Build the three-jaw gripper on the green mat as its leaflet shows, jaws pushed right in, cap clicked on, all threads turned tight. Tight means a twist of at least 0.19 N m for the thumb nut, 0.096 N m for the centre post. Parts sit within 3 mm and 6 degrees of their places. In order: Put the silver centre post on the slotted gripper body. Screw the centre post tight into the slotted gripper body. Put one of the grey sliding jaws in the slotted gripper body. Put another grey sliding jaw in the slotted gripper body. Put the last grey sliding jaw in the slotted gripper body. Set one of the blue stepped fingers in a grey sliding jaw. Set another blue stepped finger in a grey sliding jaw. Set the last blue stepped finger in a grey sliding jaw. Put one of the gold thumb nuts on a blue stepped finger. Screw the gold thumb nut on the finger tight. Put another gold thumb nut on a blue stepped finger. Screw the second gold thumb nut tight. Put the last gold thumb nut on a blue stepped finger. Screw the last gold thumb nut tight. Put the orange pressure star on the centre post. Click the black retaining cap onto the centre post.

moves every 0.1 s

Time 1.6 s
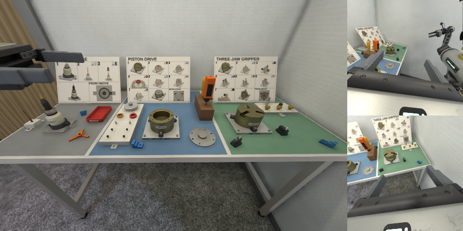C535 R617517268515549586599488490110e616559204 L449512313598507517517504402110e390569265 E496535

hold
R500498500 L500498500
R500492500e500492500 L500492500e500492500
R500484500e500484500 L500484500e500484500
R500477500e501477500 L500477500e500478501
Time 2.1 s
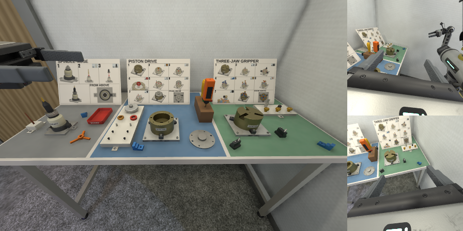C535 R617516268515549586599488490110e616560204 L449512313598507517517504402110e389570265 E496535

R500475500e502475501 L500475500e499476502
R500478500e501477501 L500477500e499478501
R500479500e501480501 L500479500e500480500
R500480500e500481500 L500481500e500481499
R500481500e499481499 L500481500e500481499
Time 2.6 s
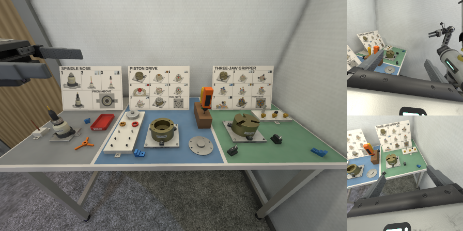C535 R617515268515549586599488490110e617559205 L449511313598507517517504402110e389569265 E496535

R500481500e499481499 L500481500e500481500
R500481500e500481500 L500481500e500481500
R500484500e498484499 L500484500e501483498
R500491500e496491498 L500491500e501489497
hold
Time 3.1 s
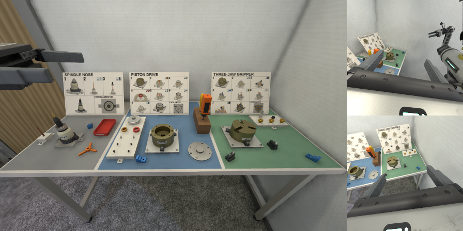C535 R617517268515549586599488490110e616559204 L449513313598507517517504402110e390570265 E496535

hold
hold
hold
hold
R500499501
R500497503
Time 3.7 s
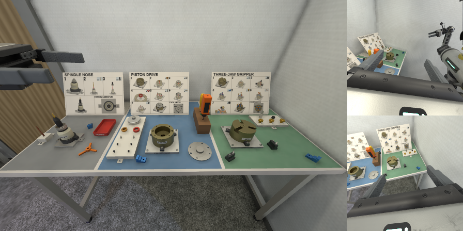C535 R617516269515549586599488490110e616559204 L449512313598507517517504402110e390569265 E496535

R500495508500499499500
R500491513500498498500
R499488519500498498500
R497486525499498498500
R495485531499497498500
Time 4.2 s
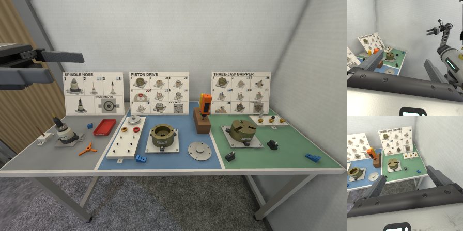C535 R616511279513550586599485494110e620552209 L449512313598507517517504402110e390569265 E496535

R493484537500496497500
R489484543499495497500
R484486549499494497500
R479489554499493498500
R475493558499493498500
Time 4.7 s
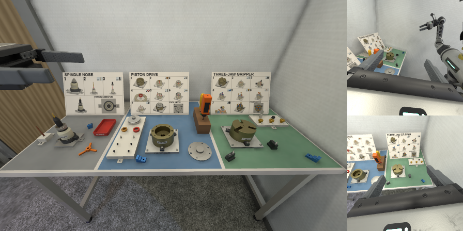C535 R608503305506552585598480505110e627537224 L449512313598507517517504402110e390569265 E496535

R469498561498492499500
R462503562498491499500
R456510562498491500500
R451517560497491501500
R446523557497490501500
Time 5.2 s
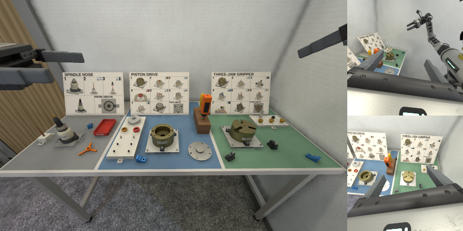C535 R585509338492557582595481523110e626528252 L449512313598507517517504402110e390569265 E496535

R442528553497490502500
R440533546496490503500e481507549
R439536539496490503500e477510547
R439538533496491504500e476515542
R441537526497492504500
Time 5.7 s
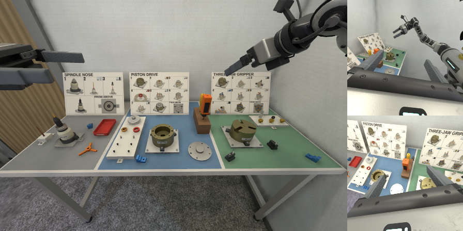C535 R552528361474562574590489541110e615531279 L449513313598507517517504402110e390569265 E496535

R444536519497492504500
R448534513497493504500
R454531509497494504500
R461526505497494504500e480518517
R468521502498495503500e483516513
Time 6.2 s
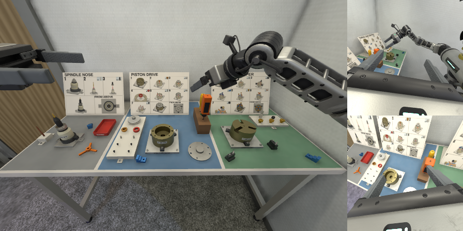C535 R526545366461564566585498553110e603539292 L449513313598507517517504402110e390569265 E496535

R475516501498497502500
R483510500499498501500
R492505500
R498502500
R500500500500500501500
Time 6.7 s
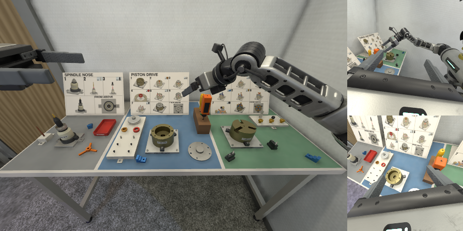C535 R520549367458564564584500555110e598542295 L449513313598507517517504402110e390569265 E496535

hold
hold
B500500498
B501500489
B503500474
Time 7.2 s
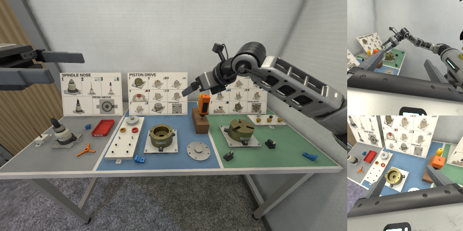C535 R520549366458564564584500555110e598543296 L449513313598507517517504402110e389569263 E496535

R502500500 L501500501 B506500459
B507500447
L501500501 B508499438
R501500500 B509499432
B509499429
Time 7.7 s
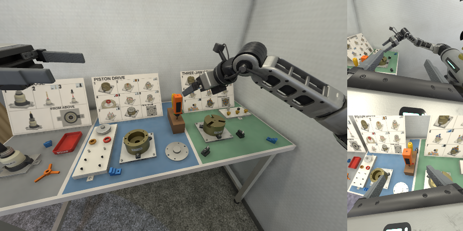C535 R521549366458564564584500555110e597543297 L449513313598507517517504402110e388569261 E496535

B509500429
B508500432
B508500440
B507499450
R499501500 B505499462
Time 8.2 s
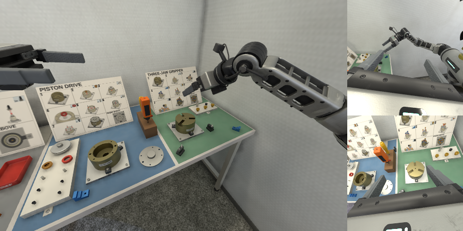C535 R521549366458564564584500555110e598543296 L449513313598507517517504402110e389569263 E496535

B502500477
R498499499 B502500492
R497499499 L498500499 B508500506
B519501519
L499501502 B532501530
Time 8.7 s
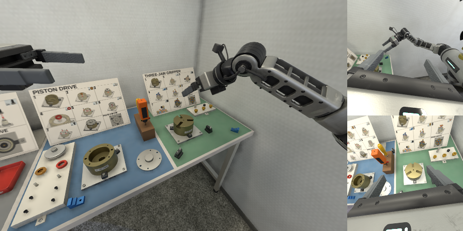C534 R520549366458564564584500555110e599543293 L449512313598507517517504402110e390569265 E496535

R498502503 L498501502 B543501540
B552502548
B559503554
R499500501 B563503558
B563504559
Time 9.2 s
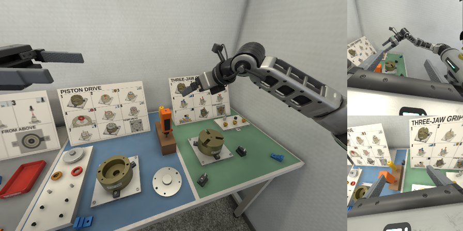C535 R520549367458564564584500555110e600543289 L449513313598507517517504402110e391569263 E496535

B561504557
B556503553
B549502546
B540501538
B529501528
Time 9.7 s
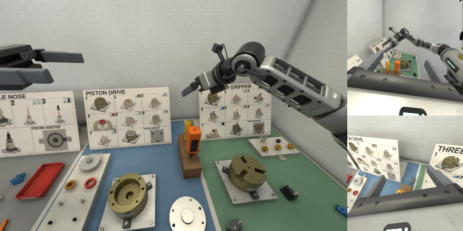C535 R520549367458564564584500555110e599542292 L449513313598507517517504402110e390569264 E496535

R501499498 B517501516
R502498498 L501499498
hold
R501499498
hold
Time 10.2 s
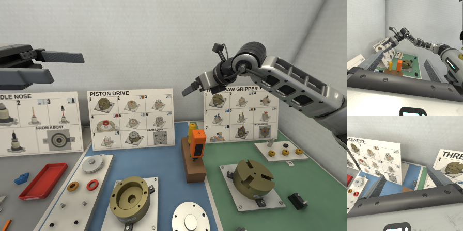C535 R520549366458564564584500555110e599543295 L449512313598507517517504402110e389569265 E496535

hold
hold
hold
E494500
E473500
E442501
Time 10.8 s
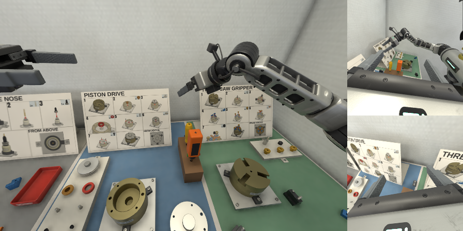C535 R512549367454564562580500559110e595543301 L444512310597507523523504403110e388569258 E492535

E415502
E403502
E413502
E441501
hold
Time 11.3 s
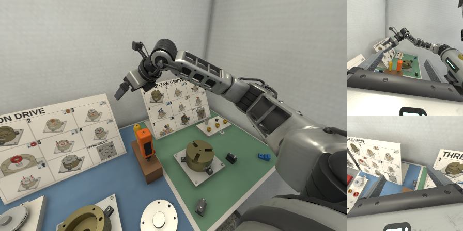C535 R453549361433564537548500588110e556542334 L416512280579507561561504421110e386569209 E468536

hold
hold
hold
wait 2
R507504504500499498497
R516508508499499495500
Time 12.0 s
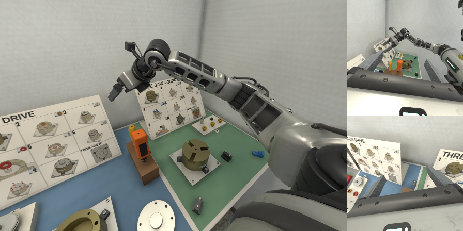C535 R450549359432564535546500589110e554542336 L414512278577507563563504423110e386569207 E466536

R529515513498498492500
R539520518498496489485
R544523522498495488500
R546524522498496487492
R547524522497496486500
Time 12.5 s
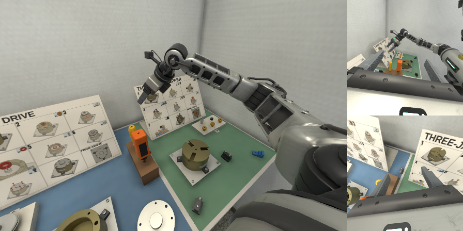C535 R472560370445578529539494592084e566542333 L414512278577507563563504423110e386569206 E466536

R546524522497495487492
R546524522497494487500
R547524522497495487492
R547523522497495487500
R546523522496494487492
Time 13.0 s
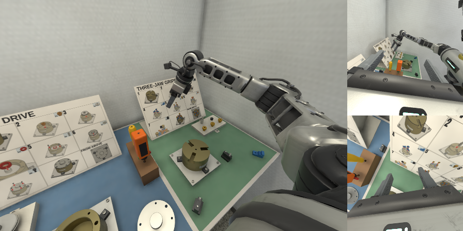C535 R497573382463591519528491596068e574542330 L414512278577507563563504423110e386569207 E466536

R547523522496494487500
R547523522496494488492
R547523521496494488500
R546523521496494488492
R545524521496495488500
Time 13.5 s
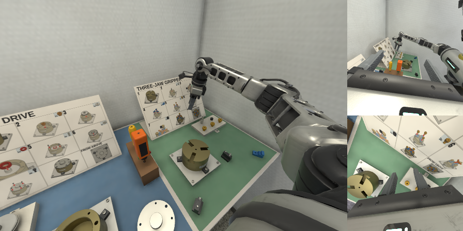C535 R521584393481598509516494599044e573542330 L414512278577507563563504423110e386569207 E466536

R544526521496495489495
R538528519496495490500
R531529515497496491500
R519526509498497495500
R509520505
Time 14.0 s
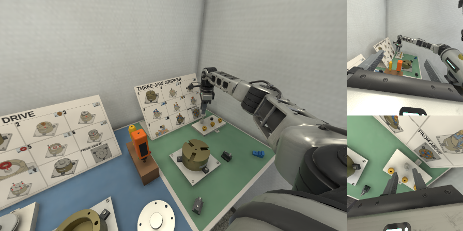C535 R542600402499600500506500600039e563544333 L414512278577507563563504423110e386569206 E466536

R503511502500500499500
hold
hold
hold
hold
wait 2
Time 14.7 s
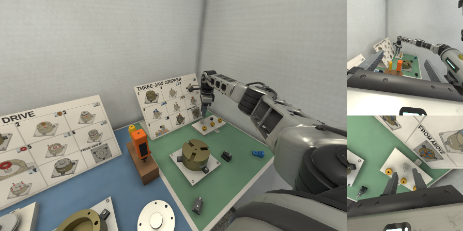C535 R542603403500600500506500600039e562545334 L414512278577507563563504423110e386569207 E466536

R501508500
R502517500
R502524500
R501526501501499500500
R500524500
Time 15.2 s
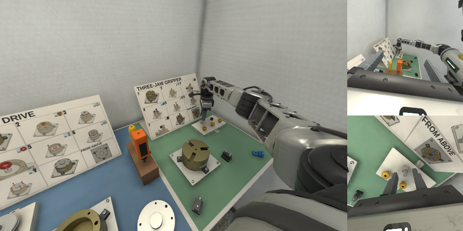C535 R543613403500600500506500600039e560548333 L414512278577507563563504423110e386569207 E466536

R500518500
R500511500
R500505500
R500502500
hold
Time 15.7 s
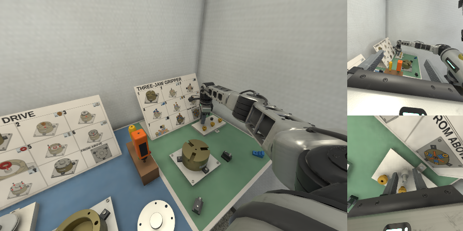C535 R543618403500600500506500600039e559551333 L414512278577507563563504423110e386569207 E466536

R500500500500501499461
hold
R500500500500500500500
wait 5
R501500500
hold
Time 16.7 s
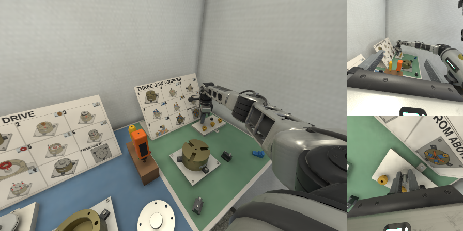C535 R543618403500600500506500600017e559551333 L414512278577507563563504423110e386569207 E466536

hold
R501493500
R500484498500499500500
R497474490500496500500
R493469479500492500500
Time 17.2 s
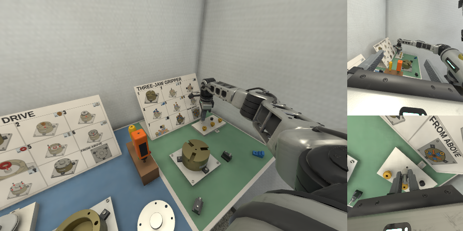C535 R543610400500600501502499600017e564549332 L414512278577507563563504422110e386569206 E466536

R490471468500489500500
R488476460500486500500
R486482455499484500500
R485486453499483500500
R485488453499483500500
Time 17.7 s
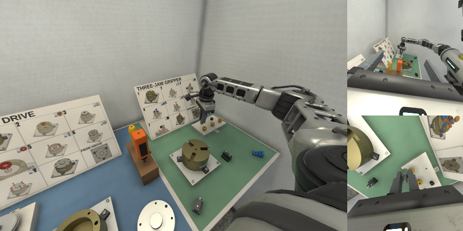C535 R536600380501600502477498597017e583544324 L414512278577507563563504422110e386569207 E466536

R485488453499483501500
R485488453499482501500
R485489453499482500500
R484490453499483500500
R484492454499483500500
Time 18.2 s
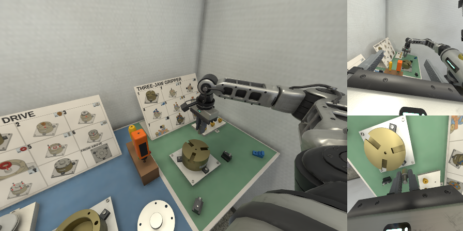C535 R528593352500600502445499583017e592540319 L415512278577507563563504422110e386569207 E466536

R486496456499484500500
R488500460499486500500
R491506473499490500500
R495510487499495500500
R498507496499498500500
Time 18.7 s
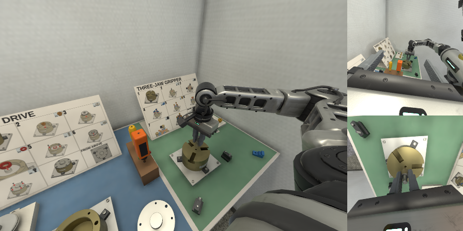C535 R523596337500600500430500572017e593540318 L414512278577507563563504422110e386569207 E466536

R499502499
hold
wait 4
R499504500
R498508500
R499509500
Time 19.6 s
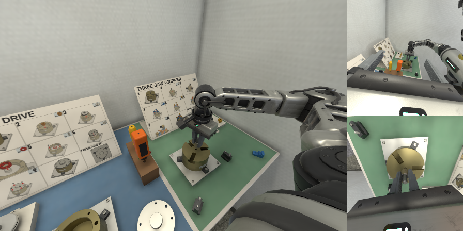C535 R522597337500600500430500572017e592541318 L414512278577507563563504423110e386569207 E466536

R499507500
R500506501
R500505501
hold
hold
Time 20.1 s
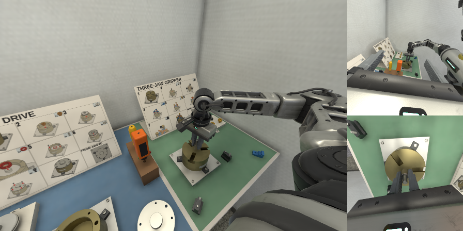C535 R522600337500600500430500572017e592542319 L414512278577507563563504423110e386569207 E466536

hold
R500502500501522500500e501497500
R500502501501544500500
R500502501500552500500
R500502501500552500500
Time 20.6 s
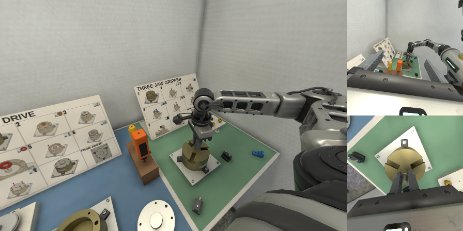C535 R522600338500600500484500599017e592541319 L414512278577507563563504423110e386569207 E466536

R500501501501552500500
R500501501501552500500
R500501501501552500500
R500501501501552500500
R500501501501553500500
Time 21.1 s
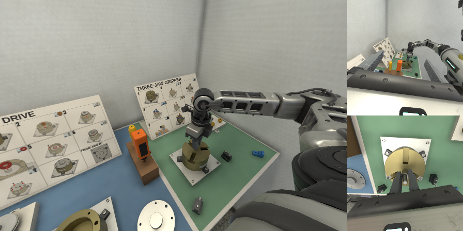C535 R522600337500600500572500569017e592542319 L414512278577507563563504423110e386569207 E466536

R500501501500553500500
R500501501500552500500
R500501501501552500500e501497500
R500501501501552500500
R500501501500552500500
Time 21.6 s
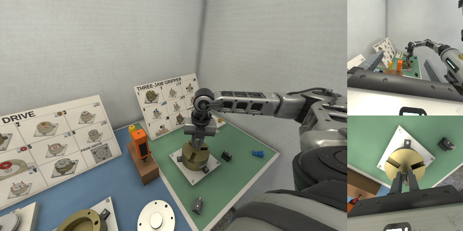C535 R522600338500600500598500479017e592542318 L414512278577507563563504423110e386569207 E466536

R500501501500552500500
R500501500501552500500
R500501500500552499500
R500501500500552500500
R500501500500552500500
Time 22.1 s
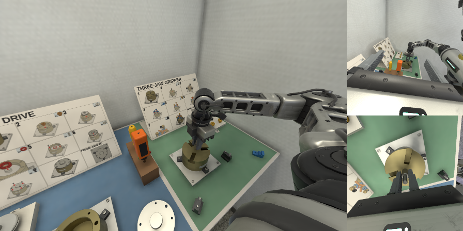C535 R523600337500600500538500407017e592542318 L414512278577507563563504423110e386569207 E466536

R500501500500548500500
R500501500500530500500
R500501500500511500500
hold
hold
R500501500500500500510
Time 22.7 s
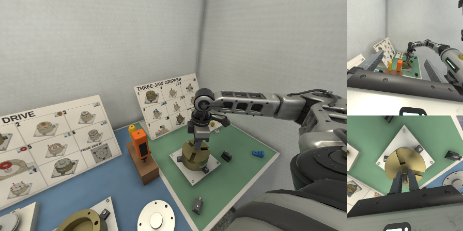C535 R523600337500600500501500400017e592543318 L414512278577507563563504423110e386569207 E466536

R500501500500500500509
R500501500500499500500
hold
hold
hold
hold
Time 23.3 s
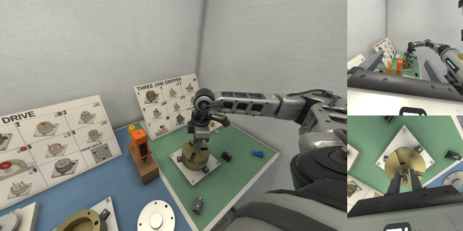C535 R523600337500600500501500400026e592543318 L414512278577507563563504423110e386569207 E466536

hold
R500500500500496500500
R500500500500477500500
R500500500500456500500
R500500500500446500500
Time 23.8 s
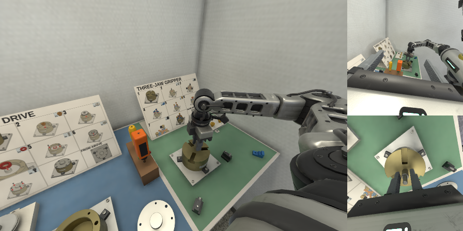C535 R523601337500600500535500406026e592543318 L414512278577507563563504423110e386569207 E466536

R500500500500445500500e500495501
R500500500500445500500
R500499500500445500500
R501500500500444500500
R500500500500444500500
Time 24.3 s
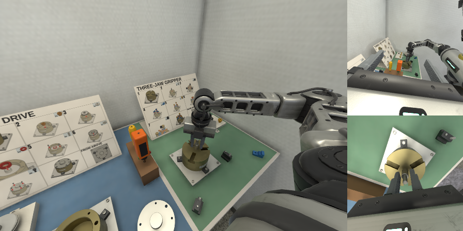C535 R523600337500600500599500483026e592542318 L414512278577507563563504423110e386569207 E466536

R500500500500445500500
R500500500500445500500
R500500500500445500500
R500500500500445500500
R500500500500444500500
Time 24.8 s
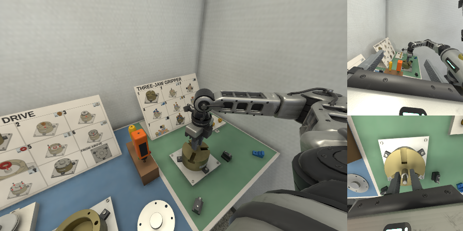C535 R523600337500600501565499576026e592542318 L414512278577507563563504423110e386569207 E466536

R500500500500444500500
R500500500500445500500
R500500501500445500500
R500500501500445500500
R500500500500445500500e498497501
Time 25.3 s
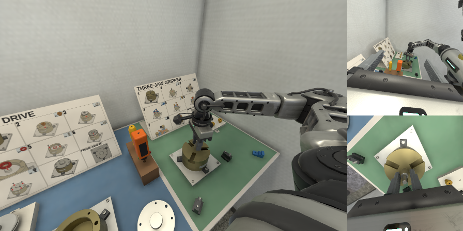C535 R523600338500600501467499594026e592542318 L414512278577507563563504423110e386569207 E466536

R500500499500445500500
R500500500500445500500
R500500500500444500500
R499500500500444500500
R499500500500445499500
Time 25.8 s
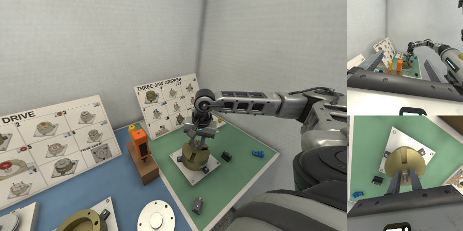C535 R523601337499600501402499518026e592541318 L414512278577507563563504423110e386569206 E466536

R500500500500445499500
R500500500499445500500
R500500500499445500500
R500500500500444500500
R500500500500448500500
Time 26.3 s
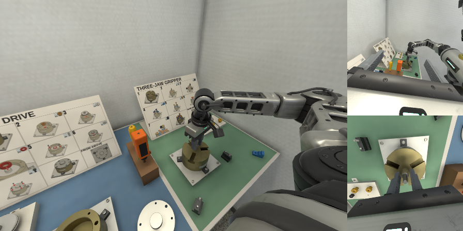C535 R522601337500600500435500424026e592541318 L414512278577507563563504423110e386569206 E466536

R500500500500468500500e500495501
R500500500500489500500
hold
R500500499500500500474
hold
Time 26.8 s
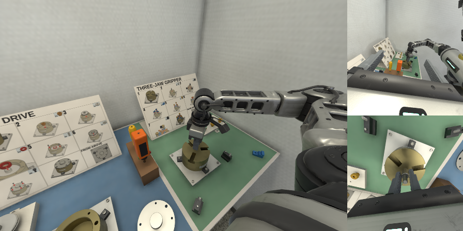C535 R522600337500600500459500409017e592540318 L415512278577507563563504422110e386569207 E466536

hold
hold
R500500500500504500500
R500500500500523500500
R500500500500544500500
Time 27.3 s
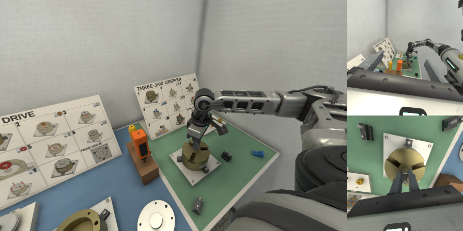C535 R522600337500600500438500421017e592540318 L414512278577507563563504423110e386569207 E466536

R500500500500553500500
R500500500500555500500
R500500500500555500500
R500500500500555500500
R500500500500556500500
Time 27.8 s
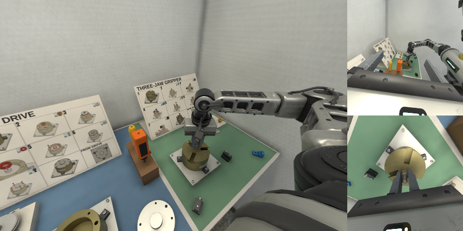C535 R522600337500600500400500502017e592541318 L414512278577507563563504423110e386569207 E466536

R500500500500556500500
R500500500500555500500
R500500500500555500500
R500500500500555500500
R500500500500555500500
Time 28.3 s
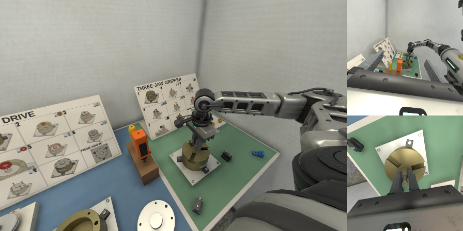C535 R523600337500600500461499592017e592542318 L414512278577507563563504423110e386569207 E466536

R500500500500556500500
R500500500500556499500
R500500500500555499500e498498502
R500500501501555500500
R500500501501556500500
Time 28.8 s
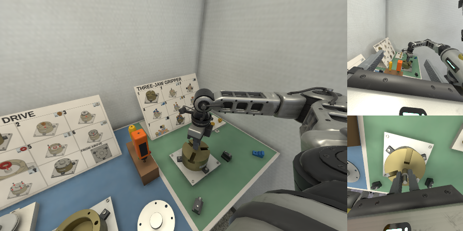C535 R523600337500600500560500580017e592541318 L414512278577507563563504423110e386569207 E466536

R500500501501556500500
R500500501501555500500
R500500501501555500500
R500500501500555500500
R500500501500555500500
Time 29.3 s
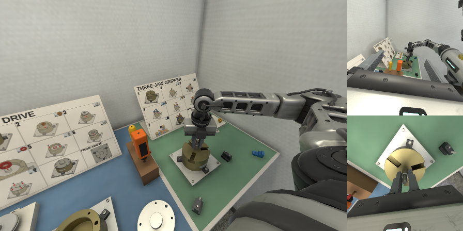C535 R522601337500600500599500489017e592542318 L414512278577507563563504423110e386569207 E466536

R500500501501556499500
R500500501501556499500
R500500501500555500500
R500500501500555500500e501497500
R500500501500556500500
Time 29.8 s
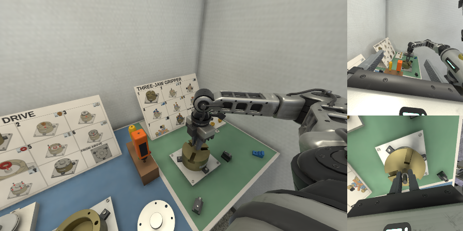C535 R522601337500600500540500408017e592542318 L414512278577507563563504423110e386569207 E466536

R500500501500552500500
R501500500500532500500
R501500500500511500500
hold
hold
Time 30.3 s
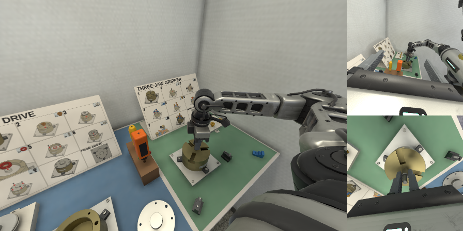C535 R522601337500600500502500400017e592542318 L414512278577507563563504423110e386569206 E466536

R500500500500500499510
R500500500500500499509
R500500500500500500500
hold
R500500500500487500500
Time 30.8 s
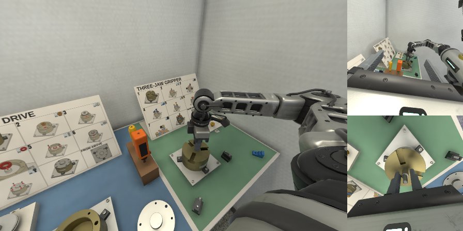C535 R523601337500600500504500400026e592542318 L414512278577507563563504423110e386569206 E466536

R500500500500465500500
R500500500500450500500
R500500500500446500500
R500500500500445500500
R500500500500444500500
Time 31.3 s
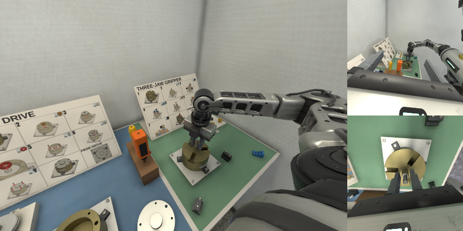C535 R522601337501600500583500445026e592543318 L414512278577507563563504423110e386569206 E466536

R500500500500445500500
R500500500500445500500
R500500500499445500500
R500500500499445500500e500496501
R500500500500444500500
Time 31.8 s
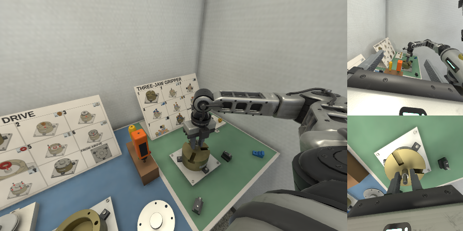C535 R522600337501600500590499544026e592542318 L415512278577507563563504423110e386569207 E466536

R500500500500444500500
R500500500500445500500
R500500500500445500500
R500500500500445500500
R500500500500445500500
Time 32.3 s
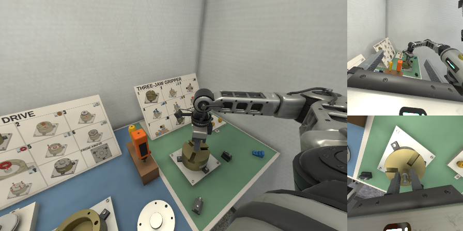C535 R522600337500600501508499600026e592541318 L414512278577507563563504423110e386569207 E466536

R500500500500445500500
R500500500499445500500
R500500500499445500500
R500500500500444500500
R500500500500444500500
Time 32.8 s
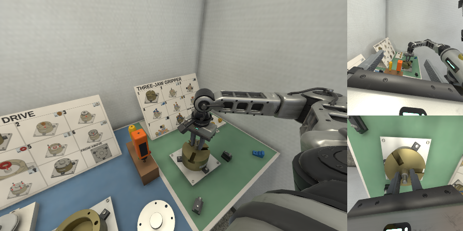C535 R522600337500600501418499557026e592541318 L414512278577507563563504423110e386569207 E466536

R500500500500445500500e499496501
R500500500500445500500
R500500500500445500500
R500500500499445500500
R500500500500445500500
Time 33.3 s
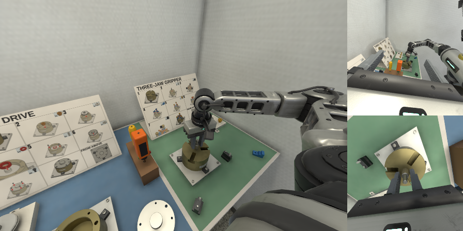C535 R522600337500600500409500458026e592541318 L414512278577507563563504423110e386569207 E466536

R500500500500444500500
R500500500500444500500
R500500500500457500500
R500500500500480500500
R500500500500495500500
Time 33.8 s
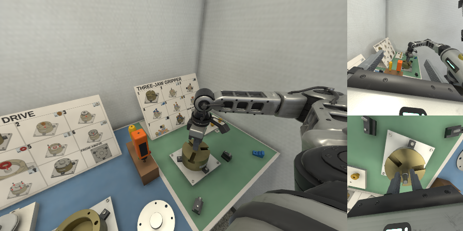C535 R523600337500600500458500409026e592541318 L414512278577507563563504423110e386569207 E466536

hold
R500500500500500500474
hold
hold
hold
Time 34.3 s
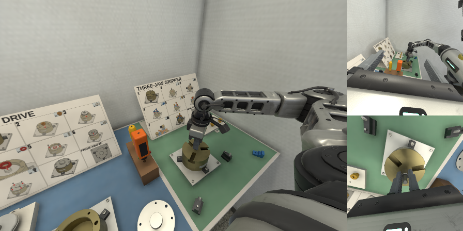C535 R522600337500600500459500409017e592541318 L414512278577507563563504423110e386569207 E466536

R500500500500513499500
R500500500500535499500
R500500500500550500500
R500500500501554500500
R500500500501555500500
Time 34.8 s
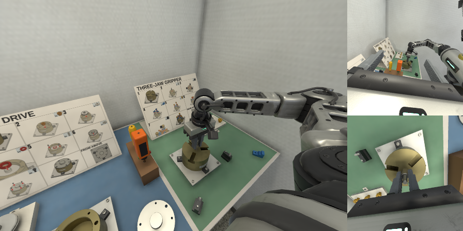C535 R523600337500600500408500462017e592541318 L414512278577507563563504423110e386569207 E466536

R500500500500556500500e501497500
R500500500500556500500
R500500500501555500500
R500500501500555500500
R500500501500555500500
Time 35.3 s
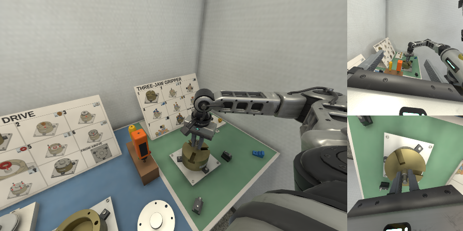C535 R522601337500600500421500561017e592541318 L414512278577507563563504423110e386569207 E466536

R500500500501556500500
R500500500501556500500
R500500500500555500500
R500500501500555500500
R500500501501555500500
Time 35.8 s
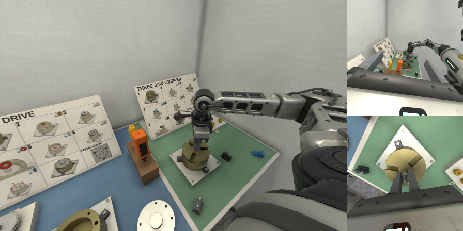C535 R522601337500600500512500599017e592542318 L414512278577507563563504423110e386569207 E466536

R500500500501555500500
R500500500500556500500e498499501
R500500500500556500500
R500500500501555500500
R500500500500555499500
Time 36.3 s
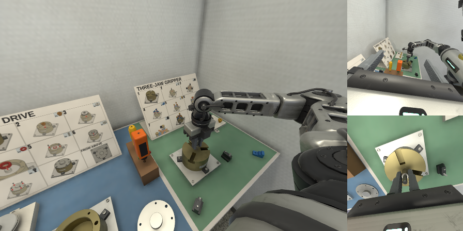C535 R522601337500600500592500539017e592542318 L414512278577507563563504423110e386569207 E466536

R500500500500555500500
R500500500500556500500
R500500500500556499500
R500500500500555499500e500498501
R500500500500555500500
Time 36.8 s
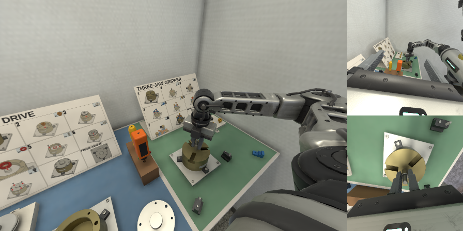C535 R522601337500600500580500440017e592542318 L414512278577507563563504423110e386569207 E466536

R500500500500556500500
R500500500500556500500
R500500500500555500500
R500500500500542499500
R500500500500521499500
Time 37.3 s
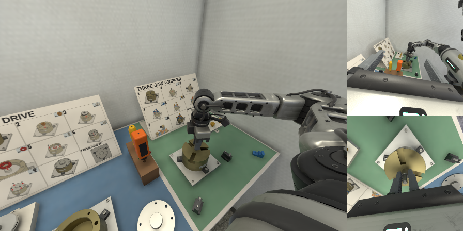C535 R522601337500600500507500400017e592543318 L414512278577507563563504423110e386569207 E466536

hold
hold
R500500500500500500510
R500500500500500500509
hold
hold
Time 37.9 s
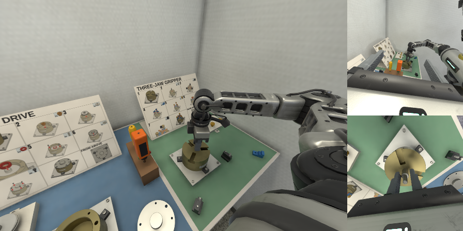C535 R522601337500600500501500400026e592543318 L414512278577507563563504423110e386569207 E466536

R500500500500496500500
R500500500500476500500
R500500500500456500500
R500500500500447500500
R500500500500445500500
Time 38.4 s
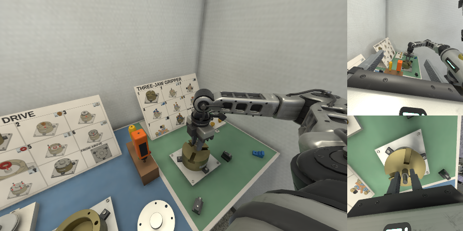C535 R522601337500600500553500415026e592543318 L414512278577507563563504423110e386569207 E466536

R500500500500444500500
R500500500500444500500
R500500500500445500500e499496501
R500500500500445500500
R500500501500445500500
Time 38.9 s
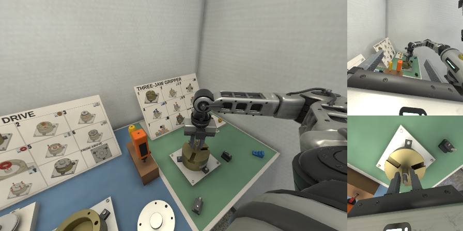C535 R522601337500600500600499503026e592542318 L414512278577507563563504423110e386569207 E466536

R500500500500445500500
R500500500500445500500
R500500500500444500500
R500500500500444500500
R500500500500445500500
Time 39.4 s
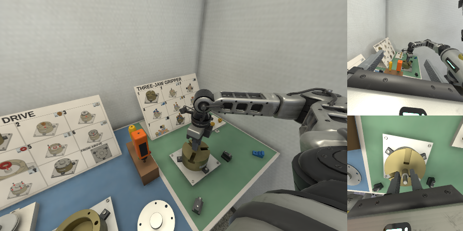C535 R522601337500600501547499588026e592542318 L414512278577507563563504423110e386569207 E466536

R500500500500445500500
R500500501499445500500
R500500500499445499500
R500500500500445500500
R500500500500444500500e501496500
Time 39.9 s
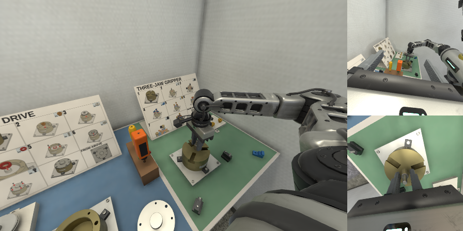C535 R522601337500600501448500585026e592542318 L414512278577507563563504423110e386569206 E466536

R500500500500444500500
R500500500500445500500
R500500500500445500500
R500500500500445500500
R500500500499445500500
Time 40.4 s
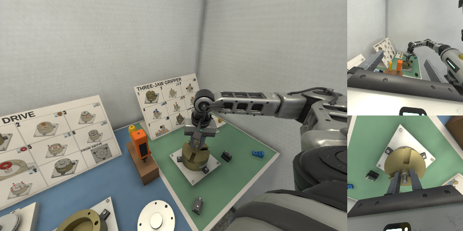C535 R522601337500600501400500498026e592541318 L414513278577507563563504423110e386569206 E466536

R500500500499444500500
R500500500500444500500
R500500500500445500500
R500500500500449500500
R500500500500468500500
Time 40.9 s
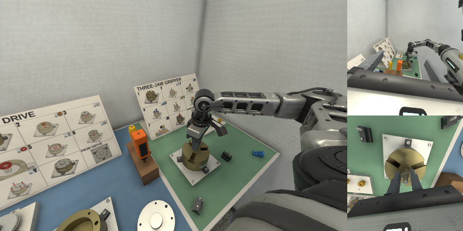C535 R523601338500600500449500414026e592541318 L414513278577507563563504423110e386569206 E466536

R500500500500488500500
hold
R500500499500500500474
hold
R500500500
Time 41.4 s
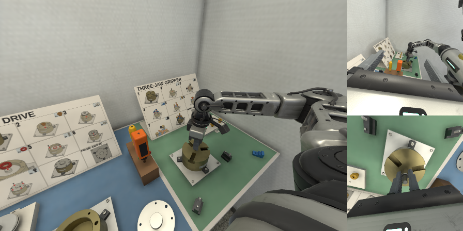C535 R523601337500600500459500409017e592541318 L414513278577507563563504423110e386569206 E466536

hold
R500500500500504500500
R500500500500524500500
R500500500500544500500e499497501
R500500500500553500500
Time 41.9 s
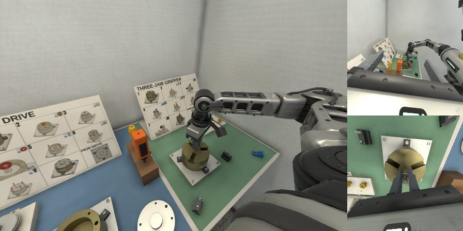C535 R522601337500600500431500428017e592541318 L415512278577507563563504423110e386569207 E466536

R500500500500555500500
R500500500500555500500
R500500500500555500500
R500500501500556500500
R500500501500556500500
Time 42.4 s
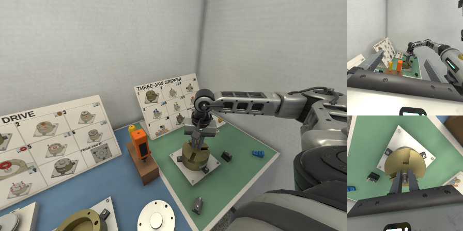C535 R522601337499600500403499523017e592541318 L414512278577507563563504423110e386569207 E466536

R500500501500555500500
R500500500500555499500
R500500500500555499500
R500500500501555500500
R500500501501556500500
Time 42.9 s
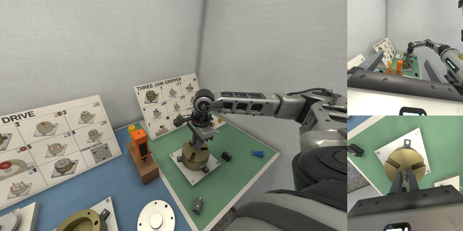C535 R522601337500600501471499596017e592542318 L414512278577507563563504423110e386569207 E466536

R500500501500556500500e499498501
R500500500500555500500
R500500500501555500500
R500500500501555500500
R500500500500555500500
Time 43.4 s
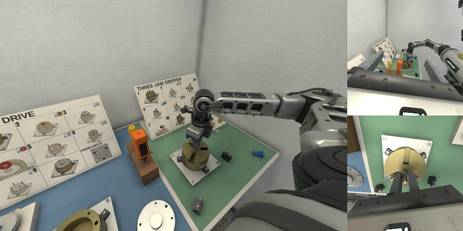C535 R522601337500600500568499574017e592542318 L414512278577507563563504423110e386569206 E466536

R500500500500555500500
R500500500500556500500
R500500500500556500500
R500500500500555500500
R500500500500555500500
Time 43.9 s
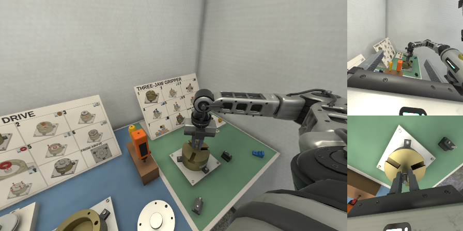C535 R522601337500600500598500478017e592543318 L414512278577507563563504423110e386569207 E466536

R500500500500555499500e500498501
R500500500500555499500
R500500500500556500500
R500500500500556500500
R500500500500551500500
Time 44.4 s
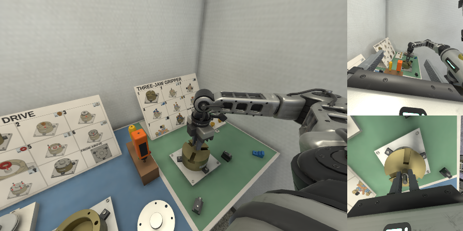C535 R523601337500600500530500405017e592542318 L414512278577507563563504423110e386569207 E466536

R500500500500532500500
hold
hold
hold
R500500500500500500510
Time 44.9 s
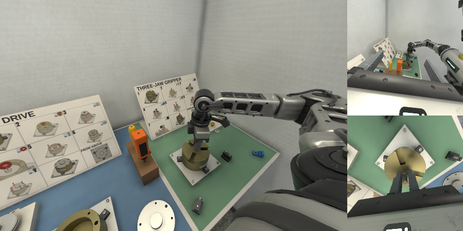C535 R522601337500600500503500400017e592543318 L414512278577507563563504423110e386569207 E466536

R500500500500500500509
hold
hold
R500500500500488499500
R500500500500467500500
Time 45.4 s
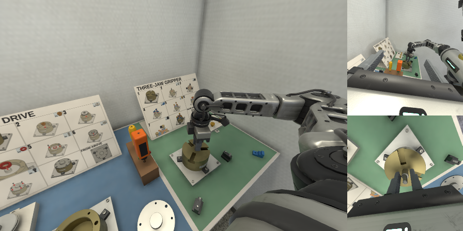C535 R522601337500600500516500401026e592543318 L414512278577507563563504423110e386569207 E466536

R500500500500453500500
R500500500500448500500
R500500500500447500500
R500500500500448500500
R500500500500448500500e500495501
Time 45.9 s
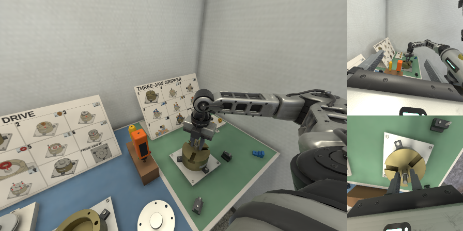C535 R522601337501600500591499458026e592543318 L414512278577507563563504423110e386569207 E466536

R500500500500447500500
R500499501500447500500
R500500500500448500500
R500500500500448500500
R500500500500447500500
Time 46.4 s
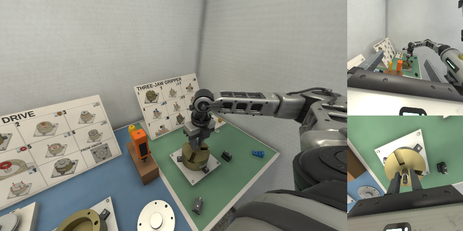C535 R522601337501600501585499553026e592542318 L414512278577507563563504423110e386569207 E466536

R500500500500447500500
R500500500499448500500
R500500500499448500500
R500500500500447500500
R500500500500447500500
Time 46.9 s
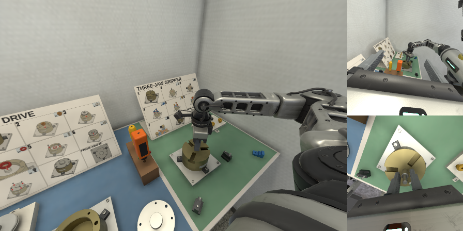C535 R522601337500600501502499600026e592542318 L414512278577507563563504423110e386569207 E466536

R500500500500448500500
R500500500500448500500
R500500500500447500500
R500500500500447500500
R500500500500447500500e501496500
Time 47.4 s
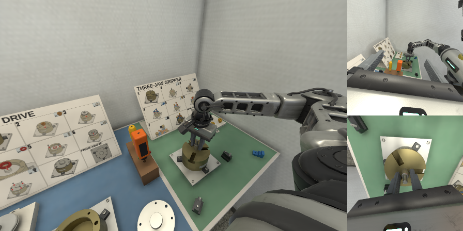C535 R523601337500600501417499556026e592542318 L414512278577507563563504423110e386569207 E466536

R500500500500459500500
R500500500500481500500
hold
hold
R500500500499500500474
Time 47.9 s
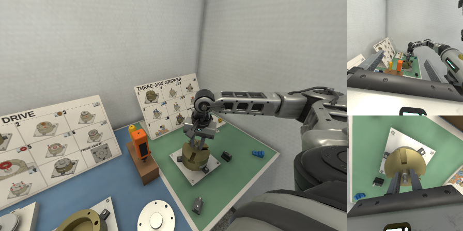C535 R523601337500600501405499532024e592541318 L414512278577507563563504423110e386569207 E466536

hold
hold
hold
R500500500500512500500
R500500500500533500500
R500500500500547500500
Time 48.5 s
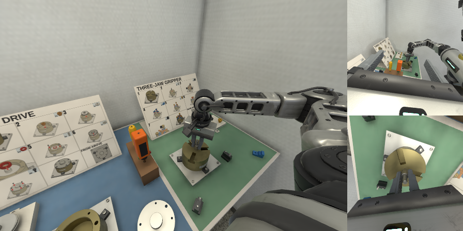C535 R523601337500600500415500553017e592541318 L414512278577507563563504423110e386569207 E466536

R500500500500552500500
R500500500501553500500
R500500500501552500500
R500500500500552500500
R500500500500553500500
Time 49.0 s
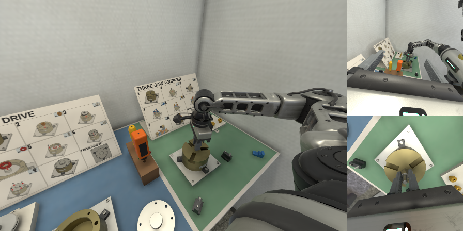C535 R523601337500600501497499600017e592542318 L414512278577507563563504423110e386569206 E466536

R500500500500553500500
R500500500500552500500
R500500500500552500500e499497501
R500500500500553500500
R500500501500553500500
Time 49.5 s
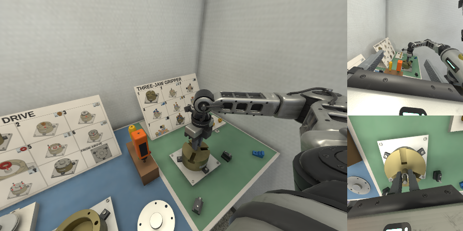C535 R523601337500600500582500558017e592541318 L414512278577507563563504423110e386569207 E466536

R500500500500553499500
R500500500500552499500
R500500500500552500500
R500500500500553500500
R500500500500553499500
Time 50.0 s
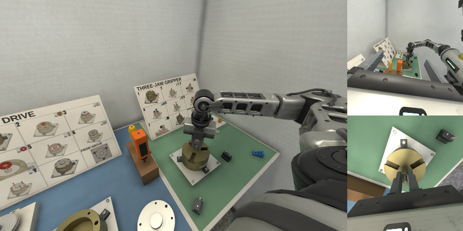C535 R522601337500600500593500463017e592542318 L414512278577507563563504423110e386569206 E466536

R500500500500552499500
R500500500500552500500
R500500500500547500500
R500500500500537500500
R500500500500526500500
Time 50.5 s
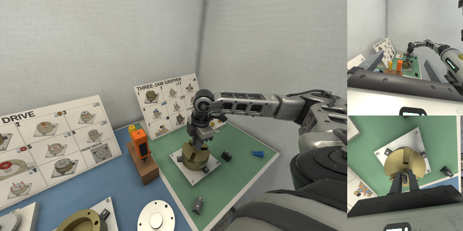C535 R522601337500600500537500407017e592543318 L414512278577507563563504423110e386569206 E466536

R500500500500517500500
R500500500500509499500
R500500500500504499500
hold
hold
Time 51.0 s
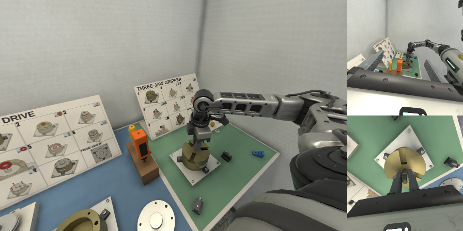C535 R522601337501600500515500401017e592543318 L414512278577507563563504423110e386569206 E466536

R500500500500504500500
R500500500500507500500
R500500500500505500500
hold
hold
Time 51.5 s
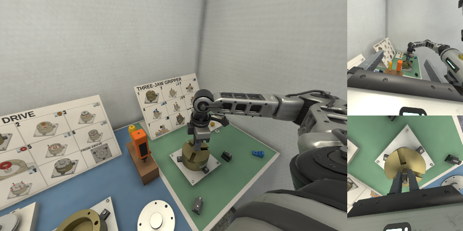C535 R522601337501600500509500400017e592543318 L414512278577507563563504423110e386569207 E466536

R500500500500501500510
R500500500500501500509
hold
hold
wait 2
R500492500
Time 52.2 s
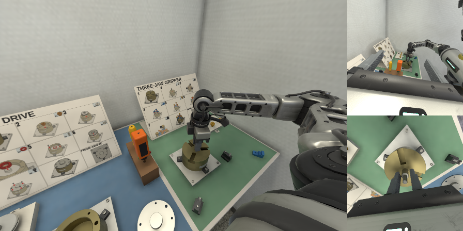C535 R522601337501600500508500400026e592543318 L414512278577507563563504423110e386569206 E466536

R500482500
R498469501500497500500e498492503
R493461503500494501500e495491506
R486468506501489501500
R481480508501484501500
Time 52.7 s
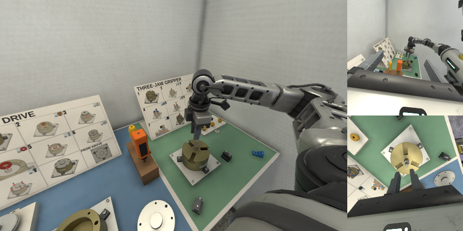C535 R518585339499600501521501402026e589540321 L414512278577507563563504423110e386569207 E466536

R478488509501482501500
R478492510502482500503
R478495510502482500500
R478497509502482501500
R478498509502482501500
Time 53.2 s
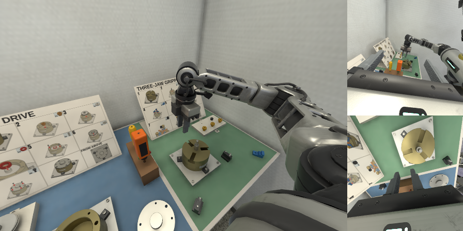C535 R506581344497600503553504415029e578543328 L415512278577507563563504423110e386569206 E466536

R478499509502482500500
R478500509502482500500
R478500510502482501500
R478499510502482501500
R479500509503482500500
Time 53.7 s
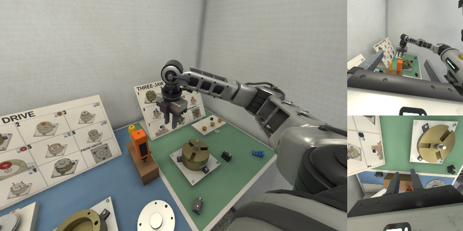C535 R495581349496600505576507436029e566544332 L415512278577507563563504423110e386569206 E466536

R478500509503482500500
R478500509503482500500
R478500510503482500500
R478500509502482500503
R478500509503482500500
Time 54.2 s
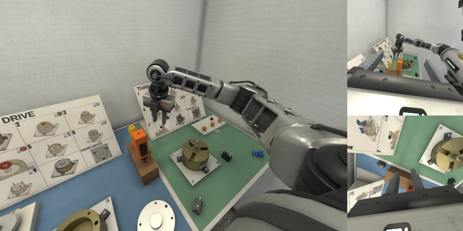C535 R482581354494599508595509469032e555544335 L414512278577507563563504423110e386569206 E466536

R478500509503482500500
R478500510503482500500
R478500510503482499500
R478500509503482499500
R478500509503482500500
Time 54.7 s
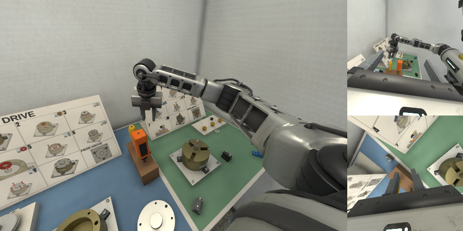C535 R471581359492599511600508500032e544543336 L415512278577507563563504423110e386569206 E466536

R478502509504482500500
R478504509504482499500
R479506509503482499500
R479509509503482499500
R479514509504483499500
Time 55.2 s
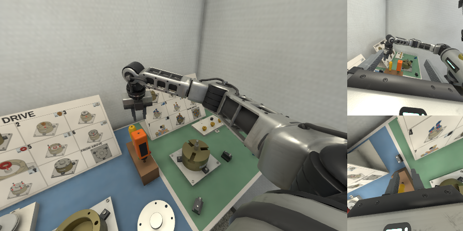C535 R458585365489598514593505537032e533542336 L415512278577507563563504423110e386569206 E466536

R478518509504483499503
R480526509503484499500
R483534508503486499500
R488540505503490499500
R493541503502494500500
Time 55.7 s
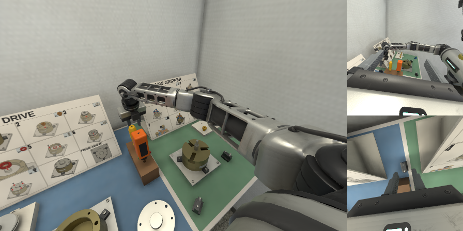C535 R449602368488598516581500559035e523547333 L415512278577507563563504423110e386569206 E466536

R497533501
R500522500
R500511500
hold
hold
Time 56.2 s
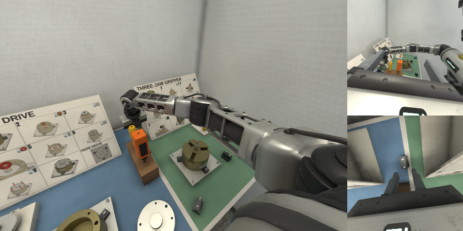C535 R449610369488598517580500560035e522552331 L414512278577507563563504423110e386569206 E466536

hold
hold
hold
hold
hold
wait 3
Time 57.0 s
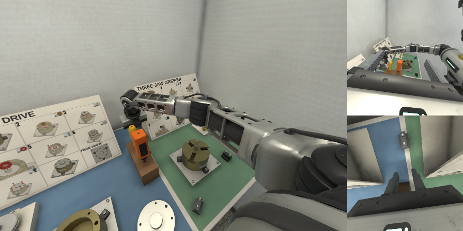C535 R449610369487598517580500560035e522552331 L414512278577507563563504423110e386569207 E466536

R496499504502501500500
R491499510505503501503
R486499517508504503500
R483499522510505504500
R483500525512506505500
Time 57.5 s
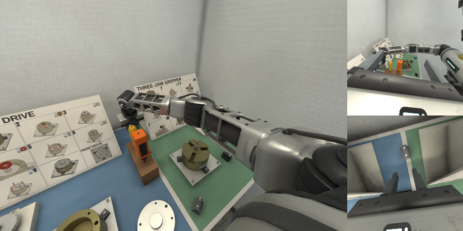C535 R443610375485595527583497555038e516551329 L415512278577507563563504423110e386569206 E466536

R485501525512506505500
R489501521510505504500
R493501515507504503500
R496501508504502502500
hold
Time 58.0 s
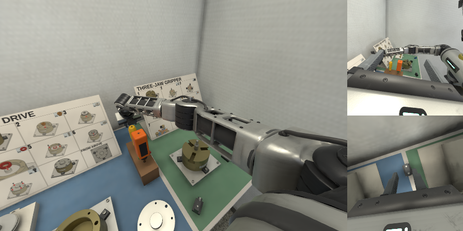C535 R438610385482589543588495548038e510552327 L415512278577507563563504423110e386569207 E466536

R500500501
hold
hold
hold
hold
R500505501
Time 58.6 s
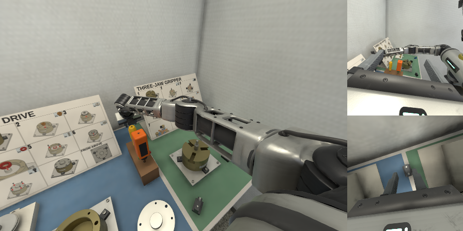C535 R438610385482588543588495548038e510552327 L414512278577507563563504423110e386569207 E466536

R500510502
R500516503
R501518504
R501515503
R500509502501500501500
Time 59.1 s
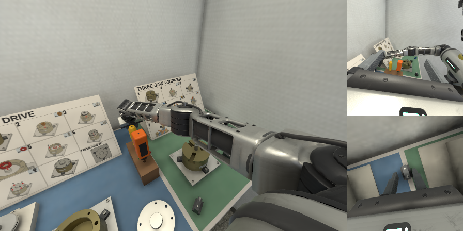C535 R438618387482588543588495548038e507554324 L414512278577507563563504423110e386569206 E466536

R499505501
R500503501500500500500
R500501500
hold
R501500500500500500462
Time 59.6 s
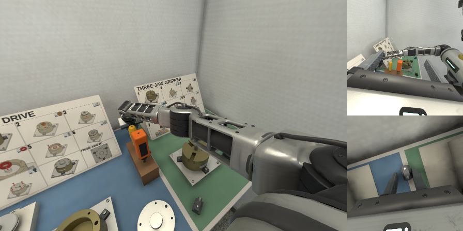C535 R438619387481588543588495548038e506555323 L414512278577507563563504423110e386569207 E466536

hold
R500500500
hold
hold
hold
R500492500
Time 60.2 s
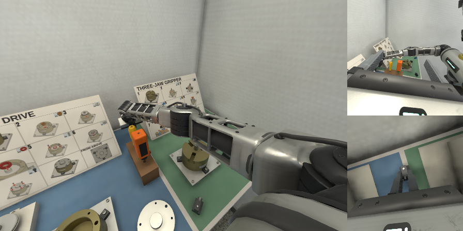C535 R438619387481588543588495548015e507555323 L414512278577507563563504423110e386569207 E466536

R500481499
R499464498
R499452496
R501446495500497498500
R504446494499494496500
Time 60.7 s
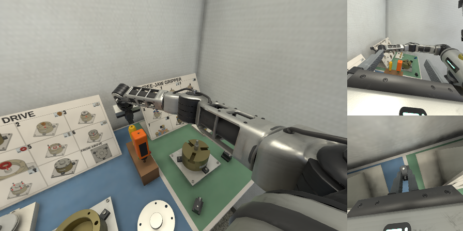C535 R439597385482589543586493550015e513547329 L414512278577507563563504422110e386569206 E466536

R507450493499491494500
R510455493499488492500
R511464493498485492500
R512471494498484492500
R512478495498484491500
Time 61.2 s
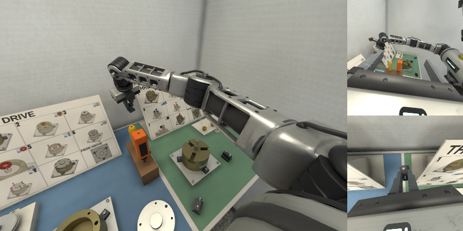C535 R444577381485592536569484570015e518536332 L414512278577507563563504422110e386569206 E466536

R513482495498484491500
R513486495497484492500
R513489495497484492500
R513490495497484492500
R513492495497483492500
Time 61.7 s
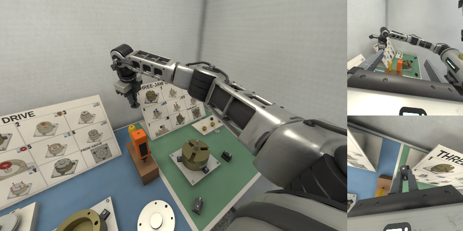C535 R451570379490596527541479589015e521531333 L414512278577507563563504422110e386569206 E466536

R513493495497483493500
R513494496497483494500
R513496496497483494500
R513497495497483494500
R513498495496483493500
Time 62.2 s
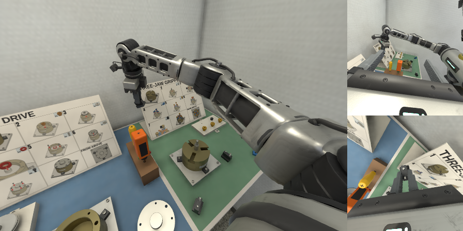C535 R459568376494598519508481598015e525529334 L414512278577507563563504422110e386569206 E466536

R513498495496483494500
R513498496496483495500
R514499496496483495500
R514499496496483495500
R513499495495482495500
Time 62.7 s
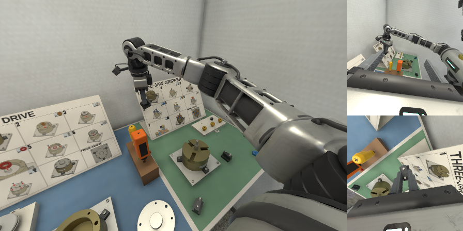C535 R466568374500599510474490596015e528528335 L414512278577507563563504423110e386569206 E466536

R513499496495482496500
R513500496495483496500
R513500496495483497500
R513499495494483497500
R514499495494483497500
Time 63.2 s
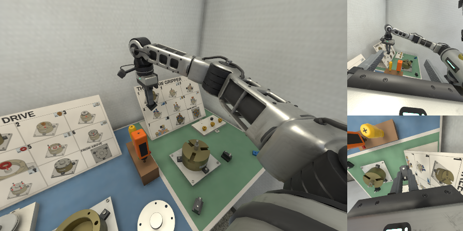C535 R473568371504600500444502582015e531528336 L414512278577507563563504423110e386569206 E466536

R514499496495482497500
R513499496494482498500e507495500
R513499496494483498500e507493500
R513499496494483498500e509491499
R513499495494482499500e506492501
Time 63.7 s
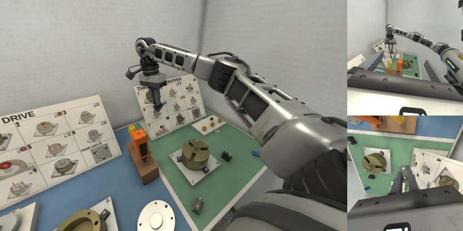C535 R480568369509599492420512558015e535526336 L414512278577507563563504423110e386569206 E466536

R513500495493483499500e507491499
R513500496493483499500e506494499
R513500496493483500500e506496500
R514500496493483500500e506494500
R514501496493483500500e507494499
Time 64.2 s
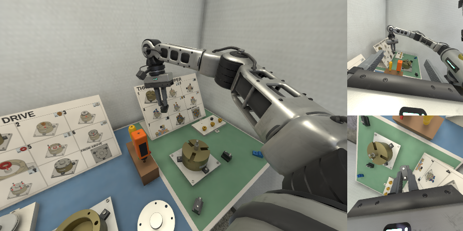C535 R488568367514598483406519527015e539522336 L414512278577507563563504423110e386569206 E466536

R513501495493483501500e508495499
R513502495492483501500e507497499
R514503495492483501500e505496500
R514504495492483501500e507498499
R513504495492484502500e506500500
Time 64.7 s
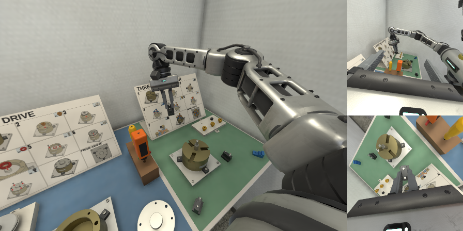C535 R495570364519595474402518493015e543520336 L414512278577507563563504423110e386569206 E466536

R514506495492484502500e506498500
R514507495492484502500e506499500
R514510494492484503500e507503501
R514513494492484503500
R515516494491484503500
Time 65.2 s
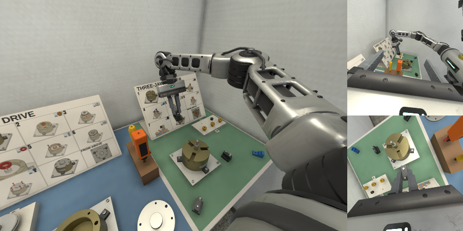C535 R503576361523591466408509461015e547521336 L414512278577507563563504423110e386569206 E466536

R514521493491485503500
R513529492493488503500
R512536492494490503500
R509541493
R506541494499498500500
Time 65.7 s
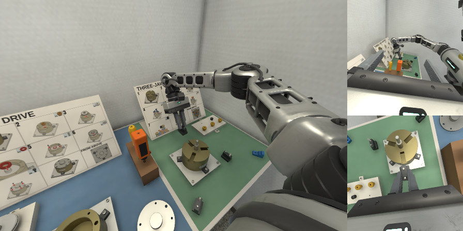C535 R509594357526588461417500445015e551530336 L414512278577507563563504423110e386569206 E466536

R504533495
R502522496
R501511498
hold
hold
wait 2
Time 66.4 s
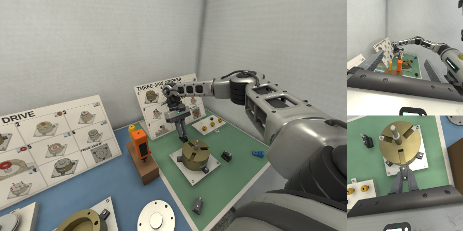C535 R510603356526588461417500445015e552535336 L414512278577507563563504423110e386569206 E466536

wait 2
R501499498499500501500
R503499495499500502500
R504500494
R503499495
hold
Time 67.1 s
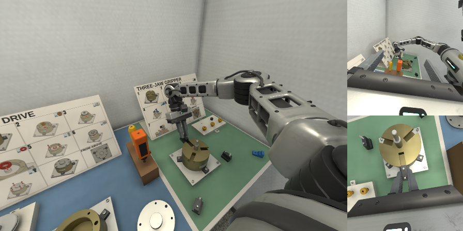C535 R511603354525589461417498445015e555535336 L414512278577507563563504423110e386569206 E466536

hold
R500499499
hold
R501499498
R503499495e503496500
R506498491
R507498489
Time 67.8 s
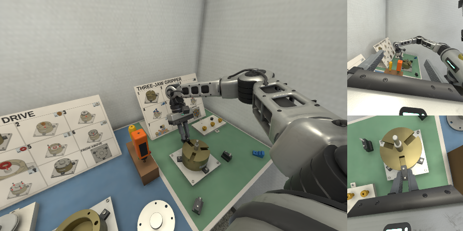C535 R513603351525589461417499444015e557534335 L415512278577507563563504422110e386569206 E466536

R508498488
R507498489
R506497491
R505497493
R503497495499500500500
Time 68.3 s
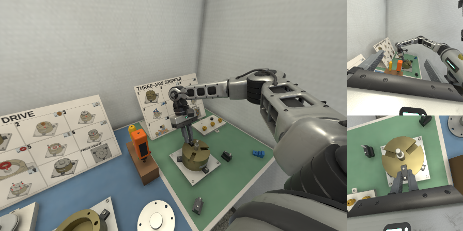C535 R517603346525589461417498445015e563533334 L414512278577507563563504422110e386569206 E466536

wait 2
R500497499
hold
R500499499500500500510
R500499499500500500507
hold
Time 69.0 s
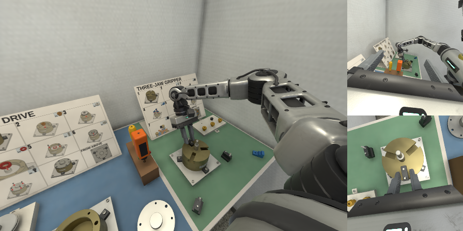C535 R517603346524589461417498445021e564533334 L414512278577507563563504423110e386569207 E466536

hold
hold
hold
R500495500
R499488502
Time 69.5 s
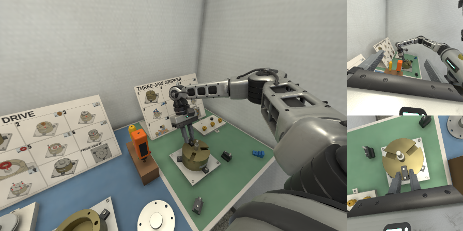C535 R517601346524589460417498445022e564533334 L414512278577507563563504423110e386569206 E466536

R498478503
R498470504
R499466502
R501467499
R502476496
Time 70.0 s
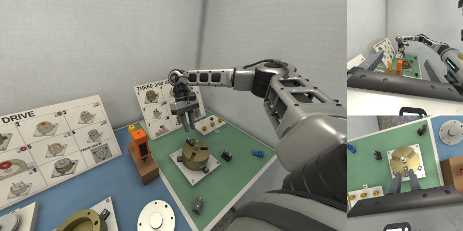C535 R516585347524589461417498445022e565528334 L414512278577507563563504423110e386569207 E466536

R502486496
R502494498
hold
R500500500
hold
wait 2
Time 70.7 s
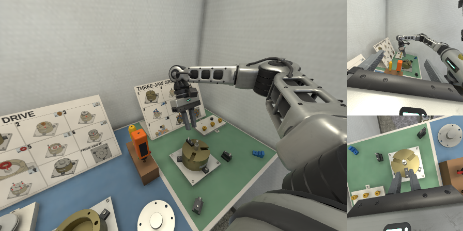C535 R517583346524589460417498445022e566527333 L414512278577507563563504423110e386569207 E466536

B495500496
B483500484
B467501468
R503499498500500500500 L504498498 B456502458
Re499496500 B454502457
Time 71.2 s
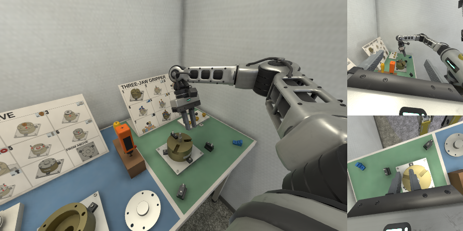C535 R517583346525588460417498445022e562527336 L415512278577507563563504422110e385569207 E466536

B462501464
B477500477
hold
R498501502 L497502502
R498500501
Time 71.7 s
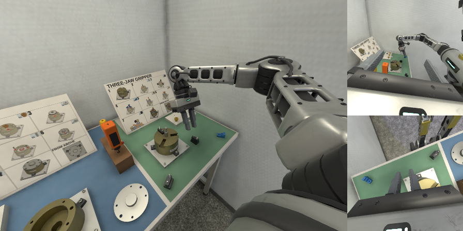C535 R517583346525588460417498445022e567526333 L415512278577507563563504423110e387569206 E466536

hold
hold
hold
L499500500
hold
hold
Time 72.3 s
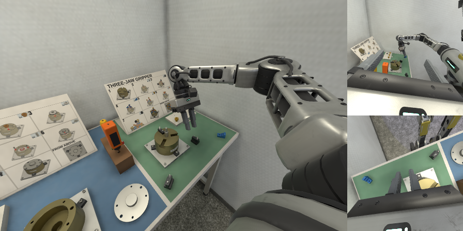C535 R517583346525588460417498445022e566526333 L414512278577507563563504422110e386569207 E466536

hold
R497503495499504501500
R493506490499509501503
R490508486498513501500
R487509482497515502503
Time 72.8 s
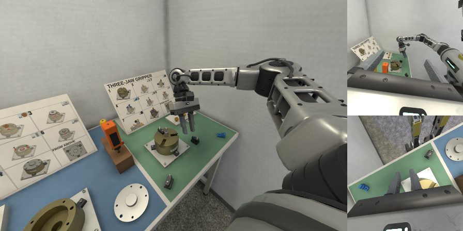C535 R513585341517588455410496458026e567527333 L414512278577507563563504423110e386569206 E466536

R486511480496516501500
R487511480495517501500
R487511481495517501500
R487510481494516501503
R487511481493516500500
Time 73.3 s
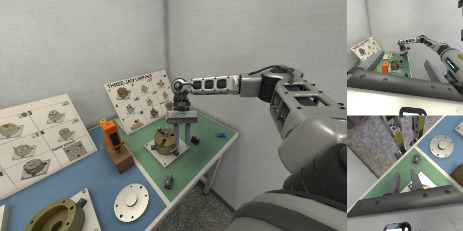C535 R506591330500583444401492488029e570531332 L414512278577507563563504423110e386569207 E466536

R487511481493516500500
R487512481493516499500
R486512481492515499504e503505499
R487514481492515499500e500504500
R487515482491514499500e502507499
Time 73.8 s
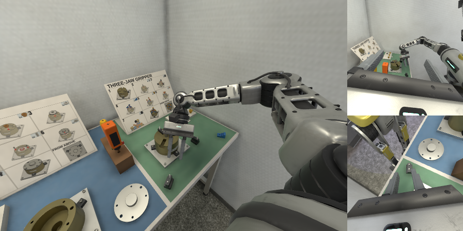C535 R499598320484574435402495518033e572534331 L414512278577507563563504423110e386569207 E466536

R487519482491514498500
R488522484491513498500
R492520489494508499500
R497516495497504500500
R499510498
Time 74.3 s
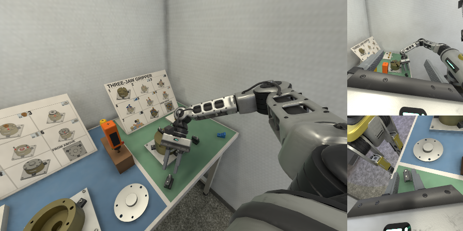C535 R495608314475567430406500534033e570540331 L414512278577507563563504423110e386569207 E466536

hold
hold
hold
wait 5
R499500501
hold
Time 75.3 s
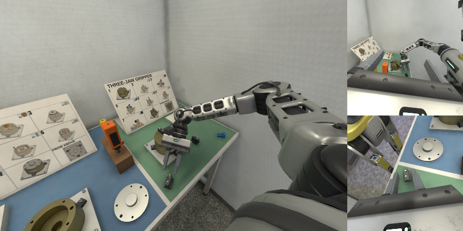C535 R494609314475567430406500534033e570541332 L414512278577507563563504423110e386569207 E466536

hold
hold
R500505498
R499511496
R498516494500500499500
R498519494
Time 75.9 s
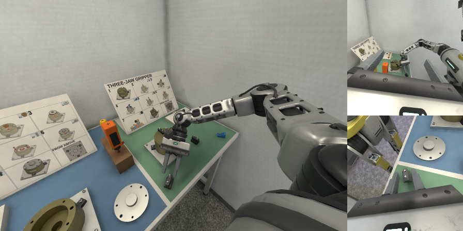C535 R494613312475567430406500534033e569543332 L414512278577507563563504423110e386569207 E466536

R498516495
R499511497
R499506498
R499503499
R500501500
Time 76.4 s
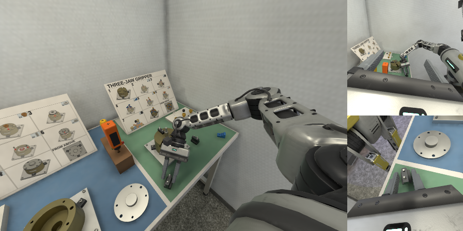C535 R493618310475567430406501534033e567545332 L414512278577507563563504423110e386569207 E466536

hold
R500500500501500500467
hold
R500500500
hold
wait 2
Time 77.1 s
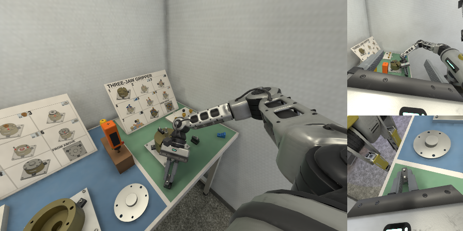C535 R493618310475567430406500534014e567545332 L414512278577507563563504423110e386569207 E466536

R500492500
R500482501
R501468503500501500500
R503457505500503500500e514478497
R505453512502506499500e519477494
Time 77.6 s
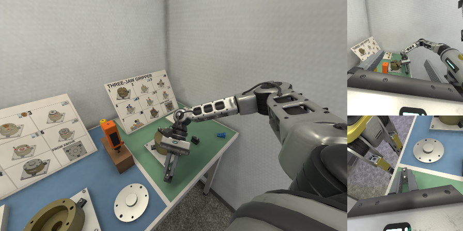C535 R494606312474568431407500536014e572539331 L414512278577507563563504422110e386569206 E466536

R509455519503510497500e522481491
R511464525503514497500
R513474529503516498500
R514484530503516498500
R513490531502517499500
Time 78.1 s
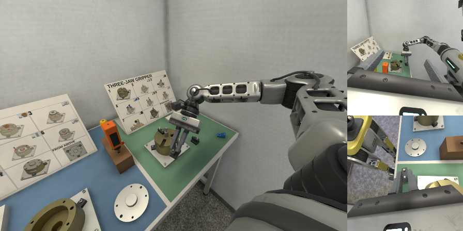C535 R499589324462573443417501556014e584533325 L414512278577507563563504422110e386569206 E466536

R513495532502518499500
R514498532502518500500
R514500532501518501500
R513501532500518501500
R513502531500517502500
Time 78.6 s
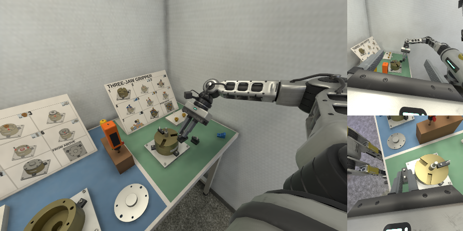C535 R507588343445574462443500582014e592533319 L414512278577507563563504422110e386569206 E466536

R512503531499517503500
R511507531499518503500
R508512530498517504500
R503521526498515504500
R498528520498512503500
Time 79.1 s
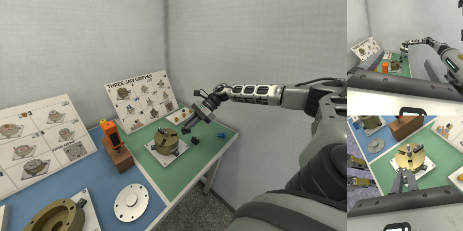C535 R512594359431569480472500596014e594535317 L414512278577507563563504423110e386569206 E466536

R495526510499507502500
R495519502
R497510500
hold
hold
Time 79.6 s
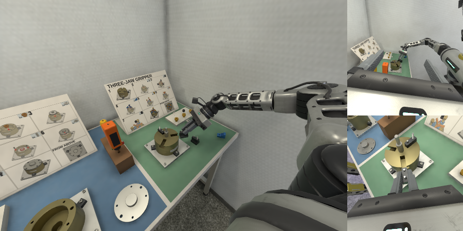C535 R510603362428568483478500597014e591537319 L414512278577507563563504423110e386569206 E466536

hold
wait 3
R497500498500500501500
R494500497
R493499497
R494499498
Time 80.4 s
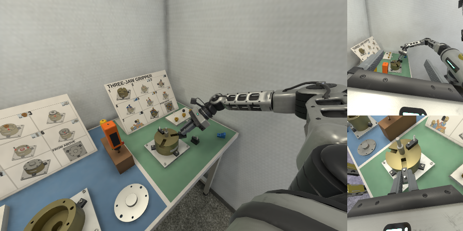C535 R508602361428567483478500597014e591537319 L414512278577507563563504423110e386569206 E466536

hold
hold
hold
R495499499e497498503
R490499498e495496505
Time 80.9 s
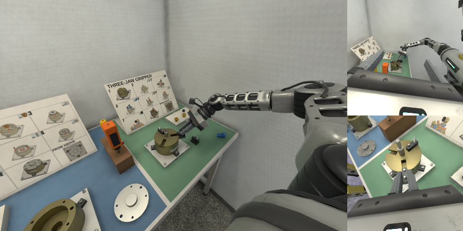C535 R506603361428567483478500597014e590537320 L414512278577507563563504423110e386569206 E466536

R487499497
R487499496
R487499497
R489499497
R492499498
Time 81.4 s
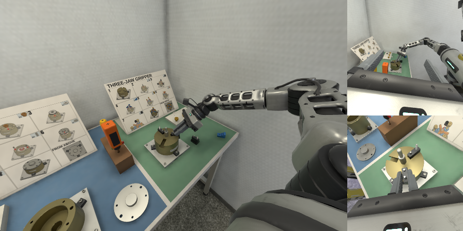C535 R500602359428567483478500597014e587536322 L414512278577507563563504423110e386569207 E466536

R495499498
R497499499
hold
hold
R498500499500500501510
R498500499500500501508
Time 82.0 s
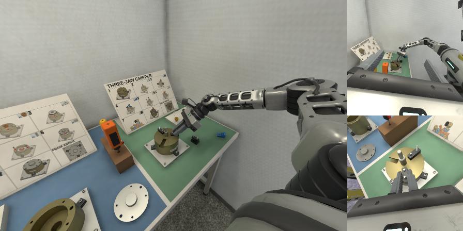C535 R499602359428567484478500598019e587536323 L414512278577507563563504423110e386569207 E466536

R499500499500500500500
hold
hold
hold
hold
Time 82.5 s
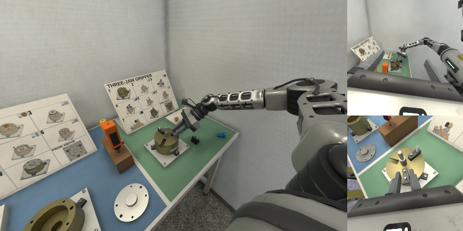C535 R499602359428567484478500597022e587536323 L414512278577507563563504423110e386569207 E466536

R502493501
R506485502
R512479503500504498500
R517479503499509496503
R519486503499512495500
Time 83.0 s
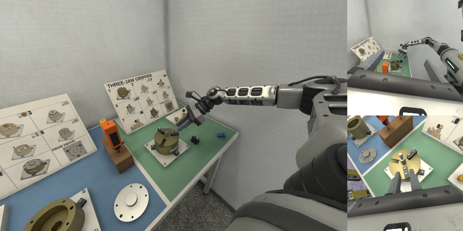C535 R504593360429570490487501599025e592534319 L414512278577507563563504422110e386569207 E466536

R518495504499515494500
R517500504499517495500
R517502504499517495500
R517505503499517496500
R516506503500517497504
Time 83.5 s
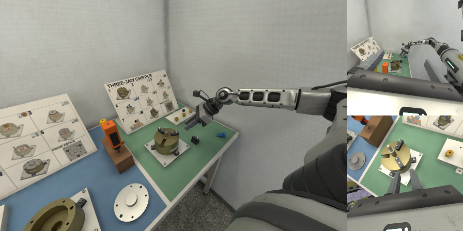C535 R514594362436576510518503598027e600534311 L414512278577507563563504422110e386569207 E466536

R515506503501517497500
R515506504501517498500
R515507504501518499500
R516508503501518500503
R516509503501517501500
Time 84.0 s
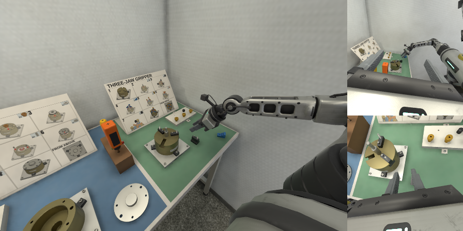C535 R522598364444577532549500587032e606535303 L414512278577507563563504422110e386569207 E466536

R516511503501517502500
R516516504502517502500
R514519503502516502500
R509518501502511502500
R504516501501505502500
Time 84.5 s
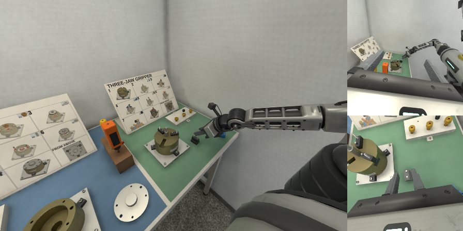C535 R529607365451573547569500572032e608535300 L414512278577507563563504423110e386569207 E466536

R501510501
hold
R501500500
hold
hold
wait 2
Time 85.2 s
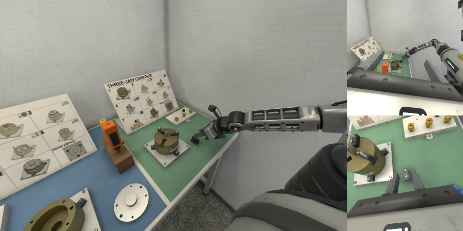C535 R529608365451573547570500572032e608535300 L414512278577507563563504423110e386569207 E466536

R499505501
R497511503500501499500
R496517504
R495519504
R496517502
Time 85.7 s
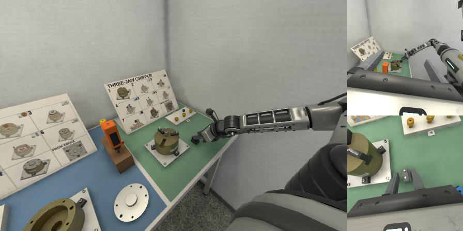C535 R528615367452573548570500571032e604536306 L414512278577507563563504423110e386569207 E466536

R497512502
R499507501
R500503501
R500501501
hold
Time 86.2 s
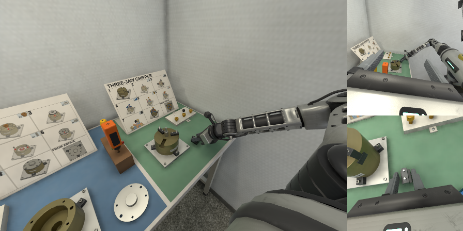C535 R527618367452573548570500571032e602536308 L414512278577507563563504423110e386569207 E466536

R500500500
R500500500500500500468
hold
hold
hold
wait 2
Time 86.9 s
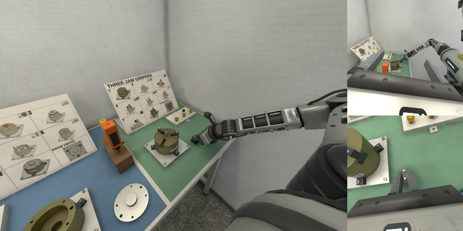C535 R527618367452573548570500571014e602536308 L414512278577507563563504423110e386569207 E466536

R500492500
R500483500
R498469499500501500500
R496458496500502500500
R491453492498505499500
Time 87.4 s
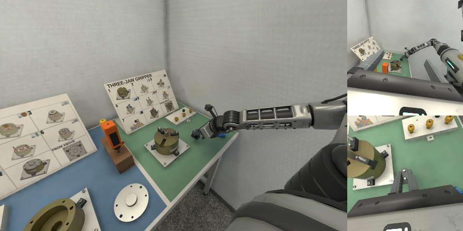C535 R526606366453574548572500570014e606535303 L414512278577507563563504422110e386569207 E466536

R485455489497509499500
R480464486496513498500
R476474486496515498500
R474482488497517498500
R473488490498518498500
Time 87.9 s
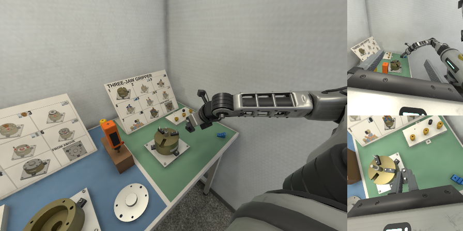C535 R515589360468579553586501550014e601534310 L414512278577507563563504423110e386569207 E466536

R471494491499517499500
R470498489499517499500
R470499484499517499500
R472499480500517499500e447495531
R476500475501517499500e447496526
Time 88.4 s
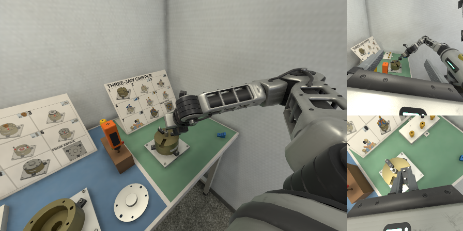C535 R500587352488580559598499520014e577531329 L414512278577507563563504423110e386569206 E466536

R480500472502517499500e447498521
R483502472502517500500
R483504474503517500500
R481508479504517500500e443502507 Le499500500
R480513483504517500500e443496502
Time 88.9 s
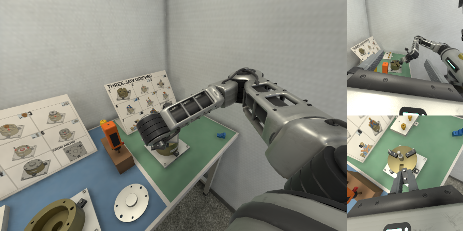C535 R489590338509577563599499488014e546533337 L415512278577507563563504422110e386569206 E466536

R483521491504515500500e450494498
R488528498504512500500e461498496
R494525503e479503497
R499518504501502500500
R501509503
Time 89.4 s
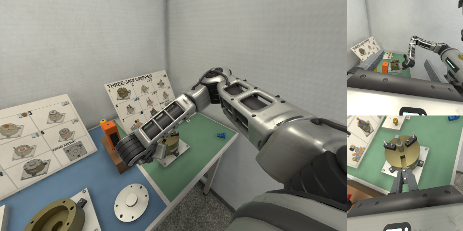C535 R484602337520573565596500470014e529533336 L414512278577507563563504423110e386569206 E466536

hold
hold
hold
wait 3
R501500503
R501500506500499501500
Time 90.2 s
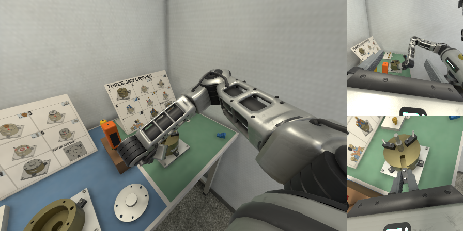C535 R484603338520573565596500471014e530534336 L414512278577507563563504423110e386569206 E466536

R502500506
R502500505
hold
R500499501
hold
hold
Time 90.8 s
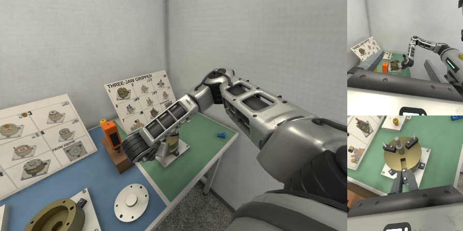C535 R485603340519574565596500471014e532533336 L414512278577507563563504423110e386569206 E466536

R501499504
R503499509
R504500513
R504500514
R504499512
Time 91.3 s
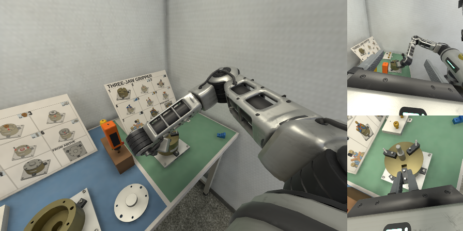C535 R486603346519574565596500471014e535532336 L414512278577507563563504423110e386569206 E466536

R503499510
R502499508
R502499505
R501499503
hold
hold
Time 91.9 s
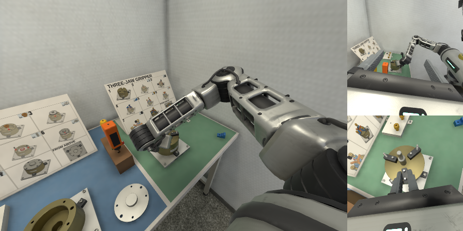C535 R487603349519574565596500471014e538532337 L414512278577507563563504423110e386569206 E466536

R500500501500500500510
R500500501500500500508
hold
hold
hold
hold
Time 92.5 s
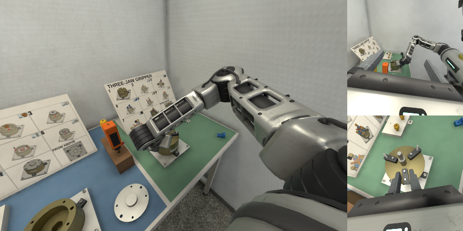C535 R487603349519574565596500471022e538532337 L414512278577507563563504423110e386569206 E466536

R500492497
R500483495500501500500
R508478497498506501500
R517478500496511503503
R524485505494514504500
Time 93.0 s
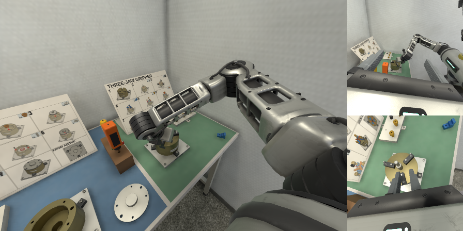C535 R492594348524577559592502461025e543528337 L414512278577507563563504422110e386569206 E466536

R529495509494517503504e527496499
R531502511494518503500e526498498
R530504511495518502500
R530505511496518501500
R531506512496518501504
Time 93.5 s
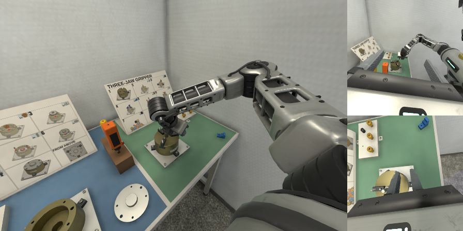C535 R509595354537583541574500433031e556528336 L414513278577507563563504423110e386569206 E466536

R531506513496518500500
R531506513497519499500
R530506512497519499500
R530506512498518498503
R531506512499518497500
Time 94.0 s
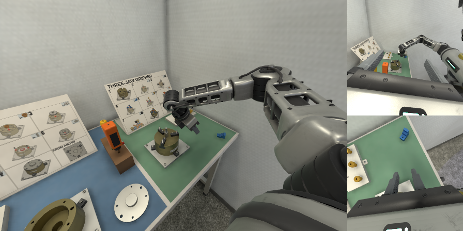C535 R526598361550584521546495411033e565531334 L414513278577507563563504423110e386569206 E466536

R531506512499518496500
R531506512499518495500
R530505512500518495503
R530505512500518494500e501502500
R530505512501518493500e498502501
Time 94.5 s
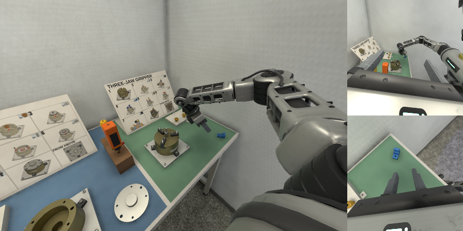C535 R543602368562579501512491401036e567533333 L414513278577507563563504423110e386569206 E466536

R530505513501517493500e495504502
R530506513501516492504
R530508512502516491500
R529510512503516491500
R529514512503515490500
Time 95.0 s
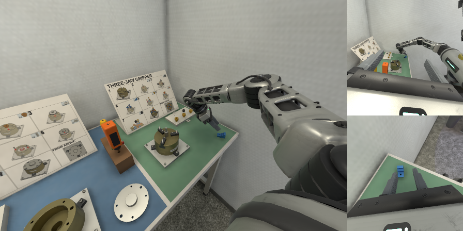C535 R559605374570569482479495402040e563537334 L414512278577507563563504423110e386569206 E466536

R527517512502513490500
R518519508502509493500
R509518504502504497500
R503511502501501499500
hold
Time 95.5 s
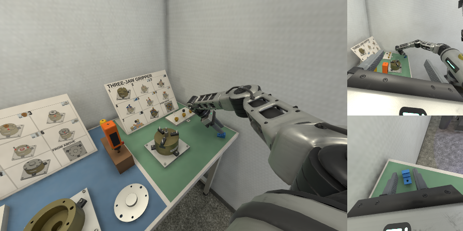C535 R566613377574563475468500405040e555545335 L414512278577507563563504423110e386569206 E466536

hold
hold
hold
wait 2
R502505499
R504511499
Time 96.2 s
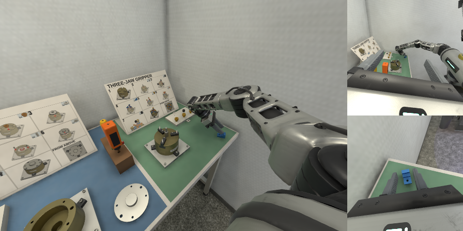C535 R567615377574563475468500405040e555545335 L414512278577507563563504423110e386569206 E466536

R506516498
R506518498
R506516498
R504512499
R502507500
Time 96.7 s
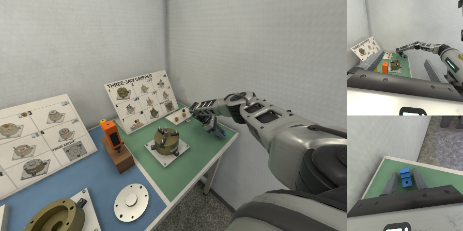C535 R569623376574563475468500405040e554550334 L414512278577507563563504423110e386569206 E466536

R500503500
hold
R500500500500499500460
hold
R501500500
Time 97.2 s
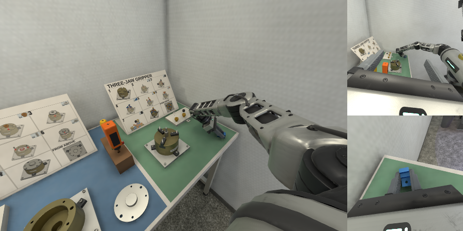C535 R570623376574563476469500405024e554551334 L414512278577507563563504423110e386569206 E466536

hold
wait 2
R500492500
R499482500500500501500
R496468499500499502500
R493457497499497502500
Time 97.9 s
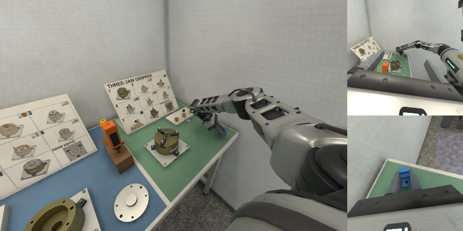C535 R569615376573564476470500405024e559545334 L414512278577507563563504423110e386569206 E466536

R486455495499493505500
R478460493499489507500
R474469491499486507500
R471479490499485508500
R471487490499484508500e507488497
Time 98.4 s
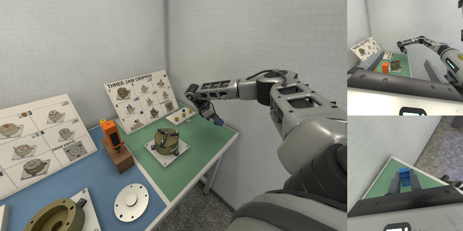C535 R557596372568572491491496400024e570533332 L414512278577507563563504422110e386569206 E466536

R471491491499484507500
R470494491499484506500
R470497491500483506500
R470498491501482505500
R470498490501483504500
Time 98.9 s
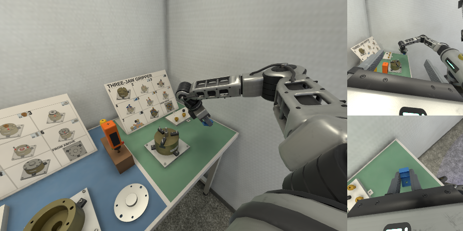C535 R541593367559580512524497403024e571529331 L414512278577507563563504422110e386569206 E466536

R469497490501483503500
R470498491502482502500
R470498491502482502500
R470497491503482501500e487495504
R470497491503482500500e486493504
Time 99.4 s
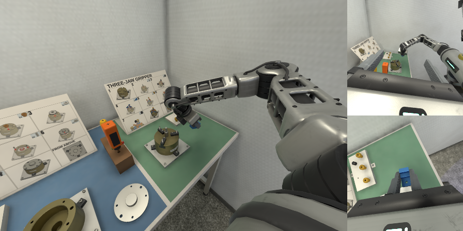C535 R524592362548581533555502416024e566528333 L414512278577507563563504423110e386569206 E466536

R470497490503483499500
R470497490504483498500
R470496491504483498500
R470497491505483497500
R470497490505483497500
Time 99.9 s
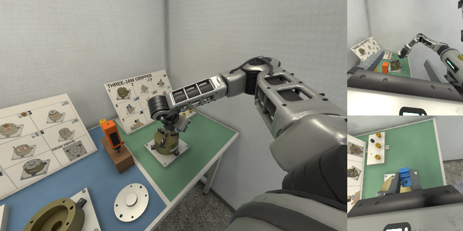C535 R507590357537576554579505439024e555526336 L414512278577507563563504423110e386569206 E466536

R470498490506483496500
R470499490506484495500
R470502490507484494500
R471504491507485494500e465500499
R479508493505490495500
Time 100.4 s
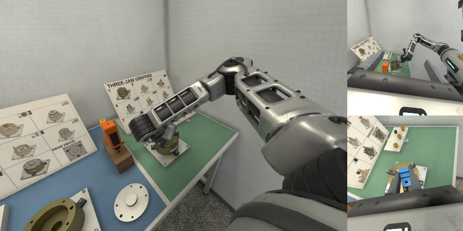C535 R491590351525565572594501466024e539526336 L414512278577507563563504423110e386569206 E466536

R488511496503494498500
R495508499501497499500
hold
R500500500
hold
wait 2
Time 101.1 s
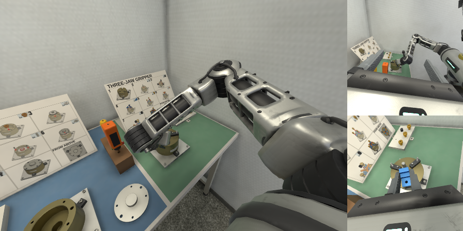C535 R488594350522563575596500471024e535528336 L414512278577507563563504423110e386569206 E466536

hold
R500503499
R500506499
R500507499
R500507500
hold
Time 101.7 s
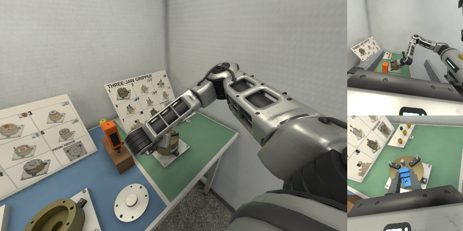C535 R488597350523563575596500471024e534530336 L414512278577507563563504423110e386569206 E466536

R500501500
hold
hold
R500503500
R500507500
R500508501
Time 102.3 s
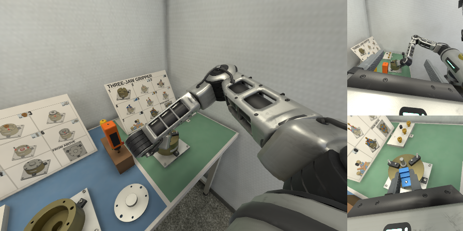C535 R488599350523563575596500471024e533531336 L414512278577507563563504423110e386569206 E466536

R500506501
hold
hold
hold
R500501501500500500510
R500501501500500500507
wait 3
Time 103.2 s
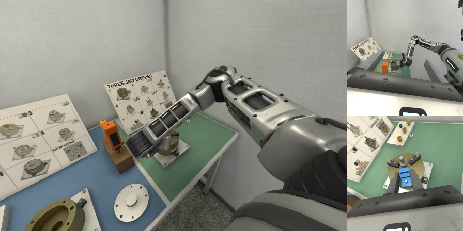C535 R488600350523563575596500471031e533532336 L414512278577507563563504423110e386569206 E466536

hold
hold
hold
R500492497
R498484493
R493479485497497498500
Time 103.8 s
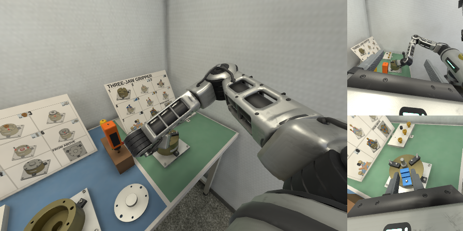C535 R487595348522563574596499472031e533530336 L414512278577507563563504423110e386569206 E466536

R488478477493493496500e493483498
R485484473490490495500e486477495
R484492473489489494503e485481495
R484497475489488494500e488489496
R484500475488487495500e491494497
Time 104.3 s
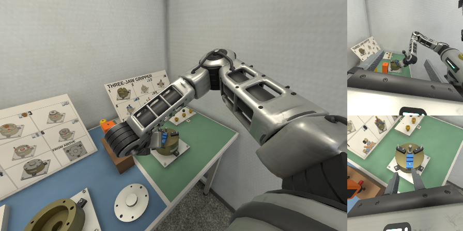C535 R479589334515574565599486493034e527521334 L414512278577507563563504422110e386569206 E466536

R485501475489486495500
R485501476490486495500
R484503476490486496500
R484503476490486496500
R485503476490485497500
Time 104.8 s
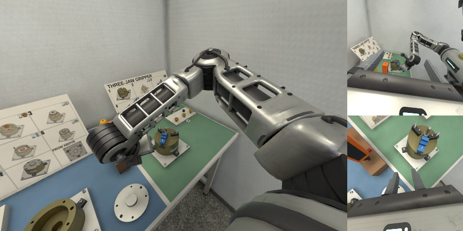C535 R470590321506585553595479523034e522521333 L414512278577507563563504423110e386569206 E466536

R485503476490485497500
R485503476491484498500
R484503476491484498500
R484503476491484499500
R485503476492484499500
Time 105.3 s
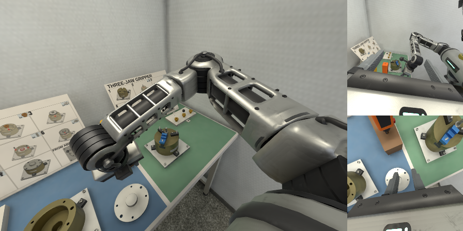C535 R462592307496593538583482554034e518522332 L414512278577507563563504423110e386569206 E466536

R485502476493484500500
R484502476493484500503
R484502476493483501500e491501496
R485502476493483501500
R485502476493483502500
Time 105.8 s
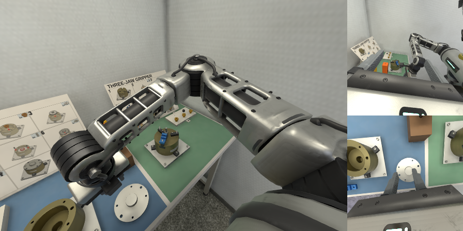C535 R454593294485596522561491578037e513524330 L414512278577507563563504423110e386569206 E466536

R484502476494483502500
R484502475495483503500
R485502475495483503500
R485502476495483504500
R485501476495483505500
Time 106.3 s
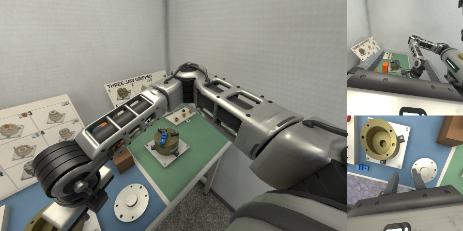C535 R445594280475597507533502594037e509528328 L414512278577507563563504423110e386569206 E466536

R484501476495484505500
R484501475496484505503
R485501475497483506500
R485501476497483507500
R485502476497484507500
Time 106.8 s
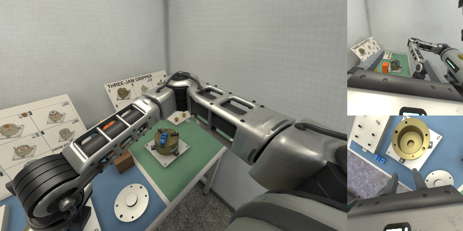C535 R437595267465593491501510599040e504532326 L414512278577507563563504423110e386569206 E466536

R485501476497484508500
R484501476497484508500e492505495
R484501476498484508500e491504494
R485502476499484509500
R485503476499485510500
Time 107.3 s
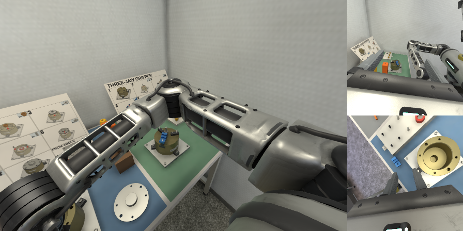C535 R428595254456586475470511595040e499535322 L414511278577507563563504422110e386568207 E466536

R485505476499485510500
R485507476499486511500
R485511476499486511500
R486516477499486511503
R488524480500488510500
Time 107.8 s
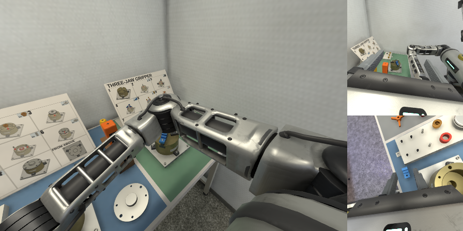C535 R420601241448576461444504583043e494544317 L414512278577507563563504423110e386568207 E466536

R490531484500491508500
R494528491500495505500
R498520497e500512495
R500511499e500503498
Re500501499
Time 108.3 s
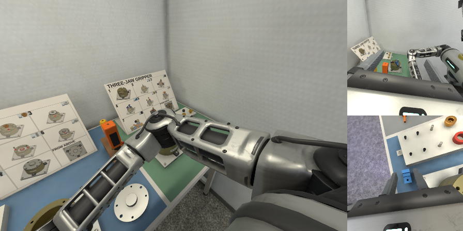C535 R418613237446573458438500579043e493553313 L414512278577507563563504423110e386569206 E466536

hold
R500499501
hold
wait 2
R499506499
R497512498
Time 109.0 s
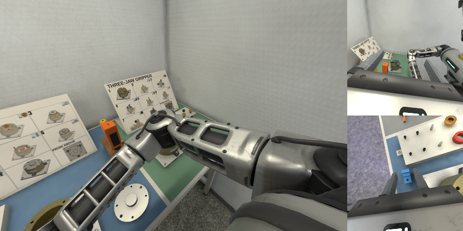C535 R418614237446573458439500579043e493554313 L414512278577507563563504423110e386569206 E466536

R496517497
R496519497
R496517497
R497512498
R499507499
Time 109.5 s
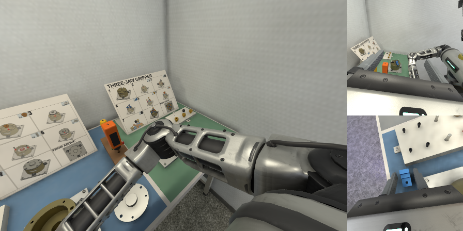C535 R416622236446573458439500579043e492559309 L414512278577507563563504423110e386569206 E466536

R499503500
R500501500
hold
R500500500500500500460
R500500500500500500460
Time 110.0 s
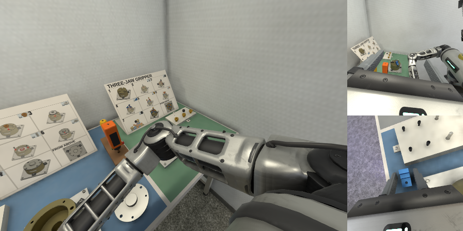C535 R416623236446573458439500579028e492560309 L414512278577507563563504423110e386569206 E466536

R500500500500500500460
R500500500500500500490
R500500500500500500490
R500500500500500500490
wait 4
R500492500
R500481500
R500467501e497478508
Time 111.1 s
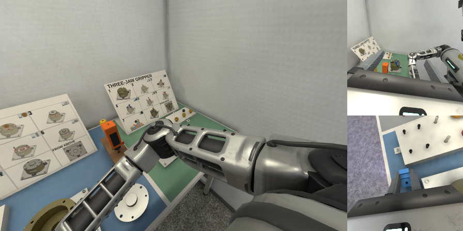C535 R416620236446573458439500579024e492558310 L414512278577507563563504423110e386569206 E466536

R501455502e497470510
R503449503e500467512
R505448506e503465513
R507449511500501500500e507465514
R510451515500502500500
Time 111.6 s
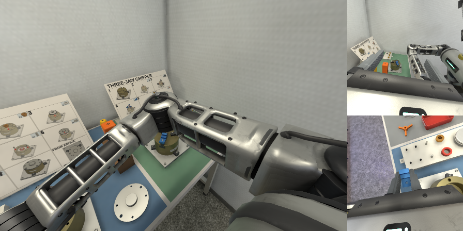C535 R418593239446573459439500579024e493540316 L414512278577507563563504423110e386569206 E466536

R514456522500503500500
R519462529500503499500
R524474537500503499500
R527486542500504500500e543489525
R529494544500504500500e549492524
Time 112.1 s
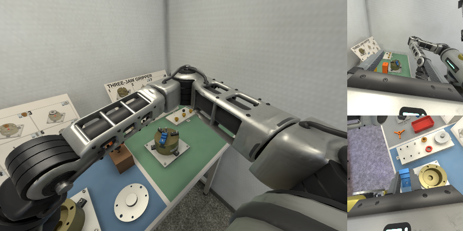C535 R429576256444573462445500583024e510529329 L414512278577507563563504423110e386569206 E466536

R530499545500504499500
R530501546500505499500
R529501546500505499500
R530502545500504499500
R530501545500504500500e555502503
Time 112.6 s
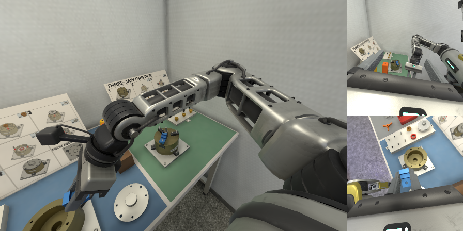C535 R445574281441574467452500588024e539529337 L414512278577507563563504423110e386569206 E466536

R530501546500505500500e553499498
R530501546500505499500e552503495
R529501545501504499500e548506492
R529501545501504500500e544504489 Le499499500
R529500545500505500500
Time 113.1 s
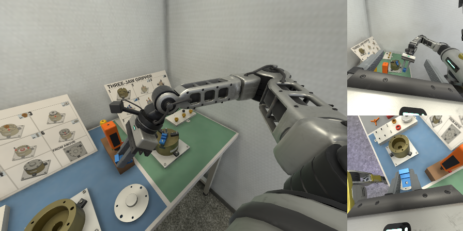C535 R462576305439574473459500591024e566531333 L414513278577507563563504422110e386569206 E466536

R530500545500505500500
R530500545500505500500
R529500545500504500500
R529500545500504500500
R529501545500505500500
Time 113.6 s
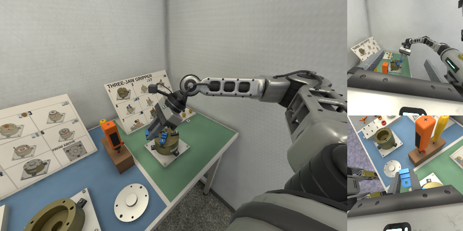C535 R478575330436574478468500595024e583533325 L414512278577507563563504423110e386569206 E466536

R530502545500505500500
R529505545500505500500
R527512542500504501500
R524520537500503501500
R518529528500503500500
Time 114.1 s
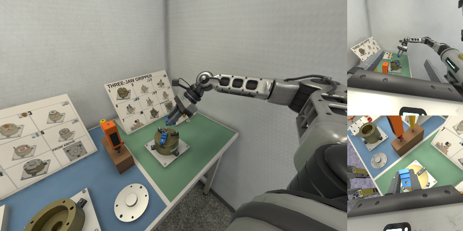C535 R493580353434573483475500597024e589535322 L414512278577507563563504423110e386569206 E466536

R512535518e499503501
R505531509500501500500
R501521503
R500511500
hold
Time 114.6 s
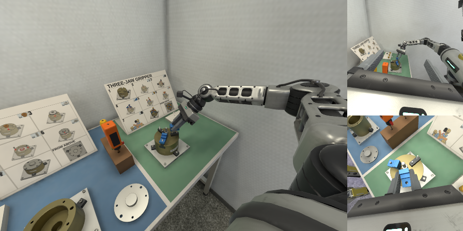C535 R496594358433573484477500597024e587537322 L414512278577507563563504423110e386569206 E466536

R500500500
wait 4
R500503500501501500500
R501506500
R501508500
R501507500
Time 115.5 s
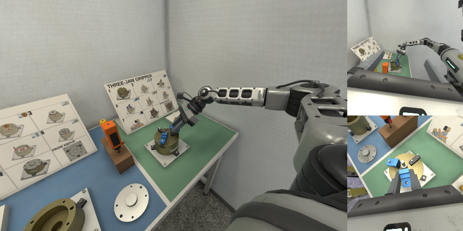C535 R497596358433573485478499598024e587538322 L414512278577507563563504423110e386569206 E466536

R500504500
hold
hold
R500503500
R500507500
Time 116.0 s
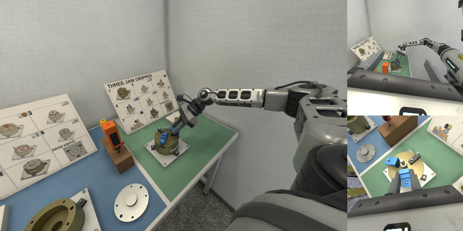C535 R497598358433573485478500598024e587538323 L414512278577507563563504423110e386569206 E466536

R499508500
R499505500
hold
R499501500
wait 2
R500501500500500500510
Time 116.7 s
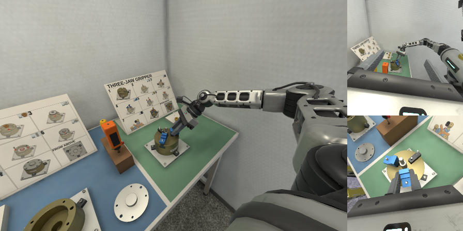C535 R496600358434573485478500598024e586539323 L414512278577507563563504423110e386569206 E466536

R500501500500500500507
hold
hold
hold
hold
R502493500
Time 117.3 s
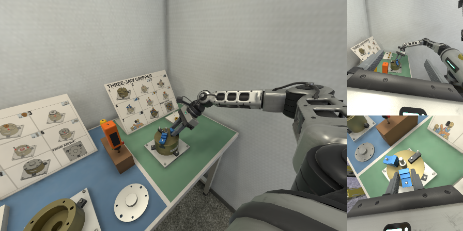C535 R496600358434573485478500598031e587539323 L414512278577507563563504423110e386569206 E466536

R503484501500501500500
R500471502500503500500
R493462502500506500500
R481460502501511499500
R470462501501514499500
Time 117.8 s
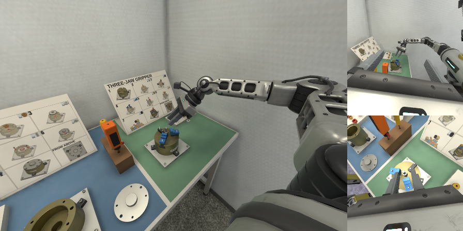C535 R491582359433574494490499600031e588535322 L414512278577507563563504423110e386569206 E466536

R463465500501516500500
R460468500501517501500
R459469501501517503500
R459470501500517504500e474485514
R459470500500517504500e470482514
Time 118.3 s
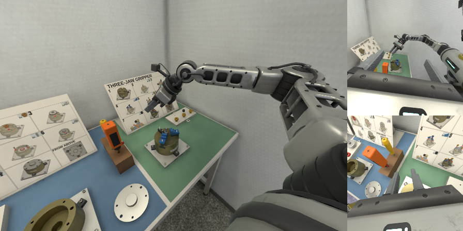C535 R470565360432571516521498598031e578530328 L414512278577507563563504423110e386569206 E466536

R459470500501517504500
R460472500501516505500
R464473500500515506500
R474480500500511505500
R484487500500507504500
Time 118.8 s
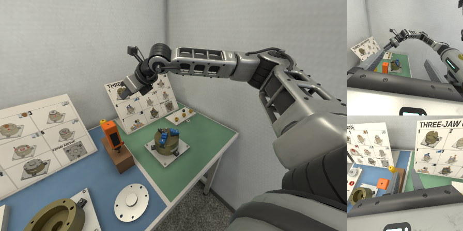C535 R451552359432565534545500589031e561522334 L414512278577507563563504423110e386569206 E466536

R493494500
hold
hold
R500501500
hold
hold
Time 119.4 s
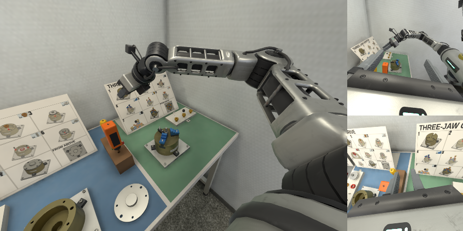C535 R450551359432564535546500589031e559521334 L414512278577507563563504423110e386569206 E466536

hold
R500501500
hold
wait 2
B497500497
B487500486
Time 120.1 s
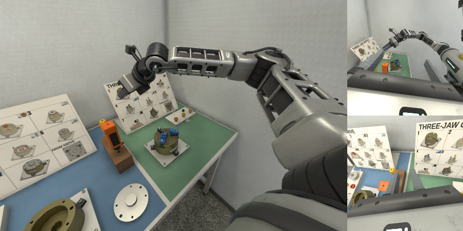C535 R450551359432564535546501589031e559522335 L414512278577507563563504422110e386569206 E466536

B473501471
R503498499 B460502457
L503499498 B449502446
R502499499 B442503439
L501499500 B439503435
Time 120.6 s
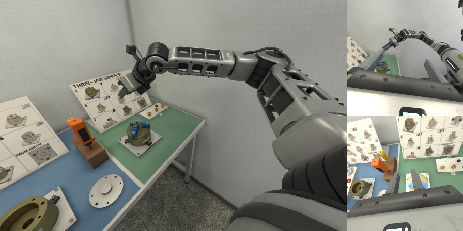C535 R451551360432564535546501589031e555522338 L415512278577507563563504422110e384569206 E466536

R501499499 B440504435
B445503440
L499501500 B452503448
B462502459
R498501500 B474501472
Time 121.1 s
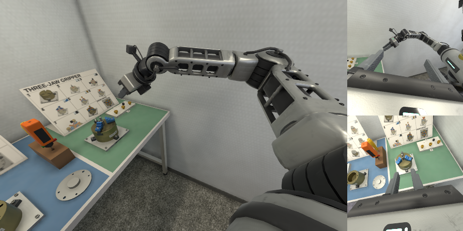C535 R451551360432564535546501589031e559522335 L415512278577507563563504423110e386569206 E466536

R497501501 B489500487
R496502501 L497501501 B504500492
R497502502 B518500484
B531499470
R501501503 B543498457
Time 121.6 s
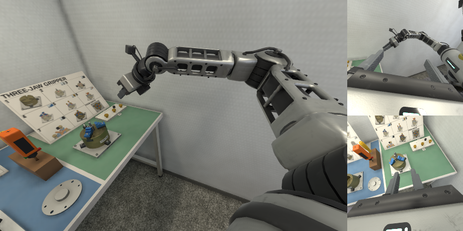C535 R450551360432564535546500589031e559522334 L414512278577507563563504423110e388569202 E466536

L501501503 B552497447
R500501502 L500501503 B558497441
R501501501500501500500 B561497438
B560497438
B556497442
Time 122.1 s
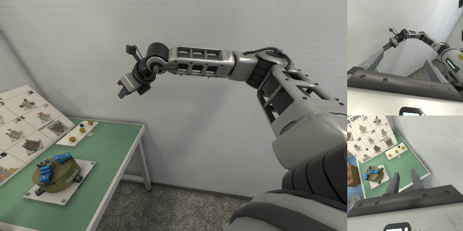C535 R451551360432564536547500588031e559522333 L415512278577507563563504422110e388569201 E466536

B549497450
B540498460
R500499498 B528499472
B514500486
R499498497501499500500 L500499496 B503500499
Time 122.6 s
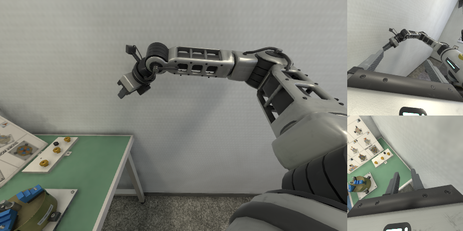C535 R450551359432564536547500588031e560522334 L415512278577507563563504422110e386569206 E466536

B501500511
R500499499500500500500 B504500522
B508500533
R498501501 B510500543
L499500499 B512501552
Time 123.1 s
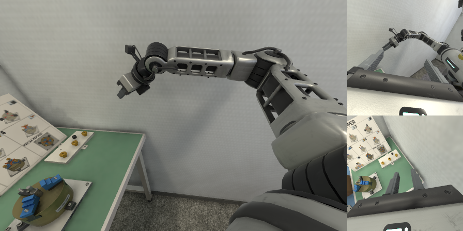C535 R450551359432564535546500589031e562522333 L414512278577507563563504423110e386569208 E466536

B514501560
B515501566
R499501500 B516501571
B517501575
B518501578
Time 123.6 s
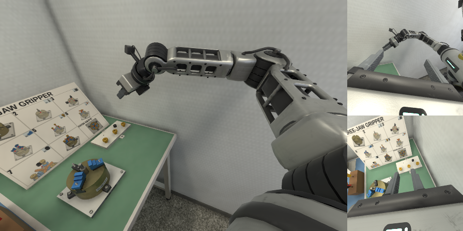C535 R450551359432564535546500589031e563522332 L414512277577507563563504423110e386569208 E466536

R499500500 B518501579
B517501578
L500500499 B516501575
B516501571
B515501565
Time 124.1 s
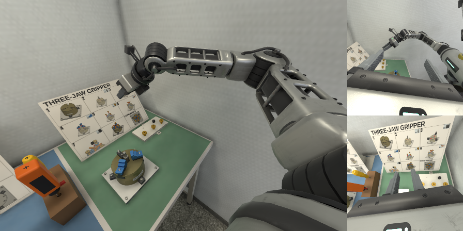C535 R450551359432564535546500589031e562522332 L414512277577507563563504423110e386569208 E466536

B513501559
R501499500 B511501551
L501499500 B509501542
B507500531
R502500500 L501500501 B505500521
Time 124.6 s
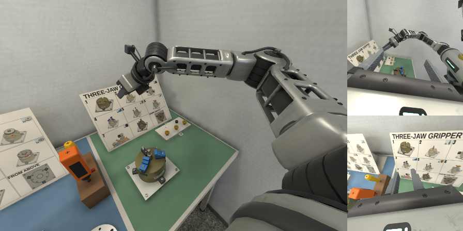C535 R450551359432564536547500589031e560522334 L414512277577507563563504423110e386569206 E466536

R502500500 B502500510
hold
R501500500 L501500500
hold
hold
hold
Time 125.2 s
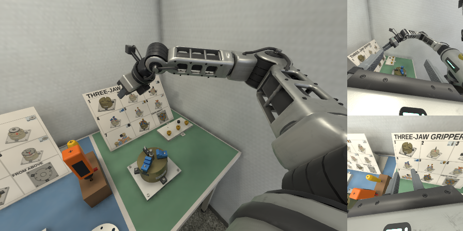C535 R450551359432564536546500589031e559522334 L415512278577507563563504423110e386569206 E466536

hold
E501500
E513500
E539500
E571500
E595500
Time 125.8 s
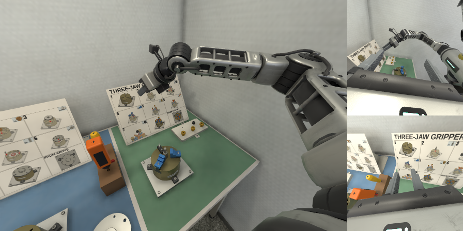C535 R475551366440564548562500578031e578522321 L425512292588507548548504412110e384569227 E477536

E599500
E582500
hold
hold
hold
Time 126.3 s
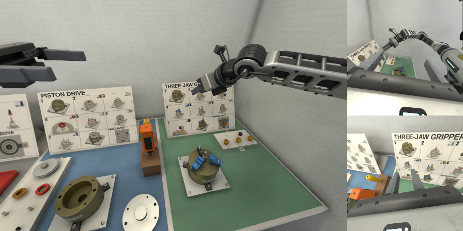C535 R522551366459564565585500553031e604522290 L450512313598507516516504401110e390569266 E496536

hold
hold
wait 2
R506498500 L493505500497499502500
R515495501500500500504 L485511499493498505495
R527490501 L477516498490497508500
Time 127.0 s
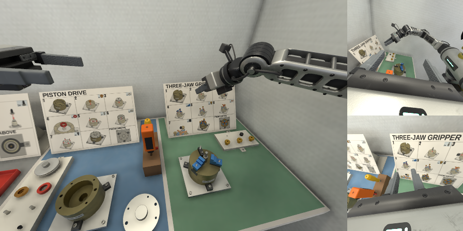C535 R527549366459564565585500553035e606522288 L446516313598513517517498402105e388568264 E497536

R537486502500500500505 L472520497488496509497
R543485503 L469523498487495510500
R544484503 L468523498486494511496
R544484503 L467523498486493511500
R541485502500500500503 L466524498487492511497
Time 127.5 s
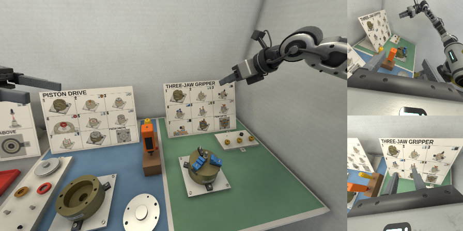C535 R550541368459564565585500553040e615523277 L429528312591536521530478407095e379562253 E497536

R530490501 L466524498487491510500
R518493501 L466523498488491510496
R509497501 L466523498488490510500
L466523498488489510497
L466524498489489510500
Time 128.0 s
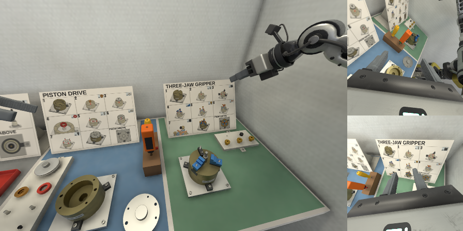C535 R558538368459564565585500553040e617524274 L410541311578557527552466422088e373555242 E497536

L465523498490489510496e493486481
L465523498490488510500e493483478
L465523498490487509497e495486481
L465523498491486509500
L465522498492486509496
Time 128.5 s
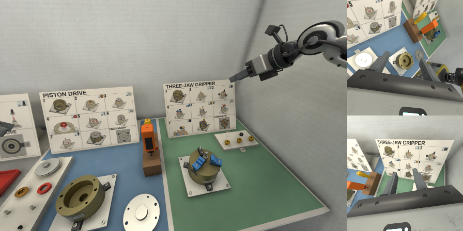C535 R558539368460564565585500553040e617524274 L391554310559574532575464444077e371550232 E497536

L465522498492485509500
L464522498493485509497
L464522498494485509500
L464522498495484508496
L465522498496484508500
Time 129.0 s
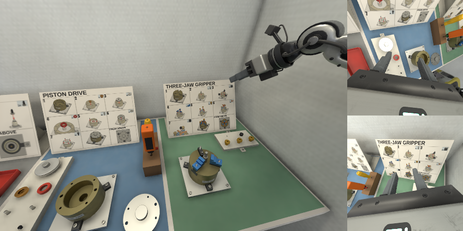C535 R558539368459564565585500553040e617524274 L371566309537585537592472472070e371553229 E497536

L465522497496483508497
L464522498497483508500
L464521498498483508496
L464521498499483508500
L464521497499483508496
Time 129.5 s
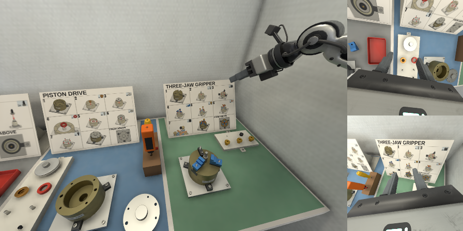C535 R558539368460564565585500553040e617524274 L351577307512591541599485504059e373557226 E497536

L464520498500483507500
L464520498501483507497
L464520498502483507500
L464520497503483507496
L464520497504483507500
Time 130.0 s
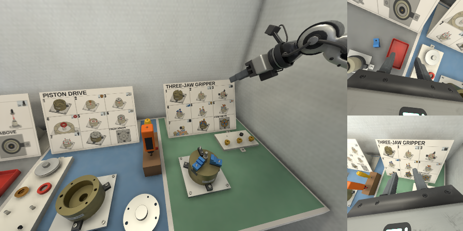C535 R558539368460564565585500553040e617524274 L331588306487589543593497536052e374561224 E497536

L464520498505483508497
L464521498506484507500
L464521498507484507496
L465522498507484507500e507515504
L466523498508485506500
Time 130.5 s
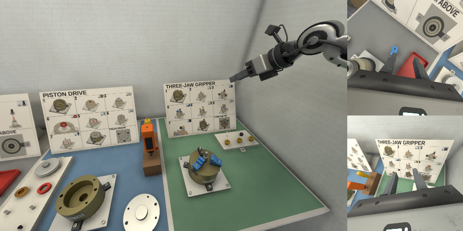C535 R558539368460564565585500553040e617524274 L312600305462581545578502562045e377567224 E497536

L467527498508486506500
L471530498508488506500
L482526499505492504500
L492520500503496502497
L497510501
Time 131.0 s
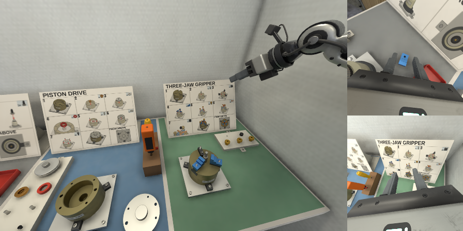C535 R558539368460564565585500553040e617524274 L301613304450573546568500574042e380573228 E497536

hold
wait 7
R500499500
hold
hold
hold
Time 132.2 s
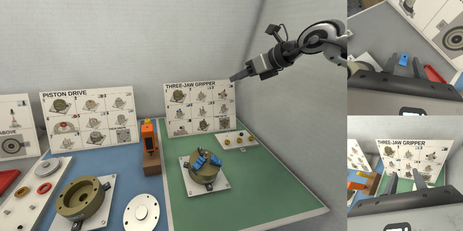C535 R558538368460564565585500553040e617524274 L301613304450573546568500574042e380573228 E497536

L499506501
L498512502
L497518503
L496519504
L497516504
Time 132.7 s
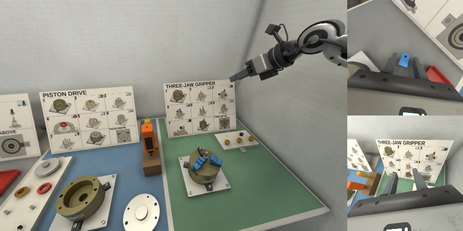C535 R558538368460564565585500553040e617524274 L300620305450573546568500574042e381574232 E497536

L498512503
L499507501
L499503500
hold
L500501500
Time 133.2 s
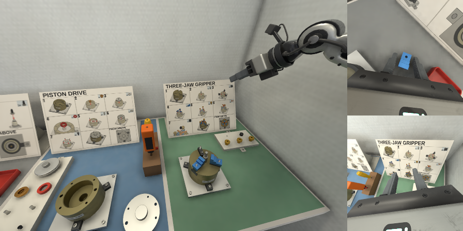C535 R558538368460564565585500553040e617524274 L299624306450573546568500573042e381574234 E497536

L500500501500500500460
L500500500500500500460
L500500500500500500460
L500500500500500500490
L500500500500500500490
L500500500500500500490
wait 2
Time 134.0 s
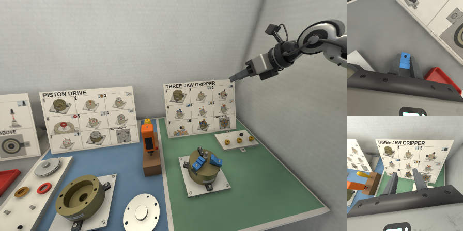C535 R558538368460564565585500553040e617524274 L299624306450573546568500573024e381574234 E497536

L501492500
L504482501
L514470504499502499500e498498486
Re500497499 L525462507499504499500
L535463510500505499500
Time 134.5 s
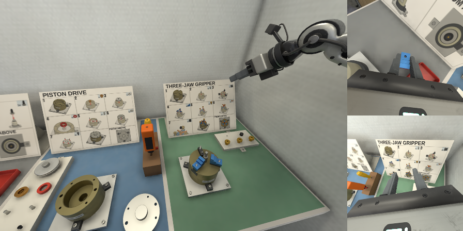C535 R558538368460564565585500553040e617523274 L307610308452574548570500571024e381574229 E497536

L543470512500506499500
L549477513499508499500
L551480514499509499500
L552482515500509499500
L552484515500508498500
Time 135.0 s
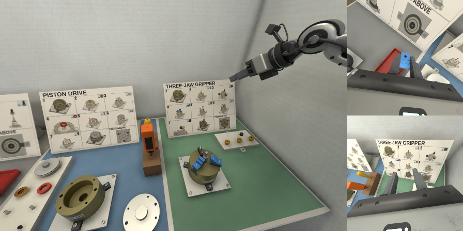C535 R558538368460564565585500553040e617523274 L333598315460574553580500560024e382575222 E497536

L552484515500508498500e503504501
L552484515500509499500e502504504
L553484515500509500500
L553483515501509500500
L552482515501509499500
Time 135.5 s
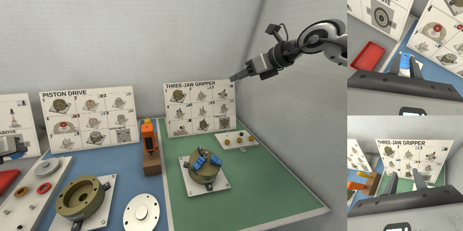C535 R558538368460564565585500553040e617523274 L362589323469574559588499547024e382576223 E497536

L552483515501509499500
L552483515501509500500
L552483515501509500500
L552483514501508500500
L552483514501508500500
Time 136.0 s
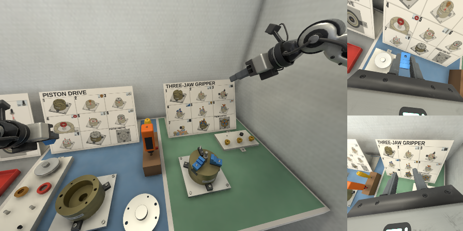C535 R558538368460564565585500553040e617523274 L390579331478573565594499533024e381573234 E497536

L552483514502509500500e507503532
L552483514502509500500
L552484514502508500500
L552484514502507500500
L552484513502507500500e514494539
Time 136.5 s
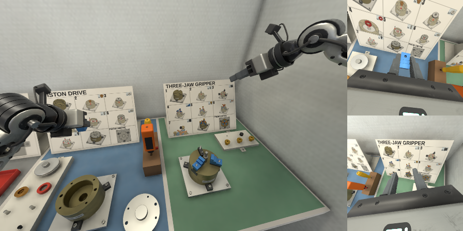C535 R558538368460564565585500553040e617523274 L419570339488571570598499518024e387575254 E497536

L553485513502507500500e508483537
L553486512502506500500e508478537
L553487511502506500500e512478537
L553488511502506500500e516477537
L553489510502505500500e519475536
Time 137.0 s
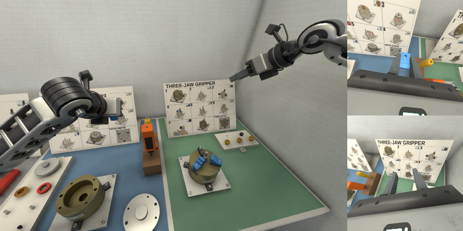C535 R558538368460564565585500553040e617523274 L448563345495568573600500508024e394564275 E497536

L553490510502505500500e523472535
L554491509501504500500e526470534
L554492508501503500500e529467532
L554493507501503500500e532469528
L554495506e537472525
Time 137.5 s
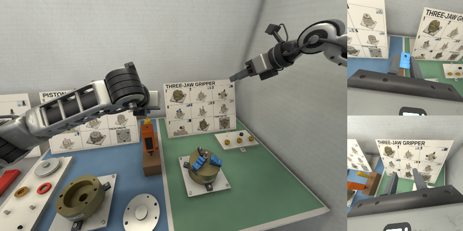C535 R558538368460564565585500553040e617523274 L477559350499566575600500502024e409548293 E497536

L555497505e541476522
L555500503500501499500e543475518
L554504500e547483514
L552509496499499500500e549489510
L550516492498498500500e550493506
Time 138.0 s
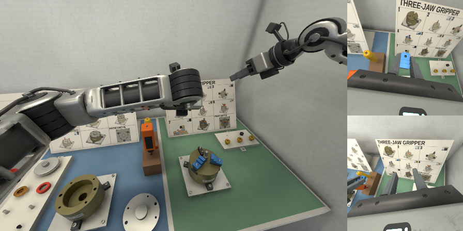C535 R558537368460564565585500553040e617523274 L504560350498567574600500502024e434536302 E497536

L544524487497496499500e543496502
L537534482497495499500e539502499
L529540478497494499500e536505497
L522543476496493499500e531508496
L517544478496493500500e525513495
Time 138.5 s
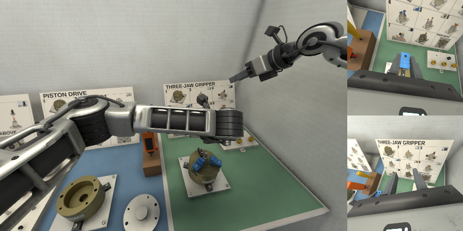C535 R558539368460564565585500553040e617522274 L523582339491572569599500514024e455538302 E497536

L513541482497494500500e522519494
L509532488498496500500
L504522494
L501511498
L500504499
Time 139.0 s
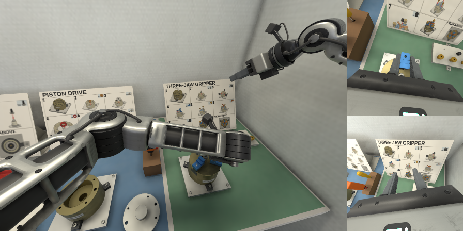C535 R558538368460564565585500553040e617523274 L527594335487573567598500519024e462544300 E497536

hold
hold
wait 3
L500502500
L501505500
L501507500
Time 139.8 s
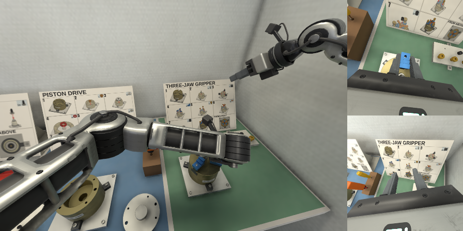C535 R558538368460564565585500553040e617523274 L527596335487573567598500519024e462545299 E497536

L500506500
L500504500
hold
hold
hold
L500504500
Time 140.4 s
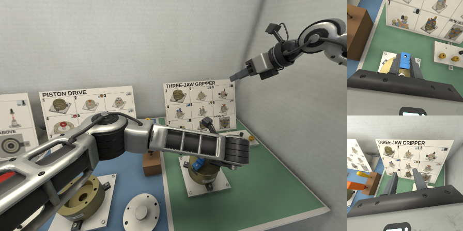C535 R558538368460564565585500553040e617523274 L527597335487573567598500519024e463546299 E497536

L500507500
L500507500
L500506499
hold
L500502500499500500500
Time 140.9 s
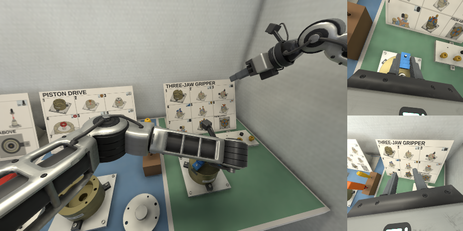C535 R558538368460564565585500553040e617523274 L527600335487573567598500519024e463547299 E497536

hold
hold
L500502500500500500510
L500502500499500500507
L500501500
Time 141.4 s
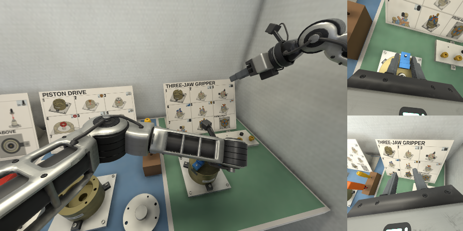C535 R558538368460564565585500553040e617523274 L527600335487574566598500519031e463548299 E497536

L500500500500500500500
hold
hold
R501508499498499498500 L500491499
R503517498496498495500 L500481497
R504529497493497492500 L499467496
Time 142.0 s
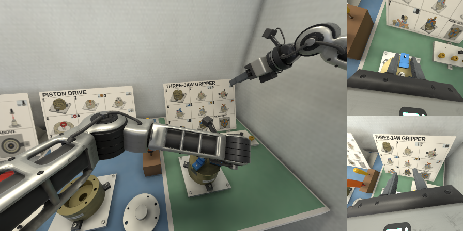C535 R558543367462569562584498554040e617523274 L527595334487574566598500519031e462546299 E497536

R505538496490496489500 L497456495500501500500
R506543495488495488500 L493450494500502500500e489463506
R507543495488495488500e493501511 L487450494500503500500e484460504
R507543494488494488500e492499511 L478453493500504500500e474458504
R506543494488494488500 L469460493500506499503e461466503
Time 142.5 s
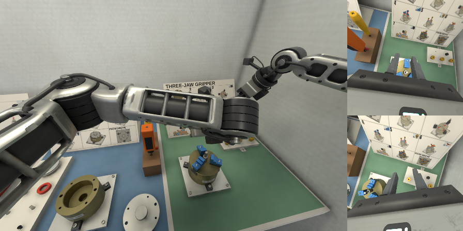C535 R561564365473586543578493563040e613524280 L521571331491574567599500514031e454527302 E497536

R506544494488494489500 L459472493500508499500e450479501
R506543494488494489500 L453483494500509500500
R506543494487494489500 L450492494500510500500
R507543494487493490500 L448498495501510500500
R507544495487493490500 L447501497501510500500
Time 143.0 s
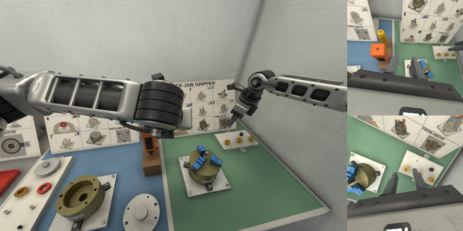C535 R566590361489598516567495574040e606529288 L493562327505572569600498494034e422522299 E497536

R506546495488494491500 L448501501501510500503
R505545495490495492500 L451500510502511499500
R504541496492496494500 L453500518502511499504
R503531497495497496500 L452500519502510500500e448508454
R502521499 L450500515503509500500e455507450
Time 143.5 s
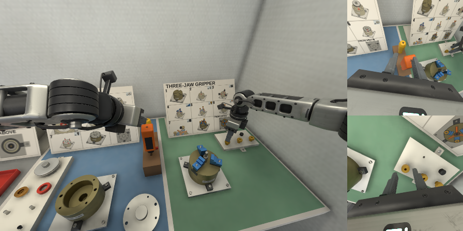C535 R568611359500600500560500580040e597537296 L466562333520570569597498475038e389527279 E497536

R500510500500500500500 L448501508503508500500e459507445
L448504502503508500500
L450510495503507500500
L454517489503507500503
L464525484502506500500
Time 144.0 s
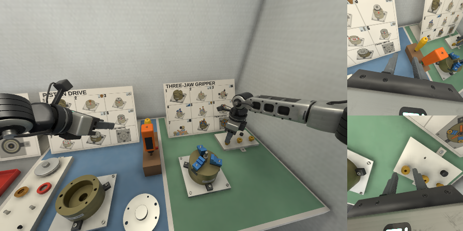C535 R568613359500600500561500580040e597538296 L442566332529566569593499462039e371532248 E497536

L475531482502504500500
L486536482502503500500
L495539482
L501540484500501500500
L504538486
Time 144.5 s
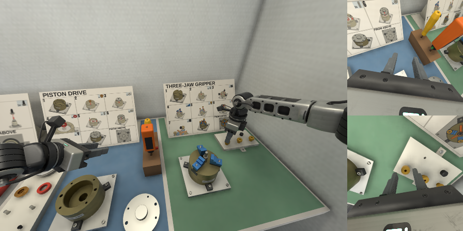C535 R568613359500600500561500579040e597538296 L435588322533564569590500457041e369535233 E497536

L504531491
L502522496
L500512499
hold
hold
hold
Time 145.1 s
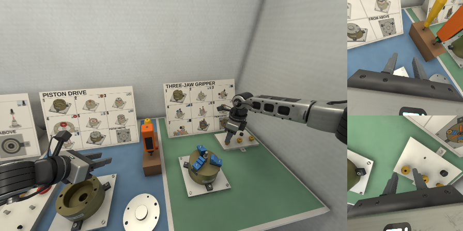C535 R568613359500600500561500579040e597538296 L436596320533564569590500457041e369537235 E497536

R501506500499500500500
R501512501
R500514501
R500513501
R500509500
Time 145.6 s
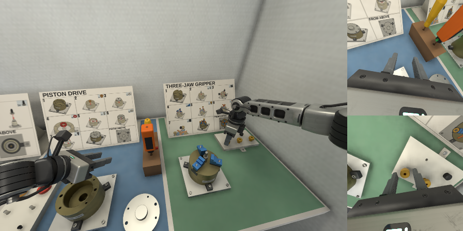C535 R568618360500600499561501580040e595541297 L436596320533564569590500457041e369537235 E497536

R500504500
hold
hold
R500500500500500500460
hold
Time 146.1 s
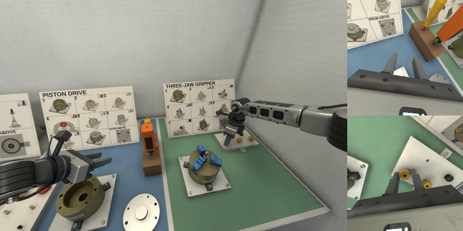C535 R568619360500600499561501580024e595541297 L436596320533564569590500457041e369537235 E497536

hold
hold
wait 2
R500492500
R498482499500499500500
R490469494500495500500
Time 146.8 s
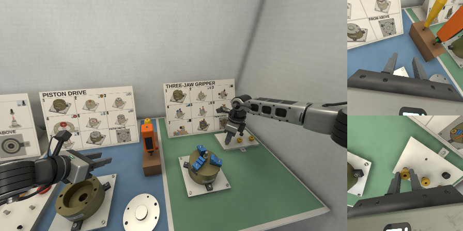C535 R567614359500600500560500580024e596539297 L436596320533564569590500457041e369537235 E497536

R480462488500491500500
R471462483500487499500e505479498
R465467480500484500500e500481500
R462471478499482500500e497485502
R460474476499482500500e493486504
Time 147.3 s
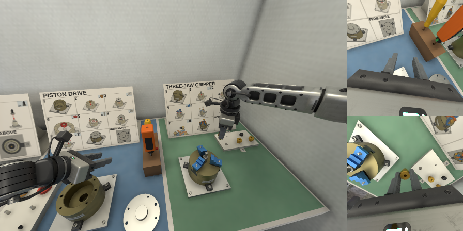C535 R550596349501600500535500594024e597531296 L436596320533564569590500457041e369538235 E497536

R460476477500482500500
R461478476499482500500
R460480477499482500500
R464487479500483500500
R474497485500488500500
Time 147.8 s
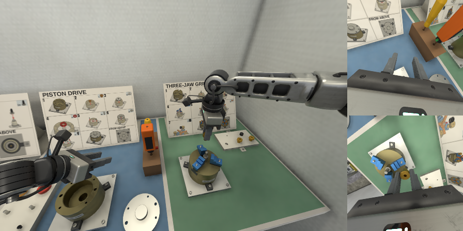C535 R529586337501600500503500600024e591524299 L436595320533564569590500457041e369537235 E497536

R486506492499493500500
R494507497
R499503499500499501500
hold
L500500500
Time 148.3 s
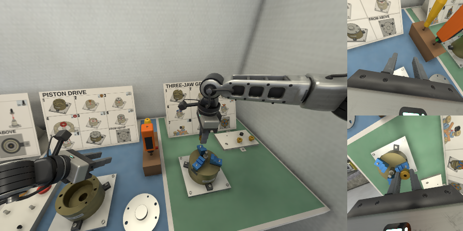C535 R527588335500600500498500600024e589525300 L436595321533564569590500457041e369537235 E497536

hold
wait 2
R500504501
R499509502
R499511501500501500500
R499511501
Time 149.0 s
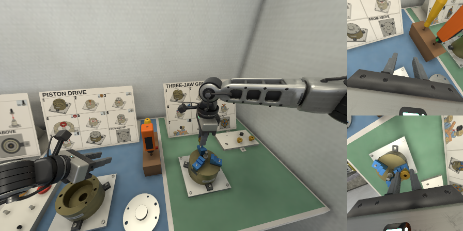C535 R527591336500600500499500600024e589526301 L436595321533564569590500457041e369537235 E497536

R500509501
R500506500501500500500
hold
hold
hold
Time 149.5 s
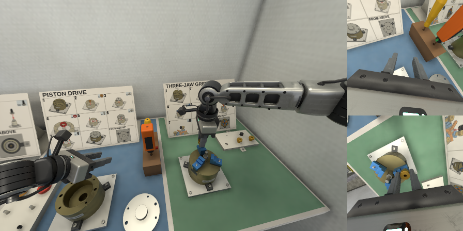C535 R526593336500600500499500600024e588527301 L436595321533564569590500457041e369537235 E497536

R500501500500521500500
R500501500500542500500
R500501500500549500500e498497501
R500501500500549499500
R500501500500549499500
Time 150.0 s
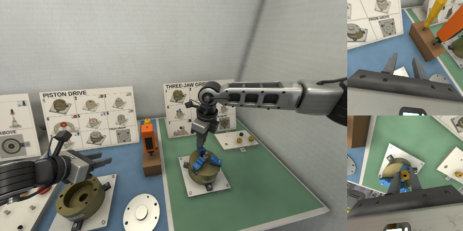C535 R526594336501600500569500572024e588527301 L436596321533564569590500457041e369537235 E497536

R500501500500550500500
R500501500500550500500
R500501500500549500500
R500501500500549499500e499496500
R500501500500550499500
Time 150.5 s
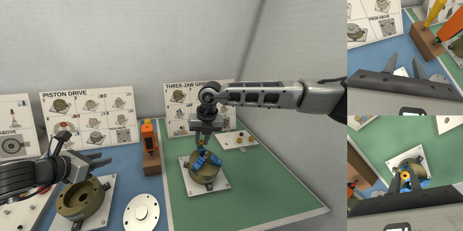C535 R526594336500600500599500488024e588526301 L436596321533564569590500457041e369537235 E497536

R500501500500550500500
R500501500500550500500
R500501500500549500500
R500501500500549499500e497495501
R500501500500550500500
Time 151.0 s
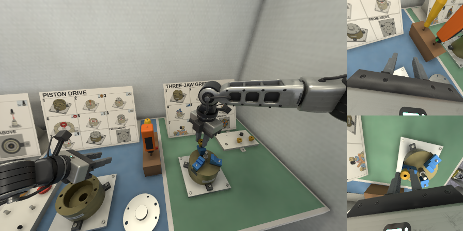C535 R526594336500600500549500413024e588525301 L436596321533564569590500457041e369537235 E497536

R500501500500550500500
R500501500500550500500
R500501500500546500500
R500501500500528500500
R500501500499510500500
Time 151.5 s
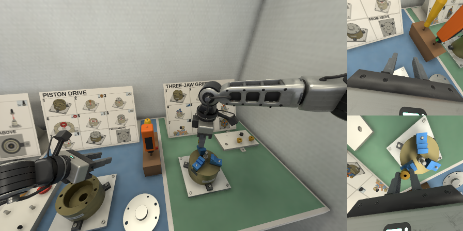C535 R526594336500600500479500402024e588524301 L436596321533564569590500457041e369537235 E497536

hold
R500501500500500500500
hold
R500501500500500500510
R500501500500500500508
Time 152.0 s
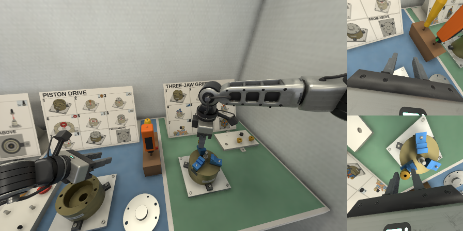C535 R526594336500600500478500402033e588524301 L436596321533564569590500457041e369537235 E497536

hold
hold
R500500500500496500500
R500500500500477500500
R500499500500456500500
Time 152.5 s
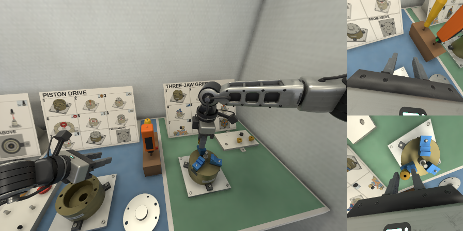C535 R526594336500600500502500400032e588525301 L436596321533564569590500457041e369537235 E497536

R500499500500446500500e500500500
R500500500500445500500
R500500500500445500500
R500500500499445500500
R500500500499445500500
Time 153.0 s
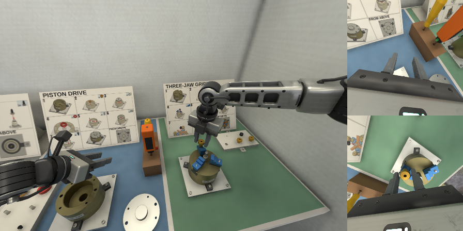C535 R526594336500600499587499451032e588526301 L436596321533564569590500457041e369537235 E497536

R500500500500445500500e500500500
R500500500500444500500
R500500500500444501500
R500500500500445501500
R500500500500445500500
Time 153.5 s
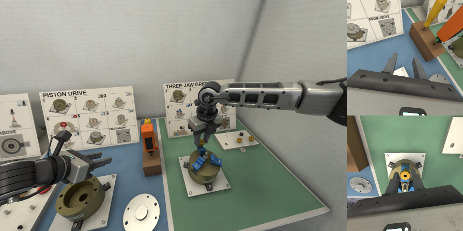C535 R526594336500600500586500550032e588527301 L436596321533564569590500457041e369537235 E497536

R500500500500445500500e500500500
R500500500500445500500
R500500500500445500500
R500500500500445500500
R500500500499445500500
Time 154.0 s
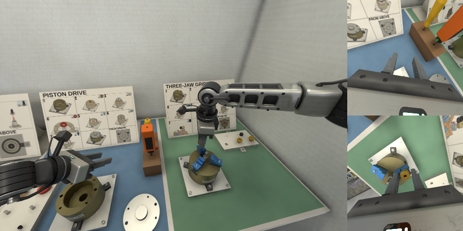C535 R526594336501600500500500600032e588528301 L436596321533564569590500457041e369537235 E497536

R500500500499444500500e500500500
R500500500500444500500
R500500500500445501500
R500500500500445500500
R500500501500445500500e500499500
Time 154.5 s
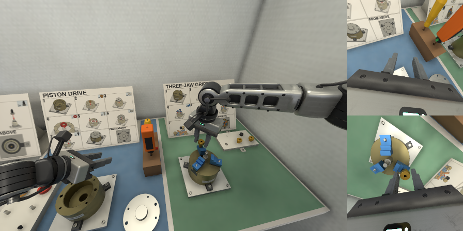C535 R526594336501600501414500551032e589529301 L436596321533564569590500457041e369537235 E497536

R500500500499445500500
R500499500499445500500
R500500500500445500500
R500500500500445500500
R500500499500445500500
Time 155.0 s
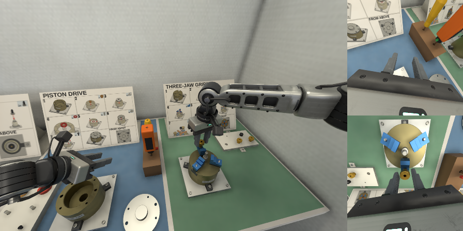C535 R526594336500600500413500451032e589530301 L436596321533564569590500457041e369537235 E497536

R500500500500448500500e501498499
R500500500500467500500
hold
hold
R500500500500500500468
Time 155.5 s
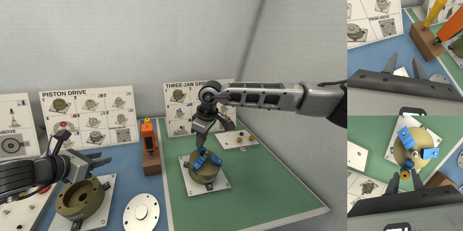C535 R526593336500600501438500422032e589528301 L436595321533564569590500457041e369537235 E497536

hold
hold
hold
R500500500500504500500
R500500500500523500500
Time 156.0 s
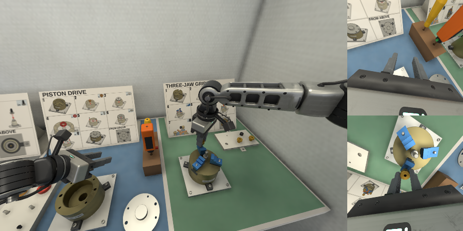C535 R526593336500600500433500426024e589528301 L436595321533564569590500457041e369537235 E497536

R500500500500544500500
R500500500500554500500
R500501500500555500500
R500501500500555500500e500497500
R500501500500556500500
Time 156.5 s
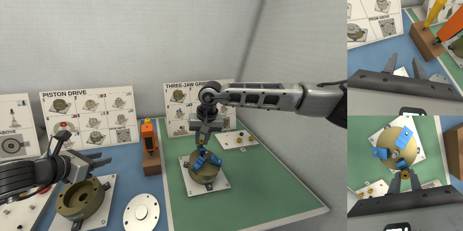C535 R526594336500600500401500516024e589529301 L436596321533564569590500457041e369537235 E497536

R500501500500556500500
R500500500500555500500
R500500500500555500500
R500501500500555500500e499496500
R500501500500556500500
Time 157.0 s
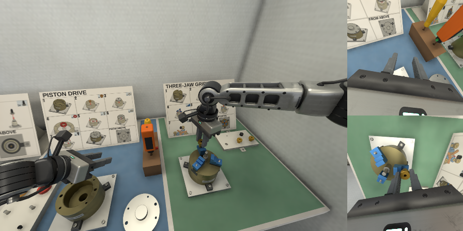C535 R526594336500600500464500593024e588528301 L436596321533564569590500457041e369537235 E497536

R500501500500556499500
R500500500500555499500
R500500500500555500500
R500501500500555500500
R500501500500556500500
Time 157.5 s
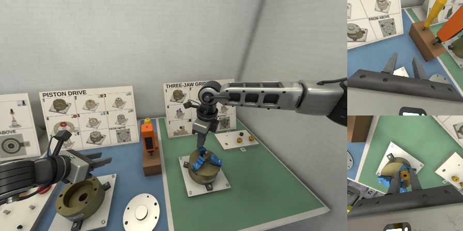C535 R526594336500600500554500584024e588527301 L436595321533564569590500457041e369537235 E497536

R500501500500556499500e499495500
R500501500500555499500
R500501500500555500500
R500500500500555500500
R500500500500555499500
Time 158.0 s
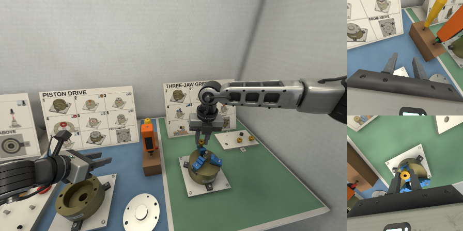C535 R526594336500600500599500485024e588526301 L436595321533564569590500457041e369537235 E497536

R500500500500556499500
R500501500500556500500
R500501500500555500500e499495500
R500500500500555500500
R500500500500556499500
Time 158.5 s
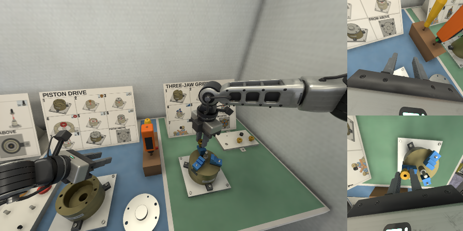C535 R526594336500600500537500407024e588524301 L436596321533564569590500457041e369537235 E497536

R500500500500556499500
R500500500500551500500
R500500500500532500500
R500500500500512500500
hold
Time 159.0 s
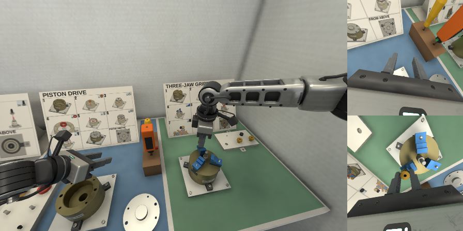C535 R526594336500600500477500403024e588524301 L436596321533564569590500457041e369537235 E497536

hold
R500500500500500500510
R500500500500500500508
hold
hold
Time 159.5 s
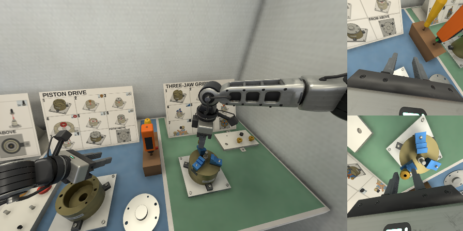C535 R526594336500600500477500403034e588524301 L436596321533564569590500457041e369537235 E497536

R500500500500496500500
R500500500500476500500
R500501500500456500500
R500501500500447500500
R500500500500445500500e500500500
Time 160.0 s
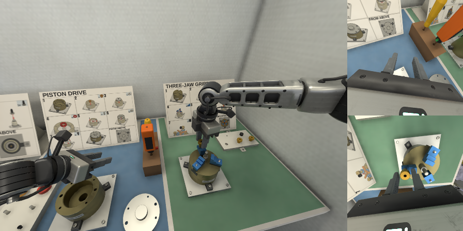C535 R526594336500600500541500409032e588525301 L436596321533564569590500457041e369537235 E497536

R500499500499445500500
R500499500500445500500
R500500500500444500500
R500501500500444500500
R500500500500445500500
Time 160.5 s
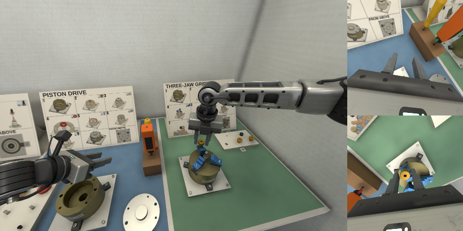C535 R526594336500600500599500490032e588526301 L436596321533564569590500457041e369537235 E497536

R500500500500445500500e500499500
R500500500500445500500
R500500500500445500500
R500500500499444500500
R500500500499444500500
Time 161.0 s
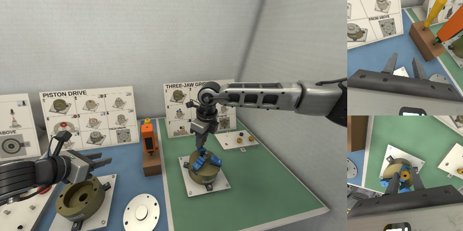C535 R526594336501600500559500581032e588527301 L436596321533564569590500457041e369537235 E497536

R500500500500445501500
R500500500500445501500e502500499
R500500500500445500500
R500500500500445500500
R500500500500444500500
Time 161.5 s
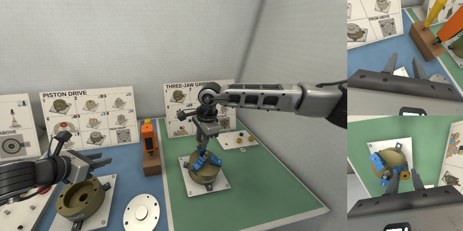C535 R526594336500600500460500592032e589529301 L436596321533564569590500457041e369537235 E497536

R500500500500444500500
R500500500499445500500e499497500
R500500500499445500500
R500500500500445500500
R500500500500445500500
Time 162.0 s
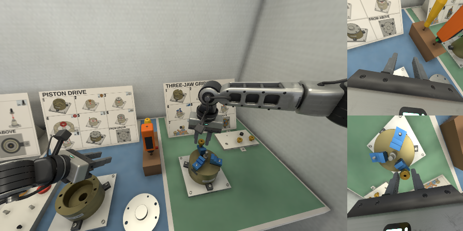C535 R526594336500600500401500512032e589528301 L436595321533564569590500457041e369537235 E497536

R500500500500445500500
R500500500500445500500
R500500500500444500500
R500500500500448500500e500498500
R500500500499468500500
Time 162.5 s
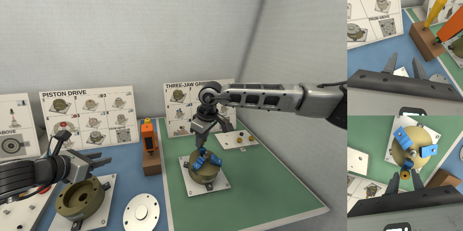C535 R526594336500600500435500424032e589529301 L436595321533564569590500457041e369537235 E497536

R500500500500489500500
R500500500500498500500
R500500500500500500468
hold
hold
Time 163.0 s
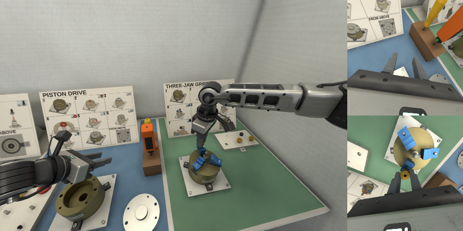C535 R526594336500600500438500421024e589529301 L436596321533564569590500457041e369537235 E497536

hold
R500500500500504500500
R500500500500523500500
R500500500500544500500
R500500500500554500500
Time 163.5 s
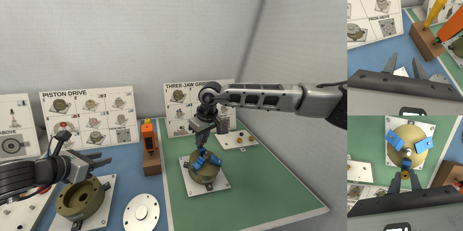C535 R526594336500600500410500456024e589529301 L436596321533564569590500457041e369537235 E497536

R500500500500555500500
R500500500501555500500
R500500500500555499500e498496501
R500500500500555500500
R500500500500556500500
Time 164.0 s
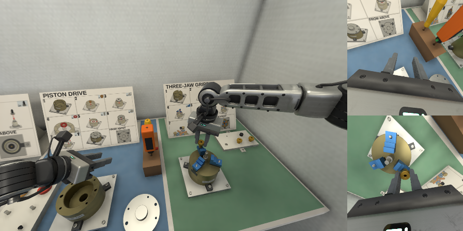C535 R526595336500600500416500555024e589529301 L436596321533564569590500457041e369537235 E497536

R500500500500556500500
R500500500500555499500
R500500500500555499500e499495500
R500500500500555500500
R500500500500555500500
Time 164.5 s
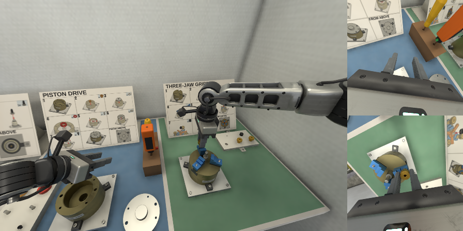C535 R526594336500600500505500600024e588527301 L436596321533564569590500457041e369537235 E497536

R500500500500556500500
R500500500500556499500
R500500500500555499500
R500500499500555500500e499495500
R500500499500556500500
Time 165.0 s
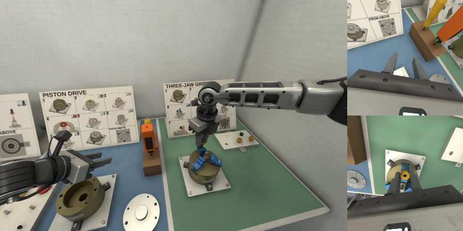C535 R526594336500600500589500546024e588527301 L436596321533564569590500457041e369537235 E497536

R500500500500555499500
R500500500500555499500
R500500500500556500500
R500500500500556500500
R500500500500555500500
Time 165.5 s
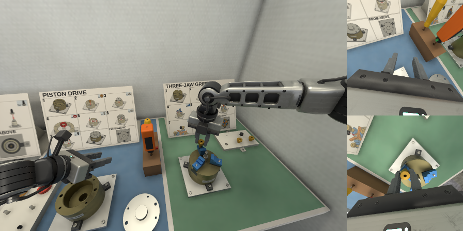C535 R526594336500600500584500446024e588526301 L436595321533564569590500457041e369537235 E497536

R500500500500555499500
R500500500500555499500e499495500
R500500500500555500500
R500500500500555500500
R500500500500552500500
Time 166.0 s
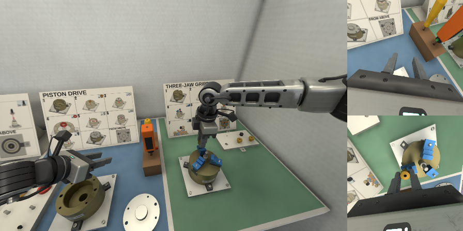C535 R526594336499600500497500400024e588525301 L436596321533564569590500457041e369537235 E497536

R500500500500533500500
hold
hold
hold
R500500500500500500510
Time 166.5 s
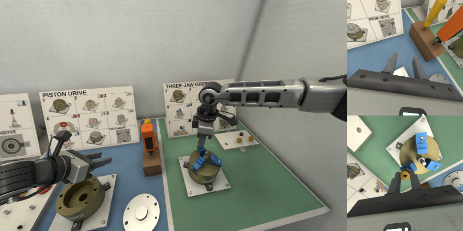C535 R526594336499600500478500402026e588525301 L436596321533564569590500457041e369537235 E497536

R500500500500500500508
hold
hold
R500500500500488500500
R500500500500466500500
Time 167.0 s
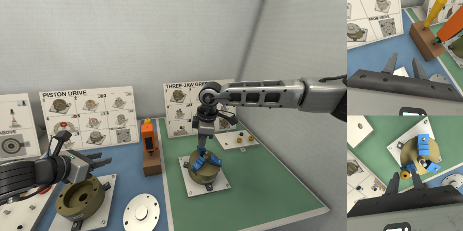C535 R526594336499600500492500400032e588525301 L436596321533564569590500457041e369537235 E497536

R500500500500450500500e498500501
R500500500500445500500
R499500500500445500500
R500500500500445500500
R500500500500444500500
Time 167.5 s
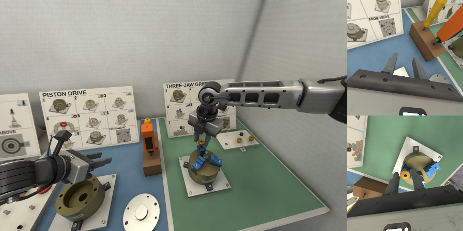C535 R526594336500600500581500442032e588526301 L436596321533564569590500457041e369537235 E497536

R501500500500444500500
R500500500500445500500e498499501
R500500500500445500500
R500500500500445500500
R500500500500445500500
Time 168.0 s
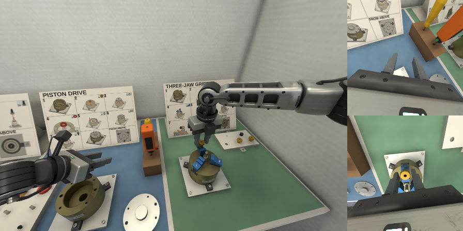C535 R526594336501600500591499541032e588527301 L436596321533564569590500457041e369537235 E497536

R500500500500445500500
R500500500499445500500
R500500500499444500500e500500500
R500500500500444501500
R500500500500445501500
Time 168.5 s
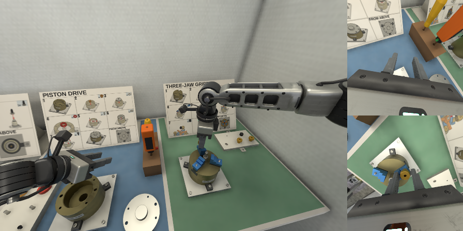C535 R526594336500600500511500599032e588528301 L436596321533564569590500457041e369537235 E497536

R500500500500445500500
R500500500500445500500
R500500500500445500500e500499500
R500500500500445500500
R500500500500444500500
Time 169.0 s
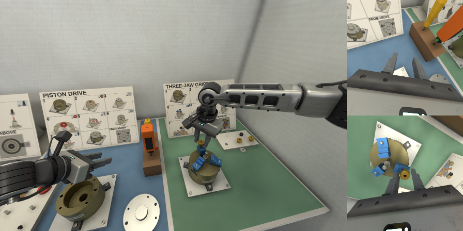C535 R526595336500600501420500560032e589529301 L436596321533564569590500457041e369537235 E497536

R500501500500444500500
R500500500500445500500
R500500500499445500500e498499501
R500500500499445500500
R500500500500445500500
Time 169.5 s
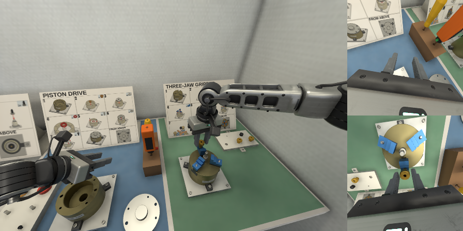C535 R526595336500600500408500461032e589529301 L436596321533564569590500457041e369537235 E497536

R500500500500445500500
R500500500500457500500
R500500500500479500500
hold
hold
R500500500500500500468
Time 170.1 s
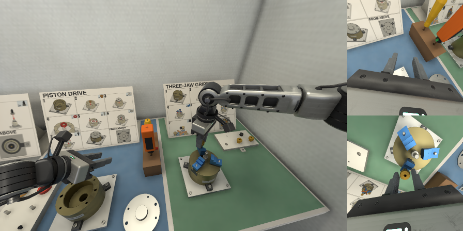C535 R526595336500600500438500421032e589530301 L436596321533564569590500457041e369537235 E497536

hold
hold
hold
R500500500500513500500
R500500500500535500500e498497501
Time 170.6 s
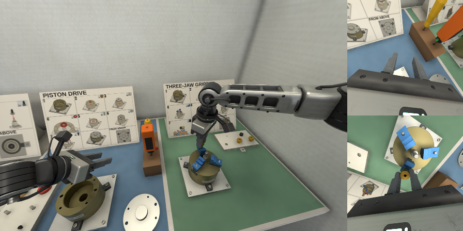C535 R526595336500600500433500426024e589530301 L436596321533564569590500457041e369537235 E497536

R500500500500550500500
R500500500500555500500
R500500500500555500500
R500500500500555500500
R500500500500556500500e499495500
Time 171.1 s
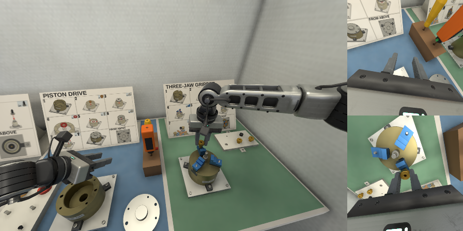C535 R526595336500600500401500516024e589530301 L436596321533564569590500457041e369537235 E497536

R500500500500556500500
R500500500500555499500
R500500500500555499500
R500500500500555500500
R500500500501555500500
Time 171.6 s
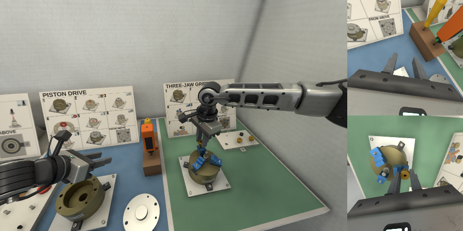C535 R526594336500600500464500593024e588528301 L436596321533564569590500457041e369537235 E497536

R500500500500556500500
R500500500500556500500
R500500500500555499500e498496501
R500500500500555499500
R500500500500556500500
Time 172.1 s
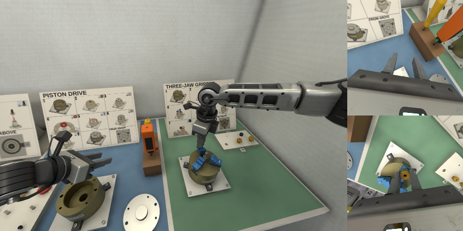C535 R526595336501600500563500578024e588528301 L436596321533564569590500457041e369537235 E497536

R500500500500556500500
R500500500500555499500
R500500500500555499500e499495500
R500500500501555500500
R500500500501555500500
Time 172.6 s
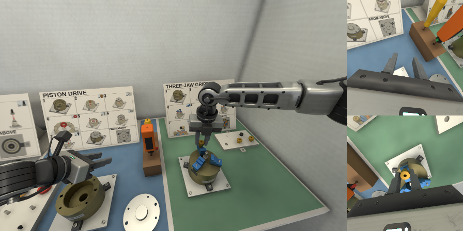C535 R526595336500600500599500485024e588526301 L436596321533564569590500457041e369537235 E497536

R500500500500556500500
R500500500499556500500
R500500500500555500500
R500500500500555499500e499496500
R500500500500556500500
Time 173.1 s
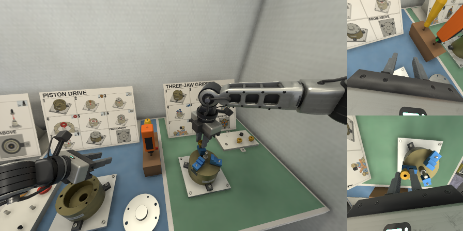C535 R526595336500600500537500407024e588526301 L436596321533564569590500457041e369537235 E497536

R500500500500556500500
R500500500500543500500
R500500500500521500500
hold
hold
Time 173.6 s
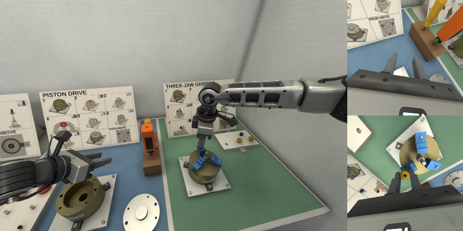C535 R526595336500600500477500403024e588525301 L436596321533564569590500457041e369537235 E497536

R500500500500499500510
R500500500500500500508
R500500500500500500500
hold
R500500500500496500500
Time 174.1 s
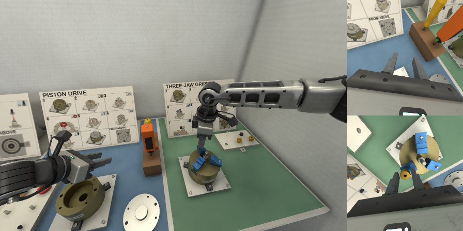C535 R526595336500600500477500403032e588525301 L436596321533564569590500457041e369537235 E497536

R500500500500477500500e499497500
R500500500500456500500
R500500500500447500500
R500500500499445500500
R500500500500445500500
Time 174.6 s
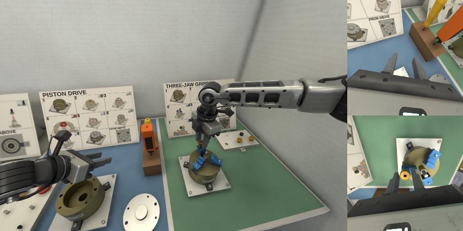C535 R526594336500600499550500413032e588525301 L436595321533564569590500457041e369537235 E497536

R500500500500445500500
R500500500500445500500
R500500500500445500500e500499500
R500500500500445500500
R500500500500445500500
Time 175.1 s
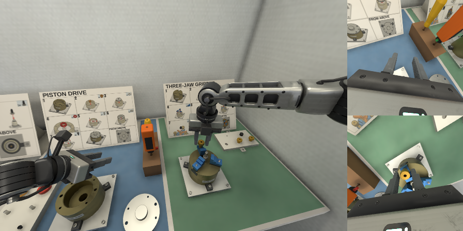C535 R526595336501600500600499499032e588527301 L436596321533564569590500457041e369537235 E497536

R500500500500445500500
R500500500500445500500
R500500500499445500500
R500500500499445500500e500500500
R500500500500445501500
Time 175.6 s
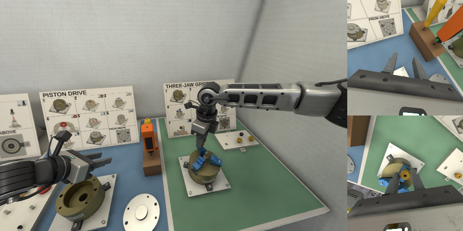C535 R526595336501600500552500586032e588528301 L436596321533564569590500457041e369537235 E497536

R500500500500445501500
R500500500500445500500
R500500500500445500500e500500500
R500500500500445500500
R500500500500445500500
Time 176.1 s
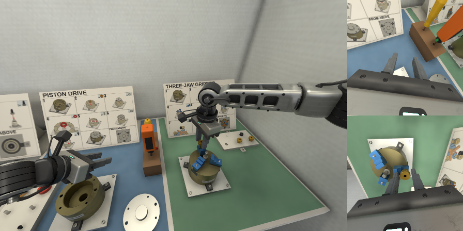C535 R526595336500600501452500588032e589529301 L436596321533564569590500457041e369537235 E497536

R500500500500445500500
R500500500500445500500e500500500
R500500500499445500500
R500500500499444500500
R500501500500445500500
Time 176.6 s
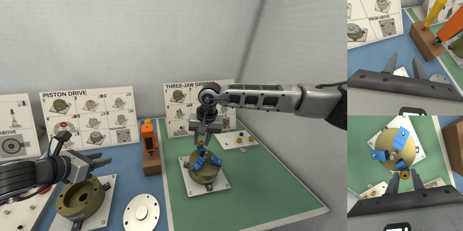C535 R526595336500600500400500503032e589529301 L436596321533564569590500457041e369537235 E497536

R500500500500449500500
R500500500500468500500e500498500
R500500500500488500500
hold
R500500500500500500468
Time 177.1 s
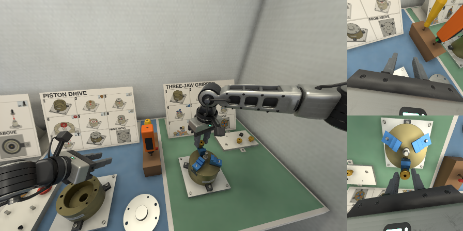C535 R526595336500600500411500455032e589530301 L436596321533564569590500457041e369537235 E497536

hold
hold
hold
R500500500500504500500
R500500500500524500500
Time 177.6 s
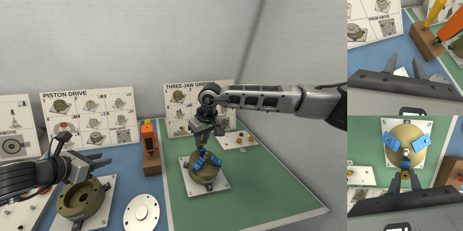C535 R526595336500600500410500457024e589530301 L436596321533564569590500457041e369537235 E497536

R500500500500544500500
R500500500500553500500
R500500500500555500500e499496500
R500500500500555500500
R500500500500555499500
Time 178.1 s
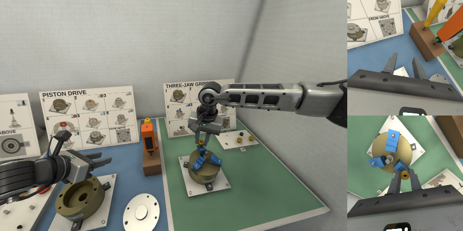C535 R526594336500600500412500548024e589528301 L436595321533564569590500457041e369537235 E497536

R500500500500555500500
R500500500500555500500
R500500500500555500500
R500500500500555499500
R500500500500555499500e498496501
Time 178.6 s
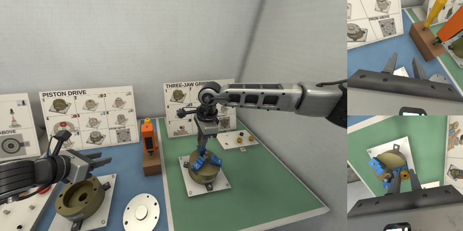C535 R526594336501600500496500600024e588528301 L436595321533564569590500457041e369537235 E497536

R500500500500555500500
R500500500501555500500
R500500500500555499500
R500500500500555500500
R500500500500556500500e499495500
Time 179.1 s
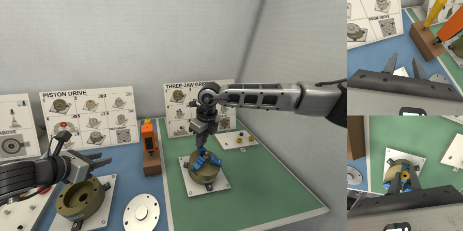C535 R526595336500600500584500554024e588528301 L436596320533564569590500457041e369537235 E497536

R500500500500555500500
R500500500500555499500
R500500500500555499500
R500500500500555500500
R500500500500555500500
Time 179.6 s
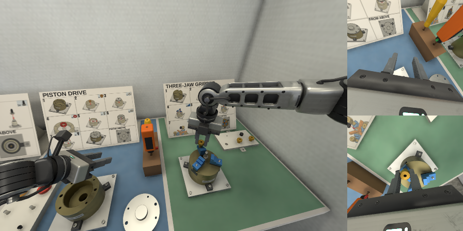C535 R526595336500600500589500455024e588526301 L436596321533564569590500457041e369537235 E497536

R500500500500555499500
R500500500500556499500
R500500500500554500500e499495500
R500500500500544500500
R500500500500532500500
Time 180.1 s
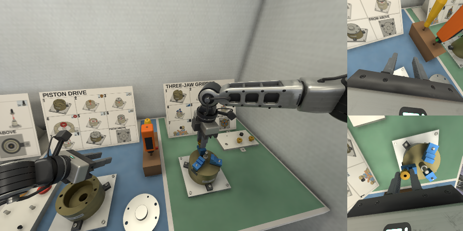C535 R526595336500600500514500401025e588525301 L436596321533564569590500457041e369537235 E497536

R500500500500521500500
R500500500500513500500
R500500500500506500500
hold
hold
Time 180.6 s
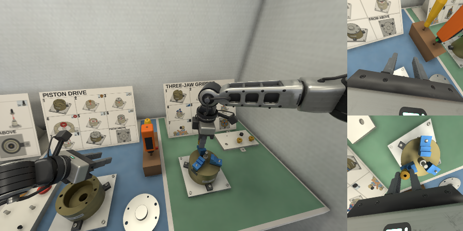C535 R526595336500600500493500400024e588525301 L436596321533564569590500457041e369537235 E497536

R500500500500504500500
R500500500500508500500
hold
hold
R500500500500501500500
hold
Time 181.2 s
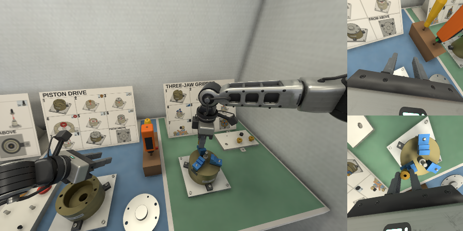C535 R526595336500600500486500401024e588525301 L436596321533564569590500457041e369537235 E497536

R500500500500501500510
R500500500500500500508
R500500500500500500500
hold
hold
hold
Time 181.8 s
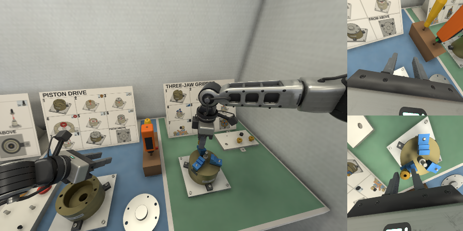C535 R526595336500600500485500401032e588525301 L436596321533564569590500457041e369537235 E497536

R500492500
R502484501500499500500
R511483504500492500500
R520487507500486500500
R525493510500483500500
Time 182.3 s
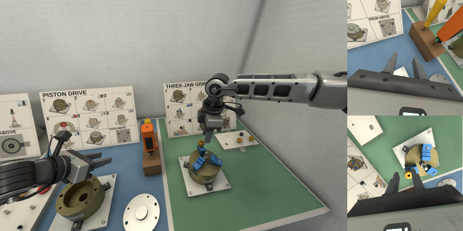C535 R532588338500600500500500400032e591522299 L436596321533564569590500457041e369537235 E497536

R527500511500482500503
R527504511500481500500
R527505511500481500500
R526505510500482500500
R526506510500482500500
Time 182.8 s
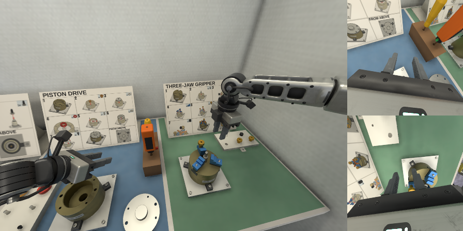C535 R547590344499600500534500406035e598525295 L436596321533564569590500457041e369537235 E497536

R526507511500481500500
R526507511500481499500
R526506511501481499500
R527507510501482500500
R527507510500482500503
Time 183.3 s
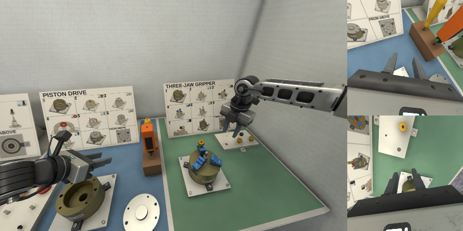C535 R561594350500600500564500424035e602528292 L436596321533564569590500457041e369537235 E497536

R526507511500481500500
R526506511500481500500
R526507510500482500500
R526507510500482500500e501500499
R526507511501481500500e501500499
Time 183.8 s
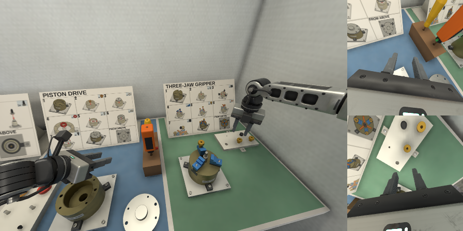C535 R576598356500600500587500451038e604530291 L436596321533564569590500457041e369537235 E497536

R526506511501481500500
R526507510500482500503
R526508511500482500500
R526509511500481500500
R526510511501481500500
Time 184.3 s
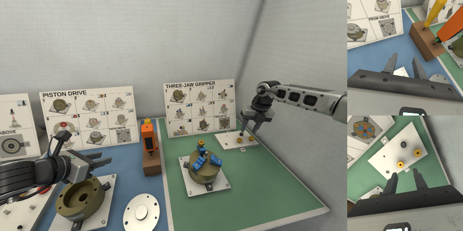C535 R590602362499600500599501484041e603533292 L436596321533564569590500457041e369537235 E497536

R526512510501481499500
R526516510500482499500
R524520510500483500500
R516520507501488500500
R508518503501494500500
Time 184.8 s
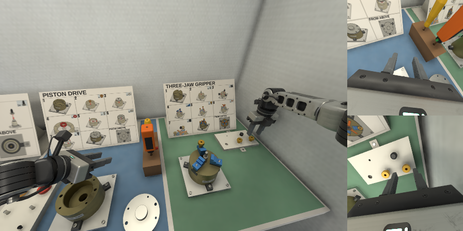C535 R602611366500600500599500512041e597539295 L436596320533564569590500457041e369537235 E497536

R503510501
R501503501
hold
hold
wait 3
R500506500
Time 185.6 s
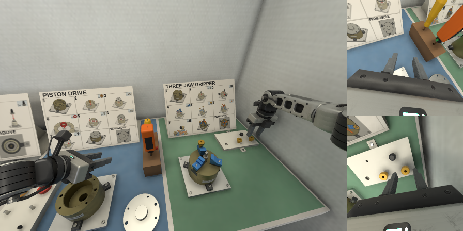C535 R602613366500600500599500512041e596541296 L436596321533564569590500457041e369537235 E497536

R500512500499499499500
R500514500
R500512500
R500508500
R500504500
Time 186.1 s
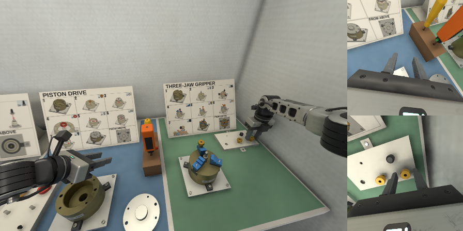C535 R602619366501600499599499513041e593545298 L436596321533564569590500457041e369537235 E497536

hold
hold
hold
R501500500500500500460
hold
hold
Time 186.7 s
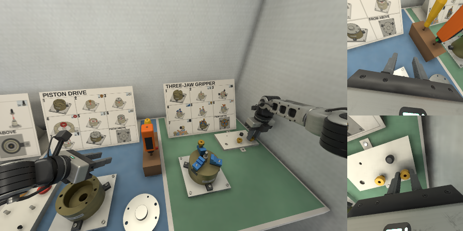C535 R602619366501600500599500513024e593545298 L436596321533564569590500457041e369537235 E497536

hold
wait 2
R500492500
R498482499500499500500
R489471493500495500500
R480466484500490500500
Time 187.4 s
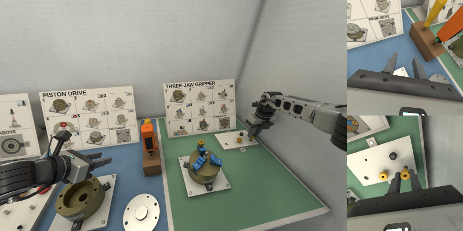C535 R600612365501600500599499516024e598540295 L436596320533564569590500457041e369537235 E497536

R472468477500485500500
R467474474499482501500
R464480472499482501500
R464484472499482500500
R464485472499481500500
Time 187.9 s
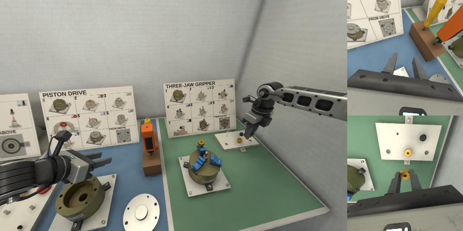C535 R583599351501600500589499546024e609532285 L436596321533564569590500457041e369537235 E497536

R464485473499481501500e506489492
R464485473500481500500e503490496
R464485473500482500500
R464486473499482500500
R464486473499481500500
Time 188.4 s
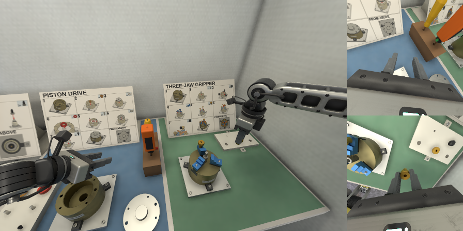C535 R563591336501600500568499574024e611528283 L436596321533564569590500457041e369537235 E497536

R464486473499481501500
R465488472499482501500
R465492473499482500500
R467496475500483500500
R476503482500488500500
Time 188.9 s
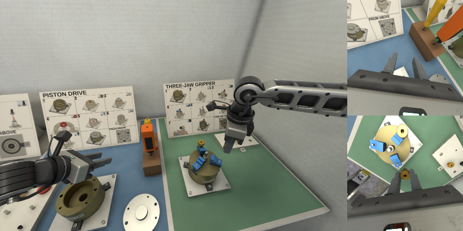C535 R544586322501600500538499592024e607525287 L436596321533564569590500457041e369537235 E497536

R487508490500494500500e494500506
R495507496e498498502
R499503499499499501500
R500500500
R500499501500500500500
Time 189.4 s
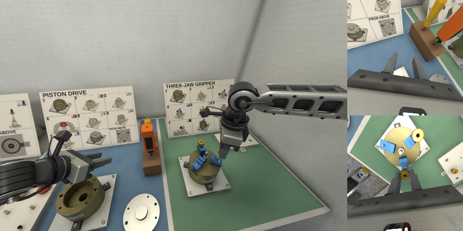C535 R541588319500600499533500595024e605525289 L436596321533564569590500457041e369537235 E497536

hold
hold
hold
R500505500
R500509500
R500511500
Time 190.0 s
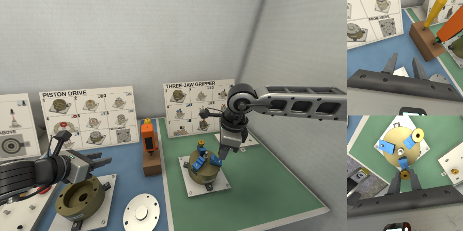C535 R541589319501600500533500594024e605526289 L436596321533564569590500457041e369537235 E497536

R500511500
R500509500500501500500
R500506500
hold
hold
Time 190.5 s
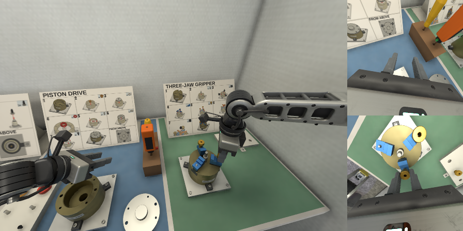C535 R541594319501600500534500594024e605527289 L436596321533564569590500457041e369537235 E497536

hold
R500502500500520500500
R500502500501540500500
R500501500501548500500
R500501501500549500500e500498500
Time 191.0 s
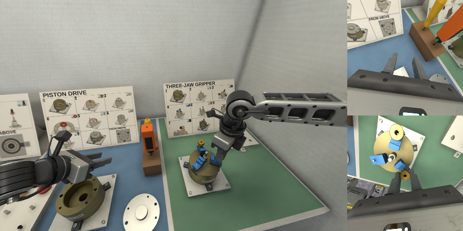C535 R541594319500600500579500562024e605528289 L436596321533564569590500457041e369537235 E497536

R500501501500550500500
R500501501500550499500
R500501501500549499500
R500501501500549500500
R500501501501549500500e500497500
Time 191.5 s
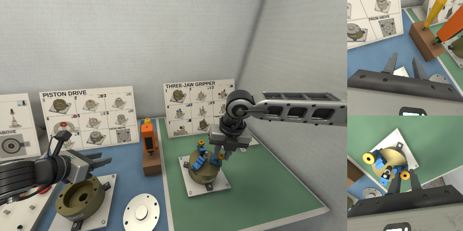C535 R541594319500600499597500475024e605528289 L436596321533564569590500457041e369537235 E497536

R500501501501550499500
R500501501500549499500
R500501501500549500500
R500501500500549500500
R500501500500549499500
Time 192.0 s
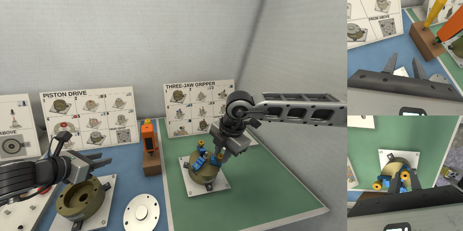C535 R541594319500600500538500408024e605528289 L436596321533564569590500457041e369537235 E497536

R500501500500549499500e500497500
R500501500500545500500
R500501500500528500500
R500501501500510500500
hold
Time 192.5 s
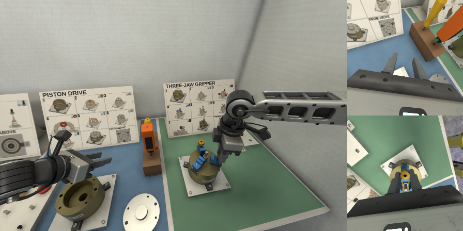C535 R541594319500600500486500401024e605527289 L436595321533564569590500457041e369537235 E497536

hold
R500501500500500500510
R500501500500500500508
hold
hold
R500500500500487500500
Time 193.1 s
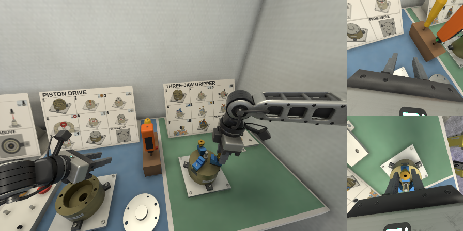C535 R541594319500600500486500401032e605527289 L436595321533564569590500457041e369537235 E497536

R500500500500465500500
R500500500500450500500
R500500500500446500500e500498500
R500500500500445500500
R500499500499444500500
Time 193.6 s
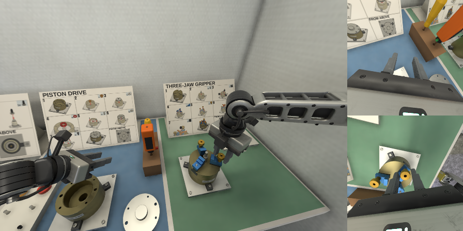C535 R541594319501600500566500425032e605527289 L436595321533564569590500457041e369537235 E497536

R500500500499445500500
R500500501500445501500e501499499
R500500500500445501500
R500500500500445500500
R500500500500445500500
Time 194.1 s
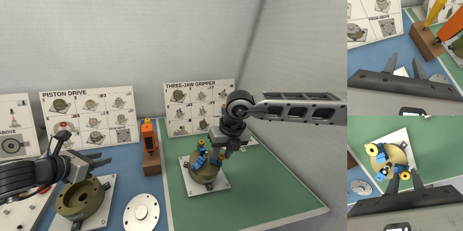C535 R541594319501600500598499518032e605528289 L436595321533564569590500457041e369537235 E497536

R500500500500444500500e500498500
R500500500499444500500
R500500500499445500500
R500500500500445501500
R500500500500445501500e501500499
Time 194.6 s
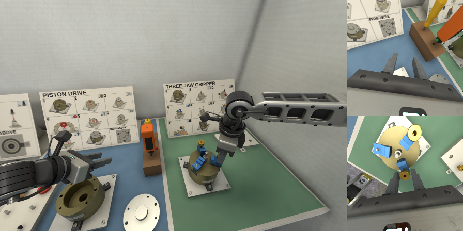C535 R541594319501600500533500594032e605528289 L436596320533564569590500457041e369537235 E497536

R500500500500445500500
R500500500500445500500
R500500500499445500500e500498500
R500500500499445500500
R500500500500444500500
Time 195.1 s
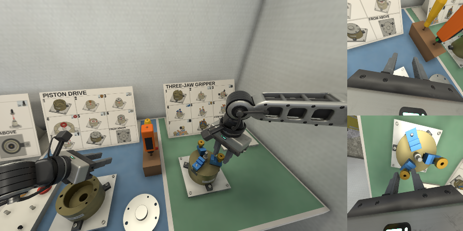C535 R541594319500600500436500577032e605528289 L436596321533564569590500457041e369537235 E497536

R500500500500444500500
R500500500499445500500
R500500500499445500500e500498500
R500500500500445500500
R500499500500445501500
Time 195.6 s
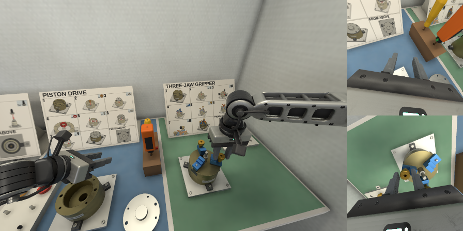C535 R541594319500600500400500493032e605528289 L436596321533564569590500457041e369537235 E497536

R500500500499445500500
R500500500499445500500e499498501
R500500500500457500500
R500500500500479500500
R500500500
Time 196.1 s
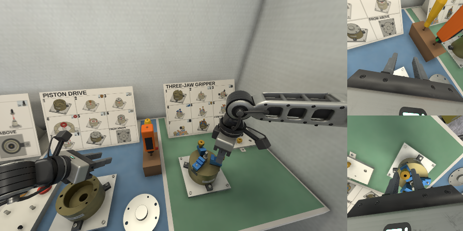C535 R541594319500600499444500417032e605528289 L436596321533564569590500457041e369537235 E497536

hold
R500500500500500500468
R500500500
hold
hold
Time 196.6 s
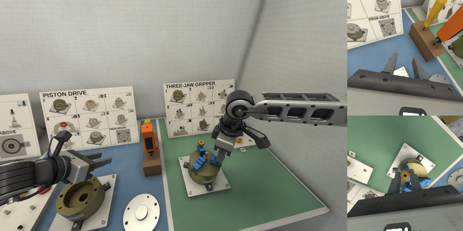C535 R541594319500600499445500417024e605528289 L436596321533564569590500457041e369537235 E497536

R500500500500513500500
R500500500501535500500
R500500500501550500500
R500500500500555500500e501498499
R500500501500555500500
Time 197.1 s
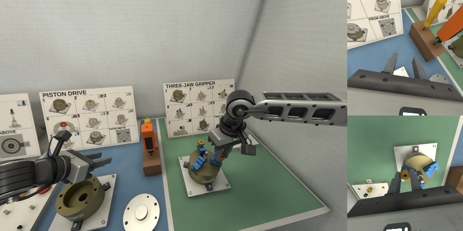C535 R541593319500600499402500478024e605528289 L436595321533564569590500457041e369537235 E497536

R500500500501555500500
R500500500501556499500
R500500500501556500500e498499501
R500500501500555500500
R500500501500555500500
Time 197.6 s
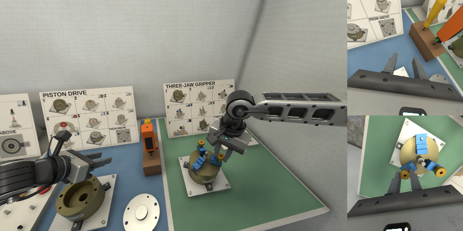C535 R541594319500600499432500573024e605528289 L436596321533564569590500457041e369537235 E497536

R500500500501555499500e500497500
R500500500501555499500
R500500501501556500500
R500500501501556500500
R500500500500555500500
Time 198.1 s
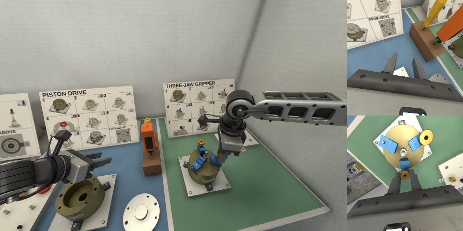C535 R541594319501600500529500596024e605528289 L436595321533564569590500457041e369537235 E497536

R500500500500555500500e498497501
R500501500501556499500
R500501500501556499500
R500500501500555500500
R500500501500555500500
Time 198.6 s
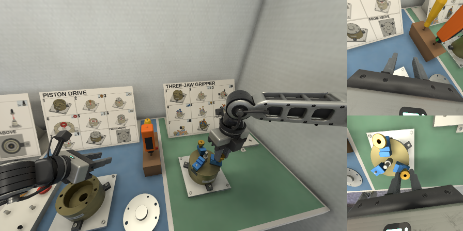C535 R541594319500600499597500524024e605528289 L436596321533564569590500457041e369537235 E497536

R500500501501555499500e499499501
R500500500501555499500
R500501501500556500500
R500501501500556500500e500498500
R500500500501555499500
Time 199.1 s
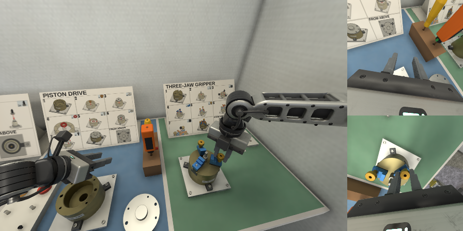C535 R541594319500600499569499428024e605528289 L436596321533564569590500457041e369537235 E497536

R500500500501555499500
R500500501500556500500
R500500501500556500500e500499500
R500500500500543500500
R500500500500520500500
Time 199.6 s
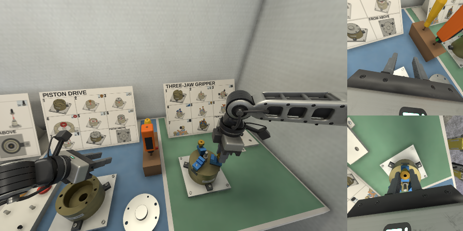C535 R541594319500600499490499401024e605527289 L436596321533564569590500457041e369537235 E497536

R500500500500505500500
hold
hold
R500500500500500500510
R500500500500500500508
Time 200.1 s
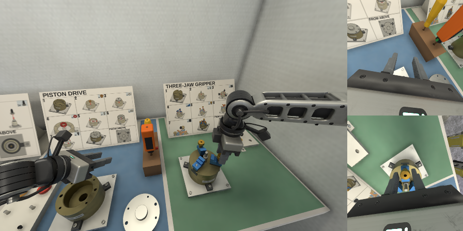C535 R541594319500600499485499401033e605527289 L436596321533564569590500457041e369537235 E497536

hold
hold
R500500500500487500500
R500500500500465500500
R500500500500450500500
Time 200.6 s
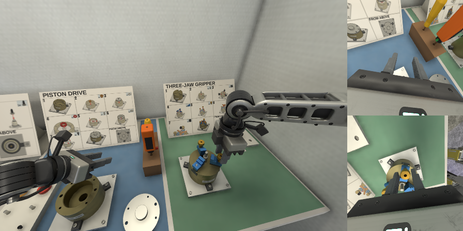C535 R541594319500600499519499402032e605528289 L436596321533564569590500457041e369537235 E497536

R500500500500446500500e500497500
R500500500500445500500
R500500500500445500500
R500501500499444500500
R500500500499444500500
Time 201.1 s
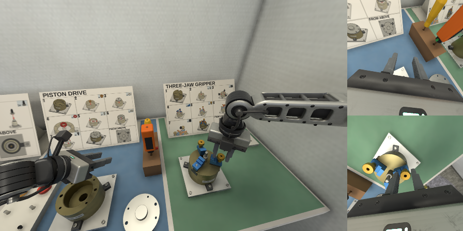C535 R541594319501600499594499467032e605528289 L436596321533564569590500457041e369537235 E497536

R500500500500445501500e499499500
R500500500500445501500
R501500500500445500500
R500500500500445500500
R500500500499445500500e500497500
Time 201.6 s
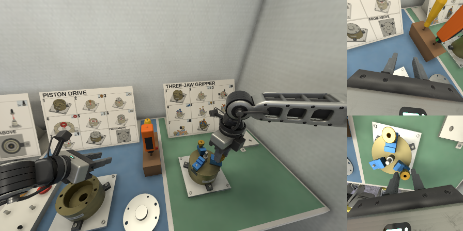C535 R541594319501600500576499565032e605528289 L436596321533564569590500457041e369537235 E497536

R500500500499444500500
R500500500500444501500
R500500500500445501500
R500500500500445500500
R500500500500445500500e498498501
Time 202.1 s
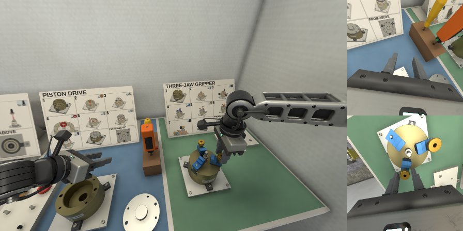C535 R541594319501600500482500598032e605528289 L436595321533564569590500457041e369537235 E497536

R500500500499445500500
R500500500499445500500
R500500500500444500500
R500500500500444501500e499498500
R500500500499445500500
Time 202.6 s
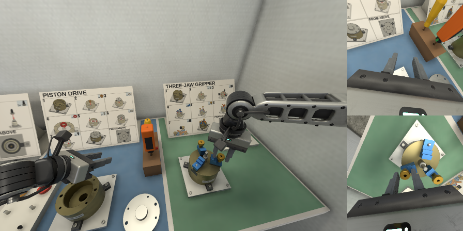C535 R541594319500600500406500534032e605528289 L436596321533564569590500457041e369537235 E497536

R500500500500445500500
R500500500500445500500
R500500500499445500500
R500500500499444500500e499499501
R500500500500444500500
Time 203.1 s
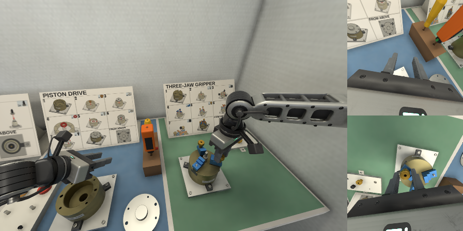C535 R541595319500600500423500436032e605529289 L436596321533564569590500457041e369537235 E497536

R500500500500457500500
R500500500500480500500
R500500500500495500500
R500500500
R500500500500500500468
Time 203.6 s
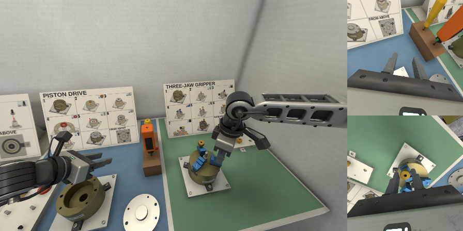C535 R541595319501600500445500417030e605529289 L436596321533564569590500457041e369537235 E497536

hold
hold
hold
R500500500500513500500
R500500500500535500500e501498499
R500500500500550500500
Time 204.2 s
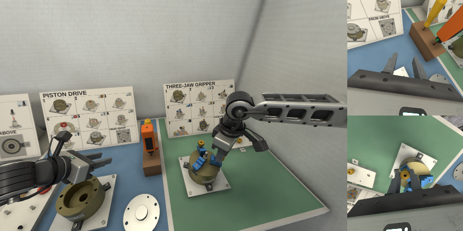C535 R541595319501600500433500426024e605528289 L436596321533564569590500457041e369538235 E497536

R500500500500555500500
R500500500501555500500
R500500501501555500500e500498500
R500500501500555500500
R500500501501556500500
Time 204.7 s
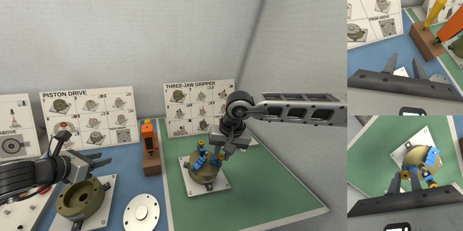C535 R541594319500600499404501529024e605528289 L436596321533564569590500457041e369537235 E497536

R500500500501556500500
R500500500501555500500e501498499
R500500501501555500500
R500500501500555500500
R500500501500556500500
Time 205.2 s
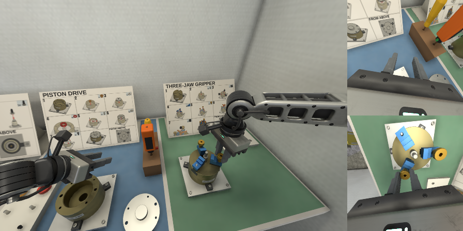C535 R541594319500600500477500597024e605528289 L436596321533564569590500457041e369537235 E497536

R500500500501556499500e499497501
R500500500501555499500
R500500501501555499500
R500500501501556500500
R500500501501556500500e501498499
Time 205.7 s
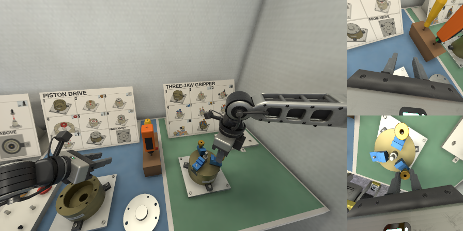C535 R541595319501600500573500569024e605529289 L436596321533564569590500457041e369537235 E497536

R500500501501555499500
R500500501501555499500
R500500501501555499500
R500500501501556500500e500498500
R500500501500556500500
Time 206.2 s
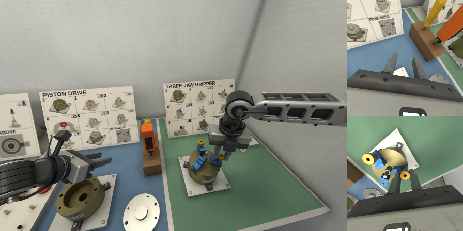C535 R541594319501600500596499472024e605528289 L436596321533564569590500457041e369537235 E497536

R500500501500555500500
R500500500501555499500
R500500500501555499500e500498500
R500500500500556500500
R500500500500556500500
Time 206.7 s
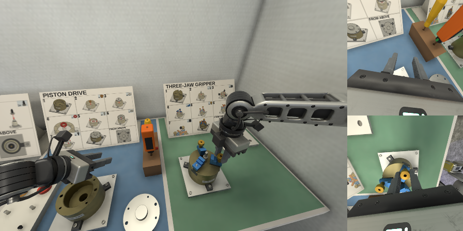C535 R541594319500600500524500403024e605528289 L436596321533564569590500457041e369537235 E497536

R500500500500543500500
R500500500500521500500
hold
hold
R500500500500499500510
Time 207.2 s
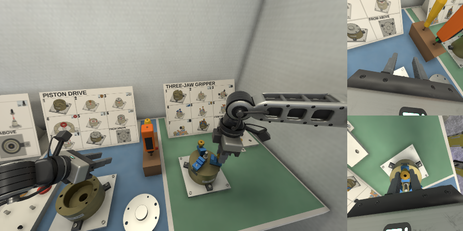C535 R541594319500600500485500401024e605528289 L436596321533564569590500457041e369537235 E497536

R500500500500499500508
hold
hold
R500500500500497500500
R500500500500477500500e498497501
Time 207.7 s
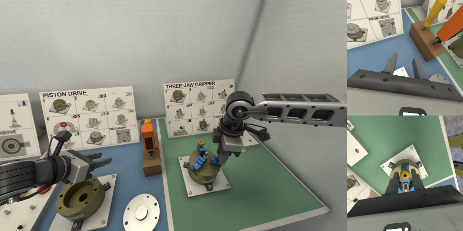C535 R541594319500600500487500401032e605528289 L436596321533564569590500457041e369537235 E497536

R500500500500456500500
R500500500500447500500
R501500500499445500500
R500500500499444500500e499499501
R500500500500445500500
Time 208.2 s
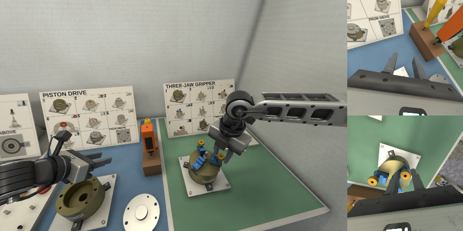C535 R541594319501600499573499432032e605528289 L436596321533564569590500457041e369537235 E497536

R500500500500445500500
R500500500500445500500
R500500501500444501500e499497500
R500500500499444501500
R500500500500445500500
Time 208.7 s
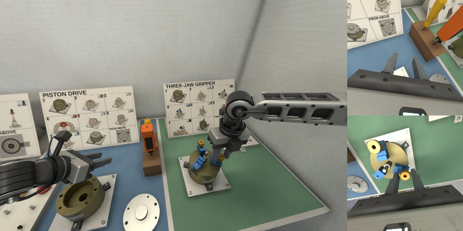C535 R541594319501600500596500529032e605527289 L436596321533564569590500457041e369537235 E497536

R500500500500445500500
R500500500500445500500
R500500500499445500500
R500500500499445500500e500498500
R500500500499444501500
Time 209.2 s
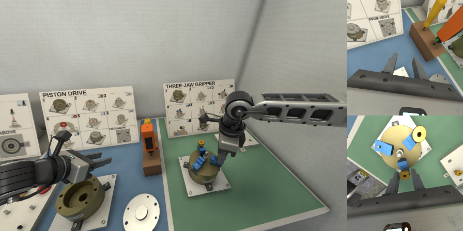C535 R541594319501600500534500594032e605528289 L436596321533564569590500457041e369537235 E497536

R500500500500444501500
R500500500500445500500
R500500500500445500500e500498500
R500500500499445500500
R500500500499445500500
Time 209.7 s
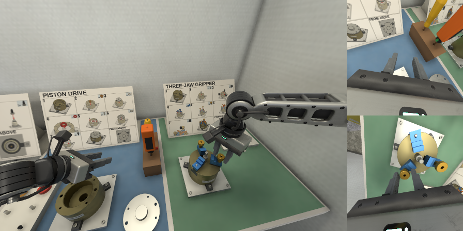C535 R541594319501600500428500570032e605528289 L436596321533564569590500457041e369537235 E497536

R500500500500444500500
R500500500500444501500e499499500
R500500500499445500500
R500500500499445500500
R500500500500445500500
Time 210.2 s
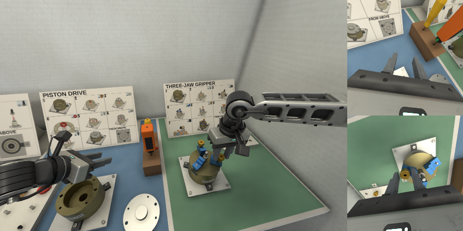C535 R541594319500600500404500473032e605528289 L436596321533564569590500457041e369537235 E497536

R500500500500445500500e500498500
R500500500500448500500
R500500500500468500500
R500500500499489500500
hold
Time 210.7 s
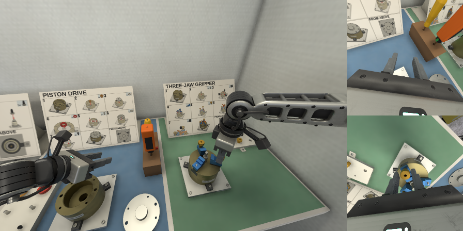C535 R541594319500600500444500417032e605528289 L436596321533564569590500457041e369537235 E497536

R500500500500500500468
hold
hold
hold
R500500500500504500500
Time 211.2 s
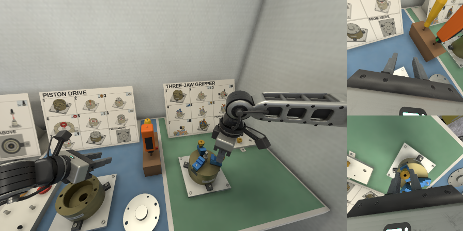C535 R541594319500600499444500417024e605528289 L436596321533564569590500457041e369537235 E497536

R500500500500523500500
R500500500501544500500
R500500500501553500500e501498499
R500500500500555500500
R500500500500555500500
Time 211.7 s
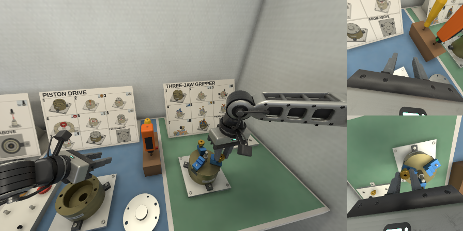C535 R541594319500600500401500488024e605528289 L436596321533564569590500457041e369537235 E497536

R500500501501555500500
R500500501501556500500e500497500
R500500500500556500500
R500500500500555500500
R500500500501555499500
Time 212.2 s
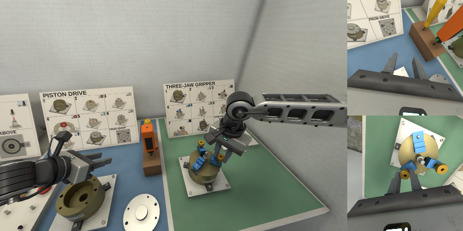C535 R541595319500600500431500573024e605528289 L436596321533564569590500457041e369537235 E497536

R500500501501555499500
R500500501500555500500e498498501
R500501501501556500500
R499501500501556500500
R500500500501555500500
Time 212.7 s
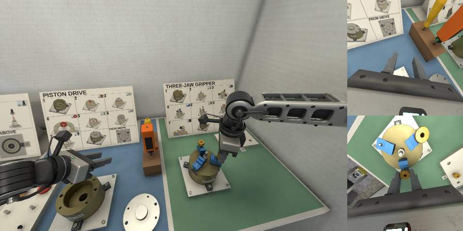C535 R541594319501600500529500596024e605528289 L436596321533564569590500457041e369537235 E497536

R500500501501555500500e500499500
R500500501500555500500
R500500501501555500500
R500500501501556499500e500498500
R500501501501556499500
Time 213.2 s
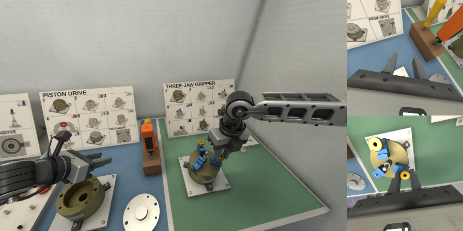C535 R541594319500600500599500514024e605527289 L436595321533564569590500457041e369537235 E497536

R500500501500555499500
R500500501500555499500
R500501501501555499500e499498501
R500501501501555499500
R501501501501555500500
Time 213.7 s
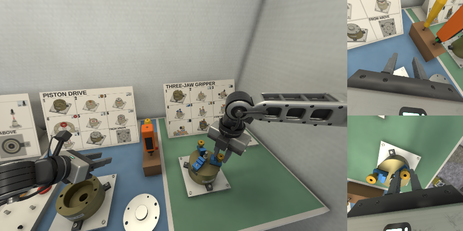C535 R541595319501600499562499422024e605528289 L436596321533564569590500457041e369537235 E497536

R501501501500556500500
R500500501500556499500e499499501
R500500500500551499500
R500500500501532500500
R500500500501512500500
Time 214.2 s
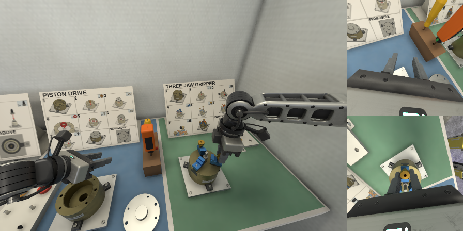C535 R541595319500600500486500401024e605528289 L436596321533564569590500457041e369537235 E497536

R500500500500502500500
hold
R500500500500500500510
R500500500500500500508
hold
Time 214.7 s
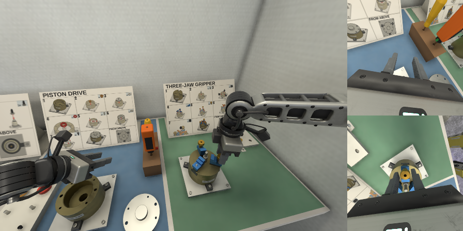C535 R541595319500600500486500401032e605528289 L436596321533564569590500457041e369537235 E497536

hold
R500500500500496500500
R500500500500477500500
R500500500500456500500e500498500
R500500500500447500500
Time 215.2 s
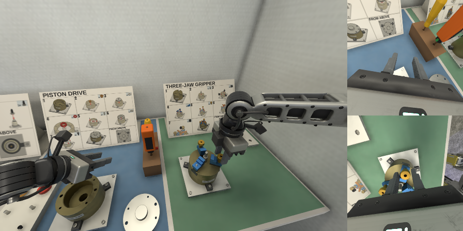C535 R541595319501600500530500404032e605528289 L436596321533564569590500457041e369537235 E497536

R500500500499445500500
R500500500499445500500
R500500500500445501500e499499500
R500500500500445501500
R500500500500445500500
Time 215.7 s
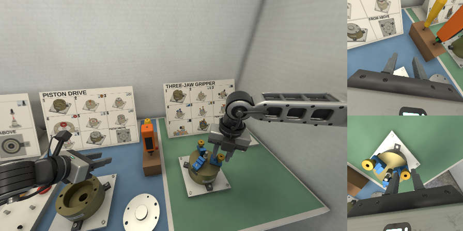C535 R541594319500600500597499477032e605528289 L436596321533564569590500457041e369537235 E497536

R501500500500445500500
R500500500499444500500e500497500
R500500500499444500500
R500500500500445500500
R500500500500445501500
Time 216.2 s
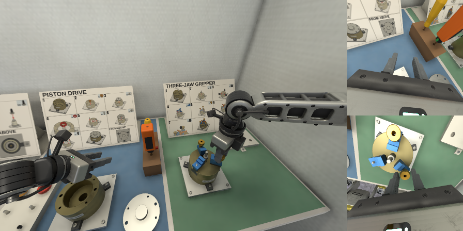C535 R541594319501600500576499565032e605527289 L436595321533564569590500457041e369537235 E497536

R500500500500445501500
R500500500500445500500e500498500
R500500500499445500500
R500500500499445500500
R500501500500445500500
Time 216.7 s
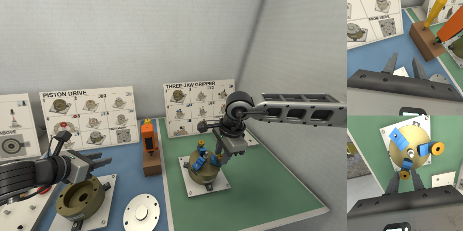C535 R541595319501600500483500599032e605528289 L436596321533564569590500457041e369537235 E497536

R500500500500445500500e500498500
R500500500499445500500
R500500500499445501500
R500500500499445501500
R500500500500445500500e500499500
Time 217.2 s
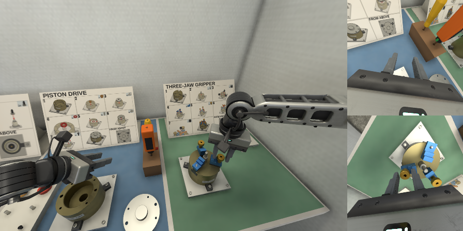C535 R541595319500600500403500525032e605529289 L436596321533564569590500457041e369537235 E497536

R500500500500445500500
R500500500500445500500
R500500500500445500500
R500500500499445500500e500497500
R500500500499448500500
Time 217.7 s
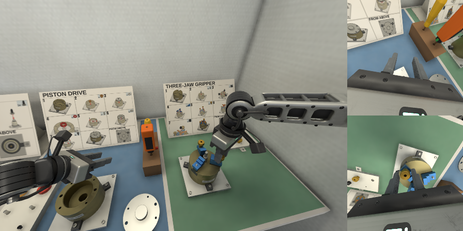C535 R541594319500600499429500430032e605528289 L436595321533564569590500457041e369537235 E497536

R500500500500467500500
R500500500
hold
R500500500500500500468
hold
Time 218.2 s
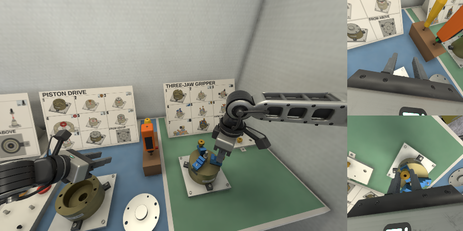C535 R541594319500600500444500417024e605528289 L436595321533564569590500457041e369537235 E497536

hold
hold
R500500500500504500500
R500500500500523500500
R500500500500544500500
R500500500500554500500e500498500
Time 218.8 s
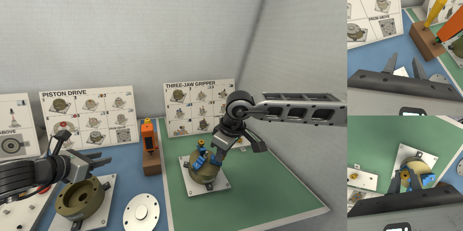C535 R541594319500600500419500441024e605528289 L436595321533564569590500457041e369537235 E497536

R500500500500555500500
R500500500500555500500
R500500500501555500500
R500500501501555500500
R500500501500555500500e500497500
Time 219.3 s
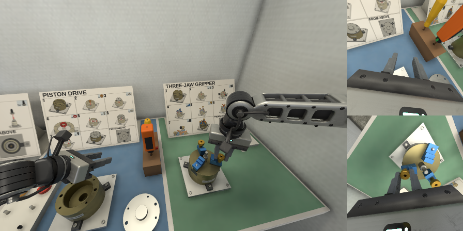C535 R541595319500600500408500539024e605529289 L436596321533564569590500457041e369537235 E497536

R500500501500556500500
R500500500501556499500
R500500500501555499500
R500500500501555500500
R500500501501555500500e500498500
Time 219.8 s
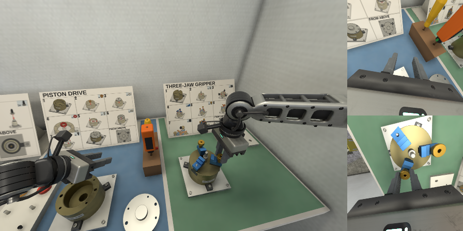C535 R541595319501600500488500599024e605529289 L436596321533564569590500457041e369537235 E497536

R500500501500555500500
R500500501500555500500
R500500501501555499500
R500500501501556499500e500497500
R500500501501556499500
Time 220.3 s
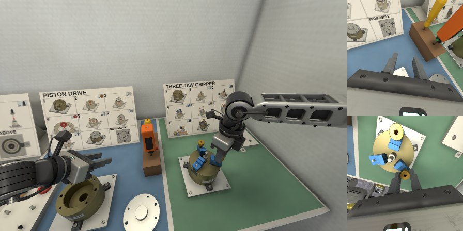C535 R541595319500600499579500561024e605528289 L436596321533564569590500457041e369537235 E497536

R500500501501555499500
R500500501501555499500
R500500501501555500500
R500500501501555500500e501497499
R500500501501555499500
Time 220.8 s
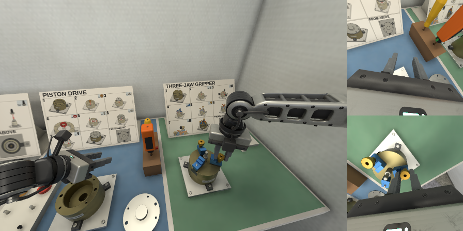C535 R541594319500600499593500463024e605528289 L436595321533564569590500457041e369537235 E497536

R500500501500555499500
R500500500500556500500
R500500500501554500500
R500500500500544500500e498497501
R500500500500532500500
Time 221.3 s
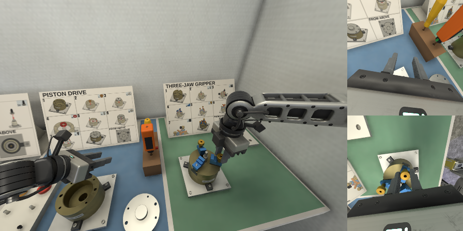C535 R541595319500600499522499403025e605528289 L436596321533564569590500457041e369537235 E497536

R500500501500521500500
R500500501500513500500
hold
R499500501500502500500
hold
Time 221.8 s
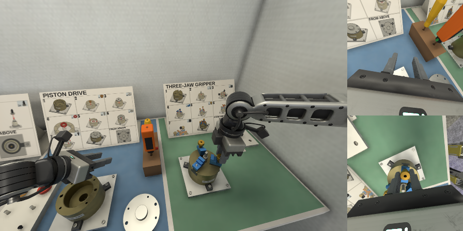C535 R541595319500600499500499400024e605528289 L436596321533564569590500457041e369537235 E497536

hold
R500500501500504500500
R500500501500507500500
hold
R500500501501502500500
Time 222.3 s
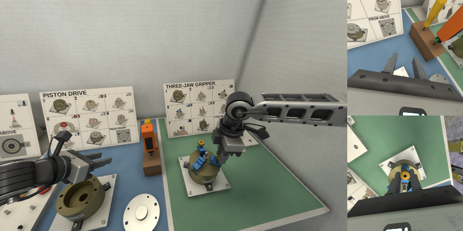C535 R541595319500600499494499400024e605528289 L436596321533564569590500457041e369537235 E497536

hold
hold
R500500501500500500510
R500500501500500500508
hold
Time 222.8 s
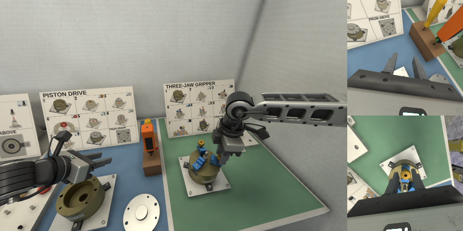C535 R541595319500600499493499400032e605528289 L436596321533564569590500457041e369537235 E497536

hold
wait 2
R500492500
R501485501500499500500
R507484507500493500500
R514489513500486500503
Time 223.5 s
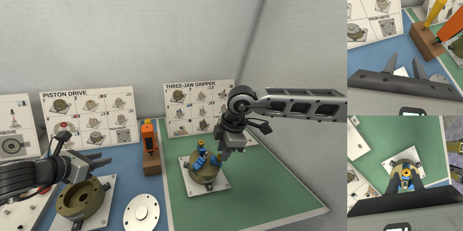C535 R542590320500600500498500400032e606526288 L436596321533564569590500457041e369537235 E497536

R518495517500483500500
R518501518500482500500
R518504518500482500500
R518506518500482500500
R518507518500482500500
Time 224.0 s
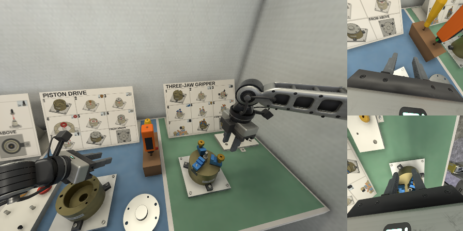C535 R552590330500600499531499405035e608527286 L436596321533564569590500457041e369537235 E497536

R518507518500482500500
R518508518500481500500
R518508519501481500503
R518508519501482500500
R518508518500482500500
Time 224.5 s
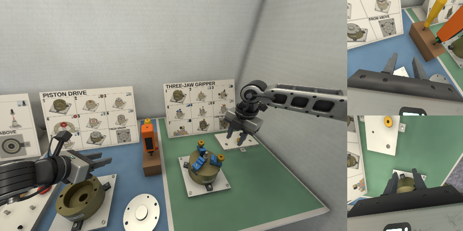C535 R562594340500600500561500421038e608530286 L436596321533564569590500457041e369537235 E497536

R518508518500482500500
R518508518501482500500
R518508518501482500500e496501504
R518508518500482500503
R518509518500482500500
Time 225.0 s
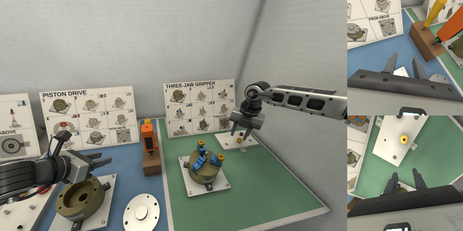C535 R572599350500600500584500446041e606531288 L436596321533564569590500457041e369537235 E497536

R518511517500481500500
R518512518501481500500
R518513518501482500500
R518517518500483500500
R516521517500484500500
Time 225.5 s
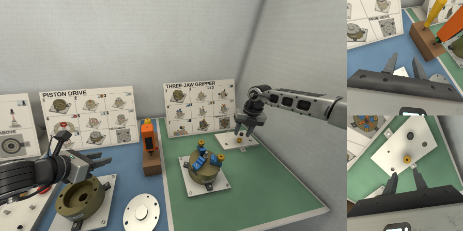C535 R582606360500600499597500478041e602536292 L436596321533564569590500457041e369537235 E497536

R510521512501488500500
R505517505501494500500
R502509502
R501503500
hold
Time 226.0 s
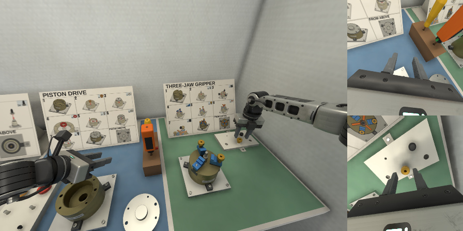C535 R585613363500600500599500489041e599540295 L436596321533564569590500457041e369537235 E497536

R500500500500500500500
hold
hold
hold
R500506500
R501512500
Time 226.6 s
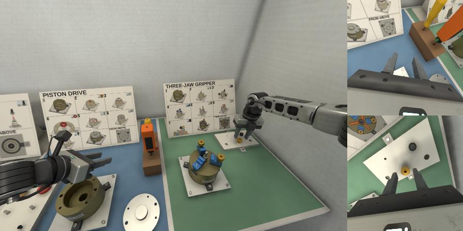C535 R585615363500600500599500489041e598540295 L436596321533564569590500457041e369537235 E497536

R501514500
R500512500
R499508500
R500504500
hold
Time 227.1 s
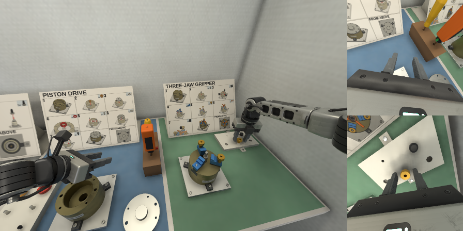C535 R585619363500600500599500489041e597543295 L436596321533564569590500457041e369537235 E497536

hold
R500500500500500500460
hold
hold
hold
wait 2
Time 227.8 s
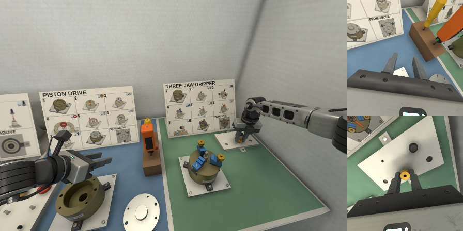C535 R585619363500600500599500489024e597543295 L436596321533564569590500457041e369537235 E497536

R500492500
R500482500
R498467499500498500500
R494456496500496500500
R489453491500492500500
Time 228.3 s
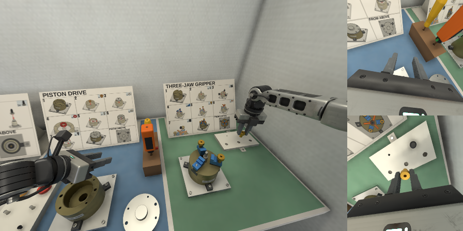C535 R583604362500600501600500493024e600537293 L436596321533564569590500457041e369537235 E497536

R483456487500487500500
R479465485499484500500e507481493
R477475483499483500500
R476484482499482500500
R476488482500482500500
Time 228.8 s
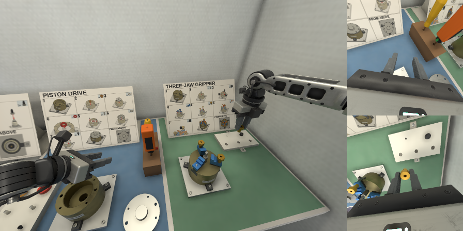C535 R571589353500600500597500524024e605528290 L436596321533564569590500457041e369537235 E497536

R475492483500482500500
R475494483500482501500
R475496482499482501500
R476497482499482500500
R476498482500482500500
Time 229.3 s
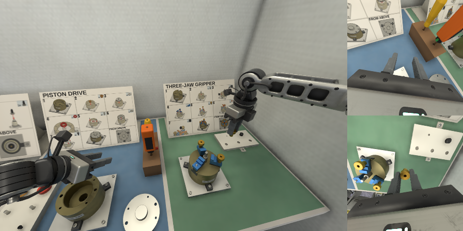C535 R558586343500600500583500556024e605527289 L436596321533564569590500457041e369537235 E497536

R476498482500482500500
R476497482500482500500
R475497483500482500500
R475497483500482500500
R476497482499482500500
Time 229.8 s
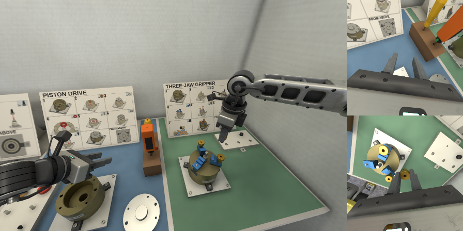C535 R544585333501600501559499581024e603526291 L436596321533564569590500457041e369537235 E497536

R476497482499482501500e492495506
R475497482500483501500
R475497482500483500500
R476498482500482500500
R476499483500482500500
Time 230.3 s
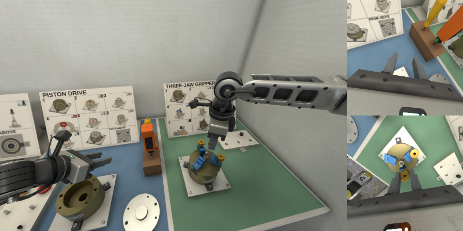C535 R531584324500600501529499596024e598524295 L436596321533564569590500457041e369537235 E497536

R476501482499482500500
R475503482499482500500
R476506483500483500500
R483509488500488501500
R491511493500493501500
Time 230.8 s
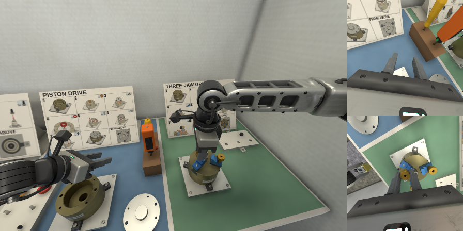C535 R520587315500600500501500600024e590525300 L436596321533564569590500457041e369537235 E497536

R496508497500497500500
R499503499500499500500
hold
hold
hold
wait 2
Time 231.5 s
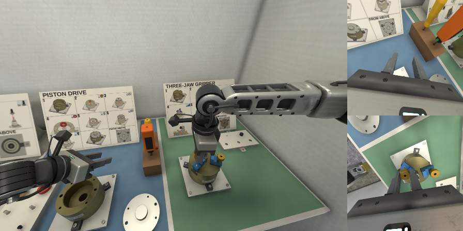C535 R519588315500600500499500600024e590526300 L436596321533564569590500457041e369537235 E497536

R500504500
R499509500
R499511500500500499500
R499510500
R500508499
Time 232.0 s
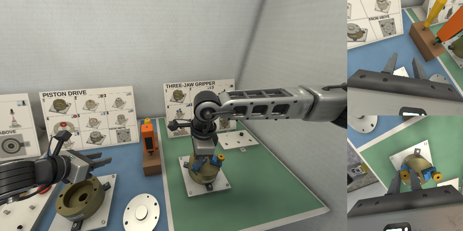C535 R519592315501600500499500600024e589528301 L436596321533564569590500457041e369537235 E497536

R500506500
hold
R500501500
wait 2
R500501500500521500500e500497500
R500501500500542500500
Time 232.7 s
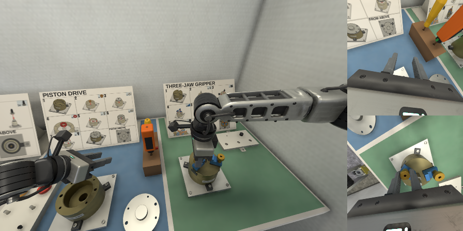C535 R519594315500600500511500599024e589529301 L436596321533564569590500457041e369537235 E497536

R500501500500550500500
R500501500500551500500
R500501500500551500500
R500501501500551500500e499497500
R500501501500551500500
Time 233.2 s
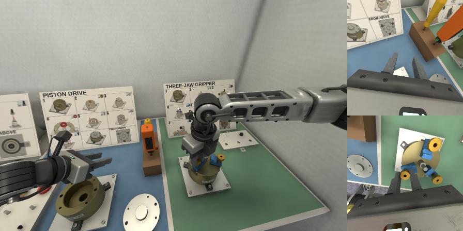C535 R519594315500600500587500549024e589528301 L436596321533564569590500457041e369537235 E497536

R500501500500550499500
R500501500500550500500
R500501500500551500500
R500501500500551500500
R500501500500551500500
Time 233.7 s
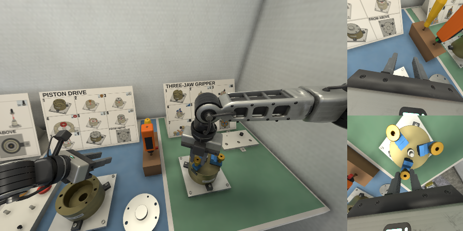C535 R519594315500600500590500457024e589529301 L436595321533564569590500457041e369537235 E497536

R500501500500551500500e500498500
R500501500500550500500
R500501500500550500500
R500501500500547500500
R500501500500530500500
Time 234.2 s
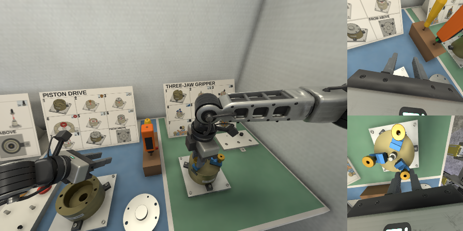C535 R519594315499600500519500402024e589529301 L436596321533564569590500457041e369537235 E497536

hold
hold
hold
R500501500499500500510
R500501500499500500508
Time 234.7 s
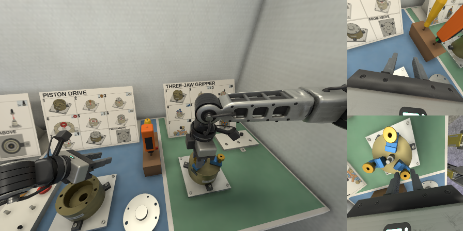C535 R519594315500600500509500400033e589529301 L436596321533564569590500457041e369537235 E497536

hold
hold
R500500500500487500500
R500500500500465500500e500496500
R500500500500450500500
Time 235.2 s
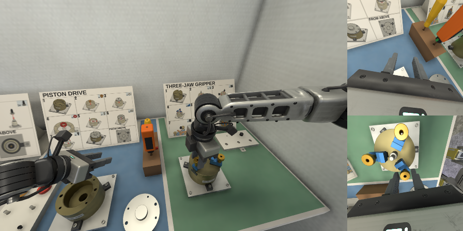C535 R519594315500600499542500409032e589528301 L436596321533564569590500457041e369537235 E497536

R500499501500445500500
R500500501500445500500
R500500500500445501500
R500500500500445501500
R501500500500445500500e500498500
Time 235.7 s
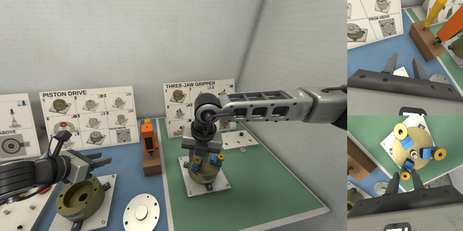C535 R519594315500600499600500490032e589529301 L436596321533564569590500457041e369537235 E497536

R500500500500444500500
R500500500500444500500
R500500500500445500500
R500500500500445500500
R500500500500445500500e500499500
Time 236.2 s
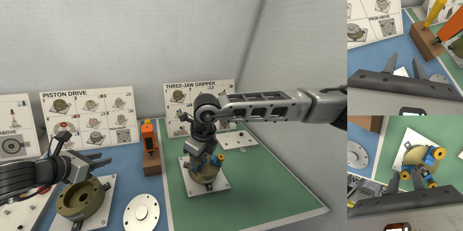C535 R519594315501600500558500581032e589530301 L436596321533564569590500457041e369537235 E497536

R500500500500445500500
R500500500499444500500
R500500500499444500500e500499500
R500500500500445501500
R500499500500445501500
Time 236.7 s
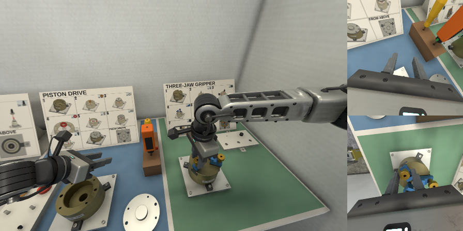C535 R519594315500600500459500591032e589529301 L436596321533564569590500457041e369537235 E497536

R500499500500445500500
R500500500500445500500e499497500
R500501500500444500500
R500500500500444500500
R500499500500445500500
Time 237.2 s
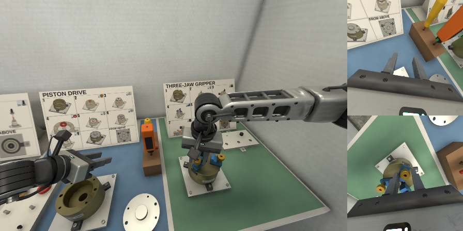C535 R519594315500600501401500510032e589529301 L436595321533564569590500457041e369537235 E497536

R500500500500445500500
R500500500500445500500
R500500500500445500500e500498500
R500500500500445500500
R500500500500444500500
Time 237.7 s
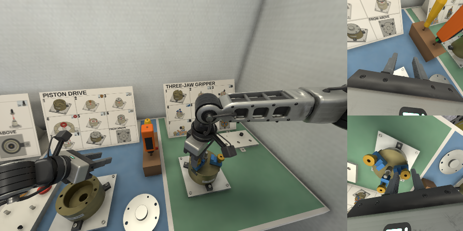C535 R519594315499600500441500419032e590529301 L436596321533564569590500457041e369537235 E497536

R500500500500457500500
R500500500500479499500
hold
R500500500500500500500
R500500500500501500468
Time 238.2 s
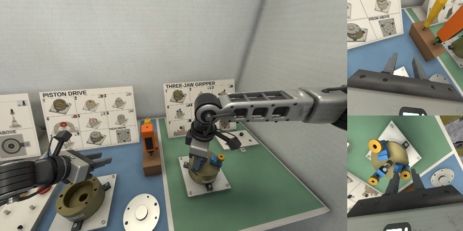C535 R519594315500600500466500406032e589529301 L436596321533564569590500457041e369537235 E497536

hold
hold
hold
R500500500500512500500
R500500500500534500500e500498500
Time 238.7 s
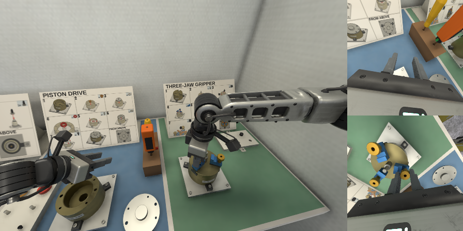C535 R519594315500600500453500412024e589529301 L436596321533564569590500457041e369537235 E497536

R500500500500550500500
R500501500500555500500
R500500500500556500500
R500500500500556500500e500499500
R500500500500555500500
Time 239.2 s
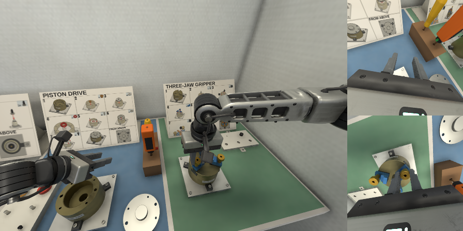C535 R519594315500600500400500495024e589529301 L436596321533564569590500457041e369537235 E497536

R500500500500555500500
R500500500500555500500e500499500
R500500500500556500500
R500500500501556500500
R500500500501555500500
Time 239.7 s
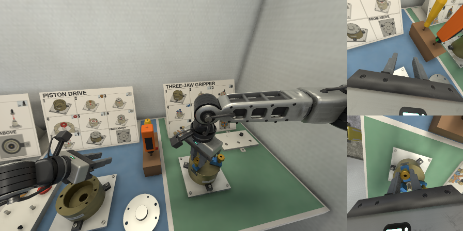C535 R519594315500600500445500584024e589529301 L436596321533564569590500457041e369537235 E497536

R500500501500555500500e500499500
R500500501500556500500
R500500500501556500500
R500500500501555500500e499499500
R500500500500555500500
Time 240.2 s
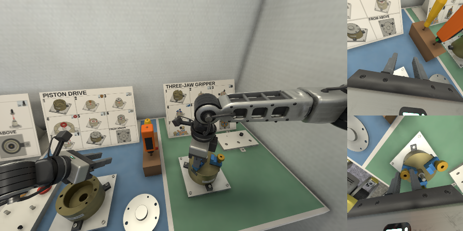C535 R519594315500600500544500590024e589529301 L436596321533564569590500457041e369537235 E497536

R500500501500555499500
R500500500500555499500
R500500500501556500500e499498500
R500500500501556500500
R500500500500555500500
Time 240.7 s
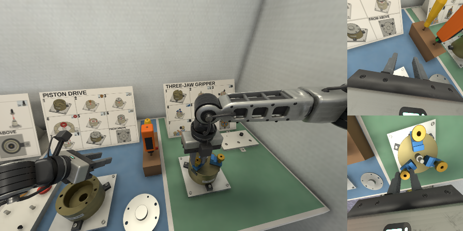C535 R519594315500600500600500507024e589529301 L436596321533564569590500457041e369537235 E497536

R500500500500555499500
R500500500500555499500e498497501
R500500500500556500500
R500500500500556500500
R500500500500555500500
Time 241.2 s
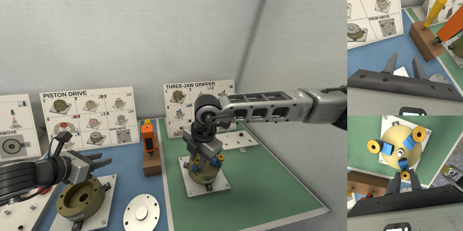C535 R519595315500600500556500417024e589529301 L436596321533564569590500457041e369537235 E497536

R500500500500555500500e499499500
R500500500500543500500
R500500500500521500500
hold
hold
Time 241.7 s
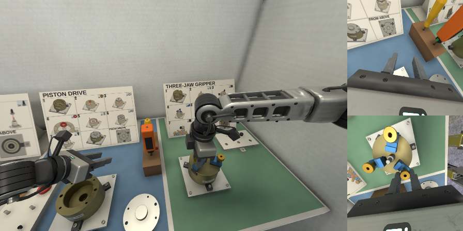C535 R519594315500600500510500400024e589529301 L436596321533564569590500457041e369537235 E497536

R500500500499500500510
R500500500499500500508
hold
hold
R500500500500496500500
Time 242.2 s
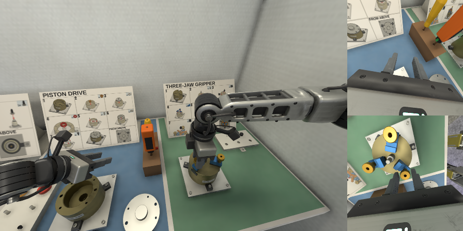C535 R519594315500600499510500401032e589529301 L436596321533564569590500457041e369537235 E497536

R500500500500477500500
R500500500500456500500
R500500500500447500500e500497500
R500501500500445500500
R500500500500444500500
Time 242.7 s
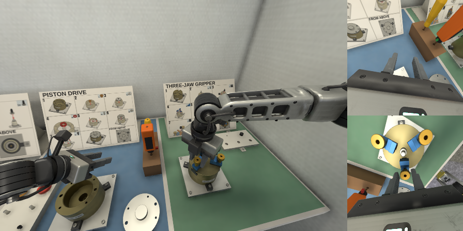C535 R519594315500600499582499442032e589528301 L436595321533564569590500457041e369537235 E497536

R500500500500444500500
R500500501500445501500
R500500500500445501500
R501500500500445500500e500497500
R501500500500445500500
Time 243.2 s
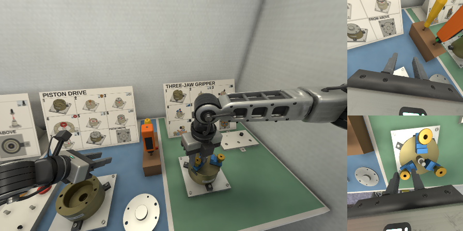C535 R519594315500600500591500541032e589529301 L436596321533564569590500457041e369537235 E497536

R500500500500445500500
R500500500500444500500
R500500500500444500500
R500500500500445500500
R500500500500445500500e499496500
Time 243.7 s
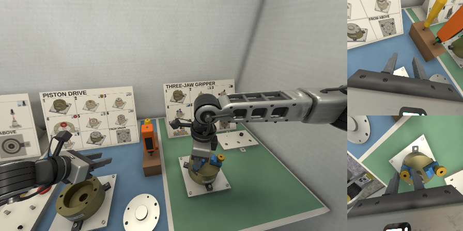C535 R519594315500600500510500599032e589530301 L436596321533564569590500457041e369537235 E497536

R500500500499445500500
R500500500499445500500
R500500500500445500500
R500500500500444500500
R500500500500444500500
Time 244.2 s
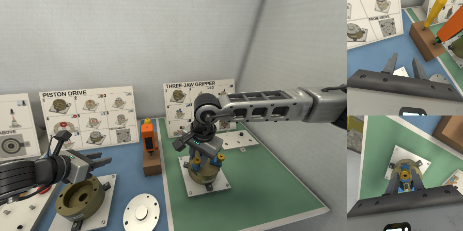C535 R519594315501600501419500558032e589529301 L436596321533564569590500457041e369537235 E497536

R500500500500445500500e500499500
R500500500499445500500
R500500500499445500500
R500501500500445500500
R500500500500444500500e499497500
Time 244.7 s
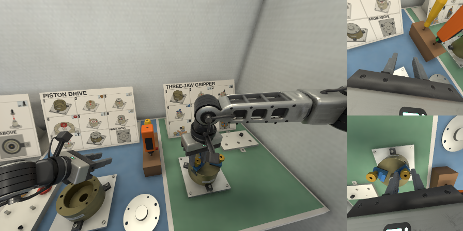C535 R519595315500600500408500460032e589530301 L436596321533564569590500457041e369537235 E497536

R500500500500444500500
R500499500500445500500
R500499500500449500500
R500500500500468500500
R500501500500488500500
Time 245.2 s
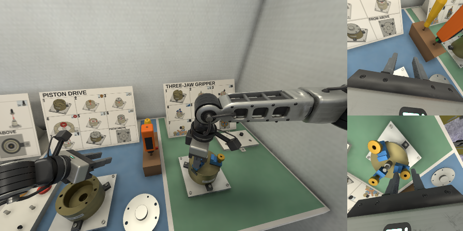C535 R519594315500600501466500406032e589529301 L436596321533564569590500457041e369537235 E497536

hold
R500500500499501500468
hold
R500500500500500500500
hold
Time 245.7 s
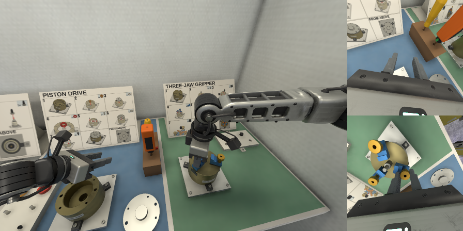C535 R519594315500600500466500406024e589529301 L436596321533564569590500457041e369537235 E497536

R500500500500504500500
R500500500500523500500
R500500500500544500500e500499500
R500500500500554500500
R500500500500555500500
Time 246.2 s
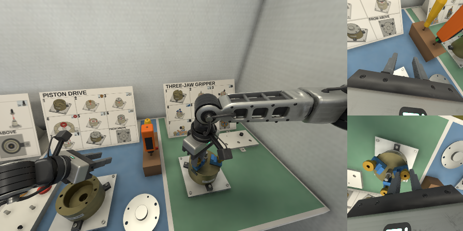C535 R519594315500600500416500446024e589529301 L436596321533564569590500457041e369537235 E497536

R500500500500555500500e500499500
R500500500500555500500
R500500501500555500500
R500500501500556500500
R500500501501556500500e500498500
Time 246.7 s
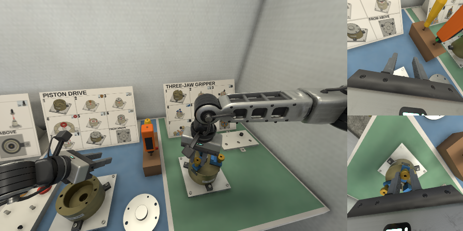C535 R519594315500600500411500545024e589530301 L436596321533564569590500457041e369537235 E497536

R500500500501555500500
R500500500500555500500
R500500501500556500500
R500500500500556500500e499497500
R500500500501555499500
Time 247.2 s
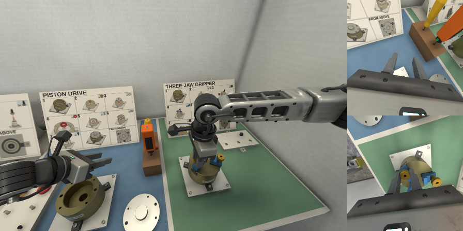C535 R519594315500600500494500600024e589529301 L436596321533564569590500457041e369537235 E497536

R500500500501555499500
R500500500500555500500
R501500501500556500500
R500500500500556500500
R500500500501555499500e501498500
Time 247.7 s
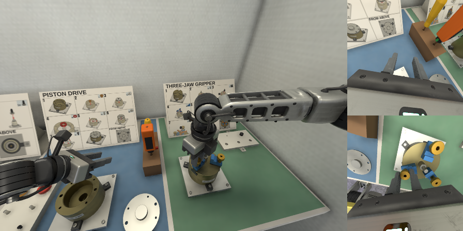C535 R519594315500600499583500555024e589529301 L436595321533564569590500457041e369537235 E497536

R500500500501555499500
R500500500500556500500
R500500500500556500500e499497500
R500500500500555500500
R500500500500555499500
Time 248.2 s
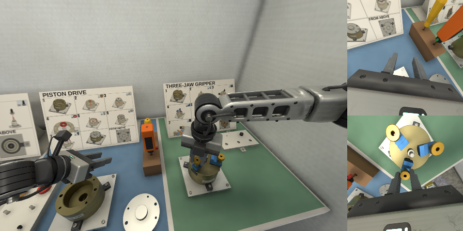C535 R519594315499600500590500456024e589528301 L436596321533564569590500457041e369537235 E497536

R500500500500555499500
R500500500500555500500
R500500500500556500500
R500500500500552500500
R500500500500532499500
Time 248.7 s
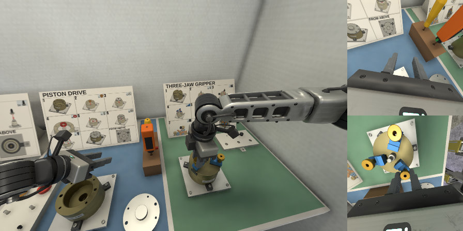C535 R519594315499600500514500401024e589529301 L436595321533564569590500457041e369537235 E497536

R500500500500511500500
R500500500500502500500
hold
hold
R500500500500500500510
R500500500500500500508
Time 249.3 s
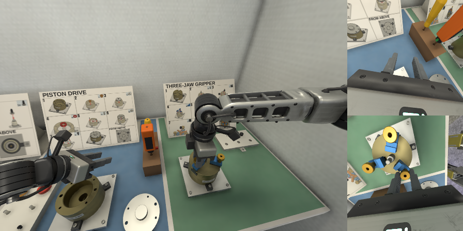C535 R519594315500600500510500400026e589529301 L436595321533564569590500457041e369537235 E497536

hold
hold
R500500500500496500500
R500500500500477500500e500497500
R500500500500456500500
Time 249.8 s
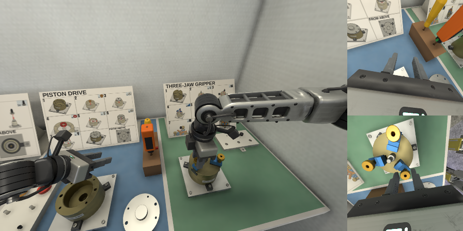C535 R519594315500600500524500403032e589529301 L436596321533564569590500457041e369537235 E497536

R500500500500446500500
R500500500500445500500
R500500500500445500500e500498500
R500500500500445500500
R500500500500445500500
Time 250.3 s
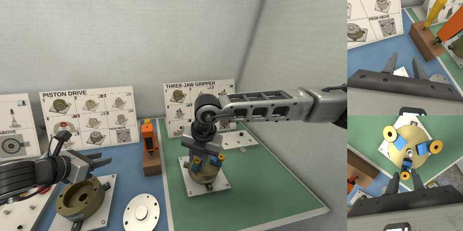C535 R519594315500600500595500470032e589529301 L436596321533564569590500457041e369537235 E497536

R500500500500444500500
R500500500500444500500
R500500500500445500500e500498500
R500500500500445500500
R500500500500445500500
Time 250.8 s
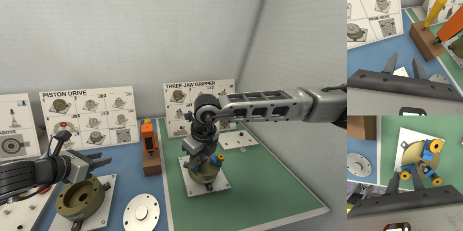C535 R519594315500600500574500568032e589529301 L436596321533564569590500457041e369537235 E497536

R500500500500445500500
R500500500499444500500
R500500500499444500500e500498500
R500500500500445500500
R500500500500445500500
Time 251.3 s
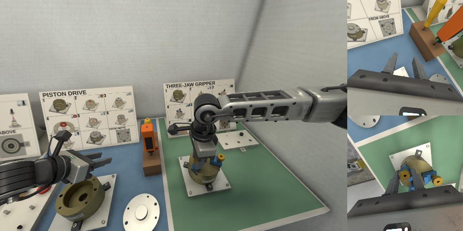C535 R519594315501600500479500598032e589529301 L436596321533564569590500457041e369537235 E497536

R500500501500445500500
R500500501500445500500e500498500
R500500500500445500500
R500500499500444500500
R500500500499444500500
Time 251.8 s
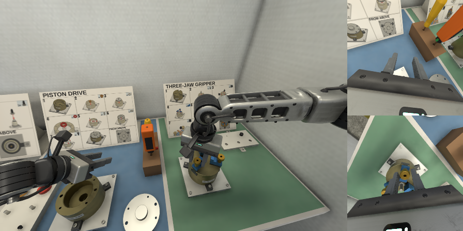C535 R519595315500600501405500531032e589529301 L436596321533564569590500457041e369537235 E497536

R500500500499445500500
R500500500500445500500e499497500
R500500500500445500500
R500500500500445500500
R500500500500445500500
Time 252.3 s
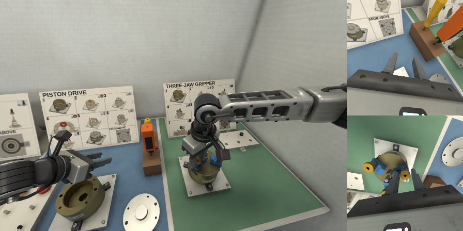C535 R519594315500600500425500434032e589529301 L436596321533564569590500457041e369537235 E497536

R500500500500448500500
R500500500500467500500
hold
hold
R500500500499500500468
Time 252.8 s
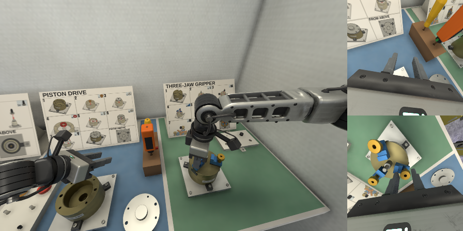C535 R519594315500600501466500406032e589529301 L436595321533564569590500457041e369537235 E497536

hold
hold
hold
R500500500501504500500
R500500500501524500500
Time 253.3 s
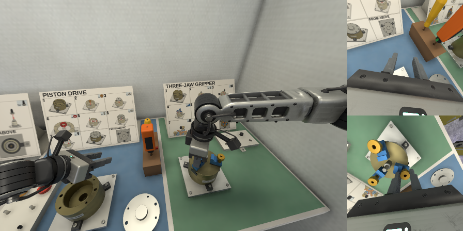C535 R519594315500600500464500407024e589529301 L436595321533564569590500457041e369537235 E497536

R500500500500544500500e500497500
R500500500500553500500
R500500500500555500500
R500500500500555500500
R500500500500556500500
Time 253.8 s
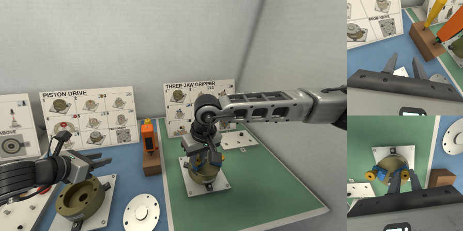C535 R519595315500600500403500474024e589529301 L436596321533564569590500457041e369537235 E497536

R500500500500556500500e500498500
R500500500500555500500
R500500500500555500500
R500500500500555500500
R500500500500556500500e500499500
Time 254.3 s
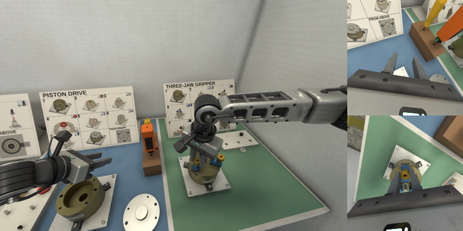C535 R519595315500600500429500570024e589530301 L436596321533564569590500457041e369537235 E497536

R500500500500556500500
R500500500500555499500
R500500500500555500500
R500500500500556500500e499497500
R500500500500556500500
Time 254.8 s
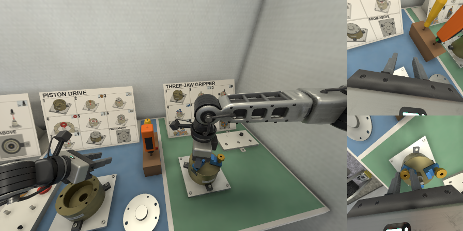C535 R519595315500600500525500597024e589529301 L436596321533564569590500457041e369537235 E497536

R500500500500555499500
R500500500500555500500
R500500500500555500500
R500500500500555500500
R500500500500556499500e498497501
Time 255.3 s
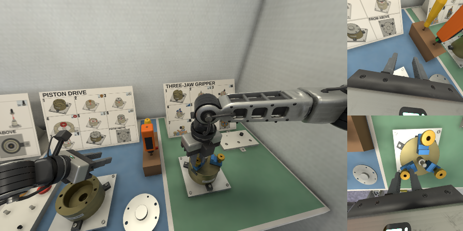C535 R519594315500600500596500528024e589529301 L436595321533564569590500457041e369537235 E497536

R500500500500556499500
R500500500500555500500
R500500500500555500500
R500500500500556500500
R500500500500556499500e500496500
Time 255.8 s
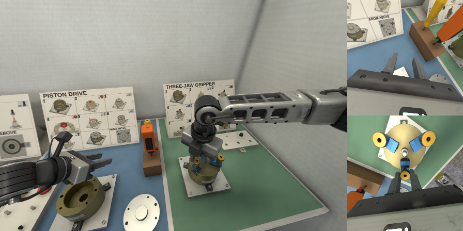C535 R519595315499600500572500430024e589530301 L436596321533564569590500457041e369537235 E497536

R500500500500555499500
R500500500500551500500
R500500500500532500500
R500500500500512500500
hold
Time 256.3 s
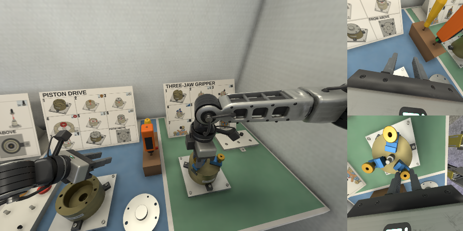C535 R519594315500600500510500400024e589529301 L436595321533564569590500457041e369537235 E497536

hold
R500500500500500500510
R500500500500500500508
hold
hold
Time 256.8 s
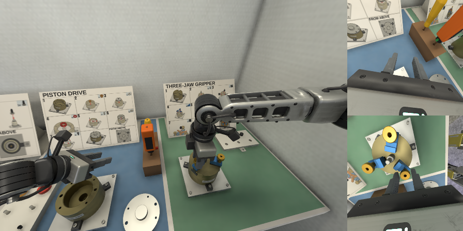C535 R519595315500600500509500400032e589529301 L436596321533564569590500457041e369537235 E497536

R500500500500496500500
R500500500500477500500
R500500500500457500500
R500500500500448500500
R500500500500446500500e500497500
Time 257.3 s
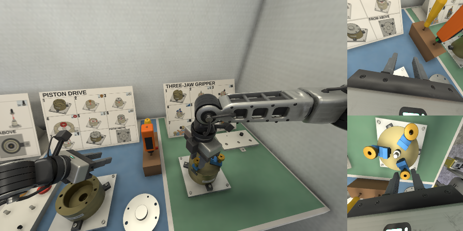C535 R519594315500600500559500419032e589529301 L436596321533564569590500457041e369537235 E497536

R500500500500446500500
R500500500500446500500
R500500500500446500500
R500500501500446500500
R500500500500446500500
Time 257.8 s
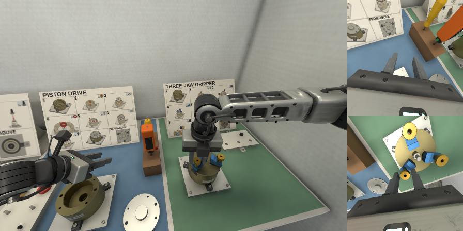C535 R519595315500600500600500508032e589529301 L436596321533564569590500457041e369537235 E497536

R500500500500446500500e500498500
R501500500500446500500
R500500500500446500500
R500500500500446500500
R500500500500446500500
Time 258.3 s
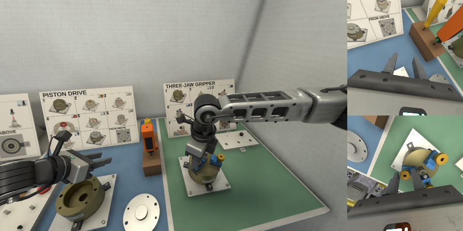C535 R519595315500600500546500589032e589529301 L436596321533564569590500457041e369537235 E497536

R500500500500446500500e500499500
R500500500499446500500
R500500500500446500500
R500500500500446500500
R500500500500446500500e499496500
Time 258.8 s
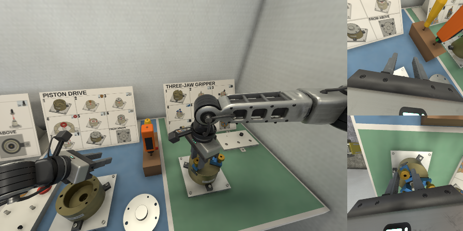C535 R519595315500600500448500586032e589530301 L436596321533564569590500457041e369537235 E497536

R500500500500446500500
R500500500500446500500
R500500500499446500500
R500500500499446500500
R500500500500446500500
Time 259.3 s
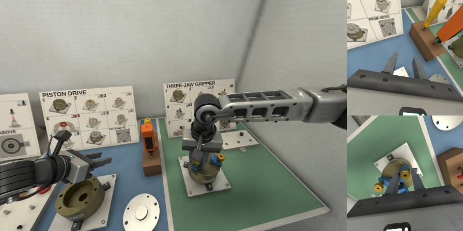C535 R519594315500600500400500501032e589529301 L436595321533564569590500457041e369537235 E497536

R500500500500446500500e500498500
R500500500500446500500
R500500500500446500500
R500500500500450500500
R500500500500469500500
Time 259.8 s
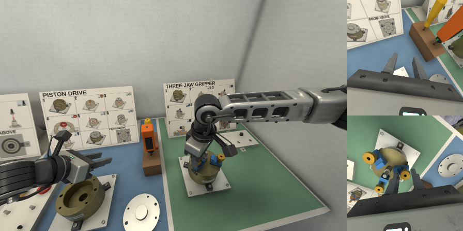C535 R519594315500600500445500416032e589529301 L436596321533564569590500457041e369537235 E497536

R500500500500489500500
hold
R500500500500500500468
hold
hold
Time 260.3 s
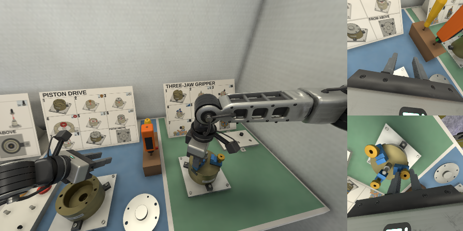C535 R519594315500600500454500411024e589529301 L436596321533564569590500457041e369537235 E497536

hold
R500501500500504500500
R500501500500523500500e500497500
R500501500500543500500
R500501500500552500500
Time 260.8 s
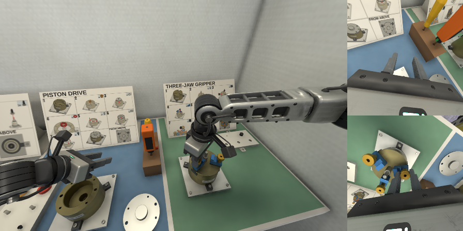C535 R519595315500600501427500432024e589529301 L436596321533564569590500457041e369537235 E497536

R500500500500554500500
R500500500500554500500
R500500500500554500500e500498500
R500500500500554500500
R500500500500554500500
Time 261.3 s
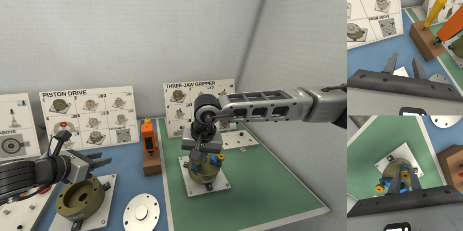C535 R519594315500600500403500526024e589529301 L436596321533564569590500457041e369537235 E497536

R500500500500554500500
R500500500500554500500
R500500500500554500500e500498500
R500500500500554500500
R500500500500554500500
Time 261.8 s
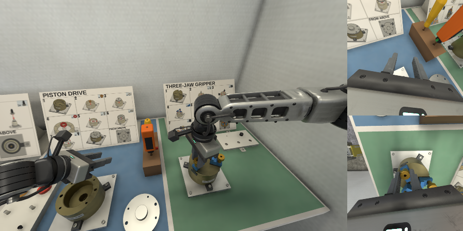C535 R519595315500600500471500596024e589529301 L436596321533564569590500457041e369537235 E497536

R500500500500554500500
R500500500500554499500
R500500500500554499500e500497500
R500500500501554499500 Le500500500
R500500500501554499500
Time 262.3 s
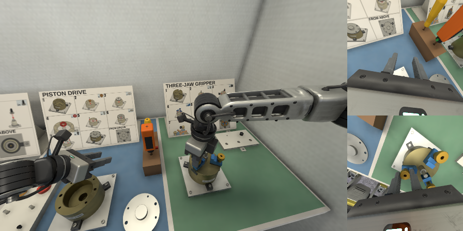C535 R519594315500600500566500575024e589528301 L436595320533564569590500457041e369537235 E497536

R500500501500554500500
R500500501500554500500
R500500500500554500500
R500500500501554499500
R500500500500554499500
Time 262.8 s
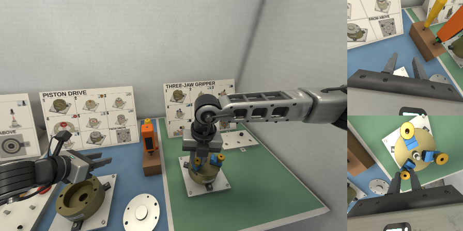C535 R519595315500600500599500483024e589529301 L436596321533564569590500457041e369537235 E497536

R500500500500554500500
R500500500500554500500e499497500
R500500500500553500500
R500500500500544500500
R500500501500532500500
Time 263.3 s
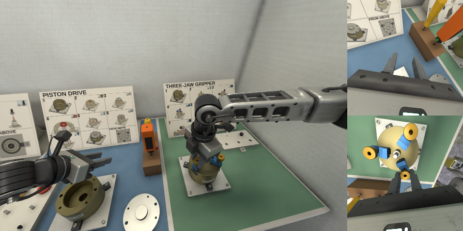C535 R519595315499600500544500410024e589529301 L436596321533564569590500457041e369537235 E497536

R500500500500520500500
R500500500500513500500
hold
hold
hold
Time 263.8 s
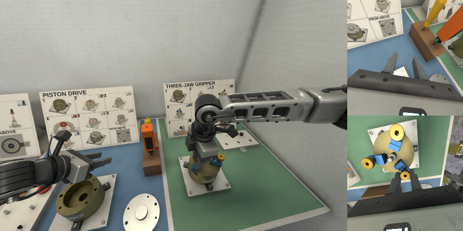C535 R519595315499600500524500403024e589529301 L436596321533564569590500457041e369537235 E497536

R500500500500505500500
R500500500500508500500
hold
R500500500500502500500
hold
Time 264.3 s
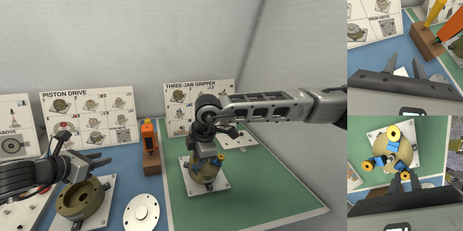C535 R519595315499600500518500402024e589529301 L436596321533564569590500457041e369537235 E497536

hold
R500500500500500500510
R500500500500500500508
hold
hold
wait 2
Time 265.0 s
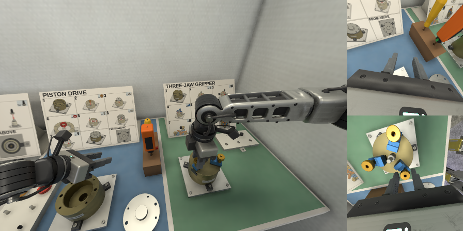C535 R519595315499600500517500401032e589529301 L436596321533564569590500457041e369537235 E497536

R500492500 L493501497499498500500
R503483500 L483502493498496500497
R519478501 L471502487497494500500
R537478502500500500503 L461503482496491500500
R549483503 L455504479496489501500
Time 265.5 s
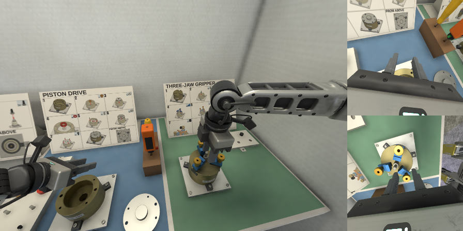C535 R530585315499600500517500401035e597526296 L422597314525568569595498468038e369534224 E497536

R553491503 L452505478496488501500e505488460
R554495504e536499464 L451505477497488500500e508489460
R555496503499500499504 L450505477497488500497
R554497503 L450505478497488501497
R551498503 L451505478497488501500
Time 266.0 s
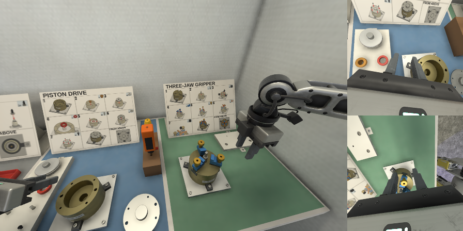C535 R560583317499600499517500401039e616527276 L395600302508572569600498490035e373527204 E497536

R539498503 L451504478498488501500
R525499501 L451504478499488501500
R511500501 L450505478499488501500
R503500501 L450505477499487501497
L451504477500487501497
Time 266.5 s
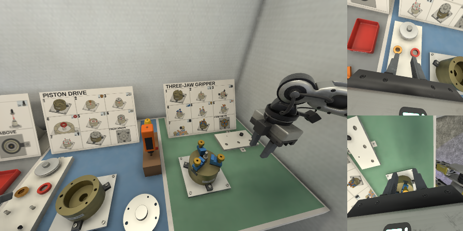C535 R569582318500600499517499401039e621528268 L368602289491573567599499514032e378519195 E497536

L451503478501488501500
L451504477501488501500
L451504478501487501500
L451506477501487501500
L452508478502488501500
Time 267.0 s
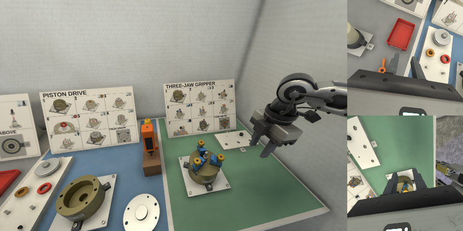C535 R569582318500600500517500401039e621528268 L341605277474572565593500536032e379514196 E497536

L457513480502490501500
L464518483502491501500
L477518490
L489516496501497500500
L497510499
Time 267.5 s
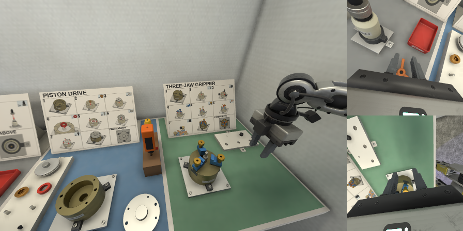C535 R569582318500600500517500401039e621528268 L328613271467570564589500546032e375520200 E497536

hold
hold
L500500499
hold
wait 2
L500505499500500501500
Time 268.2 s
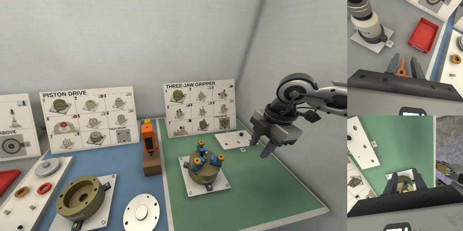C535 R569582318500600499517500401039e621528268 L328614271466569564588500547032e375521199 E497536

L500511500e500515495
L499516503e498519499
R500500500 L498518505e497520502
L497516504e497516504
L498512503e497509506
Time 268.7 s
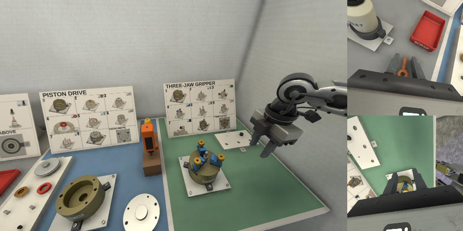C535 R569582318500600499517499401039e621528268 L327622272466569564588500547032e375529199 E497536

L499507502
L500503501
hold
hold
L500500500
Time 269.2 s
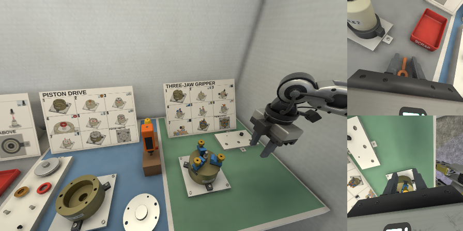C535 R569582318500600500517500401039e621528268 L327623273466569564588500547032e374531200 E497536

L500500500500500500468
hold
hold
hold
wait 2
L500492500
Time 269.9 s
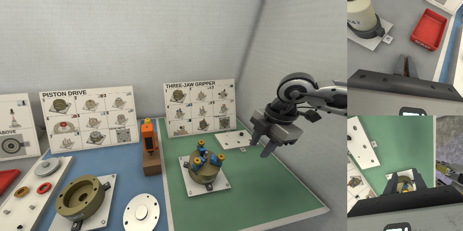C535 R569582318500600499517500401039e621528268 L327623273466569564588500547008e374531200 E497536

L502481501499500500500
L510469506498502500500
L519461511498504500500
L529462517497506499500e508473492
L537467522497508499500e507481493
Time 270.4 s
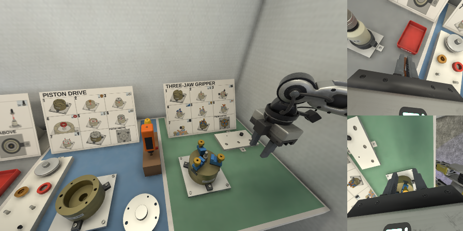C535 R569582318500600500517500401039e621528268 L336605278471572563591502541008e377520196 E497536

L542473525496510500500e505488495
L543477526496510500500
L544479526496510499500
L545479526497510499500
L546479526497510499500
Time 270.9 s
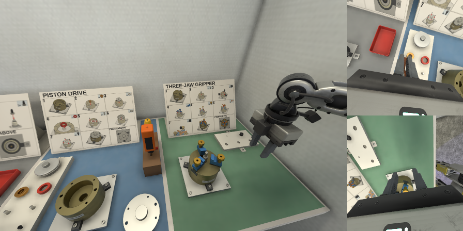C535 R569582318500600499517499401039e621528268 L360593292483577562597504523008e379516195 E497536

L545479527497510499500
L545480526497511499500
L545480526498511499500
L545479525498510499500
L545479525498510499500
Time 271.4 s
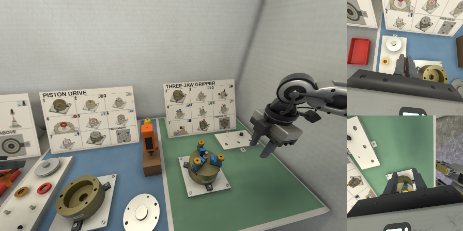C535 R569582318500600500517500401039e621528268 L385581306496580560600503503008e374519203 E497536

L546480524499511499500
L547480524499511499500
L548481523499510499500
L548482522499510499500
L549482519500510499500
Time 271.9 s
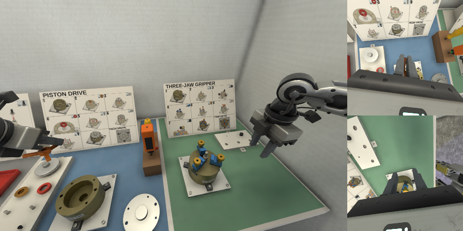C535 R569582318500600500517500401039e621528268 L411571319509581558599501484008e369529223 E497536

L551483517500510499500
L552484514500510499500
L553485512500510498500e508514550
L554486509500510498500
L554488507501510499500
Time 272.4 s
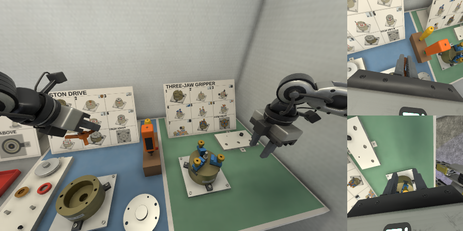C535 R569583318500600500517500401039e621528268 L440563325521581555594499465008e372539251 E497536

L554490506501510499500
L555491506501509498500
L556494505501509498500
L556498504502509498500e531502541
L555501503502509498500
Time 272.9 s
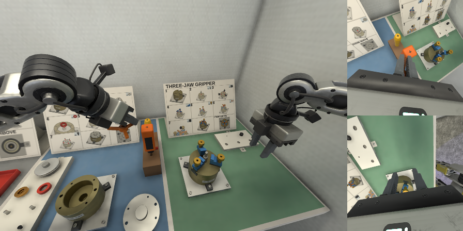C535 R569582318500600499517499401039e621528268 L467559328531579552587498451008e387542276 E497536

L555504503502509498500
L555508503502509498500
L555511503503508498500
L554514502503508498500
L552518501503508498500
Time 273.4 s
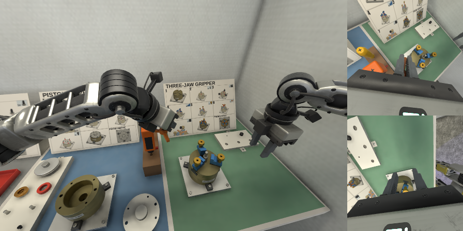C535 R569582318500600500517500401039e621528268 L500565329543576549577498436008e407546292 E497536

L551521501503507498500
L550523501503507498500
L550524501504507498500
L548525501504507497500e533513505
L544527501503506497500
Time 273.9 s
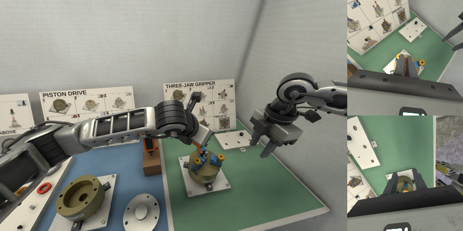C535 R569582318500600500517500401039e621528268 L528578330552571548568500427008e427554298 E497536

L537528500503505498500
L524525500502504499500
L512519500
L503511501
hold
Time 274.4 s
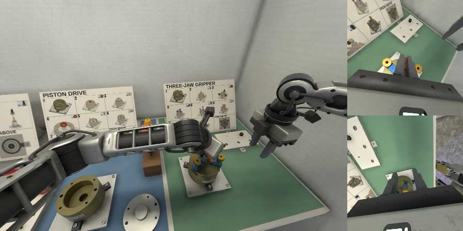C535 R569583318500600499517499401039e621528268 L537588330555569547565500424008e436560298 E497536

hold
L500500500
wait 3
L500503500
L501506500
L500507500
L500507500
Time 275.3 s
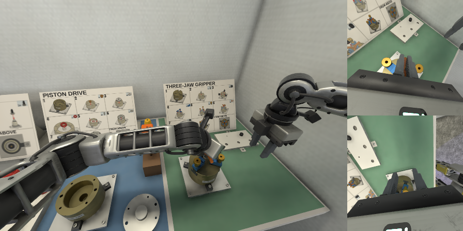C535 R569583318500600500517500401039e621528268 L537590330555569547565500424008e436561297 E497536

hold
L500504500500499500500
hold
hold
L500503500
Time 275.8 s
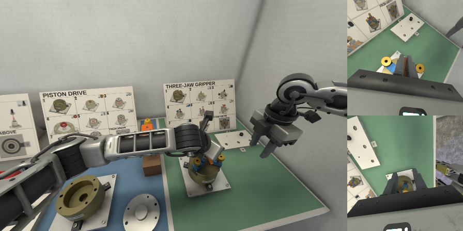C535 R569583318500600500517500401039e621528268 L537591330555569547565500424008e436562297 E497536

L500506500
L500508500
L500508500
L500507500
L500505501
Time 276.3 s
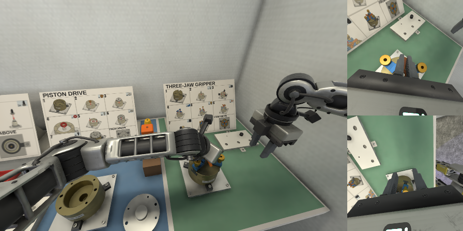C535 R569583318500600499517500401039e621528268 L537595330555569547565500424008e436564296 E497536

hold
L500501500
hold
hold
L500500500500500500510
hold
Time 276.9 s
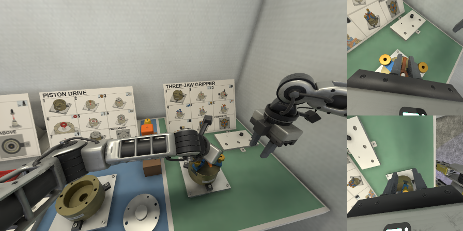C535 R569583318500600500517500401039e621528268 L537596330555569547565500424018e436564296 E497536

hold
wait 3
R503502506502499498500 L499493499
R506505514503498495500 L498485498
R510509524505496491500 L494473498
R513512532506495487500 L488464499500500500504
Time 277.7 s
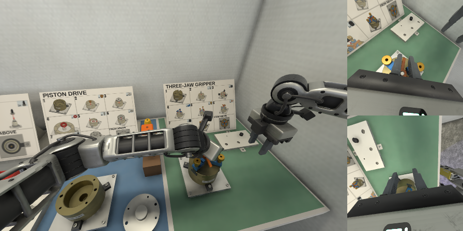C535 R572585324507600504520503402039e619528271 L536589329555569547565500424018e435562297 E497536

R514513535507494486500 L479461502e481477506
R515513536507494485500e486499521 L471465506500500500508
R515513537507494485500e485499521 L464472511
R515512537507494484500e484501521 L460478514499500500504
R515512536506494484500e483501520 L457485516
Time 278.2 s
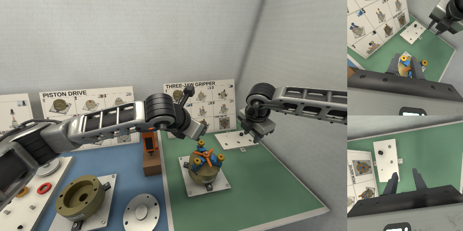C535 R580592343533593518532507406039e611529283 L519572333555569547566500424030e420551297 E497536

R515512536506494484497 L457489518500501500505
R515511537506495484500 L456492519
R515512537506495484500 L456492519500500500504
R515515536505495484500 L457494518
R514517535505495484500 L461495517
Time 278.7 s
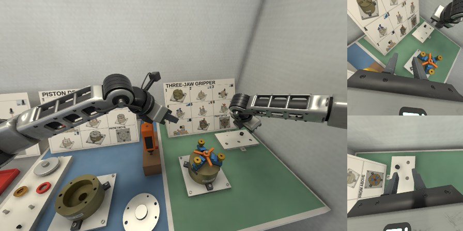C535 R588598363556577531543504410036e600531294 L495566343555569547565500424039e402548289 E497536

R513521533505496485500 L471496513e483494488
R511524528504496487500 L481497508
R507522518502497492500 L491499504
R503518508501499497500
R501510502501500499500
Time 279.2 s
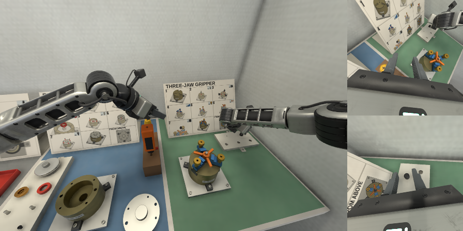C535 R593610375568563537548500412036e589540301 L486566347555569547565500424039e397547285 E497536

hold
hold
hold
hold
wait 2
R502505501
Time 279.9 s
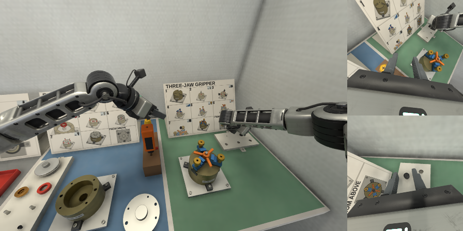C535 R593610375568563538548500412036e588541301 L486566347555569547565500424039e397547285 E497536

R504511503
R505517504
R505518504500499500500
R505516502
R503511502
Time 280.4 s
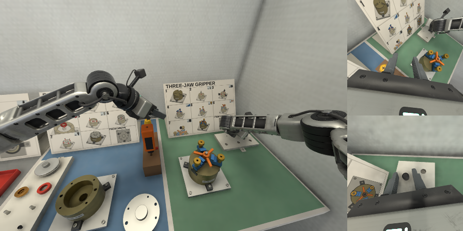C535 R595618377568563538549500413036e586546301 L486566347555569547565500424039e397547285 E497536

R501506501
R501503501
hold
hold
R500500500500500500464
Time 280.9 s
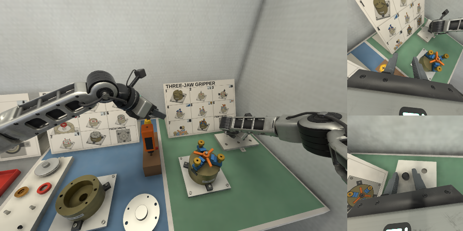C535 R596620377568563538549500413036e585547301 L486566347555569547565500424039e397547285 E497536

hold
hold
hold
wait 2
R500492499
R498483498
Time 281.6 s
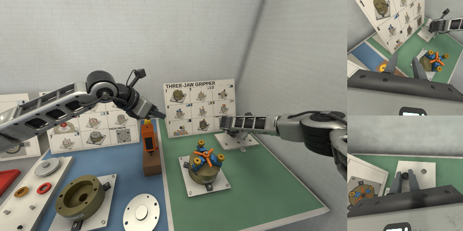C535 R596618377568563538549500413018e586546301 L486566347555569547565500424039e397547285 E497536

R489472492500499500500
R480467484500498500500
R472468477500498500500
R467474473499498500500e506481498
R463479470499497500500e503483499
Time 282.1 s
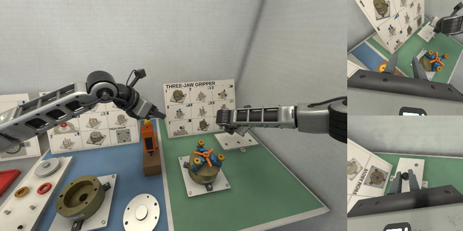C535 R582603366566563541553500415018e592536299 L486566347555569547565500424039e397547285 E497536

R462482469500497500500
R462484468500497500500
R461485468500497500500
R460485468499497500500
R460485469499497500500
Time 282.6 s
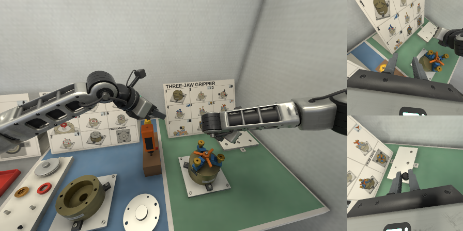C535 R561594349563563545558500419018e590532300 L486566347555569547565500424039e397547285 E497536

R460484469500497500500e479488510
R460485468500497500500e470477512
R460485468500497499500e462469512
R460487468500497499500e456468510
R462491468499497500500e456473506
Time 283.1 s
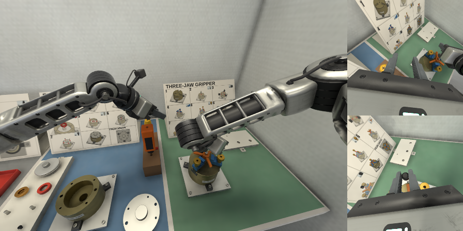C535 R540586332560563550564500423018e573520306 L486566347555569547565500424039e397547285 E497536

R465496471499497500500e456478503
R476504480e468492503
R487509490e482503503
R495508496
hold
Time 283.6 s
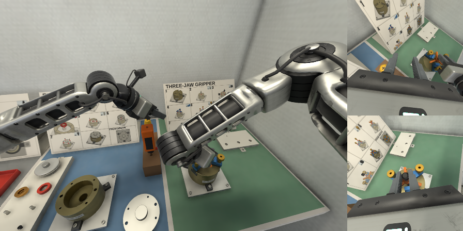C535 R531588324559563550565500424018e559516307 L486566347555569547565500424039e396547285 E497536

hold
hold
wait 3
R500503501501499500500
R499507502
R499508501
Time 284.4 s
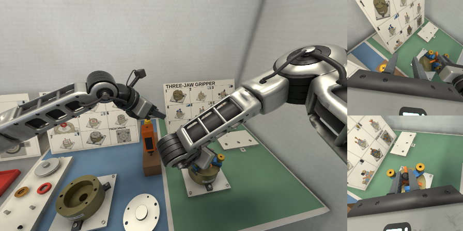C535 R530590325559562552566500425018e558517308 L486566347555569547565500424039e397547285 E497536

R499506500
R500504500
hold
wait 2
R500502501
R501504501
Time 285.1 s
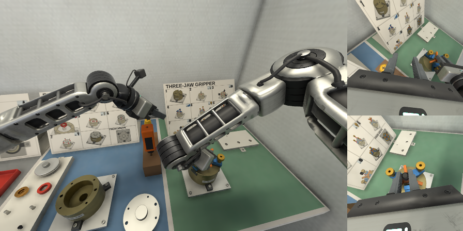C535 R530591325559563551566500425018e558518308 L486566347555569547565500424039e397547285 E497536

R501505501
R501505502
R502507502
R502508502
R502508503
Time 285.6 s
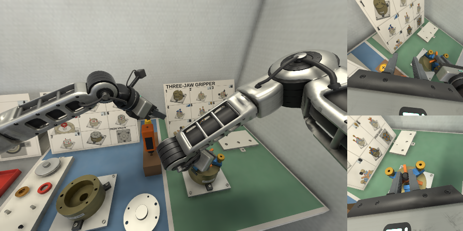C535 R530592325559562552566501425018e557519309 L486566347555569547565500424039e397547286 E497536

hold
hold
R502506502
R501505502
R501503501
R500501501
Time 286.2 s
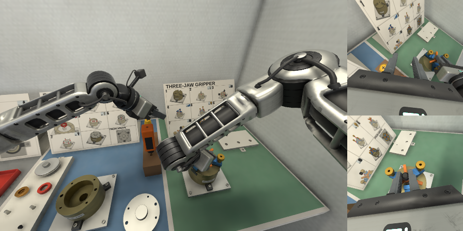C535 R530592325559562552566500424018e557519309 L486566347555569547565500424039e397547285 E497536

R500499501
R499498500 L500500500
hold
hold
R499498500500500500510
R499498500500500500508
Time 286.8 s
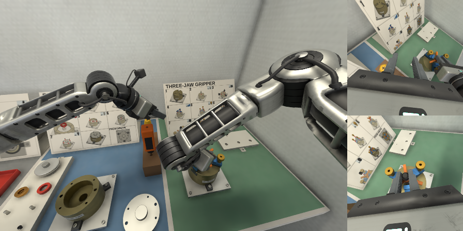C535 R530592324559563551566500424018e557519308 L486566347555569547565500424039e396547285 E497536

hold
hold
hold
hold
R500500499500500500500
hold
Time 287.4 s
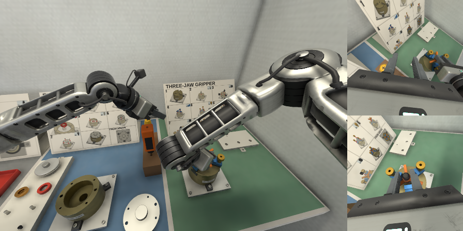C535 R530591324559563551566500424026e557518308 L486566347555569547565500424039e396547285 E497536

hold
R498494498
R497486496500500500509e497488497
R495473492e493470492
R496462488500500500528e490453485
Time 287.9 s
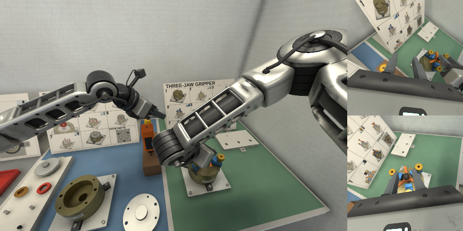C535 R528582322559563552566501425049e556511306 L486566347555569547565500424039e396547285 E497536

R500458484e493446478
R506461483500500500511e500452476
R507471487e505468481
R506482491e504479486
R503492496e501489492
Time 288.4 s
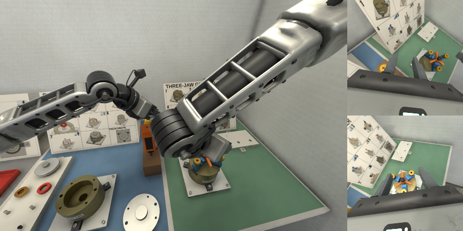C535 R531566315558563552566501425070e556490296 L486566347555569547565500424039e396547285 E497536

R501497499
hold
hold
hold
hold
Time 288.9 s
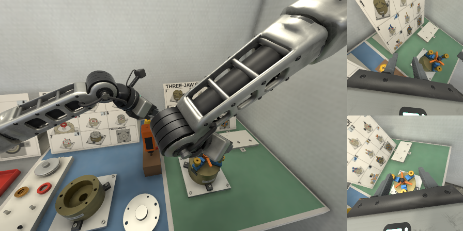C535 R531566315559563552566501425070e556489295 L486566347555569547565500424039e397547285 E497536

hold
hold
hold
hold
hold
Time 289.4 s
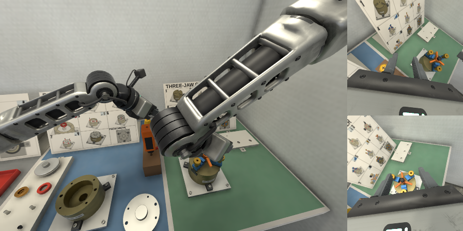C535 R531566315559563552566501425070e556489295 L486566347555569547565500424039e396547285 E497536

done
